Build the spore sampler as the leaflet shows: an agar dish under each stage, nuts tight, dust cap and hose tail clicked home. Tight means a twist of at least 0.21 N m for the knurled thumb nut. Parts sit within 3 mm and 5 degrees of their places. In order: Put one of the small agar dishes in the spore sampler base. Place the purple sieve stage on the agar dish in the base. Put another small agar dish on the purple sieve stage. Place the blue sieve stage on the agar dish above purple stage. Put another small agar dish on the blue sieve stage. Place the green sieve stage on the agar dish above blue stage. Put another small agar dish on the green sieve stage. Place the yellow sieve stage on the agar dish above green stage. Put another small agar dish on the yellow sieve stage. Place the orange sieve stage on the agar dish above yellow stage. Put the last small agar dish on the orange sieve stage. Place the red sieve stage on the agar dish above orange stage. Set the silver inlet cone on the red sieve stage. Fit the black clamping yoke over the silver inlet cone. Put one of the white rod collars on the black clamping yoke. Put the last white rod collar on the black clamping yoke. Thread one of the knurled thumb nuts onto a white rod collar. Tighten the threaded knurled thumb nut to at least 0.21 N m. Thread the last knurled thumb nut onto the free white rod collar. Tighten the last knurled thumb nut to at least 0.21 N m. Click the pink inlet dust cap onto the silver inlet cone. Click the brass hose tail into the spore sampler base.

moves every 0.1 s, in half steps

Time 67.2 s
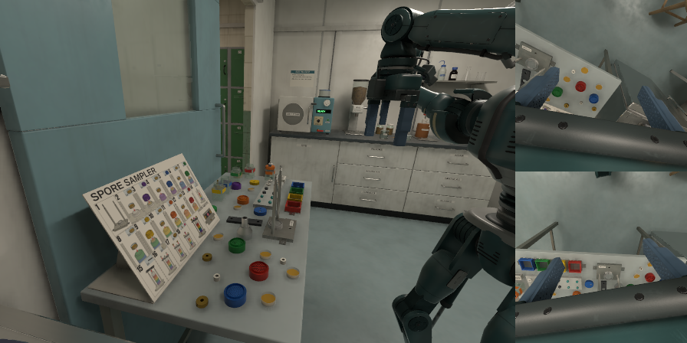C517 R611521451499600500505500400110e633479522 L571523385501600499505499400110e611484324

hold
R494500500498508502500 L496500500500492502500
R484500503498522506500 L488502499502478508500
R476500505497532510500 L484502497503468510500
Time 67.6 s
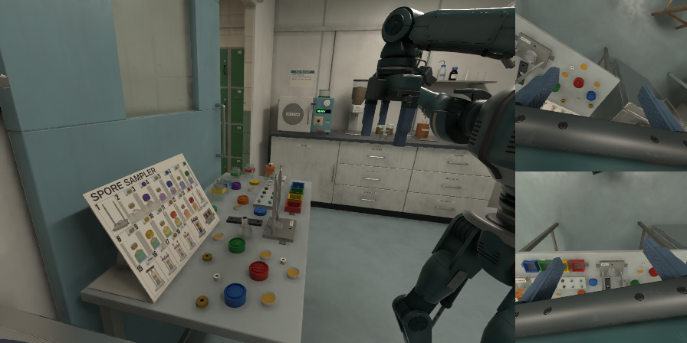C517 R610521451497600499498499400110e634479522 L570523385498600500512500401110e611484323

R474500505495536512500 L482502497505464512500
R476500503495534512500 L482500499505464512500
R476500505495534510500 L482500499505466512500
R476500505495534510500 L482498499507466512500
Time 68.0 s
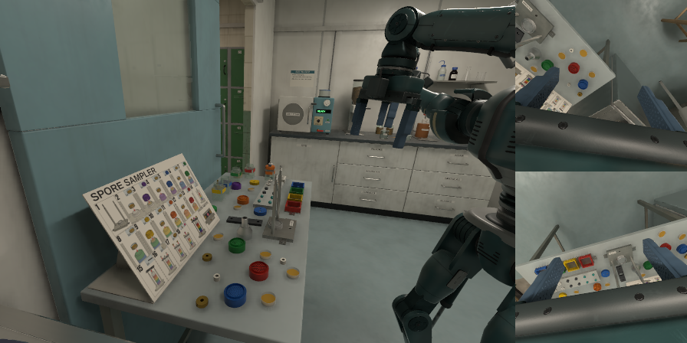C517 R604521452488599497470493405110e635480524 L566524385489599502539506408110e612483322

R476498505493534510500e512498505 L482498497507466512500
R476498505493534510500e512496505 L482498497507466510500
R476496507491536510500 L482498499508466510500
R476496507491534510500 L482498499511466511500
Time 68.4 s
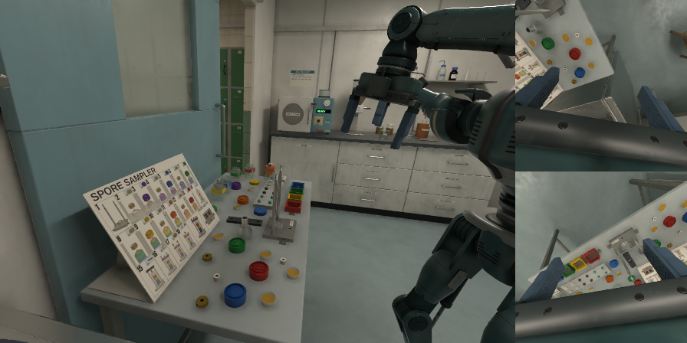C517 R599520454479598495448484416110e637480525 L562523385480598503560515422110e613483321

R478498507490534508500 L484498499511468511500
R478498505490534508500 L484496497510468509500
R476496507491534510500 L482494497510468509500
R476496509491532510500 L482494499511468511500
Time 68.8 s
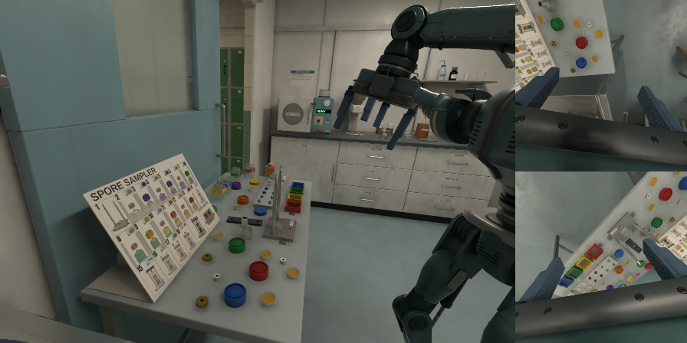C517 R594520455471596494430475433110e639481526 L558522384472596505575526439110e614483319

R478496509488532509500 L482494499513468511500
R478496509488532509500e510500505 L484494499512468509500
R476494509488534509500 L484494497514468509500
R479494511489534511500 L484494499515470511500e508492492
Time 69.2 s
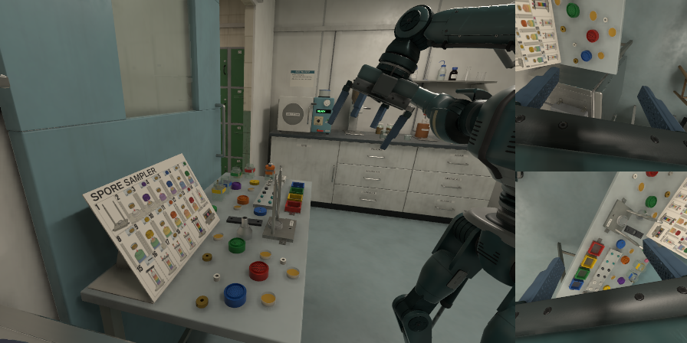C517 R589519457464593494418465454110e640481527 L555521384463593507585536462110e615482317

R479494511487532511500 L484492499517470511500
R481494511486532509500 L484490499516470509500
R479494511486532509500 L484492497516468509500
R479494511486532509500 L484492497518470509500
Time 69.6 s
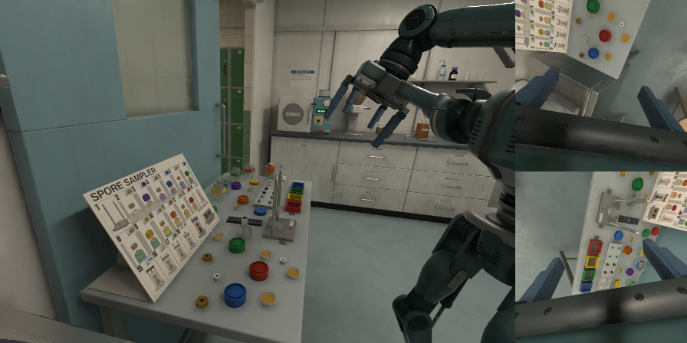C517 R585517460456590494413456478110e642483529 L551519383455589508588546487110e616481316

R479492513484532509500 L484490499518470509500
R481492513484532509500 L484488499518472509500
R481492513485532511500 L484488499518472509500
R481492513484530509500 L486488497520472509500
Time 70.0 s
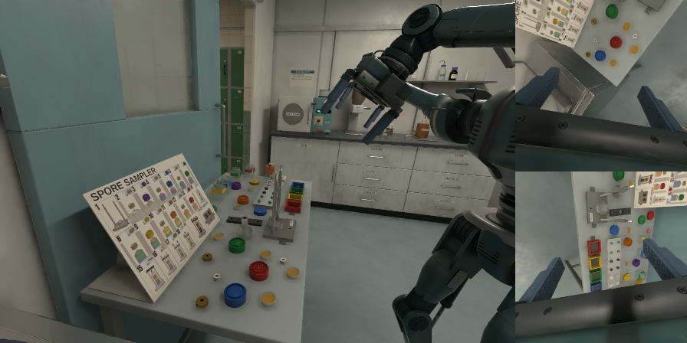C517 R581516462448586495414449504110e643484530 L548517383448584510585551511110e617482315

R481492515484532509500e510502505 L486488497522472509500
R481492515483532511500e510504505 L486488499523472511500
R481490515483530511500e508506506 L488488499522474509500
R481490517482528509500e508504506 L488486499522474509500
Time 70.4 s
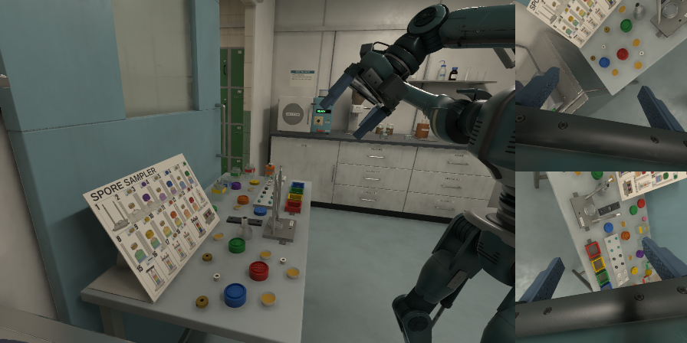C517 R577514465443582497421445526110e645485531 L546515383441579512578553534110e618482313

R481490517482530509500e506506506 L486486497524474509500
R485490517483530511500e506506504 L486486499524474509500
R485490517483530511500 L488486499524476509500
R483488519481530511500 L490484499524476509500
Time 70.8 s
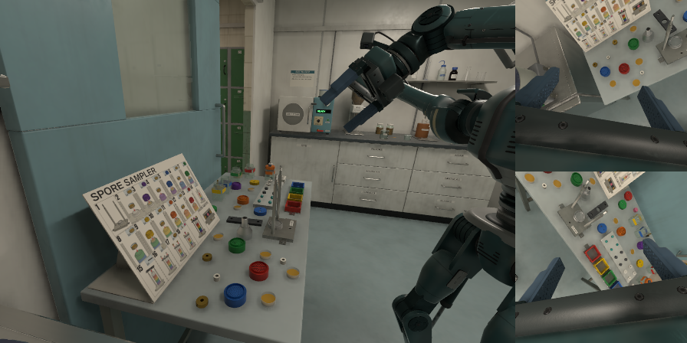C517 R573512469436576500435445553110e646486532 L543511383432572514564548559110e618483311

R483490519481528511500 L490484499526476507500
R485490519481528511500 L488482499526478507500
R485490519481528511500 L488482499526478509500
R485488519481528511500 L490482497528478509500
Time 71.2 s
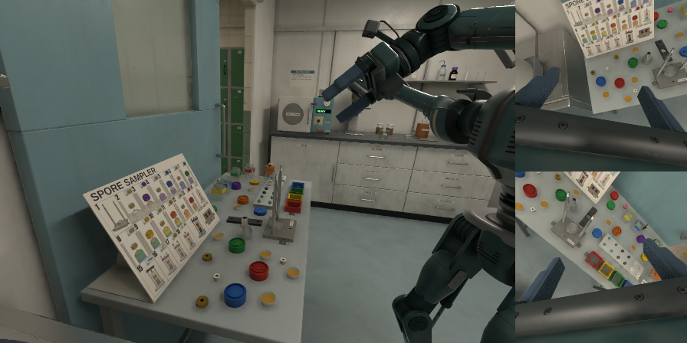C517 R570509473430571503452450572110e647489534 L540508382426565516550538578110e619484310

R487488521481528511500 L492482496528480509500
R487488521481528511500 L492482498528480509500e506500492
R487488521479526513500 L492482498528482507500
R487486523479526513500 L492480498530482506500
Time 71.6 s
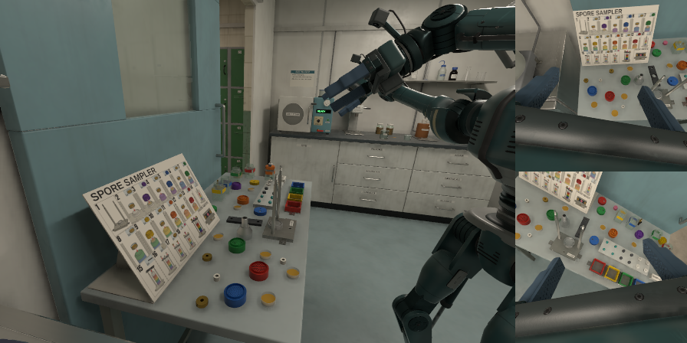C517 R567507478425565507472459587110e649490535 L538504382420558518537522590110e620484308

R489486523479526513500 L492480498530482506500
R489486523479526513500 L494480498530482508500
R489488523479526513500 L494480498530484506500
R489486523479526513500 L496484498524488505500
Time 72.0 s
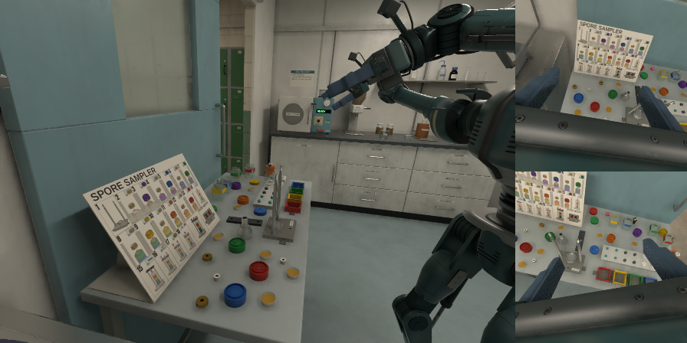C517 R565504482421560511491471595110e650492536 L537500382416551520525504597110e620487306

R491486524479524515500
R491486524477524515500
R491486524477524515500
R491486524479524515500
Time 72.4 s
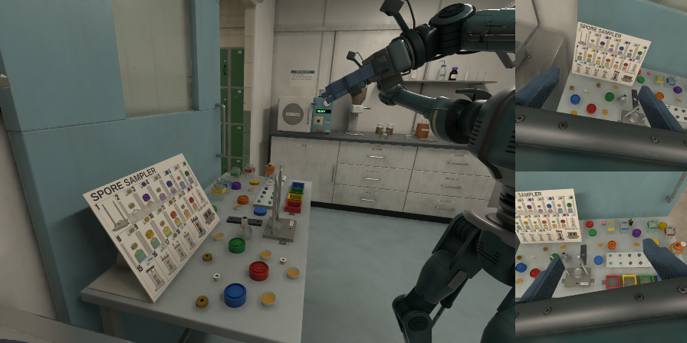C517 R563501488417553517513489599110e651495537 L537499381415549520523500597110e620487306

R493486524477524515500
R497488518483516513500
R498494508492508506500
hold
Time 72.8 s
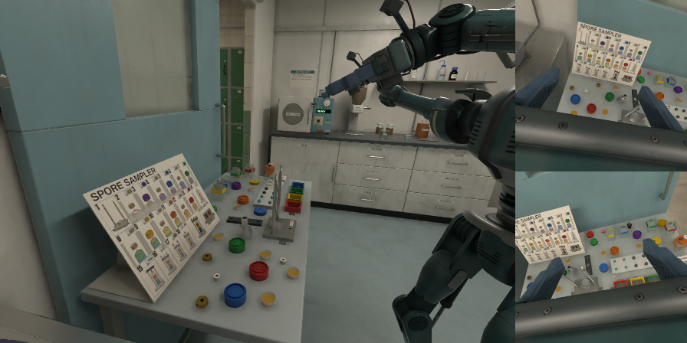C517 R563499491415548520523500597110e652496537 L537499381415549520523500597110e620487306

hold
hold
R500506500 L500504500
R500516500e504510500 L500516500e502512500
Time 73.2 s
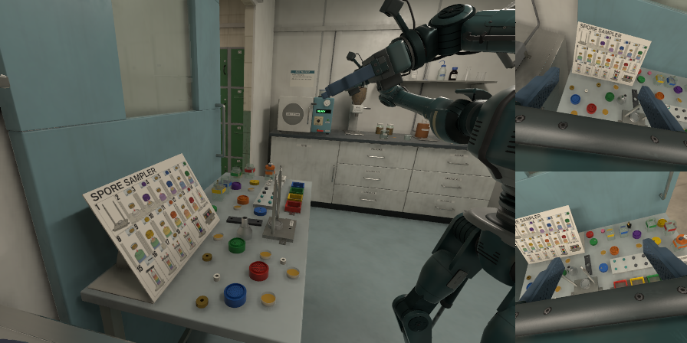C517 R562500491415548520523500597110e652496537 L537499381415549520523500597110e620487306

R500532500e504526500 L500532500e502530500
R500542500e502542500 L500544500e500544500
R500552500e502548502 L500552500e500550498
R500554500e502550502 L500554500e500550498
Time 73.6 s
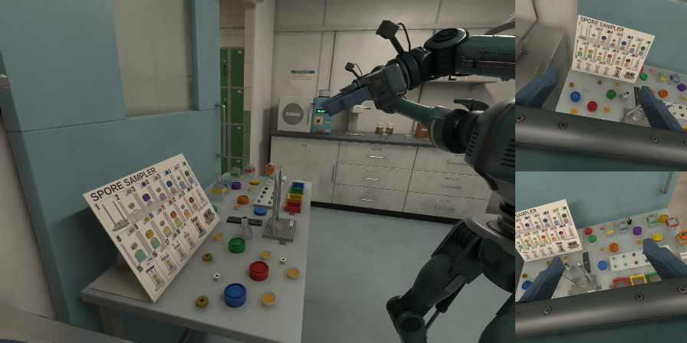C517 R562510491415549520523500597110e653504537 L537510381415549520523500597110e620495306

R500552500e502550502 L500552500e500550498
R500546500e500546500 L500546500e500546500
R500546500e500546500 L500546500e500546500
R500544500e500546500 L500544500e500544500
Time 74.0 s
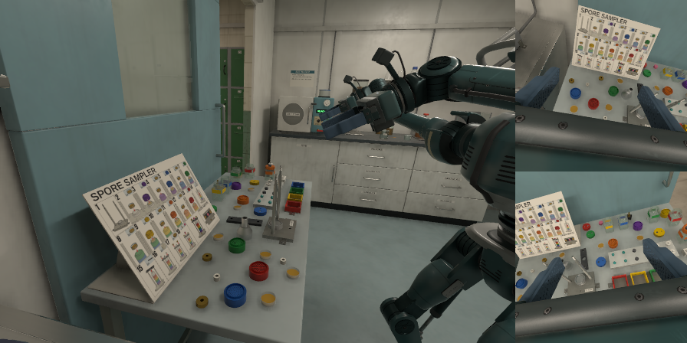C517 R562520491415548520523500597110e653514537 L537520381415549520523500597110e620506306

R500542500e500544500 L500542500e500544500
R500542500e500544500 L500540500e500542500
R500532500e500538498 L500532500e500538502
R500518500e500526498 L500518500e500524502
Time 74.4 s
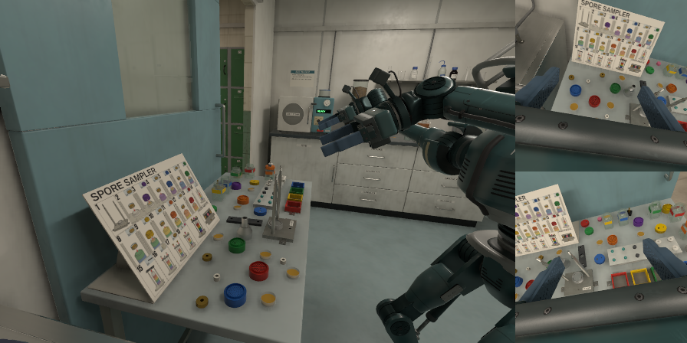C517 R562528491415548520523500597110e653523537 L537528381415549520523500597110e620514306

L500506500
hold
hold
hold
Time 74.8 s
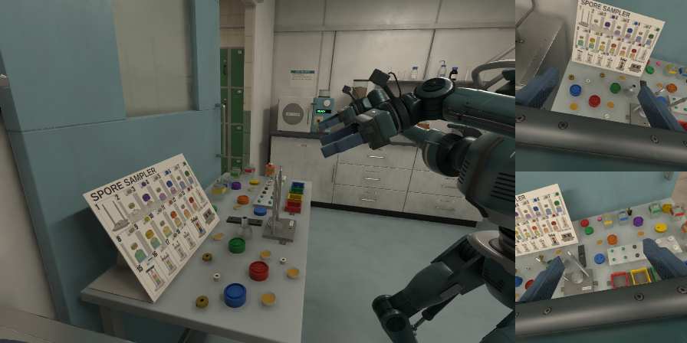C517 R562528491415548520523500597110e652524537 L537528381415549520523500597110e620515306

hold
B503499498
B511495493
B522490485
L494504502500500500500 B534484477
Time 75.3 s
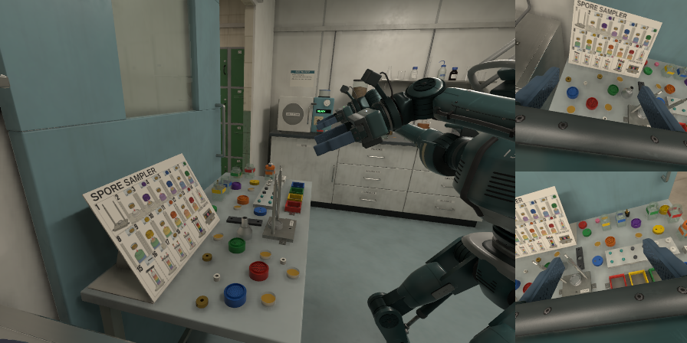C517 R560527495415548522525500597110e651524539 L532527386415549522525500597110e613516309

B543480470
L498502502 B551476464
B557473460
B559471459
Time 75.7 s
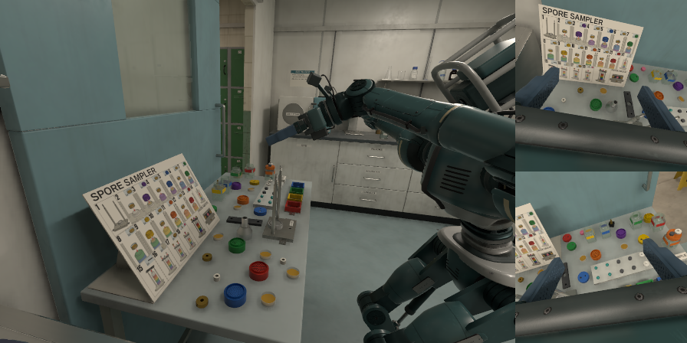C517 R549527517418548530535500594110e643524552 L510528411418548530535500594110e583516326

B558472460
R502500500 B555473461
B550476464
B543479469
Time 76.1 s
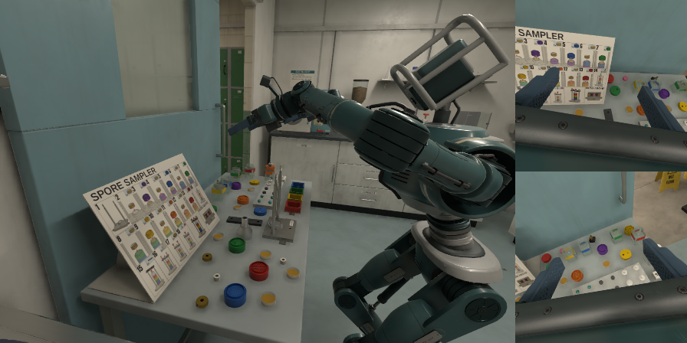C517 R538528543422549539545500589110e636524566 L487528442422549539545500589110e551516349

B535484476
B523490484
B511495492
hold
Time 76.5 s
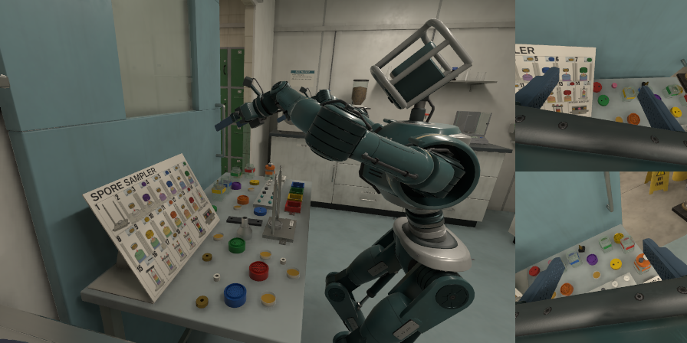C517 R534528555424549543550500587110e634524574 L478528457424549543550500587110e536516361

hold
hold
hold
hold
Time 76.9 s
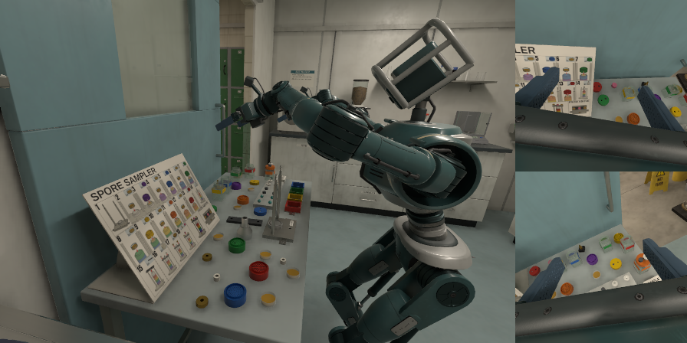C517 R534528555424549543550500587110e634524573 L479528457424549543550500587110e537516361

hold
R480528503500496498460 L509524484498498496460
R460556504498494496500 L518552467498496492460
R444578505498490492500 L524574455495494488460
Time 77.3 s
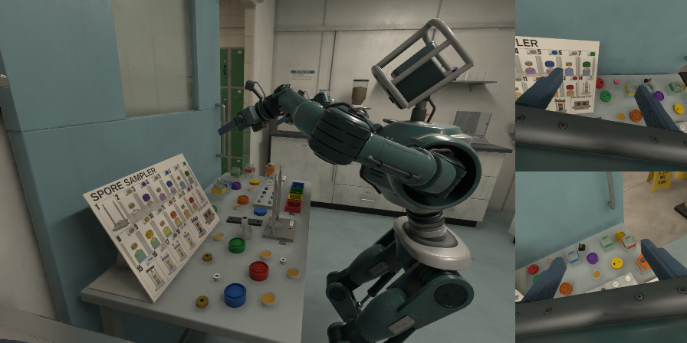C517 R530533556424550542548500588100e632525574 L481533454425551542548500588096e537518358

R440586503497486490500 L527582449495494486460
R438590505497484490500 L527586449493492484466
R438590505495482490500e466500498 L528590451493492482500e514520465
R438592505495482488500 L526592453493492482500e512522469
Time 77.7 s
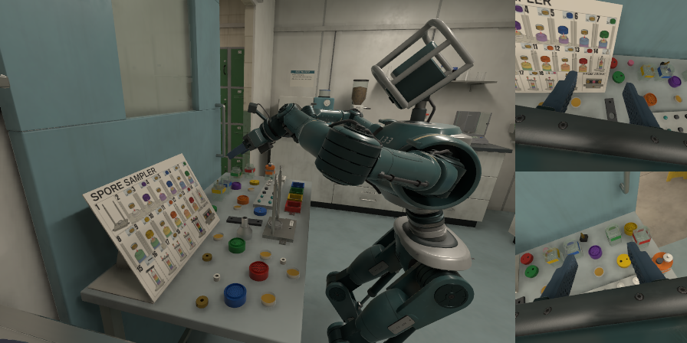C517 R517552557424556532538499592070e626526574 L486551443429561535544499590060e540523350

R438592505497484488500 L526590451493492482500e512526469
R438592505497484490500 L524592451493492482500
R438590505497484490500 L524590453493490482500
R438590505495484490500 L528590457493490482500
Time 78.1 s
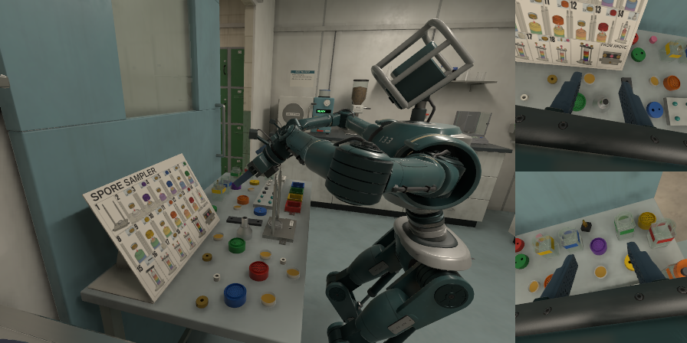C517 R504571558426563522527498596070e615527572 L492570433435571528538498593053e542530343

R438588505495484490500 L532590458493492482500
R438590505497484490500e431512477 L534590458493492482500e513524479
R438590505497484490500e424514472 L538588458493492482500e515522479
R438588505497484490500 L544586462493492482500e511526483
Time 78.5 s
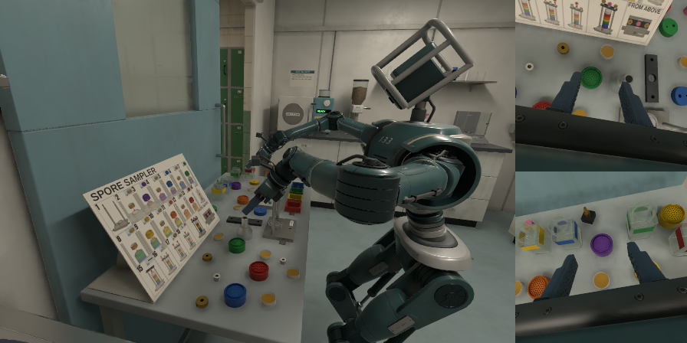C517 R491590559429569512515499599070e600530567 L499588424443580521532498595053e545536339

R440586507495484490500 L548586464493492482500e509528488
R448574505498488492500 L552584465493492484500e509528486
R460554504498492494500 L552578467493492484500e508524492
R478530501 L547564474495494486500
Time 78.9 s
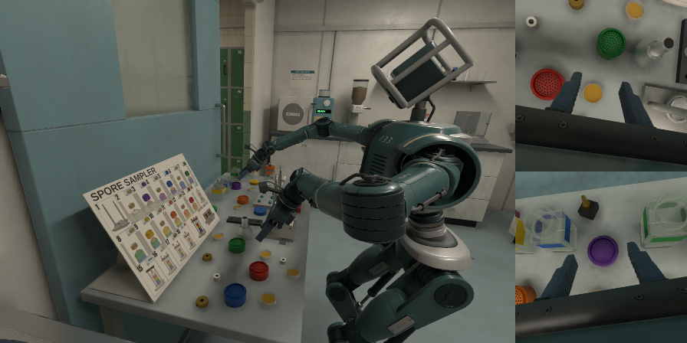C517 R480606560433574504506500600070e587538560 L510606416452587513526499597053e547541336

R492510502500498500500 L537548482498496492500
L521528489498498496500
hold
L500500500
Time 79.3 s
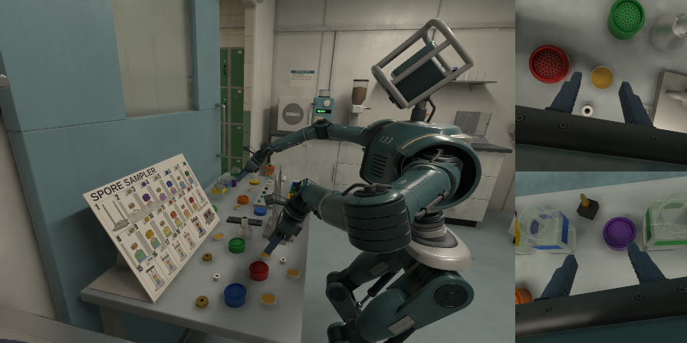C517 R479607560433574504506500600070e586539560 L515612414455589511524500597053e548544335

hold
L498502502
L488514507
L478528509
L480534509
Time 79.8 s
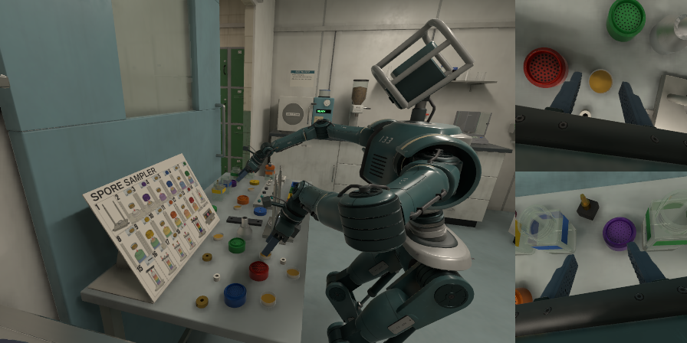C517 R479607560433574504506500600070e586539560 L513615415455589511524500597053e546545337

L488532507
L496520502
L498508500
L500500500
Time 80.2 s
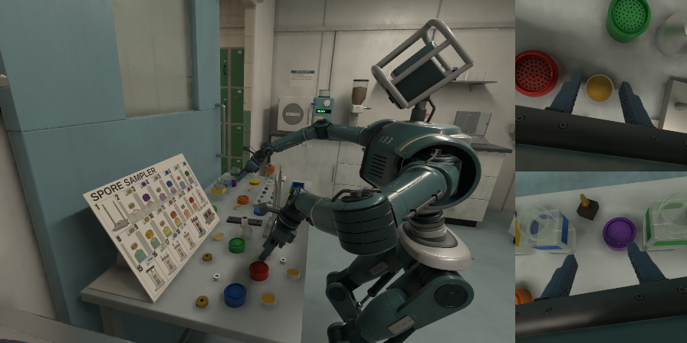C517 R479607560433574504506500600070e586539560 L511620416455589511524500597053e545548338

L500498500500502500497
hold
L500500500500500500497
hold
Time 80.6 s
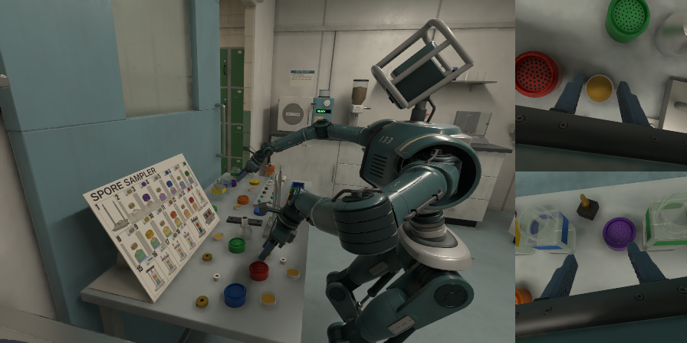C517 R479607560433574504506500600070e586539560 L511620415455589511525500597047e545547338

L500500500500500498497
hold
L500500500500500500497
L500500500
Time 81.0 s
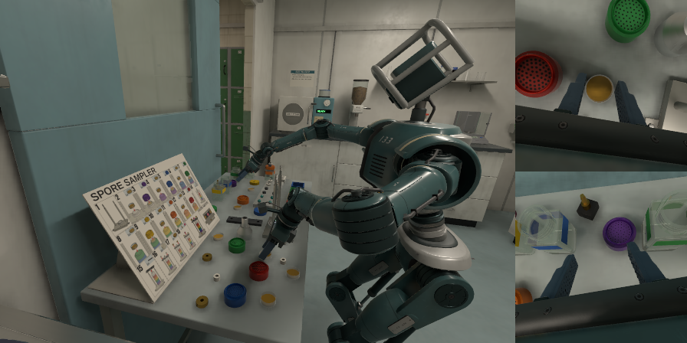C517 R479607560433574504506500600070e586539560 L511620416456589511525500597041e545547338

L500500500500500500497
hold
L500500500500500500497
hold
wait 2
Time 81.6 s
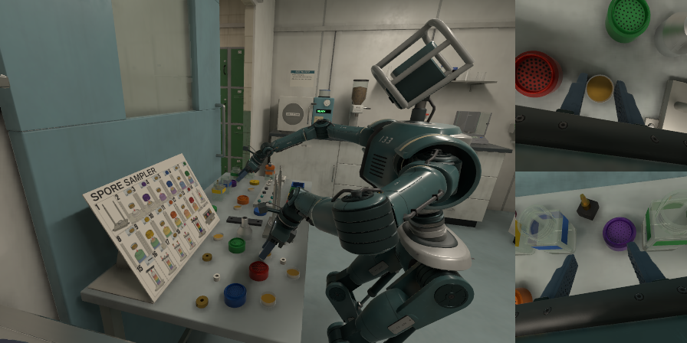C517 R479607560433574504506500600070e586539560 L511620416456589511525500597038e545547338

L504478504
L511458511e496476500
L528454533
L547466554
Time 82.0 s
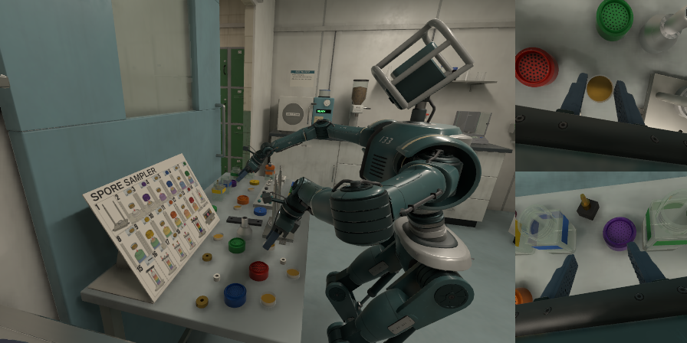C517 R479607560433574504506500600070e586539560 L514613418456589511525500597038e544544340

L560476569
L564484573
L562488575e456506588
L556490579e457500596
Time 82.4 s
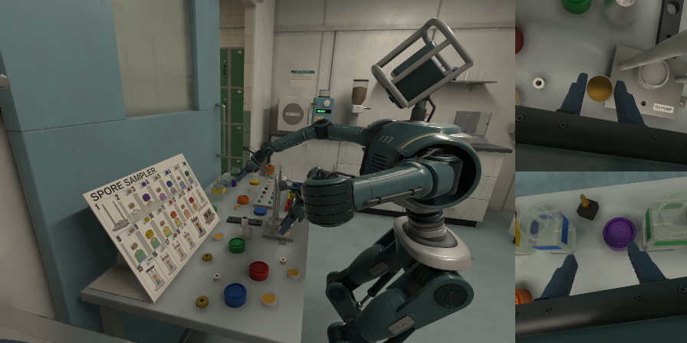C517 R479607560433574504506500600070e586539560 L528608435456589511525500597038e535545355

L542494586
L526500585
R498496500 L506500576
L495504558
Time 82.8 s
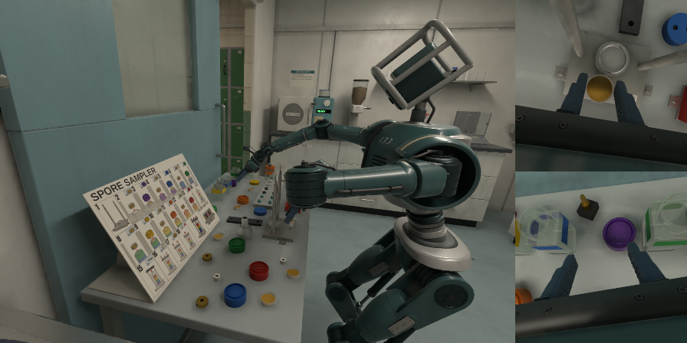C517 R479607560433574504506500600070e586539560 L533608450456589511524500597038e529547375

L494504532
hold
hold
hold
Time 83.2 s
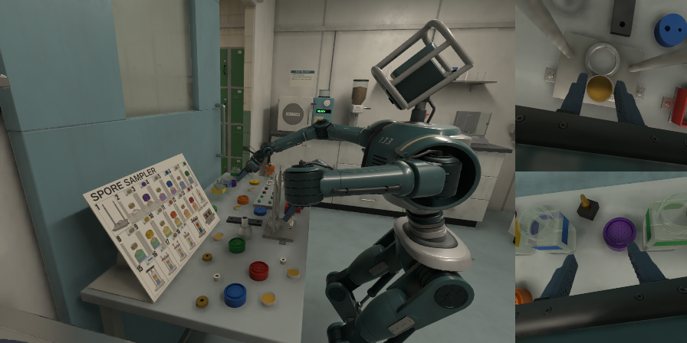C517 R479607560433574504506500600070e586539560 L532609454456589511524500597038e529548379

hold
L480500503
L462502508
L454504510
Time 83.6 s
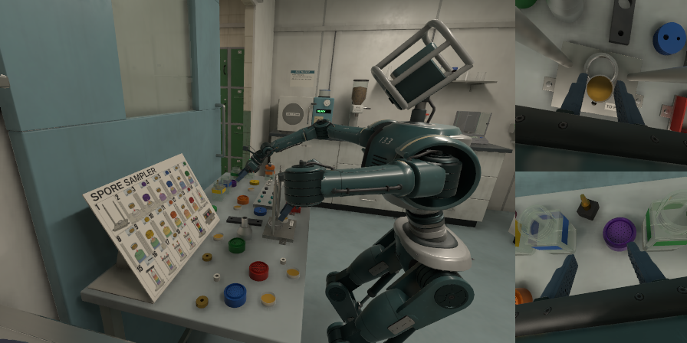C517 R479607560433574504506500600070e586539560 L528609455456589511525500597038e529547379

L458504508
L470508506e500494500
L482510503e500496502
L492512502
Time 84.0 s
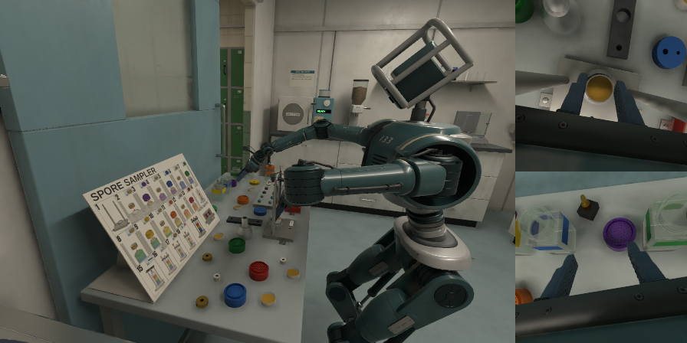C517 R479607560433574504506500600070e586539560 L522611457456589511525500597038e529547379

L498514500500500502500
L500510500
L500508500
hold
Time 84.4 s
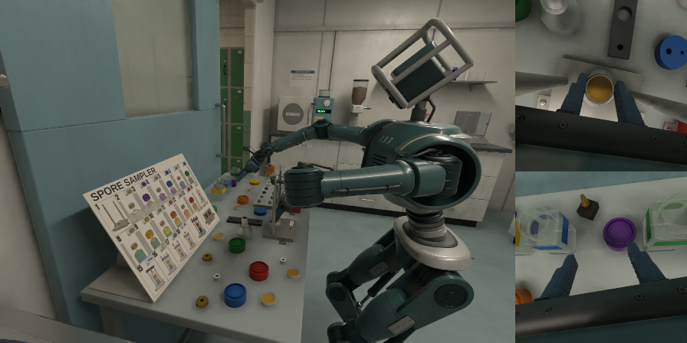C517 R479607560433574504506500600070e586539560 L521613457455589511524500597038e529548379

L500502500
hold
hold
R514496497498508500494 L500500500500500500511
R528494495498518498500e517480511 L504498500
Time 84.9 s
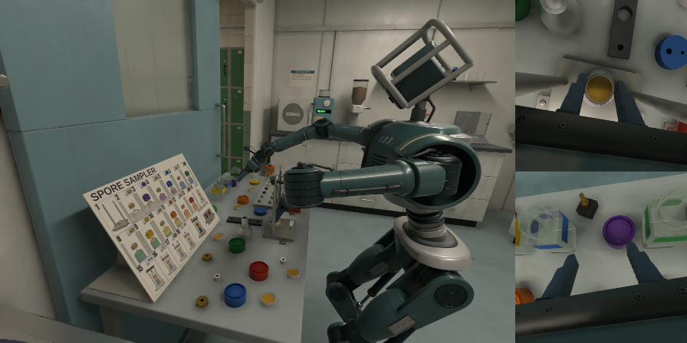C517 R481607560433574506509501600064e586538560 L521613457455589511524500597043e529548379

R530494494498528496500e512488509 L526482495
R522498499496534496500 L547462488500500500523
R518498501494536496500 L557442479
R516498499496536496500 L555428471500500502500
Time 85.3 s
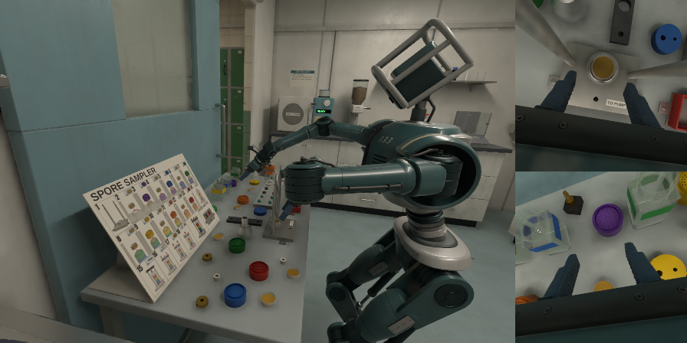C517 R486606560438576519533503594064e588536561 L531604453455588511525500597071e529545378

R516498499496536496500 L540414468502500504500
R518498499496536496500 L522404465502500504500
R520498499496536496500 L510400461500500504500e510438461
R520500499496536496500 L502404456500500504500
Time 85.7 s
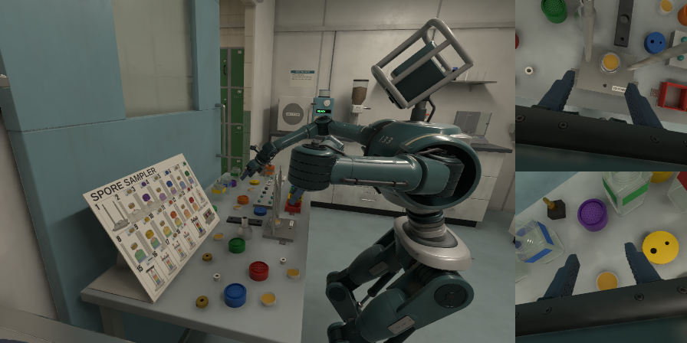C517 R489606559447578532556505583064e587535560 L535584446452587513525500597071e530535371

R520500499494536496500 L485422443500500504500
R520502497496536496500 L466444428500500504500
R520502497496536496500 L450476420500500504500
R520502497496536496500 L438506419500500504500
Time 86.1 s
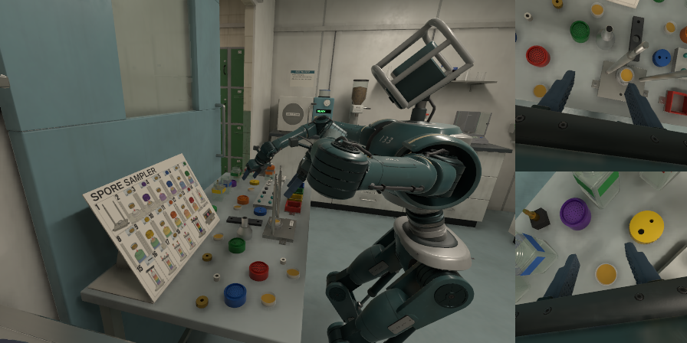C517 R494606559458581541576506565064e584534558 L527575431449585513525500597071e536530353

R520500499496536496500e483494485 L434526421500500506500
R520500497496536496500e481494483 L434536421
R520500497496536496500e481496483 L442542419500500506500
R520502497496536496500 L452540420
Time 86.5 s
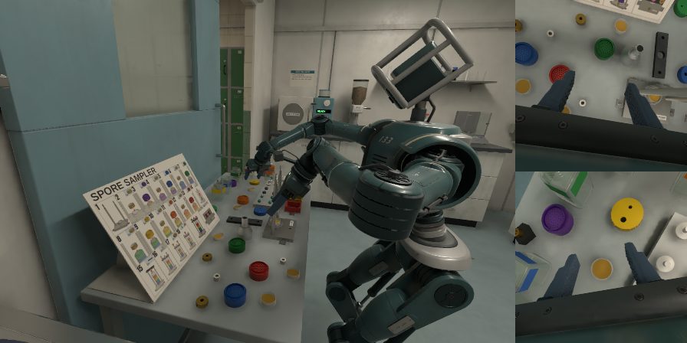C517 R497606559470583547589506545064e580533555 L515581416447584514525500597071e549537334

R522502495496536496500 L478534429500500504500
R520500495494536496500 L503524444
R522502495494536496500 L510514467
R522502497496536496500
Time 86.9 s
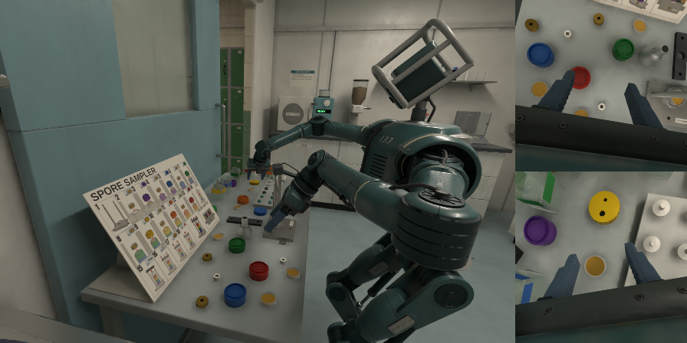C517 R503606557487586550598505517064e577534552 L514587404445582514525500597071e560541323

R520502495496536496500
R520500495496536496500
R522500493496536496500
R522502493496536494500
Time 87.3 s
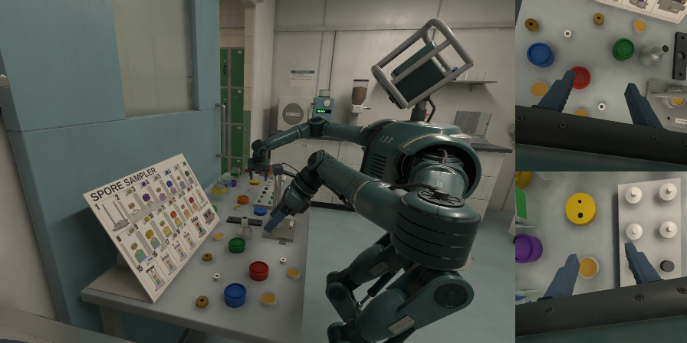C517 R507606556503588548599502490064e575535549 L514587405445583514525500597071e560541323

R524500493496530496500
R526500491498522498500
R518500495498512498500
hold
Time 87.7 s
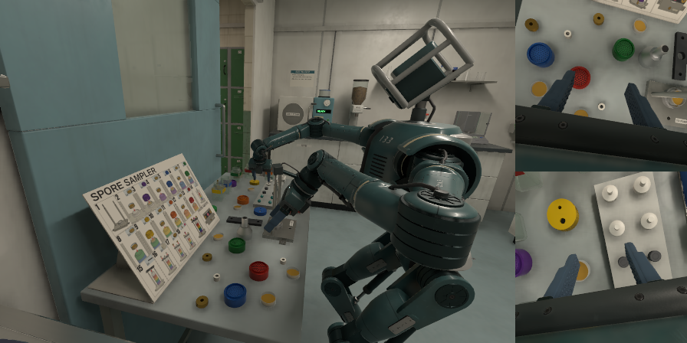C517 R511606555510588546597501477064e574536549 L514587405445583514525500597071e560541323

hold
R500500500
hold
B508500500
B521500500
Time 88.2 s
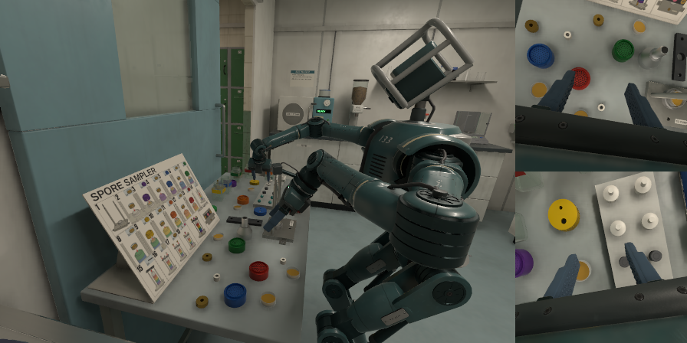C517 R510606555511589545597500477064e573536549 L513586405445582514525500597071e560541324

L498502500 B537499500
B549499500
B557499500
B560499500
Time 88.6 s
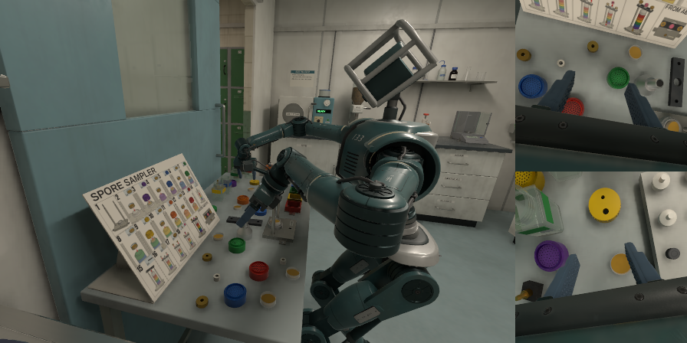C517 R489606560511589545597500477064e555536554 L492587410445583514525500597071e542541328

R500500500 B557499500
B550499500
B539500500
B525500500
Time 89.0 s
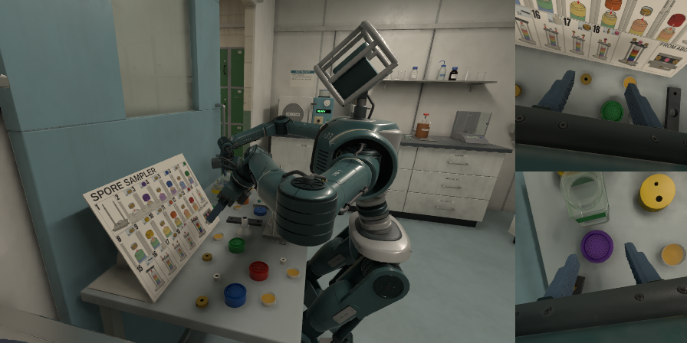C517 R469607565511589545597500477064e534536559 L472587415446583514525500597071e520541334

hold
hold
B500500500
R504498500
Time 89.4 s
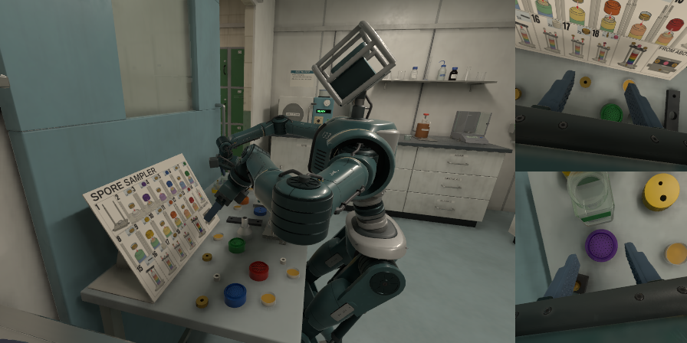C517 R469606566511589545597500477064e532536560 L472586415445582514525500597071e518541334

R504500500
R506498500500500502500
hold
R500500500
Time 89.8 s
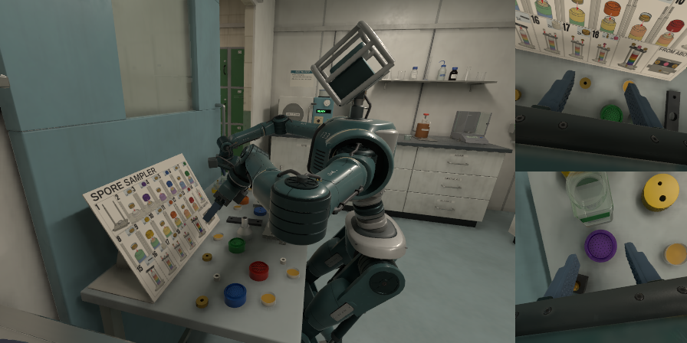C517 R469606566510589545597501477064e533535561 L471587415445583514525500597071e518541334

hold
R500502502
R501516512
R503532522
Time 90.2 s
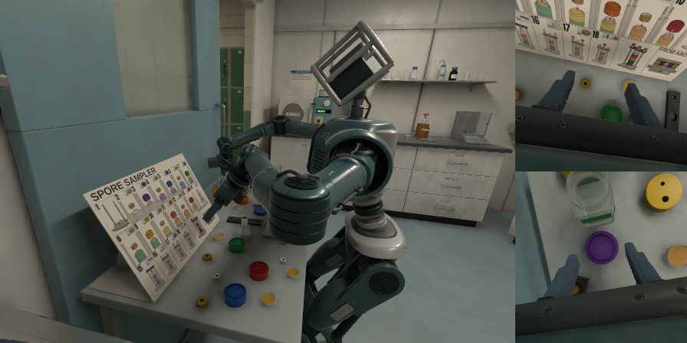C517 R469607566510589545597501477064e533536561 L471587415445583514525500597071e518541334

R503546522
R503548516
R500542508
R500534504
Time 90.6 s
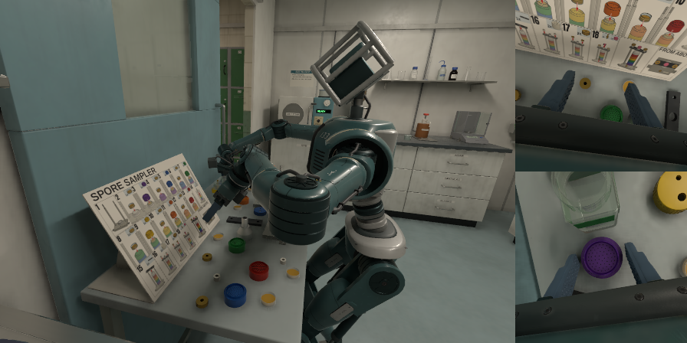C517 R470617570510589545597501477064e532541561 L471587415445583514525500597071e518541334

R498520500
hold
hold
R502500500500500498497
hold
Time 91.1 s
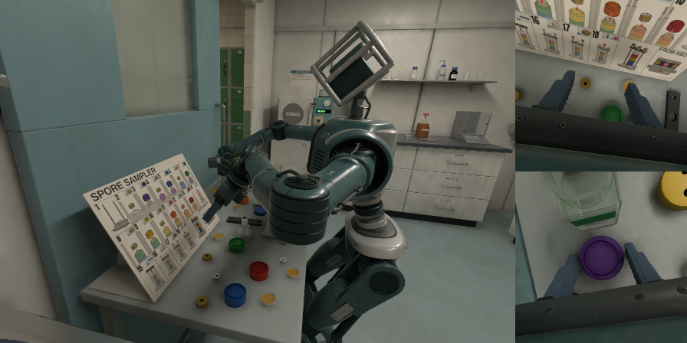C517 R469619570510589545597501477064e532542561 L471587415445583514525500597071e518541334

R500500500
R500498500500502500497
hold
R500500500500500500497
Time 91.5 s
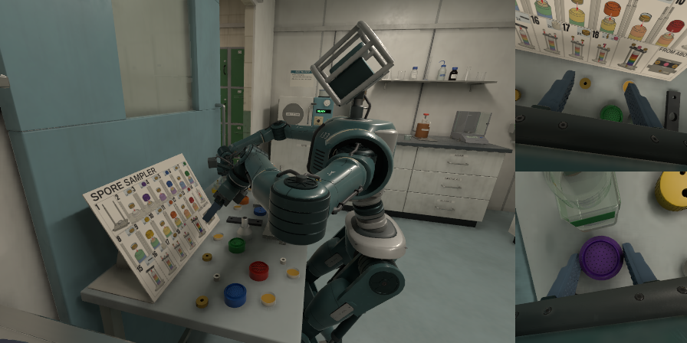C517 R470619570511589545597500476058e532543560 L471587415445583514525500597071e518541334

hold
R500500500500500500497
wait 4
R500474496500498500500
R501446490500494500500
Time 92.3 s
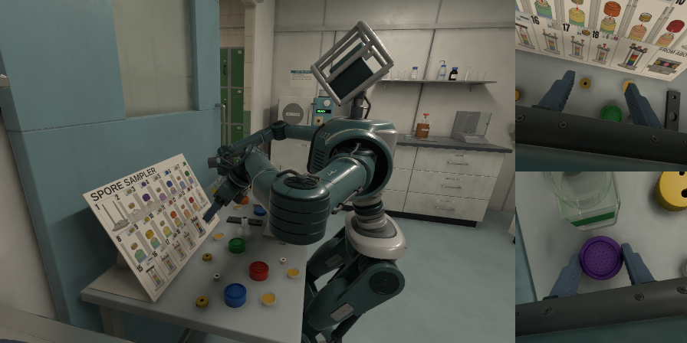C517 R470617570511588545597500477055e532542561 L471587416445583514525500597071e518541334

R504424470500482502500
R509418449500470500500
R511414437500464500500
R513416435500462500500
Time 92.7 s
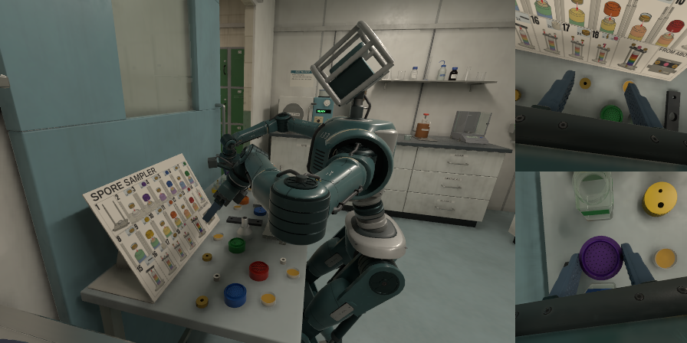C517 R471603562503589546600501492055e536532564 L471587416445583514525500597071e518541334

R513418431500462500500e516448503
R512418427500462500500
R510424423500464498500
R508428419500464498500
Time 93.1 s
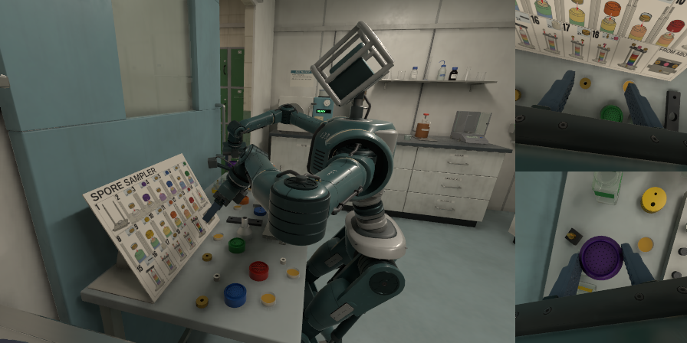C517 R474583545488588545597501523055e539522564 L471587415445583514525500597071e518541334

R506436416500464500500
R505440408500462500500
R503448402500464500500
R499454398500464500500e478468459
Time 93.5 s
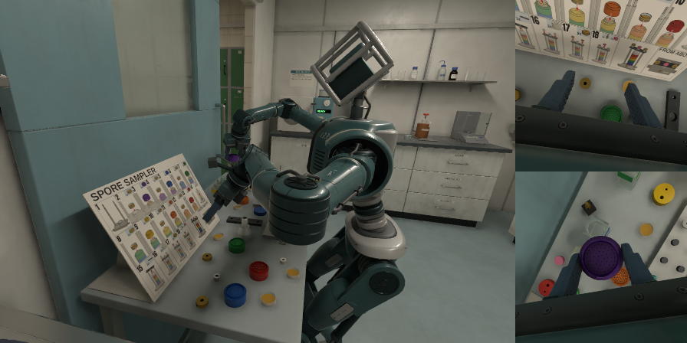C517 R475572529478588542589501545055e537515560 L471587416445583514525500597071e518541334

R497462396500462500500e476470455
R497466394500462500500e473474451
R497466392500462498500
R497464394498464498500
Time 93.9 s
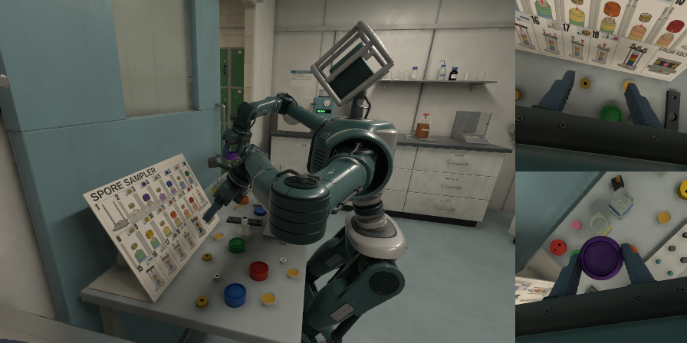C517 R474563504467588534571500570055e532509549 L471587416445583514525500597071e518541334

R497460396498464500500
R497456396498462502500
R497454398500462500500
R499452402500464500500
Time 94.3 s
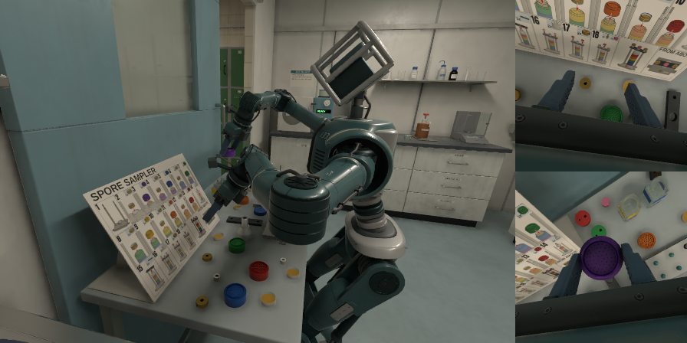C517 R474555484460588525553500585055e527505538 L471587415445583514525500597071e518541334

R499448402500464500500
R499448404498464500500
R500454418498472500500
R501464438500480502500
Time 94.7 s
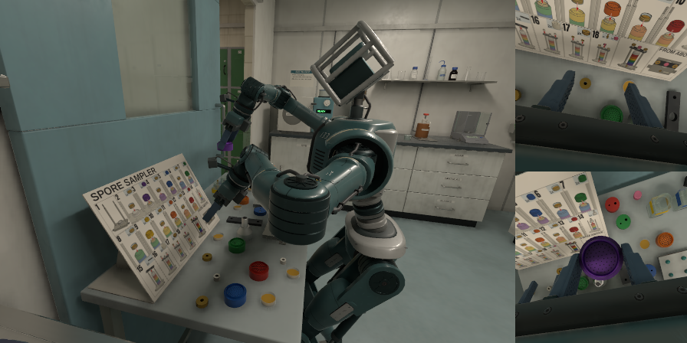C517 R473544462455588513527500596055e525502525 L471587415445583514525500597071e518541334

R500480466500490502500
hold
hold
hold
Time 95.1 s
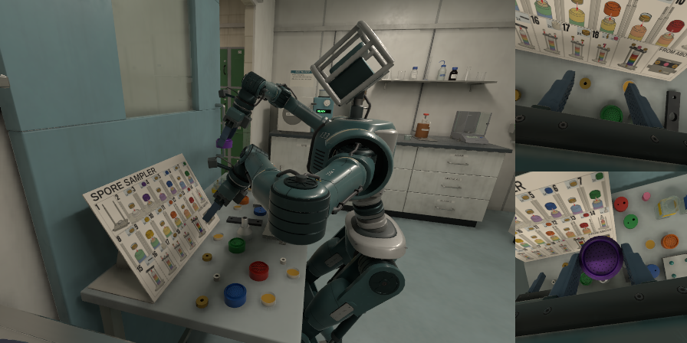C517 R473541458454588511523500597055e525501522 L471587416445583514525500597071e518541334

hold
hold
B497500500
B488498500
B474496500
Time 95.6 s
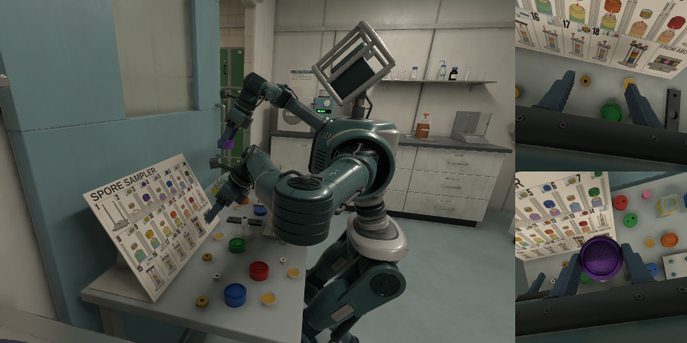C517 R476542458454588511523500597055e526501522 L474587415446583514525500597071e519541334

R506496500 B461494499
B450493499
B442491499
B438491499
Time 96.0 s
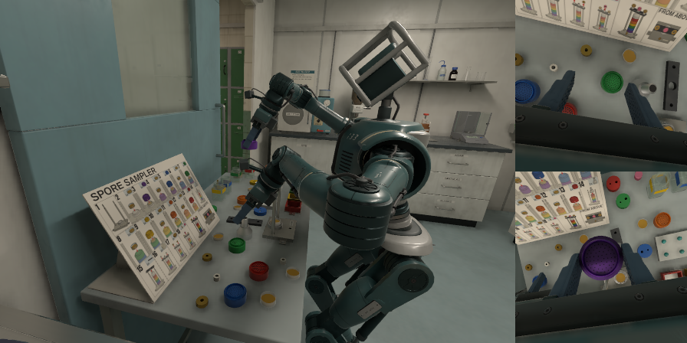C517 R495541456454588511523500597055e546501521 L492587414445583514525500597071e539541333

B436491499
B439491499
B443491500
B452493500
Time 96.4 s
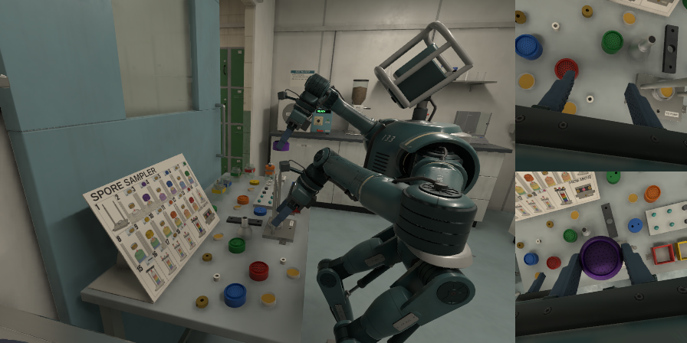C517 R524541454454588511524500597055e573501518 L522586411445582514526500597071e565541330

B463495500
B475496499
B488498499
hold
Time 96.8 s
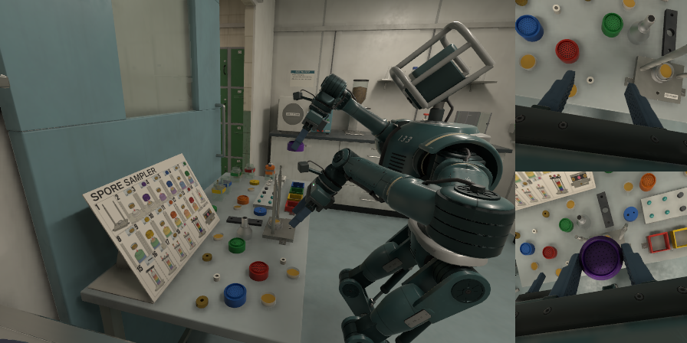C517 R534541453454588511524500597055e585501517 L531586411445582514526500597071e577541329

hold
hold
hold
hold
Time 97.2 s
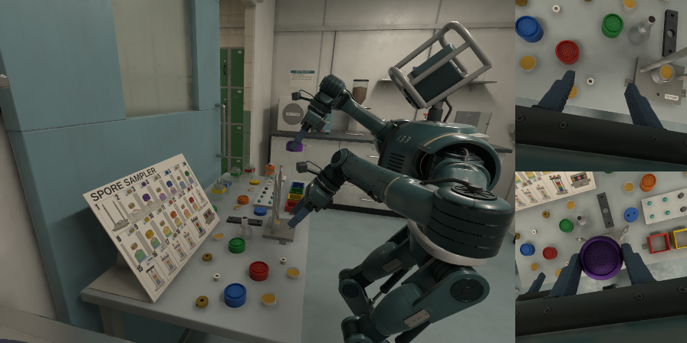C517 R533541453454588511524500597055e584501517 L530587411445583514526500597071e576541329

hold
R500524500 L496524494500500500497
R502550500 L493550484
R500576500 L494564464500500500497
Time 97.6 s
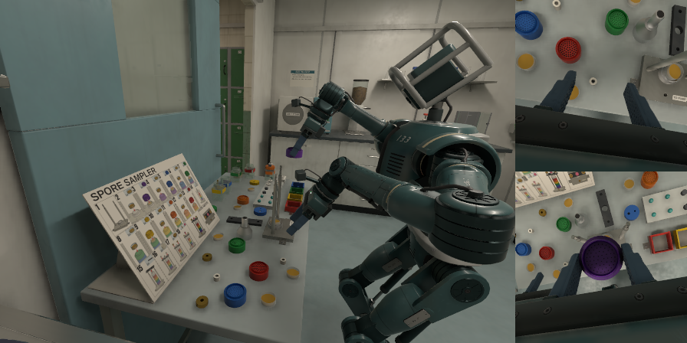C517 R533548453454588511524500597055e583503518 L529593409446583514526500597066e578542328

R500588500 L501564448500498498497
R502598500 L513564439500498498497
R502600500 L519562445500498498497
R500600500 L522554461500500498497
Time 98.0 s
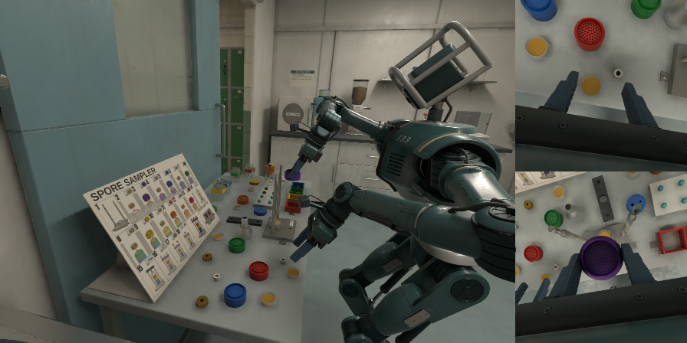C517 R533569453454588511524500597055e580511519 L532607397447583514524500597060e589544322

R500600500 L521542475500500500497
R502600500 L513524489500500500497
R502602500 L504508496500500500497
R500598500 L500502500500500500497
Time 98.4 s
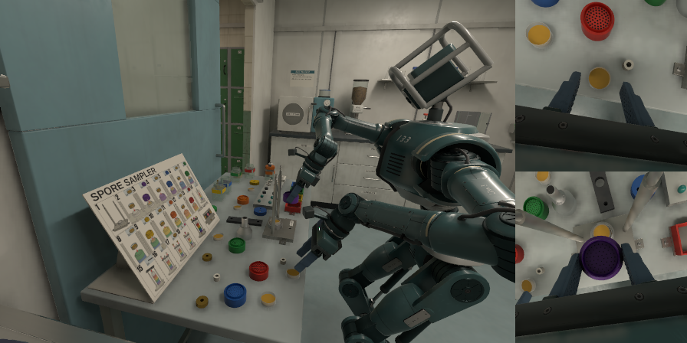C517 R533587453454588511524500597055e576522518 L534611395447583514525500597056e592545320

R502596500e487546487
R502582500e492536490
R500560500
R500534500
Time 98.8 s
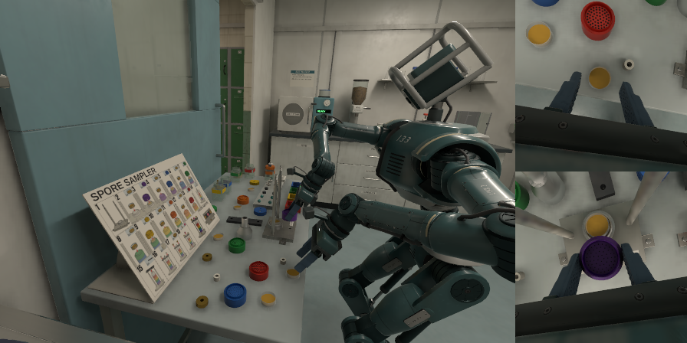C517 R533606453454588511524500597055e574530516 L534611395447583514525500597054e592545320

hold
hold
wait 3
L498500500
R498500500
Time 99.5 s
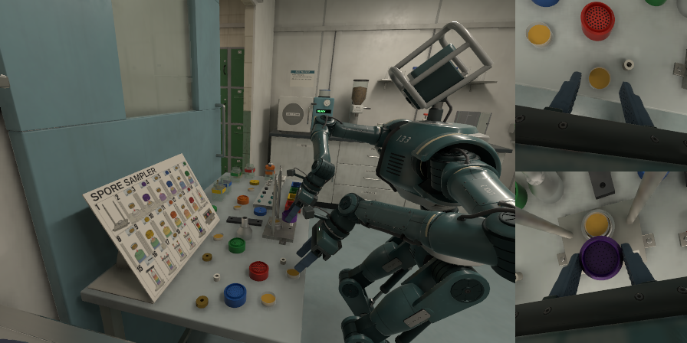C517 R533606453454588511524500597055e574531516 L534611395447583514525500597054e592545320

hold
hold
hold
R480500505 L488518503
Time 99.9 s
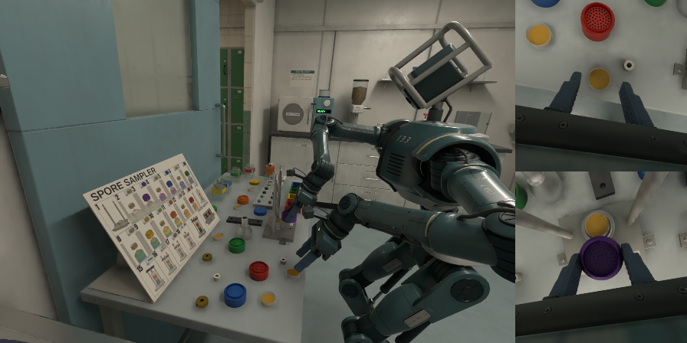C517 R533606453454588511524500597055e574531516 L534611395446583514525500597054e592545320

R460502510500498500500 L476534505
R451504513 L478542505
R452504510 L486536505500500498497
R464506508 L494520502
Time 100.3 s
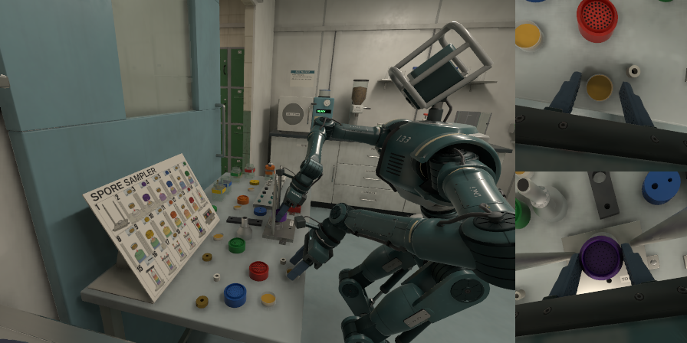C517 R524607455454588511523500597055e573533516 L530618396447584514525500597054e587547323

R478512505 L498506500
R490520503
R496526500
R500524500
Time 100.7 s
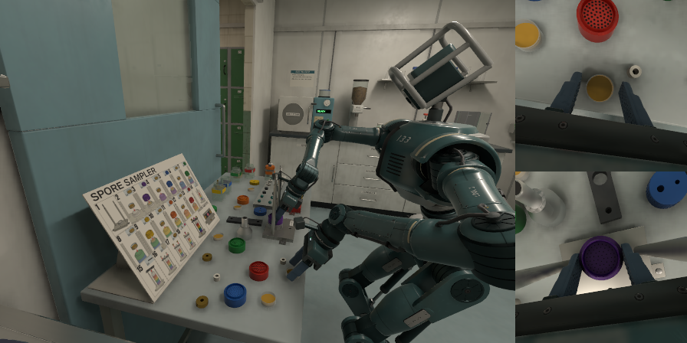C517 R521611456454588511523500597055e573536515 L530619396447584514525500597053e587548323

R502514500 L500500500500500500497
L500500500500500502497
R500502500 L500500500500500500497
R500502500 L500500500500500500497
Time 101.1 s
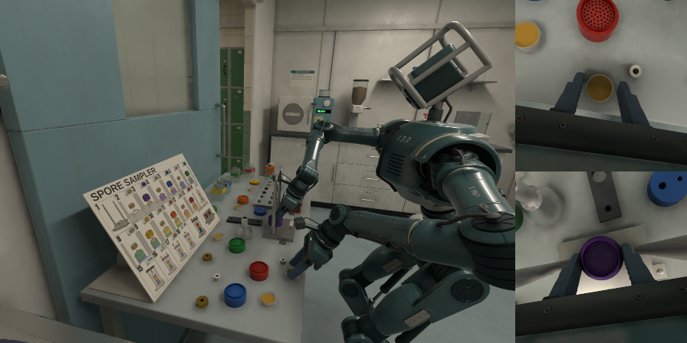C517 R521612456454588511523500597055e573537515 L530619396447584514525500597045e587548323

L498500500500500500497
L500500500500500500497
L500500500500500500497
L500500500500500500497
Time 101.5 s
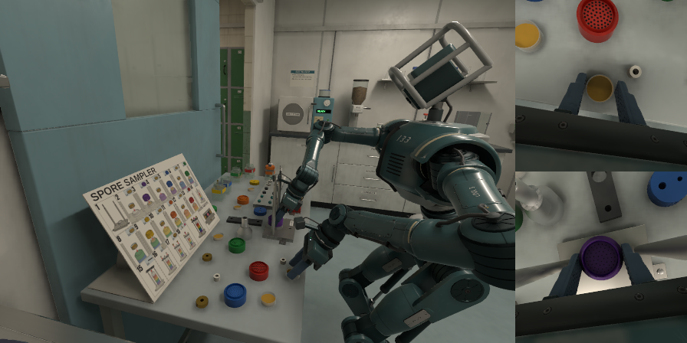C517 R521612456454588511523500597055e573537515 L530619396447584514525500597039e587548323

L500500500500500500497
L500500500500500500497
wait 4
R500502500500500500508
hold
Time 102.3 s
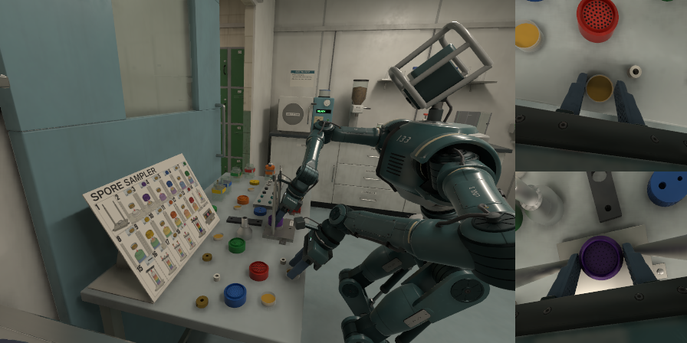C517 R521613456454588511523500597062e573537515 L530619396447584514525500597039e587548323

hold
hold
R514490497
R538472492
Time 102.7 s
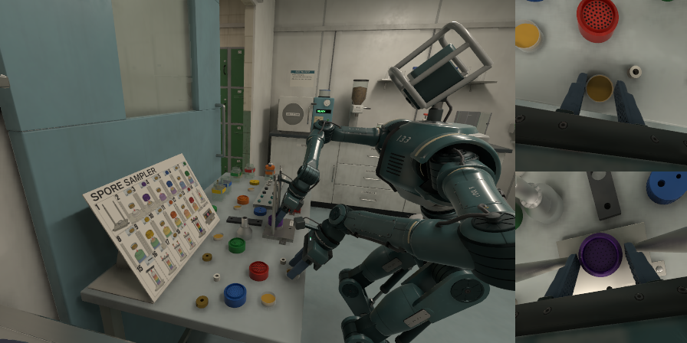C517 R523611456454588511523500597063e573536515 L530619396447584514525500597039e587548323

R552450491500500500497 L500488504
R552432499e509450518 L501468510
R539416510500500502500e513440523 L502458532
R519406521500500502497e518442529 L503466562
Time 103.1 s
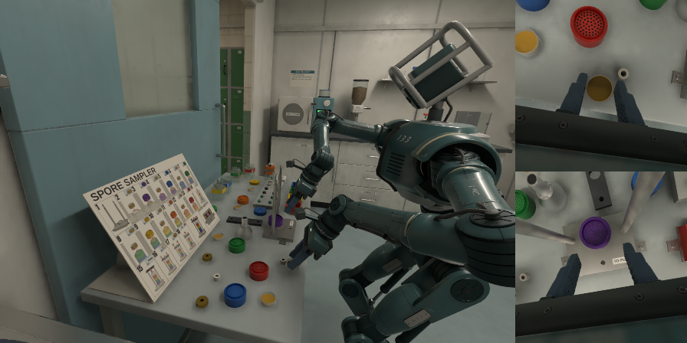C517 R532599456453588511523500597060e575527519 L530614399447584514525500597039e586547324

R501400528e522442535 L503476590e416508550
R496398530502500502497 L503478598
R494400530 L503472596
R488400533 L503468596
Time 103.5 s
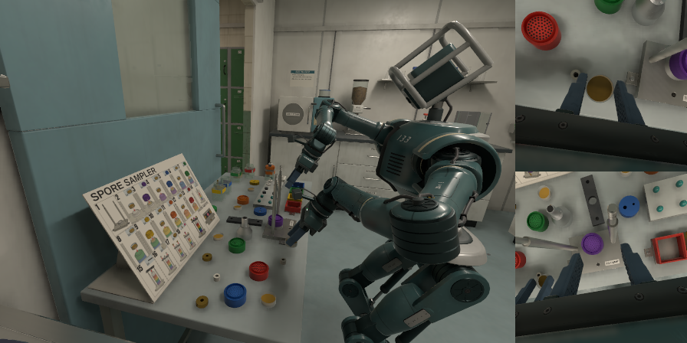C517 R532575462452587511523500597054e580515526 L531608420447584513525500597039e568549337

R470410540500500502500 L503468598e424502586
R448426545 L503474598e431498594
R430452548500500502500 L503482596e441502595
R414480544500500504500 L503490598e449506601
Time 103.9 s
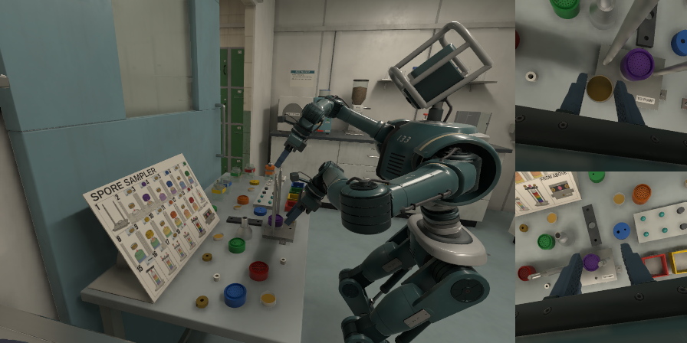C517 R520561472450586511522500597054e584511531 L532603441447584513525500597039e554549356

R408510543 L502498588e463510592
R408532539 L502504574e474510577
R416550538502500504500 L502506548e484504549
R426564538 L503504522
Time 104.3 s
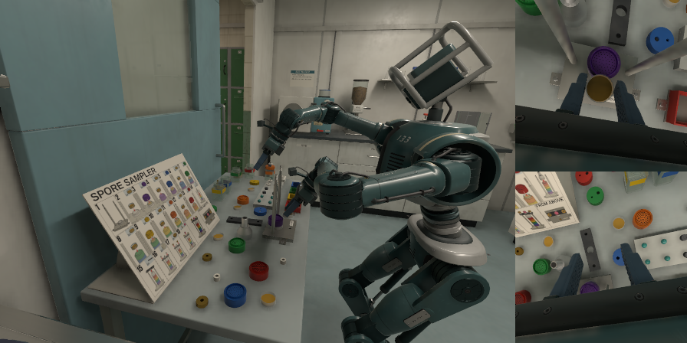C517 R502568481449585512523500597054e581517530 L532603454447584513524500597039e548551373

R436574537500500504500
R446584537500500504500
R458590536
R466596536500500504500
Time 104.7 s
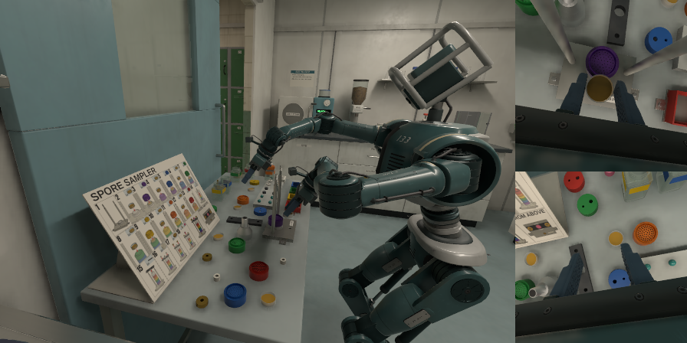C517 R491586489448584512523500597054e578528529 L532603455447584513525500597039e547551373

R472594533500500504500
R478596533500500504500
R481588527
R485574523e496538492
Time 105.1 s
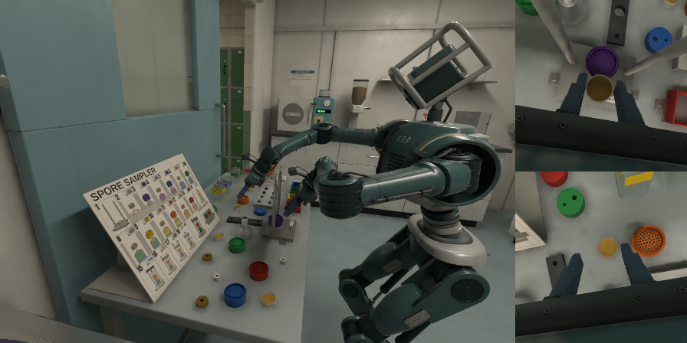C517 R487603495446583512523500597054e577540530 L532603454447584513525500597039e547551373

R491548514502500502500
R496520508
R500504502
hold
hold
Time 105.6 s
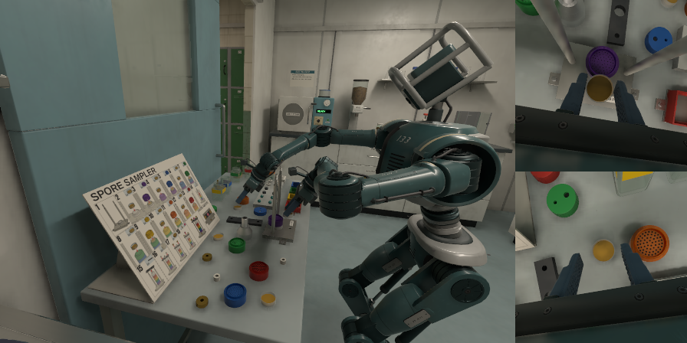C517 R485609497445583513523500597054e576543529 L532603454447584513525500597039e547551373

hold
L480502503
L462502508
L456504510
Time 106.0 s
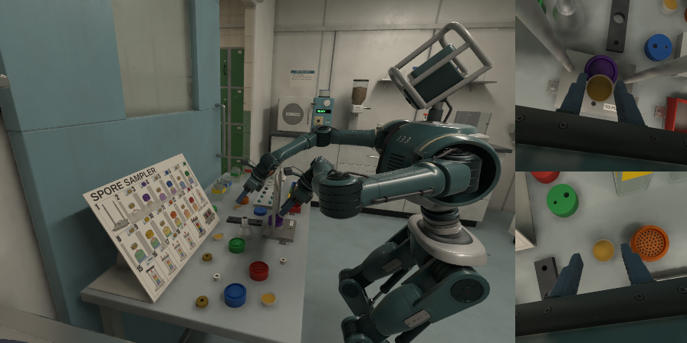C517 R485609497445583513523500597054e576543529 L527604456447584513525500597039e547551373

L458504510
L470508508
L482512505
L492514502
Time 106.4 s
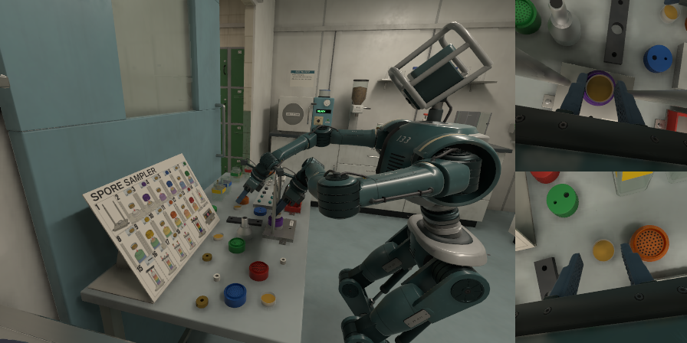C517 R485609497445583513523500597054e576543529 L522606457447584513525500597039e547552375

L498512500
L500510500
L500508500
hold
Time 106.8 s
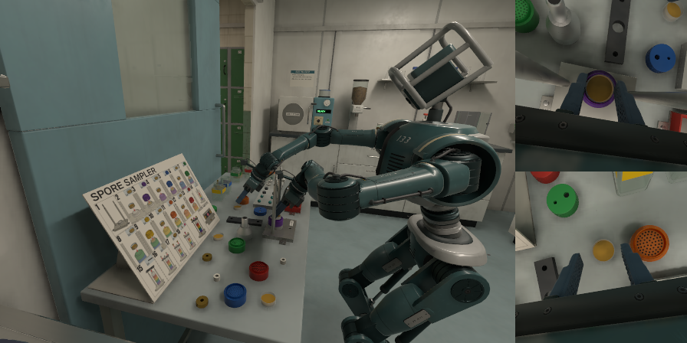C517 R485609497445583513523500597054e576543529 L522607457447584513525500597039e547553375

L500502500
hold
hold
L500502500500498500511
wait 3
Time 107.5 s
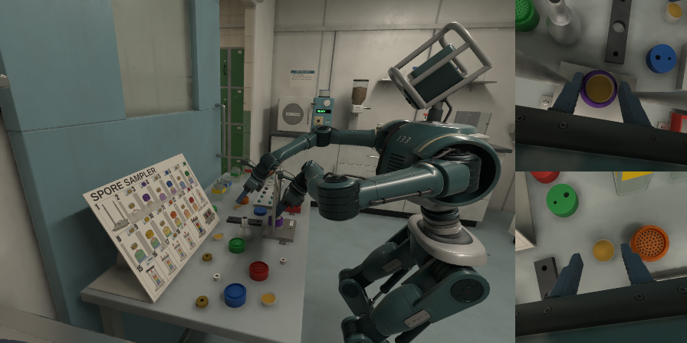C517 R485609497445583513523500597054e576543529 L522608457447584513524500597050e547553375

L512490497
L534472492
L547464474
L543474446
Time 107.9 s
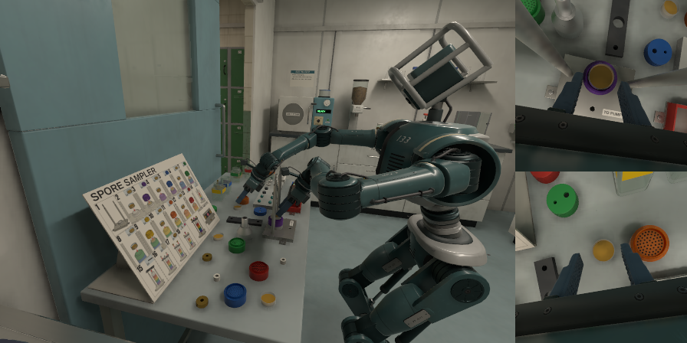C517 R485609497445583513523500597054e576543529 L527603455446583513524500597050e548551373

L520490421500500500521e526486419
L493500408e537486404
L473506403e547486399
L463510402e555492403
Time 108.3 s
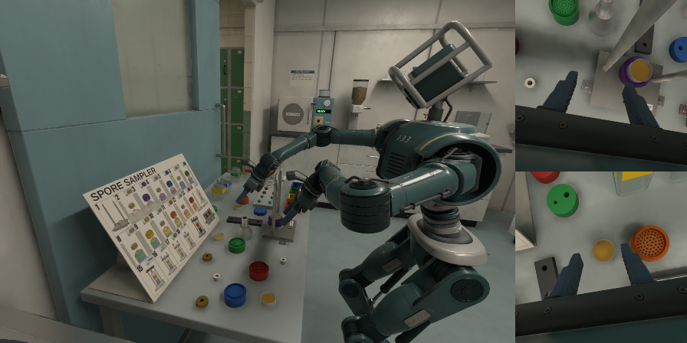C517 R485609497445583513523500597054e576543528 L528602437446583513524500597068e555549354

L459510404e560492411
L455510406500500500500e560490423
L453510410e559490433
L451510410e555492445
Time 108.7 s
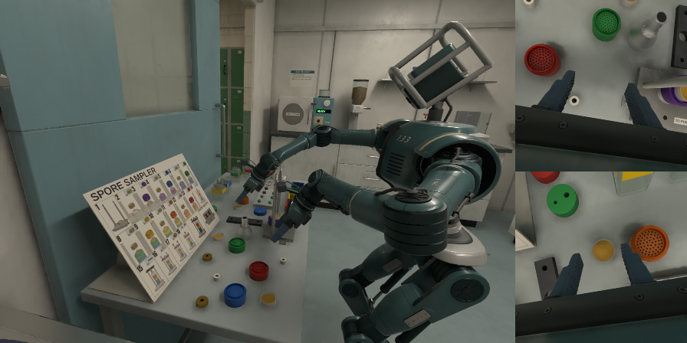C517 R485609497445583513523500597054e576543529 L518604417446583514524500597071e567547338

L449512408e552494453
L449510410e546492462
L451510408e544492466
L453508406e541494472
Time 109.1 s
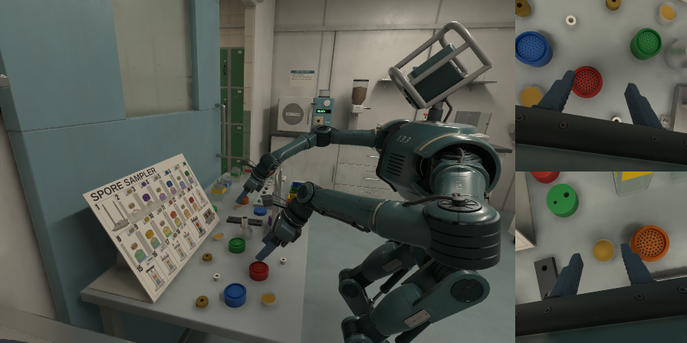C517 R485609497445583513523500597054e576543529 L507607398447584514524500597071e577545329

L455506406e537496476
L457504406e531494480
L464504416
L470502429
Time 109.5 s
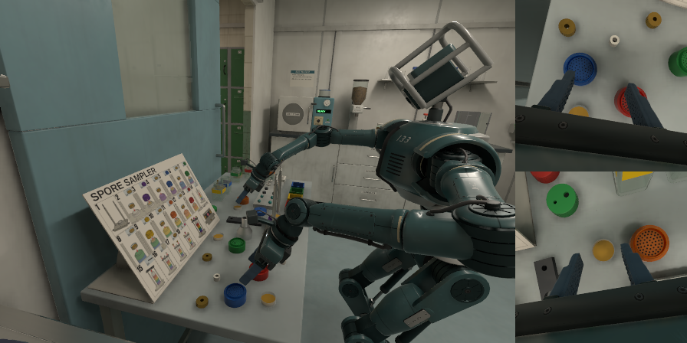C517 R485609497445583513523500597054e576543529 L498608379447584513524500597071e584544324

L482502455
L493500478
L498500496
hold
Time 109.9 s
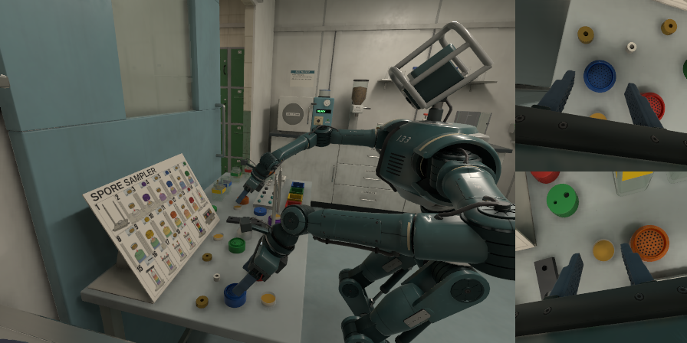C517 R485609497445583513523500597054e576543529 L496608373447583513524500597071e585544324

hold
L490516505
L480532507
L478544507
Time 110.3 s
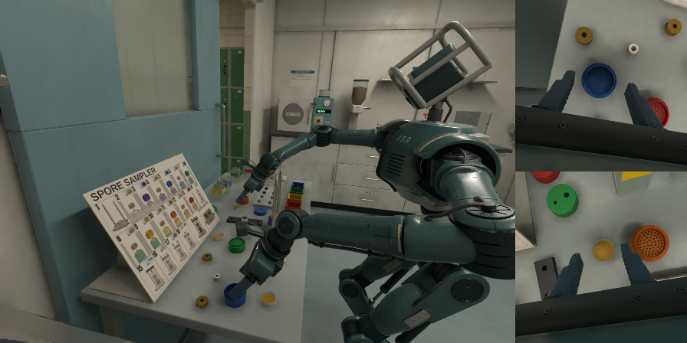C517 R485609497445583513523500597054e576543529 L493613374447584513524500597071e583545325

L484546505
L492542502
L498532500
L500518500
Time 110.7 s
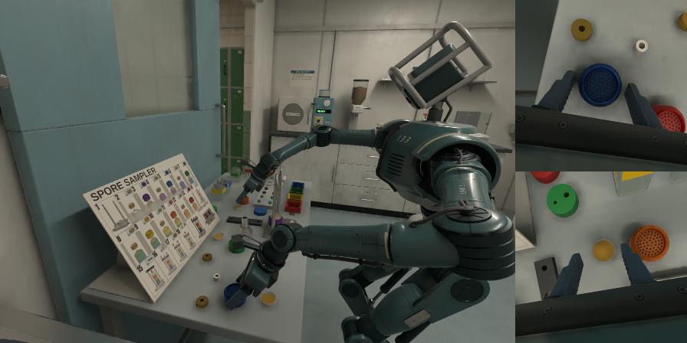C517 R485609497445583513523500597054e576543529 L492621374447584513524500597071e580548327

L500506500
hold
L500500500500500500497
hold
hold
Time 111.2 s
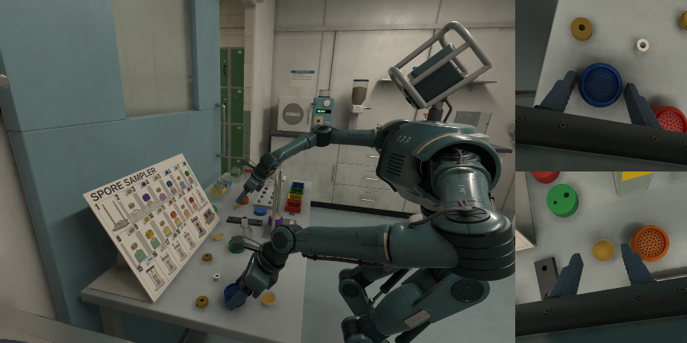C517 R485609497445583513523500597054e576543528 L492621374447583513524500597068e579548327

L500500500500500500497
hold
L500500500500500500497
hold
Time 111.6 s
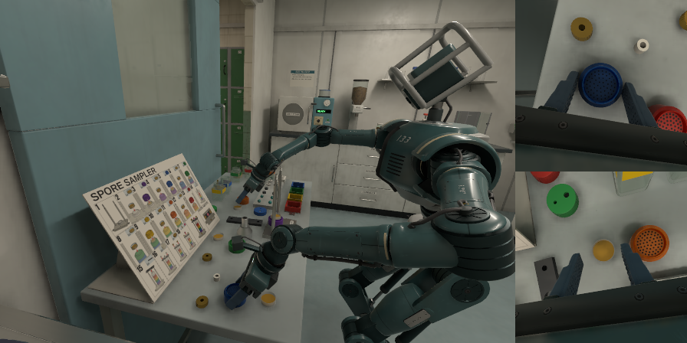C517 R485609497445583513523500597054e576543529 L492621374447583513524500597062e579548327

L500500500500500500497
hold
L500500500500500500497
hold
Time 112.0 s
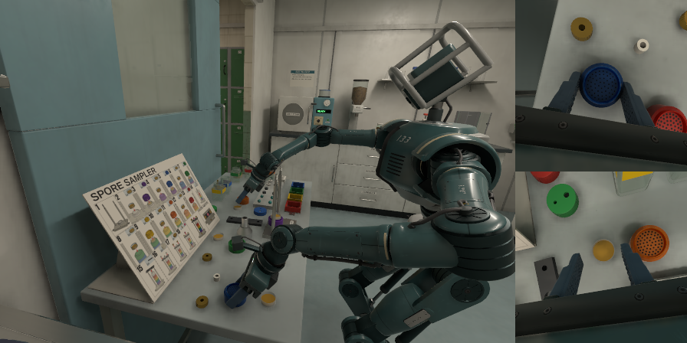C517 R485609497445583513523500597054e576543529 L492621374447583513524500597056e579548327

L500500500500500500497
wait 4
L504476504
L511454511
L526442535
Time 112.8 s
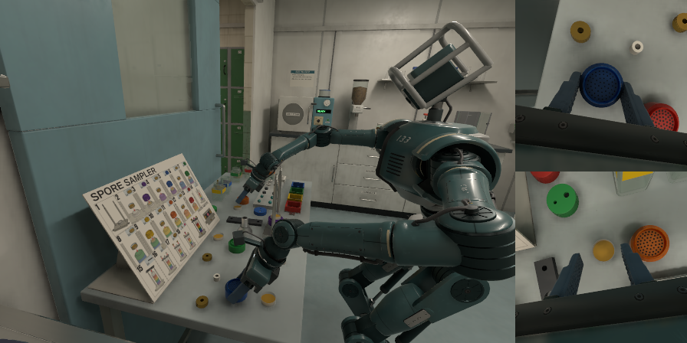C517 R485609497445583513523500597054e576543528 L493616375447583513524500597055e581547327

L545448558
L556458571
L558464575e494488502
L558472579
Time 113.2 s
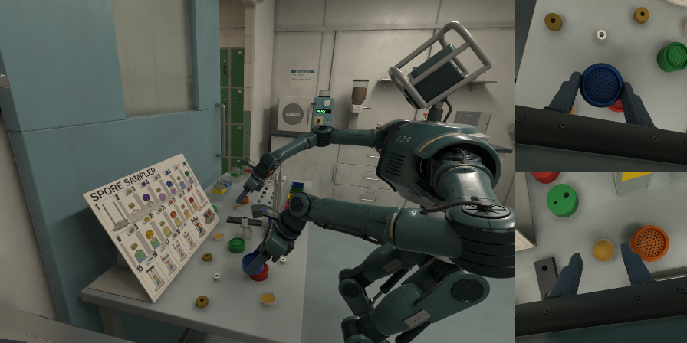C517 R485609497445583513523500597054e576543528 L503607389446583513524500597055e581545326

L556476581
L558484585
L557488587
L555492589
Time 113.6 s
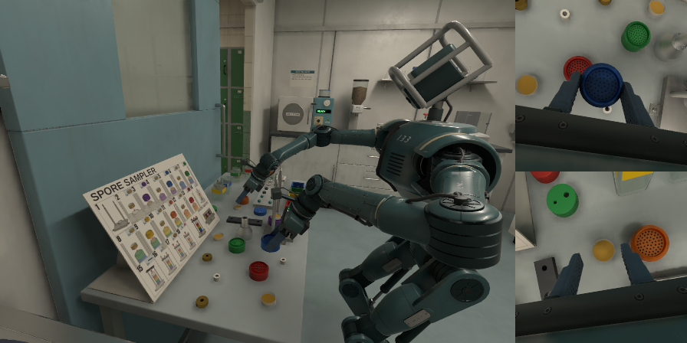C517 R485609497445583513523500597054e576543528 L516602406446583513524500597055e575545330

L553494589e442504549
L549498590e437504561
L547498594e434508571
L543500594e434512585
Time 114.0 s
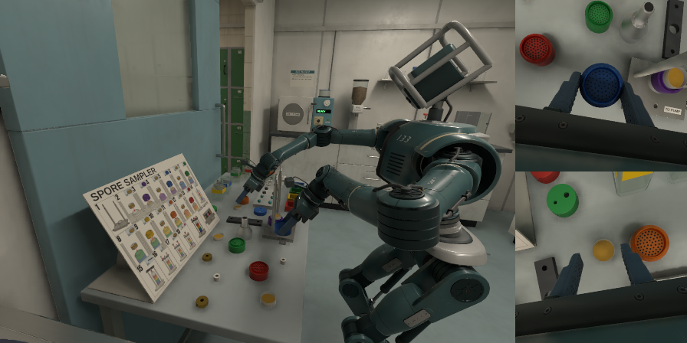C517 R485609497445583513523500597054e576543528 L526602425446583513524500597055e562547343

L537500596
L529502597
L525502597
L516502583
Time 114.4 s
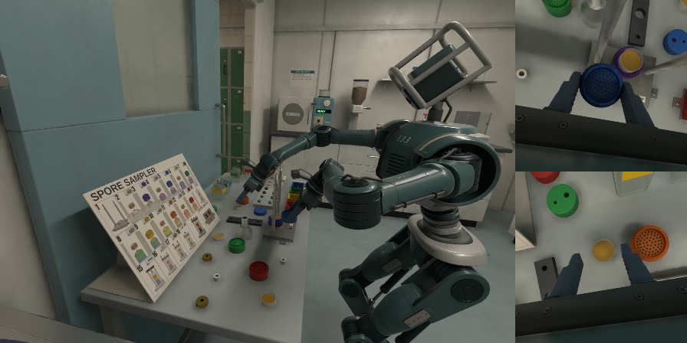C517 R485609497445583513523500597054e576543529 L533602445446583513524500597055e550550364

L509502566
L504502534
hold
L500500500
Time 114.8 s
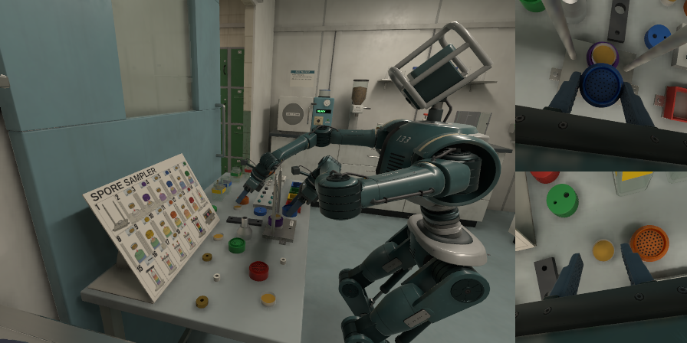C517 R485609497445583513523500597054e576543528 L535602454446583513524500597055e547552373

hold
R498504500 L496500500500502500500
R488518505498502500500 L478500503e500492498
R478534507 L460502508e498488502
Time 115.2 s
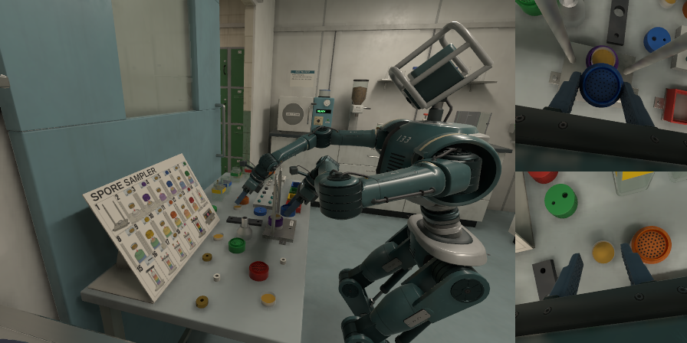C517 R484611497445583513523500597054e576544528 L533602454447583514525500597055e547551373

R478542507 L450502511
R488536503500500502497 L454502510
R494520500 L466504508
R498506500500500500497 L478512505
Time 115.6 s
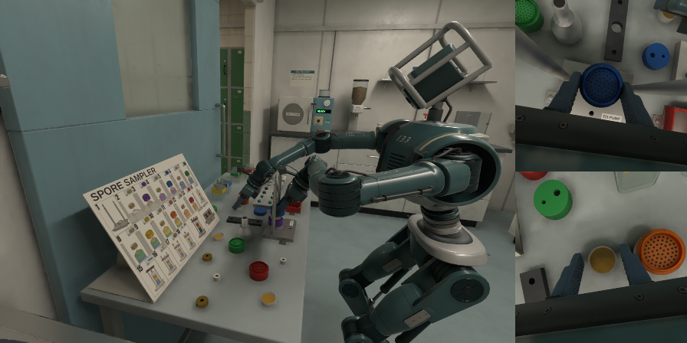C517 R481618498445582513524501597048e575549524 L524603457447583514525500597055e547550374

L490522503
R500500500500500500497 L498528500
L500524500
R500500500500500500497 L500514500
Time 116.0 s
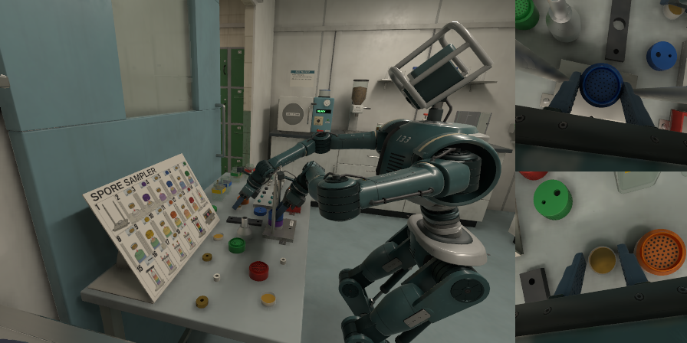C517 R481618498445583513524501597045e575549524 L523608457447583514525500597055e547553374

hold
R500500500500500500497
hold
R500500500500500500497
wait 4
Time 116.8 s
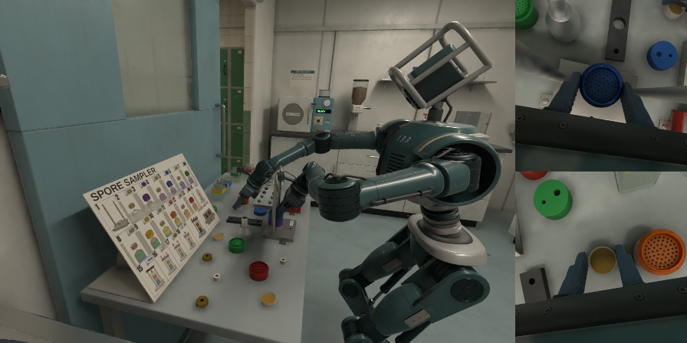C517 R481618498445583513523501597038e575549524 L523609457446583514525500597055e547553374

R502476498 L500502500500500500508
R506448496 L504498500
R517424487 L524484495
R529416477 L543464486
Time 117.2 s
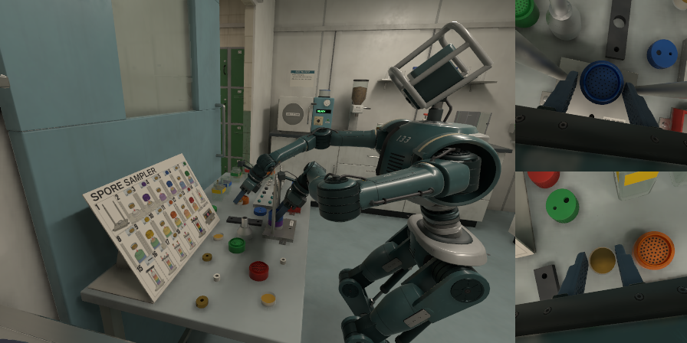C517 R483609497445583513523501597038e576544527 L525607456447583514525500597063e547553374

R537410470 L546456462
R538410468 L533458436500500500507
R538412466 L512464417e530474412
R540412466 L493466408500502502500e541466404
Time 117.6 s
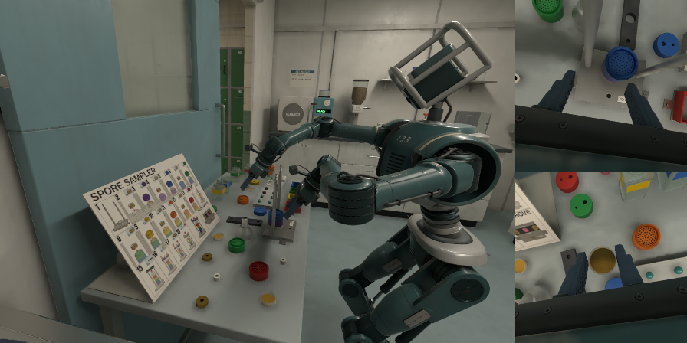C517 R491590490445582513524501597038e578531531 L531599444446583514525500597070e551549362

R540410466 L493466402e553468399
R540414466e512446497 L499466402
R542412466 L499464404
R544414464 L497466408
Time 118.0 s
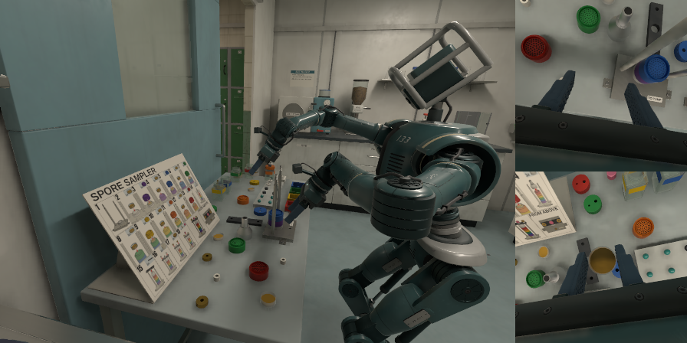C517 R500571483445582513523501597038e580519531 L530591424446583515526500597070e564542340

R548420462 L496472420
R552424459 L495478440
R562432455 L496488466500500502500
R570444452
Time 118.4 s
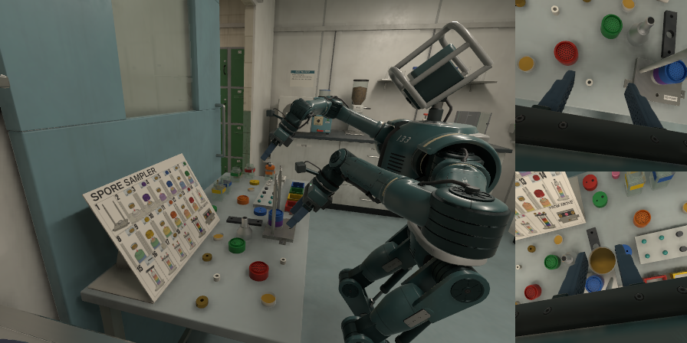C517 R511555474445582513523501597038e583510529 L529586411445582515526500597070e576541329

R578466450
R580492450
R570528452 L500500500
R556560455e491502476
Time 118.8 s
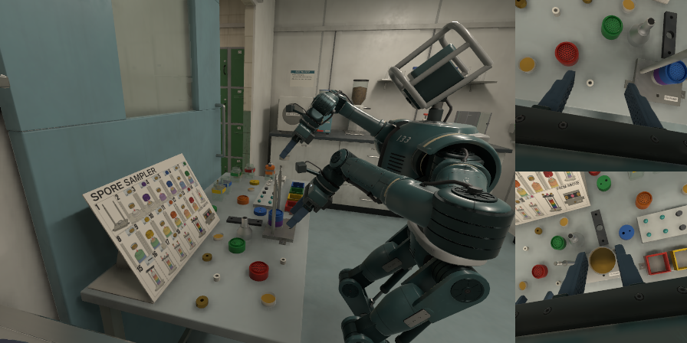C517 R527553463445582513523501597038e585505526 L529586411445582515526500597070e576541329

R536586464
R521598473
R507604480
R499602484
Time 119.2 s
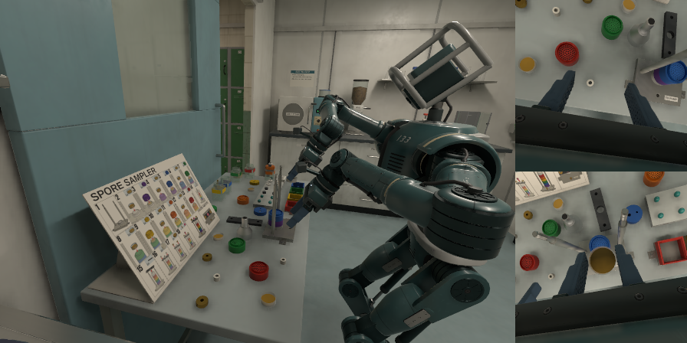C517 R532572457445583513524501597038e580511521 L529586411445582515526500597070e576541329

R497602486
R495598486
R493584490
R494562492
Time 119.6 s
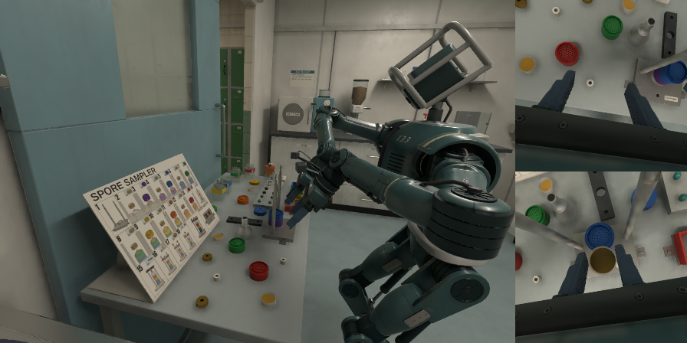C517 R531592454445583513524501597038e576522517 L529587411445582515526500597070e576541329

R498536496
hold
hold
hold
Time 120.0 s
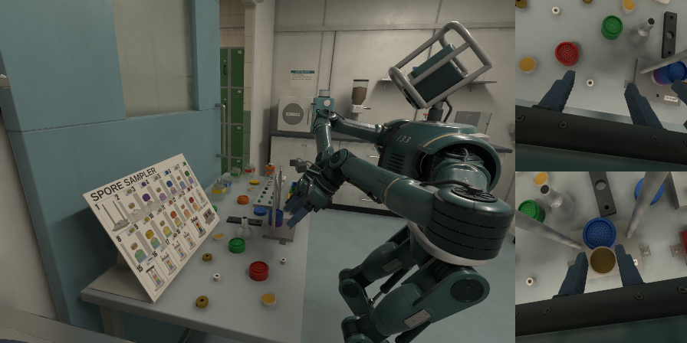C517 R531597454445583513523501597038e575525516 L529586411445582515526500597070e576541329

R480500505e500498496
R462502510e500500498
R454504510
R460504510
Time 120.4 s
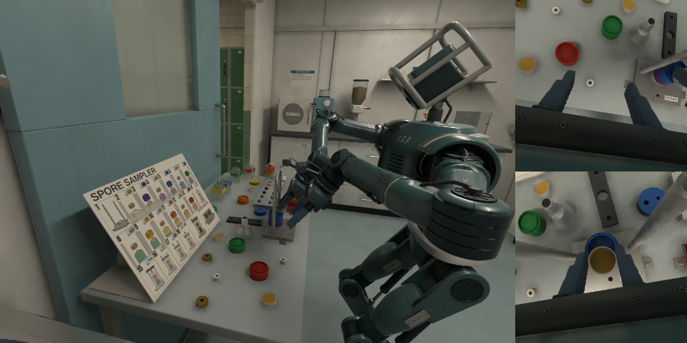C517 R523597456445583513524501597038e575525516 L529587411445582515526500597070e576541329

R470506508
R480510505502498500500
R490512501
R498512498500500500500
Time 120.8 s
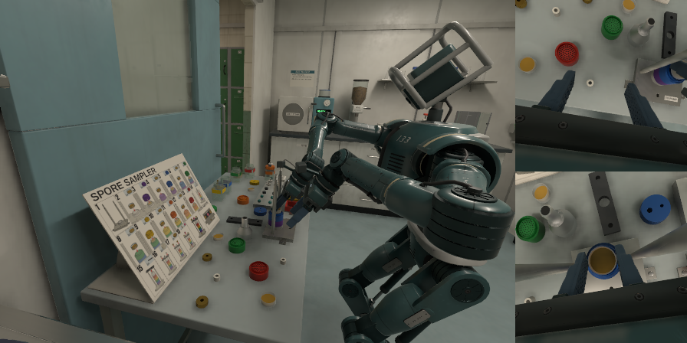C517 R520599456445583513523500597038e574527515 L529586411445582515526500597070e576541329

R500510500
R500510500
hold
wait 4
R502502500
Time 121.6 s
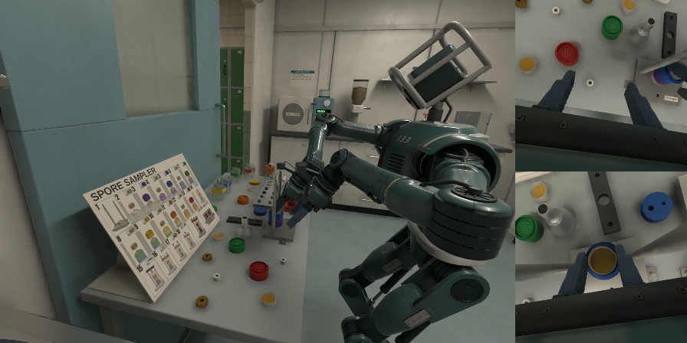C517 R520601456445583513523500597038e574528515 L529586411445582515526500597070e576541329

hold
hold
hold
R500502500500500500511
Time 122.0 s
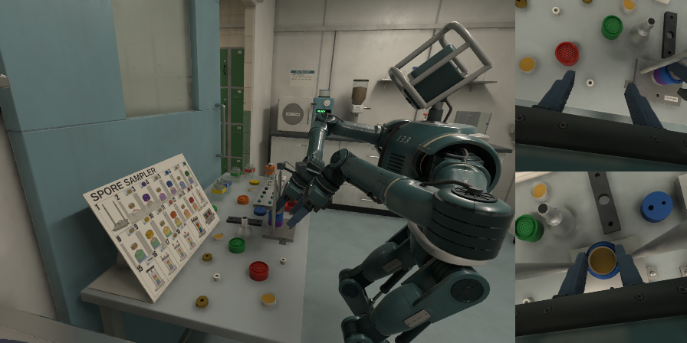C517 R520601456445583513523500597040e574528515 L529586411445582515526500597070e576541329

hold
hold
hold
R514490497
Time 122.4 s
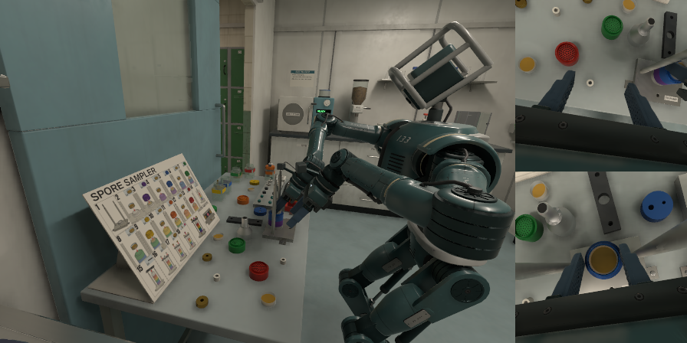C517 R520601456445583513523500597049e574529515 L529587411445582515526500597070e576541329

R538472492
R558466505
R570476532
R561494565500500500504e521476565 L486508505500500498497
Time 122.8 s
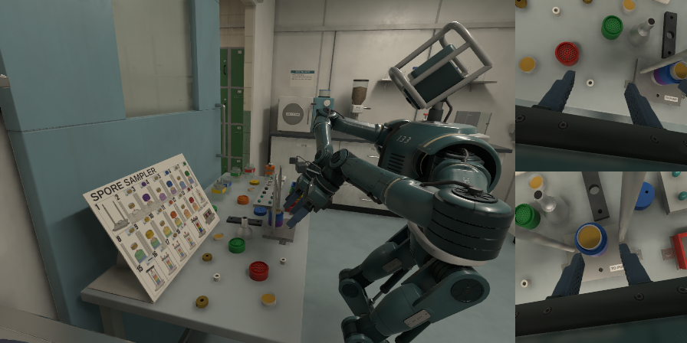C517 R533596460445582512523501597049e576524520 L529587411445582515526500597070e576541329

R539508592e528484581 L465520514
R511516606e535494590 L441534523500500500497
R489516607e536504584 L427544528498500500500
R471516606e540506580 L421548530
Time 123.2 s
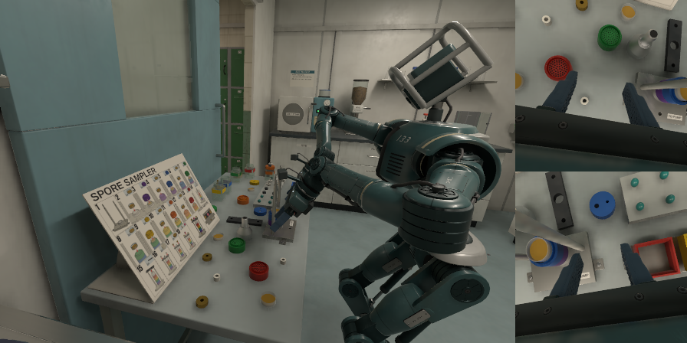C517 R534598481445582513523501597053e583522538 L516594416446583514526500597064e570543335

R461516600e537510566 L419546530
R453516597e535512556 L419546528500500500500
R447514597e533512548 L419546528500498498500
R445516597e530512543 L429542528
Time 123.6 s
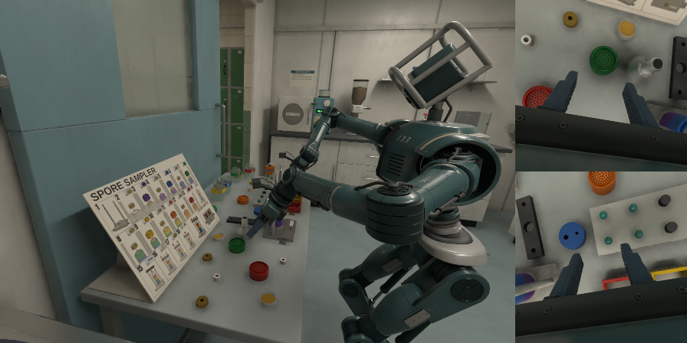C517 R524602502445583513523500597053e591524551 L500604422447584513525500597064e560547345

R447514595 L443534523
R449514595 L463522514
R449514595 L482508505
R449516597
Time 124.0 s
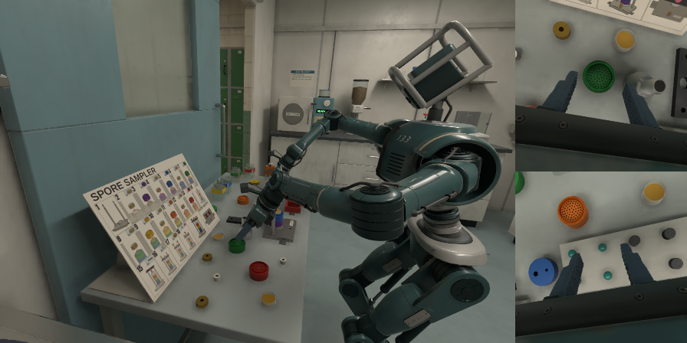C517 R513605523445583513523500597053e596527558 L493608425447584513525500597064e556549351

R451516597e509514512 L500500500
R451516599
R453514597
R458514588
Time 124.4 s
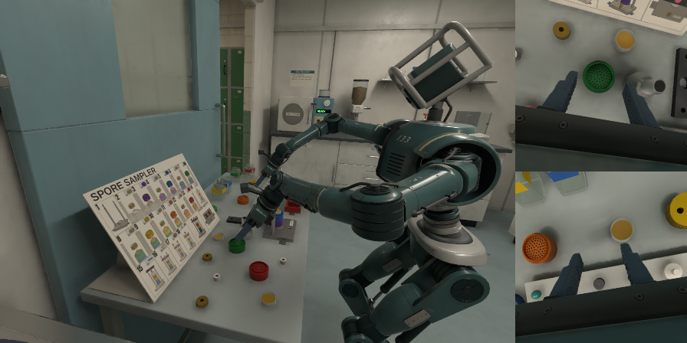C517 R503608543445583513523500597053e598531560 L493608425447583514525500597064e557549351

R466510574
R478506549
R491504522
hold
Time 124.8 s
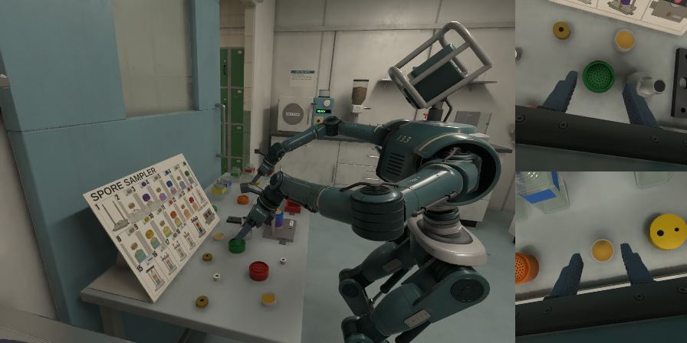C517 R499609552445583513523500597053e597535560 L493608425447583514525500597064e557549351

hold
hold
hold
L488516503
L478532503
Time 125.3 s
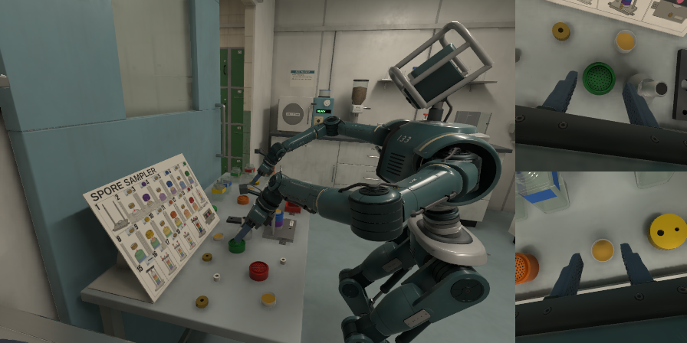C517 R499609552445582513523500597053e597535560 L491610425447583514525500597064e556550352

L478544505
L484546503
L494542502
L498532500
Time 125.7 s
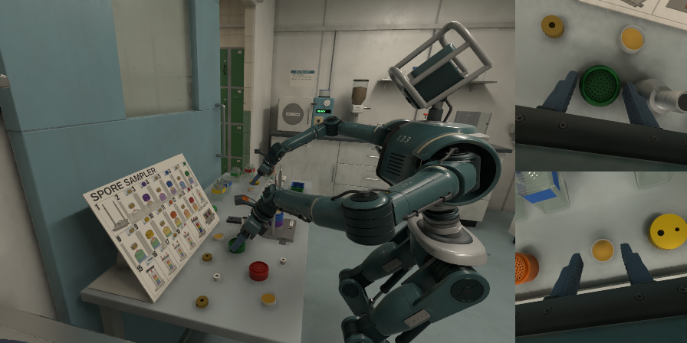C517 R499609552445583513523500597053e597535560 L489619426447584514525500597064e555554355

L500518500
hold
hold
L500500500500500500497
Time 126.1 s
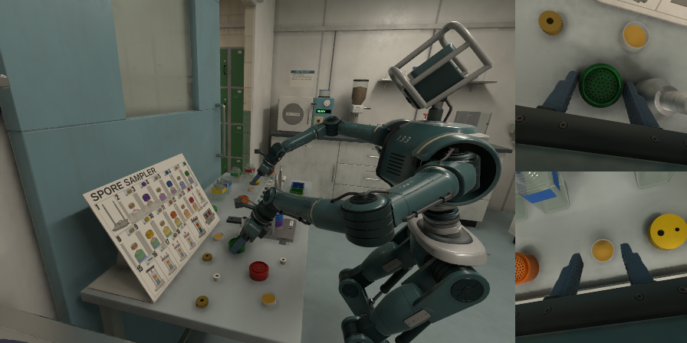C517 R499609552445583513523500597053e597535560 L489621426447583514525500597063e555555355

hold
L500500500500500500497
hold
L500500500500500500497
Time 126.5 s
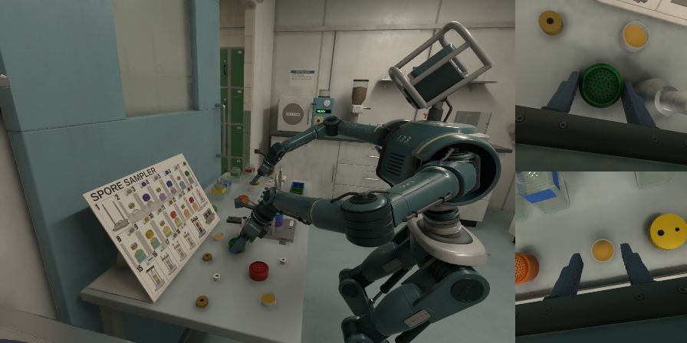C517 R499609552445583513523500597053e597535560 L489621426447583514525500597056e555555355

hold
L500500500500500500497
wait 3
L504472500
L510444497
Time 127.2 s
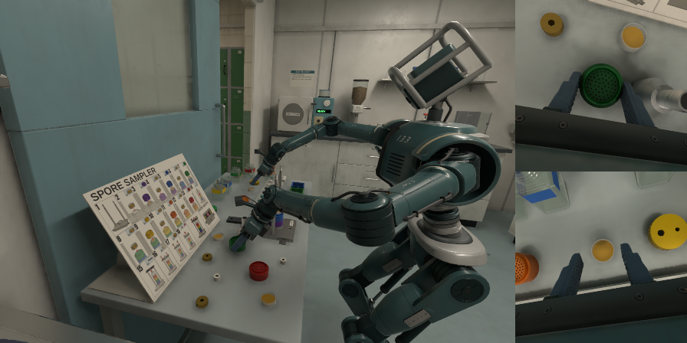C517 R499609552445583513523500597053e597535560 L489619426447584514525500597056e555555355

L528420491e511462471
L547416484e520460459
L559412479e526458455
L563414479
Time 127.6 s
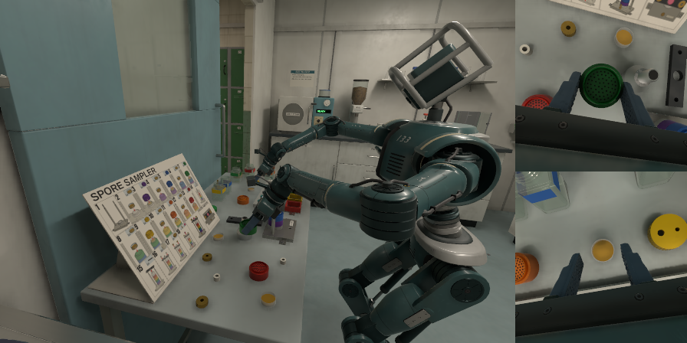C517 R499609552445583513523500597053e597535560 L499599422446583514525500597056e559547347

L571416482
L579428486
L590450493
L598476505
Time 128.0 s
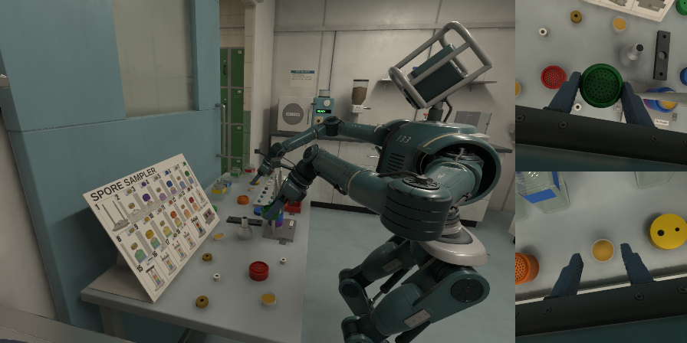C517 R499609552445583513523500597053e597535560 L517586420446583514525500597056e565541340

L595506525
L584530546e473508529
L564540573e447512565
L543536592e434518589
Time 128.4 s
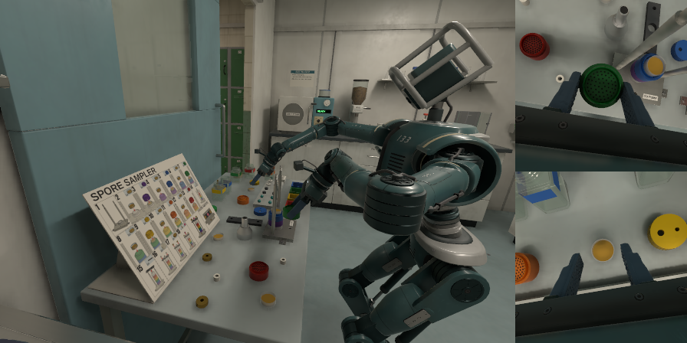C517 R499609552445583513523500597053e597535560 L533592431446583514525500597056e560543346

L523530601e435518607
L511522602e445514609
L503518590e461514598
L499512568e475508569
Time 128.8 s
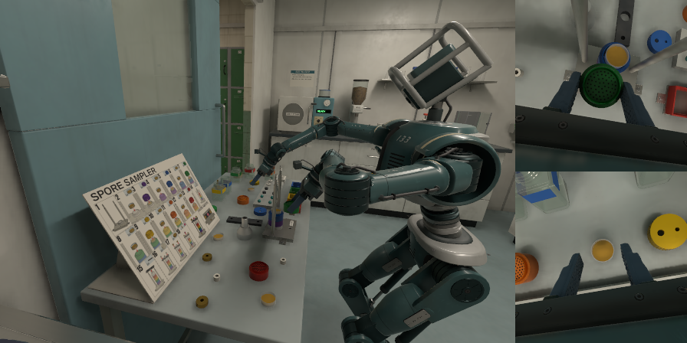C517 R499609552445583513523500597053e597535560 L535596449446583513525501597056e548546368

L498506538502500500500
L499500512
hold
hold
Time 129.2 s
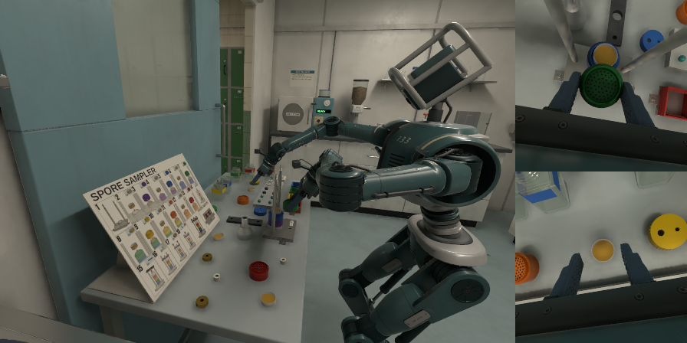C517 R499609552445583513523500597053e597535560 L535597454447583514524500597056e547547373

R488518503 L478502505
R476536505 L458502510
R476542505 L449504513
R486534505500500500497e483518483 L452504510
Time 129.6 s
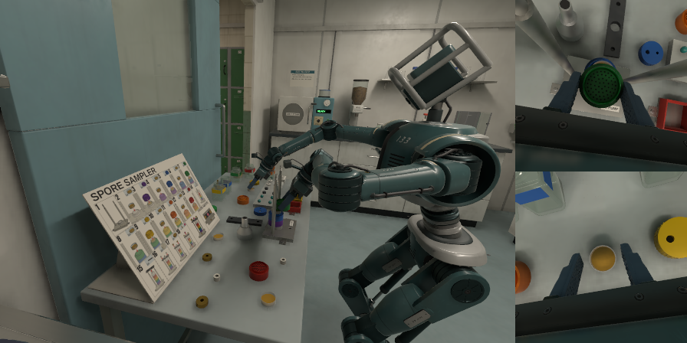C517 R496615553445583513523500597053e594540557 L528597456447583514524500597056e547547373

R496518500 L466506508
R498506500502500500497 L478510505
L490520503
R500500500500500500497 L496528502
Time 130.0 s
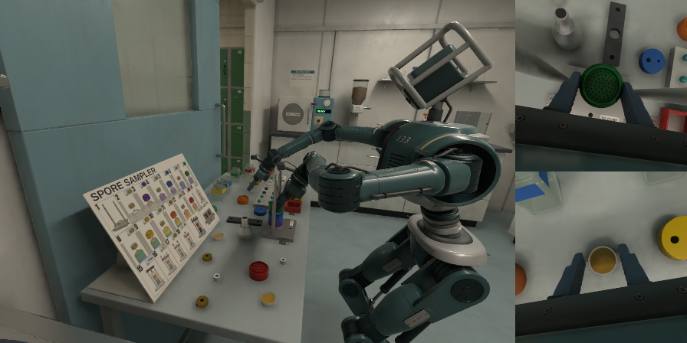C517 R495618553445583513523500597044e592541556 L522601457447584514525500597056e547548374

L500524500
R500500500500500500497 L502514498
R500500500 L502506498
R500500500500500500497
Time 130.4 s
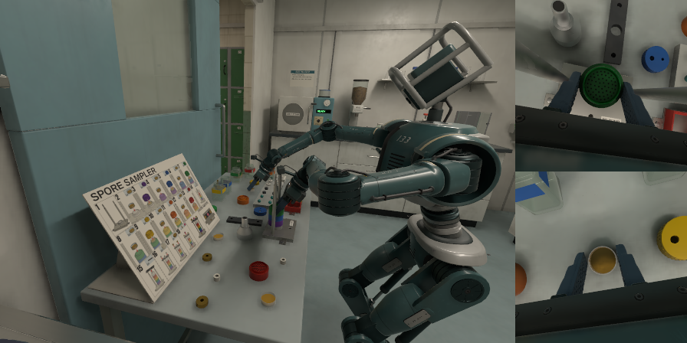C517 R495618553445583513523500597039e592541556 L523603457446583514525500597056e547550374

hold
R500500500500500500497
hold
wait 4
R504474494 L500502500500500500508
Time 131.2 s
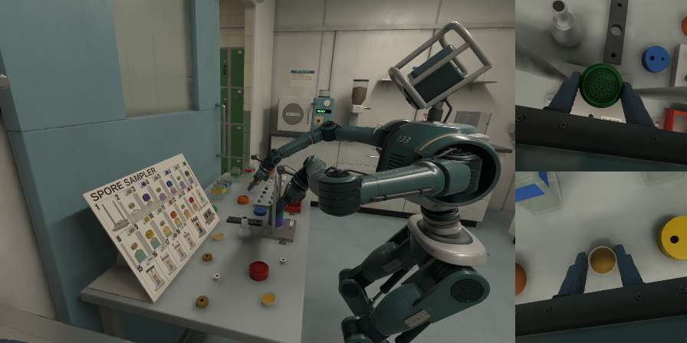C517 R495617553445583513523500597038e593541556 L523603457446583514525500597056e547550374

R511450483 L504498500
R526442459 L522482495
R543452432 L541466486
R550458415 L550462465
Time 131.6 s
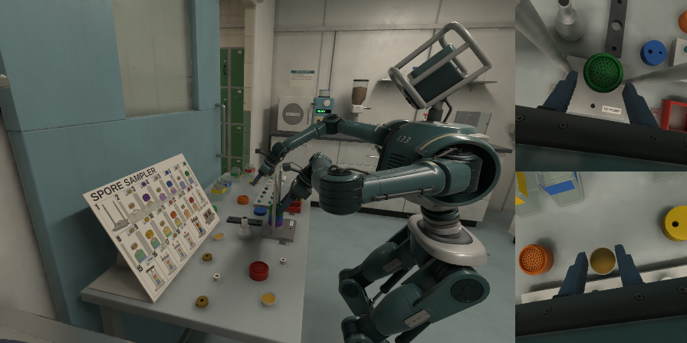C517 R502606542445583513523500597038e596532559 L528599455446583514525500597064e547549373

R552460411 L547464444500500500507
R553462409 L526468423e526474425
R553462409 L503474410
R553464409e495464484 L489478404
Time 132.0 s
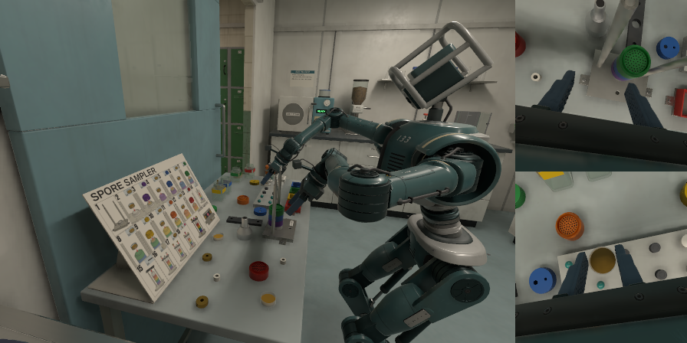C517 R513598523445582513523500597038e598525559 L532592438446583514525500597071e552544358

R553466409 L487480405500500500500
R552466411 L485480407500500502500
R551468409 L483480407
R551472405 L483482405
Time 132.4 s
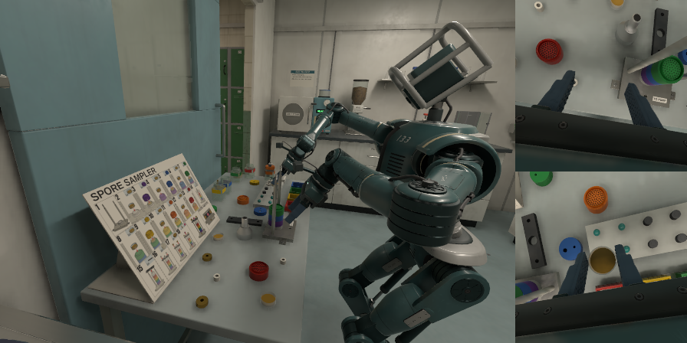C517 R524591504445582513523500597038e595518554 L529588418446583514525500597071e567542338

R551476403e471472451 L483484403
R549484403e467474442 L487486403
R545490400e463482434 L493488402
R533502396e456494424 L507494406500502502500
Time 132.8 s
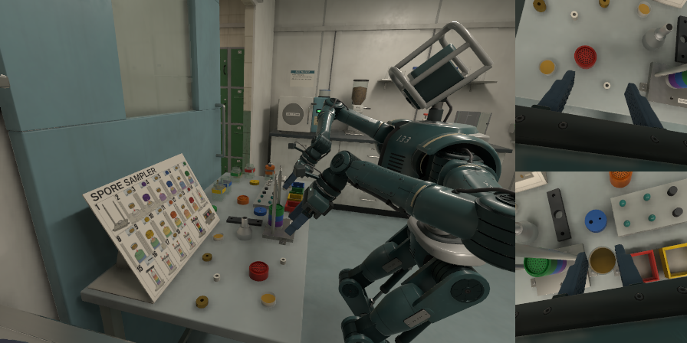C517 R534588482445583513523500597038e588513542 L527585398446583514525500597071e586541323

R519508395e453504412 L520498413
R501512394e455512406 L531506432
R487512395e461516404 L534510452
R479510411 L521508477
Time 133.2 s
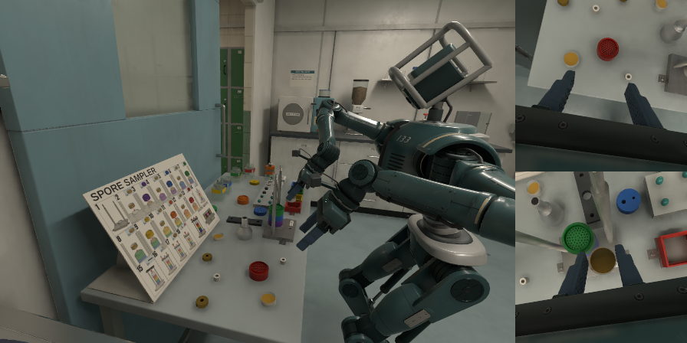C517 R534590463445583513523500597038e579515523 L532586385445582515526500597071e607541316

R479506433 L508502494
R486504465
L500500500
hold
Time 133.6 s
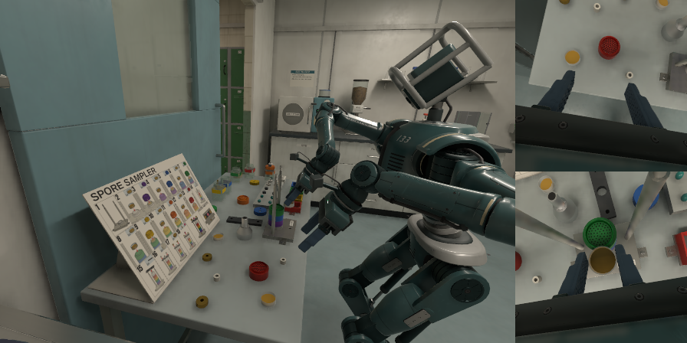C517 R531591454446583513523500597038e576518514 L533586384445582515526500597071e608541316

hold
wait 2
R498498500
hold
hold
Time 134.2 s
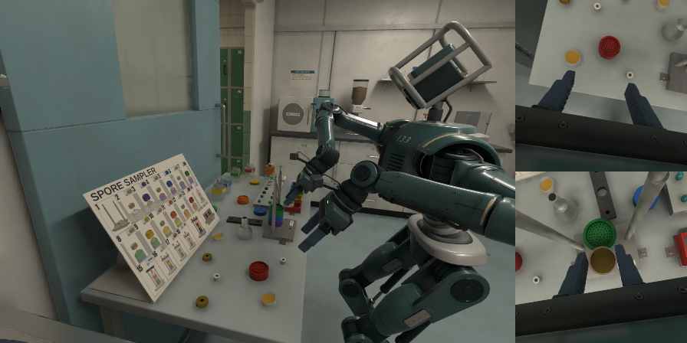C517 R531591454445583513523500597038e576517515 L533586384445582515526500597071e608541316

hold
R482502505
R464502510
R457504512500502500500
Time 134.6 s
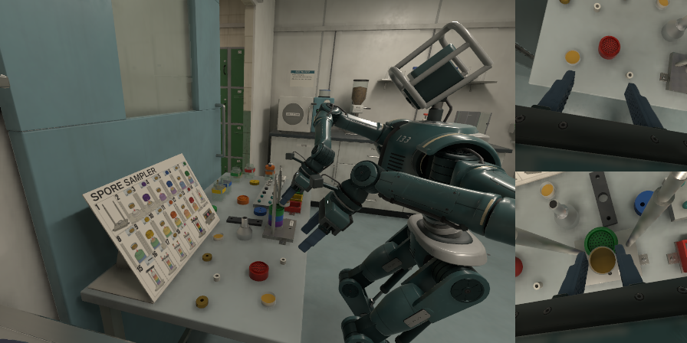C517 R526591455445583513523500597038e576518515 L533586384445582515526500597071e608541316

R460504510
R472508507
R482512505
R490512503
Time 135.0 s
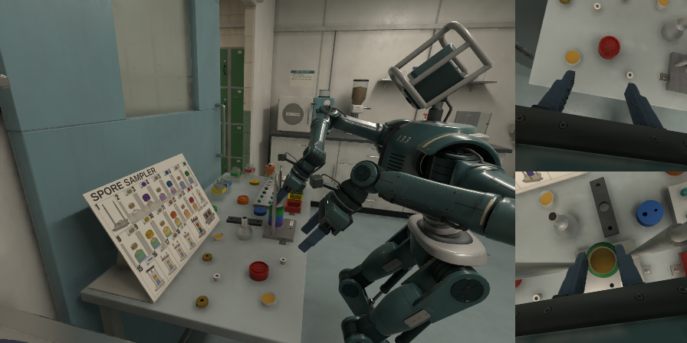C517 R520593457445583513524500597038e576521515 L533586384445582515526500597071e608541316

R498512500
R500512500
R500510500
R500504500
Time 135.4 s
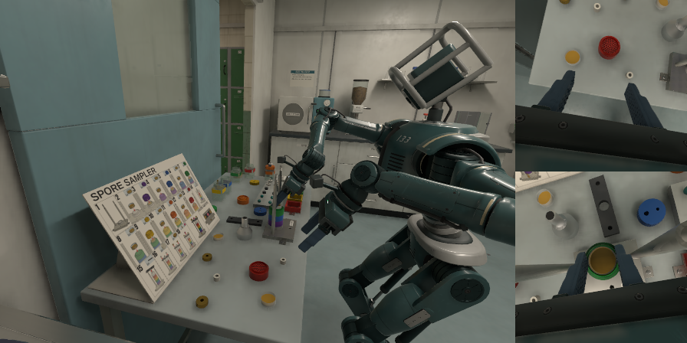C517 R520595457445583513524500597038e575522515 L533586384445582515526500597071e608541316

hold
hold
R500502500500500500511
hold
hold
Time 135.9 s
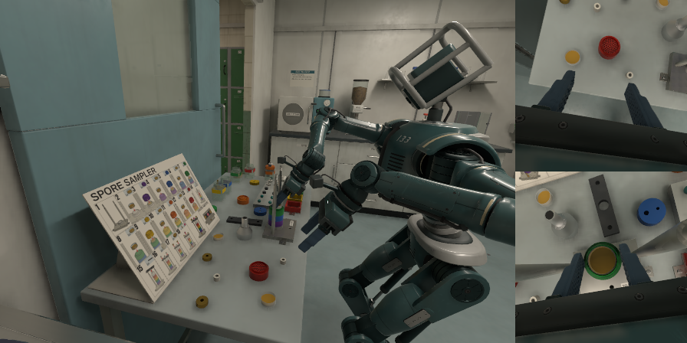C517 R520595457445583514524500597049e575522515 L533586384445582515526500597071e608541316

hold
R514488497
R538470490
R556464503500494500500e515460521
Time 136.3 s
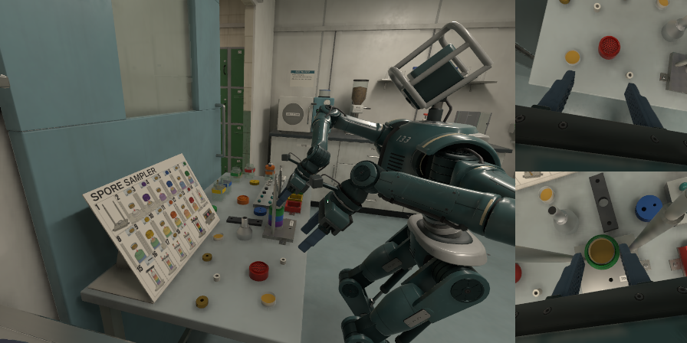C517 R524592456445583513524500597049e576520515 L533586384445582515526500597071e608541316

R566472531500484500500
R557482563500474500515
R545490588500468500500
R531496601500466500500
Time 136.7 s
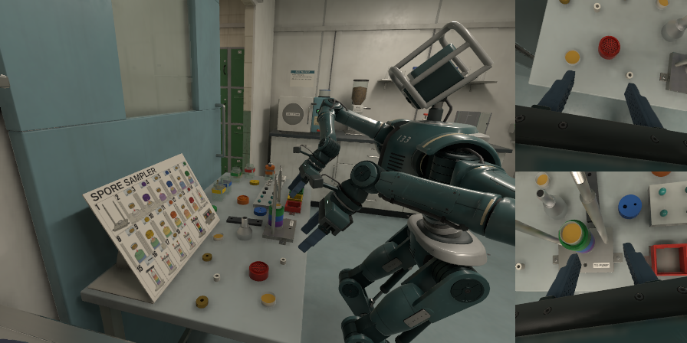C517 R536588470443582502504500600064e583514532 L533586384445582515526500597071e608541316

R527498601500466498500e574494624
R529498599500464498500e588498618
R529496599500464500500e600506613
R529496599500466500500e607514601
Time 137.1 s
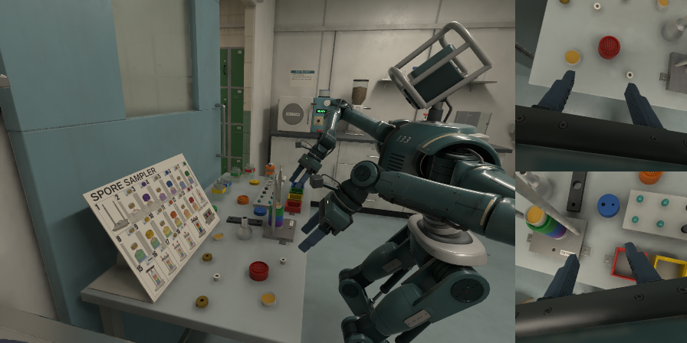C517 R542587491445582488478500598064e601514557 L533586384445582515526500597071e608541316

R529496603500466500500
R529496601500466500500e622544584
R529496599502464500500e620554568
R529498601502464500500e619564554
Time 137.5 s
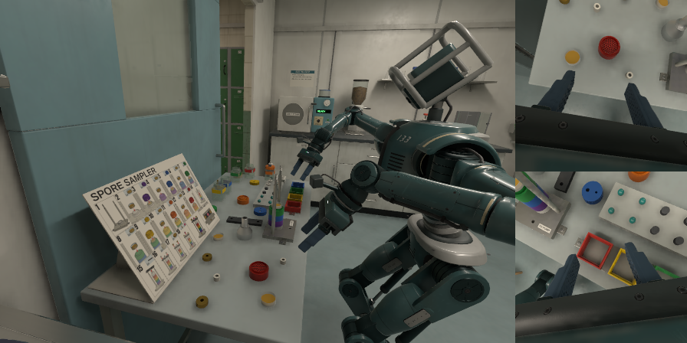C517 R549586512449582474454500589064e626522575 L533586384445582515526500597071e608541316

R529498603502464500500
R531498603502464500500
R531494603500464500500
R531496603500464500500
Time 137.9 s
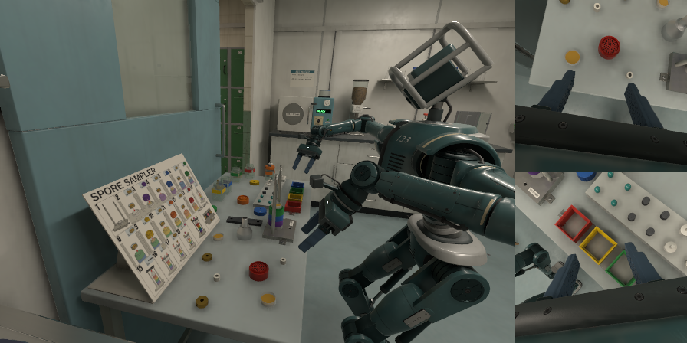C517 R555586531456582464436500577064e647533580 L533586384445582515526500597071e608541316

R531498603502462500500
R531498599502464500500
R531496601502464500500
R533496600502464500500
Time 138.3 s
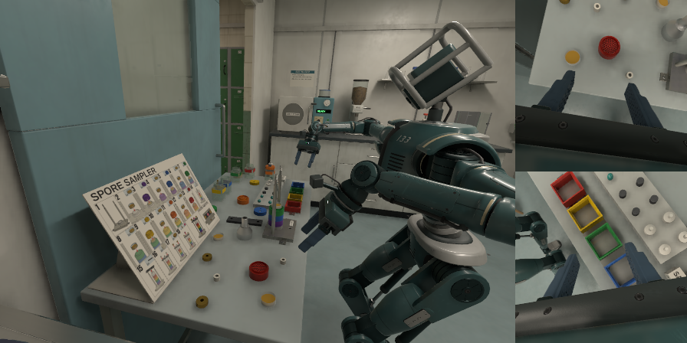C517 R563585555468583454417499556064e655537581 L533586384445582515526500597071e608541316

R531496605500462500500
R531498601500464500500
R531498601502464500500e470486500
R529498593502470500500e464482500
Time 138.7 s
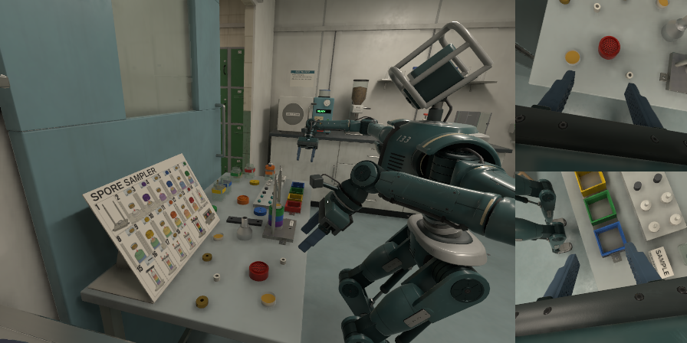C517 R570584577481582447405499533064e652537581 L533586384445582515526500597071e608541316

R522496577502478500500
R515500551502486498500
R507500524
R500500506502498500500
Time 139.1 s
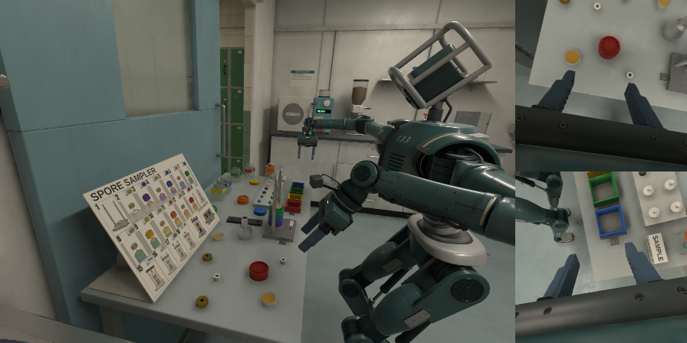C517 R572584586486583446403500525064e647535581 L533586384445582515526500597071e608541316

R500500500
hold
hold
B501499501
B501497503
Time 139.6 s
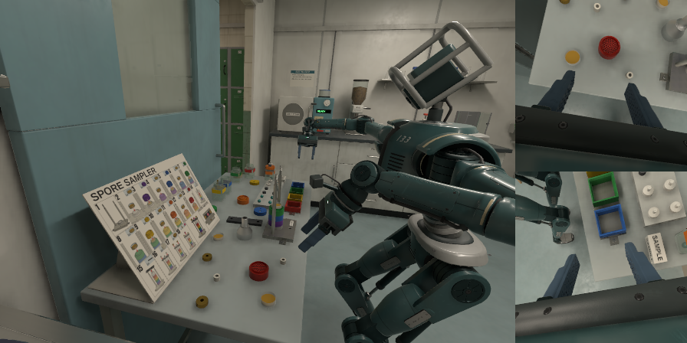C517 R572584586486583446403499524064e647535581 L533586384445582515526500597071e608541316

B502493507
B503488511
B505484514
B506481517
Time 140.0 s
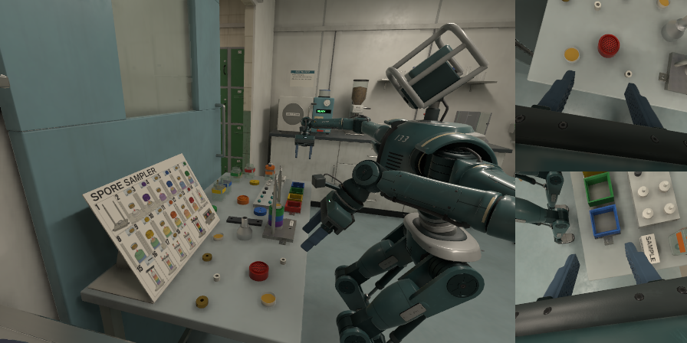C517 R568584588487583446402499522064e643535585 L535586386445582513523500597071e612541319

B507478521
B508474524
B509471527
B509469529
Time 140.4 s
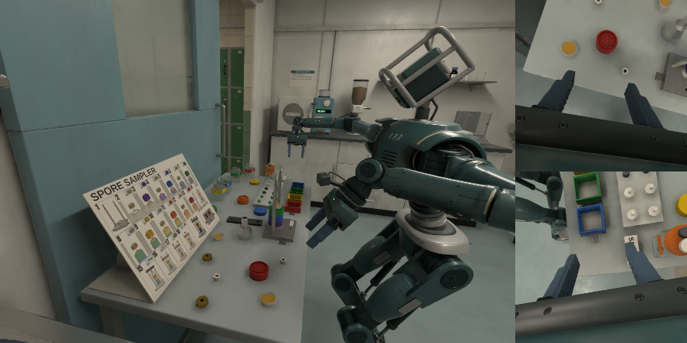C517 R558584593491583445401499515064e632535596 L538586389444582509516500599071e620541328

B510467531
B511465533
B512463535
B512462536
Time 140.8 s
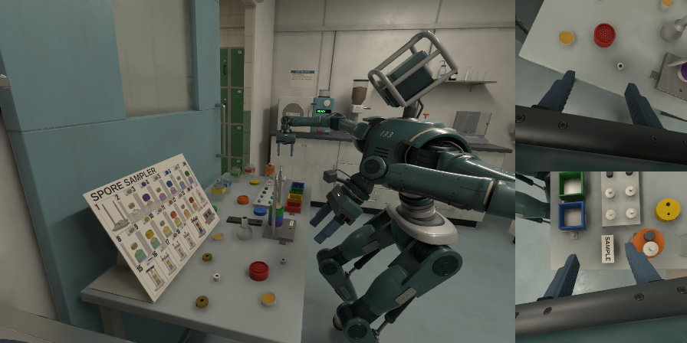C517 R543584599496583444400499505064e617535609 L543586394443582504507500600071e630541341

B512461536
B512460536
B512461536
B512461537
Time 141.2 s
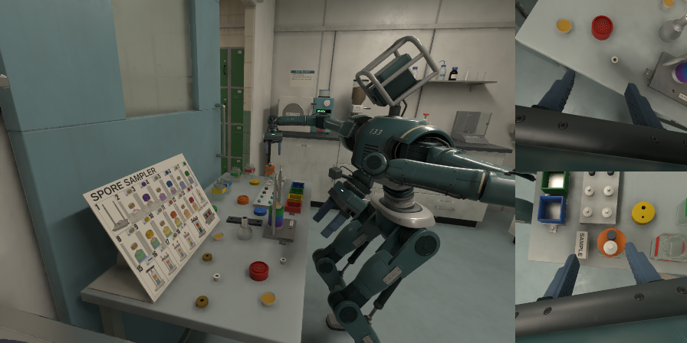C517 R528584604502583444400499496064e598535622 L547586400443582499497500600071e640541357

B512462536
B512463535
B511465532
B510467531
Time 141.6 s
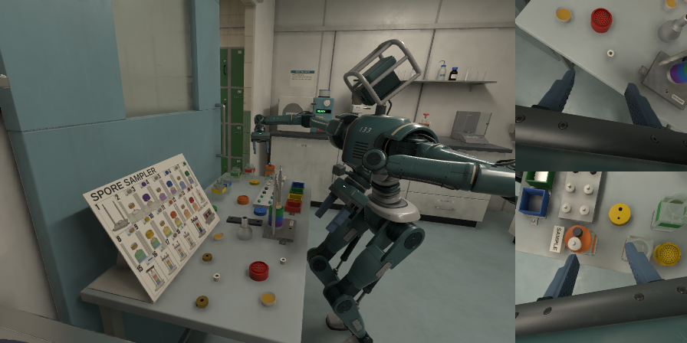C517 R508584607508583445401499484064e579535632 L551586407444582492486500599071e647541373

B510469529
B509472527
B508474524
B506478521
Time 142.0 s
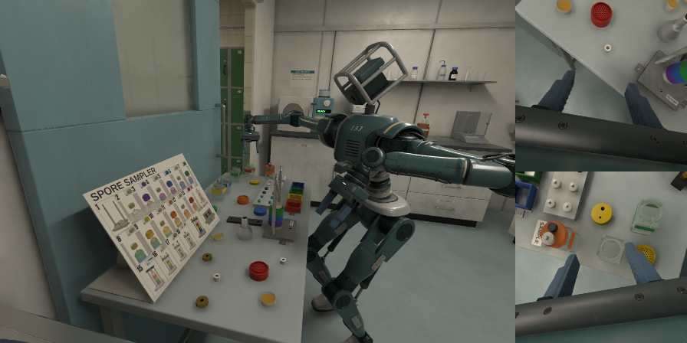C517 R496584608512583446403499477064e563535639 L553586411444582488479500598071e652541386

B505481517
B504485514
B503489510
B502493507
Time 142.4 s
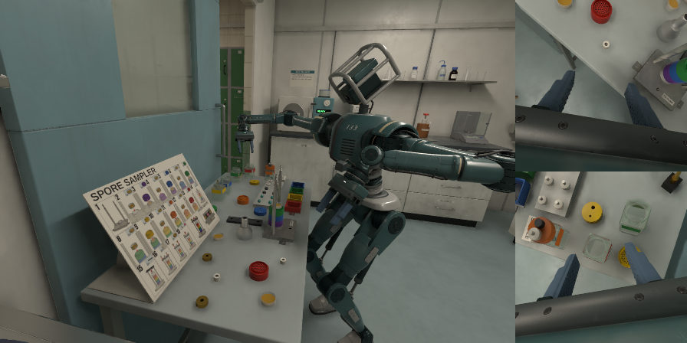C517 R488584609515583446404499472064e555535642 L555586415445582485474500596071e654541393

hold
hold
hold
R476500493
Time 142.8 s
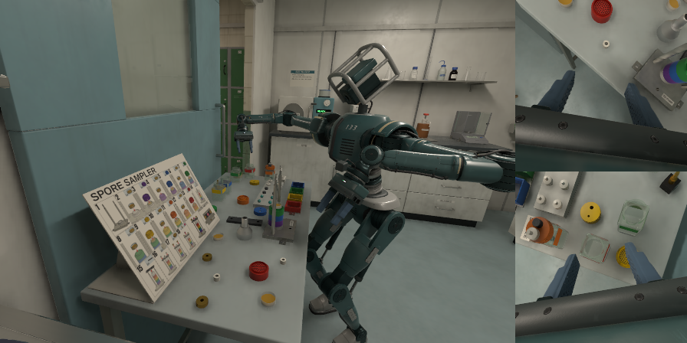C517 R487584608515583446404499472064e554535642 L555586415445582485473500596071e655541394

R449500487
R441502483
R451502486
R472500491
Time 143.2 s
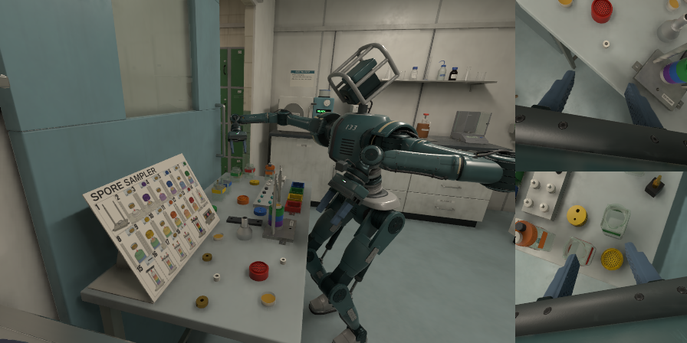C517 R476584606515583446404499472064e543533634 L555586415445582485473500596071e655541394

hold
R500500500
hold
hold
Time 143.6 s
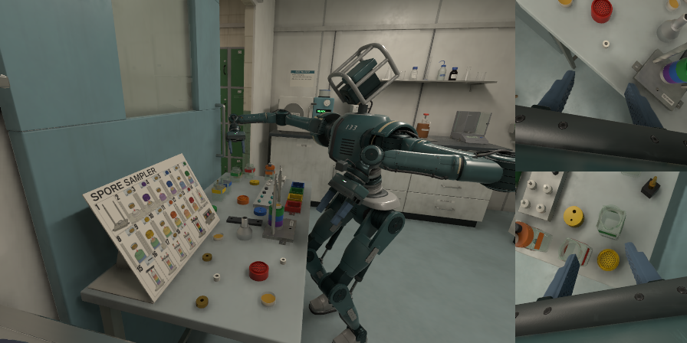C517 R475584605515583446404499472064e542533633 L555586415445582485473500596071e655541394

hold
R500524502
R500548502
R500564500
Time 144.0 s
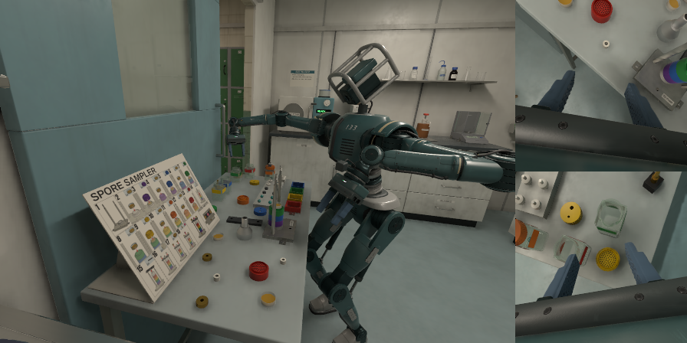C517 R475590606515583446404499472064e542535633 L555586415445582485473500596071e655541394

R500566500
R500558500
R498546500
R500526498
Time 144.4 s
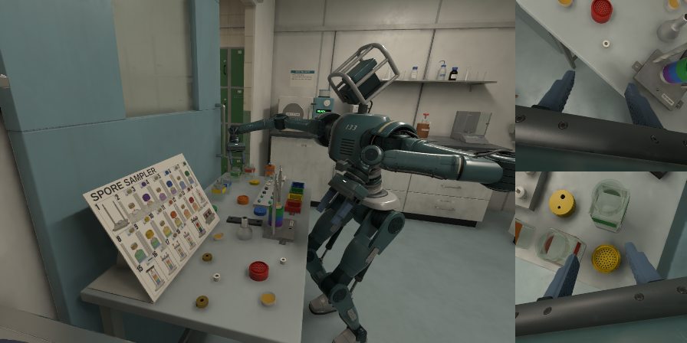C517 R475602605515583446404499472064e540539632 L555586415445582485473500596071e655541394

R500510500
hold
hold
R500524500
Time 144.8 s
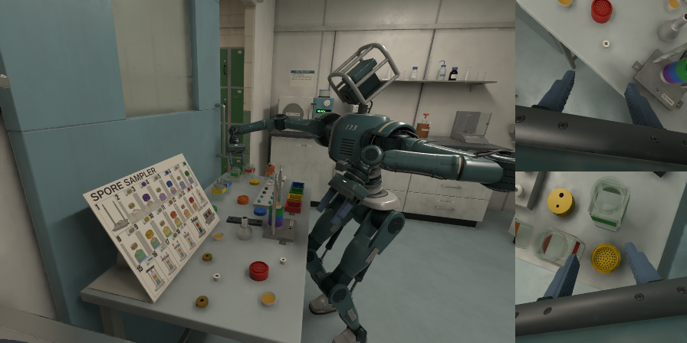C517 R475602606515583446404499472064e540539632 L555586415445582485473500596071e655541394

R500548498
R500562500e483518485
R498562500
R498552500
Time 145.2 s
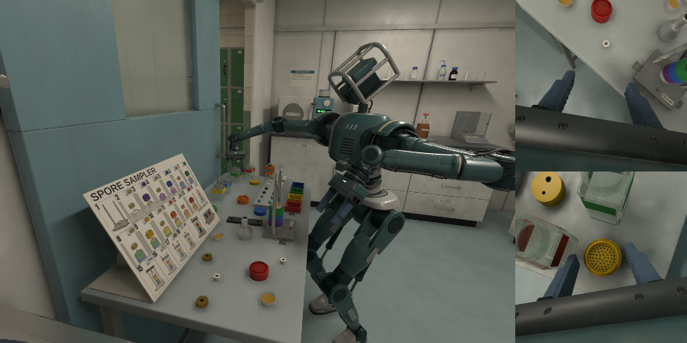C517 R475615605515583446404499472064e537543629 L555586415445582485473500596071e655540394

R500542500
R500522500
hold
hold
R500500500500500500497
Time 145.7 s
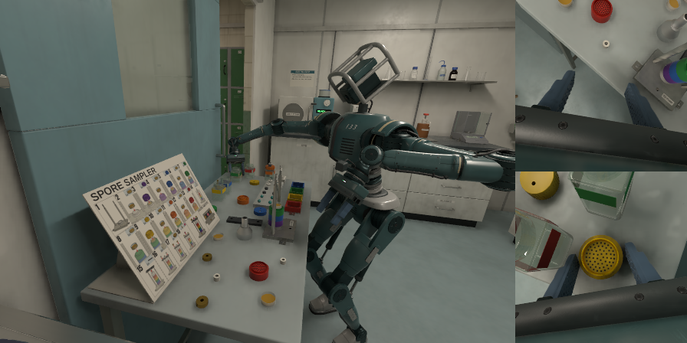C517 R475619605515583446404499472064e536546627 L555586415445582485473500596071e655540394

hold
R500500500500500500497
R500500500500500500497
R500500500500500500497
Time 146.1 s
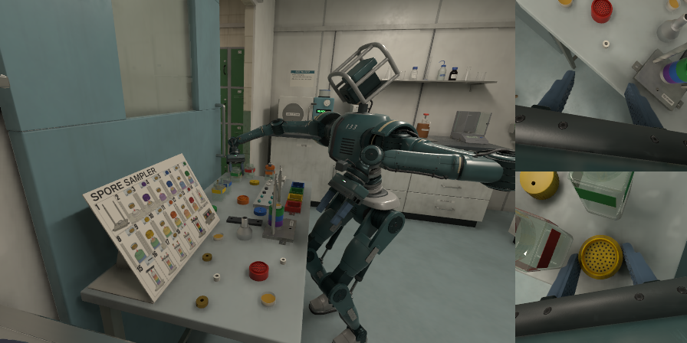C517 R475619605515583446404499472058e536546627 L555586415445582485473500596071e655540394

R500500500500500500497
R500500500500500500497
hold
R500500500500500500497
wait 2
R500486500
R500470500
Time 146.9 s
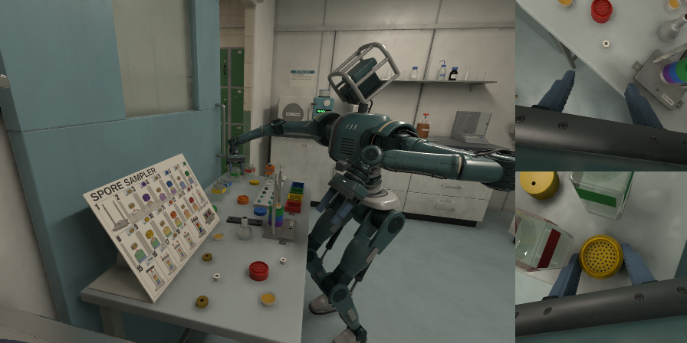C517 R475618605515583446404499472055e536546627 L555586415445582485473500596071e655540394

R500452500500504500500
R498442500500512500500
R496424500500522500500
R496408500500530500500
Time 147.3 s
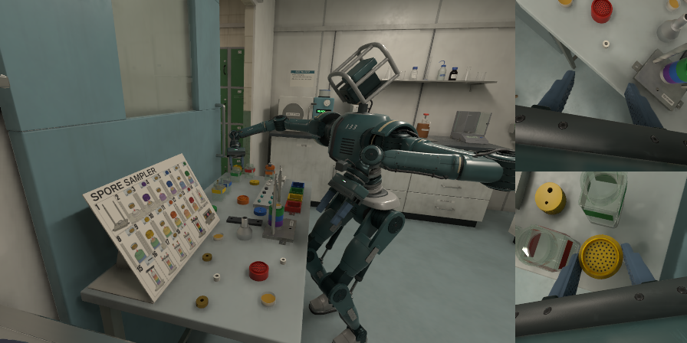C517 R474606605510583445402499480055e541540633 L555586415445582485473500596071e655540394

R496400496500534500500
R501406490500536498500
R518434467500536498500
R539464442500536500500
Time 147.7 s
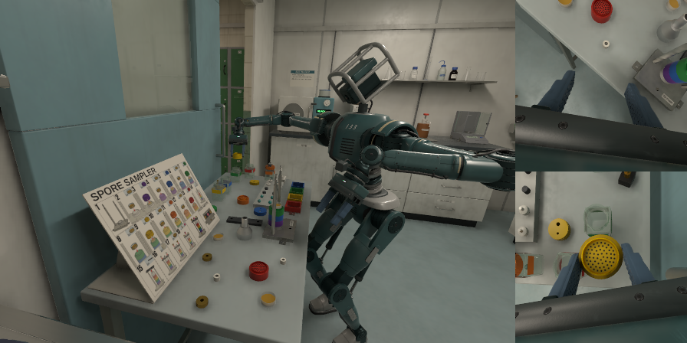C517 R476588602496583445400500506055e552535641 L555586415445582485473500596071e655540394

R550488425498536500500
R554500419498536500500
R552508417500536498500
R546508416500534498500
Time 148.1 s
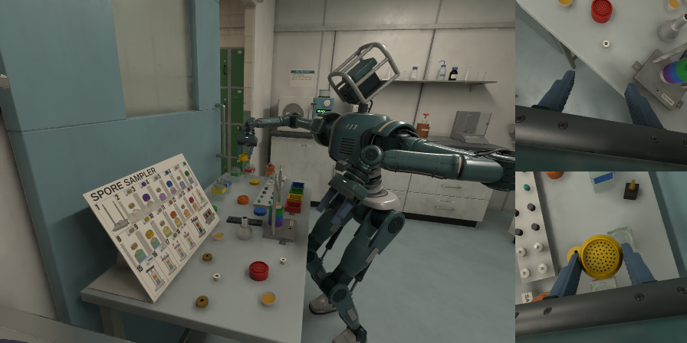C517 R486587586482583447405499532055e564539648 L555586415445582485473500596071e655540394

R544508412498536500500
R540510412498536500500
R536510412498536498500
R533512410500536498500e459478478 Le500502500
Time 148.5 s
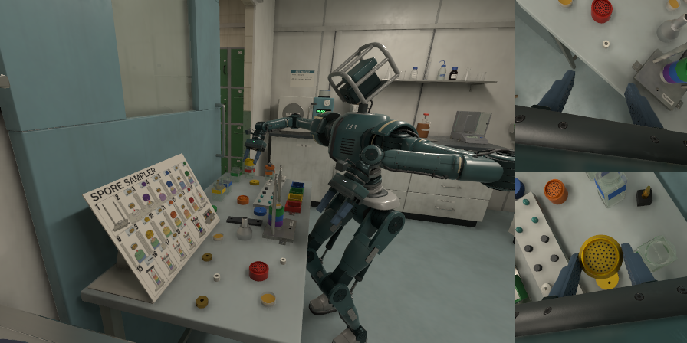C517 R494589568469583453416499555055e563539648 L555586415445582485473500596071e655540394

R531510408500536500500e442468467
R529508408500536500500e428462454
R532510412500538498500e419462442
R536510414498538498500e412466422
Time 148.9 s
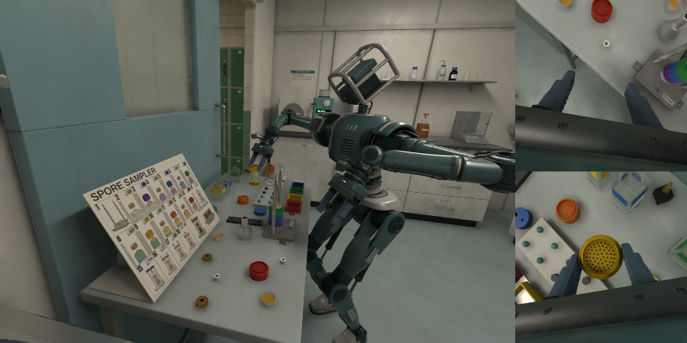C517 R501591548458583463433499574055e548531638 L555586415445582485473500596071e655541394

R542508418498538500500e411472408
R548506419498538500500e412474392
R554502423498536500500e420478382
R562500427500536500500e427480370
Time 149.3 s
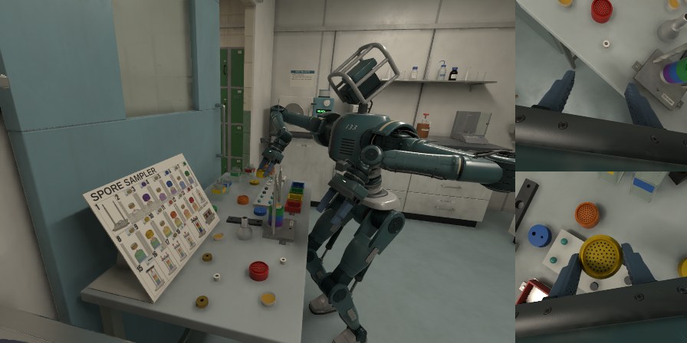C517 R510592531450583475455500589055e530526617 L555586415445582485473500596071e655541394

R569498432500532500500e443484359
R575498434500524498500e459490362
R579494438498514498500e475494371
R583494440e486494379
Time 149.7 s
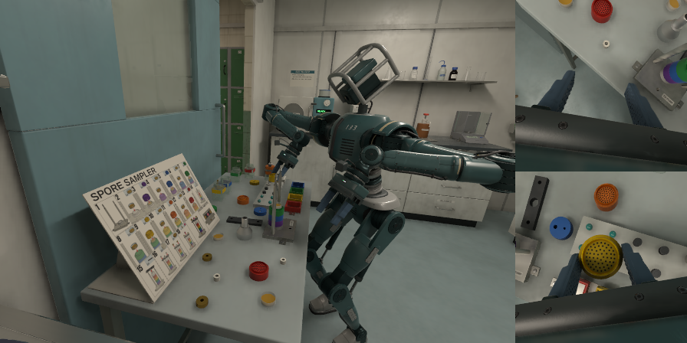C517 R526592517446583484471500596055e520523588 L555586415445582485473500596071e655541394

R585492442500500500500
R583492446
R572494454
R554496465
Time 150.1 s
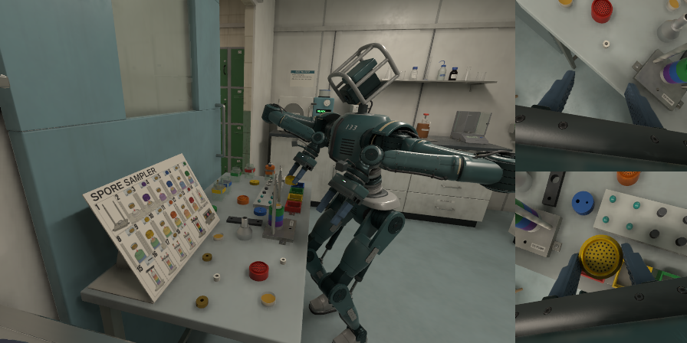C517 R543590505446583484472500596055e521523564 L555586415445582485473500596071e655541394

R529498480
hold
R502500500
hold
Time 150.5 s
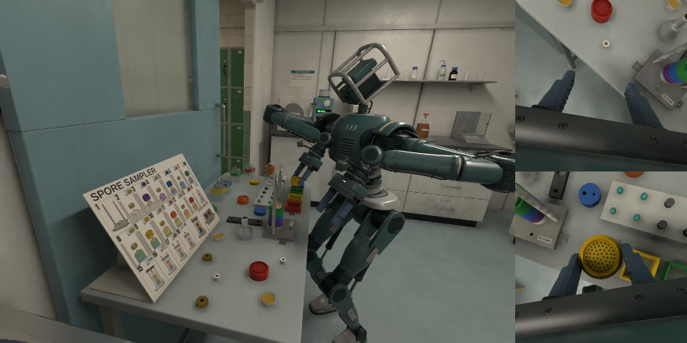C517 R547590503446583484472500596055e522523559 L555586415445582485473500596071e655541394

hold
B500501499
B500504497
B500509493
B501513490
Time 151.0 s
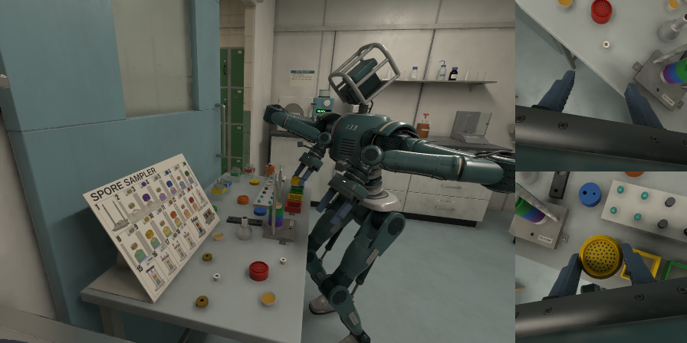C517 R547590502446583484472500596055e522523558 L554586414445582485474500597071e654541392

B501516487
B501519485
B501522482
B501525480
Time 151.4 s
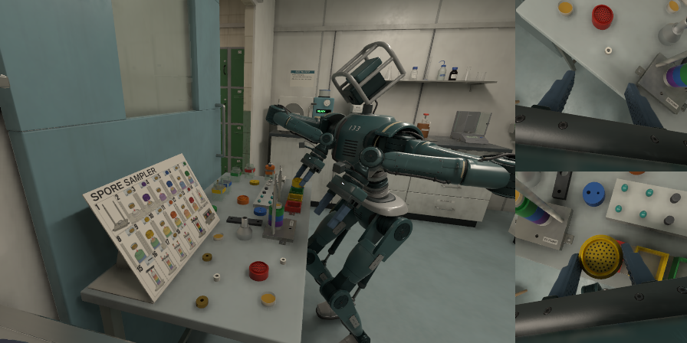C517 R548590498446583487477500597055e526523555 L551586410444582488478500598071e650541384

B501527478
B502530476
B502533474
B502534473
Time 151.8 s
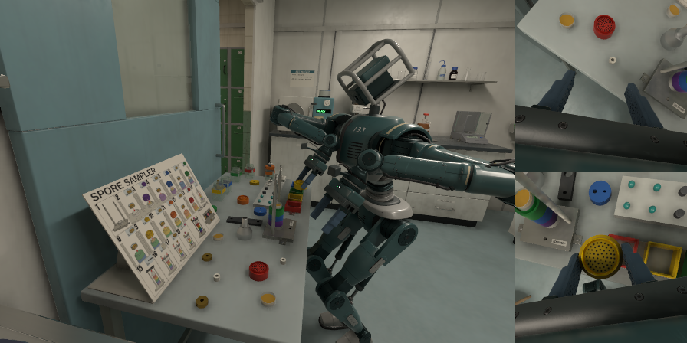C517 R549590491445583490483500599055e531523549 L546586403444582492485500599071e642541370

B502536471
B502538469
B502539468
B502539469
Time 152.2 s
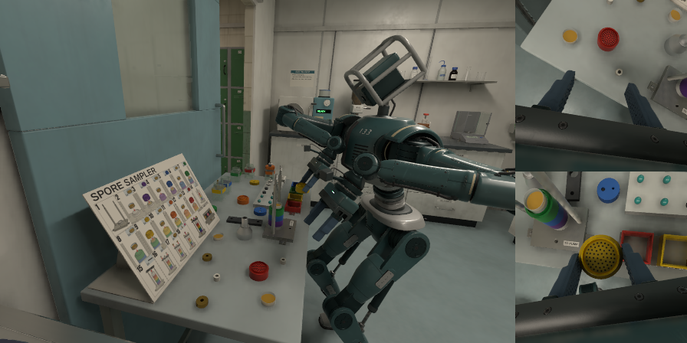C517 R550590483444583495491500600055e537523542 L540586396443582496493500600071e632541353

B503540468
B503541468
B503540467
B502540468
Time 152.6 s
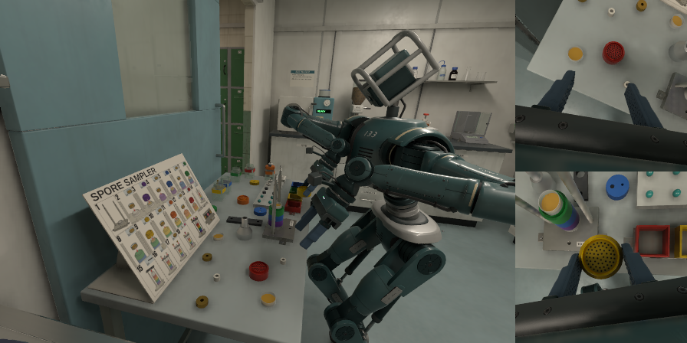C517 R549590473444583501502500600055e542523534 L530586387443582502503500600071e619541337

B502539469
B502538470
B502536471
B502534472
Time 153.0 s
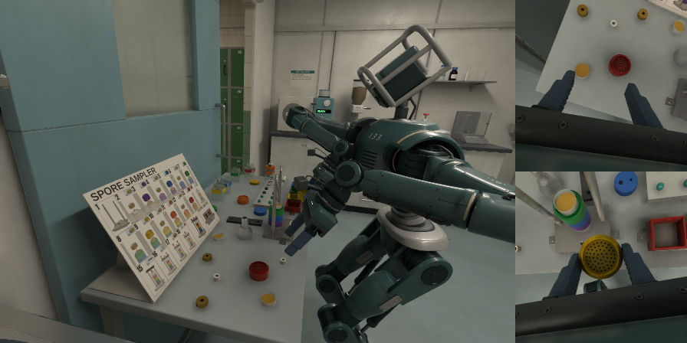C517 R549590465444583505510500600055e547523525 L523586380444582507511500599071e606541322

B502531474
B502530475
B501528478
B501525480
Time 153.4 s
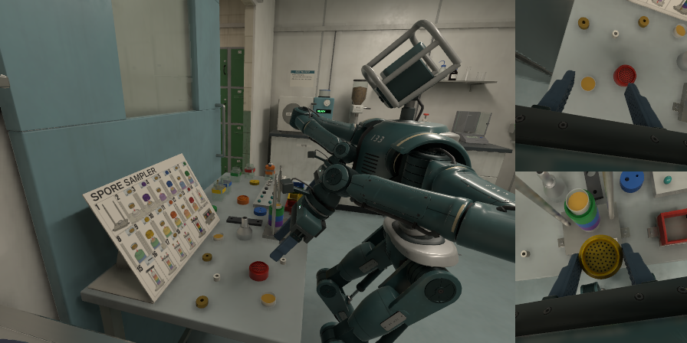C517 R547590457445583510518500598055e550523518 L514586375444582511520500598071e594541311

B501521483
B501519485
B501516488
R500500500 B500512490
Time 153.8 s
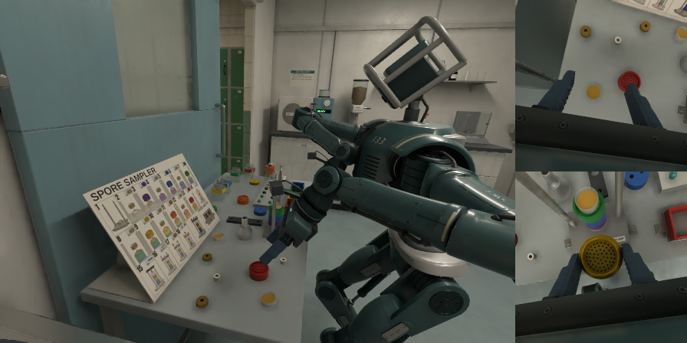C517 R546590452445583512522500597055e551523513 L509586372445582514524500597071e586541305

B500508493
B500505496
hold
hold
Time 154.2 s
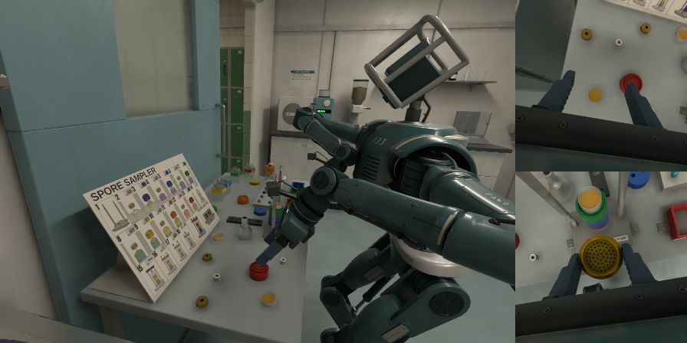C517 R545590451446583513524500597055e552523512 L508587371445582515525500597071e584541303

hold
R476500505 L502532500498500494497
R452500508 L506568498497500488500
R440500509 L516590499495498484497
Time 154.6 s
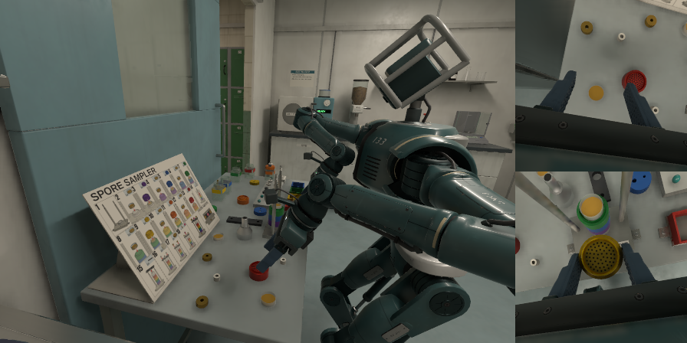C517 R542590452446583513524500597055e553524515 L509591371447584514525500597068e582541303

R446500509 L526590499495498484500
R466500506 L530578500497500490497
L528560501500500496500
L518532503500500500497
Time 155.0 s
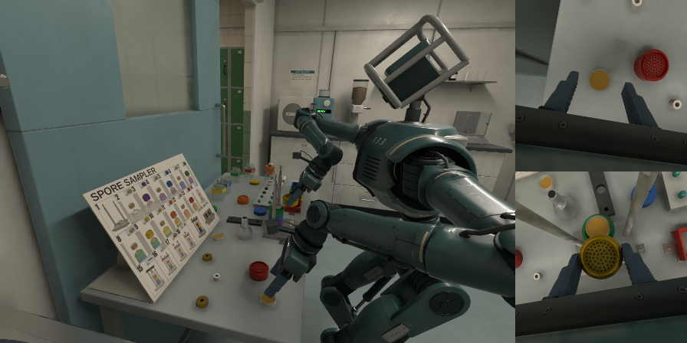C517 R533590453446583513524500597055e553524518 L514610371455589511525500597062e579542304

L508510502
L502500502500500500497
L500500500
hold
hold
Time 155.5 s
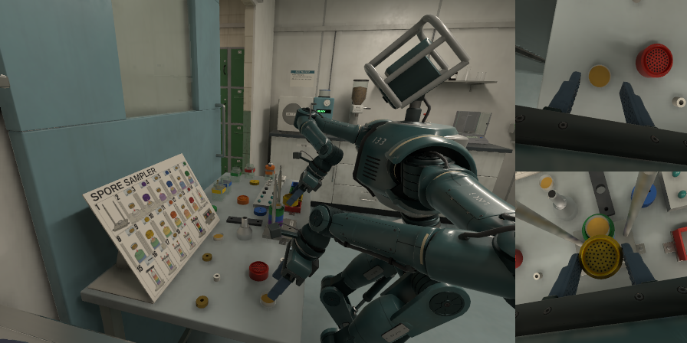C517 R533590453446583513524500597055e553524518 L515611371455588511524500597056e579542304

hold
R502500498
L500500500500500500497
hold
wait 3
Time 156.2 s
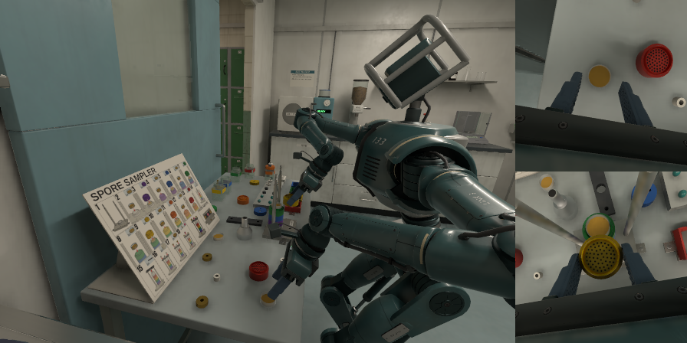C517 R533590453445583513524500597055e553524518 L515611371455588511524500597053e579542304

R480500505 L486518503500500498500
R458500510 L474536503
R449502513500498500500 L476542503
R452504510e507496514 L488536503502500500497
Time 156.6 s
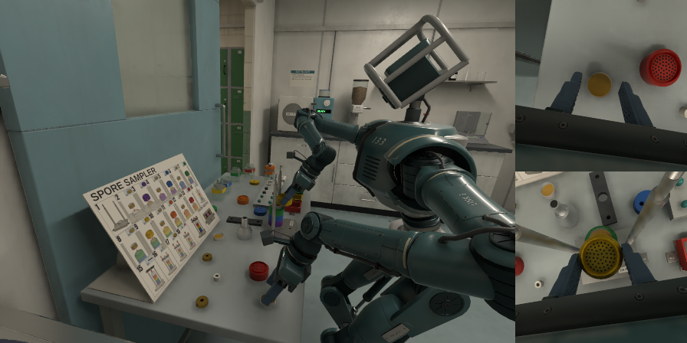C517 R526590455445583513523500597055e554525520 L512617372456589511524500597053e574543305

R466506508e502502508 L494520500
R476510505e500506504 L498508500
R490520503e498510502 L500500500500500500497
R498528502500500502500
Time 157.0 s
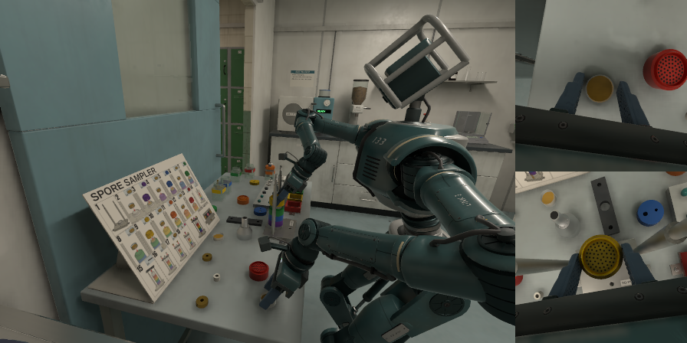C517 R521592456445583513523500597055e554526521 L511620372456589512524499597047e573544306

R500522500 L500498500500500500497
R500514500 L500500500
R500506498 L500500500500500500497
hold
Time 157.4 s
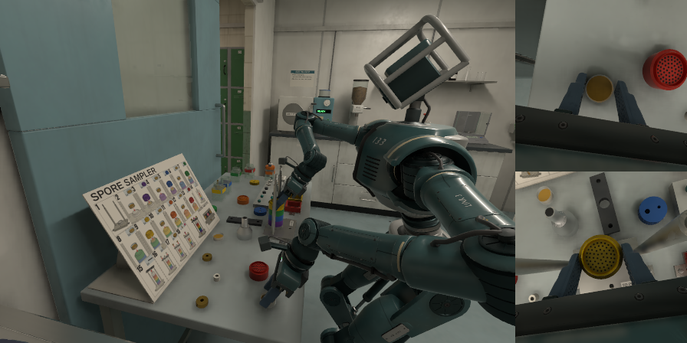C517 R521596456445582513523500597055e554528521 L511619372456589512525499597041e573544306

L500500500500500500497
hold
L500500500500500500497
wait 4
R500502500500500500508 L500474504
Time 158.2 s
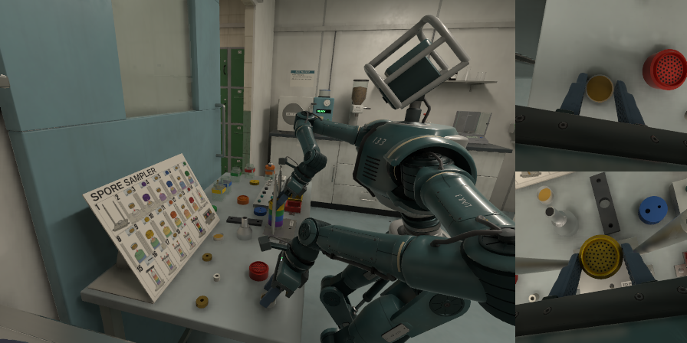C517 R521596456445582513523500597055e554528521 L511619372456589512525499597039e573544306

R504498500 L499446512
R526484495 L494426534
R548462494500500500506 L491418557
R556444505 L492418571
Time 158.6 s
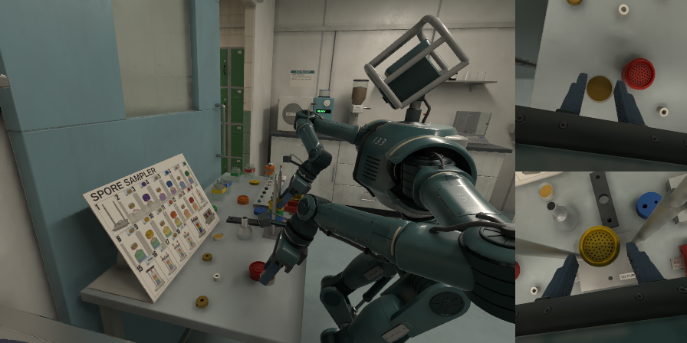C517 R525594455445582513523500597068e554526520 L510608377456589512524499597039e570543307

R551432523 L492420575e422486534
R536424544 L494418578
R519420559 L498418574
R511416568 L506416572
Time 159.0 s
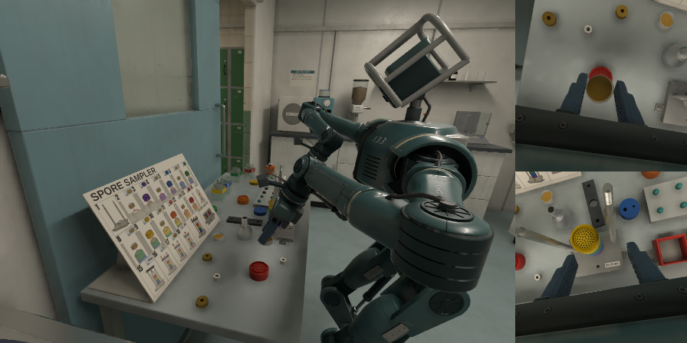C517 R534577463445582513523500597069e561517530 L509588394455589512525499597039e554540315

R508418570 L515414567e435460555
R502430576e580480578 L531416560
R496452582e580498576 L545424556
R484498579e563526567 L551450567
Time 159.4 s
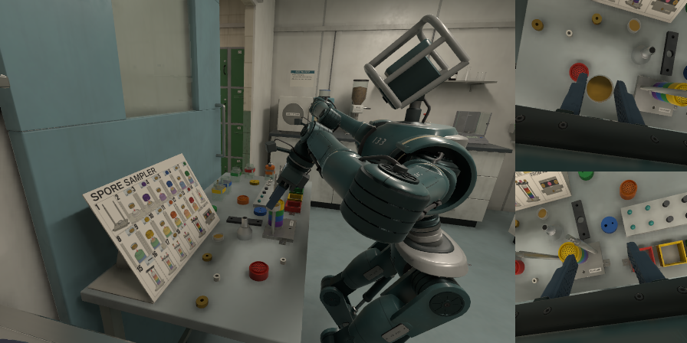C517 R535562479445582513523500597069e578513546 L515571407455589512524500597039e542531326

R472546572e545546554 L552480585
R465578556 L543512596
R460588542 L535532598
R454588536 L529546595
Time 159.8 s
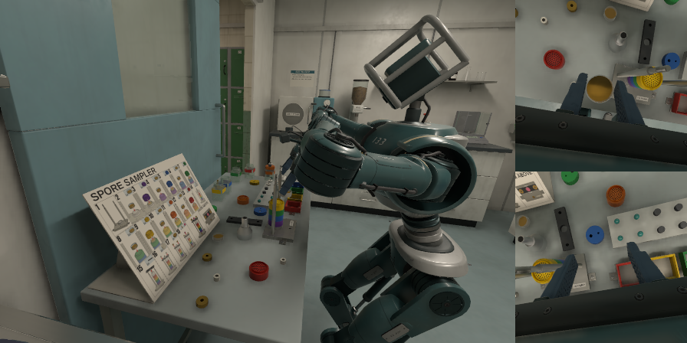C517 R528576491445583513523500597069e584524555 L525571426455589511524500597039e528526348

R448582539 L525550595500500500500
R440574541e500538508 L523552595e468510616
R432568542e494530500 L523552591
R424562544e490528497 L520546577
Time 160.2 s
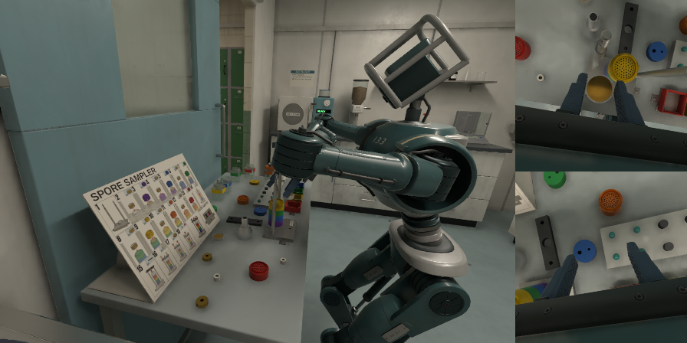C517 R516592500445582513523500597069e584533557 L530582446455589511524500597039e521528373

R422556544498500500500e488524495 L513534559
R418548544 L508518534
R418540542 L503506512
R428532536
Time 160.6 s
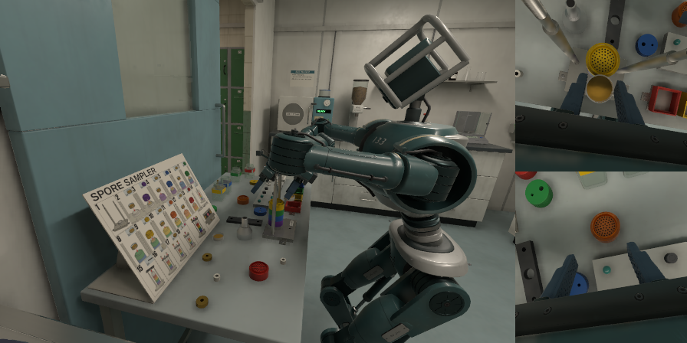C517 R499603510445583513523500597069e580538555 L532587454455589511524500597039e520531382

R443524529
R467512516
R488502505
hold
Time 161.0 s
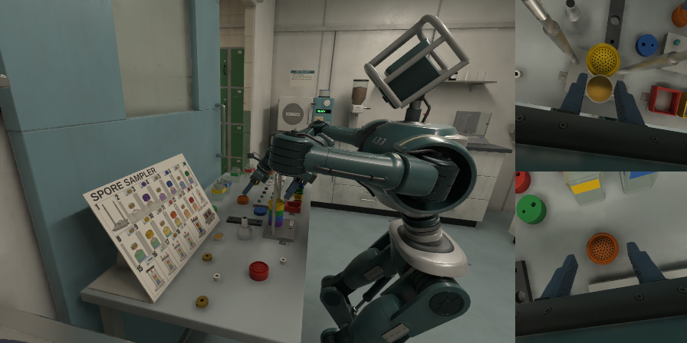C517 R492606514445583512523500597069e578540553 L532587454455589511524500597039e520531382

hold
hold
R490516501 L482502503
R478532503 L462504508
R478546505502502500500 L452506510
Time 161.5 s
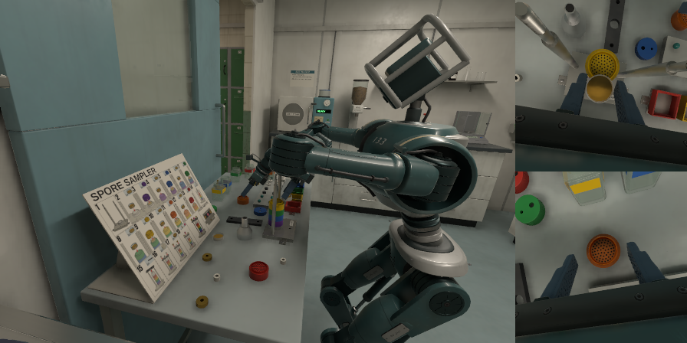C517 R489609514445583512523501597069e576542552 L528587455455589511524500597039e520531381

R484546505e485520487 L458506510
R494542502e490512491 L470508508
R498532500500500500497e492512492 L482510505
R500518500 L492512502
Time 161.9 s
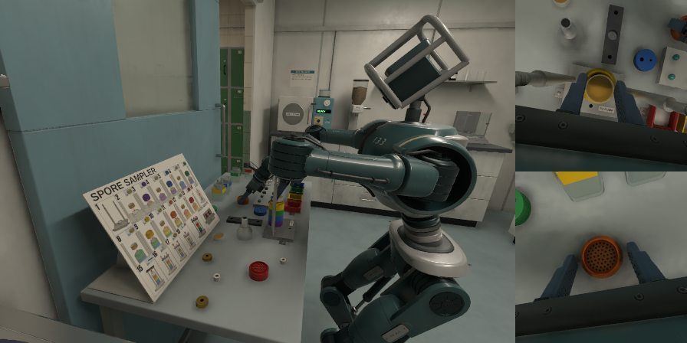C517 R487618515445583514524500597069e573545549 L522589457455589511524500597039e520533380

L498510500
R500500500500500502497 L500510500
L500510500
R500500500500500500497
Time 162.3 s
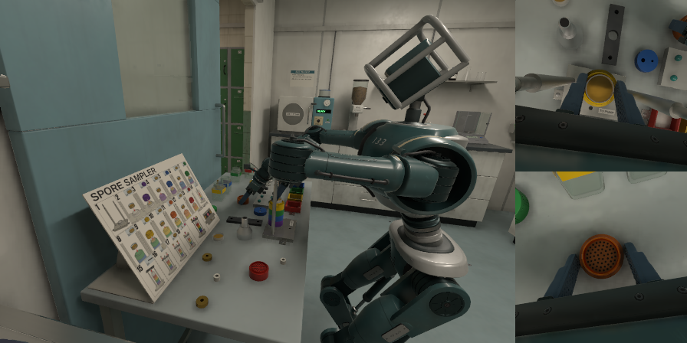C517 R487619515445582514524500597063e574546549 L521591457455589511524500597039e520534380

hold
R498498502500500500497
hold
R500500500500500500497
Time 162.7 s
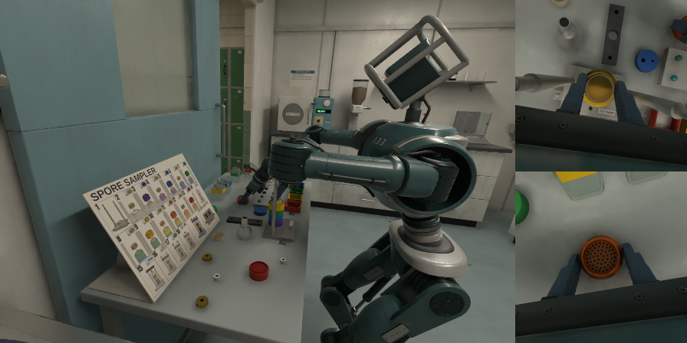C517 R487619515445582514524500597057e574546549 L521591457455589511524500597039e520534380

hold
R500500500500500500497
R500500500
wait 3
R504476498 L500502500498500500511
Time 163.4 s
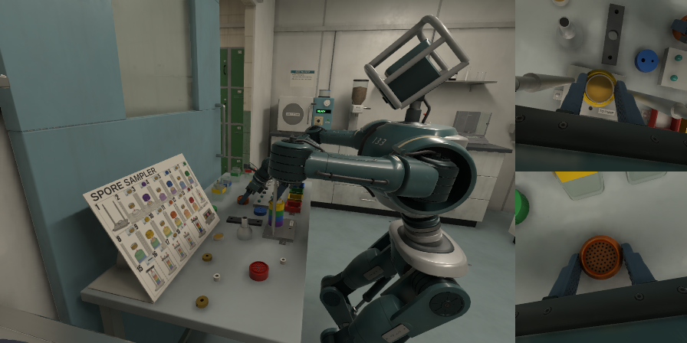C517 R487618515445582514524500597055e574546549 L521591457455589511524500597039e520534380

R510450493 L504498500
R525428483 L524482495
R545424472 L546460490500500500504
R556420465e525456519 L555438483
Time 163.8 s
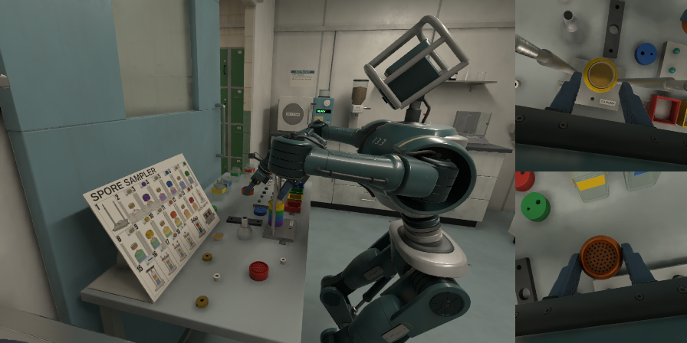C517 R494604511445582513523500597055e577540552 L528586455455589511524501597054e520532381

R560424461e519454511 L547424480
R562424459 L527410481
R562426461 L503404480
R562424461 L481400477
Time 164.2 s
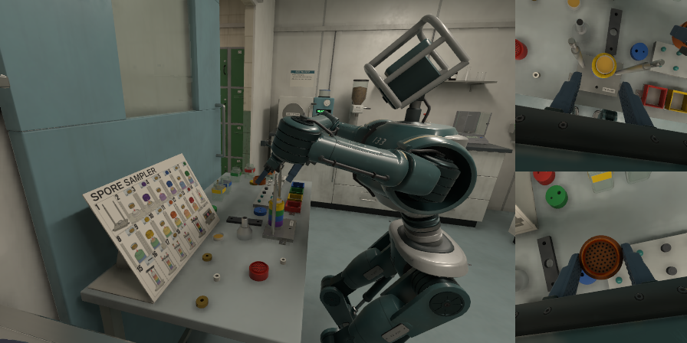C517 R507587502444582514524500597055e581532555 L532567451455589511524501597054e522522379

R562426459 L461414472500502500500e519448447
R560426459 L436446467502512502500e520464425
R562424459 L416478464502522504500e514500411
R562428457 L408512465502528504500e506540416
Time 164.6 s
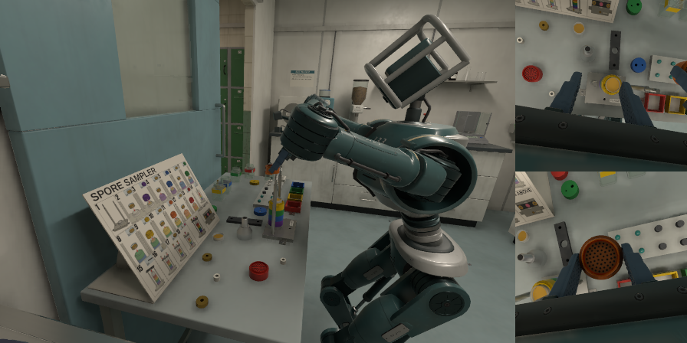C517 R520572494444582514524500597055e583523554 L517557444455588517535500594054e525516364

R564432453 L408534469502530506500e504562424
R567440445 L412550472504532508500
R565456437 L419558476504534508500
R554494427e457460450 L425568482502534506500
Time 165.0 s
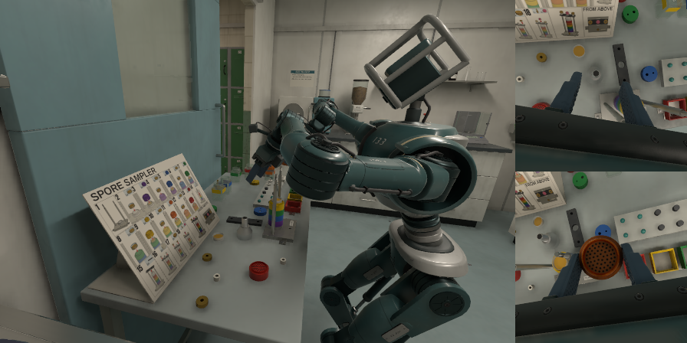C517 R534561482444582513524500597055e581514549 L499568439457585529556499583054e527529349

R540534424 L431576487502532506500
R520560423 L437584491502526506500
R504570422 L442588493502520504500
R490570422 L446592497502512502500
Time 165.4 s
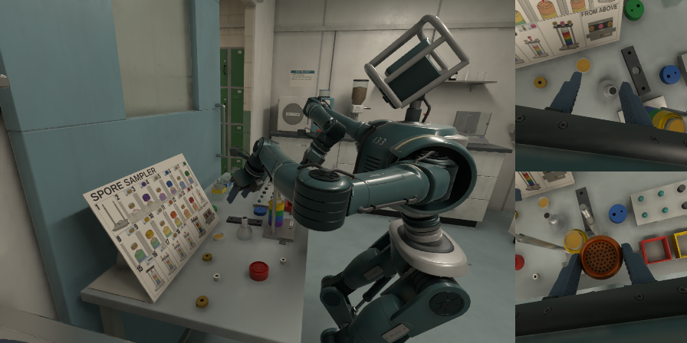C517 R537574465445582514524500597055e566513534 L486586437461584538569500572054e528540344

R482564427 L452592498
R481556437 L454594498
R483542451e469520445 L456592498e495534516
R491522472e484510471 L464576500
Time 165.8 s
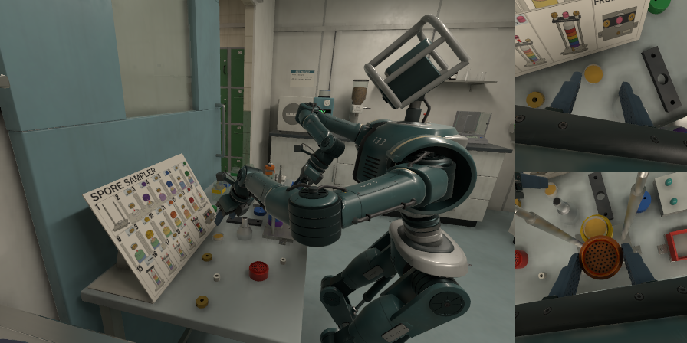C517 R533584453445582514524500597055e555519519 L477606437461584539570499571054e528549346

Re495502490 L472556499
L484532499
hold
L500500500
hold
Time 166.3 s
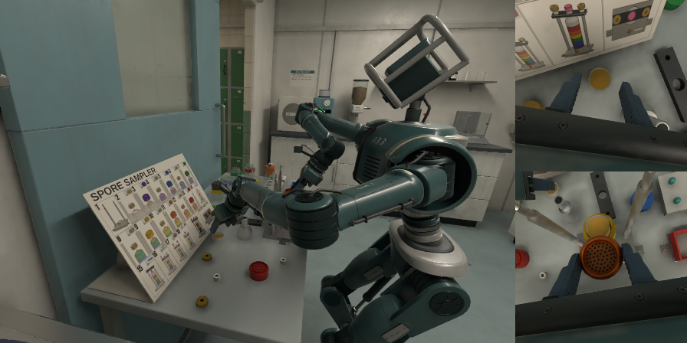C517 R533585453445582513524500597055e555519517 L474611437461584539570499571054e527552348

R500500500
hold
hold
L502498500
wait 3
R478500505 L491520510
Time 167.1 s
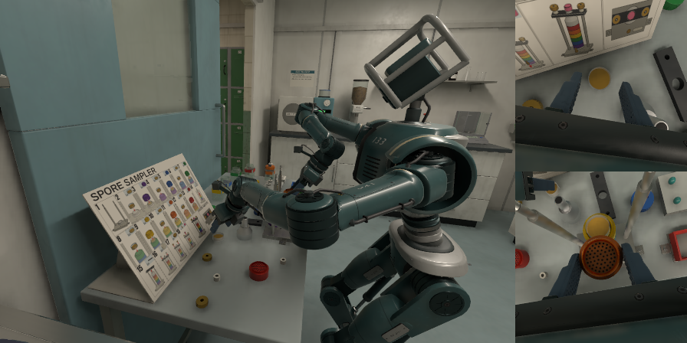C517 R533585453445582513524500597055e555519517 L474611437461584539570499572054e527552348

R458502510 L483536519500498502500
R449502515 L485544517
R453502512498500498500 L491534510500500500497
R464506508 L496522504
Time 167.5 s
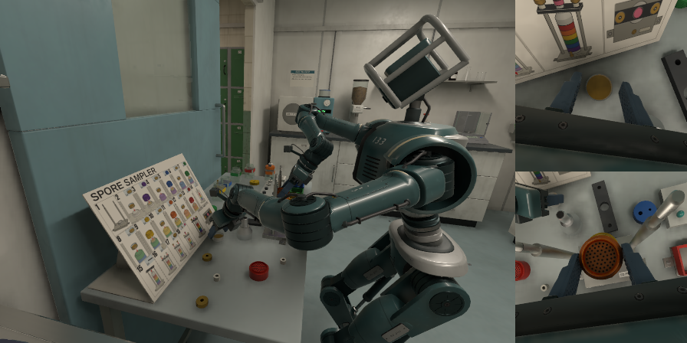C517 R524585455445583513524500597055e556521521 L472619440460583539569500572050e526556353

R478512507500500500500 L498508500500500500497
R490520503
R498526500 L500498500500500502497
R500522500
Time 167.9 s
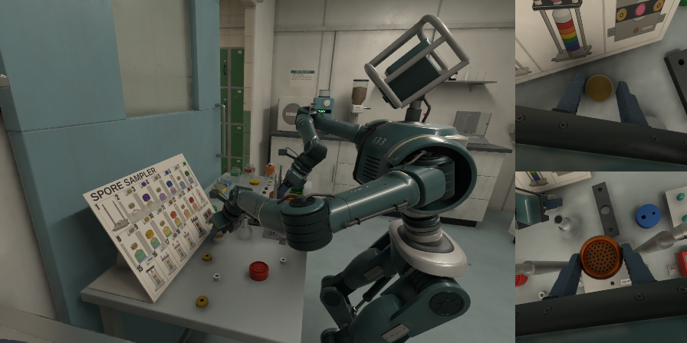C517 R521589456446583513524500597055e555523521 L471620440460583539570500572044e526557353

R500514500 L500500500500500500497
hold
L500500500500500500497
hold
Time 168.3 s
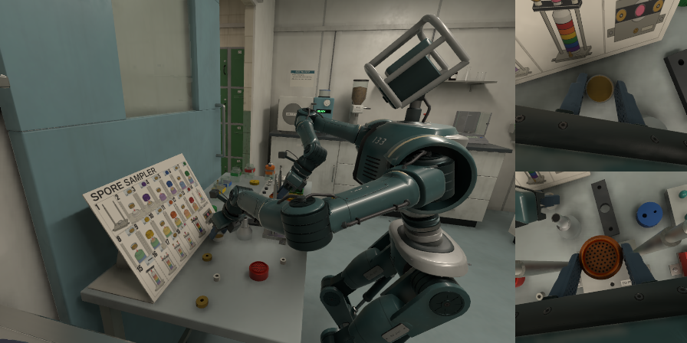C517 R521591456445583513524500597055e555524521 L471620440460583539570500572039e526557353

L500500500500500500497
hold
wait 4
R500502500500500500508 L502476500500498500500
R504498500 L508448500500496500500
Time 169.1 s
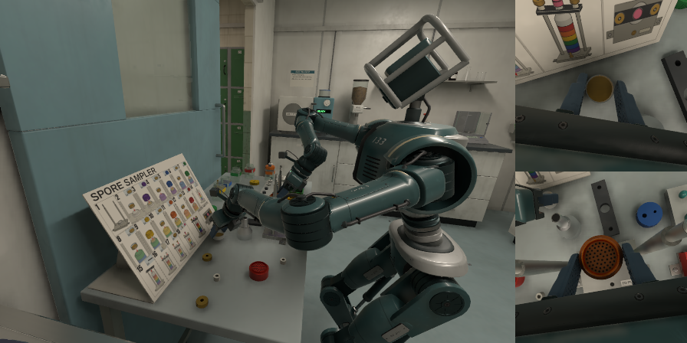C517 R521591456445583513524500597061e555524521 L472617440460583538569500572039e526556353

R522484495e502484498 L522424497500492500500
R544464492e506470496 L536414494500488500500
R556450501e512466507 L546410492500486500500
R557440517500500498507e523462523 L552410491500486500500
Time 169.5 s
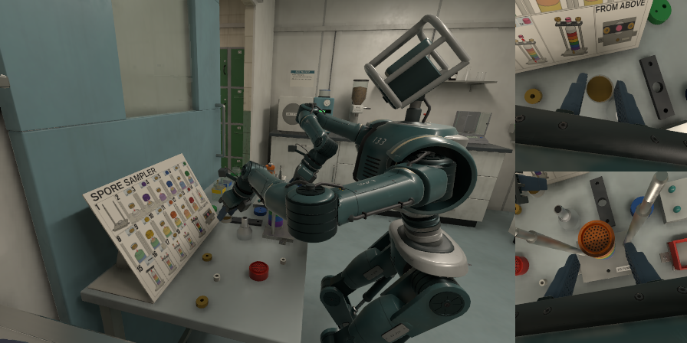C517 R529584455445582513523500597063e556520521 L478601439457583535563500577039e526549348

R540432540e538458548 L552410493500486498500
R521426555500500500500 L552412493500486498500
R509424564 L552412491500486500500
R506426570 L556410491500486500500e504452494
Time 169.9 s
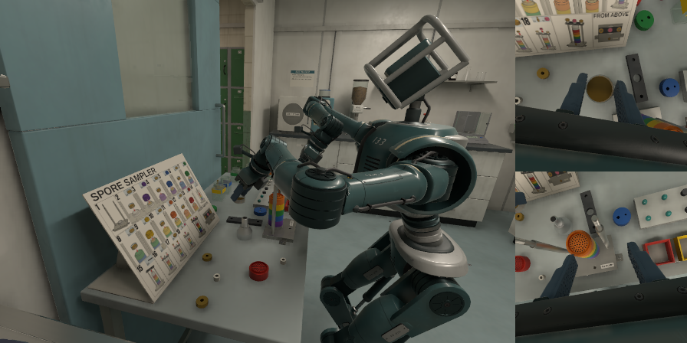C517 R535569466445583513523501597070e566512533 L489582437453583531555500583039e527541346

R502440578 L558414489500486500500e504448498
R496460584 L561418487500486498500
R486494585 L569426482498486498500
R476528581 L575440478498486500500
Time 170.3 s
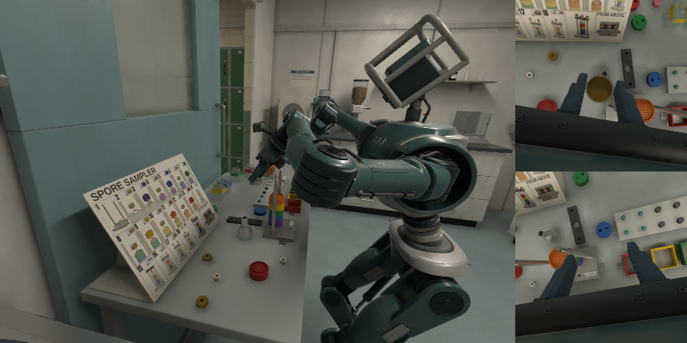C517 R533562485445583513523500597070e581513549 L504563433450583525545501589039e528531345

R472556576502502502500 L583470470500486500500
R475568569 L587504470500486498500
R485568569 L580536492500486498500
R496564576e566546543 L571556524500486498500e473498557
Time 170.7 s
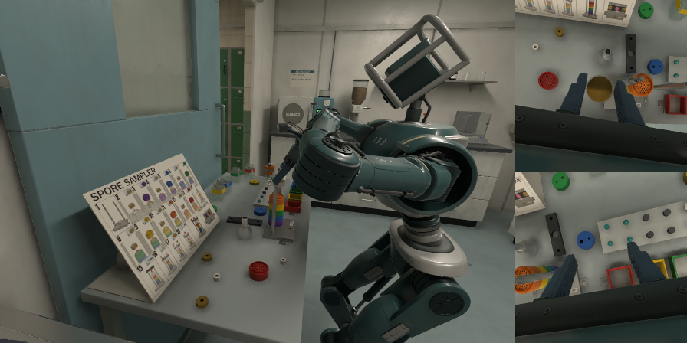C517 R529575500445582514524500597070e591525559 L521565429448583520535500594039e529528345

R508556580500500502500e580538540 L555560555500486498500
R518546579 L544556572498486500500
R522534569 L532552582500488500500
R521524553 L524548585500488500500
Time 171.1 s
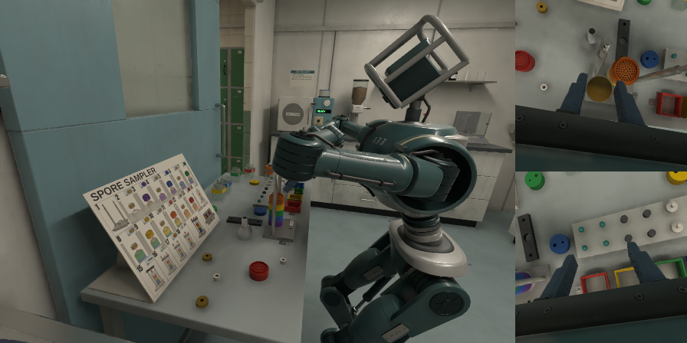C517 R532584515444582514524500597070e609533566 L529575442446583515527500596039e521529368

R513512527 L518538573
R505504510 L513528557
L508516532
L503506510
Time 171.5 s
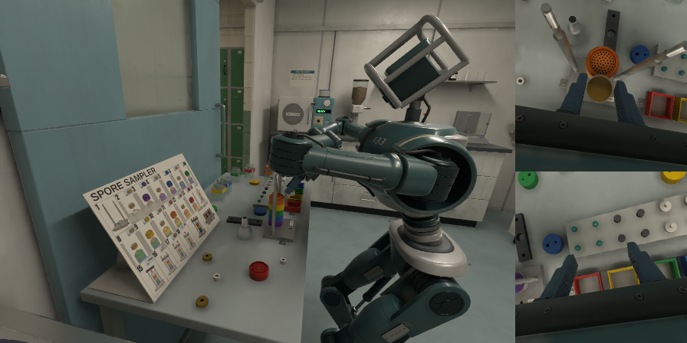C517 R534585518444582514524500597070e614535567 L532582454446583513524501597039e520532384

hold
hold
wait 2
L480500503
L462502508500500498500
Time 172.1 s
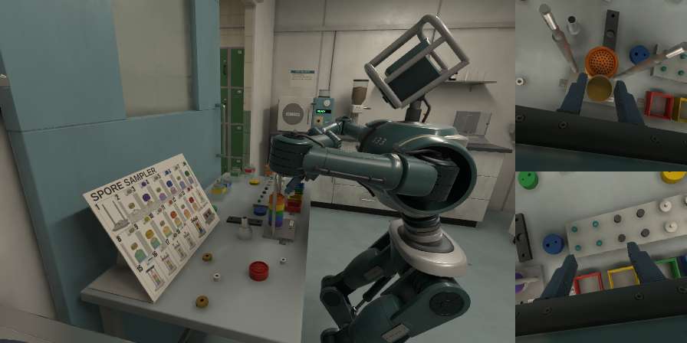C517 R534585518444582514524500597070e613535567 L531582455446583513524500597039e520532384

L454504510
L458504508
L470506506
L482510503
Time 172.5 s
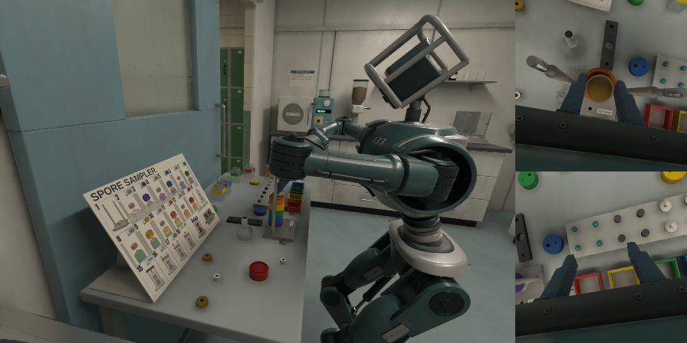C517 R534585518444582514524500597070e613535567 L522583456447584513524500597039e520533381

L492512502
L498512502
L500510500
L502508500
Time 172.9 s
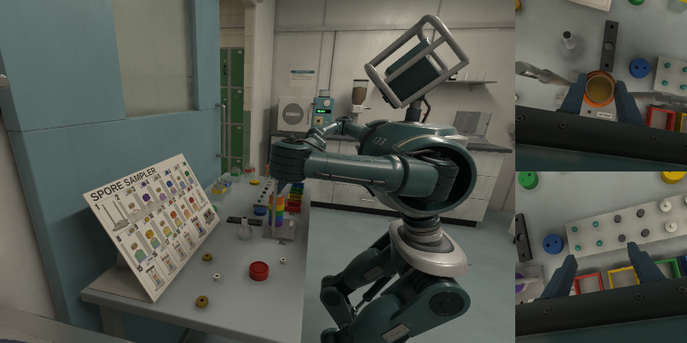C517 R534585518444582514524500597070e613535567 L521585457447583513524500597039e520534381

hold
L500502500
hold
hold
L500500500500500500511
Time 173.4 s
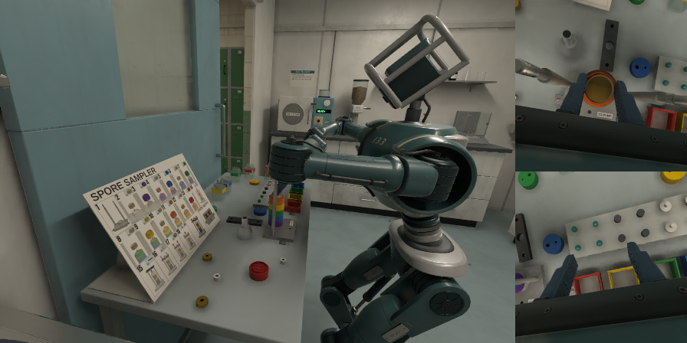C517 R534585518444582514524500597070e613535567 L521586457446583513524500597039e520535381

hold
hold
hold
L514490497e500488500
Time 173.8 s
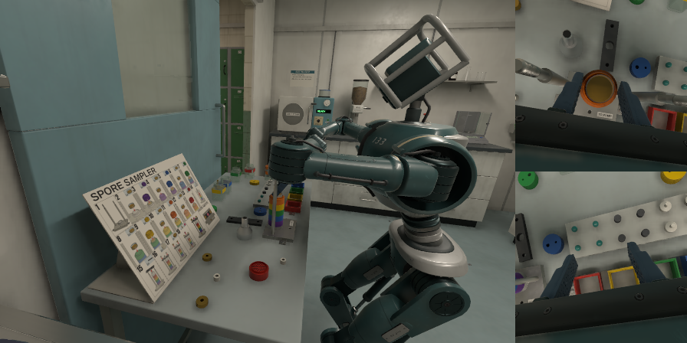C517 R534585518444582514524500597070e613535567 L521586457446583513524500597050e520535381

L536472492e502478508
L553454479500500500521e504468504
L556442463e507448488
L539432448e512432461
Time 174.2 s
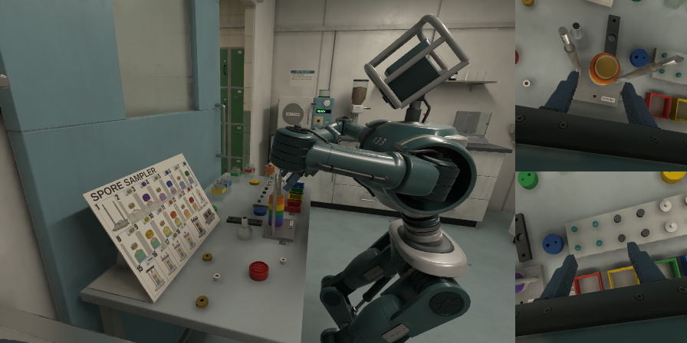C517 R534585518444582514524500597070e613535567 L532575451446583514525500597065e521528381

L519424435e519432437
L494440424500500498500e525446407
L472470415500500496500e528476384
L455504412e528512378
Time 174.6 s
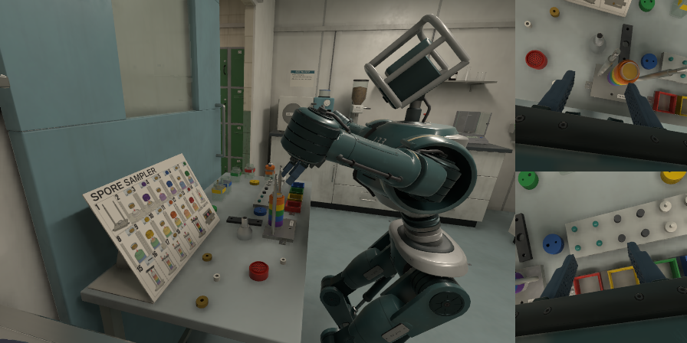C517 R534585518444582514524500597070e613535567 L529566435447584514524500597071e525517362

L448532419498500494500e528538388
L444552427
L443562433498500496500
L447566437498498496500e532566422
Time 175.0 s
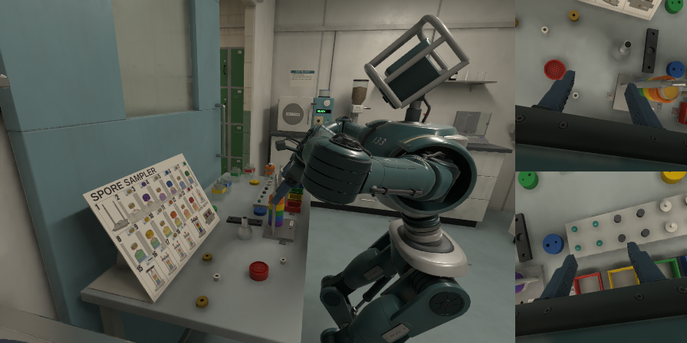C517 R534585518444582514524500597070e614535567 L517577420450586513525500597071e532527340

L451568436500498496500e540556430
L457572434500500496500
L467576434498500496500
L479580435498500496500
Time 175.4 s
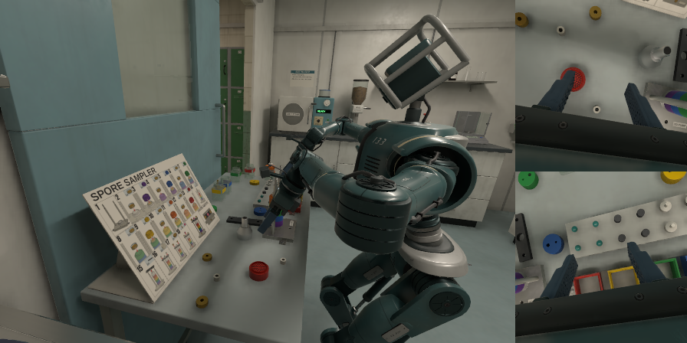C517 R534585518444582514524500597070e614535567 L510590408453587512524500597071e541538326

L493582436500500496500
L505574442500500496500
L514560455
L515542471
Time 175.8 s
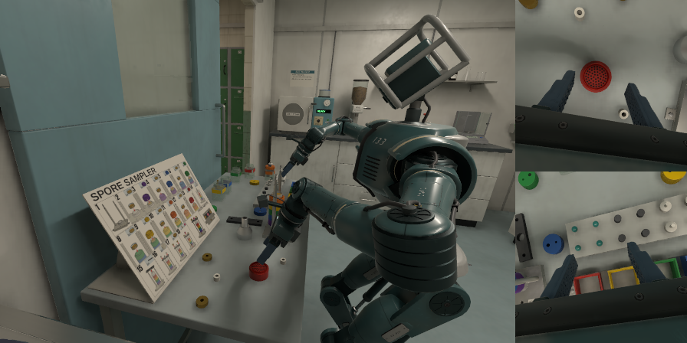C517 R534585518444582514524500597070e613535567 L510606396455589512525499597071e551544317

hold
hold
hold
L500500500
L498502500
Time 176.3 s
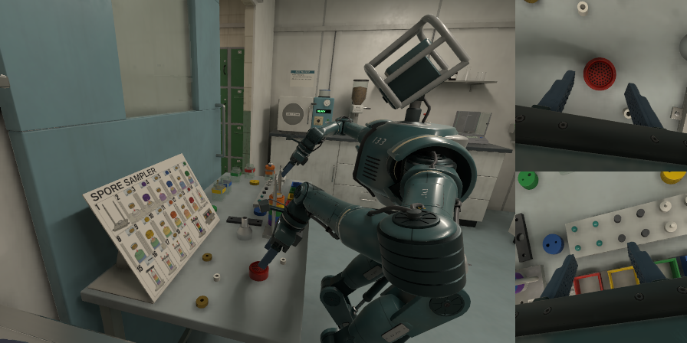C517 R534585518444582514524500597070e613535567 L511608395455589512525499597071e552545316

L488516503
L478532505
L478544505
L484546503498498500500e481510515
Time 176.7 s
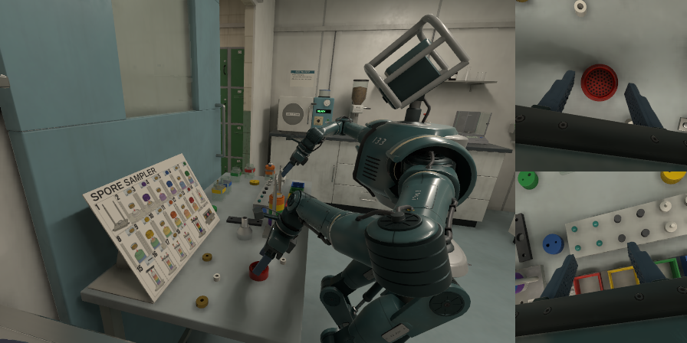C517 R534585518444582514524500597070e613535567 L507615396455589512524500597071e550547318

L492540502
L498530502500500500500
L500518500
hold
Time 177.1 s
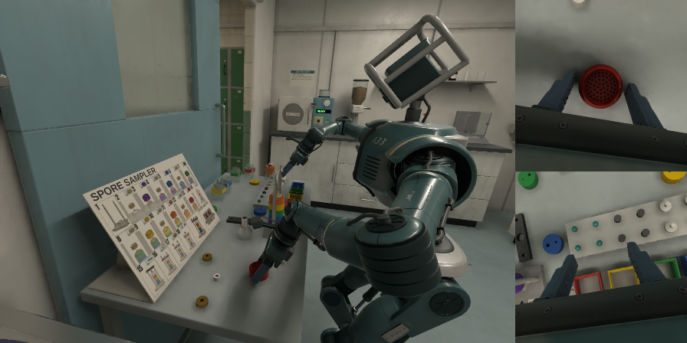C517 R534585518444582514524500597070e613535567 L506620396455589511524500597071e548548320

L500500500
L500500500500500500497
hold
L500500498500500500497
hold
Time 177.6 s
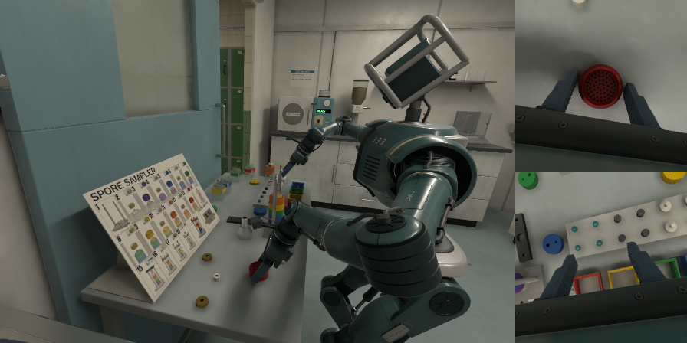C517 R534585518444582514524500597070e613535567 L506620396455589511524500597065e548548320

L500500500500500500497
hold
L500500500500500500497
hold
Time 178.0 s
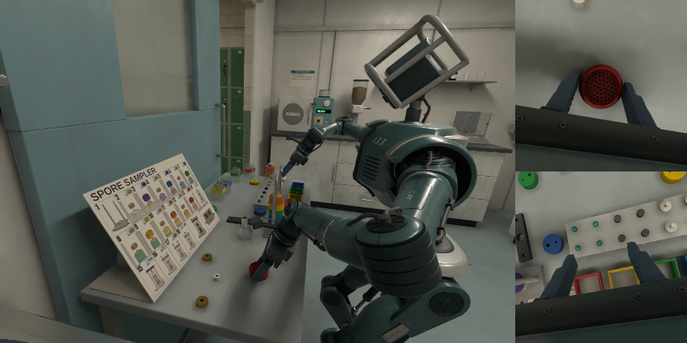C517 R534585518444582514524500597070e613535567 L506620396455589511524500597059e548548320

L500500500500500500497
hold
L500500500500500500497
hold
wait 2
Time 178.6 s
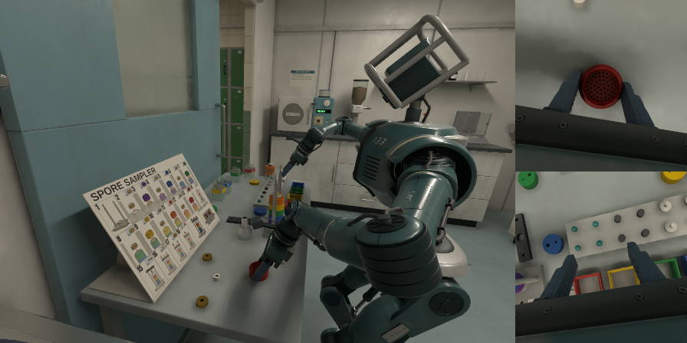C517 R534585518444582514524500597070e613535567 L506620396455589511524500597055e548548320

L502474504
L505446512
L510424530
L518418547e467474528
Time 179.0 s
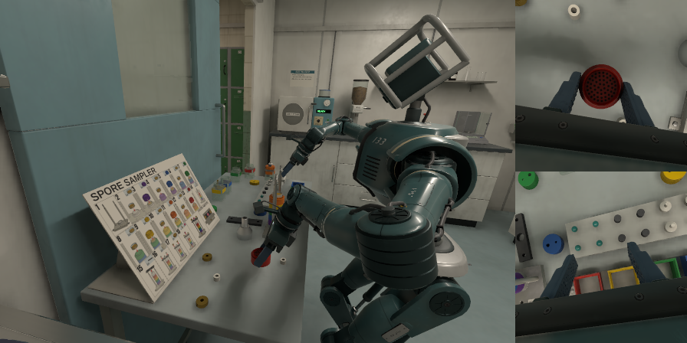C517 R534585518444582514524500597070e613535567 L508609400455589511524500597055e547546320

L523414561e454468540
L525414565e449466551
L525418565e451464555
L527418565e451460565
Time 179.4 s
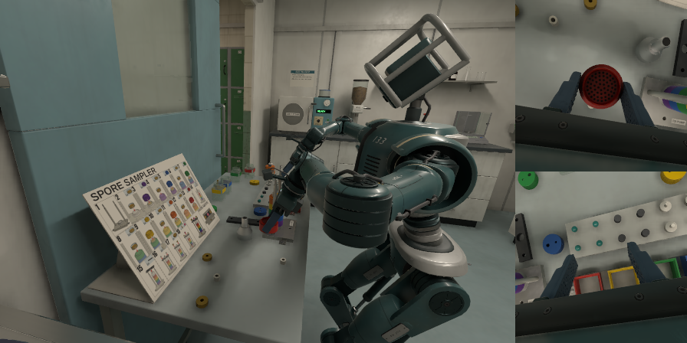C517 R534585518444582514524500597070e613535567 L513591413455589511524500597055e537539330

L529420565e455456566
L533418564
L543424560
L551434561
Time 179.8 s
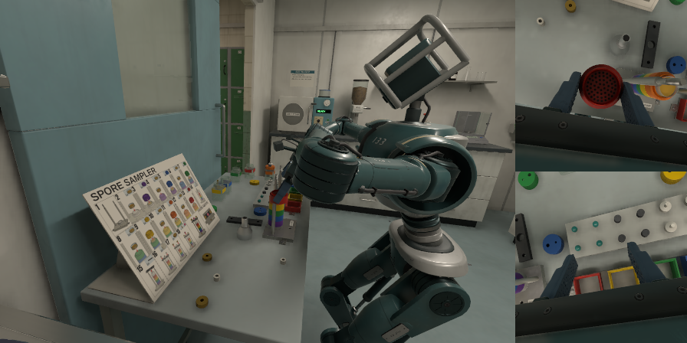C517 R534585518444582514524500597070e613535567 L522574426455589511524500597055e529529345

L556466569
L554502579
L543526588e474492617
L529538589e482502611
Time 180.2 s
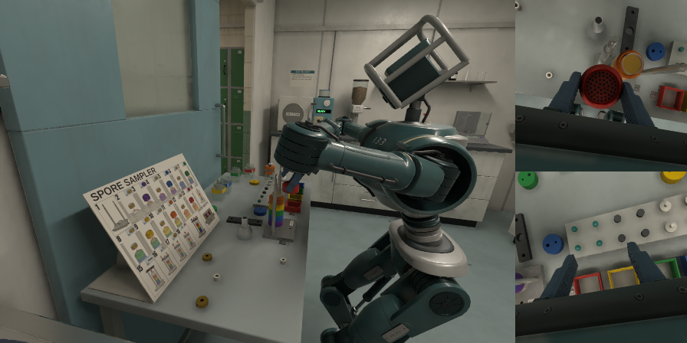C517 R534585518444582514524500597070e613535567 L532575443455589510524501597055e523524367

L516538579
L511532562
L506518534
L501506512
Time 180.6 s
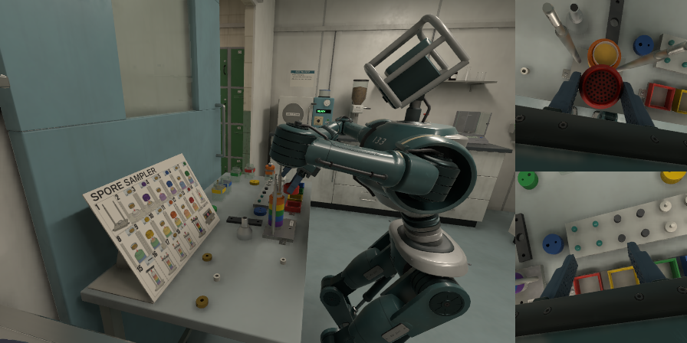C517 R534585518444582514524500597070e613535567 L534580454455589510524501597055e521526383

hold
hold
L480500503
L460500508
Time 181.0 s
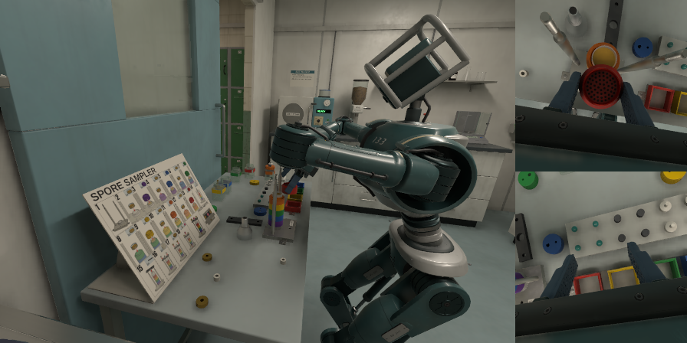C517 R534585518444582514524500597070e613535567 L532580454455589511524500597055e521526382

L450502511
L454504510500502500500
L466506508
L478510503
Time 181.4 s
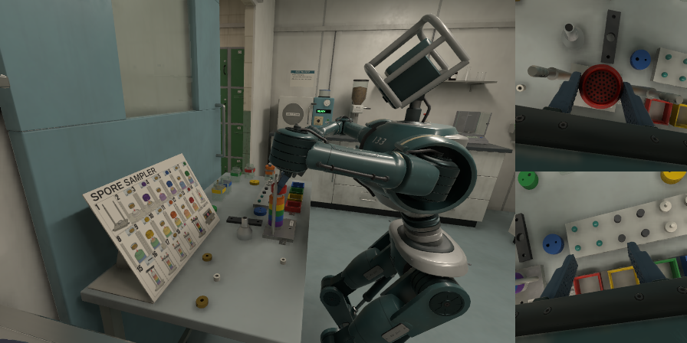C517 R534585518444582514524500597070e613535567 L523582456456589511525500597055e521528380

L490520501
L498528500
L502524502
L502514502
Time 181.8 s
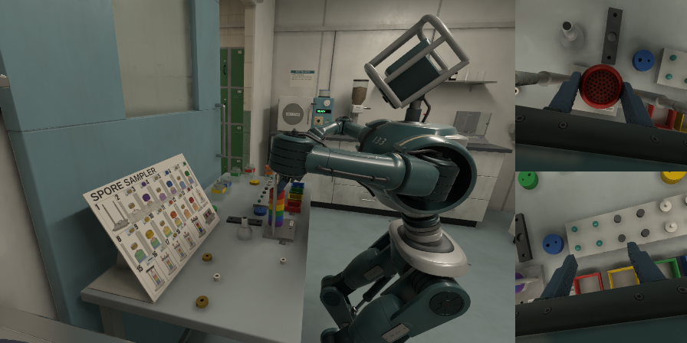C517 R534585518444582514524500597070e613535567 L522586457455589511525500597055e520531380

hold
hold
hold
L500500498500500500508
hold
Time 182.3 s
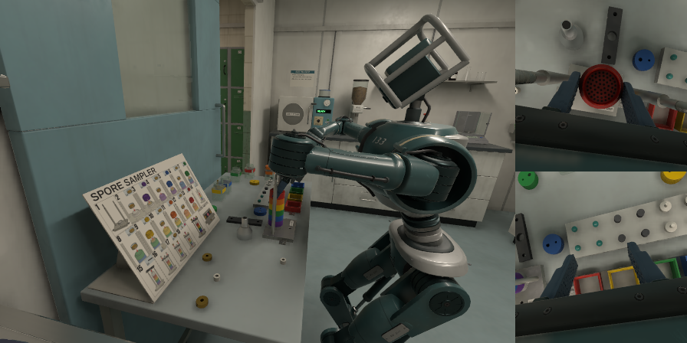C517 R534585518444582514524500597070e613535567 L522587456455589511525500597061e520531380

L500500500
hold
L504498500
L524484495
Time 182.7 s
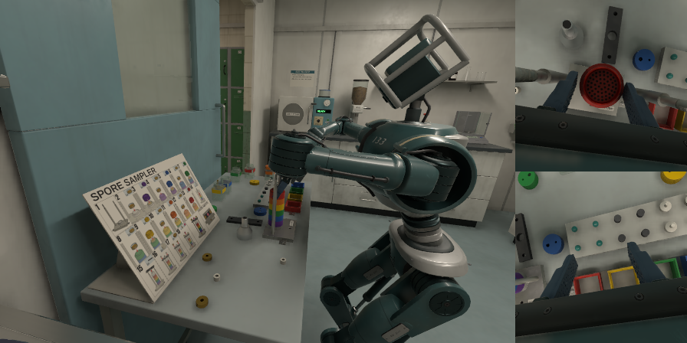C517 R534585518444582514524500597070e613535567 L523586456455589511525500597063e520531380

L543464488500500500497
L549444477500506502500e507458490
L538430468502514502500e510454465
L514420463502518502497
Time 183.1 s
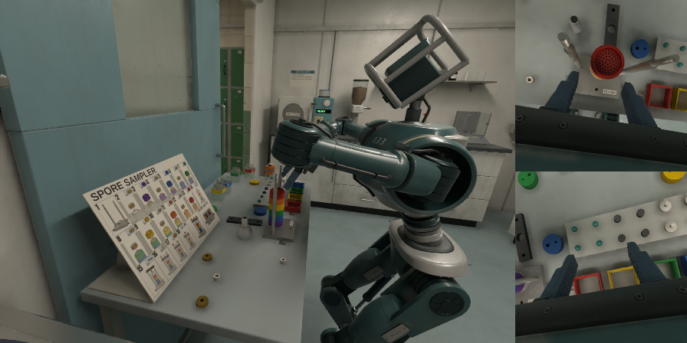C517 R534585518444582514524500597070e613535567 L532574451455588515531500595057e521524377

L490414460500518500500
L476410461500518500497
L470412461500520502500
L456424462500520504497
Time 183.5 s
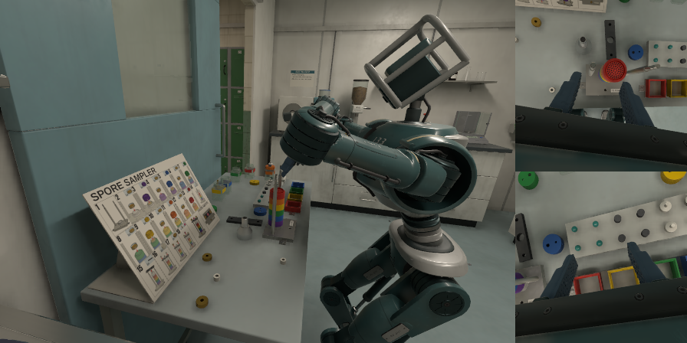C517 R534585518444582514524500597070e613535567 L526555443456587522544500590051e525518362

L440444467502520502500
L427488482502520502497
L420532496500520502500
L424564508500520504497
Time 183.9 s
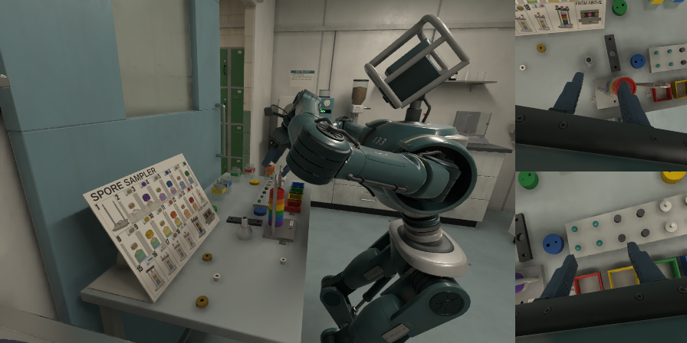C517 R534585518444582514524500597070e613535567 L511555440459587528557499582045e527523352

L432576511502518504500
L442584509502518504497
L450582505502518502500e501546484
L464572500502516502497e505534482
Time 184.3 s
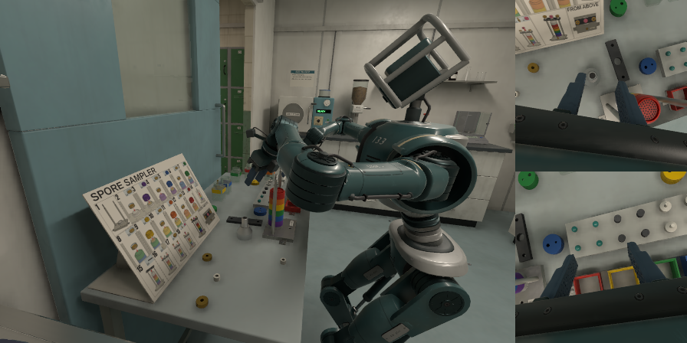C517 R534585518444582514524500597070e613535567 L499572442462586535567499574039e526534348

L478558495500510502500e505526484
L492534496e502518494
hold
L500500500
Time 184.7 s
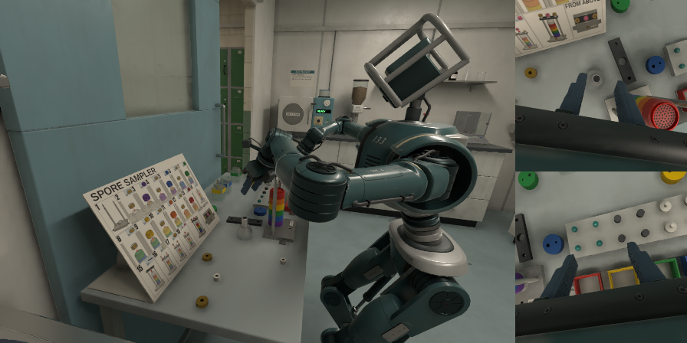C517 R534585518444582514524500597070e613534567 L498578441463585536569500572039e527538347

hold
L500504500
L496522504
L494546506
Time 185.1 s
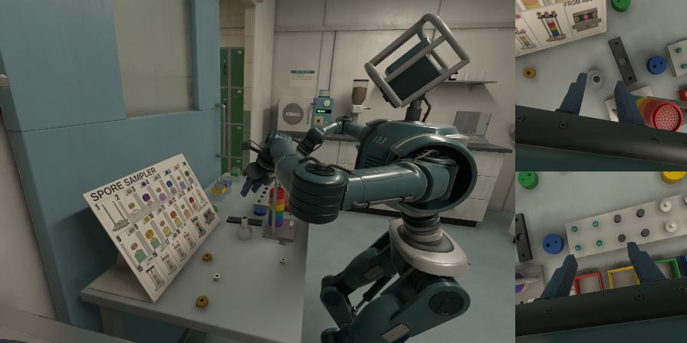C517 R534585518444582514524500597070e613535567 L497581442463585536569500572039e527539347

L490560508
L490566508502502502500
L492568508
L492566506
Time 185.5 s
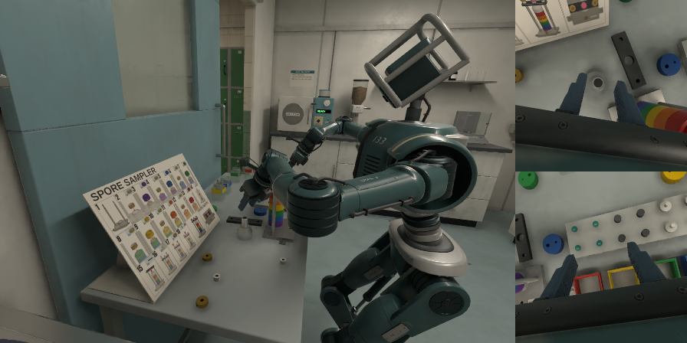C517 R534585518444582514524500597070e613535567 L495595443463585537570500571039e527546348

L492566506
L494566506e499526510
L498556504
L500540500
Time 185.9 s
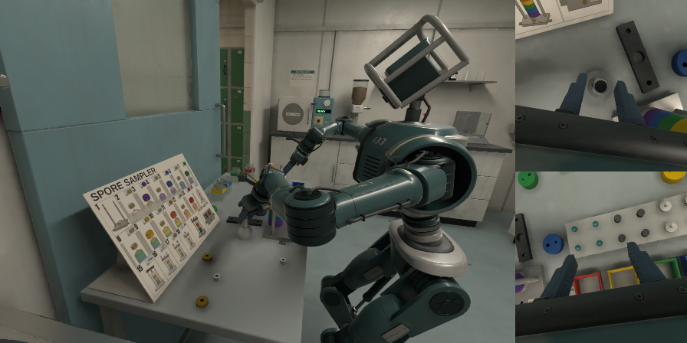C517 R534585518444582514524500597070e613535567 L495608444463585537570499571039e526552350

L500522500
hold
hold
L500498500500500500461
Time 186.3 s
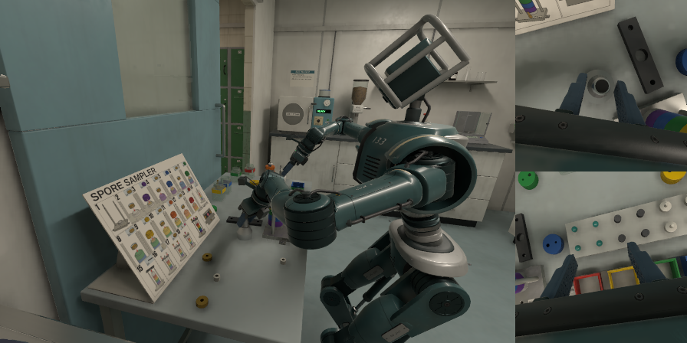C517 R534585518444582514524500597070e613535567 L495610444463585537570499571039e527553350

hold
hold
hold
hold
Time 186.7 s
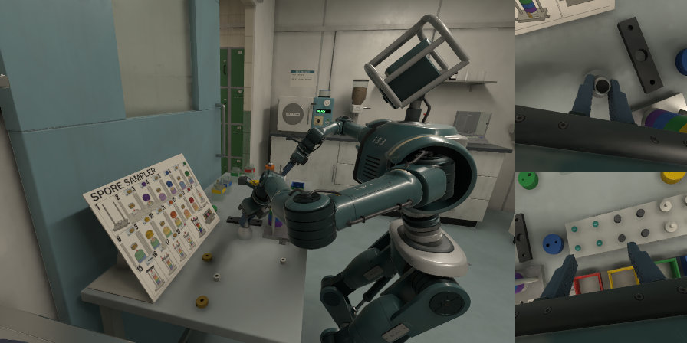C517 R534585518444582514524500597070e613535567 L495610444463585537570499571021e527553350

hold
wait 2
L494476500
L486450505
L465436516
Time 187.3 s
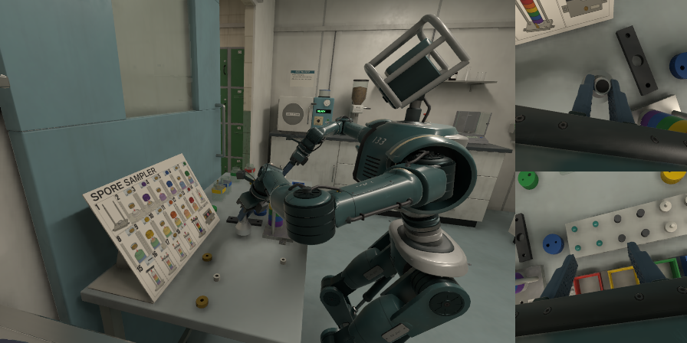C517 R534585518444582514524500597070e613535567 L492603445463585537570499571021e526551350

L447430527500498500500
L460422534500494500500
L490408539500488500500e482452545
L518406537500484500500e486444545
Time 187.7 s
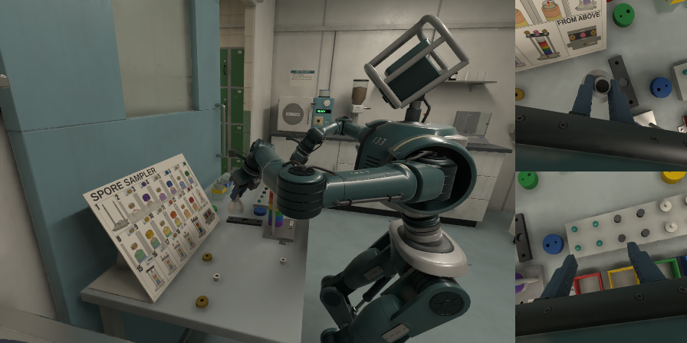C517 R534585518444582514524500597070e613535567 L486586452461585535566500575021e523543358

L534408536500484500500e490448541
L548416532500484500500
L561422527500484500500
L577436518500484500500
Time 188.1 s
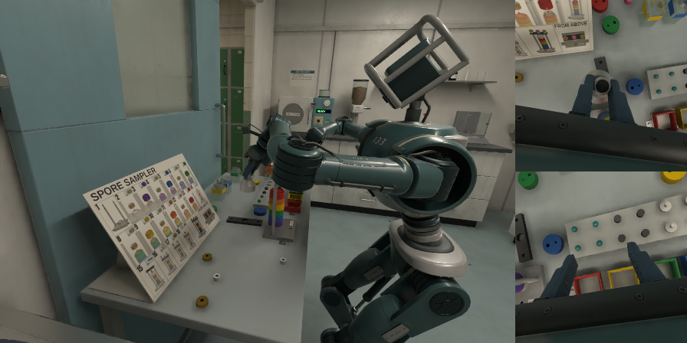C517 R534585518444582514524500597070e613535567 L497568458456585530556500583021e521533366

L590454507500484500500
L598474497500482500500
L602490491500482500500
L603502485500484500500
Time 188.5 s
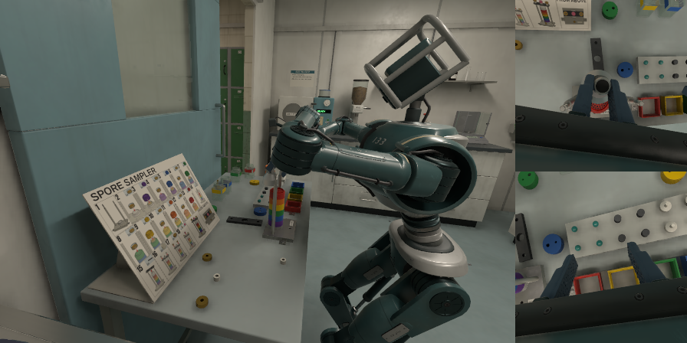C517 R534585518444582514524500597070e613535567 L518563457452585524545500589021e521526372

L599510483500486500500e502480530
L583516482500488498500e501486528
L563514485498490498500e499490524
L536510492
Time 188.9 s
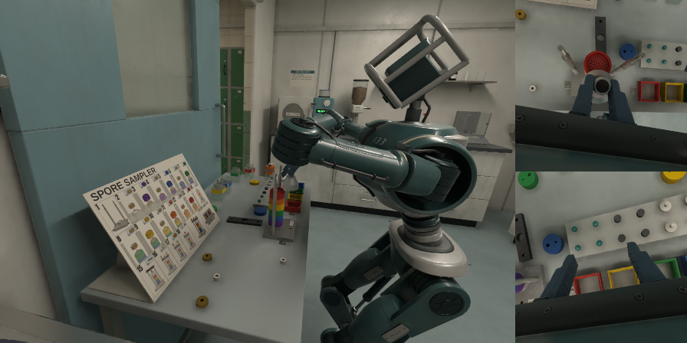C517 R534585518444582514524500597070e613535567 L534566454451585520538500592021e522523378

L514504497
hold
hold
L478500505
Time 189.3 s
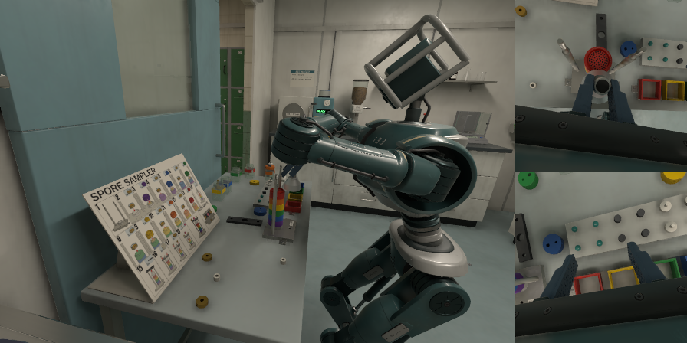C517 R534585518444582514524500597070e613535567 L534566453451585520538500592021e522523379

L457502512
L447504513
L451504513502500500500
L462506508
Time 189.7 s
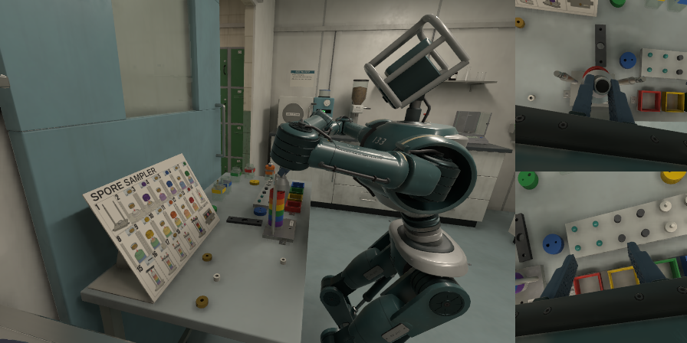C517 R534585518444582514524500597070e613535567 L524567456452585520538500593021e521525376

L476510505
L488512503
L496512502
L500510502
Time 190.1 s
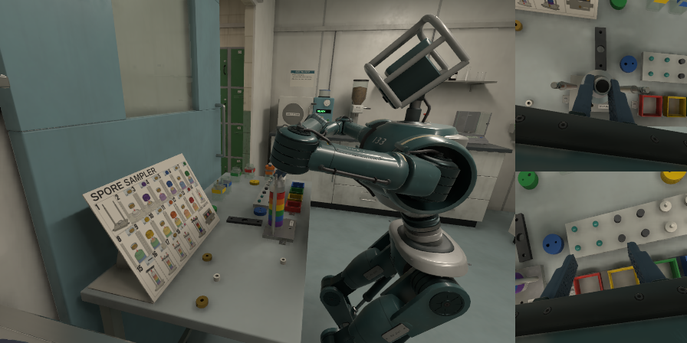C517 R534585518444582514524500597070e613535567 L522569457451585520538500593021e521527376

L502508500
hold
L500502500
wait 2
R475512481498500492497 L500502500500500498511
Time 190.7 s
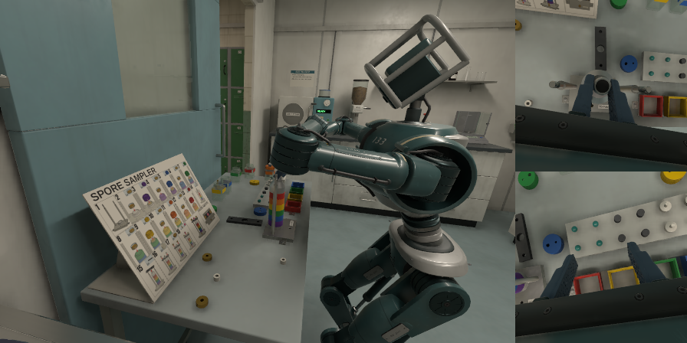C517 R534585518444582514524500597070e613535567 L522570457451585520538500593021e521528376

R450522460497498484500 L504498500
R433532443495496476497 L524482493
R433536435492496470500e381482452 L545462482500500500504
R434538429492496466497 L544450458500502502500
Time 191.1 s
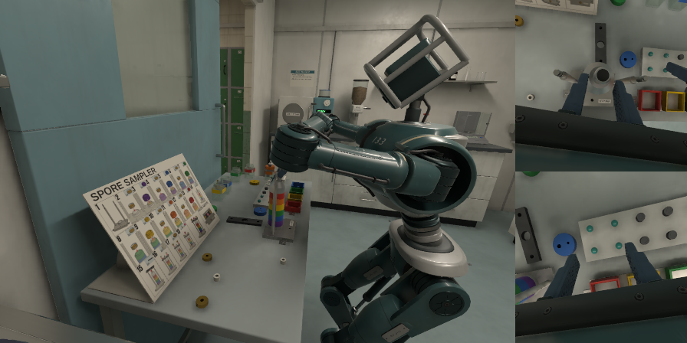C517 R523590510455589510522500597064e591532561 L525568456452585520538499593036e521525376

R436538427494496464500 L525452431500504500500
R442540421494496464497 L498472412500506500500
R448540419492496466500 L475494407500506500500
R450542418492496466497 L459524412500506500500
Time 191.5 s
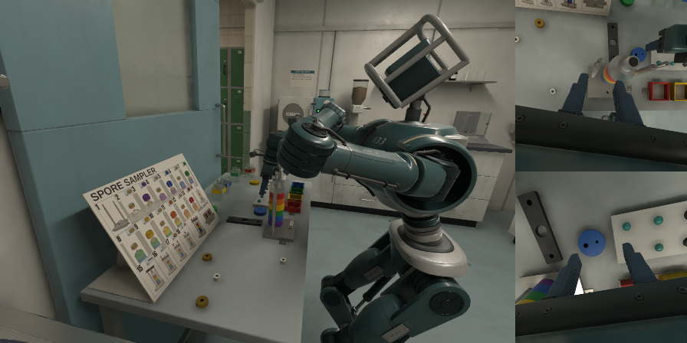C517 R509600492483598504519499598058e568534544 L527560439452585522541500591036e524525358

R448542419492496468500 L450548424500506498500
R446542419495498478497 L445564437498506498500e539548406
R444540423497500490500 L445570441498506500500
R451534434500500498497 L445572445500506502500
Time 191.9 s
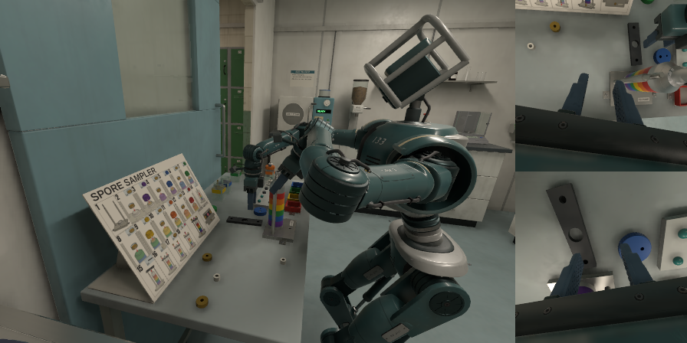C517 R498609474500600500517500599052e554541523 L516572424454585524545500589036e532535337

R460526452 L445574447500506500500
R477514475500500502497 L443574447500506500500
R492504492 L443572447500506500500
L445570445500506500500
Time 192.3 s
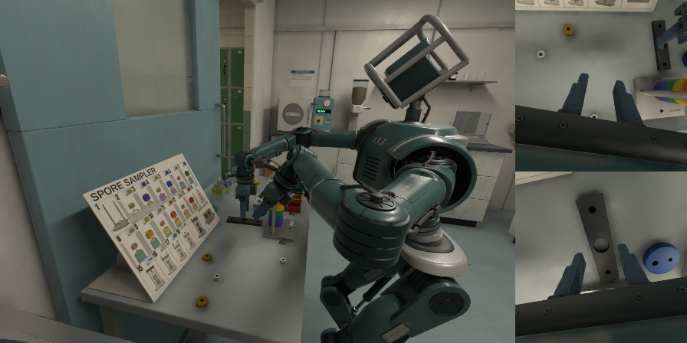C517 R492612468500600500517500599046e550544514 L505588414455585526549499587036e542544325

R500500500500500502500 L441568443500506502500
L441564441500506502500
L441562439500504500500
L441558435500504500500
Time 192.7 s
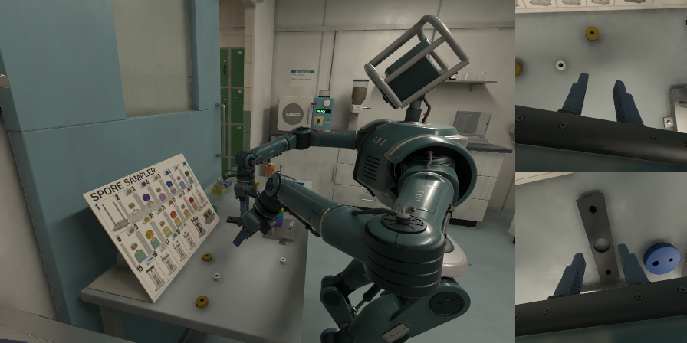C517 R492612468500600500517500599046e550544514 L492602401456585528553499585036e550547318

L443554437500506500500
L449544445e512502491
L460532456500504500500e506500496
L479516475e502498498
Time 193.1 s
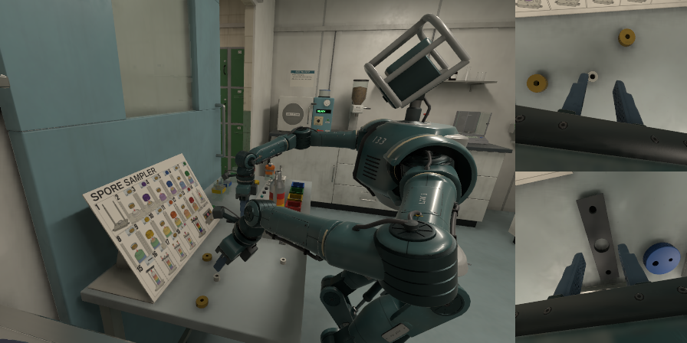C517 R492612468499600500517500599046e550544514 L481611390457585530556499583036e552548317

hold
hold
hold
R498520502
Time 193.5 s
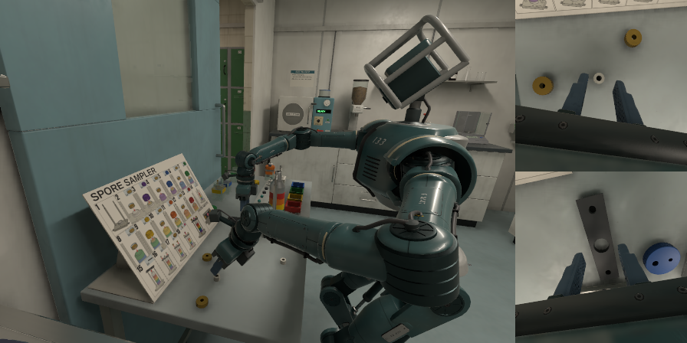C517 R492612468500600500517500599046e550544514 L481612389457585530556499583036e552548317

R498538502
R500544502
R500534500
R500520500
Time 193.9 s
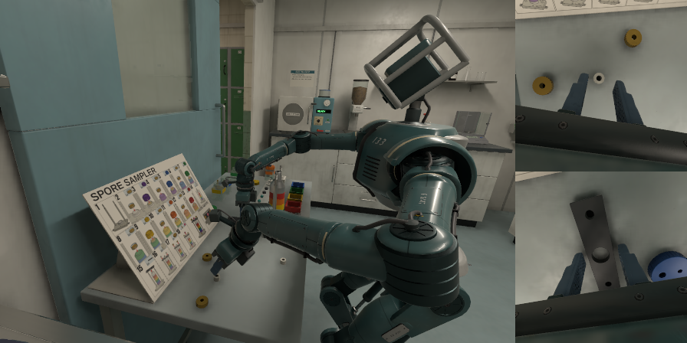C517 R492619468500600500517500599046e550548513 L481612389457585530556499583036e552548317

hold
hold
R502500500500500500460
R500500500500500500460
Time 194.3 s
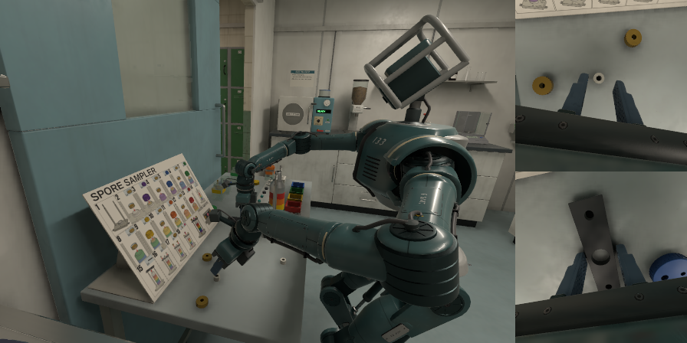C517 R492621468500600500517500599038e550549513 L481612389457585530556499583036e552548317

R500500500500500500460
R500500500500500500464
hold
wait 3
R500474500500494500500
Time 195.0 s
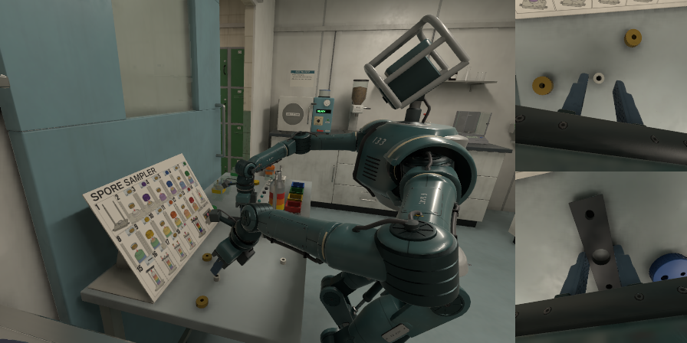C517 R492621468500600500517500599035e550549513 L481612389457585530556499583036e552548317

R502448498500486500500
R504428498500476500500
R510426495500466500500
R512424495500464500500
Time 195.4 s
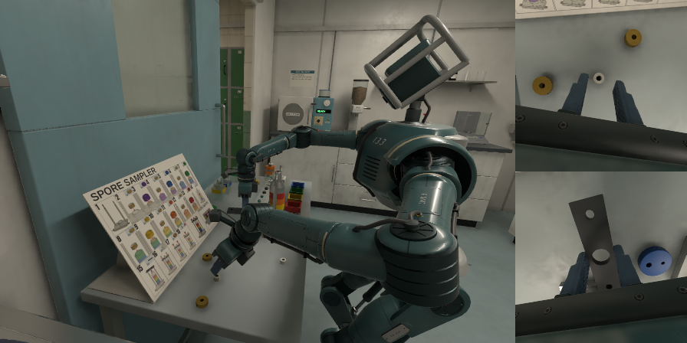C517 R493608468499600500501500600035e551542516 L481612389457585530556499583036e552548317

R512424493500462500500
R512424493500462500500e504456506
R514424493500462500500e504454504
R514424495500464500500
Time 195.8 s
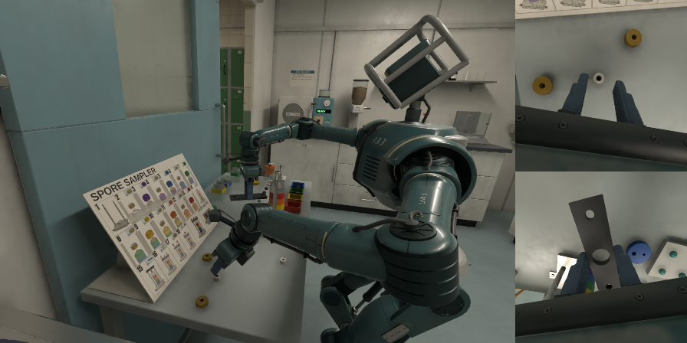C517 R496591466499600500473500596035e552533517 L481612389457585530556499583036e552548317

R514426493500464498500
R514424493500464498500
R514424493500462500500
R516424493500462500500
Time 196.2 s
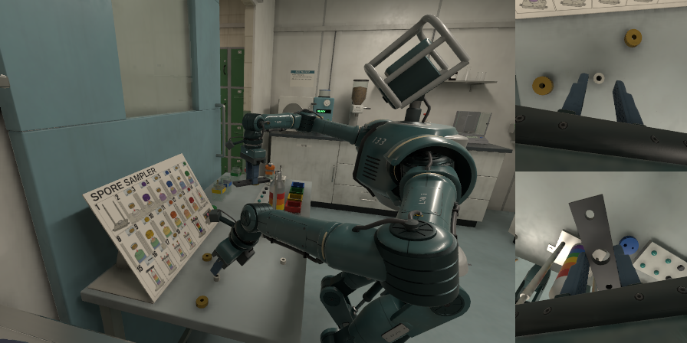C517 R499576465499600500448500586035e553525518 L481612389457585530556499583036e552548317

R520428493500464500500
R523428489500464500500
R527428489500462500500
R535436486500462500500
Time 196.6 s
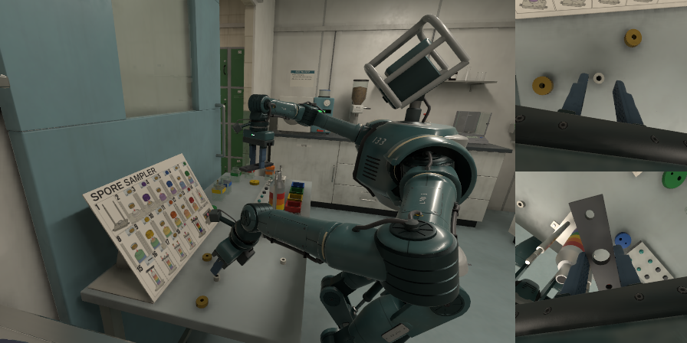C517 R504560463499600500427499568035e555518517 L481612389457585530556499583036e552548317

R547448484500464498500
R559472483500464498500
R567496481500464500500
R571510478500462500500
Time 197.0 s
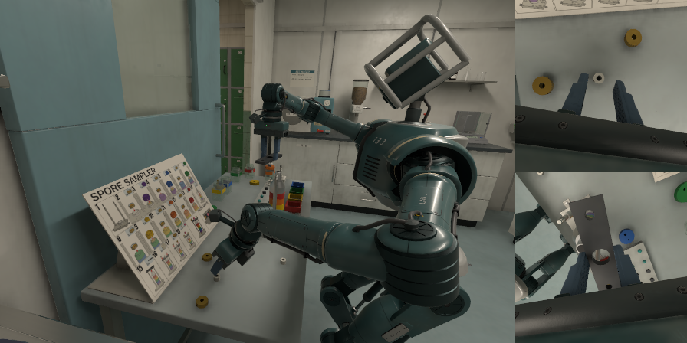C517 R516554459499600500411499546035e557515520 L481612389457585530556499583036e552548317

R571514476500464498500
R565514477500470498500
R557512479500478500500
R535508488500488500500
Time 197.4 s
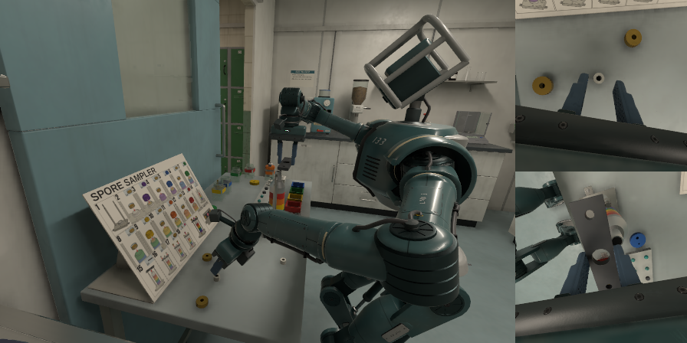C517 R530557454499600500403499525035e558516523 L481612389457585530556499583036e552548317

hold
L498500500
hold
hold
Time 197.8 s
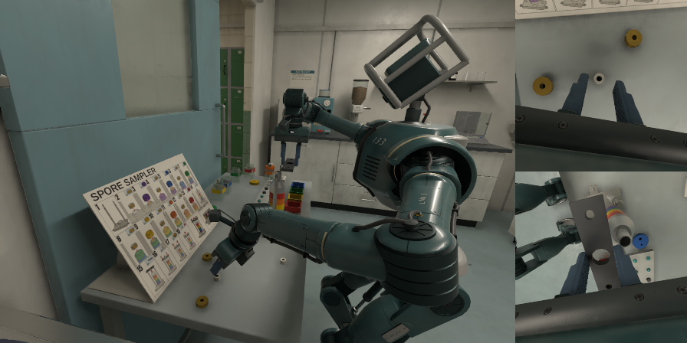C517 R531557454499600500403499524035e558516523 L480612389457585530556499583036e552548317

hold
R482502503
R466506506
R462508508498498500500
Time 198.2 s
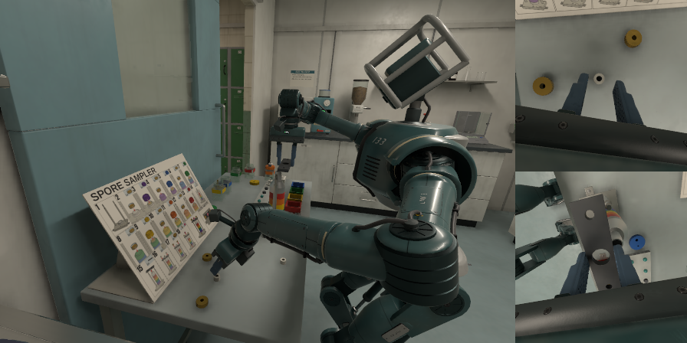C517 R527558455500600500403500524035e557517522 L480612389457585530556499583036e552548317

R466510508
R474510507500500500500
R484512503
R494514500
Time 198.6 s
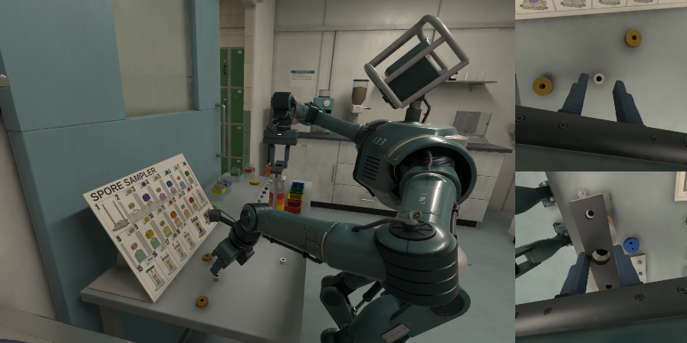C517 R522560456500600500403500523035e556519522 L480612389457585530556499583036e552548317

R498512500
R500510502
R500510502
R500510500
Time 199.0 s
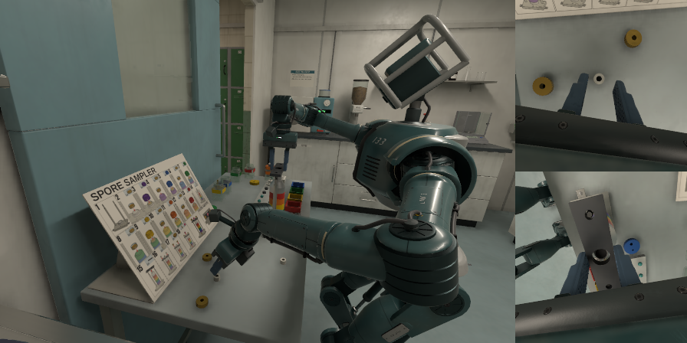C517 R522563456500600500403500523035e556520522 L480612389457585530556499583036e552548317

R500510500
hold
R500502500
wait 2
R500506500
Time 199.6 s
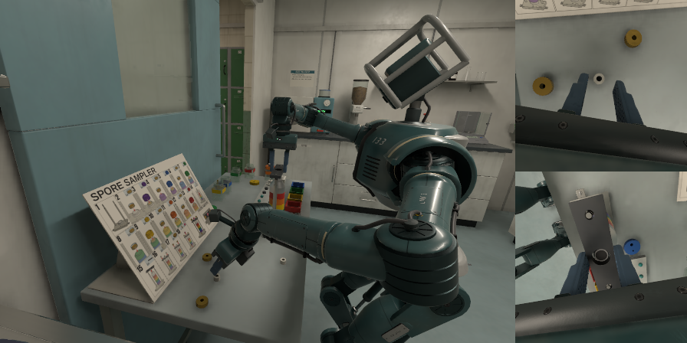C517 R522564456500600500403500523035e556521522 L480612389457585530556499583036e552548317

R502512500
R502516500
R500514500
R500510500
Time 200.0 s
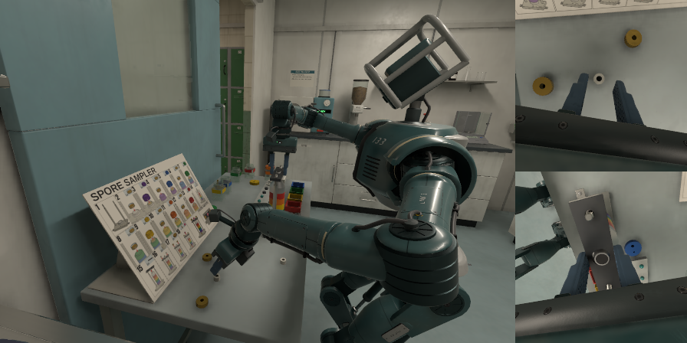C517 R522566456500600500403500523035e556522522 L480612389457585530556499583036e552548317

hold
hold
hold
R500506500 L488518507500500502496
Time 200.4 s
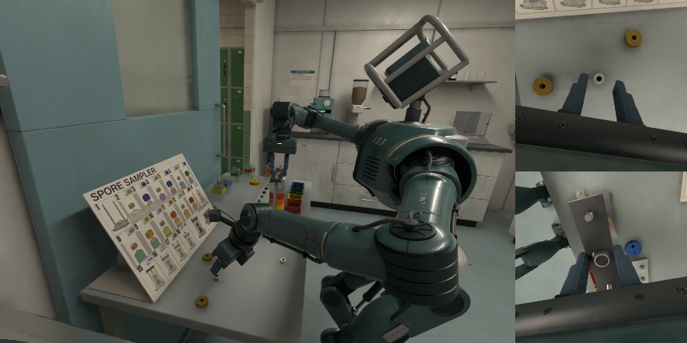C517 R522567456500600500403500523035e556523523 L480612389457585530556499583036e552548317

R500514500 L479538513
R500518498 L481546513
R500516498 L490536507
R500510498 L496520502
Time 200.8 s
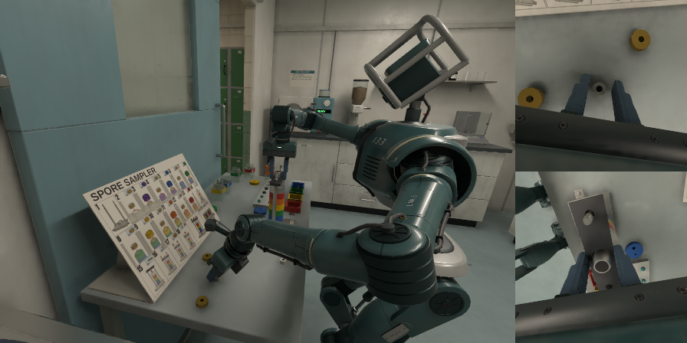C517 R522571456500600500403500523035e555524523 L477621391457585530556500583032e548551320

R500504500 L498508500
L500502500
L502500500500500500468
hold
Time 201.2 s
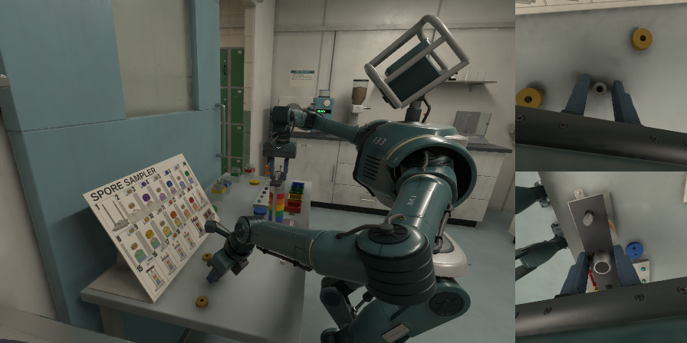C517 R522571456500600500403500523035e555524523 L477621391457585530556500583027e548552320

L500500500
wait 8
R498502500
hold
hold
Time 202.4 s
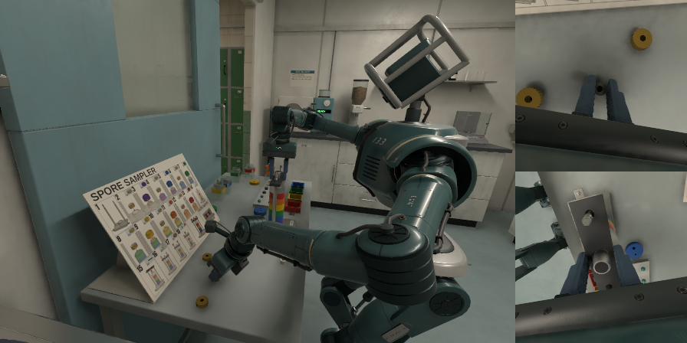C517 R522571456500600500403500523035e555524523 L477621391457585530556500583016e548552320

hold
R500502500498500500511 L502478502
R500496500 L506452506
R502468504e506478502 L519434519
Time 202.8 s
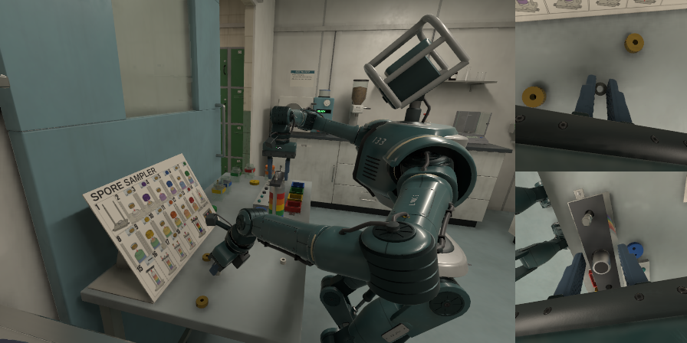C517 R522570456500600499403500523046e555525523 L478615392457585530556500583016e549550319

R502440508 L534426534
R505446522498512506500 L544426544
R510466538495524510524 L549426550
R512486545493532510500 L551430549
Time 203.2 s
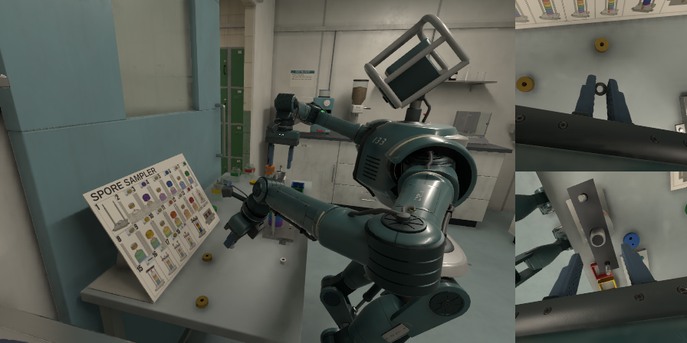C517 R523561460496600498405497532055e559519527 L486601400456585530556500583016e549547319

R512496545493532510500 L553432549
R512502545493534512500 L555432549e479476517
R512506547493534512500 L556432547e477470519
R510510548493532512500 L556432547
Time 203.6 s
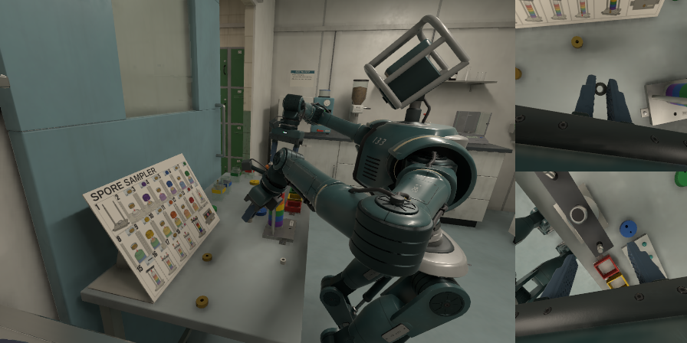C517 R526561471485599494418491557070e567520539 L499584411456585529556500583016e545542322

R510514548493532512500 L556432547
R510516546493534512500 L557436551
R510518546493534510500 L555438553
R510520546493532510500 L553440557
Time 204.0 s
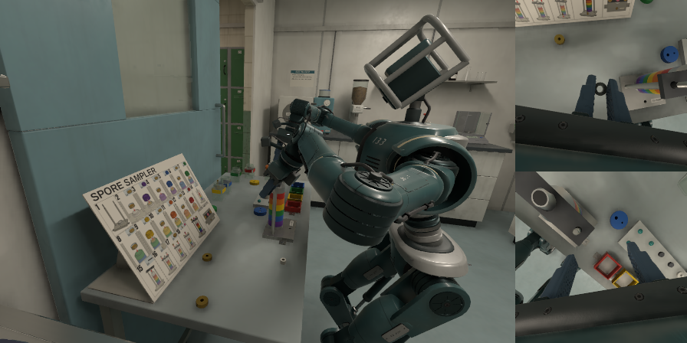C517 R528564480476597493433488573070e576523549 L510572420456585530556500583016e538536329

R508520546493532512500 L551442563
R508520546493534512500 L550450572
R508522546493534512500 L544456574
R508524546493534512500 L533468566e468462576
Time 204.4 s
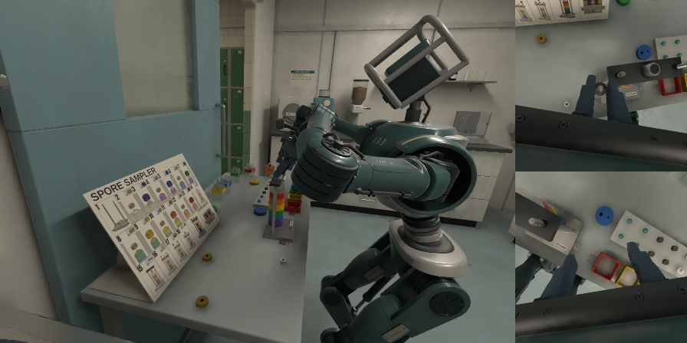C517 R530569491464593495456488589070e586527557 L521560436456585529556500583016e529528345

R508524544493532512500 L523478551e481468559
R506524544493532512500 L514488529
R506522544493532512500
R506524544493534512500
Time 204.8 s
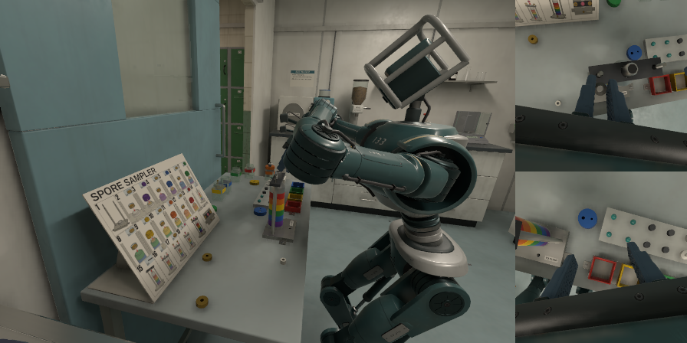C517 R532574500455589500480490598070e596531562 L523558441456585529556500583016e526524354

R506526544493534512500e545512518
R504528544493534512500
R504526546493534512500
R504528544493532510500
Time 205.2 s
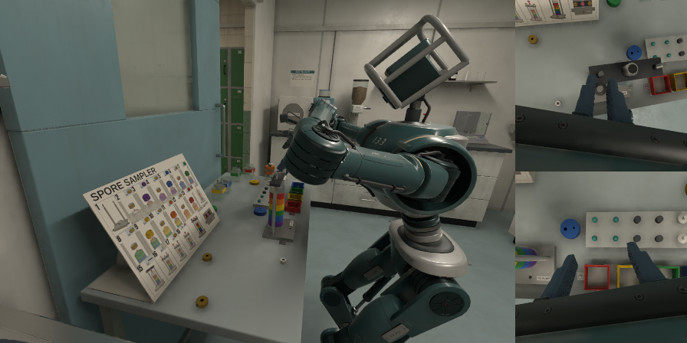C517 R533580509448585507506495600070e605535566 L523558441456585530556500583016e526524354

R504528544493532510500
R504528542495526510500
R504526538496522508500
R503516524498512504500
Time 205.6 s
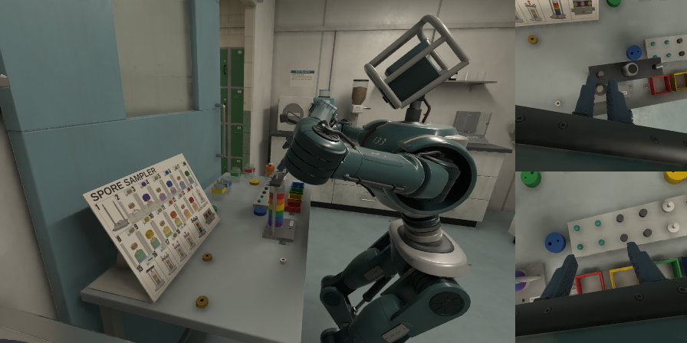C517 R533585517444582513523500597070e613539568 L523558441456585530556500583016e526524353

hold
hold
hold
hold
L485502511500498500500
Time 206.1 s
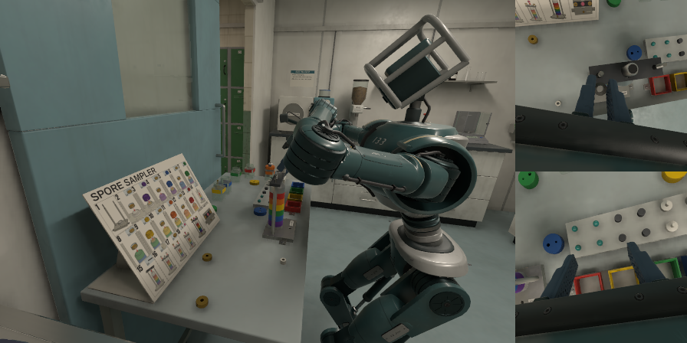C517 R534585518444582513524500597070e614539568 L523558441456585529556500583016e526524354

L473506519
L475512519500500498500
L483512513
R500500500 L492512506
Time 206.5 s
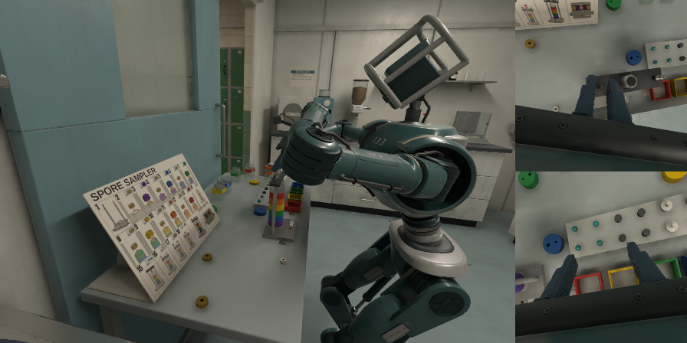C517 R534585518444582513524500597070e613539568 L519560444457585529556500583016e525525356

L498512502
L500510500
L500512498
hold
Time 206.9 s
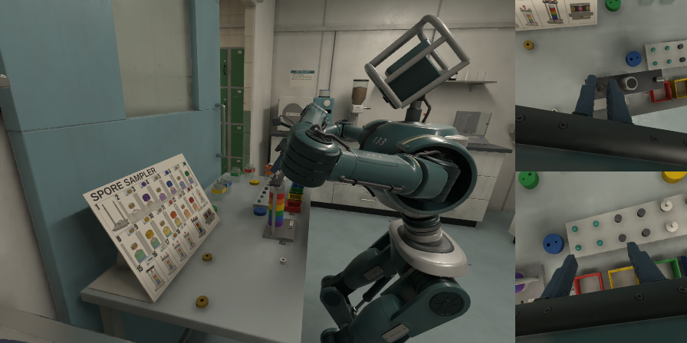C517 R534585518444582513524500597070e614539568 L518561445456585530556500583016e525526356

hold
L498508498
L496504498
L498504498
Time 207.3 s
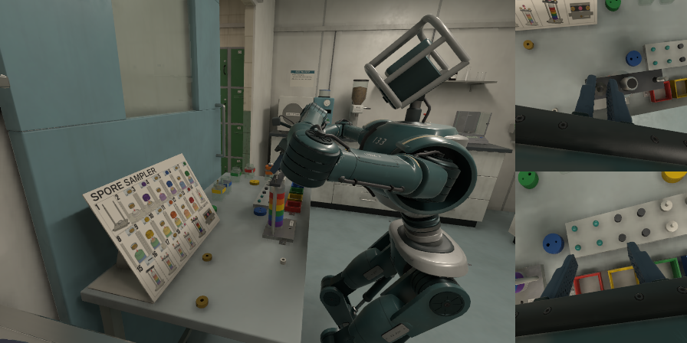C517 R534585518444582513524500597070e614539568 L518561445457585530556500583016e525526356

L500504498
L502504498
L504504500
L502502502
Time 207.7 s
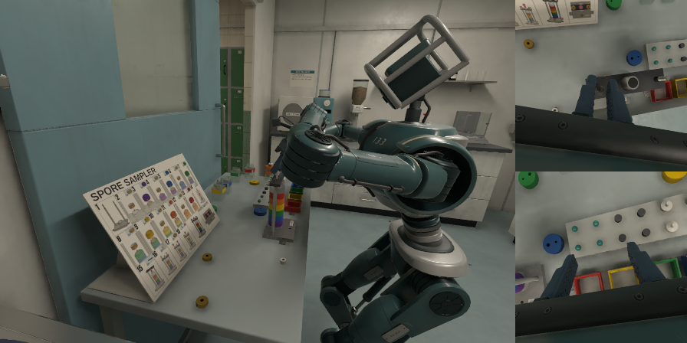C517 R534585518444582513524500597070e614539568 L518562445457585529556500583016e525526356

L500500504
L498500504
L498500502
hold
hold
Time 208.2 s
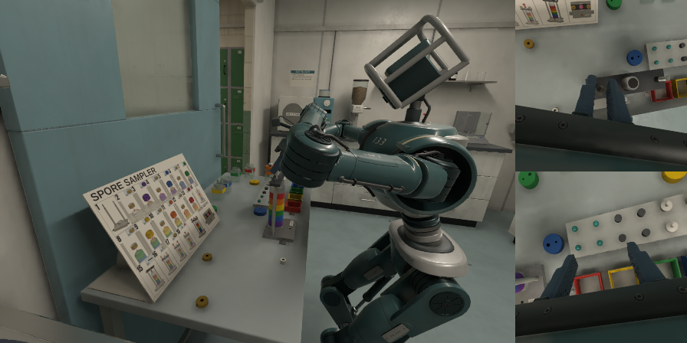C517 R534585518444582514524500597070e614539568 L518562445457585529556500583016e525526356

L500504500
L500506500
L500506502
hold
hold
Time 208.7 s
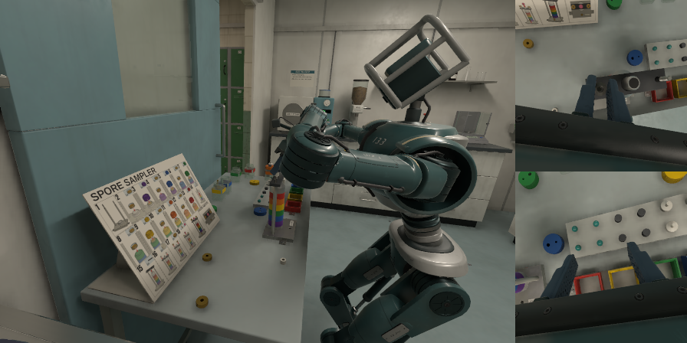C517 R534585518444582514524500597070e614539568 L518563445457585529556500583016e525527356

L500512500
L500520500
L500522500
L500516500
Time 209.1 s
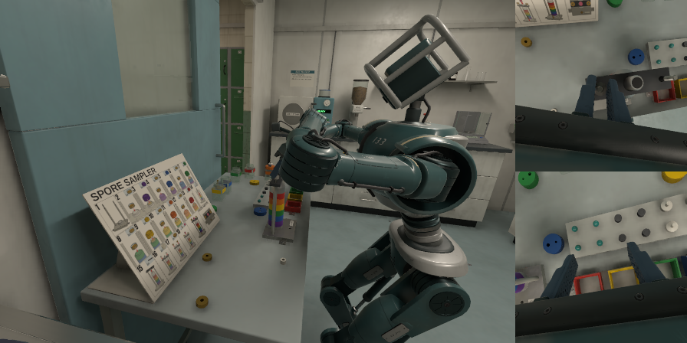C517 R534585518444582513524500597070e614539568 L518566445457585529556500583016e524529356

L500516500
L498516500
L498518500
hold
hold
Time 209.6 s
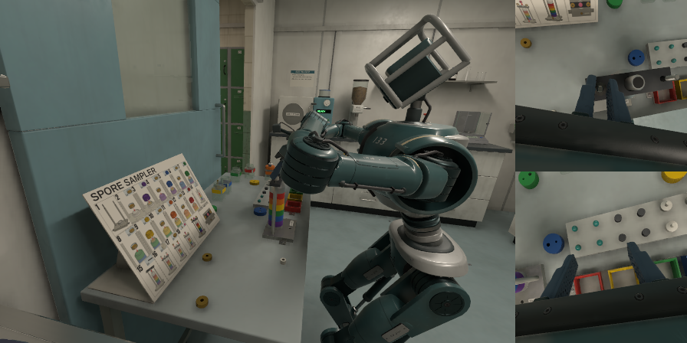C517 R534585518444582514524500597070e614539568 L518566445456584530556500583016e524529356

L498512500
L496506500
L498504500
L498504498
L500504500
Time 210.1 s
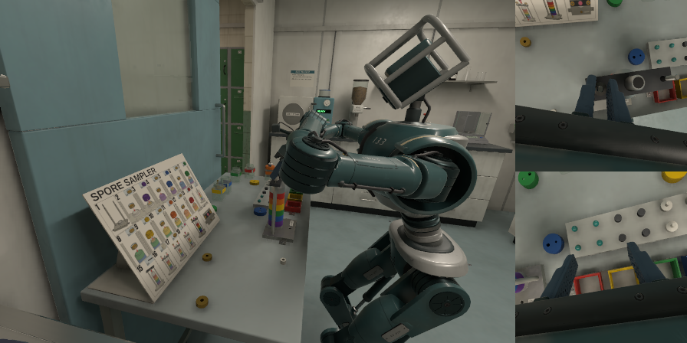C517 R534585518444582513524500597070e614539568 L518566445457585530556500583016e524529356

hold
L500504502
hold
L498504502
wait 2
L498506500
L500510500
L500516500
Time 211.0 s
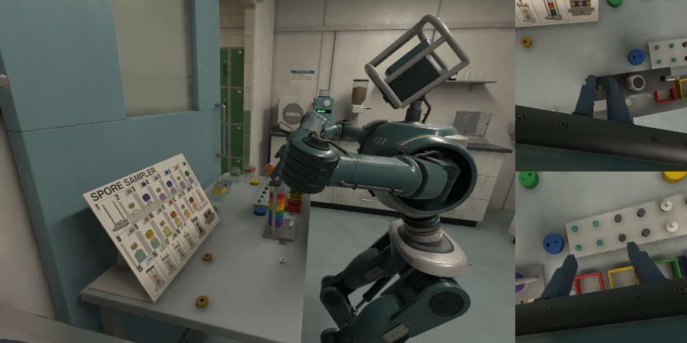C517 R534585518444582514524500597070e614539568 L518566445456585530556500583016e524529356

L500518500
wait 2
L498512500
L496506500
L498504498
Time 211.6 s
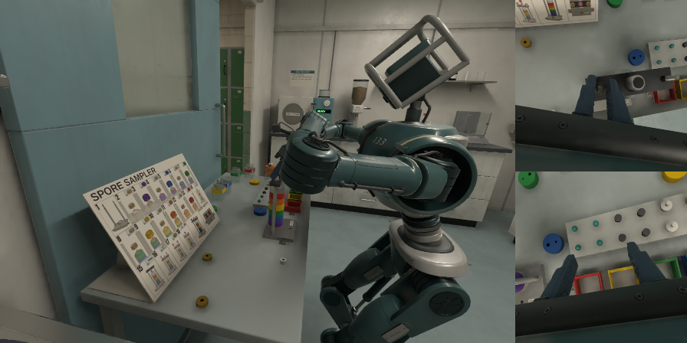C517 R534585518444582513524500597070e614539568 L518566445456585530556500583016e524529356

hold
L500504500
L504500502
L502500504
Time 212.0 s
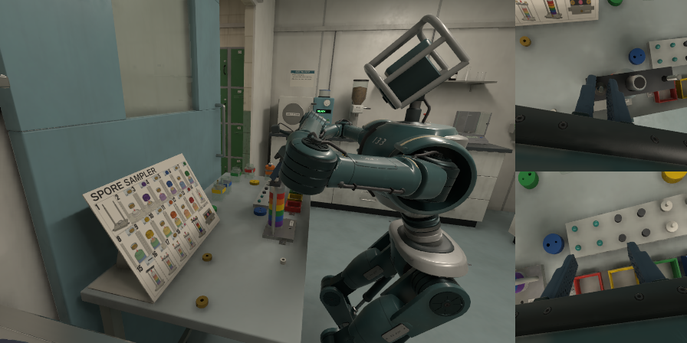C517 R534585518444582513524500597070e614539568 L518567444457585529556500583016e524530356

hold
L498498504
L496498502
L498498502
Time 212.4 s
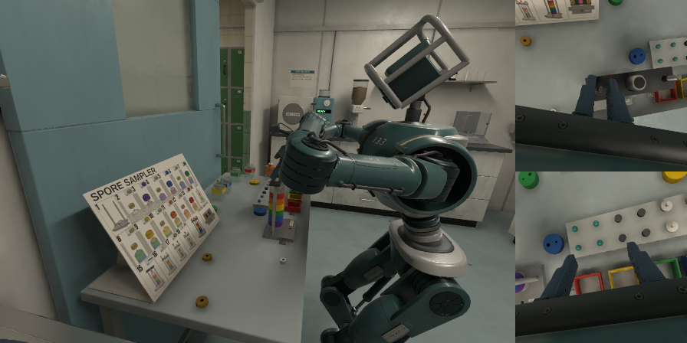C517 R534585518444582514524500597070e614539568 L518567444457586529556500583016e524530356

L500500500
L500506500
L500512500
L500510500
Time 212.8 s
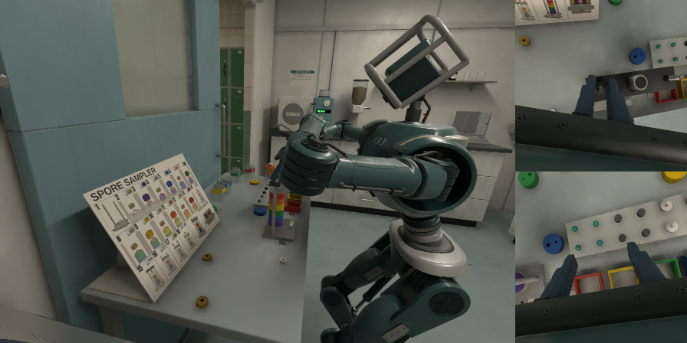C517 R534585518444582513524500597070e614539568 L518568445457585529556500583016e524530356

hold
hold
L500502502500500500512
hold
hold
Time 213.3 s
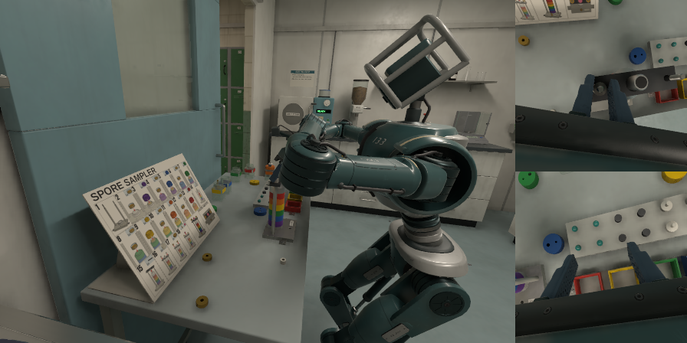C517 R534585518444582513524500597070e614539568 L518568445457585529556500583025e524531356

hold
L500494498
L505470488500498500500e508474492
L513450473500494498508e513464483
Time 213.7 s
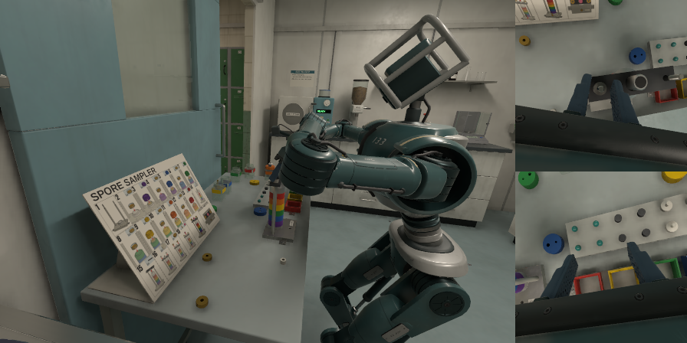C517 R533585518444582513524500597070e614539568 L519566444457585529555500583028e524529355

L523474447498484496500
L528518422498472492500
L516560419497466490500
L500584428497466488500
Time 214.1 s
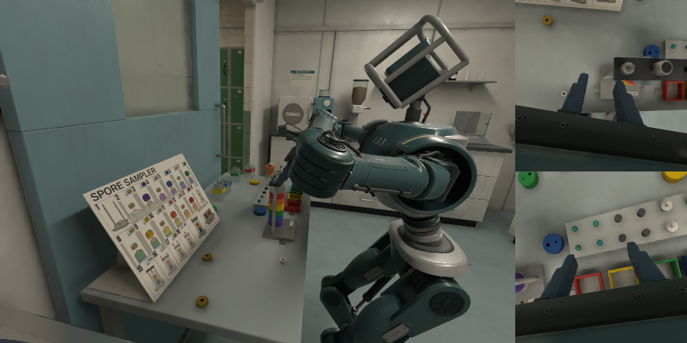C517 R534585518444582513524500597070e614539568 L523568430456588521540498592036e528529346

L491596440497466488500
L487598447497466490500
L491600448495466490500
L499602450495466490500e513542479
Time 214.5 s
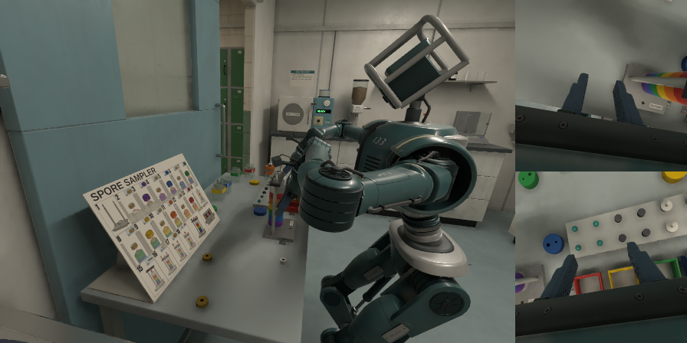C517 R534585518444582513524500597070e614539568 L521588418460591508516498599036e531540339

L512602455497466490500
L524596461497468490500
L535578470498474492500
L537558480500482494500
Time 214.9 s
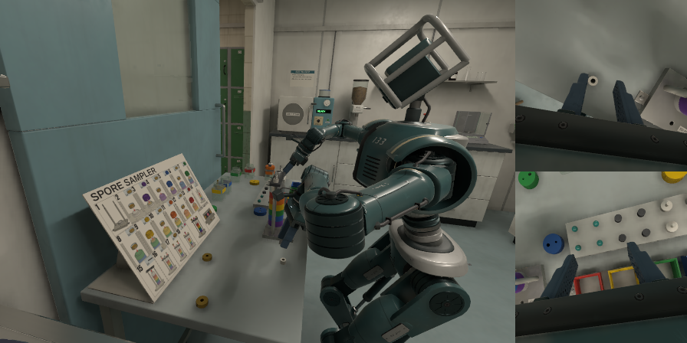C517 R534585518444582513524500597070e614539568 L525608410466594498493500600036e533549337

L524530491500490496500
hold
hold
L500500500
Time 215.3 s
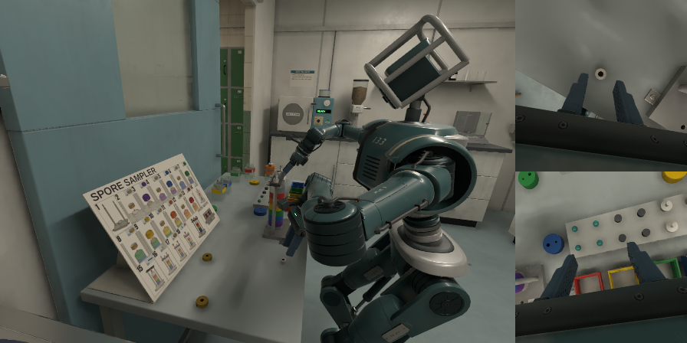C517 R534585518444582513524500597070e614539568 L528612409467594496489500599036e533551337

L498502500500500500496
L490512499500502502500
L482524499
L478532497
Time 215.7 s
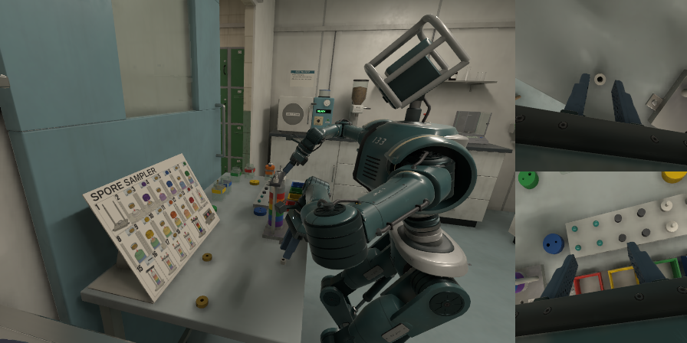C517 R534585518444582513524500597070e614539568 L526615408466594497490500599032e534552336

L480534499
L488530499
L496522500
L498512500
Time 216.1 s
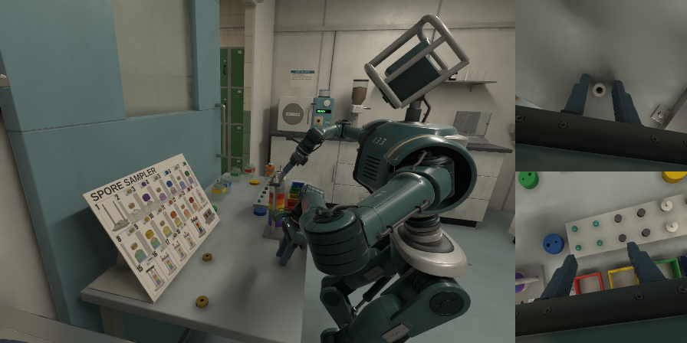C517 R534585518444582513524500597070e614539568 L524621408467594497490500599032e534555336

hold
hold
L500500500500500500468
hold
hold
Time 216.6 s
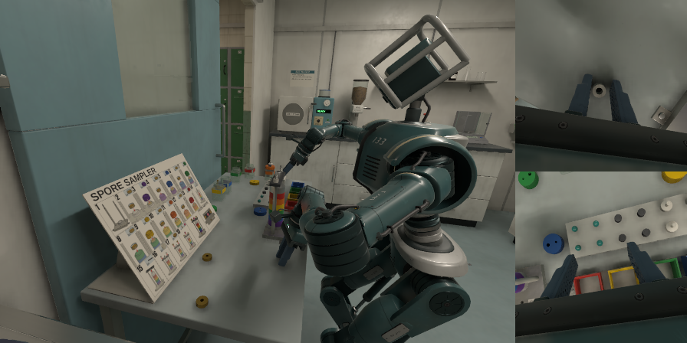C517 R534585518444582513524500597070e614539568 L524621408467594497490500599022e534555336

hold
hold
hold
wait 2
L502474504e494482502
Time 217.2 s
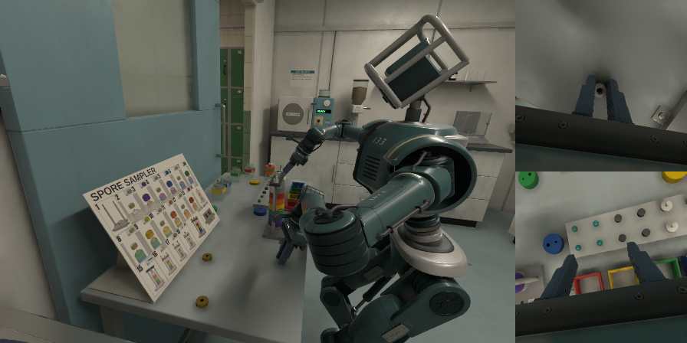C517 R534585518444582513524500597070e614539568 L524621408467594497490500599017e534555336

L505448512
L512430535
L519424557
L524424569
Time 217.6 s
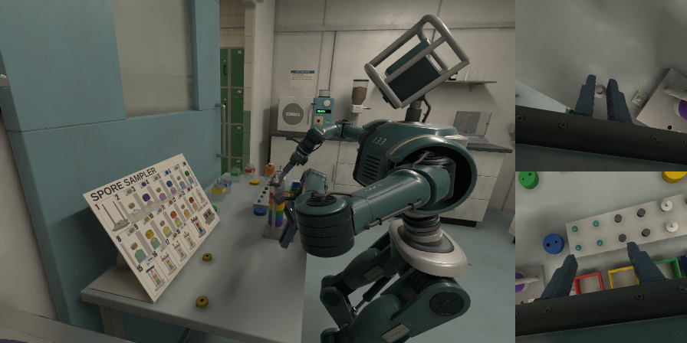C517 R534585518444582514524500597070e614539568 L526608415466594497490500599017e529550343

L528424573e456464588
L530426575e461444594
L530424575e471428594
L530424575e483412591
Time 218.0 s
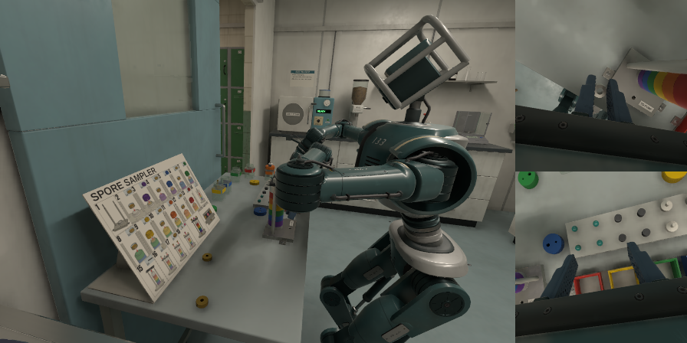C517 R534585518444582514524500597070e613539568 L531594428466594496490500599017e521539363

L530426573e496404586
L528426573e506410582
L522424575e514426579
L512424579e522424573
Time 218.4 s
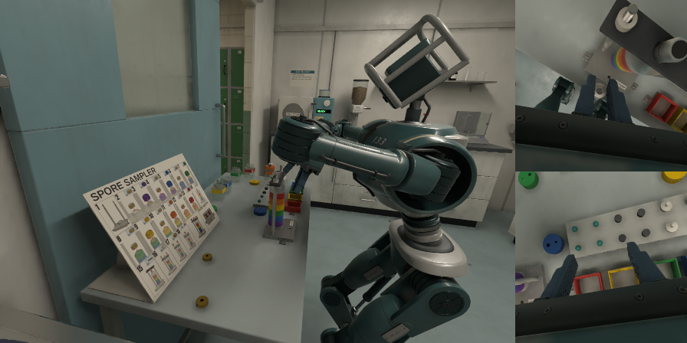C517 R534585518444582514524500597070e613539568 L537578444466594496490501599017e522520381

L502432580e525438567
L484436583e523458565
L468446580
L459460568
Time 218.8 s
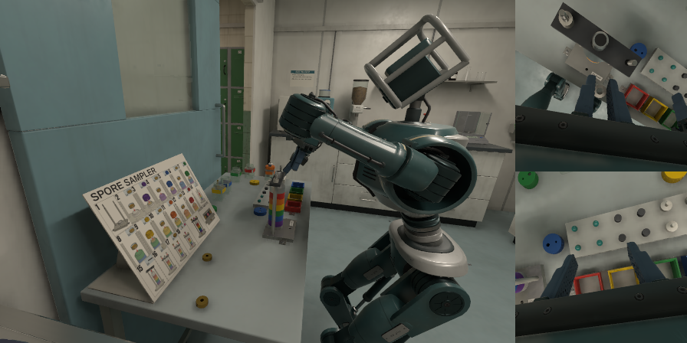C517 R534585518444582514524500597070e613539568 L535562463467594496489501599017e527511395

L463474552
L475488529
L490496508
hold
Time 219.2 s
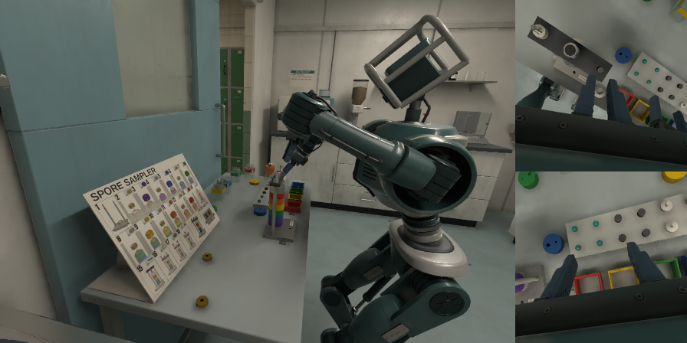C517 R534585518444582513524500597070e614539568 L530559470466594496490501599017e529510400

hold
L482502497
L466506494
L466510494
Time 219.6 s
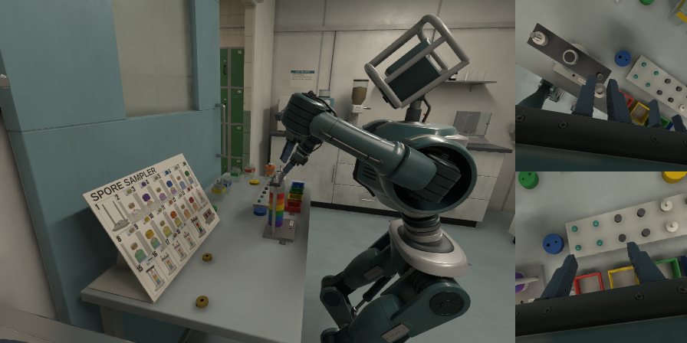C517 R534585518444582513524500597070e614539568 L528559470466594496489500599017e528511398

L478512497
L490512499
L496512498
L500512500
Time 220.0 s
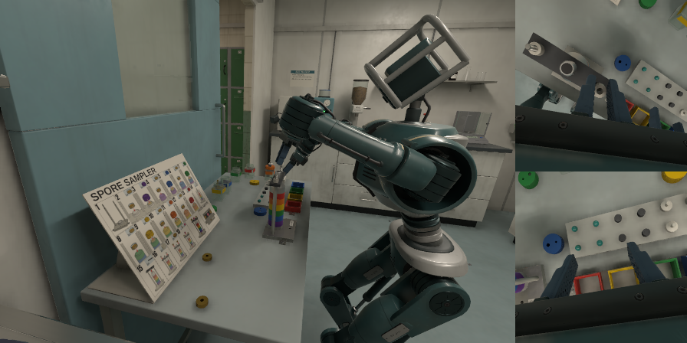C517 R534585518444582513524500597070e614539568 L523562469466594496490500599017e527513397

L500512500
hold
hold
hold
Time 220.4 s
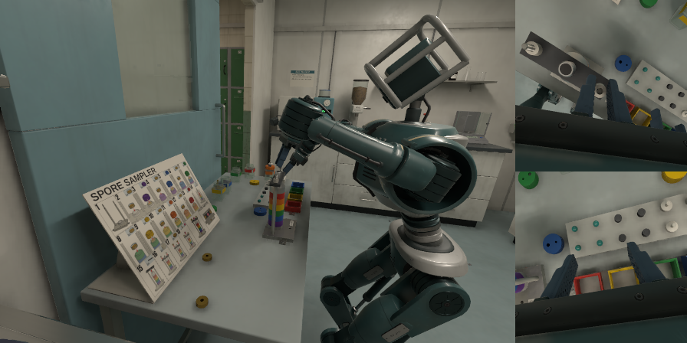C517 R534585518444582513524500597070e614539568 L523563469466594496490500599017e527513397

L502510500
L502520500
L500522500
L498516500
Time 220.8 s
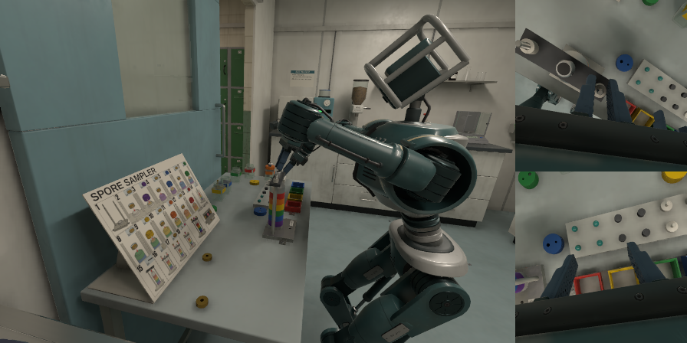C517 R534585518444582513524500597070e614539568 L524567469466594496490500599017e526515397

L500514500
L500514500
L500510500
hold
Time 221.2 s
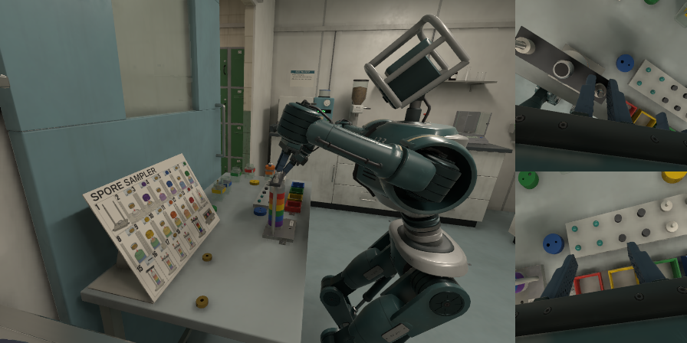C517 R534585518444582513524500597070e614539568 L524569469466594496490500599017e526516397

hold
L500502500500500500511
hold
hold
hold
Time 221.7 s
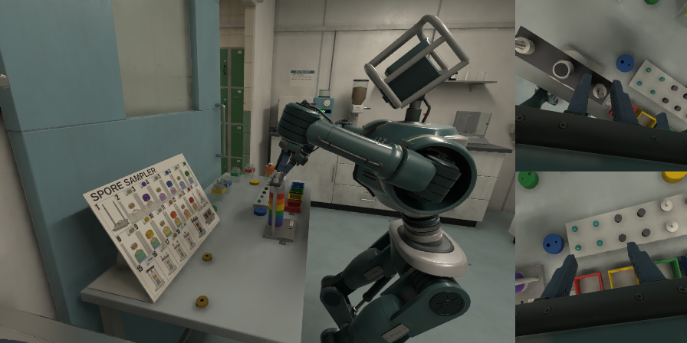C517 R534585518444582513524500597070e614539568 L524569469466594496489500599028e526516397

L498484496
L490458491
L473454473500504498512
L451478450498508494500
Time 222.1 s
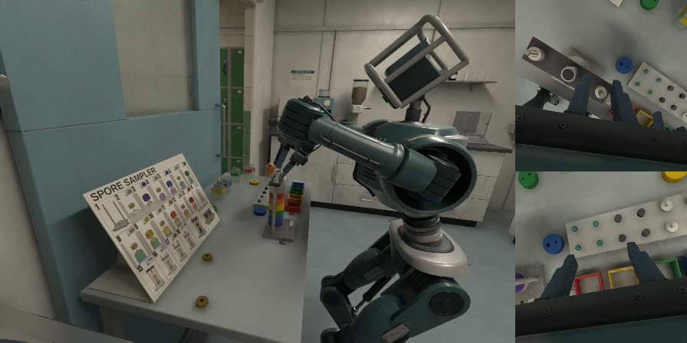C517 R534585518444582513524500597070e614539568 L521563467466594496491500600031e526513394

L434504431498512492500
L430518425498516492500
L436524425498518492500
L442528425498516492500
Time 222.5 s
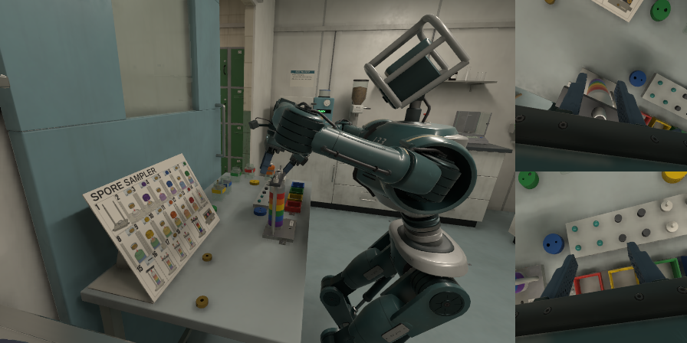C517 R534585518444582513524500597070e614539568 L509565454471596498500502600040e523518377

L448534423498516492500
L454538418498516492500
L462542418498516492500
L468546416498516492500
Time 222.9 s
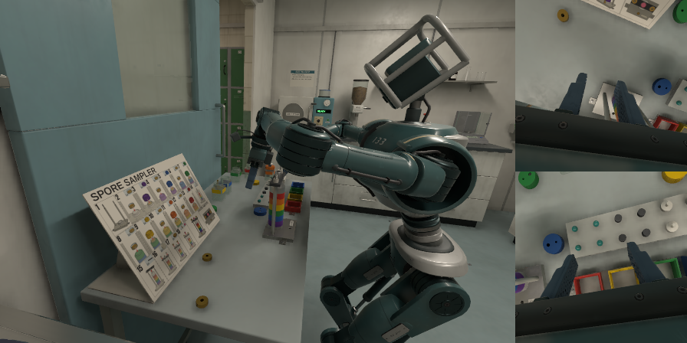C517 R534585518444582513524500597070e614539568 L498572437477597499512503599040e523525361

L472552415498518492500
L476554415498518492500
L478554417498516492500e525522437
L478552415498516492500e527520441
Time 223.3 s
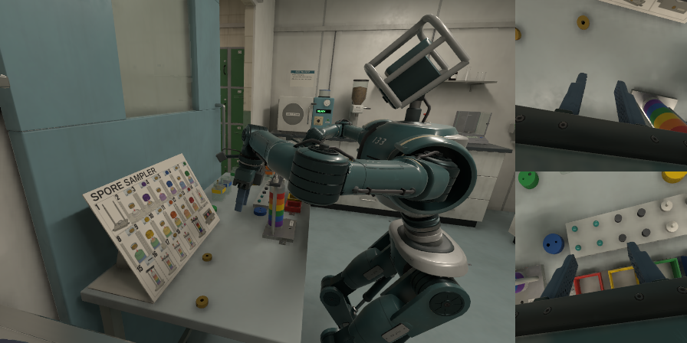C517 R534585518444582513524500597070e614539568 L492584417484599501526504596040e528532346

L478552415498516492500
L476552415497516490500
L472550417497516490500
L470550417500516492500
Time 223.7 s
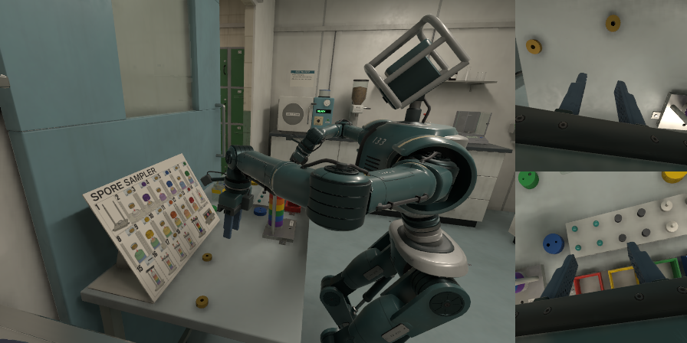C517 R534585518444582513524500597070e614539568 L487594401490599501536503593040e533537336

L470550415498518492500
L466548416498518492500
L464544418498516492500
L464544418498516492500
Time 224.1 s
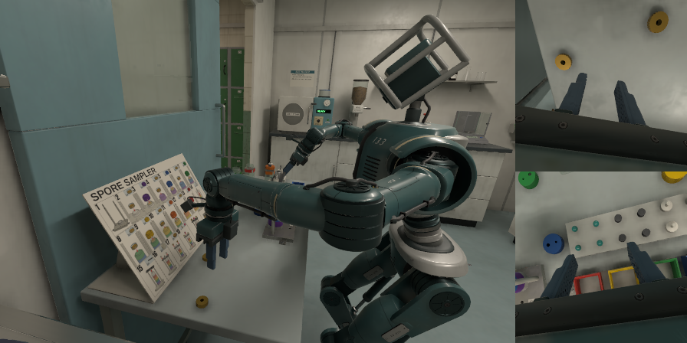C517 R534585518444582513524500597070e614539568 L479606382497600500549501587040e536541331

L466538426498514494500
L471532439498512496500
L480520461
L491508482500502500500
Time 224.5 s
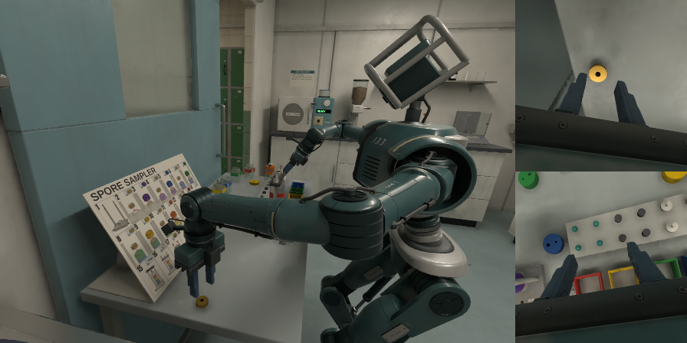C517 R534585518444582513524500597070e614539568 L473612369501600500556500583040e536544331

hold
hold
hold
L500522502
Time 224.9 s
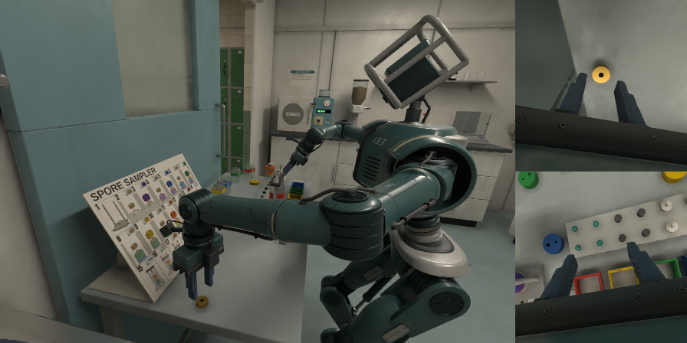C517 R534585518444582513524500597070e614539568 L473613368500600500556500583040e537544331

L502544502
L502550500e492510508
L500538500e496508506
L500520500e496506504
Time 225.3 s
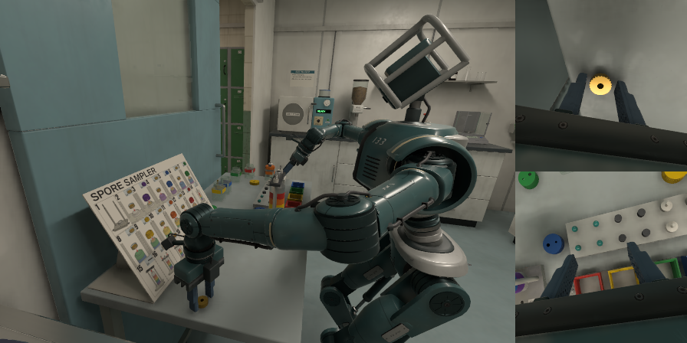C517 R534585518444582513524500597070e614539568 L473622369501600500556500583040e536547332

hold
hold
L500498500500500500460
hold
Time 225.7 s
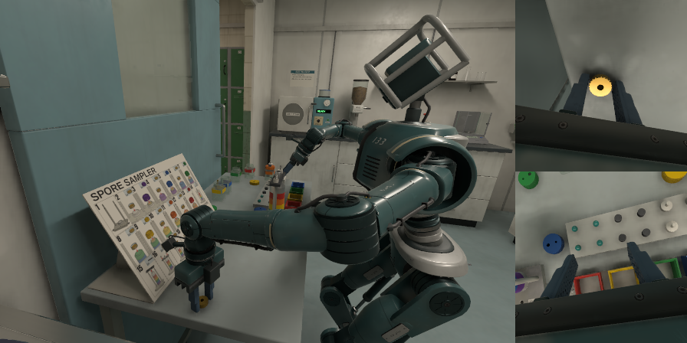C517 R534585518444582513524500597070e614539568 L473622368501600500556500583030e536547332

L500500500
hold
hold
hold
L502476504500496500500
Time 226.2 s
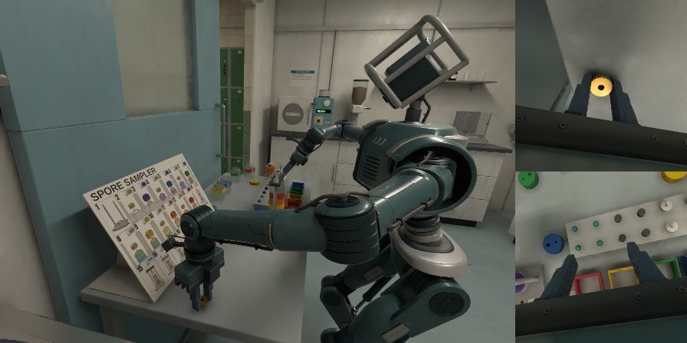C517 R534585518444582513524500597070e614539568 L473622368501600500556500583027e536547332

L507452512500490500500
L522438533500480500500
L539440554500470500500
L546440568500464500500
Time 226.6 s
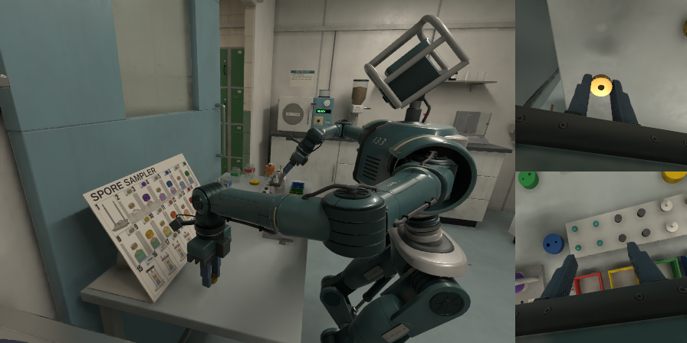C517 R534585518444582513524500597070e614539568 L479609377500600500541500591027e537543331

L548442570500464498500
L548440570500464498500
L546436568500464500500
L541432566500464500500
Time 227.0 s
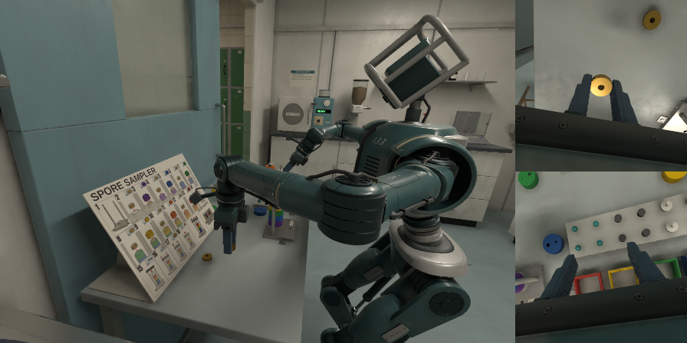C517 R534585518444582514524500597070e614539568 L488596391500600499516501599027e536539332

L541430564500464500500e485468523
L541428562500464498500e485464525
L539428560500464498500e485466527
L539426560500464500500e484464533
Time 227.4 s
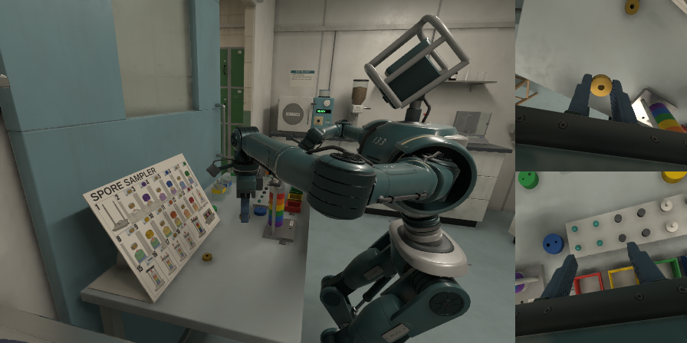C517 R534585518444582514524500597070e614539568 L497581404500600499489501599027e533532337

L537426560500464500500
L539428562500464500500
L539432564500464500500
L542438568500464500500
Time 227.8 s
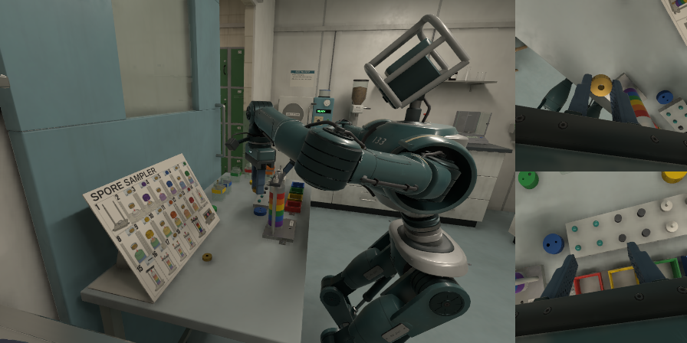C517 R534585518444582514524500597070e614539568 L505566417500600499464501593027e530524346

L544444574502464500500
L548456580502462500500
L550470584500462500500
L550488586500464498500
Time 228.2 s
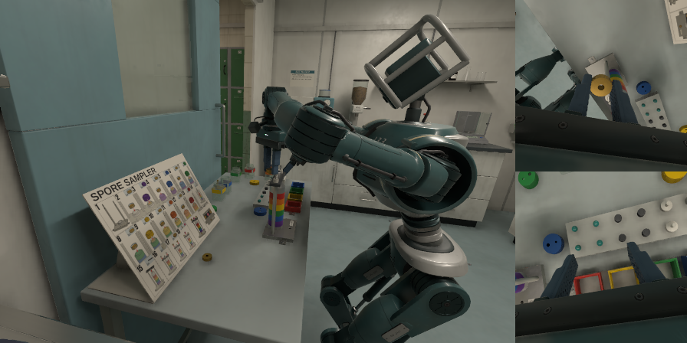C517 R534585518444582514524500597070e613539568 L516558433500600498441501580027e527516359

L548500586500466500500e494472572
L540510572502472500500
L531512555502482500500
L518510531502490500500
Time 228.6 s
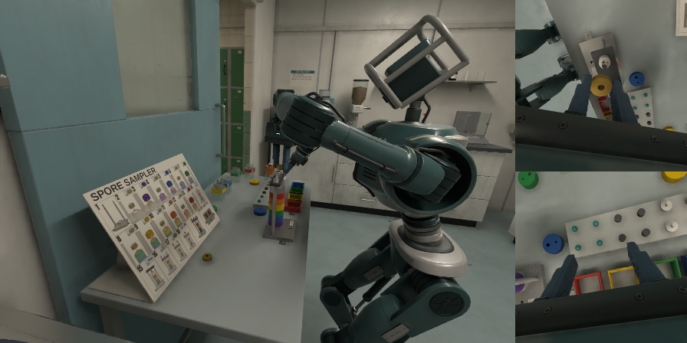C517 R534585518444582514524500597070e613539568 L524560447500600499428501569027e526512372

hold
L500500500500500500500
hold
L498500498
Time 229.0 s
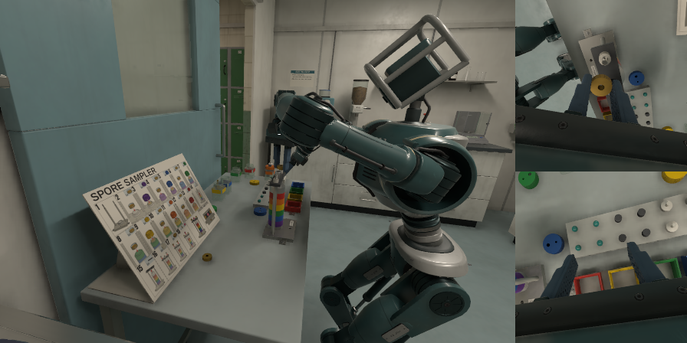C517 R534585518444582513524500597070e614539568 L524560448500600499427501568027e525512373

L487500487
L477502475500500498500
L479506475
L487512483
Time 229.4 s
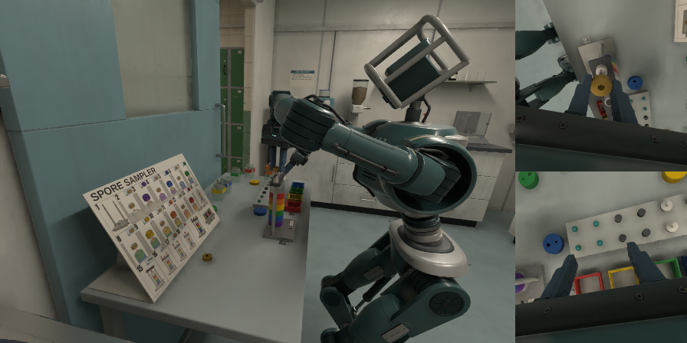C517 R534585518444582513524500597070e614539568 L520561444501600499427501568027e525513370

L494514492
L498516498
L500518500
L500518500
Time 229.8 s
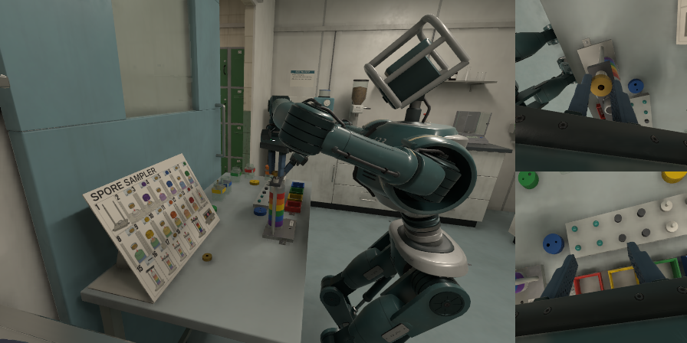C517 R534585518444582513524500597070e614539568 L520564443501600499427502568027e525515369

L500512500
hold
L500502500500500500500
hold
L500502500500508500500
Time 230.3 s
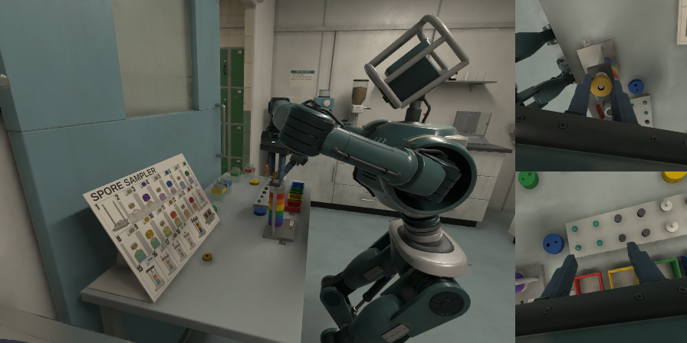C517 R534585518444582513524500597070e614539568 L520565443501600499427501568027e525516368

L498502500500546500500
L498502500500586500500
L498502500500608500500
L500502500502612500500
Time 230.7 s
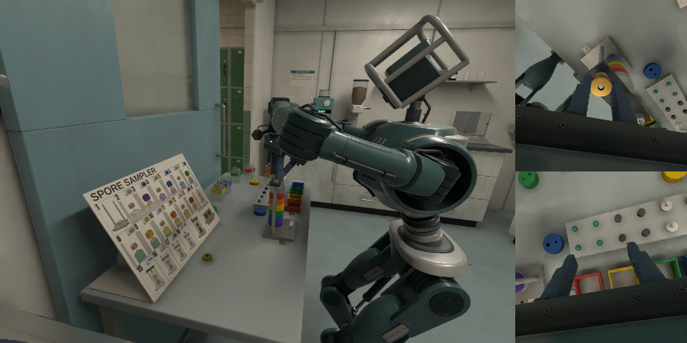C517 R534585518444582513524500597070e614539568 L520565443501600499470501595027e524519369

L500502500502612500500
L500502500500612500500
L500502498500612500500
L500502498500614498500
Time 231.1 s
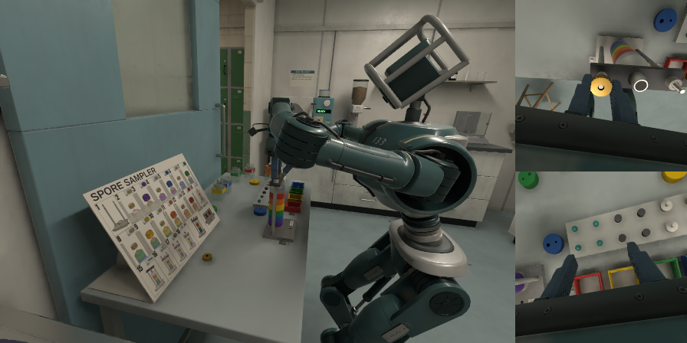C517 R534585518444582513524500597070e614539568 L520565443500600499549501587027e523523369

L500502498500612498500e496514502
L498502498500614498500
L498502498502612498500
L498502498502610498500e500502498
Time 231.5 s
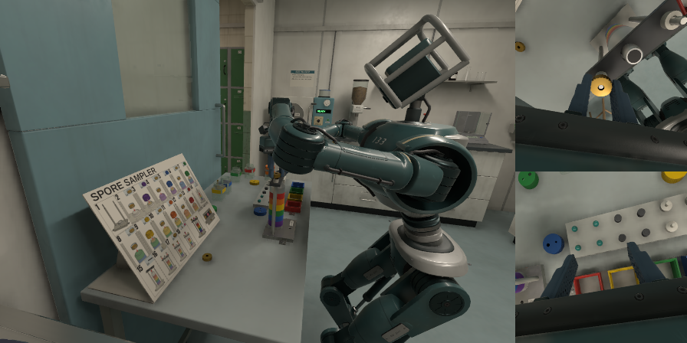C517 R534585518444582513524500597070e614539568 L520566443501600499597500525027e522526370

L498502498500612500500e504486496
L498502498500612500500
L498502498500612500500
L498502498500610500500e498508500
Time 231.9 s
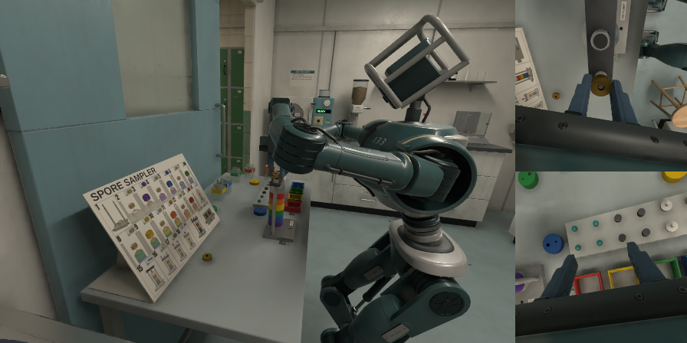C517 R534585518444582513524500597070e614539568 L520566443501600499584499446027e522525370

L498502498500612500500e502492498
L498502498500612500500
L498502498500610500500
L498502498500610500500e498510500
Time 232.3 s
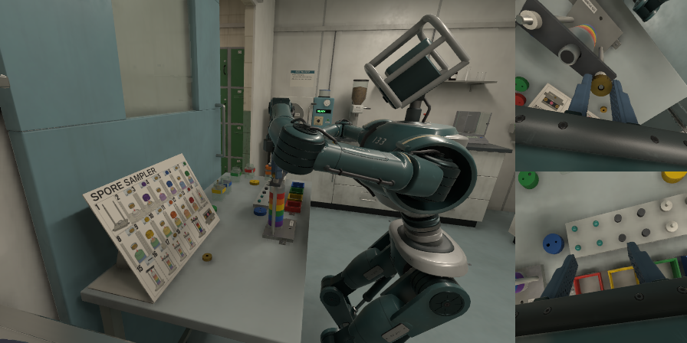C517 R534585518444582513524500597070e614539568 L520566443501600499519499402027e522526370

L498502498500612500500e502492498
L498502498500612498500e504486496
L498502498500612498500
L498502498500610500500
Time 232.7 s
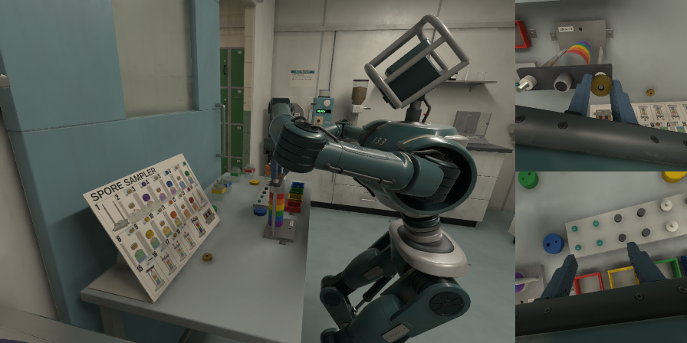C517 R534585518444582513524500597070e614539568 L520566443501600499450500413027e522525369

L498502500500612500500
L498502500500606500500
L498502500500568500500
hold
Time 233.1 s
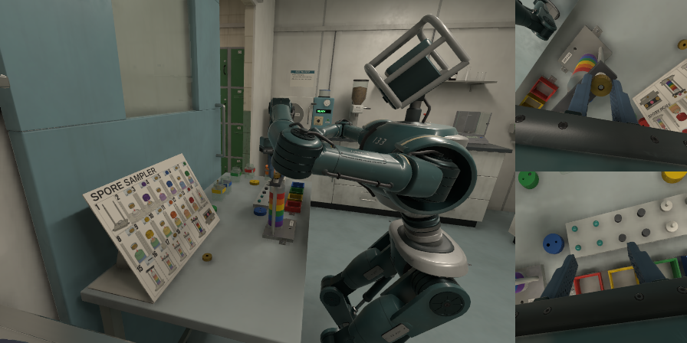C517 R534585518444582513524500597070e614539568 L520566443500600499403500474027e521528370

hold
hold
L498502500500454500510
L498502500500410500507e504484494
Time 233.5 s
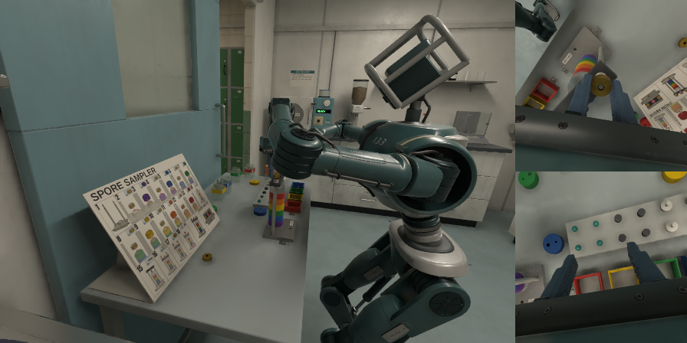C517 R534585518444582513524500597070e614539568 L520566443500600499404500473027e521528370

L498502500500388500500
L500500500500386500500
L500500500500386500500
L500498500500388500500
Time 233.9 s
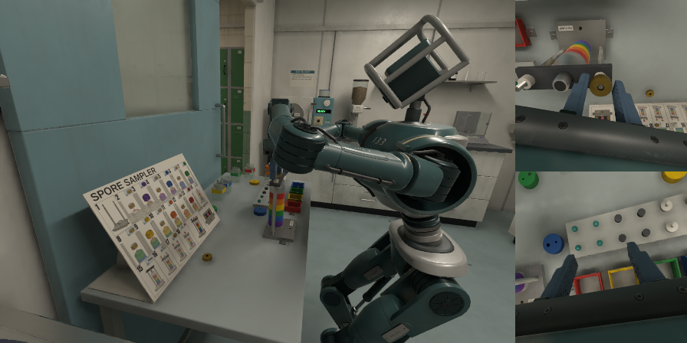C517 R534585518444582513524500597070e614539568 L520566443501600499452499413034e522524369

L500500500500388500500
L500500500500388500500e506480496
L500500500500388500500
L500498500500386500500
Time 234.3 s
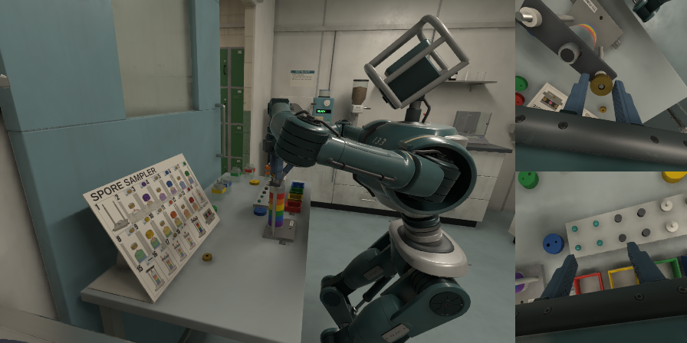C517 R534585518444582513524500597070e614539568 L519566443501600499539499408034e523521369

L502500500500386500500
L500500500500390500500
L500500500498388500500e508474500
L500500500498388500500
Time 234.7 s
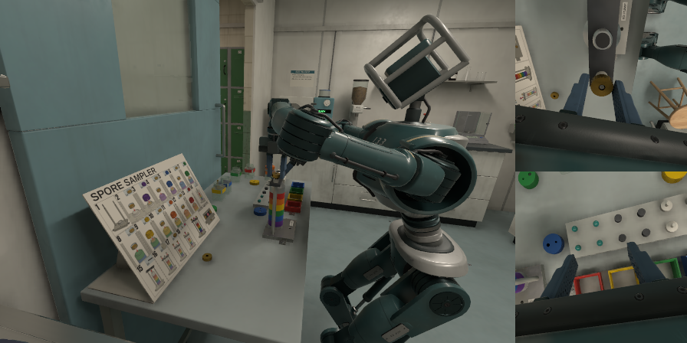C517 R534585518444582514524500597070e614539568 L520566443501600499594498467034e524517368

L500500502500390502500
L500500500500390500500
L500498500500388500500
L500500500500386500500
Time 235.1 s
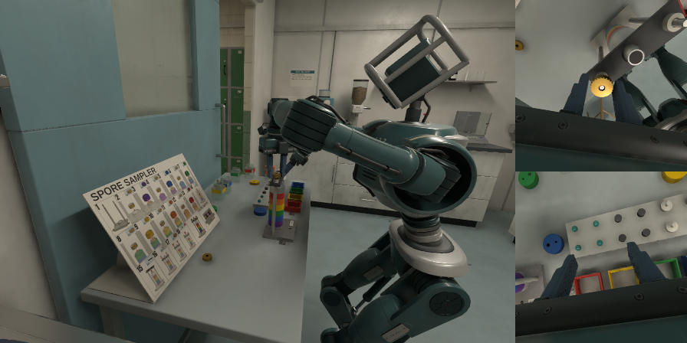C517 R534585518444582513524500597070e614539568 L519566443501600499589499546034e526513368

L500500500500390500500
L500500500500390500500e512472501
L500500500498388500500
L502500500498388500500
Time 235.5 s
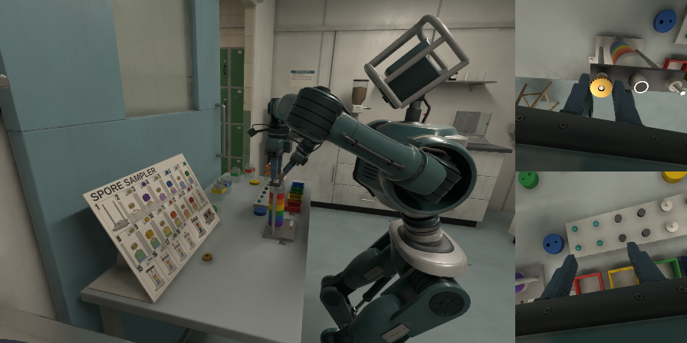C517 R534585518444582513524500597070e614539568 L520566443501600499529501596034e528508368

L500500500500388500500
L500500500500390500500
L500500500500388500500
L500500502500388500500e516468507
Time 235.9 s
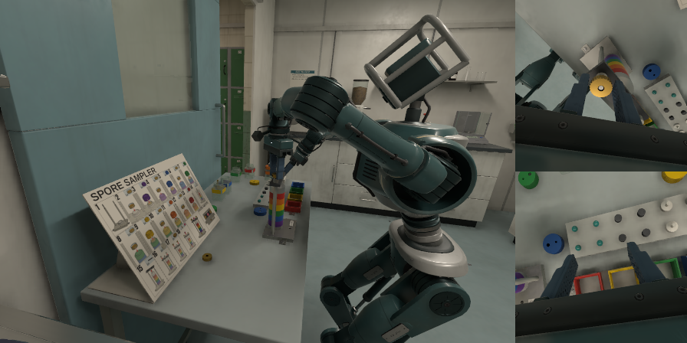C517 R534585518444582513524500597070e614539568 L520566443501600499449501586034e530503369

L500498502500388500500
L500498500500404500467
L500500500500480500500
L500502500500562500500
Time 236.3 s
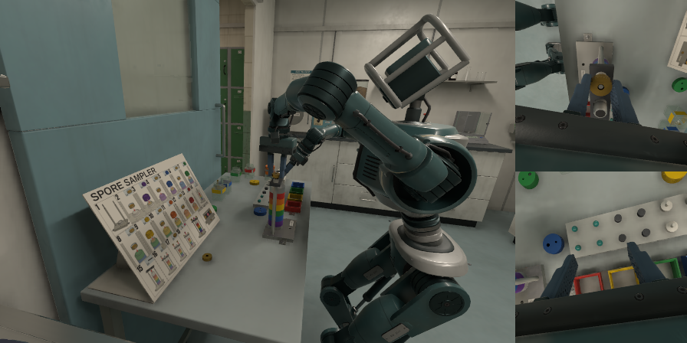C517 R534585518444582513524500597070e614539568 L520566443501600499412501547027e533499370

L498502500500604500500
L498502500500614500500
L498502500500614500500
L498502500500616500500
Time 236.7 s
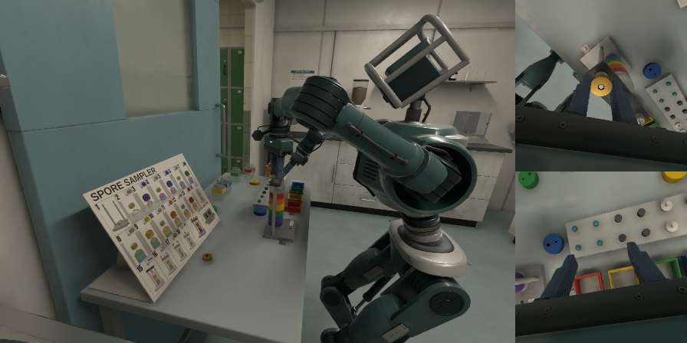C517 R534585518444582513524500597070e614539568 L520566443501600499460501592027e529505369

L498502500500614500500e490522497
L498502500500614500500
L498502500500612500500
L498502500500612500500
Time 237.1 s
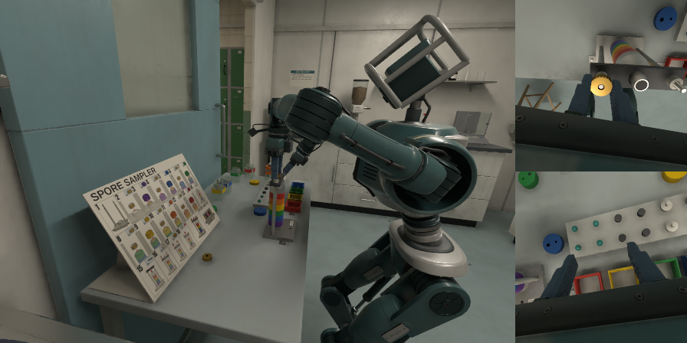C517 R534585518444582513524500597070e614539568 L520566443501600499549500587027e527510368

L498502500500614500500
L498502500502614500500
L498502500502612500500e494518498
L498502500500612500500
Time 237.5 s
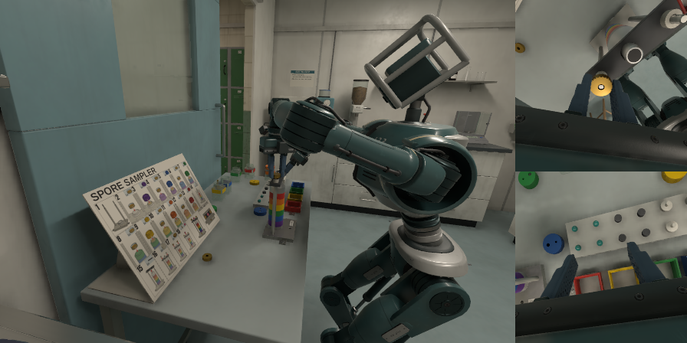C517 R534585518444582513524500597070e614539568 L520566443501600499597500523027e525514368

L498502500500614500500
L498502500500612498500
L498502500500614498500
L498502500500614500500e494518500
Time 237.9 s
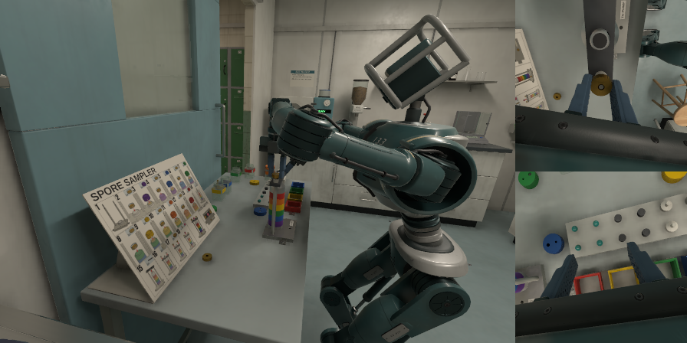C517 R534585518444582513524500597070e614539568 L520566443501600499583499445027e524519369

L498502500500614500500
L500502500500612498500
L500502500500614498500
L500502500500612500500e496514502
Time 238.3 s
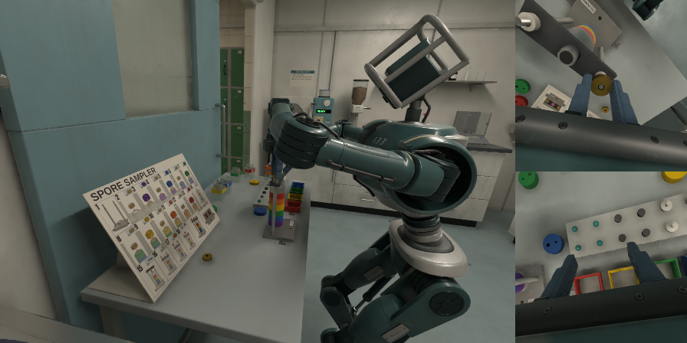C517 R534585518444582513524500597070e614539568 L520566443501600499516499401027e522523369

L500502500500614500500
L500502498500614500500
L500502498500612498500
L500502498500614498500e498512500
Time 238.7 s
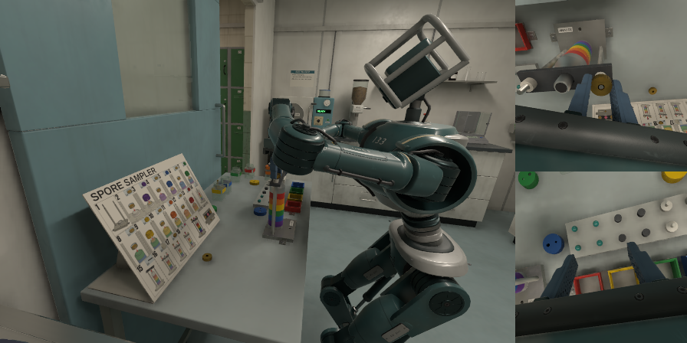C517 R534585518444582513524500597070e614539568 L520566443501600499439500421027e522526370

L500502498500614498500
L498502498500604500500
L498502498500568500500
L498502498500528500500
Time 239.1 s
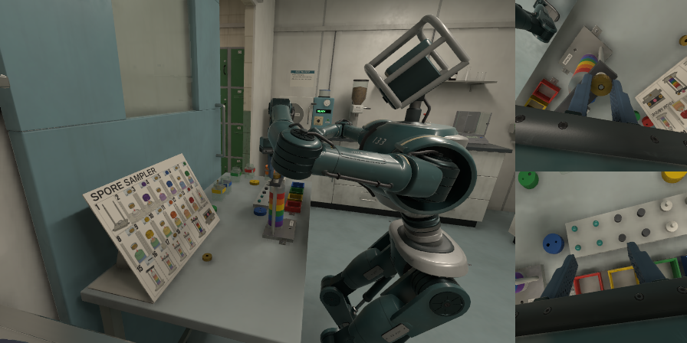C517 R534585518444582513524500597070e614539568 L520566443500600499402500478027e521528370

hold
hold
L498502498500452500510
L498502498500408500507
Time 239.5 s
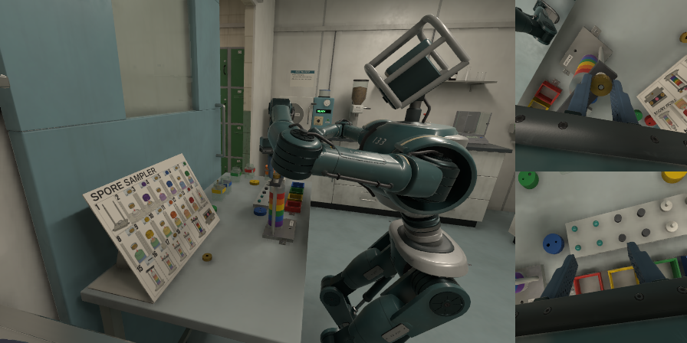C517 R534585518444582513524500597070e614539568 L520566443500600499405500470032e521528370

L500502500500386500500e504482494
L502500500500386500500
L500498500500388500500
L500500500500386500500
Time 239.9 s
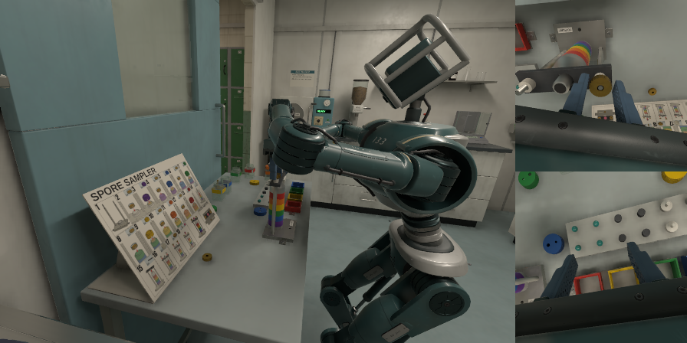C517 R534585518444582513524500597070e614539568 L520566443501600499457499410034e522525369

L500500500500386500500
L500500500500386500500e506480496
L500500500500386500500
L500498500500388500500
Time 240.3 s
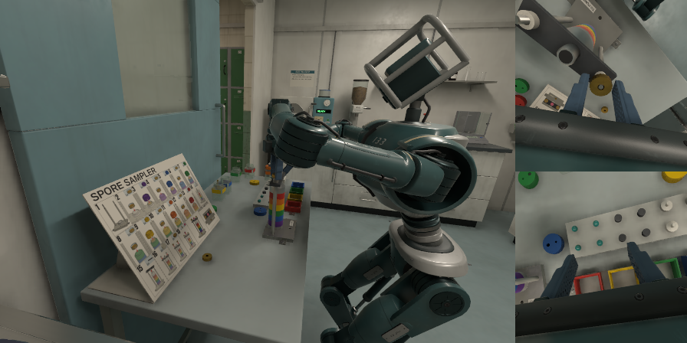C517 R534585518444582513524500597070e614539568 L520566443501600499537499407034e523521369

L500500500500386500500
L500500500500386500500
L500500502500386500500e506480500
L500500500498388500500
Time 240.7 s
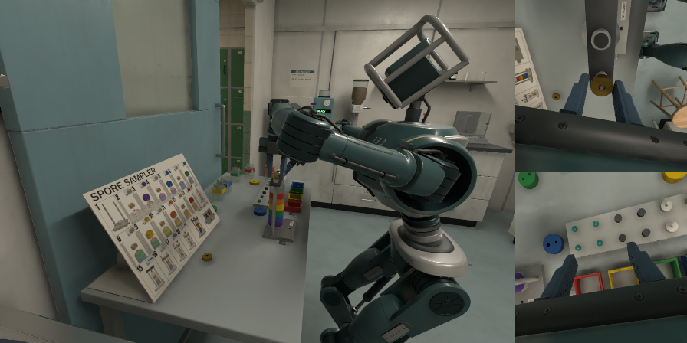C517 R534585518444582513524500597070e614539568 L520566443501600499593499464034e524518368

L500498500498388500500
L500500500500386500500
L500500500500386500500e510476497
L500500500500388500500
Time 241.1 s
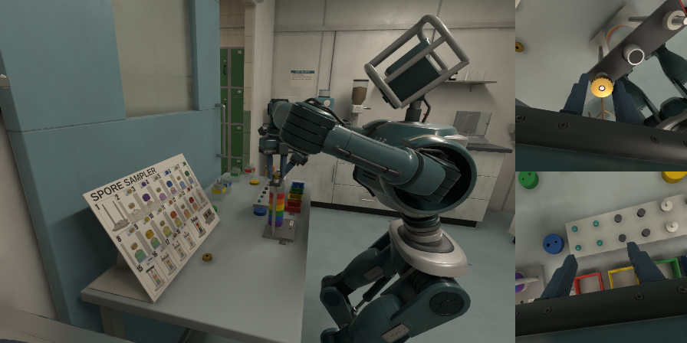C517 R534585518444582513524500597070e614539568 L520566443501600499590499544034e525514368

L500498502498386502500
L500500500500388500500
L500500500500386500500
L500500500500386500500e512472501
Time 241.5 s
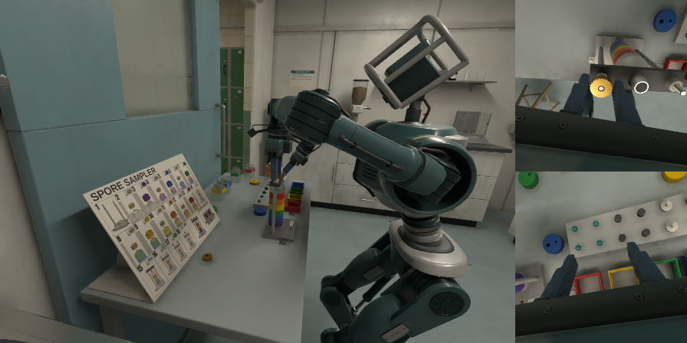C517 R534585518444582513524500597070e614539568 L520566443501600500529500596034e527509368

L500500500498386500500
L502500500500388500500
L500500500500388500500
L500498500500386500500
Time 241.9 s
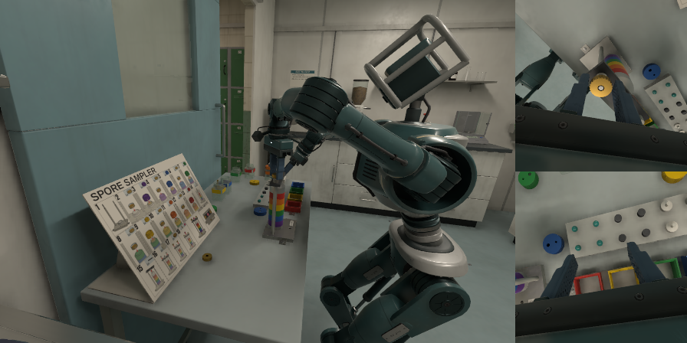C517 R534585518444582513524500597070e614539568 L520566443501600499450501586034e530504369

L500500502500386500500e516468509
L500500502500402500467
L500500500500478500500
L500500498500562500500
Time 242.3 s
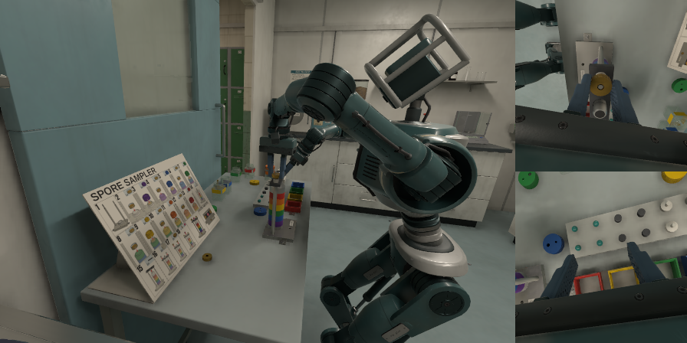C517 R534585518444582513524500597070e614539568 L520566443501600499411501546027e532499370

L498500498500606500500
L498500500500614500500
L498500500500612500500
L498500500500614500500
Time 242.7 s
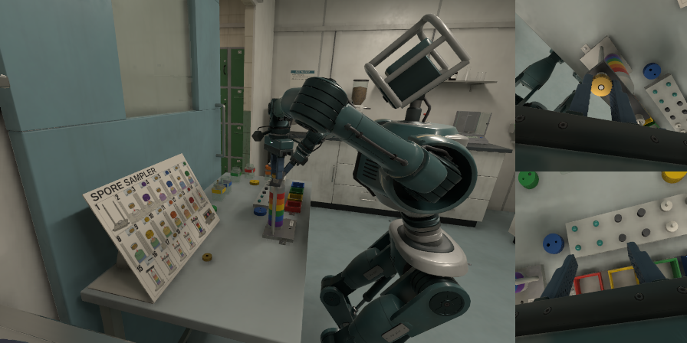C517 R534585518444582513524500597070e614539568 L520566443501600499469501595025e529505369

L498500500500614500500
L498500500500614500500e492520498
L498500500500614500500
L498500500500612500500
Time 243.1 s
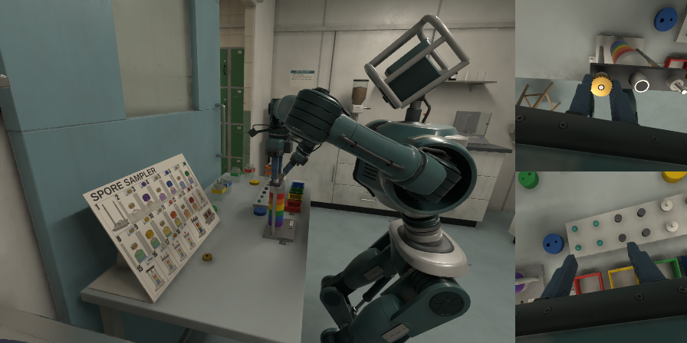C517 R534585518444582513524500597070e614539568 L520566443501600499549501587025e527510368

L498502500500614500500
L498502500500612500500
L498502500500614500500e492520500
L498502500500614498500
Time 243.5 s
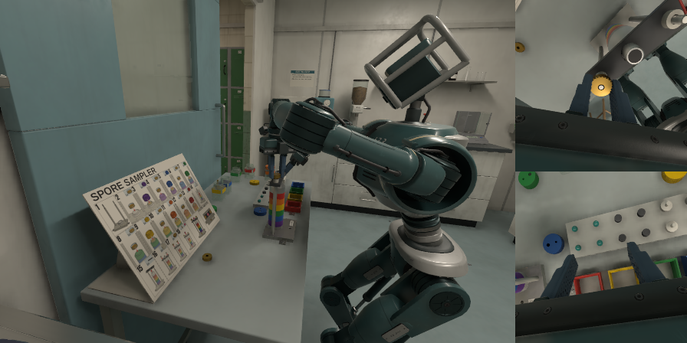C517 R534585518444582514524500597070e614539568 L520566443500600499597500524025e525515368

L498502500500614498500
L498502500500614498500
L498502500500614498500e494518502
L498502500500614498500
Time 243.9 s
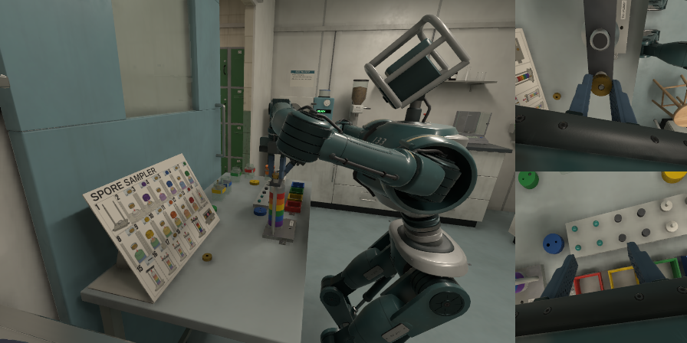C517 R534585518444582513524500597070e614539568 L520566443500600499584499445025e524519369

L498502500500614498500
L500502500500614498500
L500502500500612498500e496514502
L500502500500614498500
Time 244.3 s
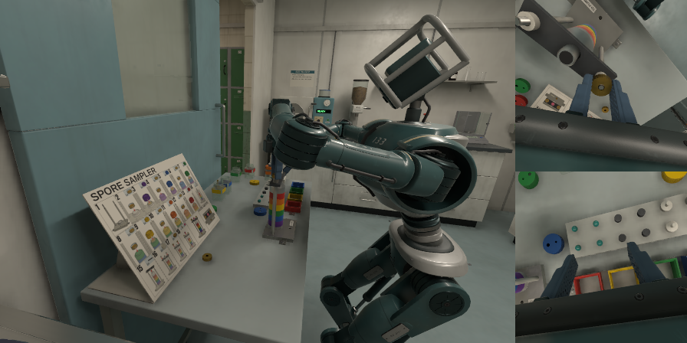C517 R534585518444582513524500597070e614539568 L520566443500600499517499401025e522523369

L500502500500614498500
L500502498500612498500
L500502498500612498500
L500502498500612498500e498510502
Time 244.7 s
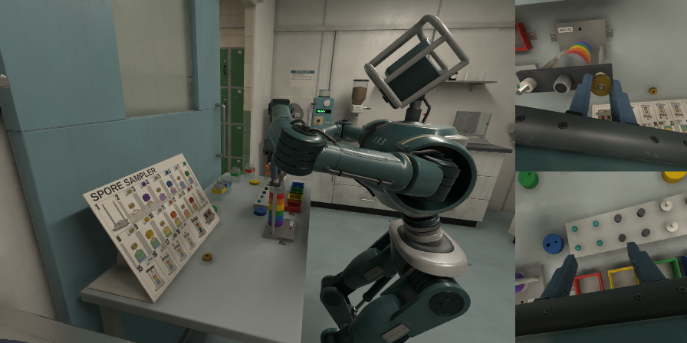C517 R534585518444582513524500597070e614539568 L520566443500600499439500421025e522526370

L500502498500614498500
L500502498500608498500
L498502498500568498500
hold
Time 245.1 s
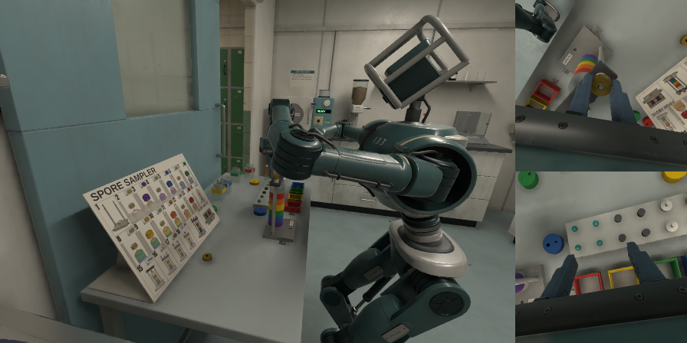C517 R534585518444582513524500597070e614539568 L520566443500600499402500478025e521528370

hold
hold
L498502498500454500510
L498502498500408500509
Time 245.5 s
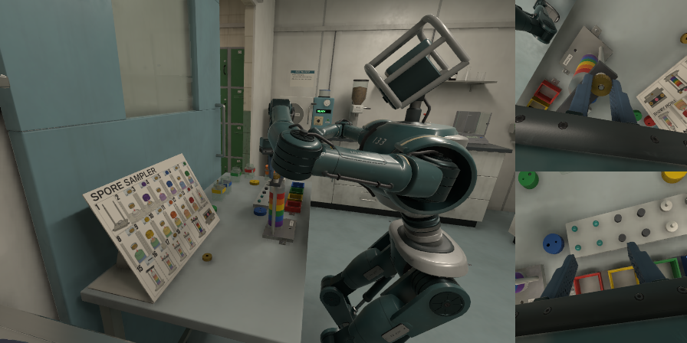C517 R534585518444582513524500597070e614539568 L520566443500600499403500478025e521528370

L500500498500386498500
L502498500500386498500e504480498
L500498500500386500500
L500500500500388500500
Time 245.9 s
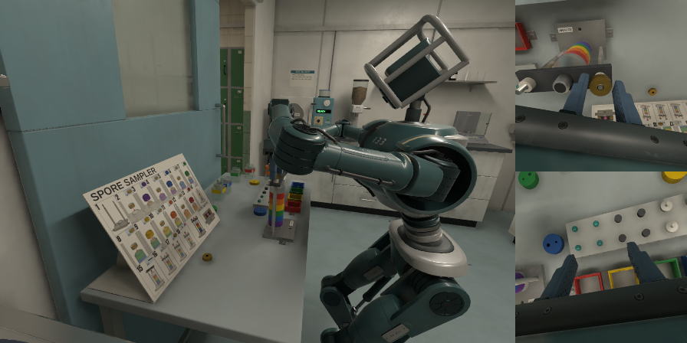C517 R534585518444582513524500597070e614539568 L520566443501600499457500410034e522525369

L500500500500386500500
L500500502500388500500
L500500500500386500500e506478498
L500500500498386500500
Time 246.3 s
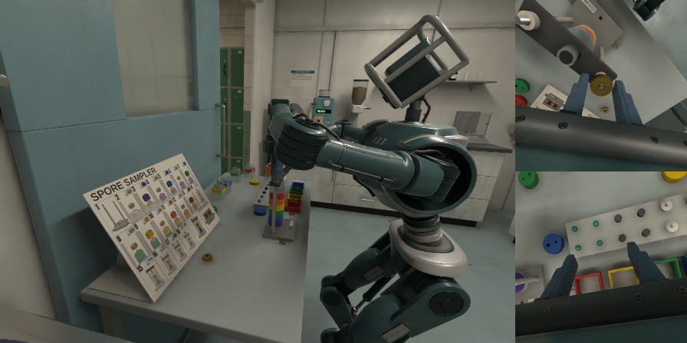C517 R534585518444582513524500597070e614539568 L520567443501600499537499407034e523522369

L500500500500386500500
L500500502500388500500
L500500500500388500500
L500500500500386500500
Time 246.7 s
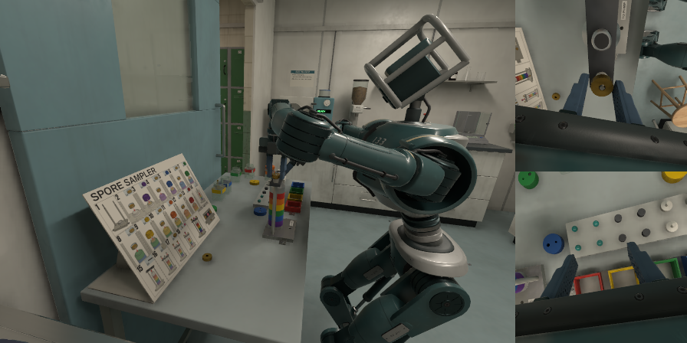C517 R534585518444582513524500597070e614539568 L520567443501600499589499455034e524518368

L500500500500388500500e508478498
L500500500500388500500
L500498500498386500500
L502500500500386500500
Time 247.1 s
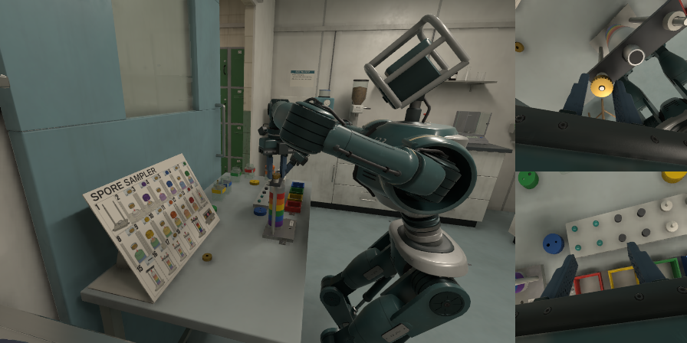C517 R534585518444582513524500597070e614539568 L520567443501600499594499535034e525514368

L500500500500388500500
L500500500500388500500e510474501
L500500500498388500500
L500500500498388500500
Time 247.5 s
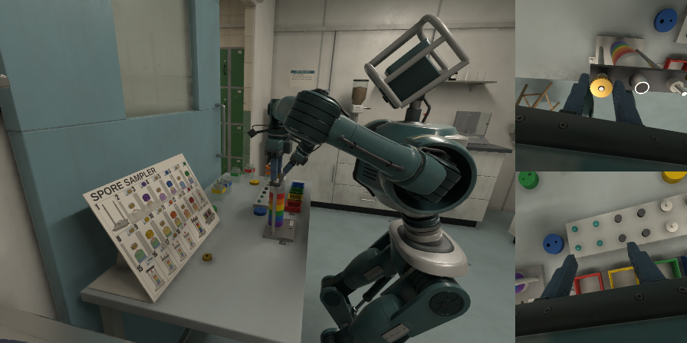C517 R534585518444582514524500597070e614539568 L520567443501600499529501596034e527509368

L500500500500386500500
L500498500500386500500
L500498502500386500500e516470505
L500500502500388500500
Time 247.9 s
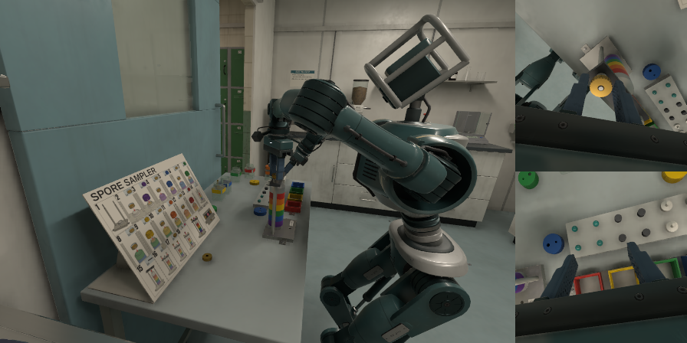C517 R534585518444582513524500597070e614539568 L520567443501600499450501586034e530504369

L500500500498388500500
L500500500498404500466
L500500500500480500500
L500500500500562500500
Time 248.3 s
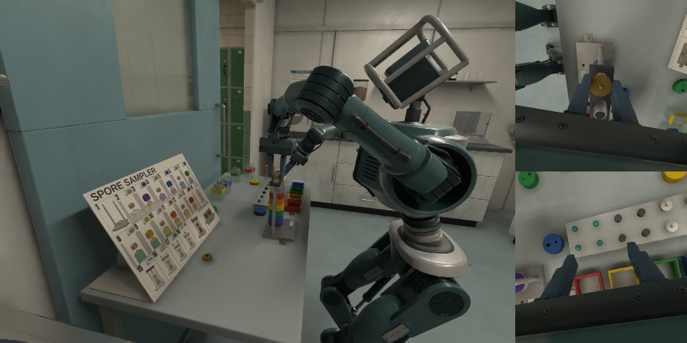C517 R534585518444582513524500597070e614539568 L520567443501600499411501546027e532500370

L498500500500604500500
L498500500500614500500
L498500500502614500500e488524495
L498500500502614500500
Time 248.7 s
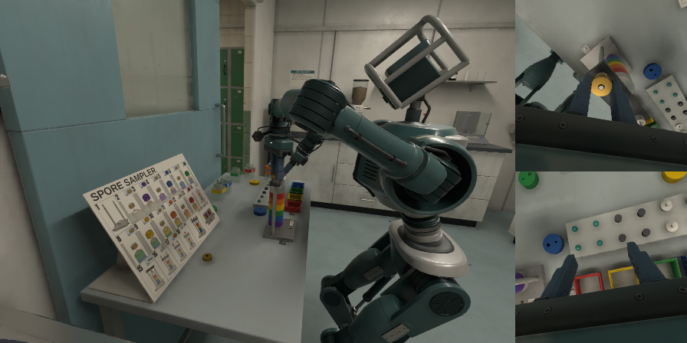C517 R534585518444582513524500597070e614539568 L520567443501600499460501592025e529506369

L498500500502614500500
L498500500502614500500
L498500500502614500500
L498500500502612500500e492520498
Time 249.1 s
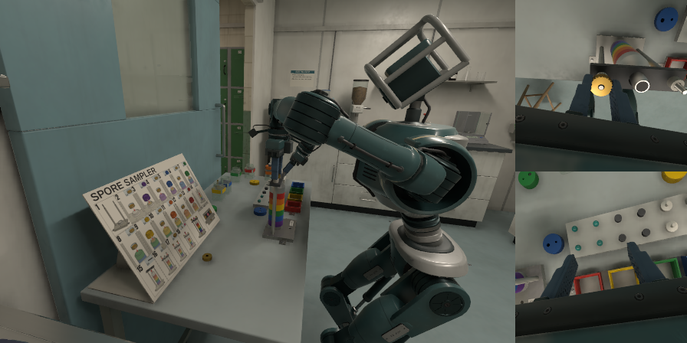C517 R534585518444582513524500597070e614539568 L520567443500600499549501587025e527511368

L498502500502614498500
L498502500502614498500
L498502500502612498500
L498502500500614498500
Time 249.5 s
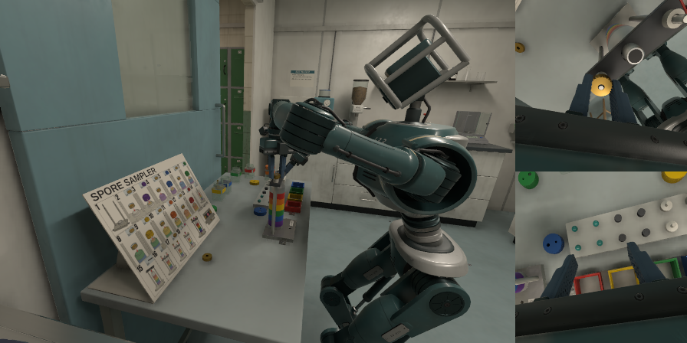C517 R534585518444582513524500597070e614539568 L520567443500600499594500533025e525515368

L498502500500614498500e494516500
L498502500500612498500
L498502500500612498500
L498502500500614498500
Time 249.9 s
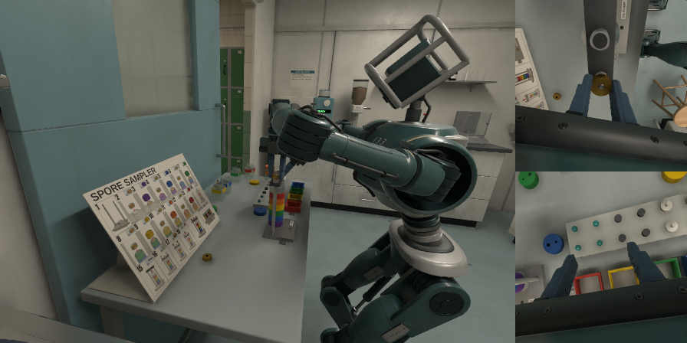C517 R534585518444582513524500597070e614539568 L520567443500600499584499445025e524519368

L500502500500614498500
L500502500500612498500
L500502500500614498500e496514502
L500502500500614498500
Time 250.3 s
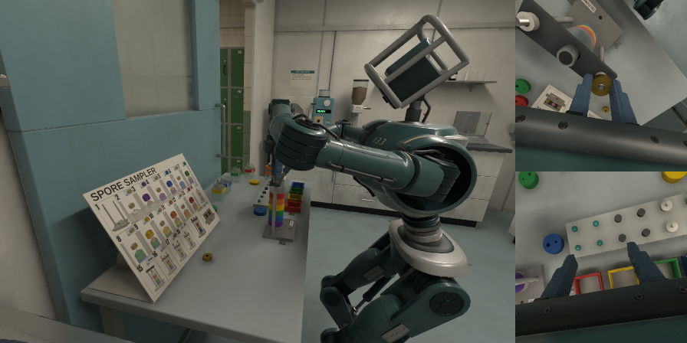C517 R534585518444582513524500597070e614539568 L520567443500600500516499401025e522523369

L500502500500612498500
L500502498500612498500
L500502498500614498500
L500502498500614498500e498510502
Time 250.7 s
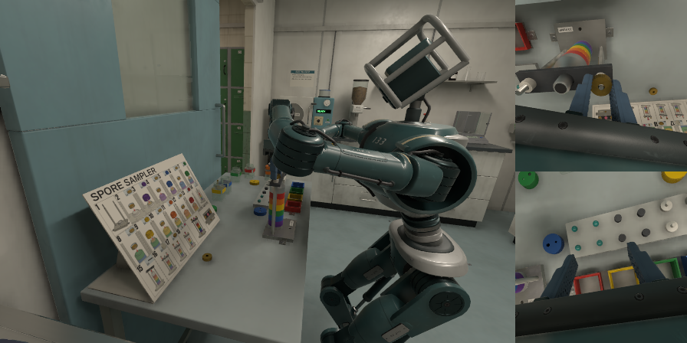C517 R534585518444582513524500597070e614539568 L520567443500600500439500421025e522527369

L500502498500614498500
L500502498500606498500
L500502498500568498500
hold
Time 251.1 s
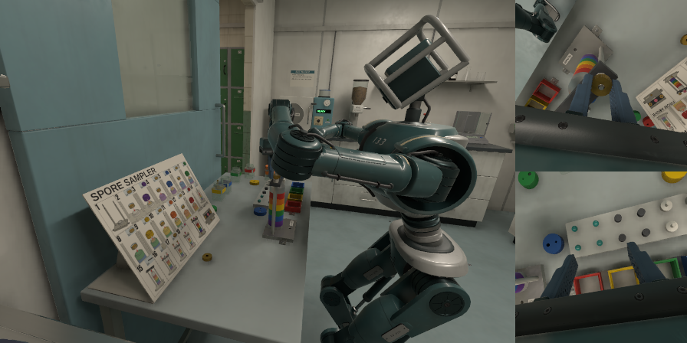C517 R534585518444582513524500597070e614539568 L520567443501600500402500479025e521529370

L498502498500504500500
hold
hold
L498502498498452500510
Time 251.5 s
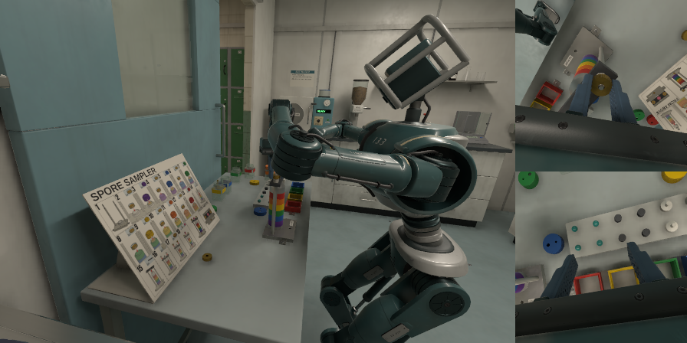C517 R534585518444582513524500597070e614539568 L520567443500600500402500481025e521529370

L498502498498406500509
L500502498500386500500
L500500500500386500500e504482494
L500498500500386500500
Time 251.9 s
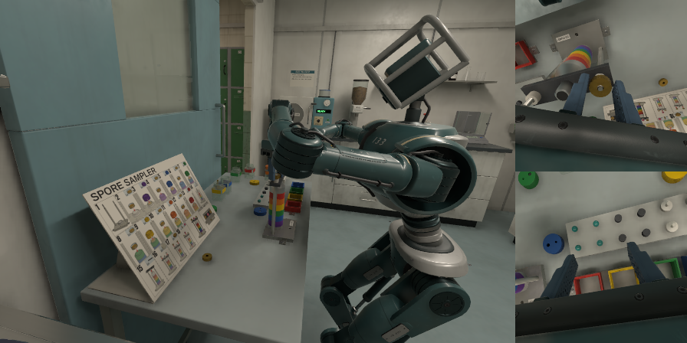C517 R534585518444582513524500597070e614539568 L520567443501600499432500427034e522526370

L500498500500384500500
L500500500500386500500
L500500500500384500500
L500500500500386500500e506480496
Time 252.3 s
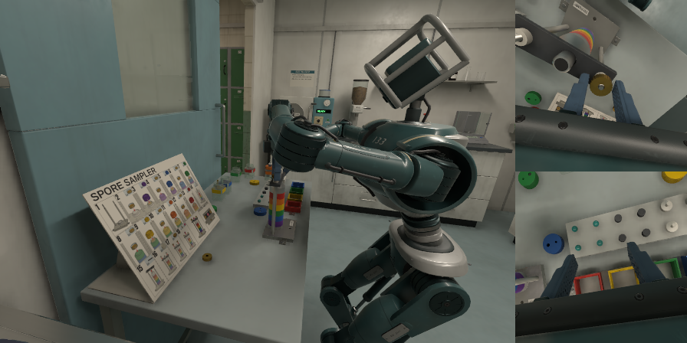C517 R534585518444582513524500597070e614539568 L520567443501600499508499400034e522524369

L500500500500386500500
L500498500500386500500
L500500500500384500500
L500500500500386500500
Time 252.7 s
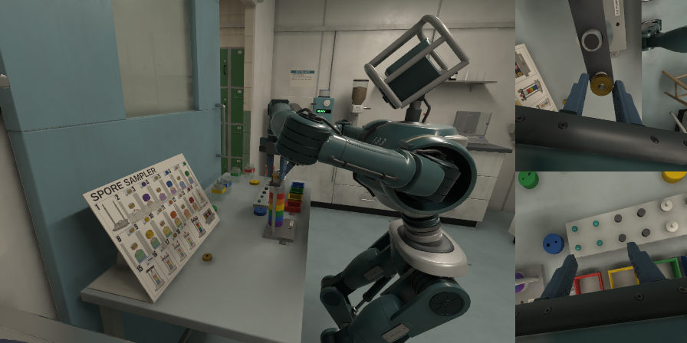C517 R534585518444582513524500597070e614539568 L520567443501600500585499448034e523520368

L500500500498388500500e506480500
L500498500498388500500
L500500502500384500500
L500500500500384502500e510474497
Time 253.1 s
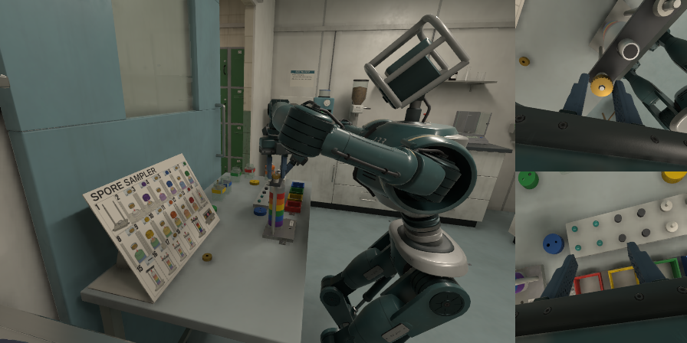C517 R534585518444582513524500597070e614539568 L520567443501600499599499517034e525516368

L500500500500386500500
L502500500500386500500
L500500500500386500500
L500500500498386500500
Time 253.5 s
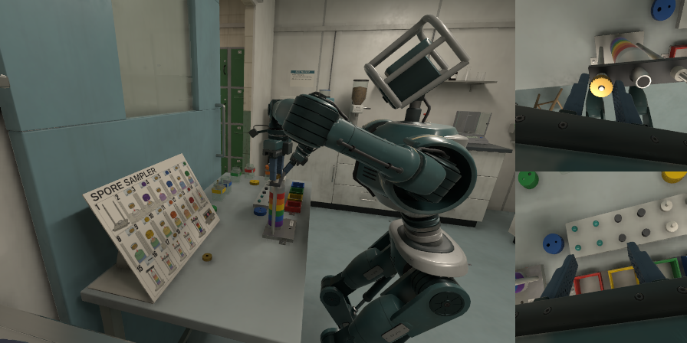C517 R534585518444582513524500597070e614539568 L520567443501600499554500584034e526511368

L500500500500386500500
L500500500500386500500e512472503
L500498500500388500500
L500498502500388500500
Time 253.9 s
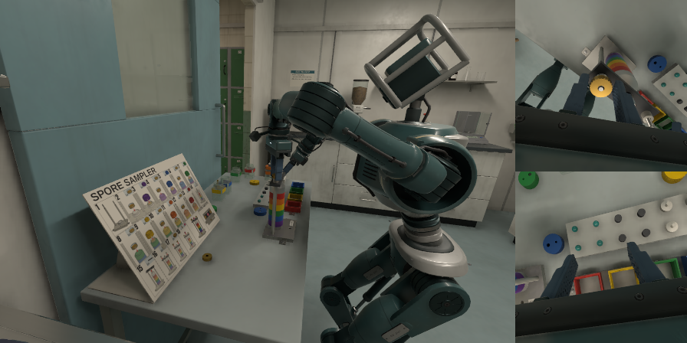C517 R534585518444582514524500597070e614539568 L520567443501600499465501593034e529506368

L500500502500386500500
L500500500500386500500
L500500500498402500466
L500500500500474500500
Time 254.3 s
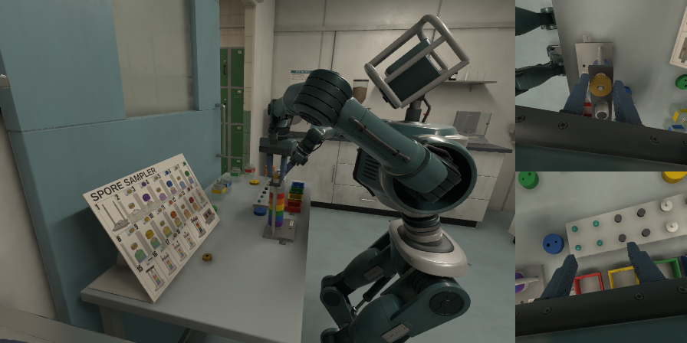C517 R534585518444582513524500597070e614539568 L520567443501600499408501540029e531501370

L500500500500556500500e496510498
L498500498500598500500
L498500500500606500500
L498500500500606500500
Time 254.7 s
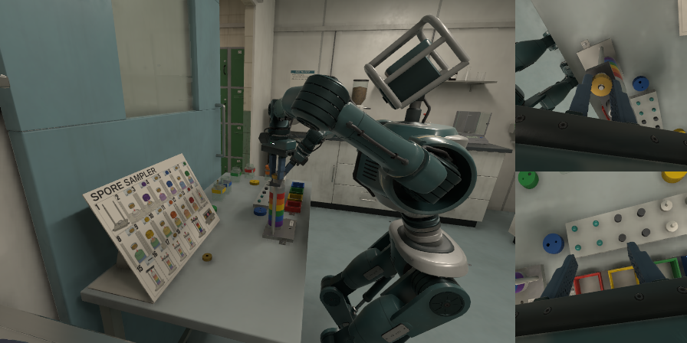C517 R534585518444582513524500597070e614539568 L520567443501600499442501581025e530504369

L498500500500608500500
L498500500500606500500
L498500500500606500500e490520499
L498500500500606500500
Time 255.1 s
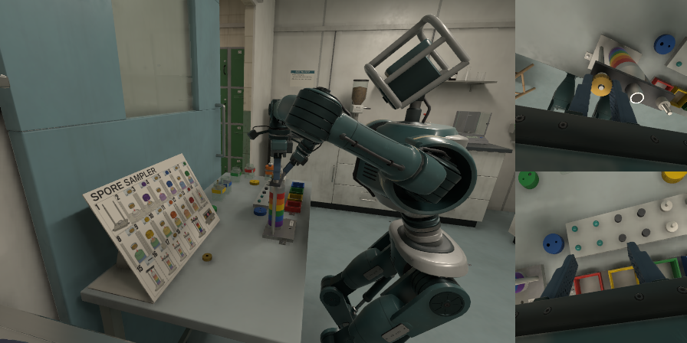C517 R534585518444582514524500597070e614539568 L520567443501600499516501599025e527509368

L498500500500606500500
L498500500500606498500
L498500500500606498500
L498500500500606500500e494516500
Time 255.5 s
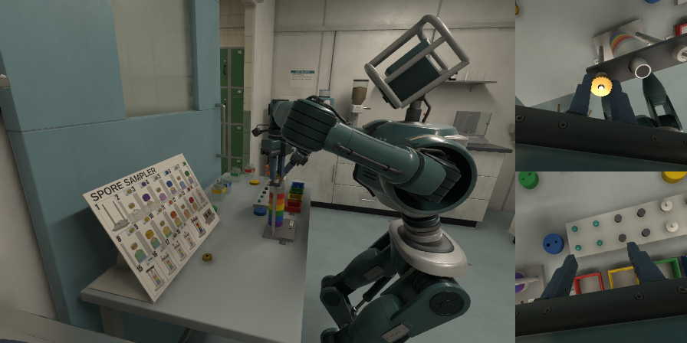C517 R534585518444582513524500597070e614539568 L520567443501600499580500561025e525514368

L498500500502606500500
L498502500502606500500
L498502500502606500500
L498502500502606500500
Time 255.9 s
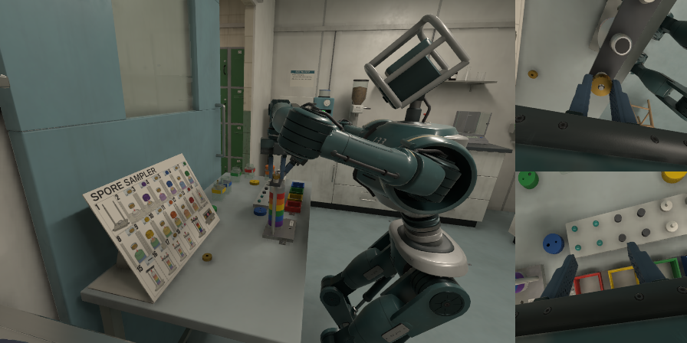C517 R534585518444582513524500597070e614539568 L520567443500600499599499488025e524518368

L498502500500606498500
L498502500500606498500e496512502
L500502500500606498500
L500502500500608500500
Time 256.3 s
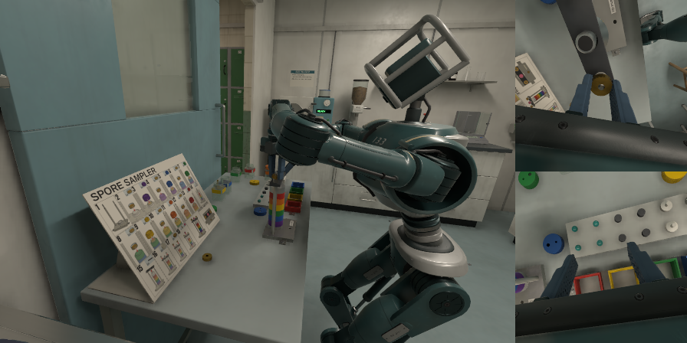C517 R534585518444582513524500597070e614539568 L520567443501600499565499424025e523521369

L500502500500610500500
L500502500500612500500
L502502500500604498500
L502502500500566498500
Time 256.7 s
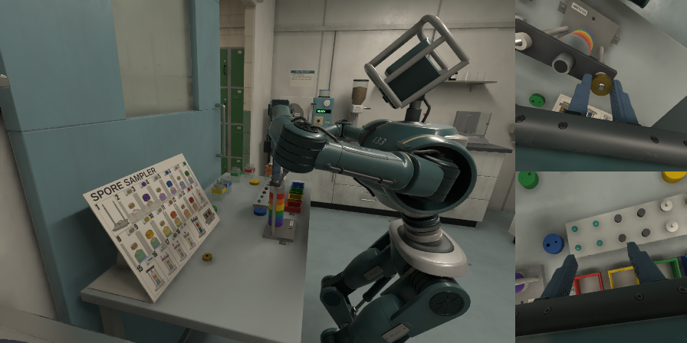C517 R534585518444582513524500597070e614539568 L520567443501600499494499400026e522525369

L500500498500526500500
L500500498500508500500
hold
hold
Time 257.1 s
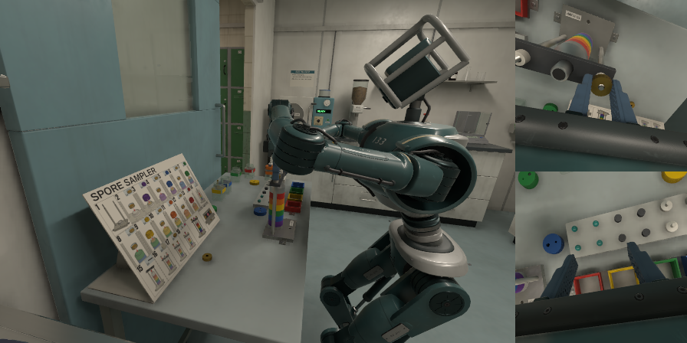C517 R534585518444582513524500597070e614539568 L520567443501600499484500401026e522525369

L500500498500502500512
hold
L500500500500502500500
hold
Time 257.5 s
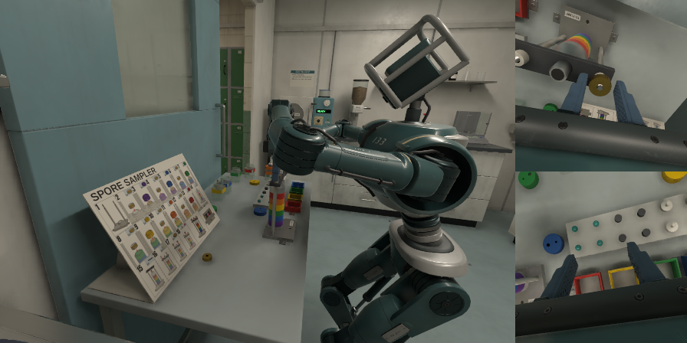C517 R534585518444582513524500597070e614539568 L520567443501600499483500401038e522525369

L500500500500494500500
L500500500500456500500e504486496
L500500500500414500500
L500500500498392500500
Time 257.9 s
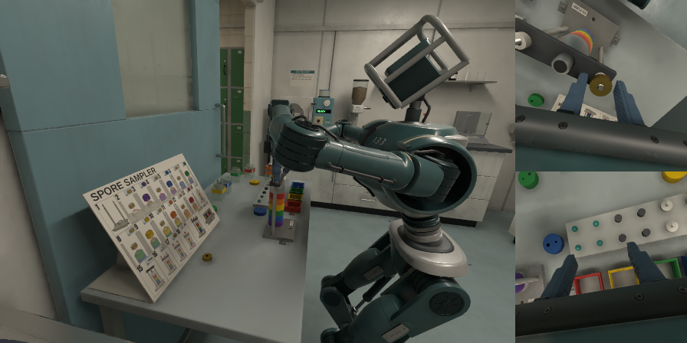C517 R534585518444582513524500597070e614539568 L520567443501600499514499401038e522523369

L500500500498388500500
L500500502500390500500
L500494500500396500500
L498468494500428500500
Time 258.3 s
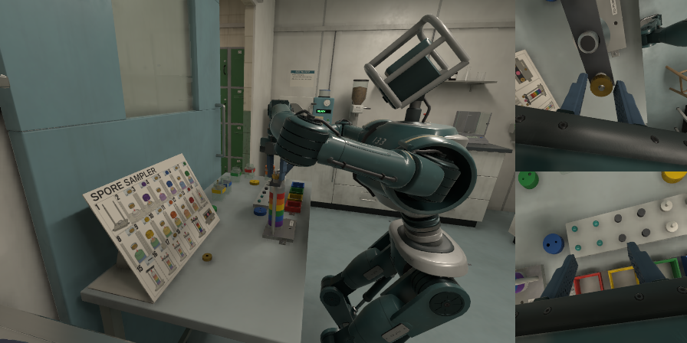C517 R534585518444582513524500597070e614539568 L520567443501600499580498441038e523520369

L493438490500464502503
L489418481500474502500e517456489
L485416473500468500500e519456485
L474428463500464500500e521458479
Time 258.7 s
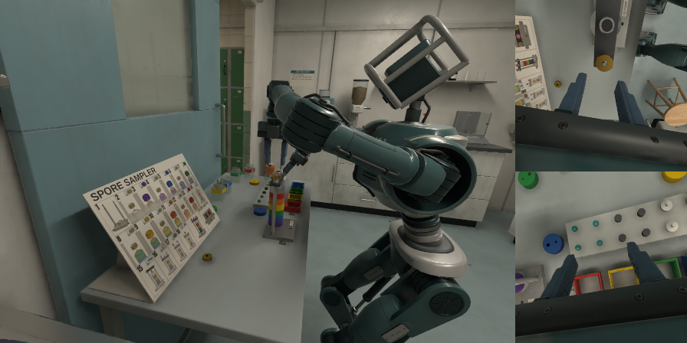C517 R534585518444582513524500597070e614539568 L517552439501600499593499464041e526512366

L462450458500464500500e523460475
L450496458500462500500e515484471
L444540463500462500500
L444568469500464500500
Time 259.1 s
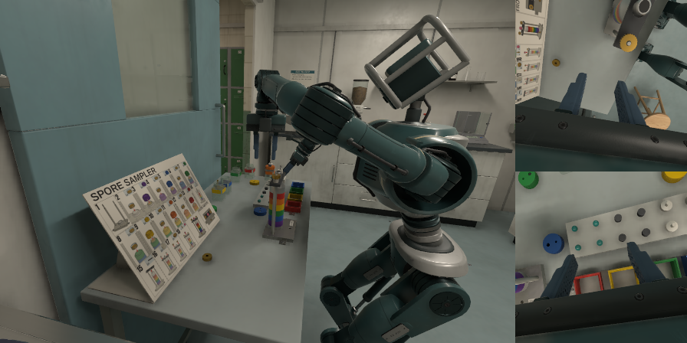C517 R534585518444582513524500597070e614539568 L507549431501600499600499491041e529509361

L451574476498464500500
L455578480498462500500
L455580482500462500500
L455582480500462500500
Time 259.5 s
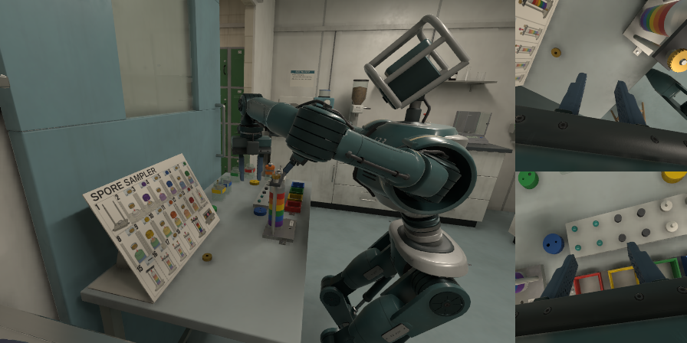C517 R534585518444582513524500597070e614539568 L499563427501600499599499515041e527517358

L457582480500462502500
L457580480500464502500
L455578478500464500500
L455576478500462500500
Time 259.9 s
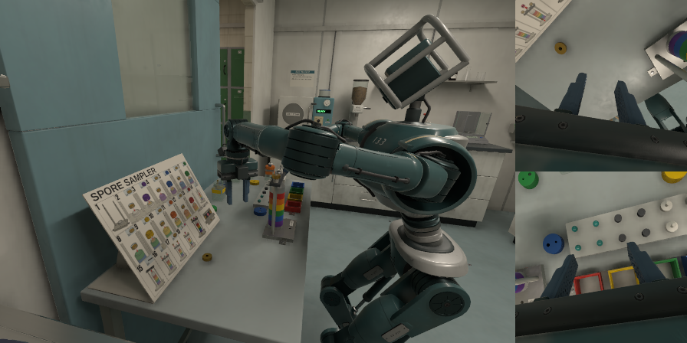C517 R534585518444582513524500597070e614539568 L488583422501600499590499544041e525525357

L455576476500462502500
L453576474500464502500
L451574472500464500500
L450572470500464500500
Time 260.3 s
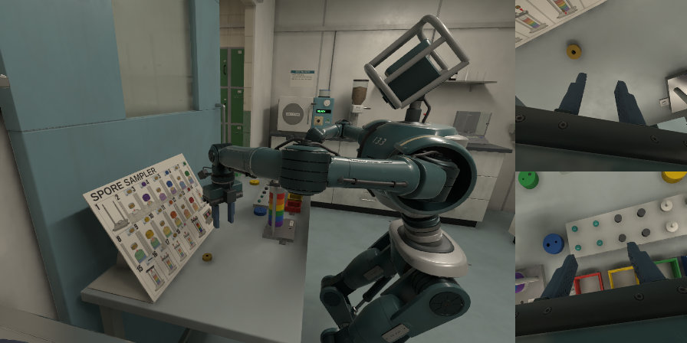C517 R534585518444582513524500597070e614539568 L478599417501600499574499567041e523533358

L450568468500464502500
L454560468500470502500
L463546474500478500500
L479528483500488500500
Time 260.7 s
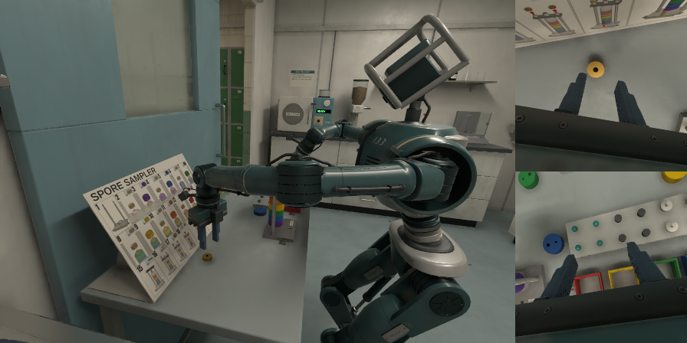C517 R534585518444582513524500597070e614539568 L469612411502600499558499582041e522540361

L492508494
hold
L500498500
L500504500
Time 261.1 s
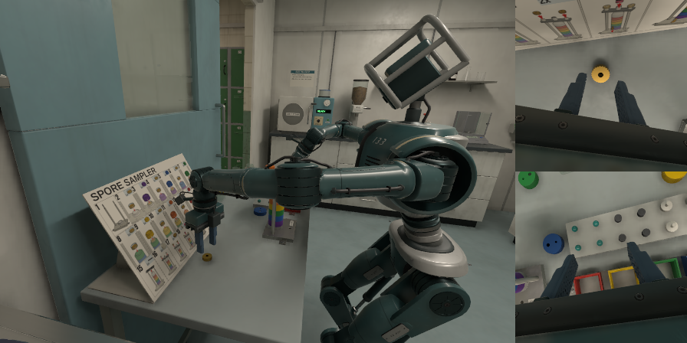C517 R534585518444582513524500597070e614539568 L468613410501600500557500582041e522541361

L500522500
L502540500500500502500
L502546500
L502538500
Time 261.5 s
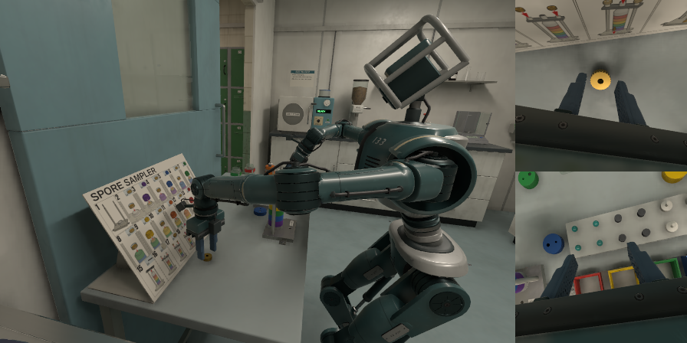C517 R534585518444582513524500597070e614539568 L468619410501600500556500583041e522544361

L500522500
hold
hold
L500500500500498500460
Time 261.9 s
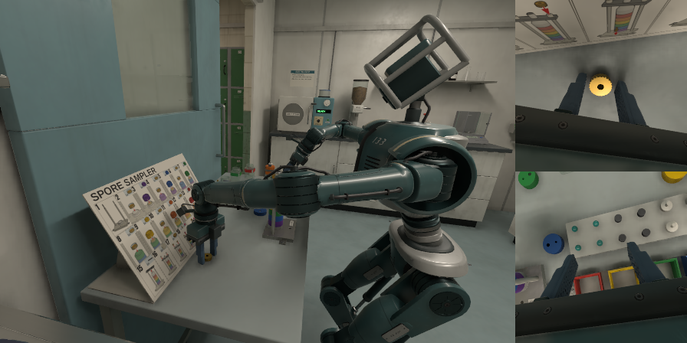C517 R534585518444582513524500597070e614539568 L468622410500600500557500582041e522545362

hold
hold
hold
hold
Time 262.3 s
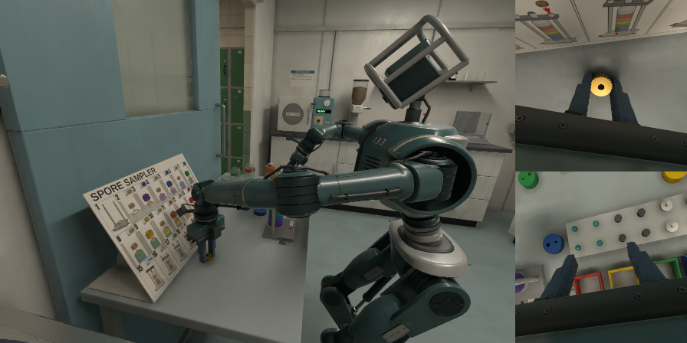C517 R534585518444582513524500597070e614539568 L468622410500600500556500583026e522545362

hold
L504476502
L512450503
L537434510
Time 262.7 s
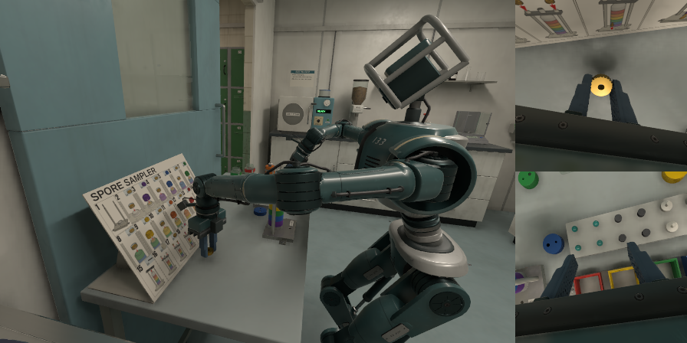C517 R534585518444582513524500597070e614539568 L470616410500600500556500583026e522543360

L563432515
L579434518
L583438520
L585440522e515458473
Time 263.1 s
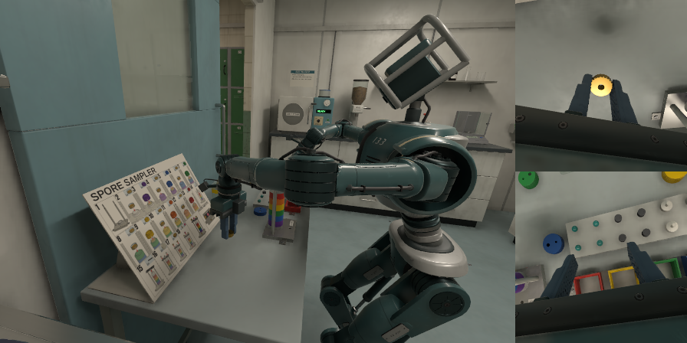C517 R534585518444582513524500597070e614539568 L484604414500600500556500583026e525535352

L585440522
L585442522
L587442524
L587440526
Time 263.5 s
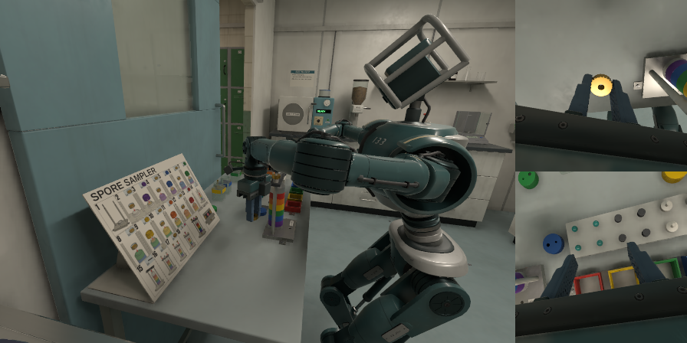C517 R534585518444582513524500597070e614539568 L504590419500600500556500583026e528527348

L586442528
L584446534
L584448540
L583452548
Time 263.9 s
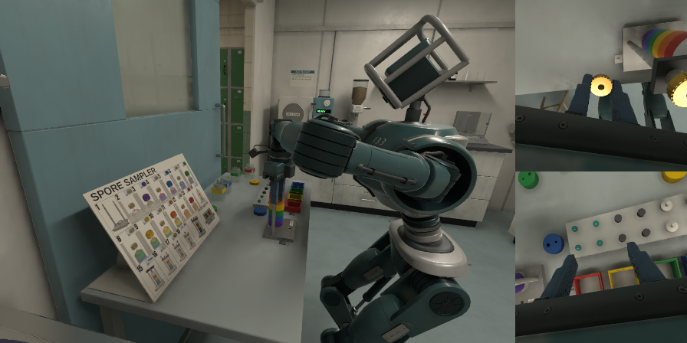C517 R534585518444582513524500597070e614539568 L522578426500600500556501583026e529520350

L579458554e495458550
L575464566
L572468574
L568472577
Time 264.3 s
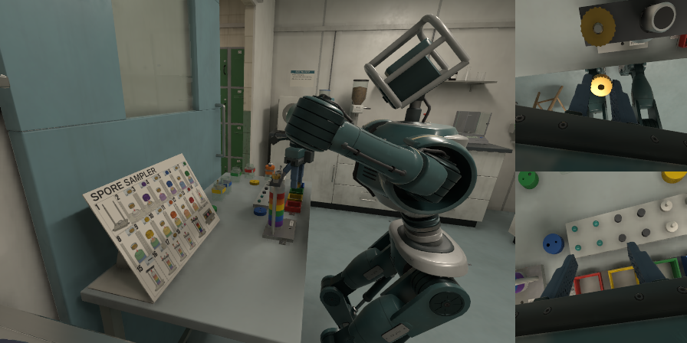C517 R534585518444582514524500597070e613539568 L538571439500600499556501583026e527512363

L566472575
L566470577
L568470577
L566470577
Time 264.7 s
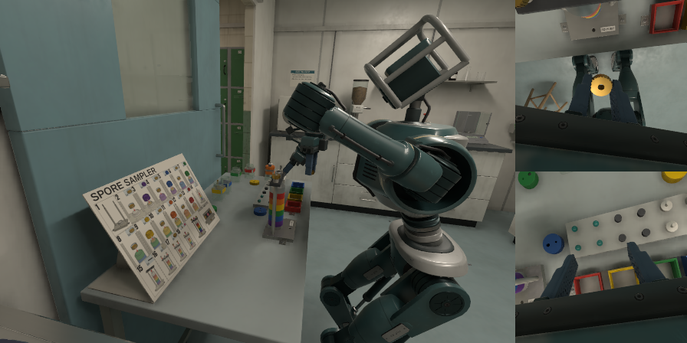C517 R534585518444582514524500597070e613539568 L552565455500600499556501583026e528506382

L562472573
L553476563
L543480550
L523490527
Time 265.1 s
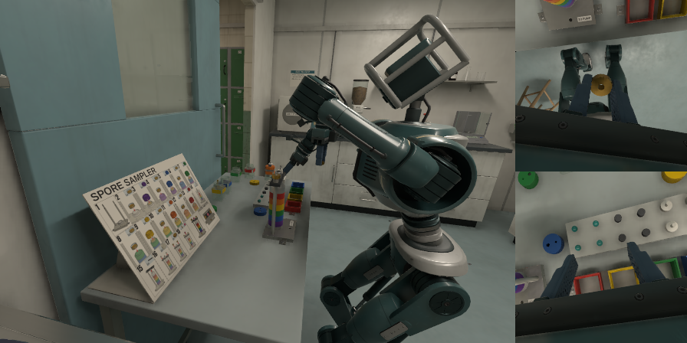C517 R534585518444582514524500597070e613539568 L562560467500600499556501583026e533501397

L506496508
hold
hold
L500500500
hold
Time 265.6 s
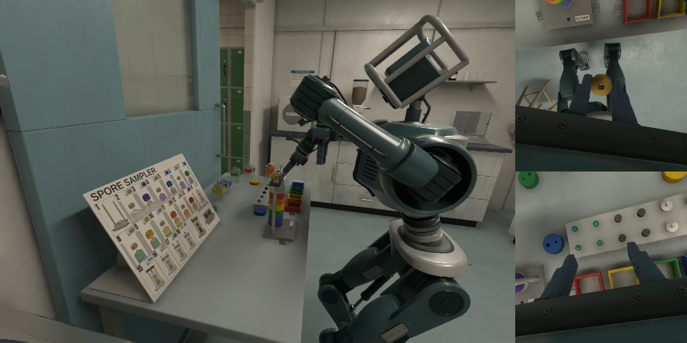C517 R534585518444582513524500597070e614539568 L563560468500600500556500583026e533501398

B504502500
B515508500
B529515500
B538520500
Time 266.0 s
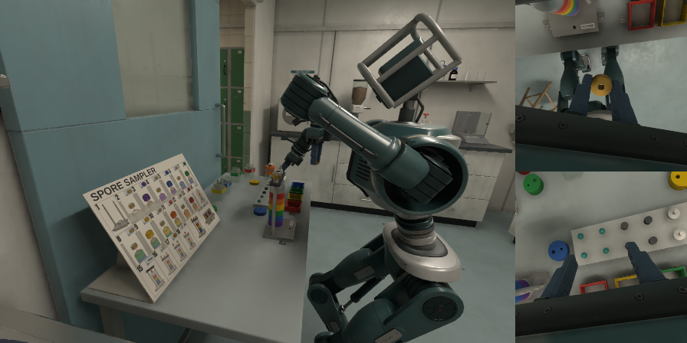C517 R528585517444582513524501597070e607539566 L557560466500600499556501583026e527501397

B538520500
B528515500
B513507500
hold
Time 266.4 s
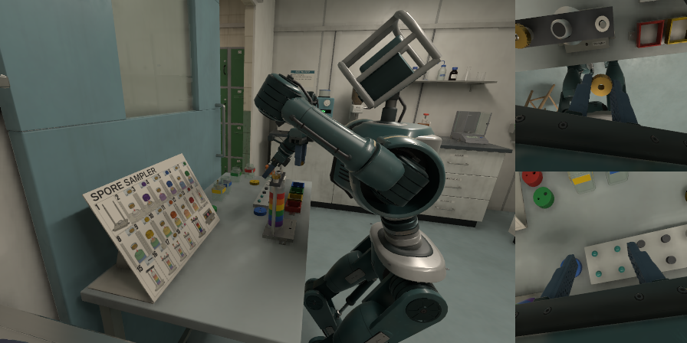C517 R513586513444582514524500597070e594539563 L542560463501600500556500583026e513501393

hold
hold
hold
hold
hold
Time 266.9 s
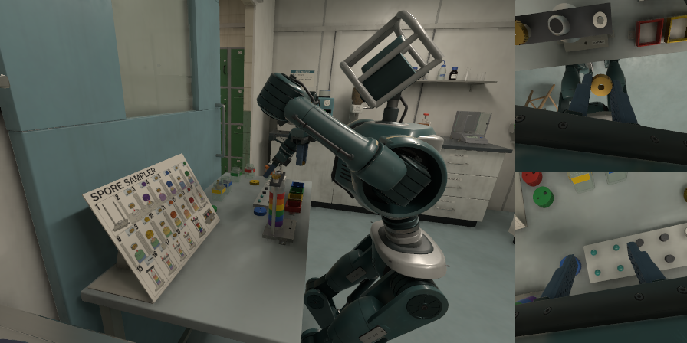C517 R514585513444582513524500597070e594539563 L543560463500600499556500583026e514501394

L488500507500494500500
L477500513500488500500
L477500513500480500500
L483498511500472500500
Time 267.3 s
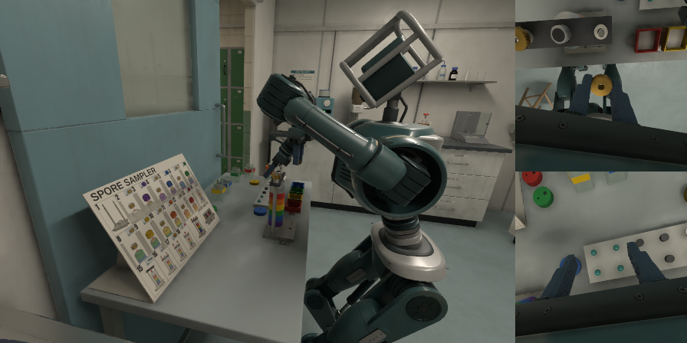C517 R514585513444582513524500597070e594539563 L540560465500600499551500586026e514501394

L486498509500466500500
L486500507500466500500
L486500507500466500500
L486500507500466500500
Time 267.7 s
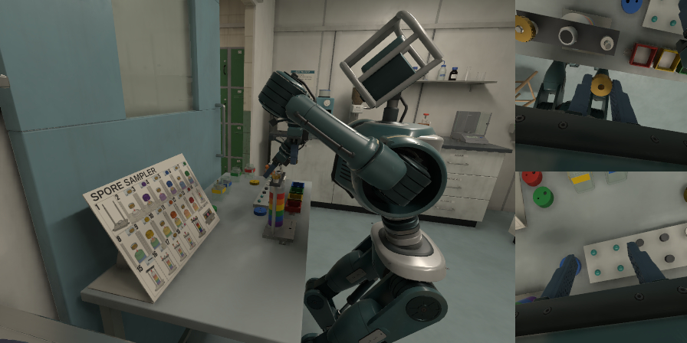C517 R514585513444582513524500597070e594539563 L537560466500600499529501596026e515500395

L488498509500466500500
L486500509500468500500
L482500509500472500500
L480500509500480500500
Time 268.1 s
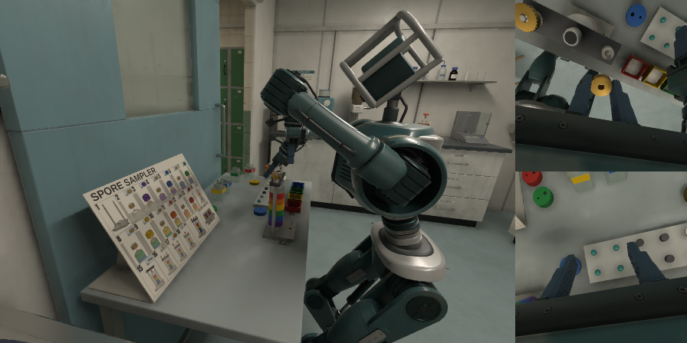C517 R514585513444582513524500597070e594539563 L534560468501600499505501600026e516499395

L486498507500490500500
hold
hold
L500500500
L498500500
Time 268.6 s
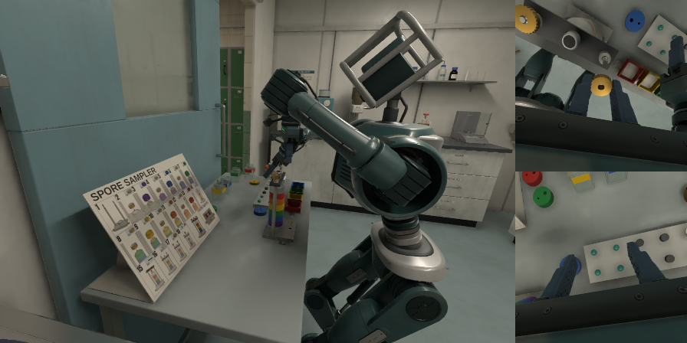C517 R514585513444582513524500597070e594539563 L532560469501600499498501600026e516499396

L482502501
L468506500
L468510498
L480512499
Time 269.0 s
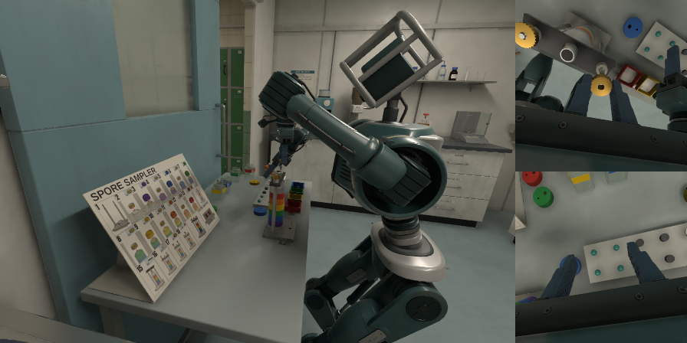C517 R514585513444582513524500597070e594539563 L527561469501600499498501600026e515501395

L492514500500500502500
L498516500
L500520500
L500520500
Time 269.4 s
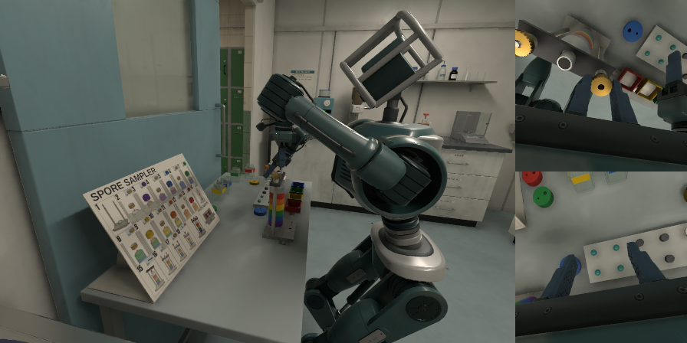C517 R514585513444582513524500597070e594539563 L526564469500600499498501600026e514502395

L500512500
hold
hold
L500502500500542500500
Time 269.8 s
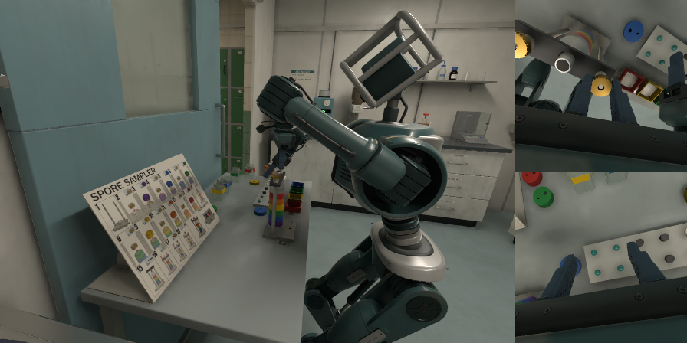C517 R514585513444582513524500597070e594539563 L526566469500600499498501600025e514502395

L500502500500586500500
L500502500500608500500
L500504500500610500500
L500504500500610500500
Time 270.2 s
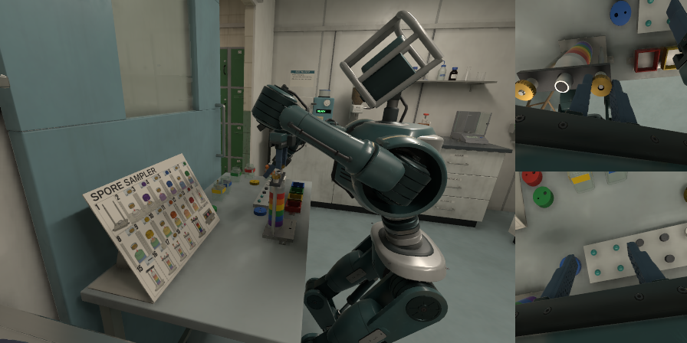C517 R514585513444582513524500597070e594539563 L526566469500600499562500579025e511508396

L500504500500610500500
L500504500498608500500
L500504498498608500500
L500504498500608500500
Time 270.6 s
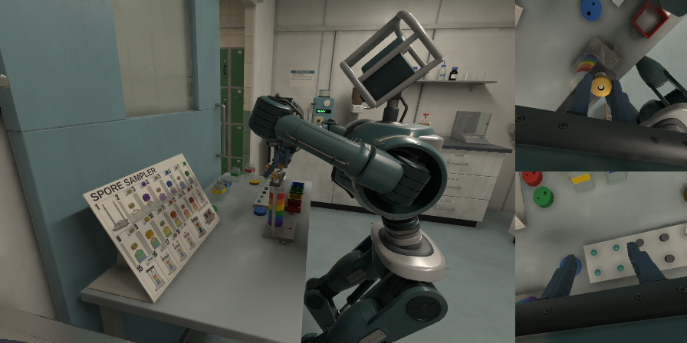C517 R514585513444582513524500597070e594539563 L526566469500600499599500513025e509513396

L498504498500612500500
L498504498498610500500
L498504498498608500500
L498504498498610500500e496516502
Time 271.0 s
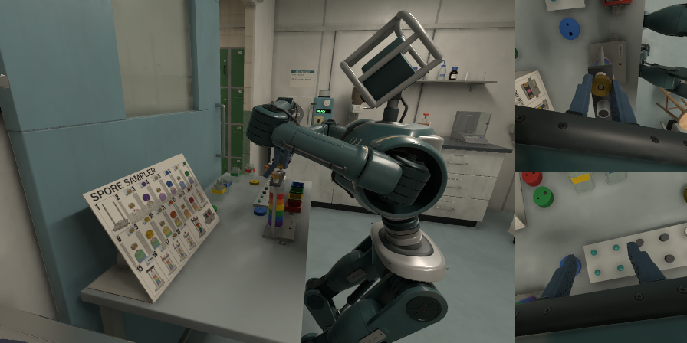C517 R514585513444582513524500597070e594539563 L526566469500600500579500439025e507518397

L498504498498610500500
L498504498498610500500
L498504498498612500500
L498504498498608500500
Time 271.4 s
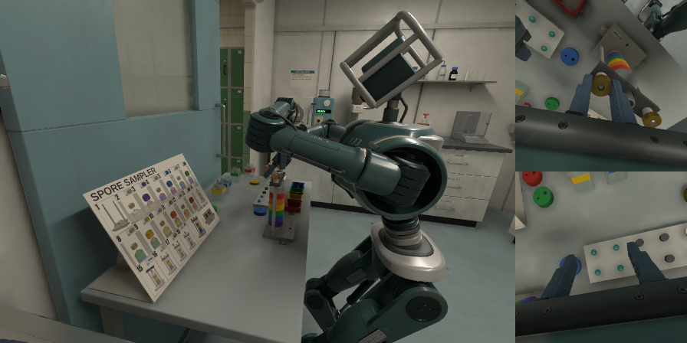C517 R514585513444582513524500597070e594539563 L526566469500600500512500401025e506522397

L498504498498608500500
L498504498498610500500e500500500
L498504500498610500500e502488498
L498504500498610500500
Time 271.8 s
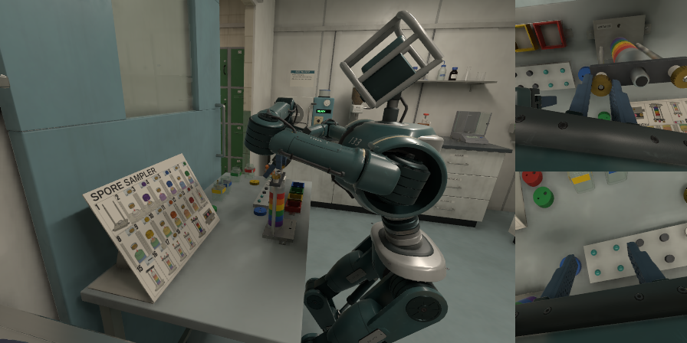C517 R514585513444582514524500597070e594539563 L526566469500600500438500421025e506523398

L498504500498610500500
L498504500500608500500
L498504500500602500500
L498504500500566500500
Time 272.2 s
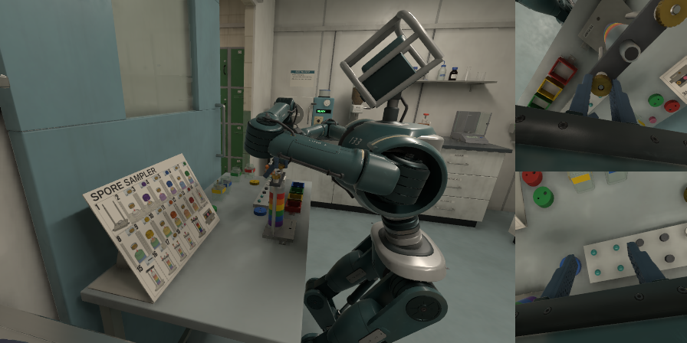C517 R514585513444582513524500597070e594539563 L526566469500600499401500486025e506525398

hold
hold
hold
L498504500500456500510
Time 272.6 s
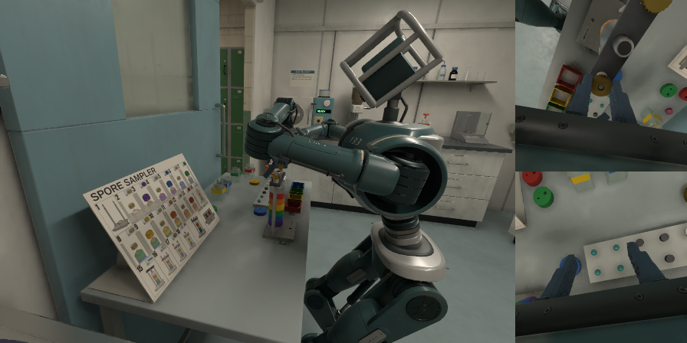C517 R514585513444582513524500597070e594539563 L526566469501600500400501497025e506526398

L498504500500412500508
L498504500500392502500
L500500500500388502500e504478494
L500498500500390500500
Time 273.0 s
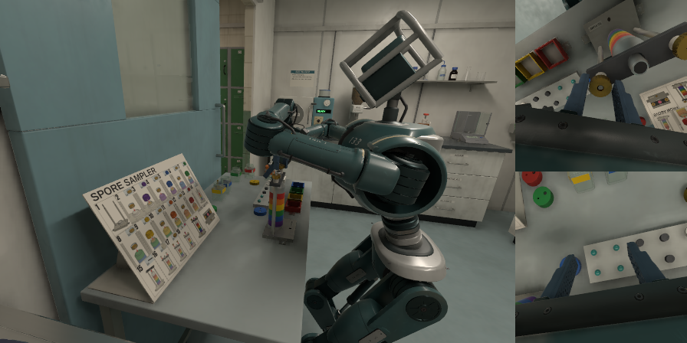C517 R514585513444582513524500597070e594539563 L526566469500600499426499433033e506523398

L500498500500390500500
L500500500500390500500
L500500500500390500500
L500500500500390500500
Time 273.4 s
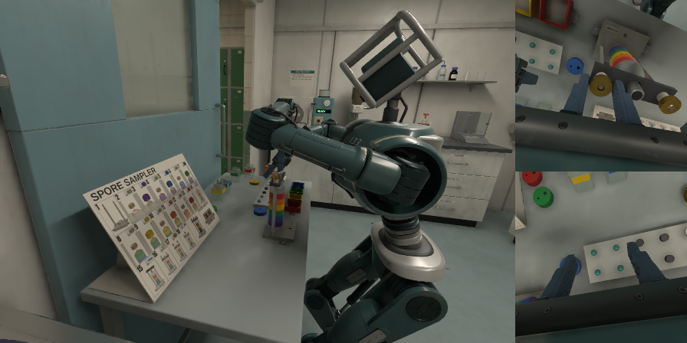C517 R514585513444582513524500597070e594539563 L526566469500600499487499401033e507519397

L500500500502390500500e506476494
L500500500502390500500
L500500500500390500500
L500500500500390500500
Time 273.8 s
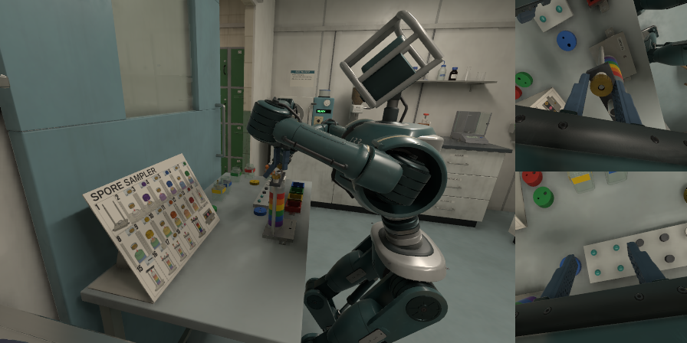C517 R514585513444582513524500597070e594539563 L526566469500600499569499428033e508515396

L502498500500390500500
L502498500500390500500e512470497
L500500500500392500500
L500500502500388500500
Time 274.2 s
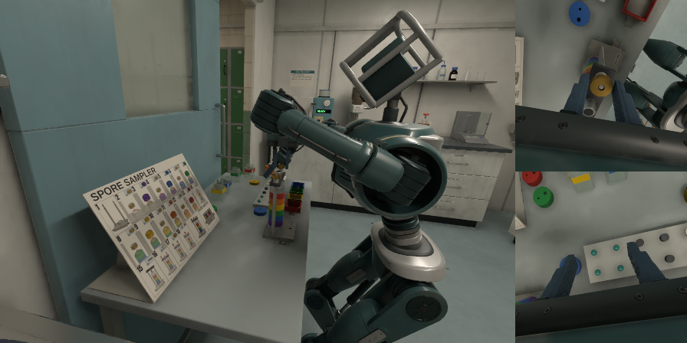C517 R514585513444582513524500597070e594539563 L526566469500600499599500489033e510509396

L500500500500388500500
L500500500500390500500
L500500500500392502500
L500500500500390502500
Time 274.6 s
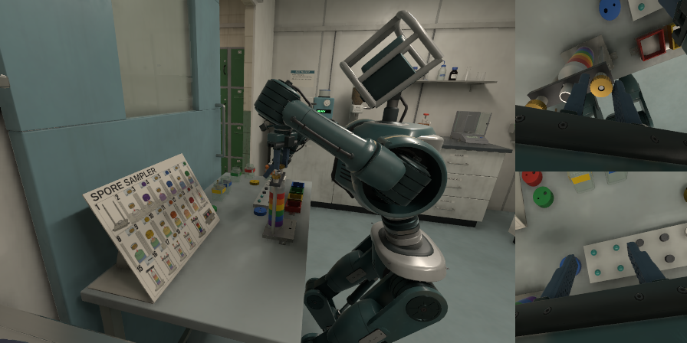C517 R514585513444582513524500597070e594539563 L526566469500600499570500571033e513503395

L502500500500388500500e524464501
L500500500500390500500
L500498502500390500500
L500498502500390500500
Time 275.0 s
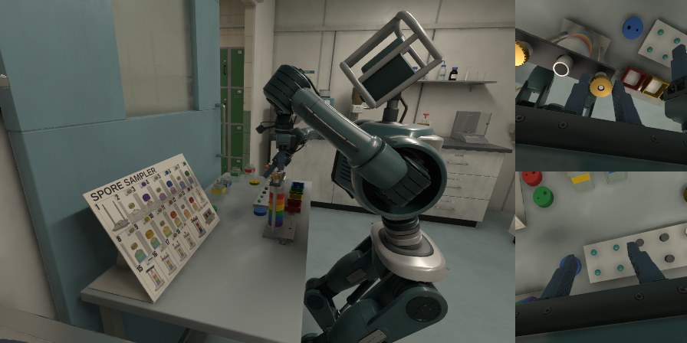C517 R514585513444582513524500597070e594539563 L526566469500600499497501600033e518496396

L500500500500388500500
L500500500500388500500
L500500500500406500467
L500500500500482500500
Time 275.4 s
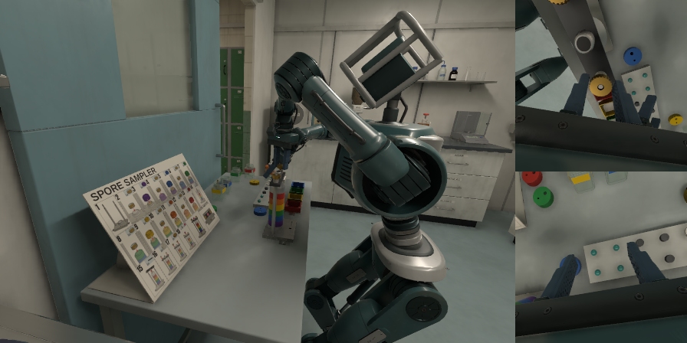C517 R514585513444582513524500597070e594539563 L526566469500600499433501574033e524490397

L500500500500562500500
L498500500500604500500
L498500500500614500500
L498500500500614500500
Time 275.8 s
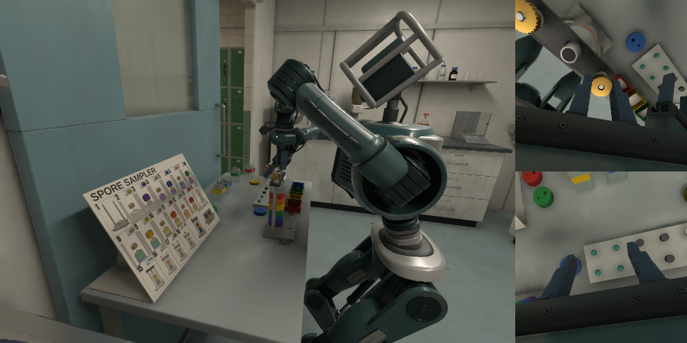C517 R514585513444582513524500597070e594539563 L526566469500600499479501598025e519495396

L498500500500614500500
L498500500500614500500
L498500500500614498500e480528499
L498500500500612500500
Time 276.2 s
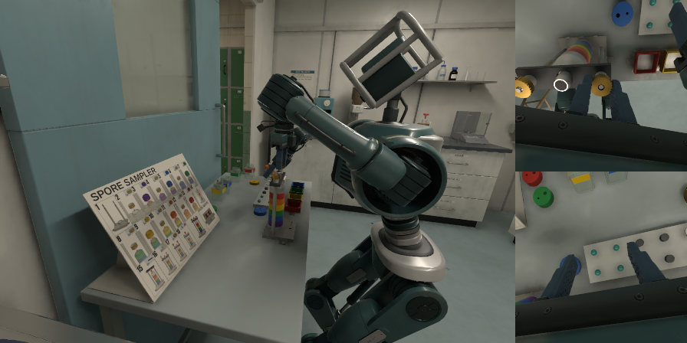C517 R514585513444582513524500597070e594539563 L526566469500600499559501581025e514502395

L498502500500612500500
L498502500500614500500
L498502500500614500500
L498502500500612500500
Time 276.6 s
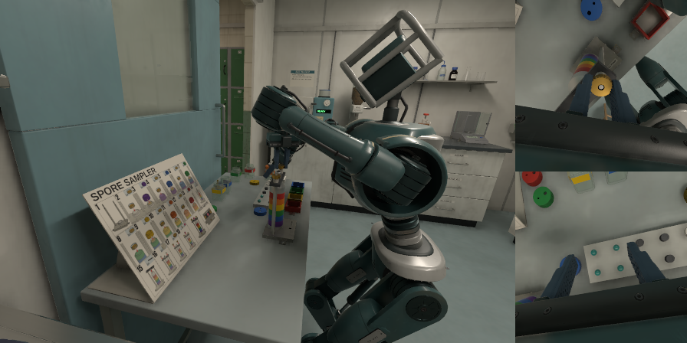C517 R514585513444582513524500597070e594539563 L526566469500600499599500513025e511508395

L498502500500614500500
L498502500498614500500
L498502500498614500500
L500502500500614500500
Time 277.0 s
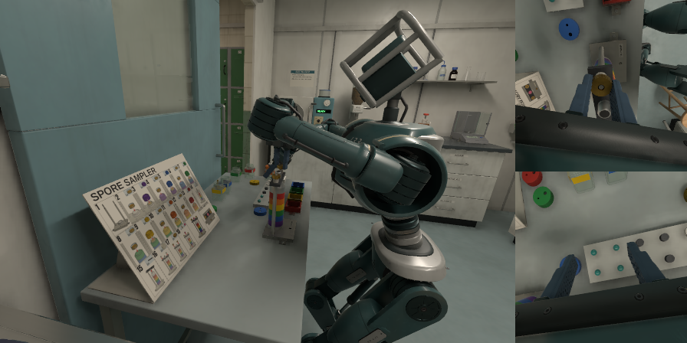C517 R514585513444582513524500597070e594539563 L526566469500600499577500436025e508515396

L500502500500614500500e496516506
L500502500498612500500
L500502500498612500500
L500502500498612500500
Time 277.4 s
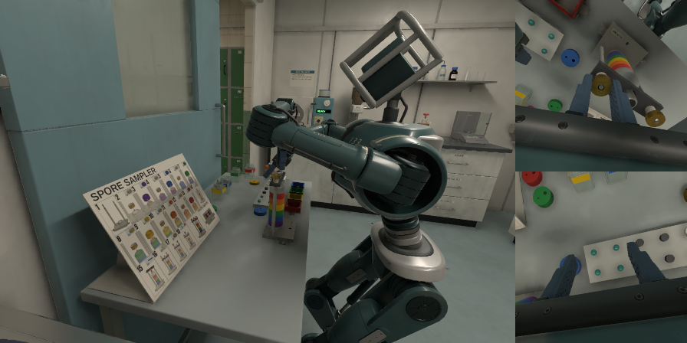C517 R514585513444582513524500597070e594539563 L526566469500600500506500400025e507519397

L500502500498614500500
L500502498498614500500
L500502498498612500500
L500502498498614500500
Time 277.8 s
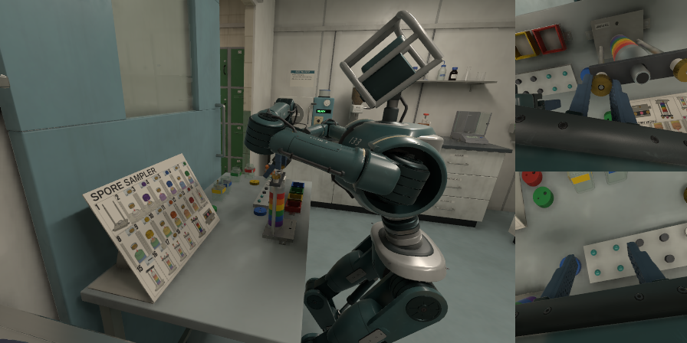C517 R514585513444582513524500597070e594539563 L526566469500600500439500421025e506523398

L500502498498614500500
L500502498498616500500
L498502498498604500500
L498502498500568500500
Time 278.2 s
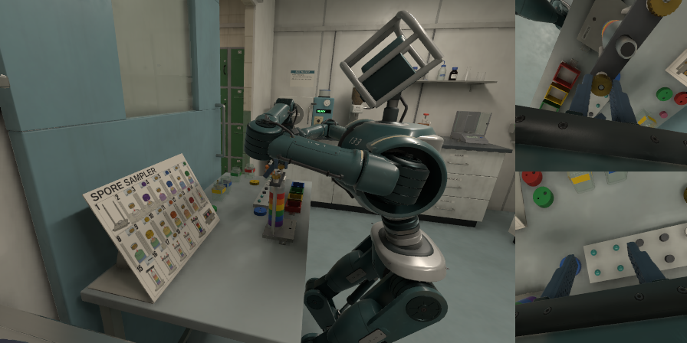C517 R514585513444582513524500597070e594539563 L526566469500600500400500499025e506527399

hold
L498502498498504500500
hold
hold
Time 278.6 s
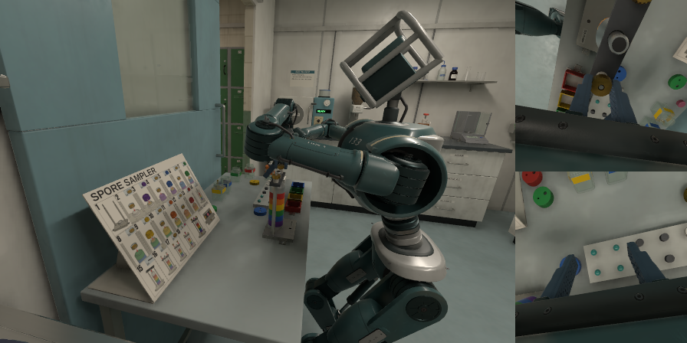C517 R514585513444582513524500597070e594539563 L526566469500600500401501511025e506527399

L498502498500454500510
L498502498500408500509e502482494
L500502498498388500500
L500500500498386500500
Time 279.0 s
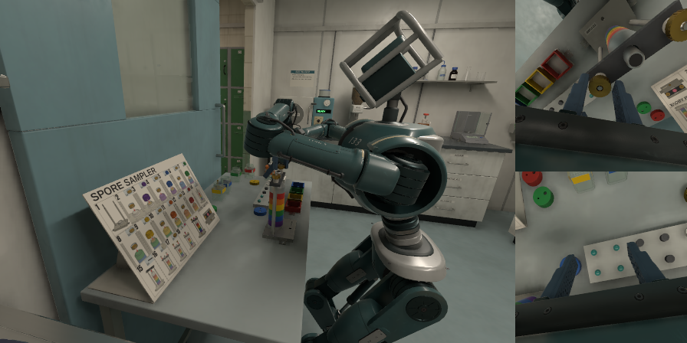C517 R514585513444582513524500597070e594539563 L526566469500600499413500451034e506525398

L500500500500386500500
L500498500500388502500
L500498500500388502500
L502500502500388500500
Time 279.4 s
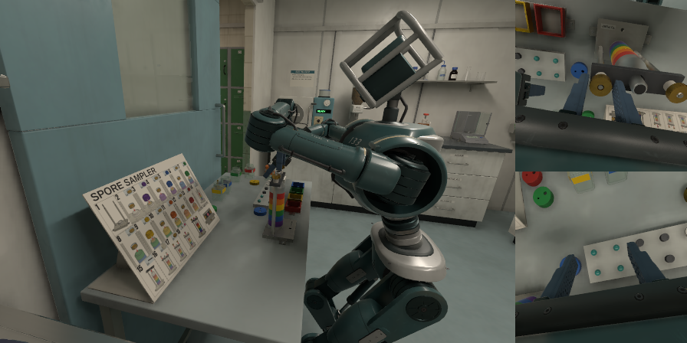C517 R514585513444582513524500597070e594539563 L526566469500600499477499403034e507521397

L500500500502388500500
L500500500500386500500
L500500500500386500500e508474496
L500500500500386500500
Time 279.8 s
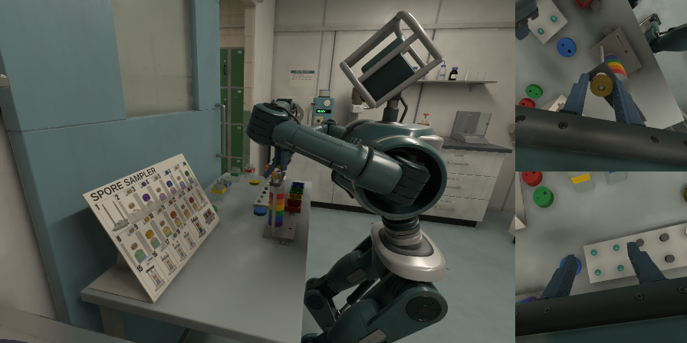C517 R514585513444582513524500597070e594539563 L526566469500600499555499417034e508517397

L500500500500386500500
L500500500500388500500
L500500500500386502500
L500500500500386502500
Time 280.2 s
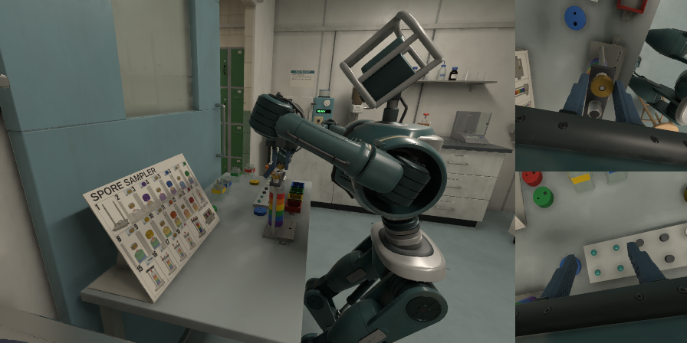C517 R514585513444582513524500597070e594539563 L526566469500600499599500484034e509512396

L502498500502386500500
L502498502502388500500e514468497
L500500500500388500500
L500500500500386500500
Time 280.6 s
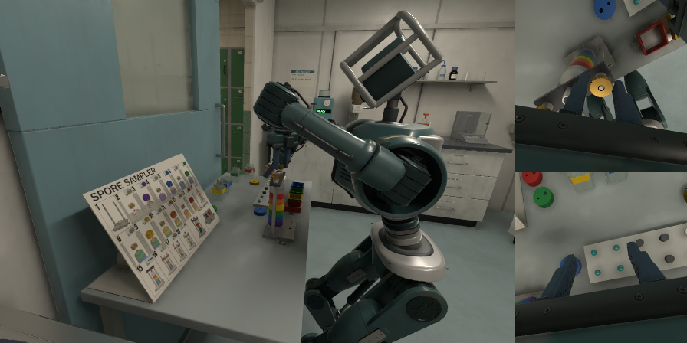C517 R514585513444582513524500597070e594539563 L526566469500600499579500562034e512506395

L500500500500388500500
L500500500500388500500
L500500500500388500500
L500500502500388500500e526464503
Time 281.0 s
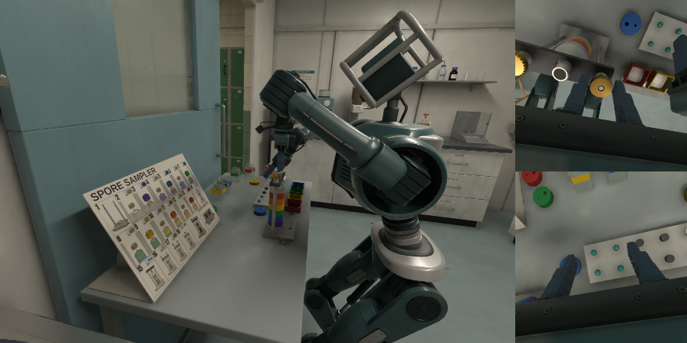C517 R514585513444582513524500597070e594539563 L526567469500600499508501600034e516500395

L500498502500388500500
L500498500500388500500
L502500500500388500500
L502500500500404500466
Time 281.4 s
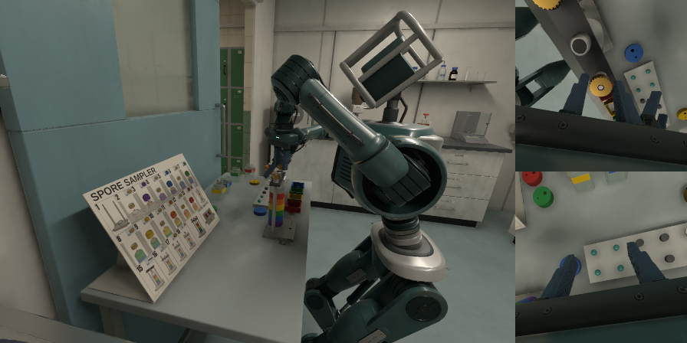C517 R514585513444582513524500597070e594539563 L526566469500600499433501575034e522492397

L500500500500480500500
L498500500500562500500
L498502500500604500500
L498502500500614500500
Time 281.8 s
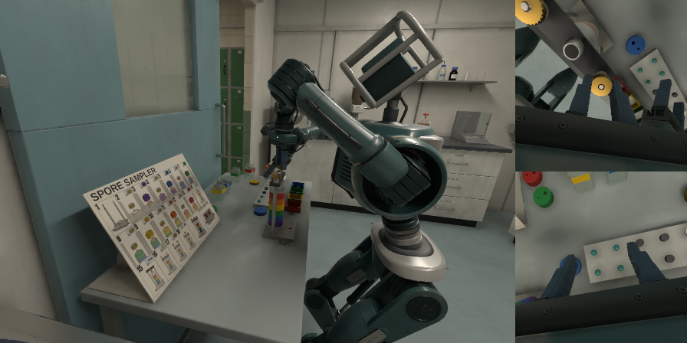C517 R514585513444582513524500597070e594539563 L526566469500600499469501595025e520494396

L498502500500614500500
L498502500500614500500
L498502500500614500500
L498502500500614500500
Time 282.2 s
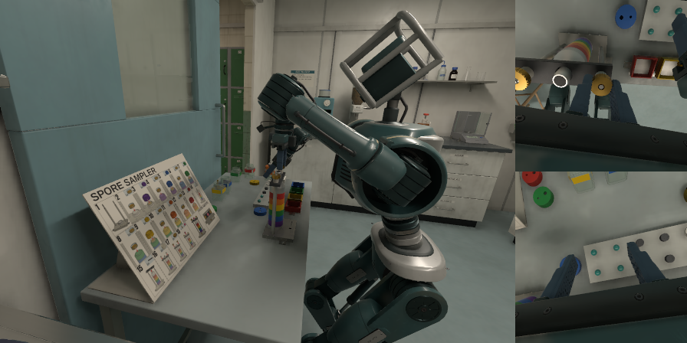C517 R514585513444582513524500597070e594539563 L526566469500600499549500587025e515501395

L498502500500614500500
L498502502500612500500e486526503
L498502502500614500500
L498502502500614500500
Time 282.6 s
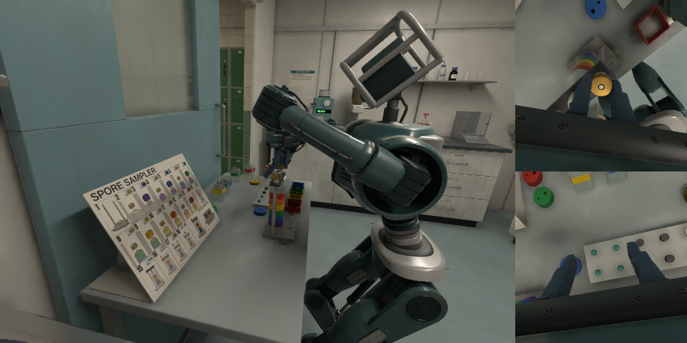C517 R514585513444582514524500597070e594539563 L526566469500600499597500524025e511507395

L498502502500616500500
L498502502500612500500
L498502502500614500500
L500502502500614500500
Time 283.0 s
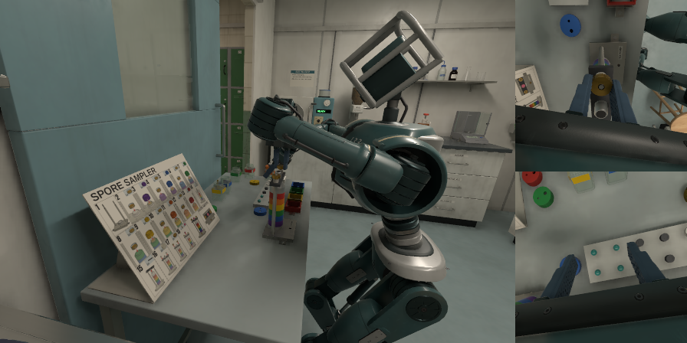C517 R514585513444582514524500597070e594539563 L526566469500600500589499454025e508514396

L500502502500614500500
L500502502498614500500
L500502500498612500500e496516504
L500502500500612500500
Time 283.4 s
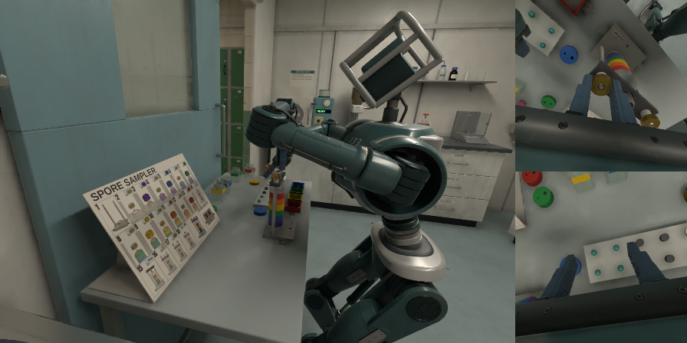C517 R514585513444582513524500597070e594539563 L526566469500600499526499403025e507518397

L500502500500612500500
L500502500500612500500
L500502500500614500500
L500504498500614500500
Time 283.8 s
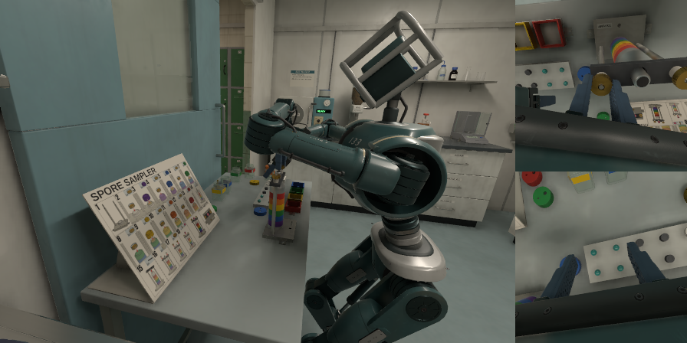C517 R514585513444582513524500597070e594539563 L526566469500600500439500421025e506523398

L500504498498612500500
L500504498498612500500
L500504498498614500500
L500504496498606500500
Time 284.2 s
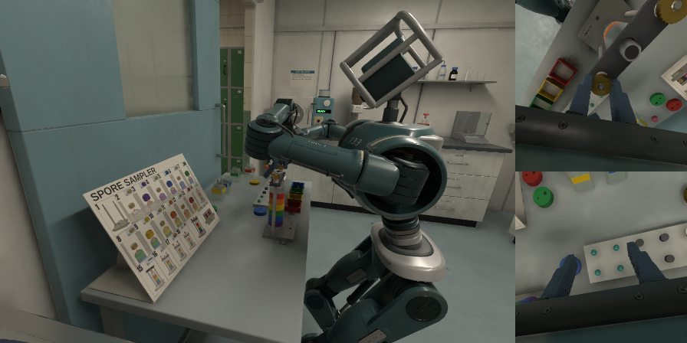C517 R514585513444582513524500597070e594539563 L526566470500600500401500490025e506526399

L498504496498570500500
hold
hold
hold
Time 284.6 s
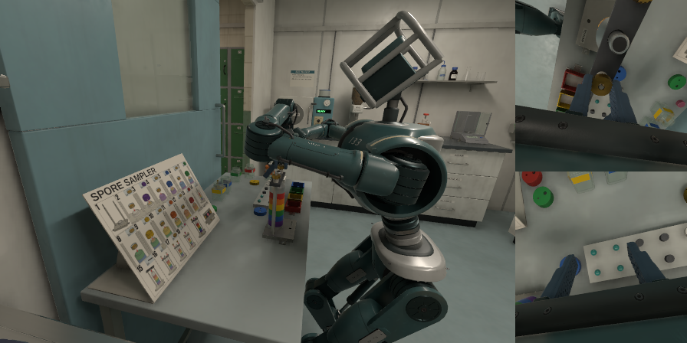C517 R514585513444582513524500597070e594539563 L526566470500600500401500511025e505527399

L498502496498454500510
L498502496498408500509
L500502498500386500500e502480492
L500500500500388500500
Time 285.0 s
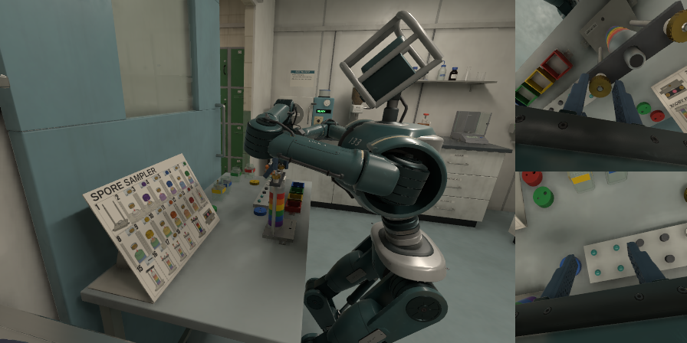C517 R514585513444582513524500597070e594539563 L526567469500600499413500450034e506525398

L500498500500386502500
L500500500500388500500
L500500500500388500500
L500500500500386500500
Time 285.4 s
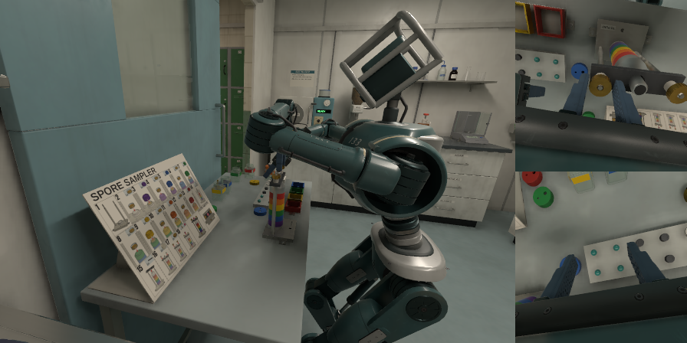C517 R514585513444582513524500597070e594539563 L526567469500600499476499403034e506522397

L500500502500386500500
L500500500500386500500
L500500500500386502500
L500498500500388502500e508472496
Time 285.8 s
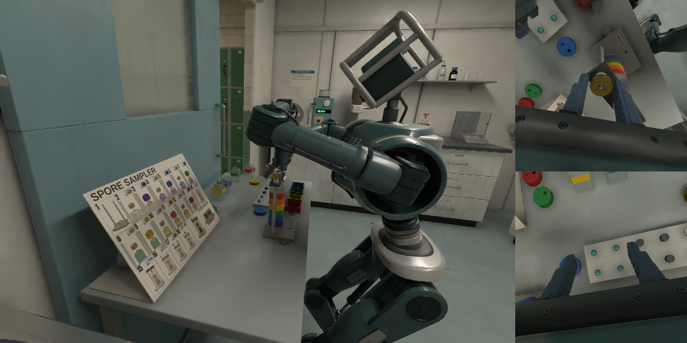C517 R514585513444582513524500597070e594539563 L526567469500600499555499417034e507518397

L500500502500388500500
L500500500502386500500
L500500500502386500500
L500500500500388500500
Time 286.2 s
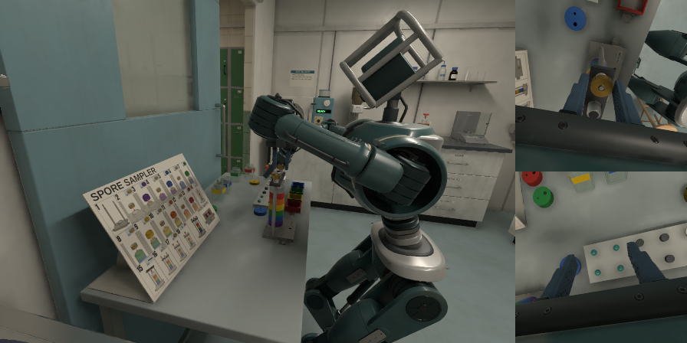C517 R514585513444582513524500597070e594539563 L526567469500600500599500484034e509513396

L500500500500388500500e514470499
L502500500500388500500
L502498500500388500500
L500498500500388500500
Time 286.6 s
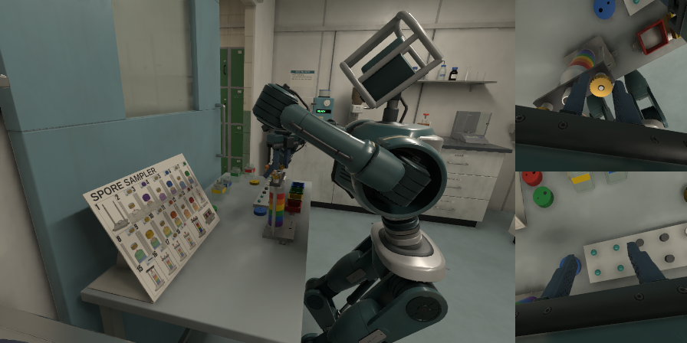C517 R514585513444582513524500597070e594539563 L526567469500600499579500562034e512507395

L500500500500388500500
L500500500500388500500
L500500502500388500500
L500500502500386500500
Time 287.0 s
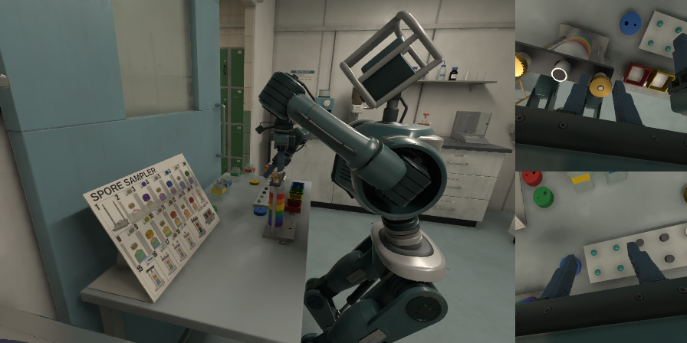C517 R514585513444582513524500597070e594539563 L526567469500600499509501600034e515501396

L500500500500386500500e526462505
L500500500500386500500
L500498500500388500500
L500500500500402500466
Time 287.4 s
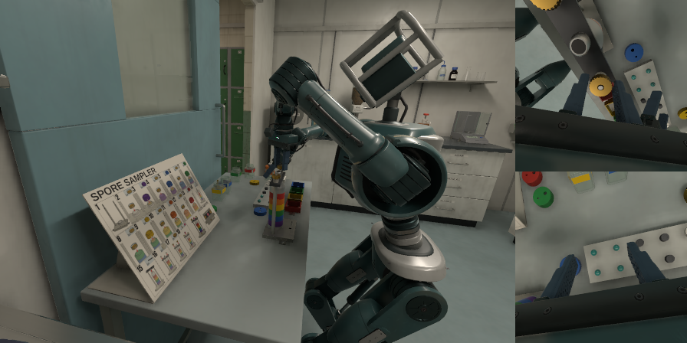C517 R514585513444582513524500597070e594539563 L526567469500600499441501581034e521493396

L500500500500478500500
L500500500500562500500
L498500500500604500500
L498500500500612500500
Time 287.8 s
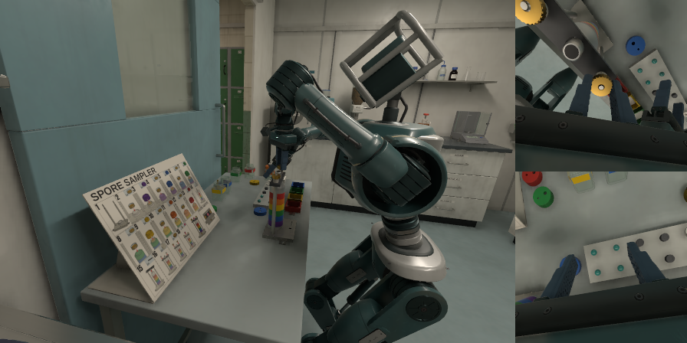C517 R514585513444582513524500597070e594539563 L526567469500600499469501595025e519495396

L498500500500616500500
L498500500500614500500
L498500500500612500500
L498500500500614500500
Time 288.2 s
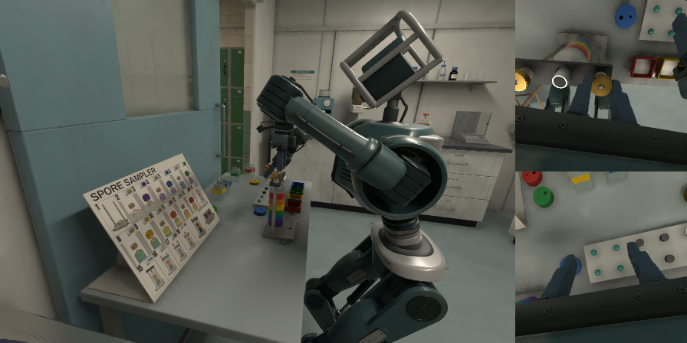C517 R514585513444582513524500597070e594539563 L526567469500600499549500587025e514502395

L498500500500614500500
L498502500500614500500
L498502502500612500500e490522503
L498502502500612500500
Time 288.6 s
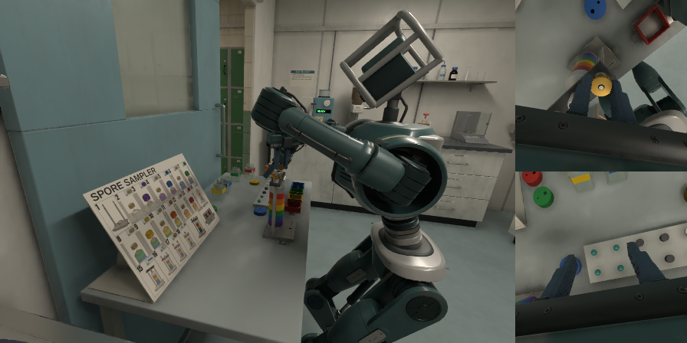C517 R514585513444582513524500597070e594539563 L526567469500600499597500524025e511508395

L498502502500614500500
L498502502500614500500
L498502502500612500500
L498502502500614500500
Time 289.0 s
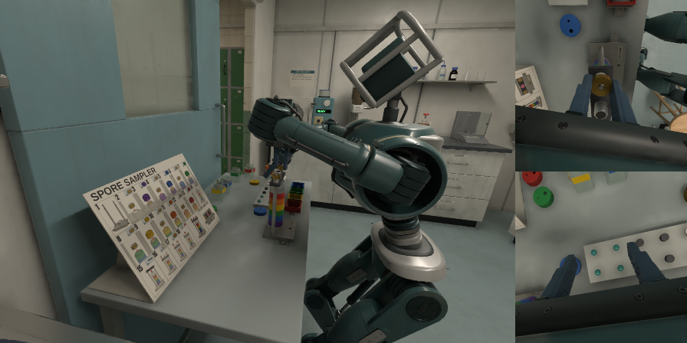C517 R514585513444582514524500597070e594539563 L526567469501600499583499445025e508514396

L500502500500614500500
L500502500500614500500
L500502500500614500500
L500502500500612500500
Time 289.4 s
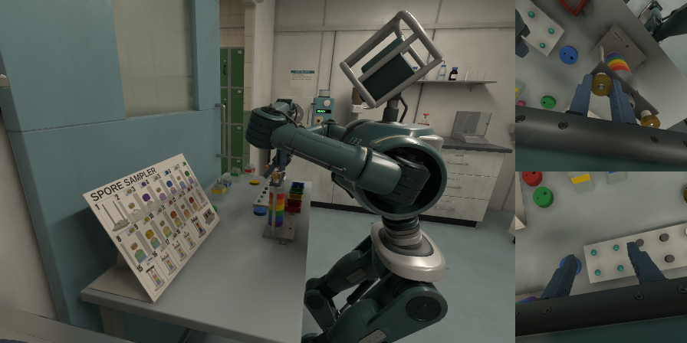C517 R514585513444582513524500597070e594539563 L526567469500600499517499401025e507519397

L500502500500612500500
L500502500500614500500
L500502498500616500500
L500502498500616500500e498510502
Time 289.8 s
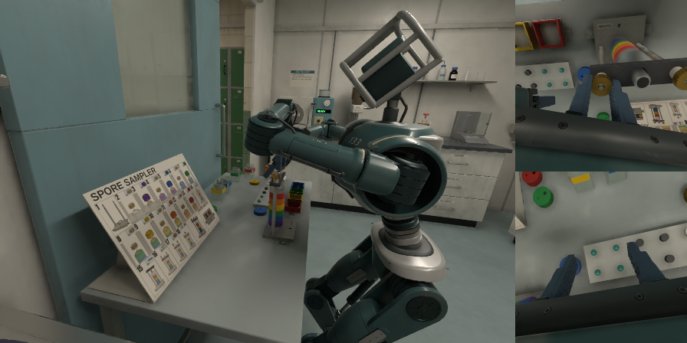C517 R514585513444582513524500597070e594539563 L526567469500600499439500421025e506524398

L500502498500614500500
L500502498500612500500
L500502498500612500500
L500502498500606500500
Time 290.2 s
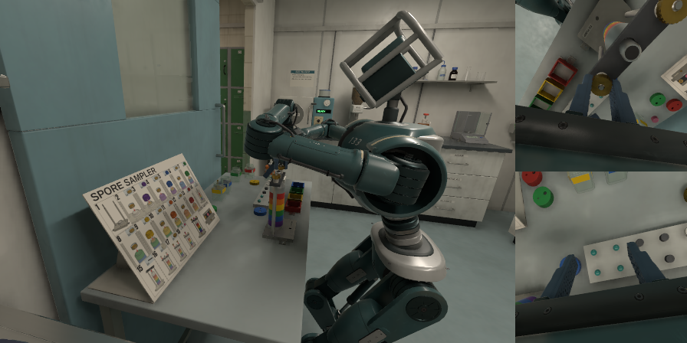C517 R514585513444582513524500597070e594539563 L526567469500600500401500490025e506526399

L498502498500570500500
hold
hold
hold
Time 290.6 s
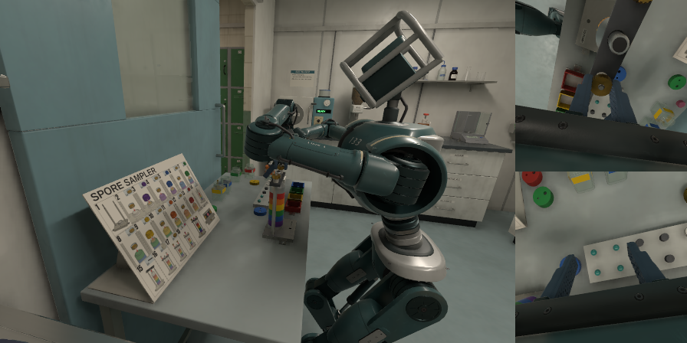C517 R514585513444582513524500597070e594539563 L526567469500600500401500511025e505527399

L498502496500454500510
L498502496500408500509
L500502498500386500500
L500500502500384500500
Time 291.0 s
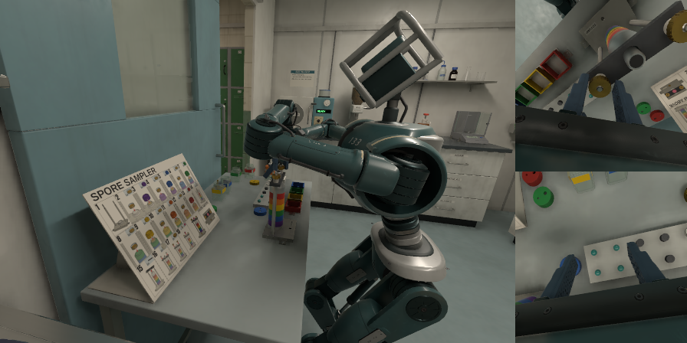C517 R514585513444582513524500597070e594539563 L526567469500600499413500450034e506526398

L500498502500384500500
L500500500500386500500
L500500500500386500500
L500500500500386500500e504478494
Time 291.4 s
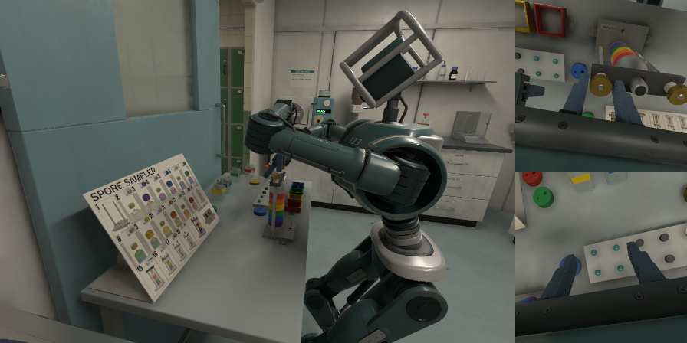C517 R514585513444582513524500597070e594539563 L526567469500600499478499403034e506523398

L500500500500386500500
L500498500500386500500
L500500500500386502500
L500500500500386502500
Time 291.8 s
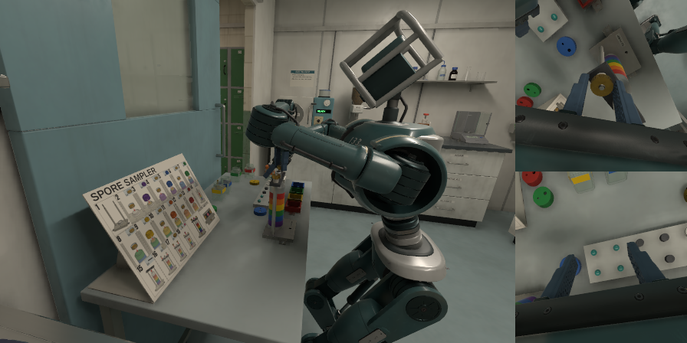C517 R514585513444582513524500597070e594539563 L526567469500600499549499413034e507518397

L502500500500386500500
L500498500502386500500
L500500500502386500500e510470495
L500500500500386500500
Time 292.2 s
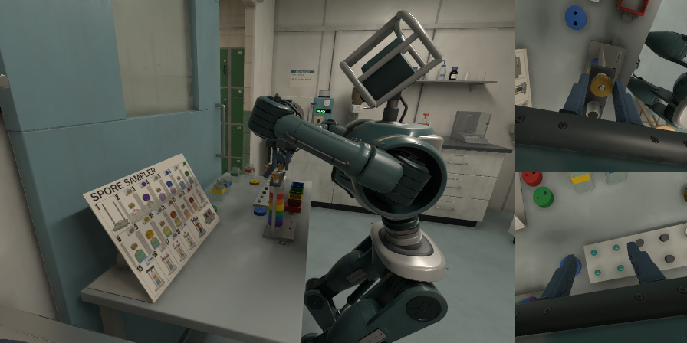C517 R514585513444582513524500597070e594539563 L526567469500600499599500486034e509513396

L500500500500386500500
L500500500500386500500
L500500500500386500500
L500500500500384500500
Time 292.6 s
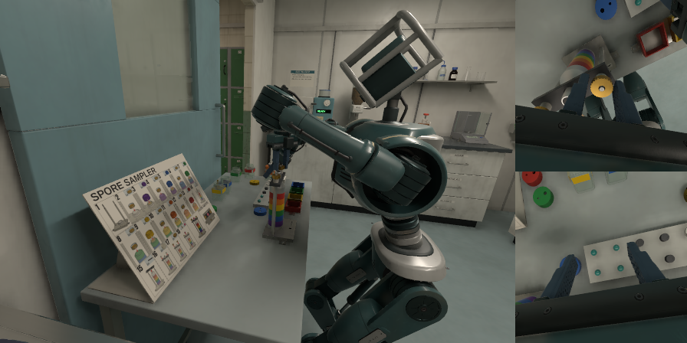C517 R514585513444582513524500597070e594539563 L526567469501600499577500564034e511507395

L502500502500386500500
L502498500500386500500
L500498500500386500500e524462503
L500500500500388500500
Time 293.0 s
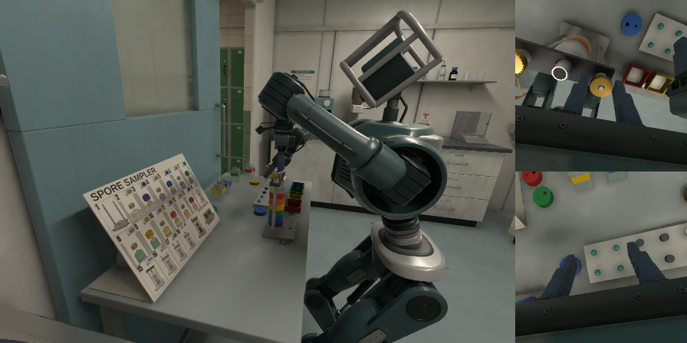C517 R514585513444582513524500597070e594539563 L526567469501600499516501599034e515501395

L500500502500386500500
L500500500500384500500
L500500500500384500500
L500500500500402500466
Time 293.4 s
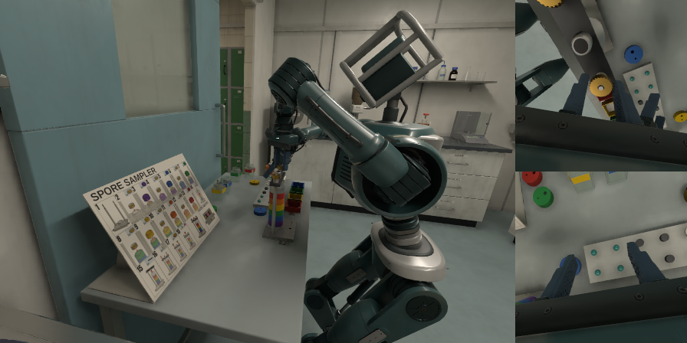C517 R514585513444582513524500597070e594539563 L526567469500600499431501572034e520494396

L500500500500476500500
L500500500500558500500
L498500500500600500500
L498500500500610500500
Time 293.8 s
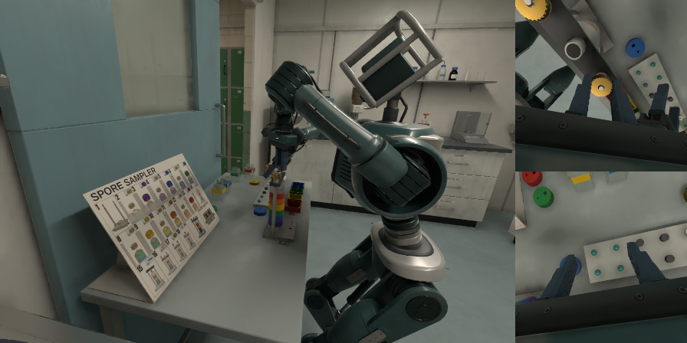C517 R514585513444582513524500597070e594539563 L526567469500600499463501593026e519495396

L498500500500610500500
L498500500500610500500
L498500500500610500500
L498500500500610500500
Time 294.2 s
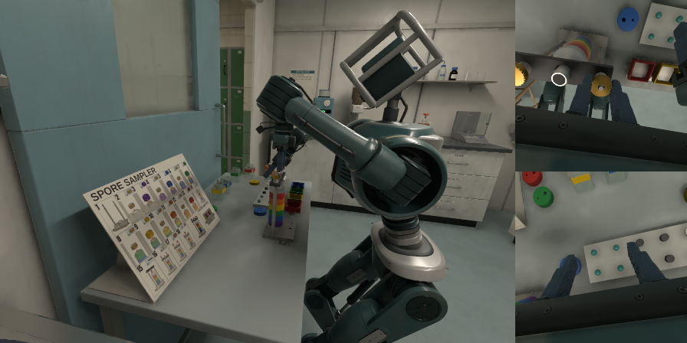C517 R514585513444582513524500597070e594539563 L526567469500600499531500595025e514502395

L498500500500610500500
L498500500500608500500
L498500500500610500500
L498500500500610500500
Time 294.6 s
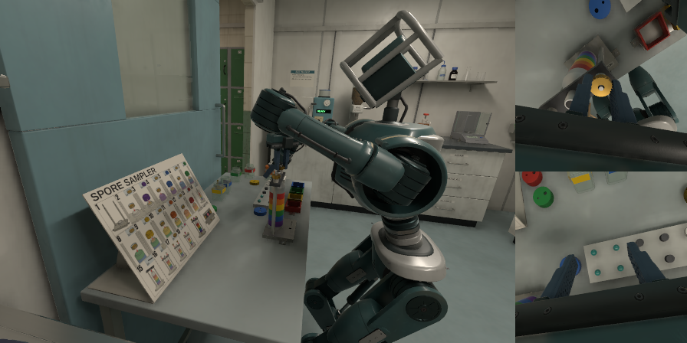C517 R514585513444582513524500597070e594539563 L526567469500600499594500535025e510509396

L498502500500608500500e492520502
L498502500500610500500
L498502500500608500500
L498502500500610500500
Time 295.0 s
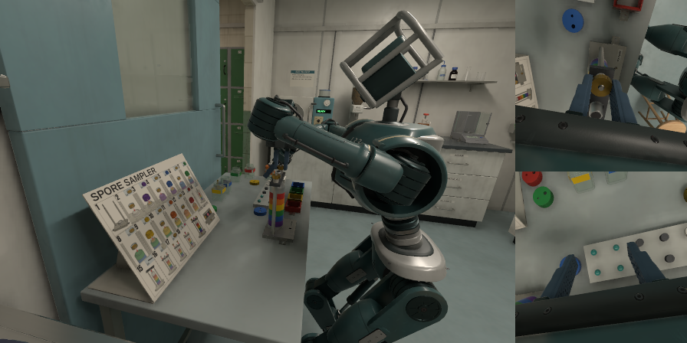C517 R514585513444582513524500597070e594539563 L526567469500600499591499458025e508514396

L498502500500610500500
L498502500500612500500
L498502500500610500500
L500502500500610500500
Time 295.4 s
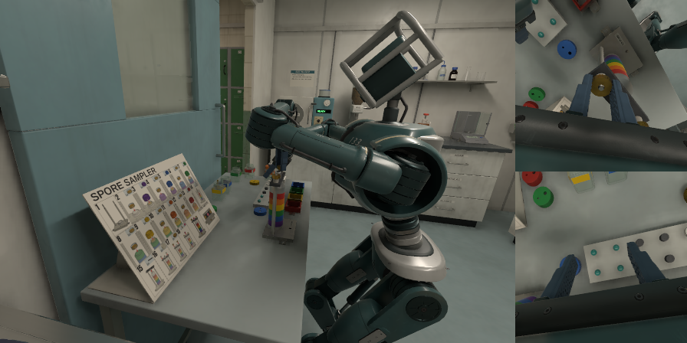C517 R514585513444582513524500597070e594539563 L526567469500600499533499406025e507519397

L500502500500610500500
L500502500500610500500
L500502500500612500500
L500502498498612500500
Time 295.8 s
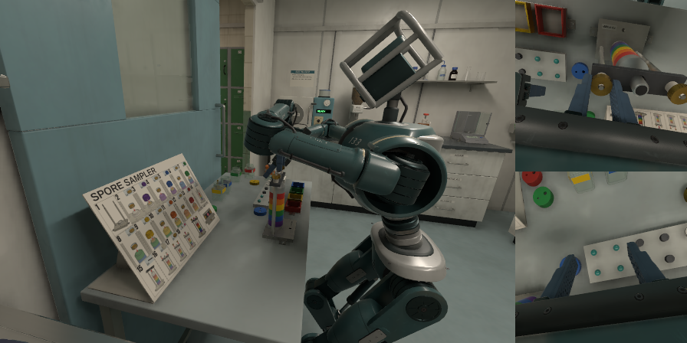C517 R514585513444582513524500597070e594539563 L526567469500600500457500410027e506523397

L500502498498614500500e498510502
L500502498500606500500
L500502498500570500500
hold
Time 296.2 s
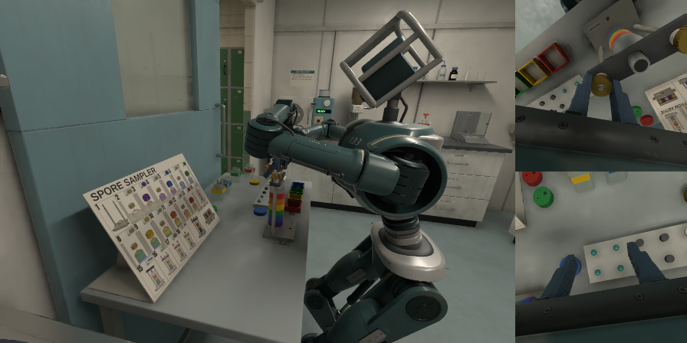C517 R514585513444582513524500597070e594539563 L526567469500600500415500448026e506525398

L498502498498506500500
hold
hold
L500502498500544500500
L500502498500580500500
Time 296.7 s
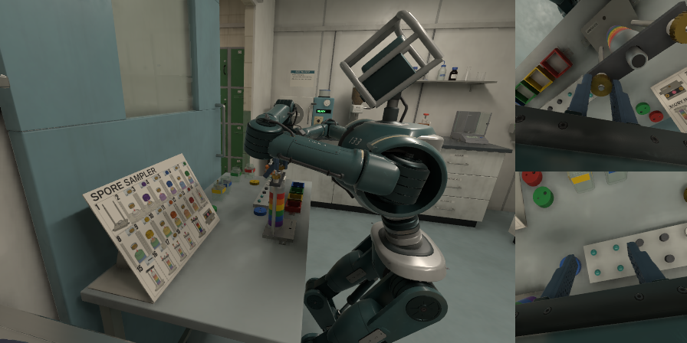C517 R514585513444582513524500597070e594539563 L526567469500600500406500467027e506526398

L500502498498568500500
hold
L498502498500508500500
hold
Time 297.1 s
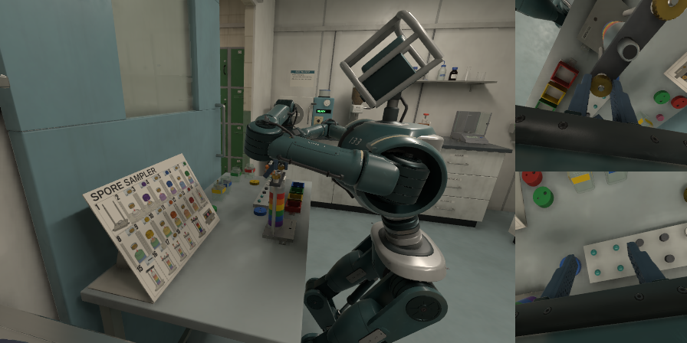C517 R514585513444582513524500597070e594539563 L526567469500600500401500486027e505527399

hold
L498500498500502500511
hold
L500500500
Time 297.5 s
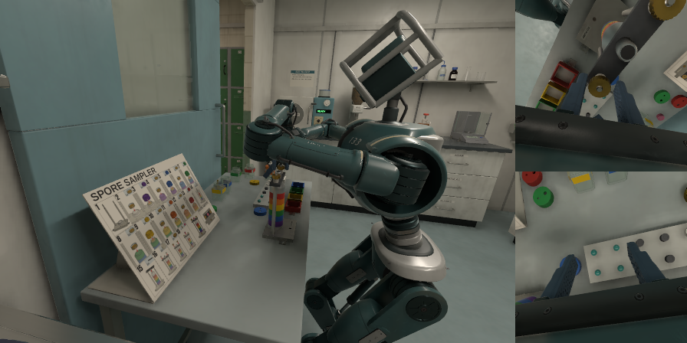C517 R514585513444582513524500597070e594539563 L526567469500600500401500487038e505527398

hold
L500500502500492500500
L500500500500456500500
L500500500500416500500
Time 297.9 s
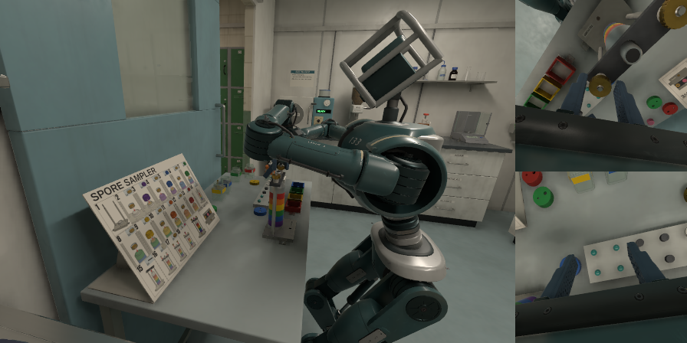C517 R514585513444582513524500597070e594539563 L526567469500600500406500467038e505527398

L500500500500396500500
L500500500500392500500
L500500500500392500500
L500500500500392500500
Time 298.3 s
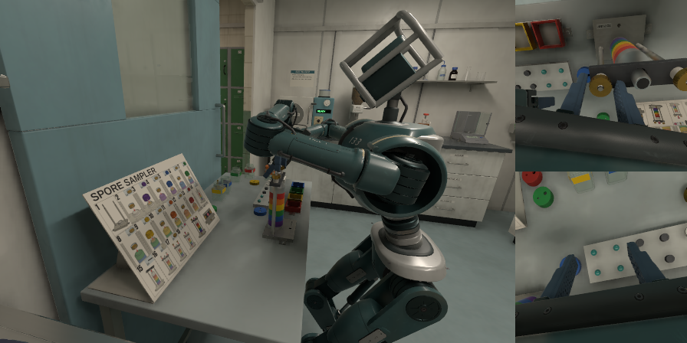C517 R514585513444582513524500597070e594539563 L526567469500600499456500410038e506524398

L500498500500390500500
L500500500500390500500e506476496
L500500500500392500500
L500500500500394500500
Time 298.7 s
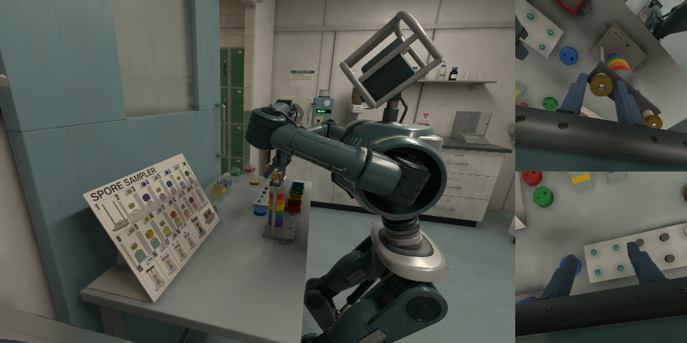C517 R514585513444582513524500597070e594539563 L526567469500600499532499405038e507520397

L500500500500392500500
L500500500500390500500
L500498500500394500500
L502498500500392500500
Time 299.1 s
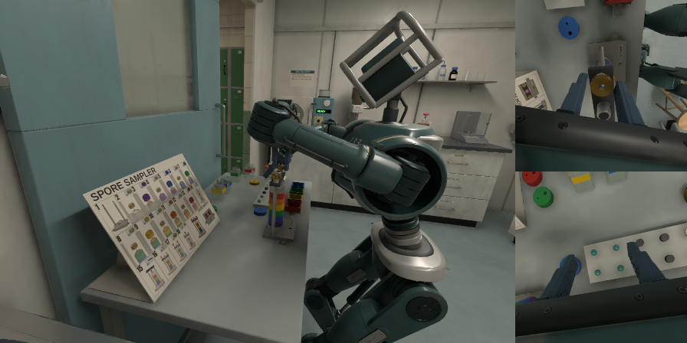C517 R514585513444582513524500597070e594539563 L526567469501600499590499456038e508516396

L500500500500392502500
R494500500500500500467 L502496498500398502500
R468504500500506500500 L504470492502432502500
R436510499502512502500 L507442478504466502532
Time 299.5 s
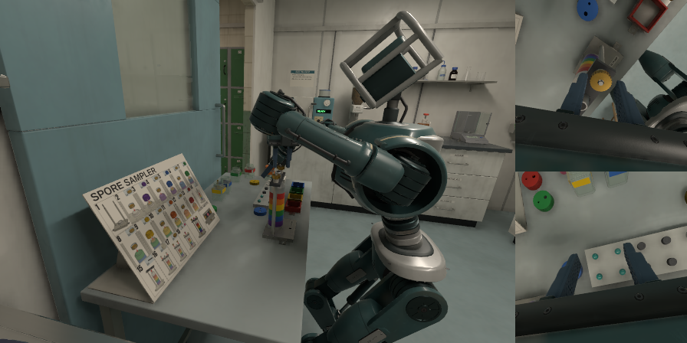C517 R510586513444582515527500596056e592539562 L527563468499600500599501514039e510510395

R412514496502518504500 L512428457508476506500
R402514497502524504500 L517432439510474509500e514446429
R398514497502528504500 L510440425513470513500
R396514497504528504500e401500451 L496458416513468513500
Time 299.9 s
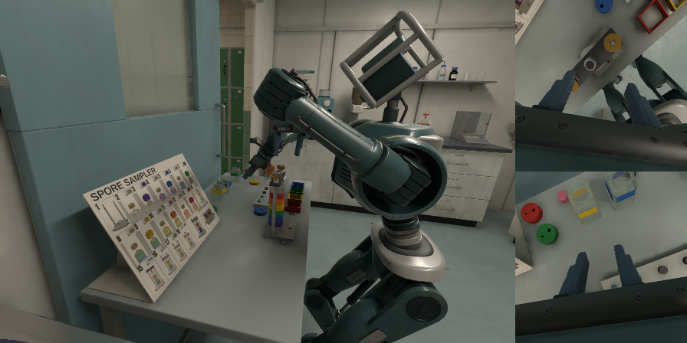C517 R489589513446580526543500590037e572540556 L528550455491599507594506534070e512500381

R396514499504528506500e407500445 L472486415513468511500
R394512499504528506500 L450512418513468511500
R398514497502528506500 L436532425513468511500
R396512497502528506500 L432544431513468511500
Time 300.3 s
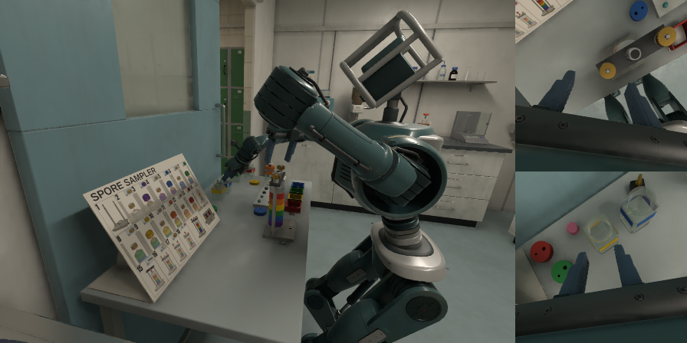C517 R467592513450578538560500580037e553542543 L518553438480597514582509556070e513502359

R398514497504526506500 L431548439513468511500
R400516499504526506500 L429550444513468511500
R408524499502526506500 L433548445513470511500
R414532498502524504500 L437548445513472511500
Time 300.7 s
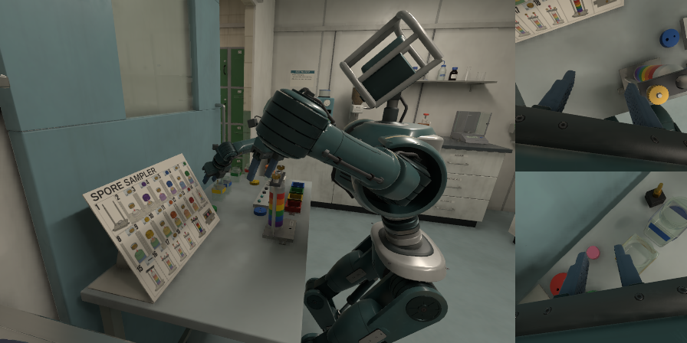C517 R447596512456575549575500567037e538546525 L503563426469593517567509574070e514510343

R438540499502520504500 L441548443511472513500
R462548502502514504500 L441552437511470513500
R484538505502508504500 L444554431513468513500e529544434
R494518502 L450554426515468511500e537544436
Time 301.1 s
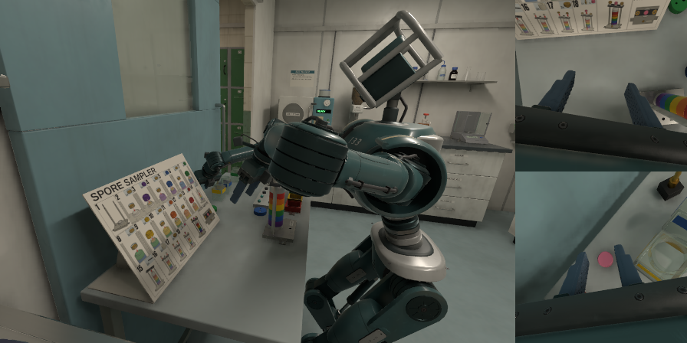C517 R440604513460574554580501559037e532551509 L491574413457588517548507587070e518520330

L460552422515468511500
L470552417513468513500
L482546425511474511500
L491538434506480508500
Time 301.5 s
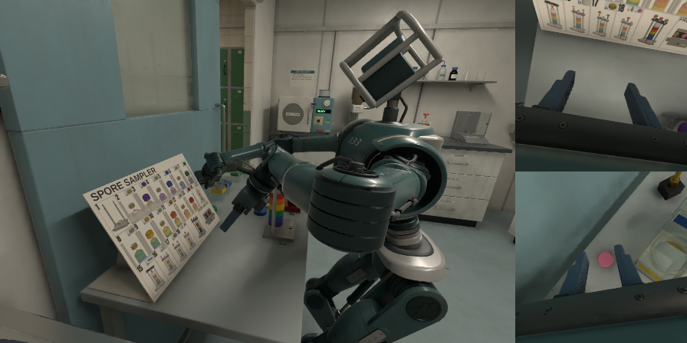C517 R440604513459574554580501560037e532551509 L486585397447583515529501596070e528530316

L498522460504488504500
L501508484
L500500498
hold
hold
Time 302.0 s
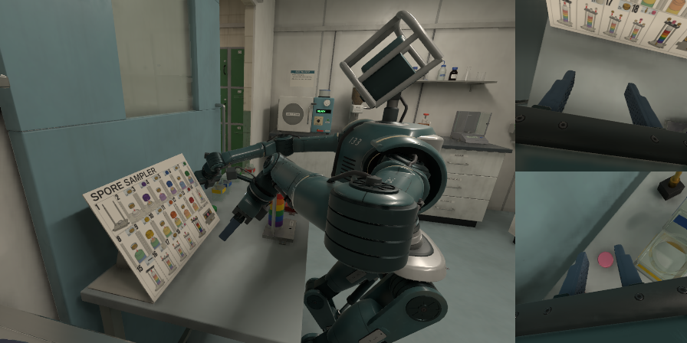C517 R440604513459574554580501560037e532551509 L486586393445582514525500597070e533533312

hold
hold
R502498500
hold
hold
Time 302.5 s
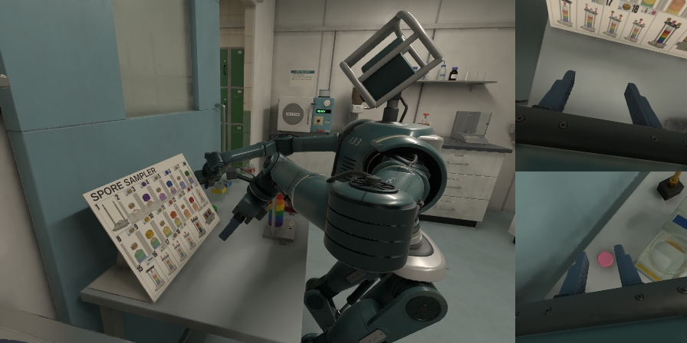C517 R440604512459574554580501560037e532551510 L486586393445582514525500597070e533533312

hold
R498522506
R494542508500502498500
R494556508
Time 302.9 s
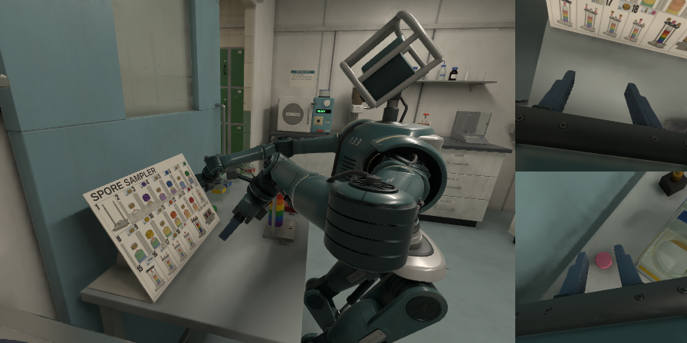C517 R439610514460574554581500559037e532554508 L486586393445582514525500597070e533533312

R494554506
R498548504
R498536502
R498518500
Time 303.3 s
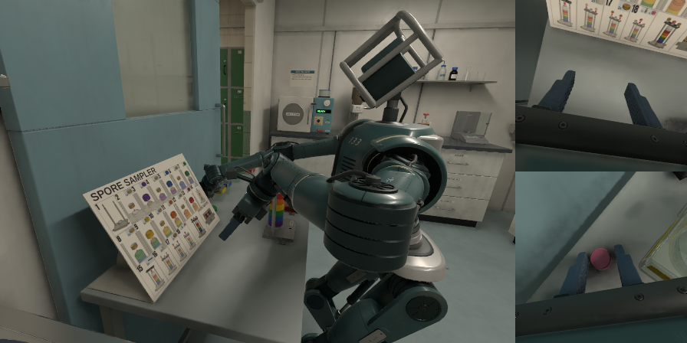C517 R439619515460574554581500559037e531559502 L486586393445582514525500597070e533533312

hold
hold
R500500500500500500463
hold
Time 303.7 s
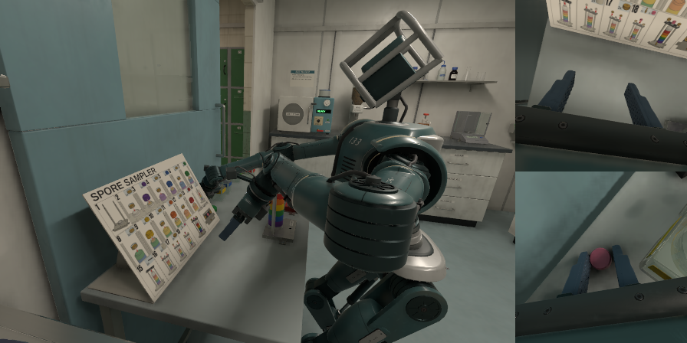C517 R439619515460574554581500559028e531559502 L486586393445582514525500597070e533533312

hold
hold
hold
hold
R502474498
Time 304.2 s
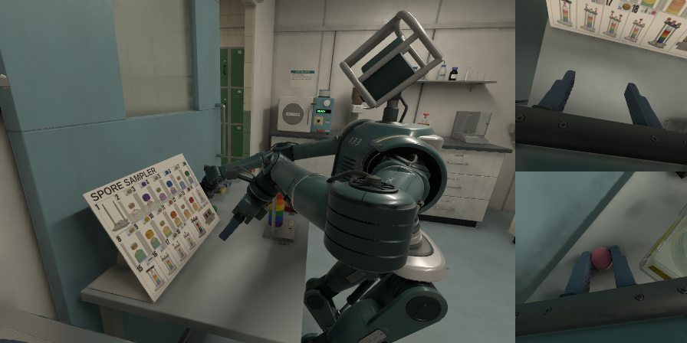C517 R439619515460574554581500559027e531559502 L486586393445582514525500597070e533533312

R506444496
R511416487
R519406477
R525398471
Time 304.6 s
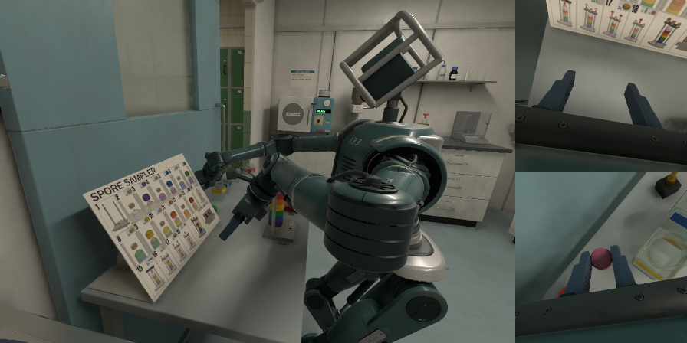C517 R442601511460574554581500559027e532551510 L486586393445582514525500597070e533533312

R526396469
R526400469
R526398469
R526400469
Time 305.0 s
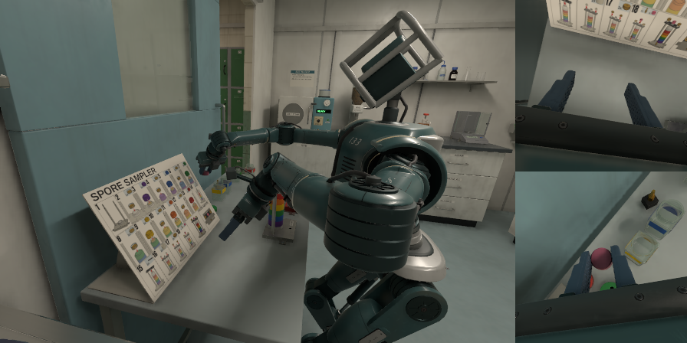C517 R447579504460574554581500559027e533540515 L486586393445582514525500597070e533533312

R526398469
R526398467
R526400467e506444492
R526400467e507442488
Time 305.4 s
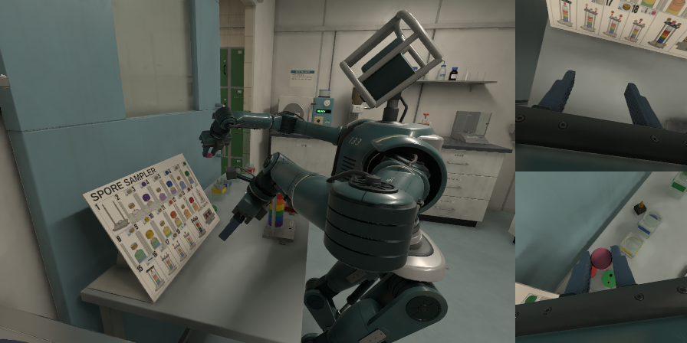C517 R453558497460574554581500559027e534529514 L486586393445582514525500597070e533533312

R528398469
R530400464
R532404462e511440475
R544416454e519426475
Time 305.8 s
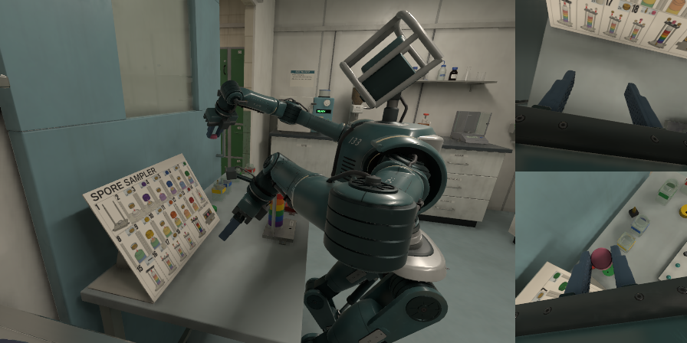C517 R460537489460574554581500559027e535517510 L486586393445582514525500597070e533533312

R555428445e529418479
R569458438e531424480
R577486432e533434484
R579516432e533442482
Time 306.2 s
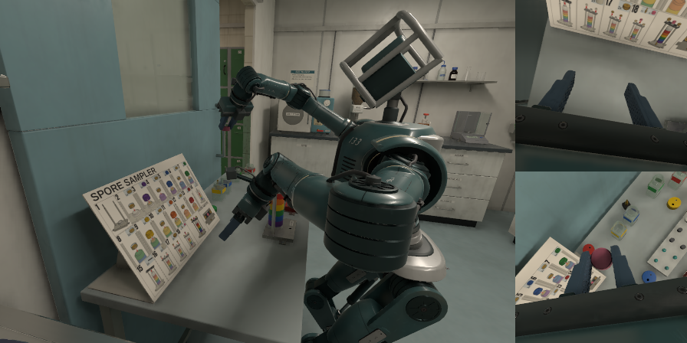C517 R475530476460574554581500559027e542501506 L486586393445582514525500597070e533533312

R577536436e531448478
R575552442e531452472
R577558444e525462471
R579558448e511480475
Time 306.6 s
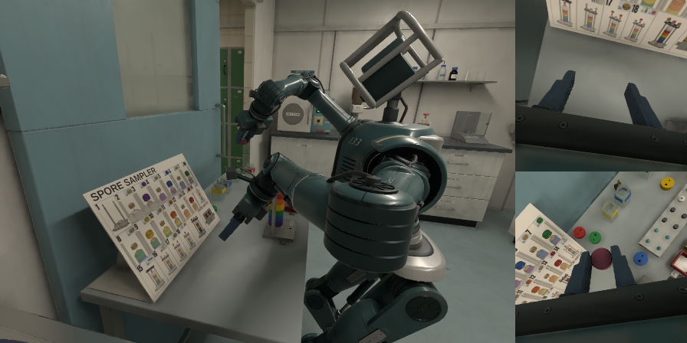C517 R489539465460574554581500559027e548491500 L486586393445582514525500597070e533533312

R580556450e501494478
R582554454e507486472
R588552459e516476465
R594546467e516478469
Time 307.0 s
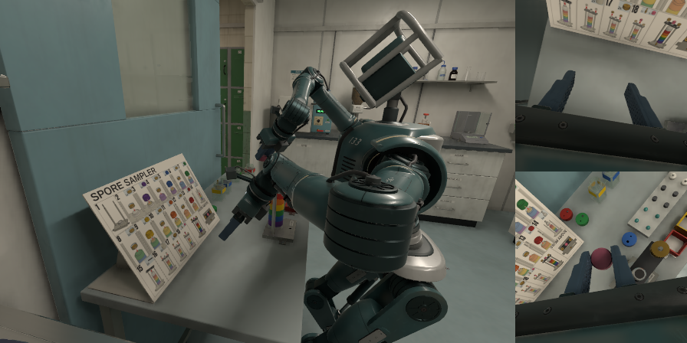C517 R509552454460574554581500559027e549487494 L486586393445582514525500597070e533533312

R593540477e511488475
R583532486
R566522491
R538512496
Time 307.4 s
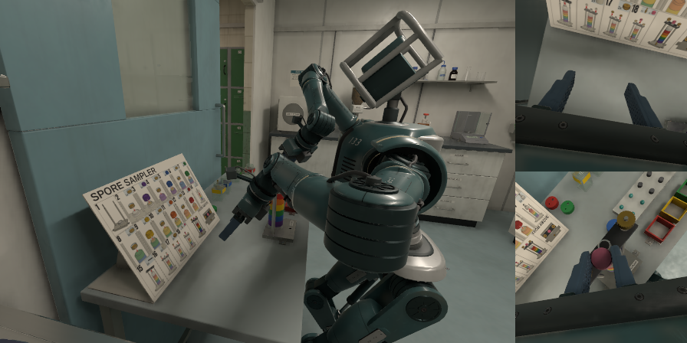C517 R524558451460574554581500559027e551485489 L486586393445582514525500597070e533533312

hold
hold
hold
hold
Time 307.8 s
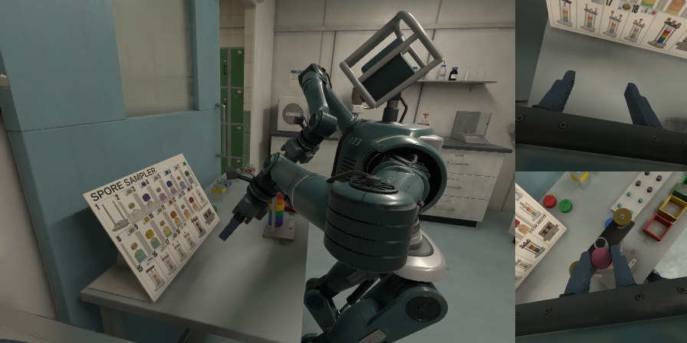C517 R525559451460574554581500559027e551485489 L486586393445582514525500597070e533533312

R489502517
R478506531
R480510531498498500500
R485514521
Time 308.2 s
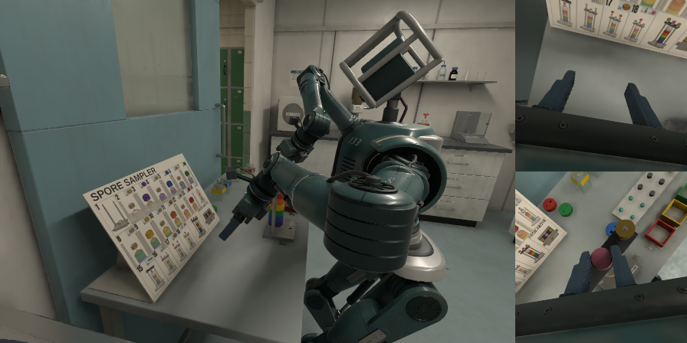C517 R522560456460575553581501559027e551486494 L486586393445582514525500597070e533533312

R492514508
R498516502
R500516500
R500516500
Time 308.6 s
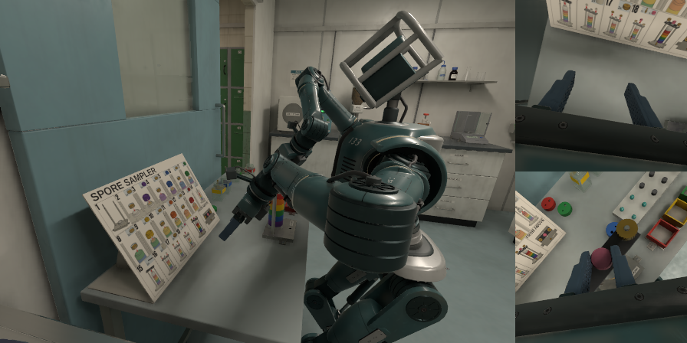C517 R521563457460574553580501560027e550487494 L486586393445582514525500597070e533533312

R500518500
R500522500
R500528500
R500534500 L498502500
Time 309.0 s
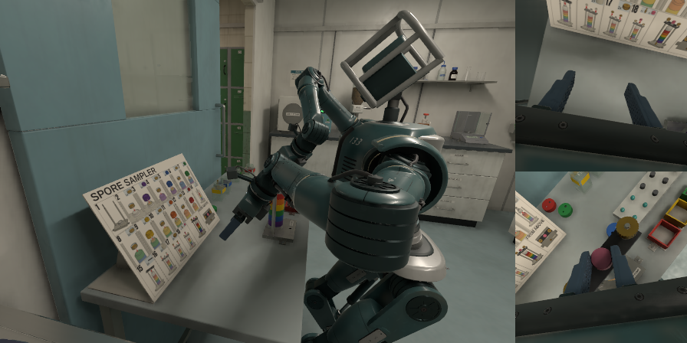C517 R521565457458573554580501559028e549488493 L486586393445582514525500597070e533533312

R500536500
hold
hold
hold
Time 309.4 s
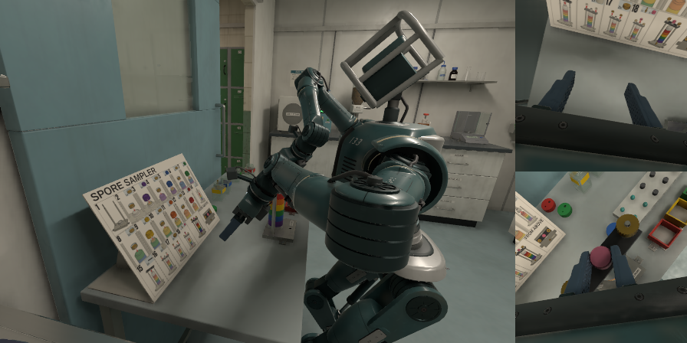C517 R521566457458572555580501559028e548488492 L486586393445582514525500597070e533533312

R500510500
R500498500
R500494502
hold
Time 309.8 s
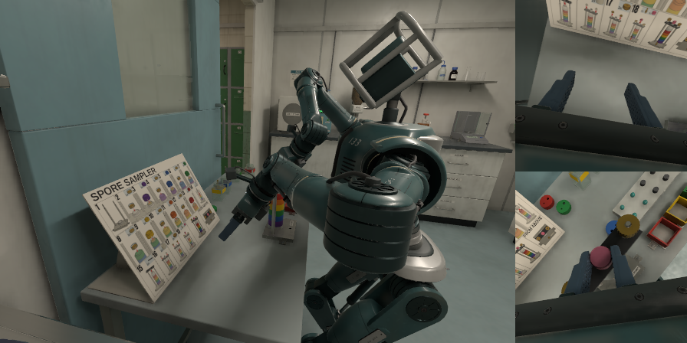C517 R521566457460575553580501560027e549488493 L485586393445582514525500597070e533534312

hold
hold
R502494500500500500512
hold
hold
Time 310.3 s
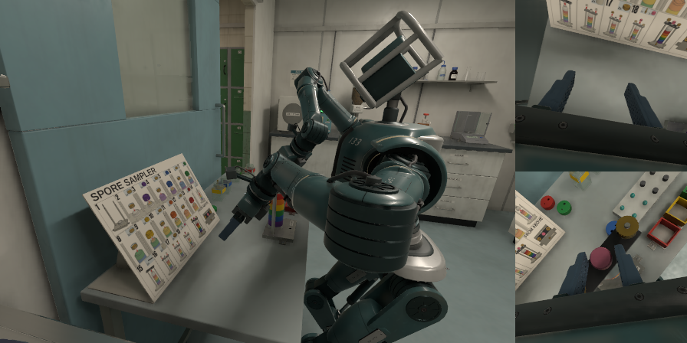C517 R521565457459574553580501560039e549488494 L486586393445582514525500597070e533533312

hold
R496498502
R487480511
R471462523500500500496
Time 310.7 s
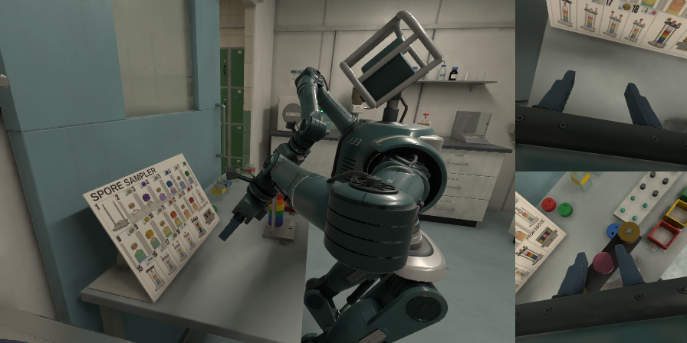C517 R519562459460574553580501560039e550487495 L486586393445582514525500597070e533533312

R448470541500492498500
R427490556500484498500
R415504564500478496500
R415504564498476496500
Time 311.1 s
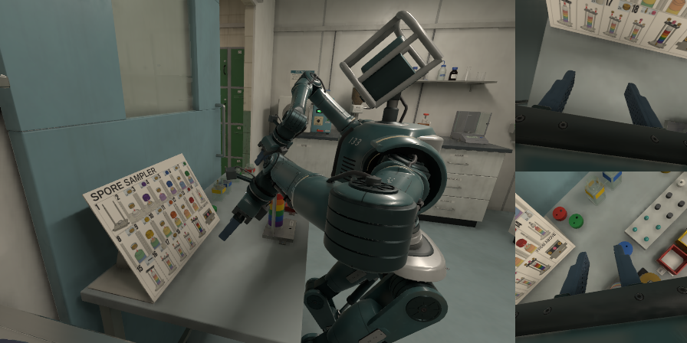C517 R504560470456576548573499569035e551490508 L485586393445582514525500597070e533533312

R417508564498476496500e510524570
R419512564498476498500e511524562
R421516566498476498500
R423520568498476498500
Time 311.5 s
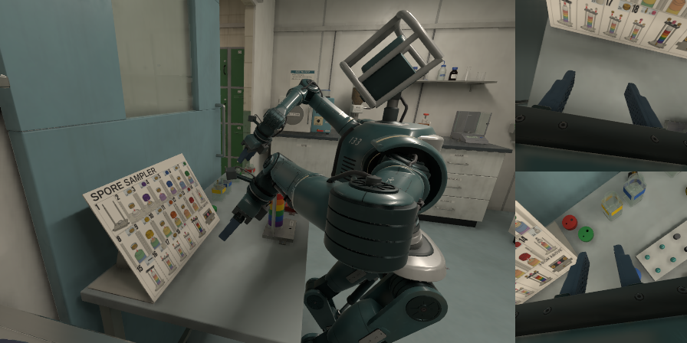C517 R489562483451577540561499579035e553496522 L486586393445582514525500597070e533533312

R425526568500476498500
R429530568500478498500
R431532568498478498500
R433536567498476496500e504538534
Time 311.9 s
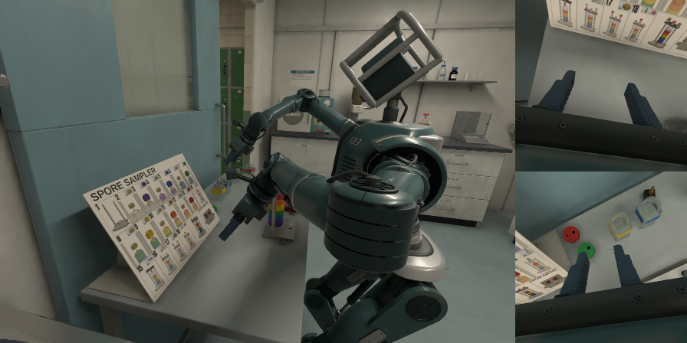C517 R472569499446579529546498589035e554505532 L486586393445582514525500597070e533533312

R433538569498476496500
R435540567498476498500
R437542567498476498500
R439544569498476498500
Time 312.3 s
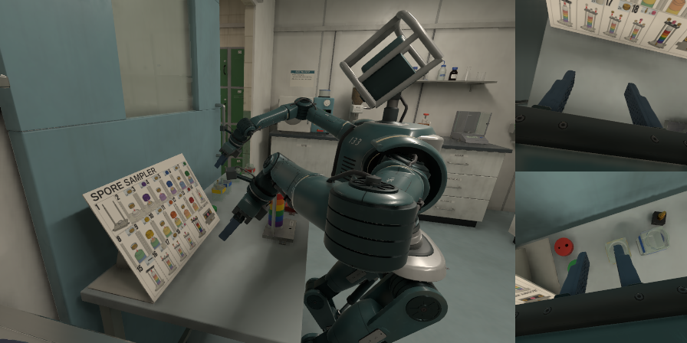C517 R459577514444581519529498596035e554514538 L486586393445582514525500597070e533533312

R442544573498476498500
R448544577498478496500
R460546578498478496500
R470546580498476498500
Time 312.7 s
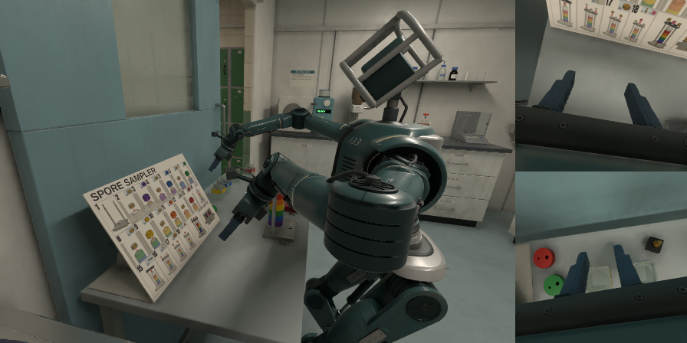C517 R449587531445583509513499599035e552525541 L485586393445582514525500597070e533533312

R484548587500476498500
R498548588500476498500
R514548585498476498500
R526544583498478498500
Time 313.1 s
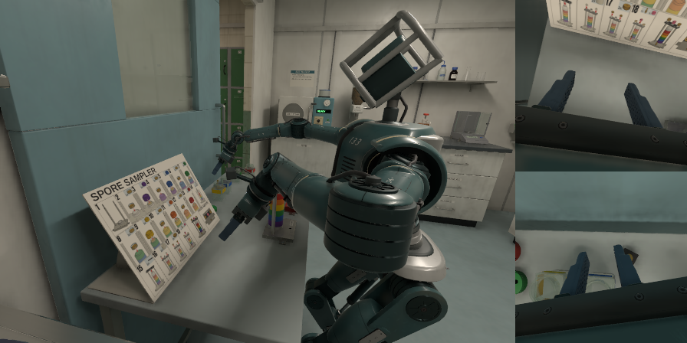C517 R449596547445584499498500600035e553537544 L485586393445582514525500597070e533533312

R530534569500482498500
R527526551502488498500
R515516527500494498500
hold
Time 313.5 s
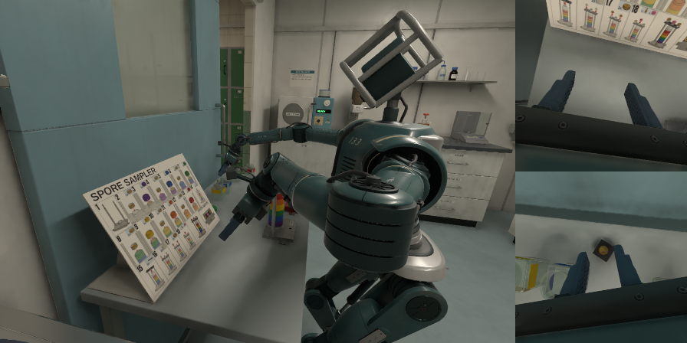C517 R455602559447585494489500599035e556543546 L486586393445582514525500597070e533533312

hold
R500498498
R498500500502500500482
R488512499
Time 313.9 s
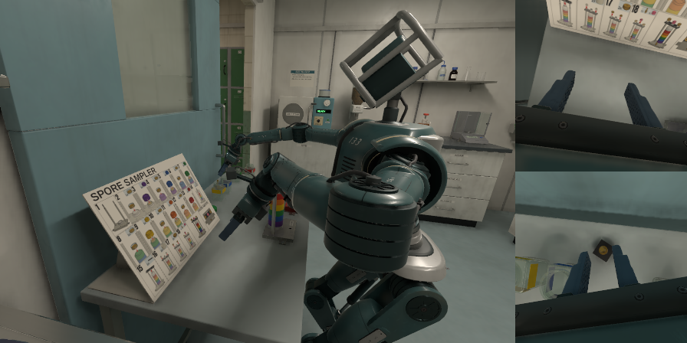C517 R455602559447585494489500599031e556543546 L486586393445582514525500597070e533533312

R478526495
R478536495500498500500
R482540499
R490534501
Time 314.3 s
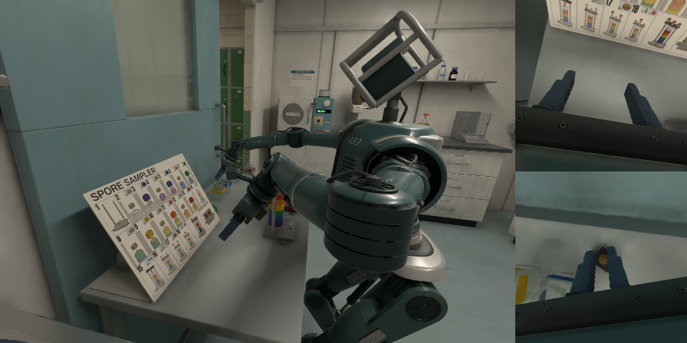C517 R450609558447585494488500599017e550548541 L486586393445582514525500597070e533533312

R496526500502500502500
R500514500
R500506500
hold
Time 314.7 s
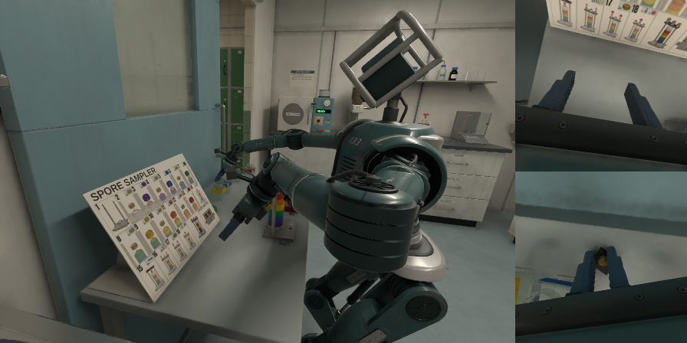C517 R450612558446584495488499599017e550550540 L486586393445582514525500597070e533533312

R500500500500500500482
hold
hold
R500500500
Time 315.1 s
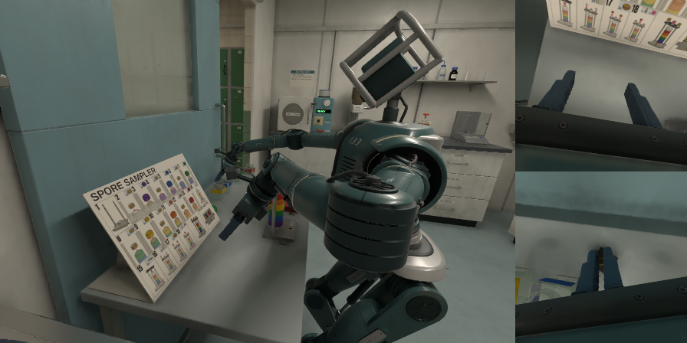C517 R450612558446584495488499599008e550550540 L486586393445582514525500597070e533533312

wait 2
R500486500
R500470500
R502452496
R507440488
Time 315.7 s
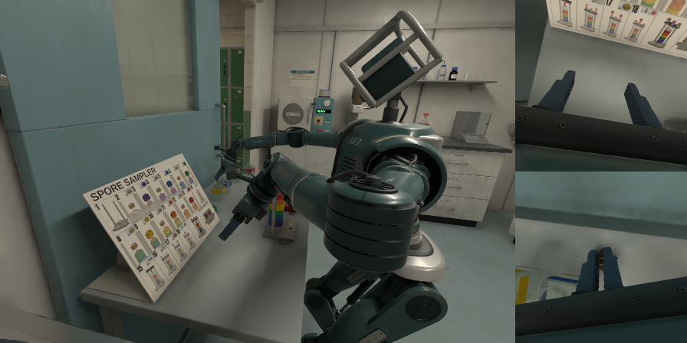C517 R450606558446584495488499599008e551547541 L485586393445582514525500597070e533533312

R517424473
R528412457e540434536
R531408448e544432530
R533408446e539438522
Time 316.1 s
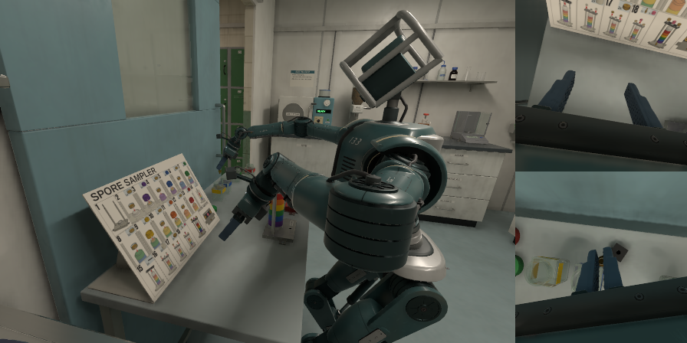C517 R454592551446584495488498599008e559534548 L485586393445582514525500597070e533533312

R533408446e535446516
R533408446e531448510
R533412446
R537414442
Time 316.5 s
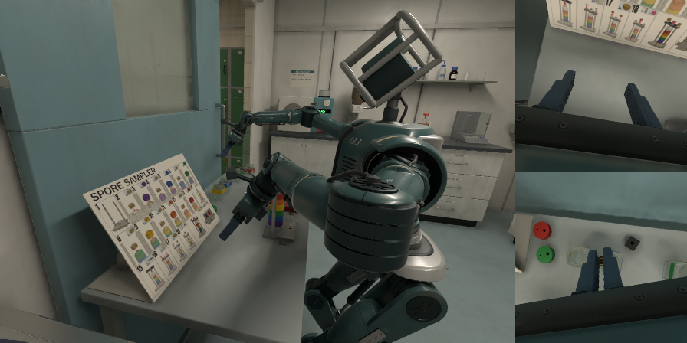C517 R462570538446584495489499599008e566523551 L485586393445582514525500597070e533533312

R541420436
R544426430
R548436423
R552450419
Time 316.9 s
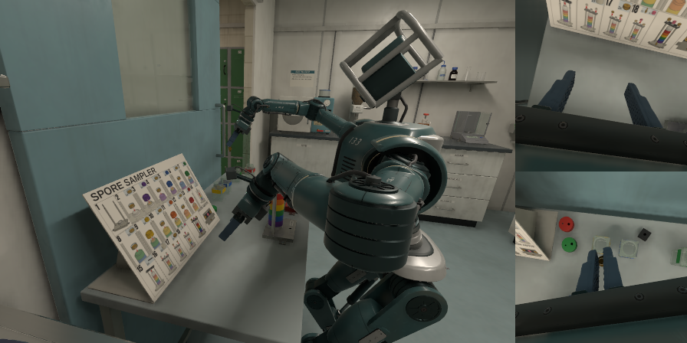C517 R471554524446584495488499599008e572515551 L486586393445582514525500597070e533533312

R558462415e518468495
R560472415e516468493
R562484411498500498500e512472491
R560494411498502498500
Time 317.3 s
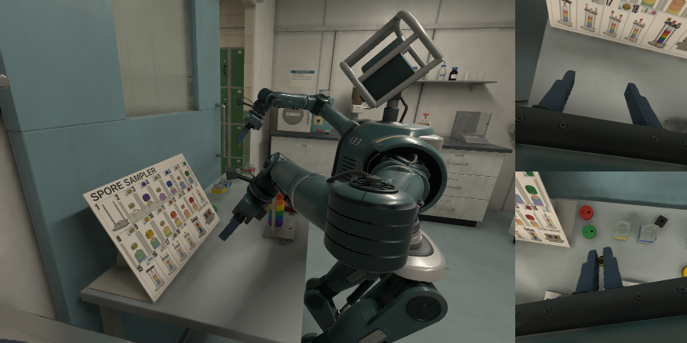C517 R484548505446584495489499599008e575509550 L486586393445582514525500597070e533533312

R560500411500504498500
R561502409500506500500
R561502409500506500500
R563502409500506500500
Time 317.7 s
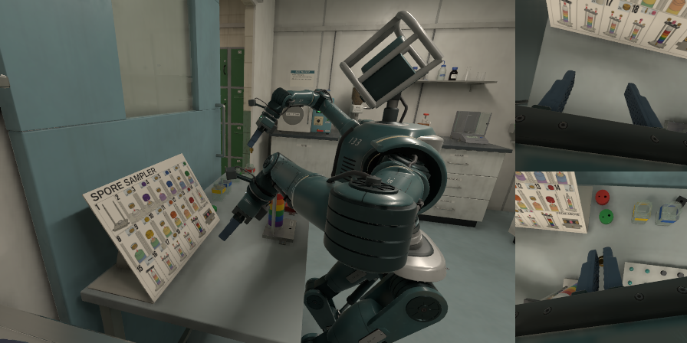C517 R495548488446584497492499600008e574503546 L485586393445582514525500597070e533533312

R564504411498508498500e482454457
R563502409498508498500e479448447
R561502409500508500500e477448439
R562506411500506500500e474452431
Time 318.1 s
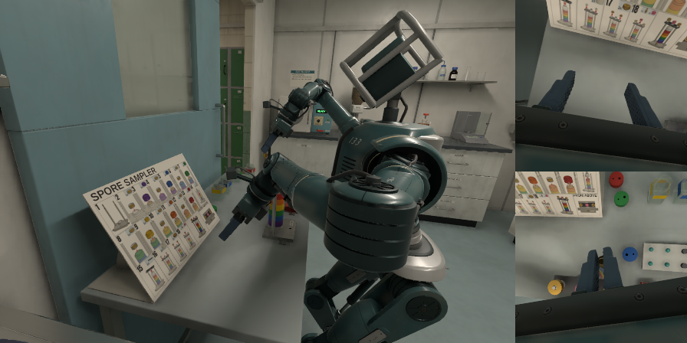C517 R510549467446584500498499600008e569493535 L486586393445582514525500597070e533533312

R564512413498506500500
R566520415498508500500
R564542429500508498500
R559562447500508498500
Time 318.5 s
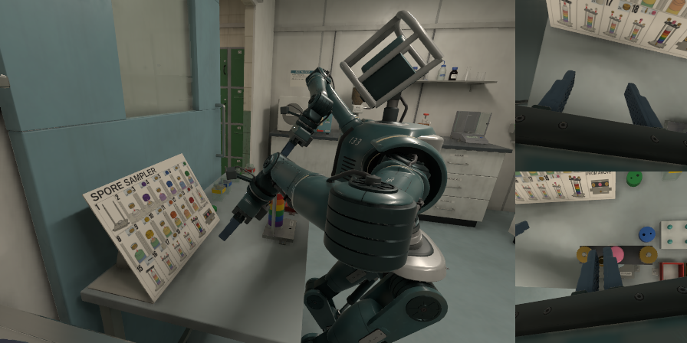C517 R523554449446584503504499600008e563484518 L486586393445582514525500597070e533533312

R543582482498506500500e473492443
R529592511498506500500e472506463
R515584527500506498500
R507566528500504498500
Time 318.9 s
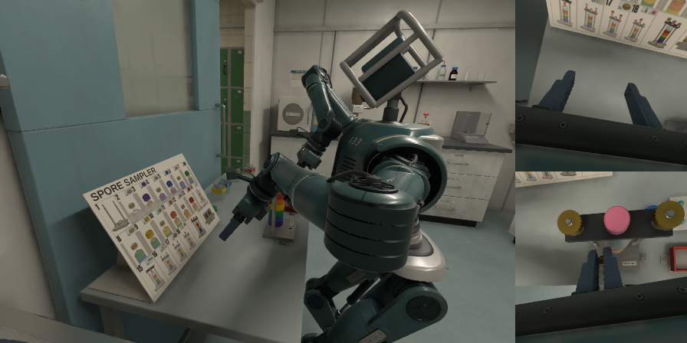C517 R530572449447584505508499600008e557484509 L486586393445582514525500597070e533533312

R501534518
hold
R500500500
hold
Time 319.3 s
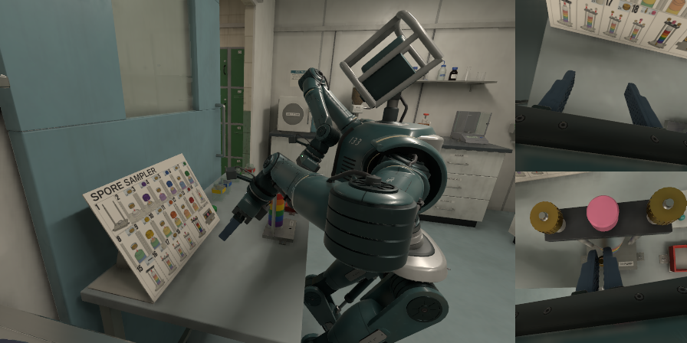C517 R530576451447585505509500600008e555486510 L486586393445582514525500597070e533533312

B499500500
B490498500
B475496500
B460494500
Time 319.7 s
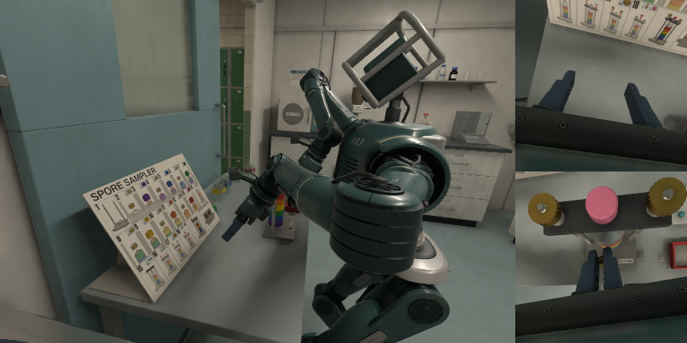C517 R534577451447585505509500600008e559486509 L489587393446583514525500597070e537533312

B453493501
B454493501
B465495500
B481497500
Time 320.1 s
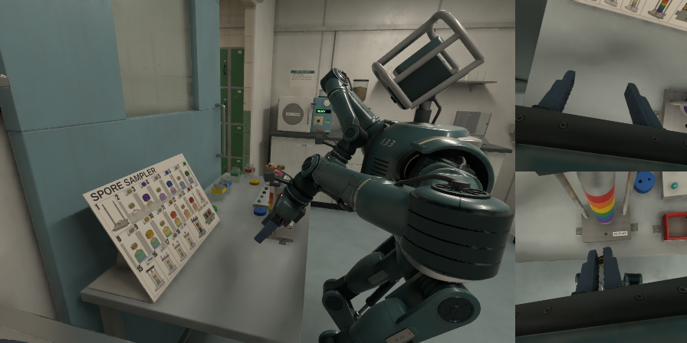C517 R554576449447584505509500600008e578486508 L509586391445582514525500597070e556533310

hold
hold
hold
hold
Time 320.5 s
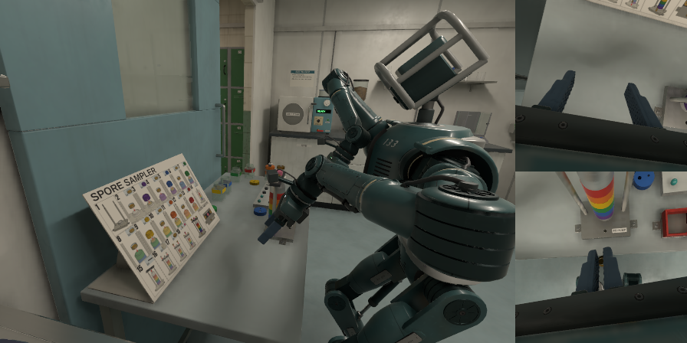C517 R554576449447585505509500600008e579486508 L509586391445582514525500597070e557533310

hold
hold
R490522503
R480548505
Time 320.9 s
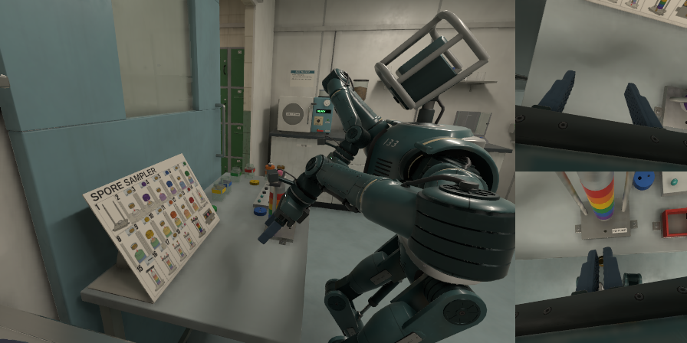C517 R553578449447585505508500600008e578487507 L510586391445582514525500597070e557533310

R470574508
R466588508e445554477
R464594508e445562477
R462592508498502500500e451568480
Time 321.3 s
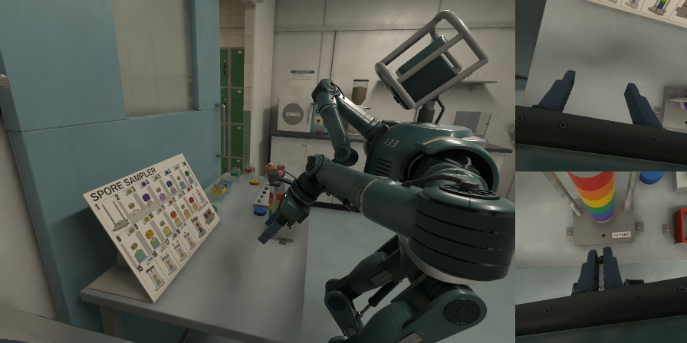C517 R547595451447585505509499600008e567498503 L510586391445582514525500597070e557533310

R468580508e461562486
R476560505
R488532503
hold
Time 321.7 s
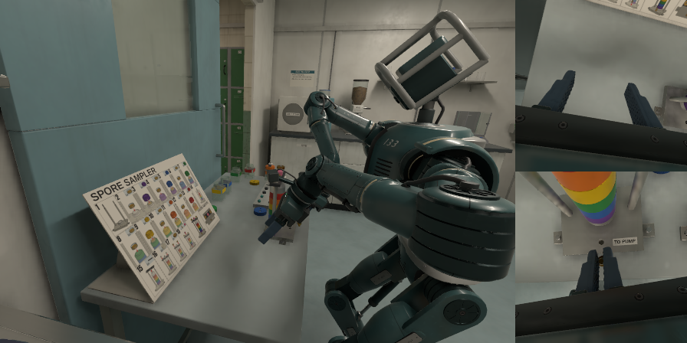C517 R541608452447585505509500600008e561509502 L510586391445582514525500597070e557533310

hold
hold
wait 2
R498500500
hold
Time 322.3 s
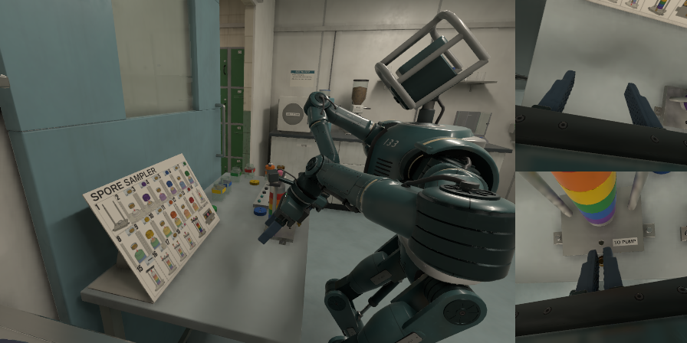C517 R541608452447585505509500600008e561509502 L510586391445582514525500597070e557533310

hold
hold
R484500501500500502500
R470500502
R466502504
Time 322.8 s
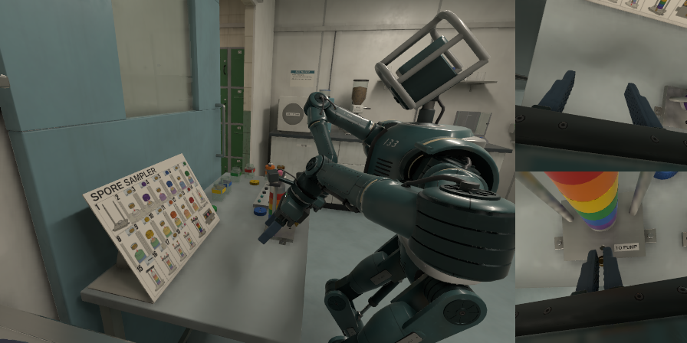C517 R539608452446584505510500600008e561509502 L510586391445582514525500597070e557533310

R468504504
R478508501
R490510501e498502492
R498508500e497502490
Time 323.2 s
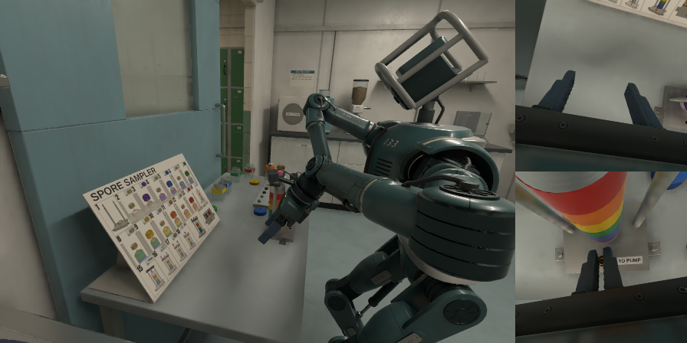C517 R533610453446584505510500600008e560510503 L510586391445582514525500597070e557533310

Re500498496
hold
R500500500
hold
R498502500502500500500
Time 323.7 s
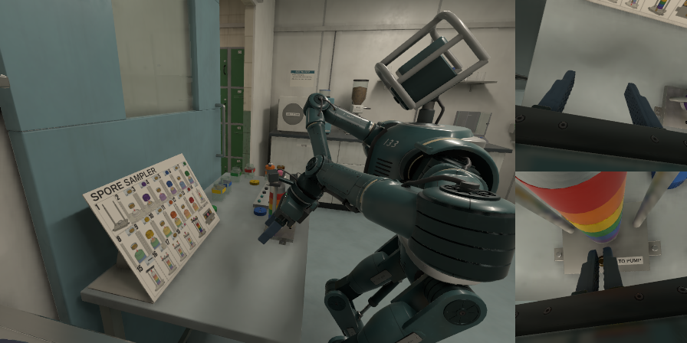C517 R533610453446584505509500600008e560510502 L510586391445582514525500597070e557533310

R498504500502500498500
R500506500
R502506500
R500506500
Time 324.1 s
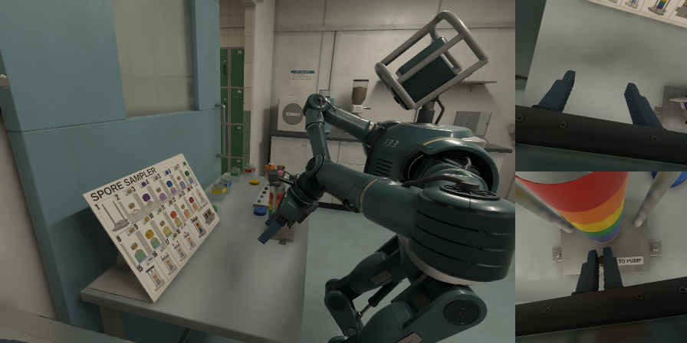C517 R533611453447585505509500600008e560511502 L510586391445582514525500597070e557533310

hold
hold
hold
R500508500
R500516500
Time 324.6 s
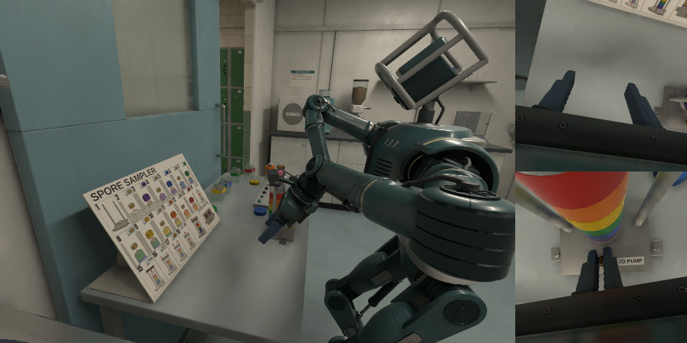C517 R533613453447585506509499600008e559511501 L510586391445582514525500597070e557533310

R500522500
R500526500
R500534500
R500540500e486540509
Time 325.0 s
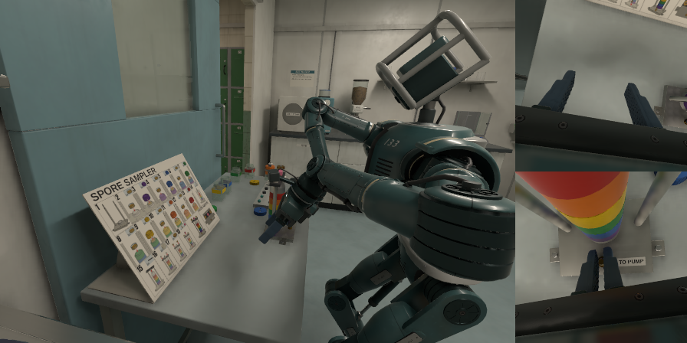C517 R533614453445583506510499600009e558514501 L510586391445582514525500597070e557533310

R502538500
hold
R496502500500500498500
L496502500
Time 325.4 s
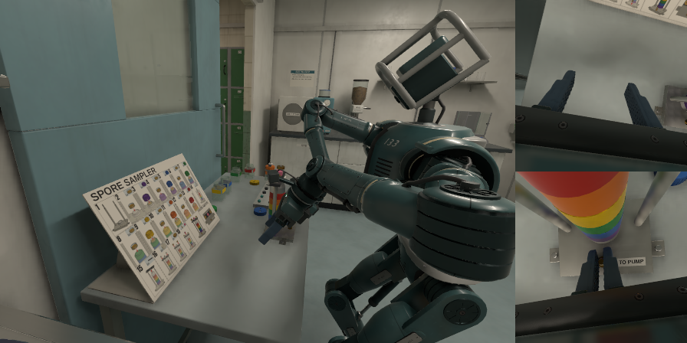C517 R533614453445583506510499600008e558515502 L510587391445583514525500597070e557533310

hold
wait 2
R496498500
R496496500
hold
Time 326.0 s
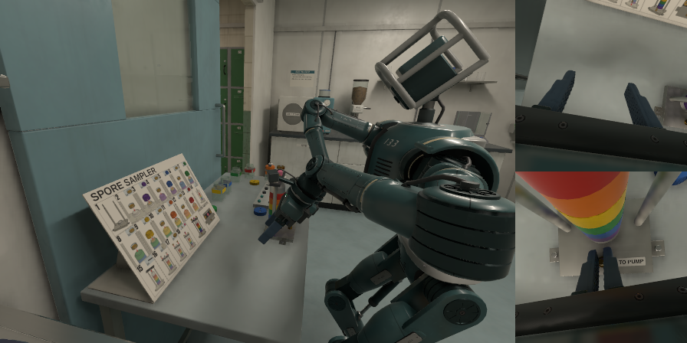C517 R533614453445584506510499600008e558515503 L510586391445582514525500597070e557533310

hold
R496496500500500502511
hold
hold
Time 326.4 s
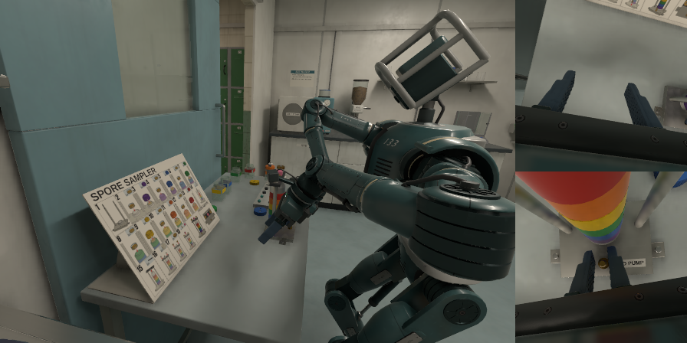C517 R532613453445583506510499600019e558515503 L510586391445582514525500597070e557533310

hold
R512486499e504486498
R534464494e512466495
R540438502500502500540e524448507
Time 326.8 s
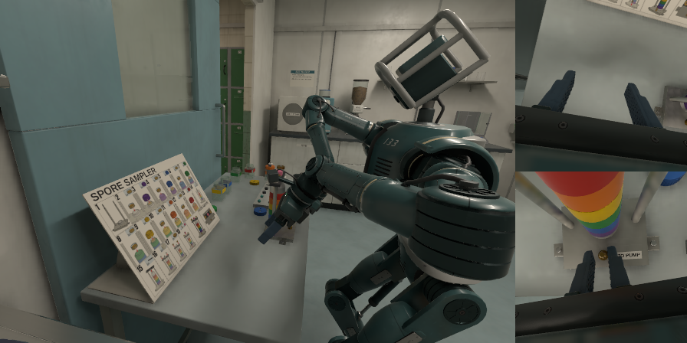C517 R535610452445583506510499600019e559512502 L510586391445582514525500597070e557533310

R529418521500502500540e544432534
R512408537500504500540e559426553
R502406546500506500540e573428562
R497406550500506502500e581436566
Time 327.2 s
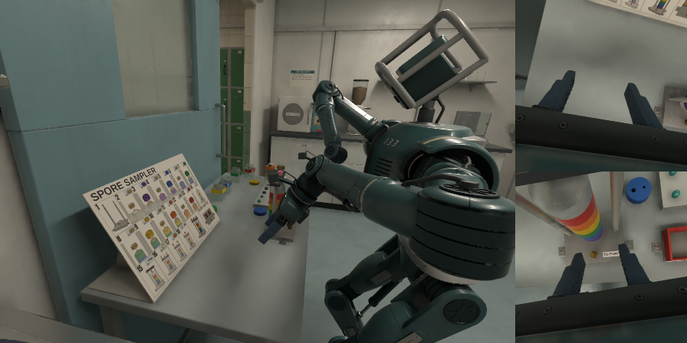C517 R539589460445583508513499599052e571497512 L510587391445582514525500597070e557533310

R495406552500504502500e590446570
R495408554500504500500e592458567
R491410557500506500500e594472567
R485418563e587490566
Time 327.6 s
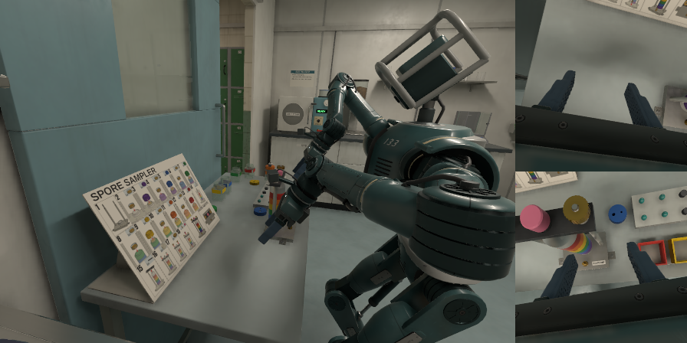C517 R538570472444583509516500599070e591488526 L510587391445582514525500597070e557533310

R480428573500504502500
R478454581500506502500e560534571
R479496589e538564576
R487534591502504500500e528586577
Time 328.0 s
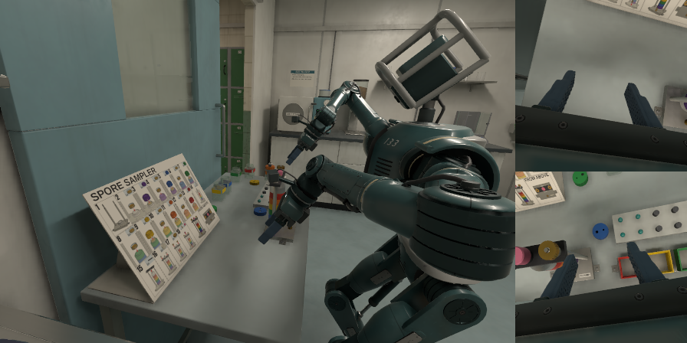C517 R534563490444582511519500598070e604495542 L510586391445582514525500597070e557533310

R500560586502506502500e528598573
R510572578500506502500e531608564
R516576569500506502500e539604554
R517572561e542594540
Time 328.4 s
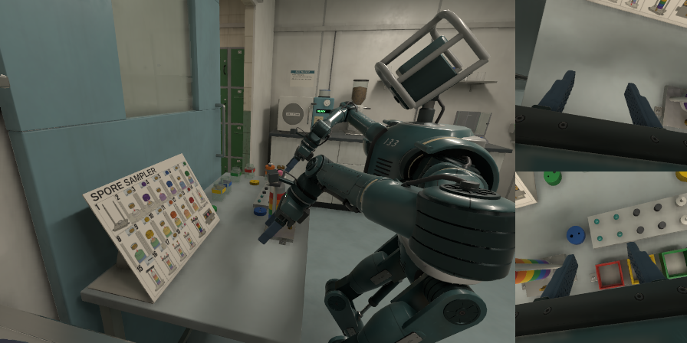C517 R536578506444582513523500597070e611517556 L510586391445582514525500597070e557533310

R517562549
R512540531500502500500
R505518514
R500504502
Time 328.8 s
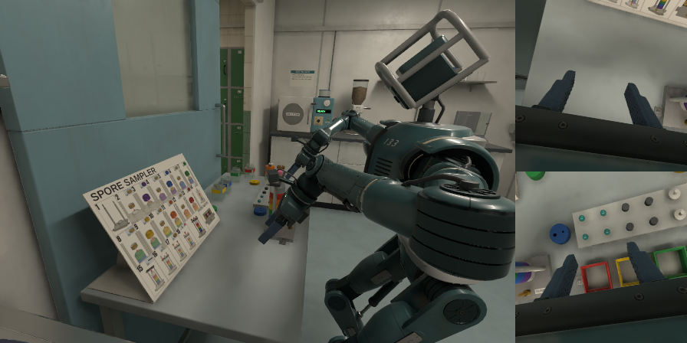C517 R538585511444581514524500597070e618526559 L510586391445582514525500597070e557533310

hold
hold
hold
hold
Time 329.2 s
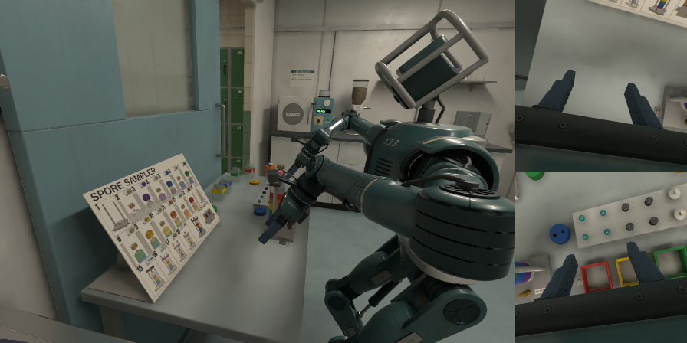C517 R538585511444582514524500597070e618526559 L510586391445582514525500597070e557533310

hold
hold
hold
hold
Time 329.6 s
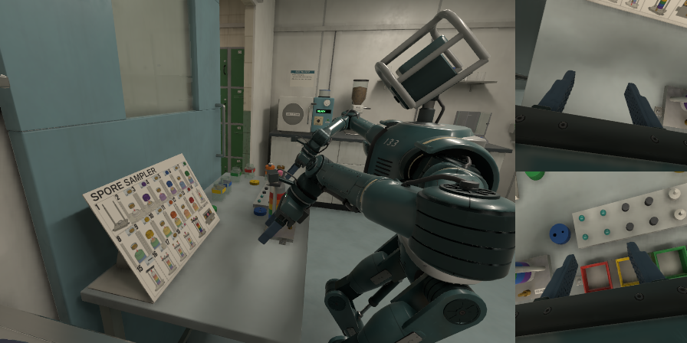C517 R538585511444582514524500597070e617526559 L510586391445582514525500597070e557533310

done
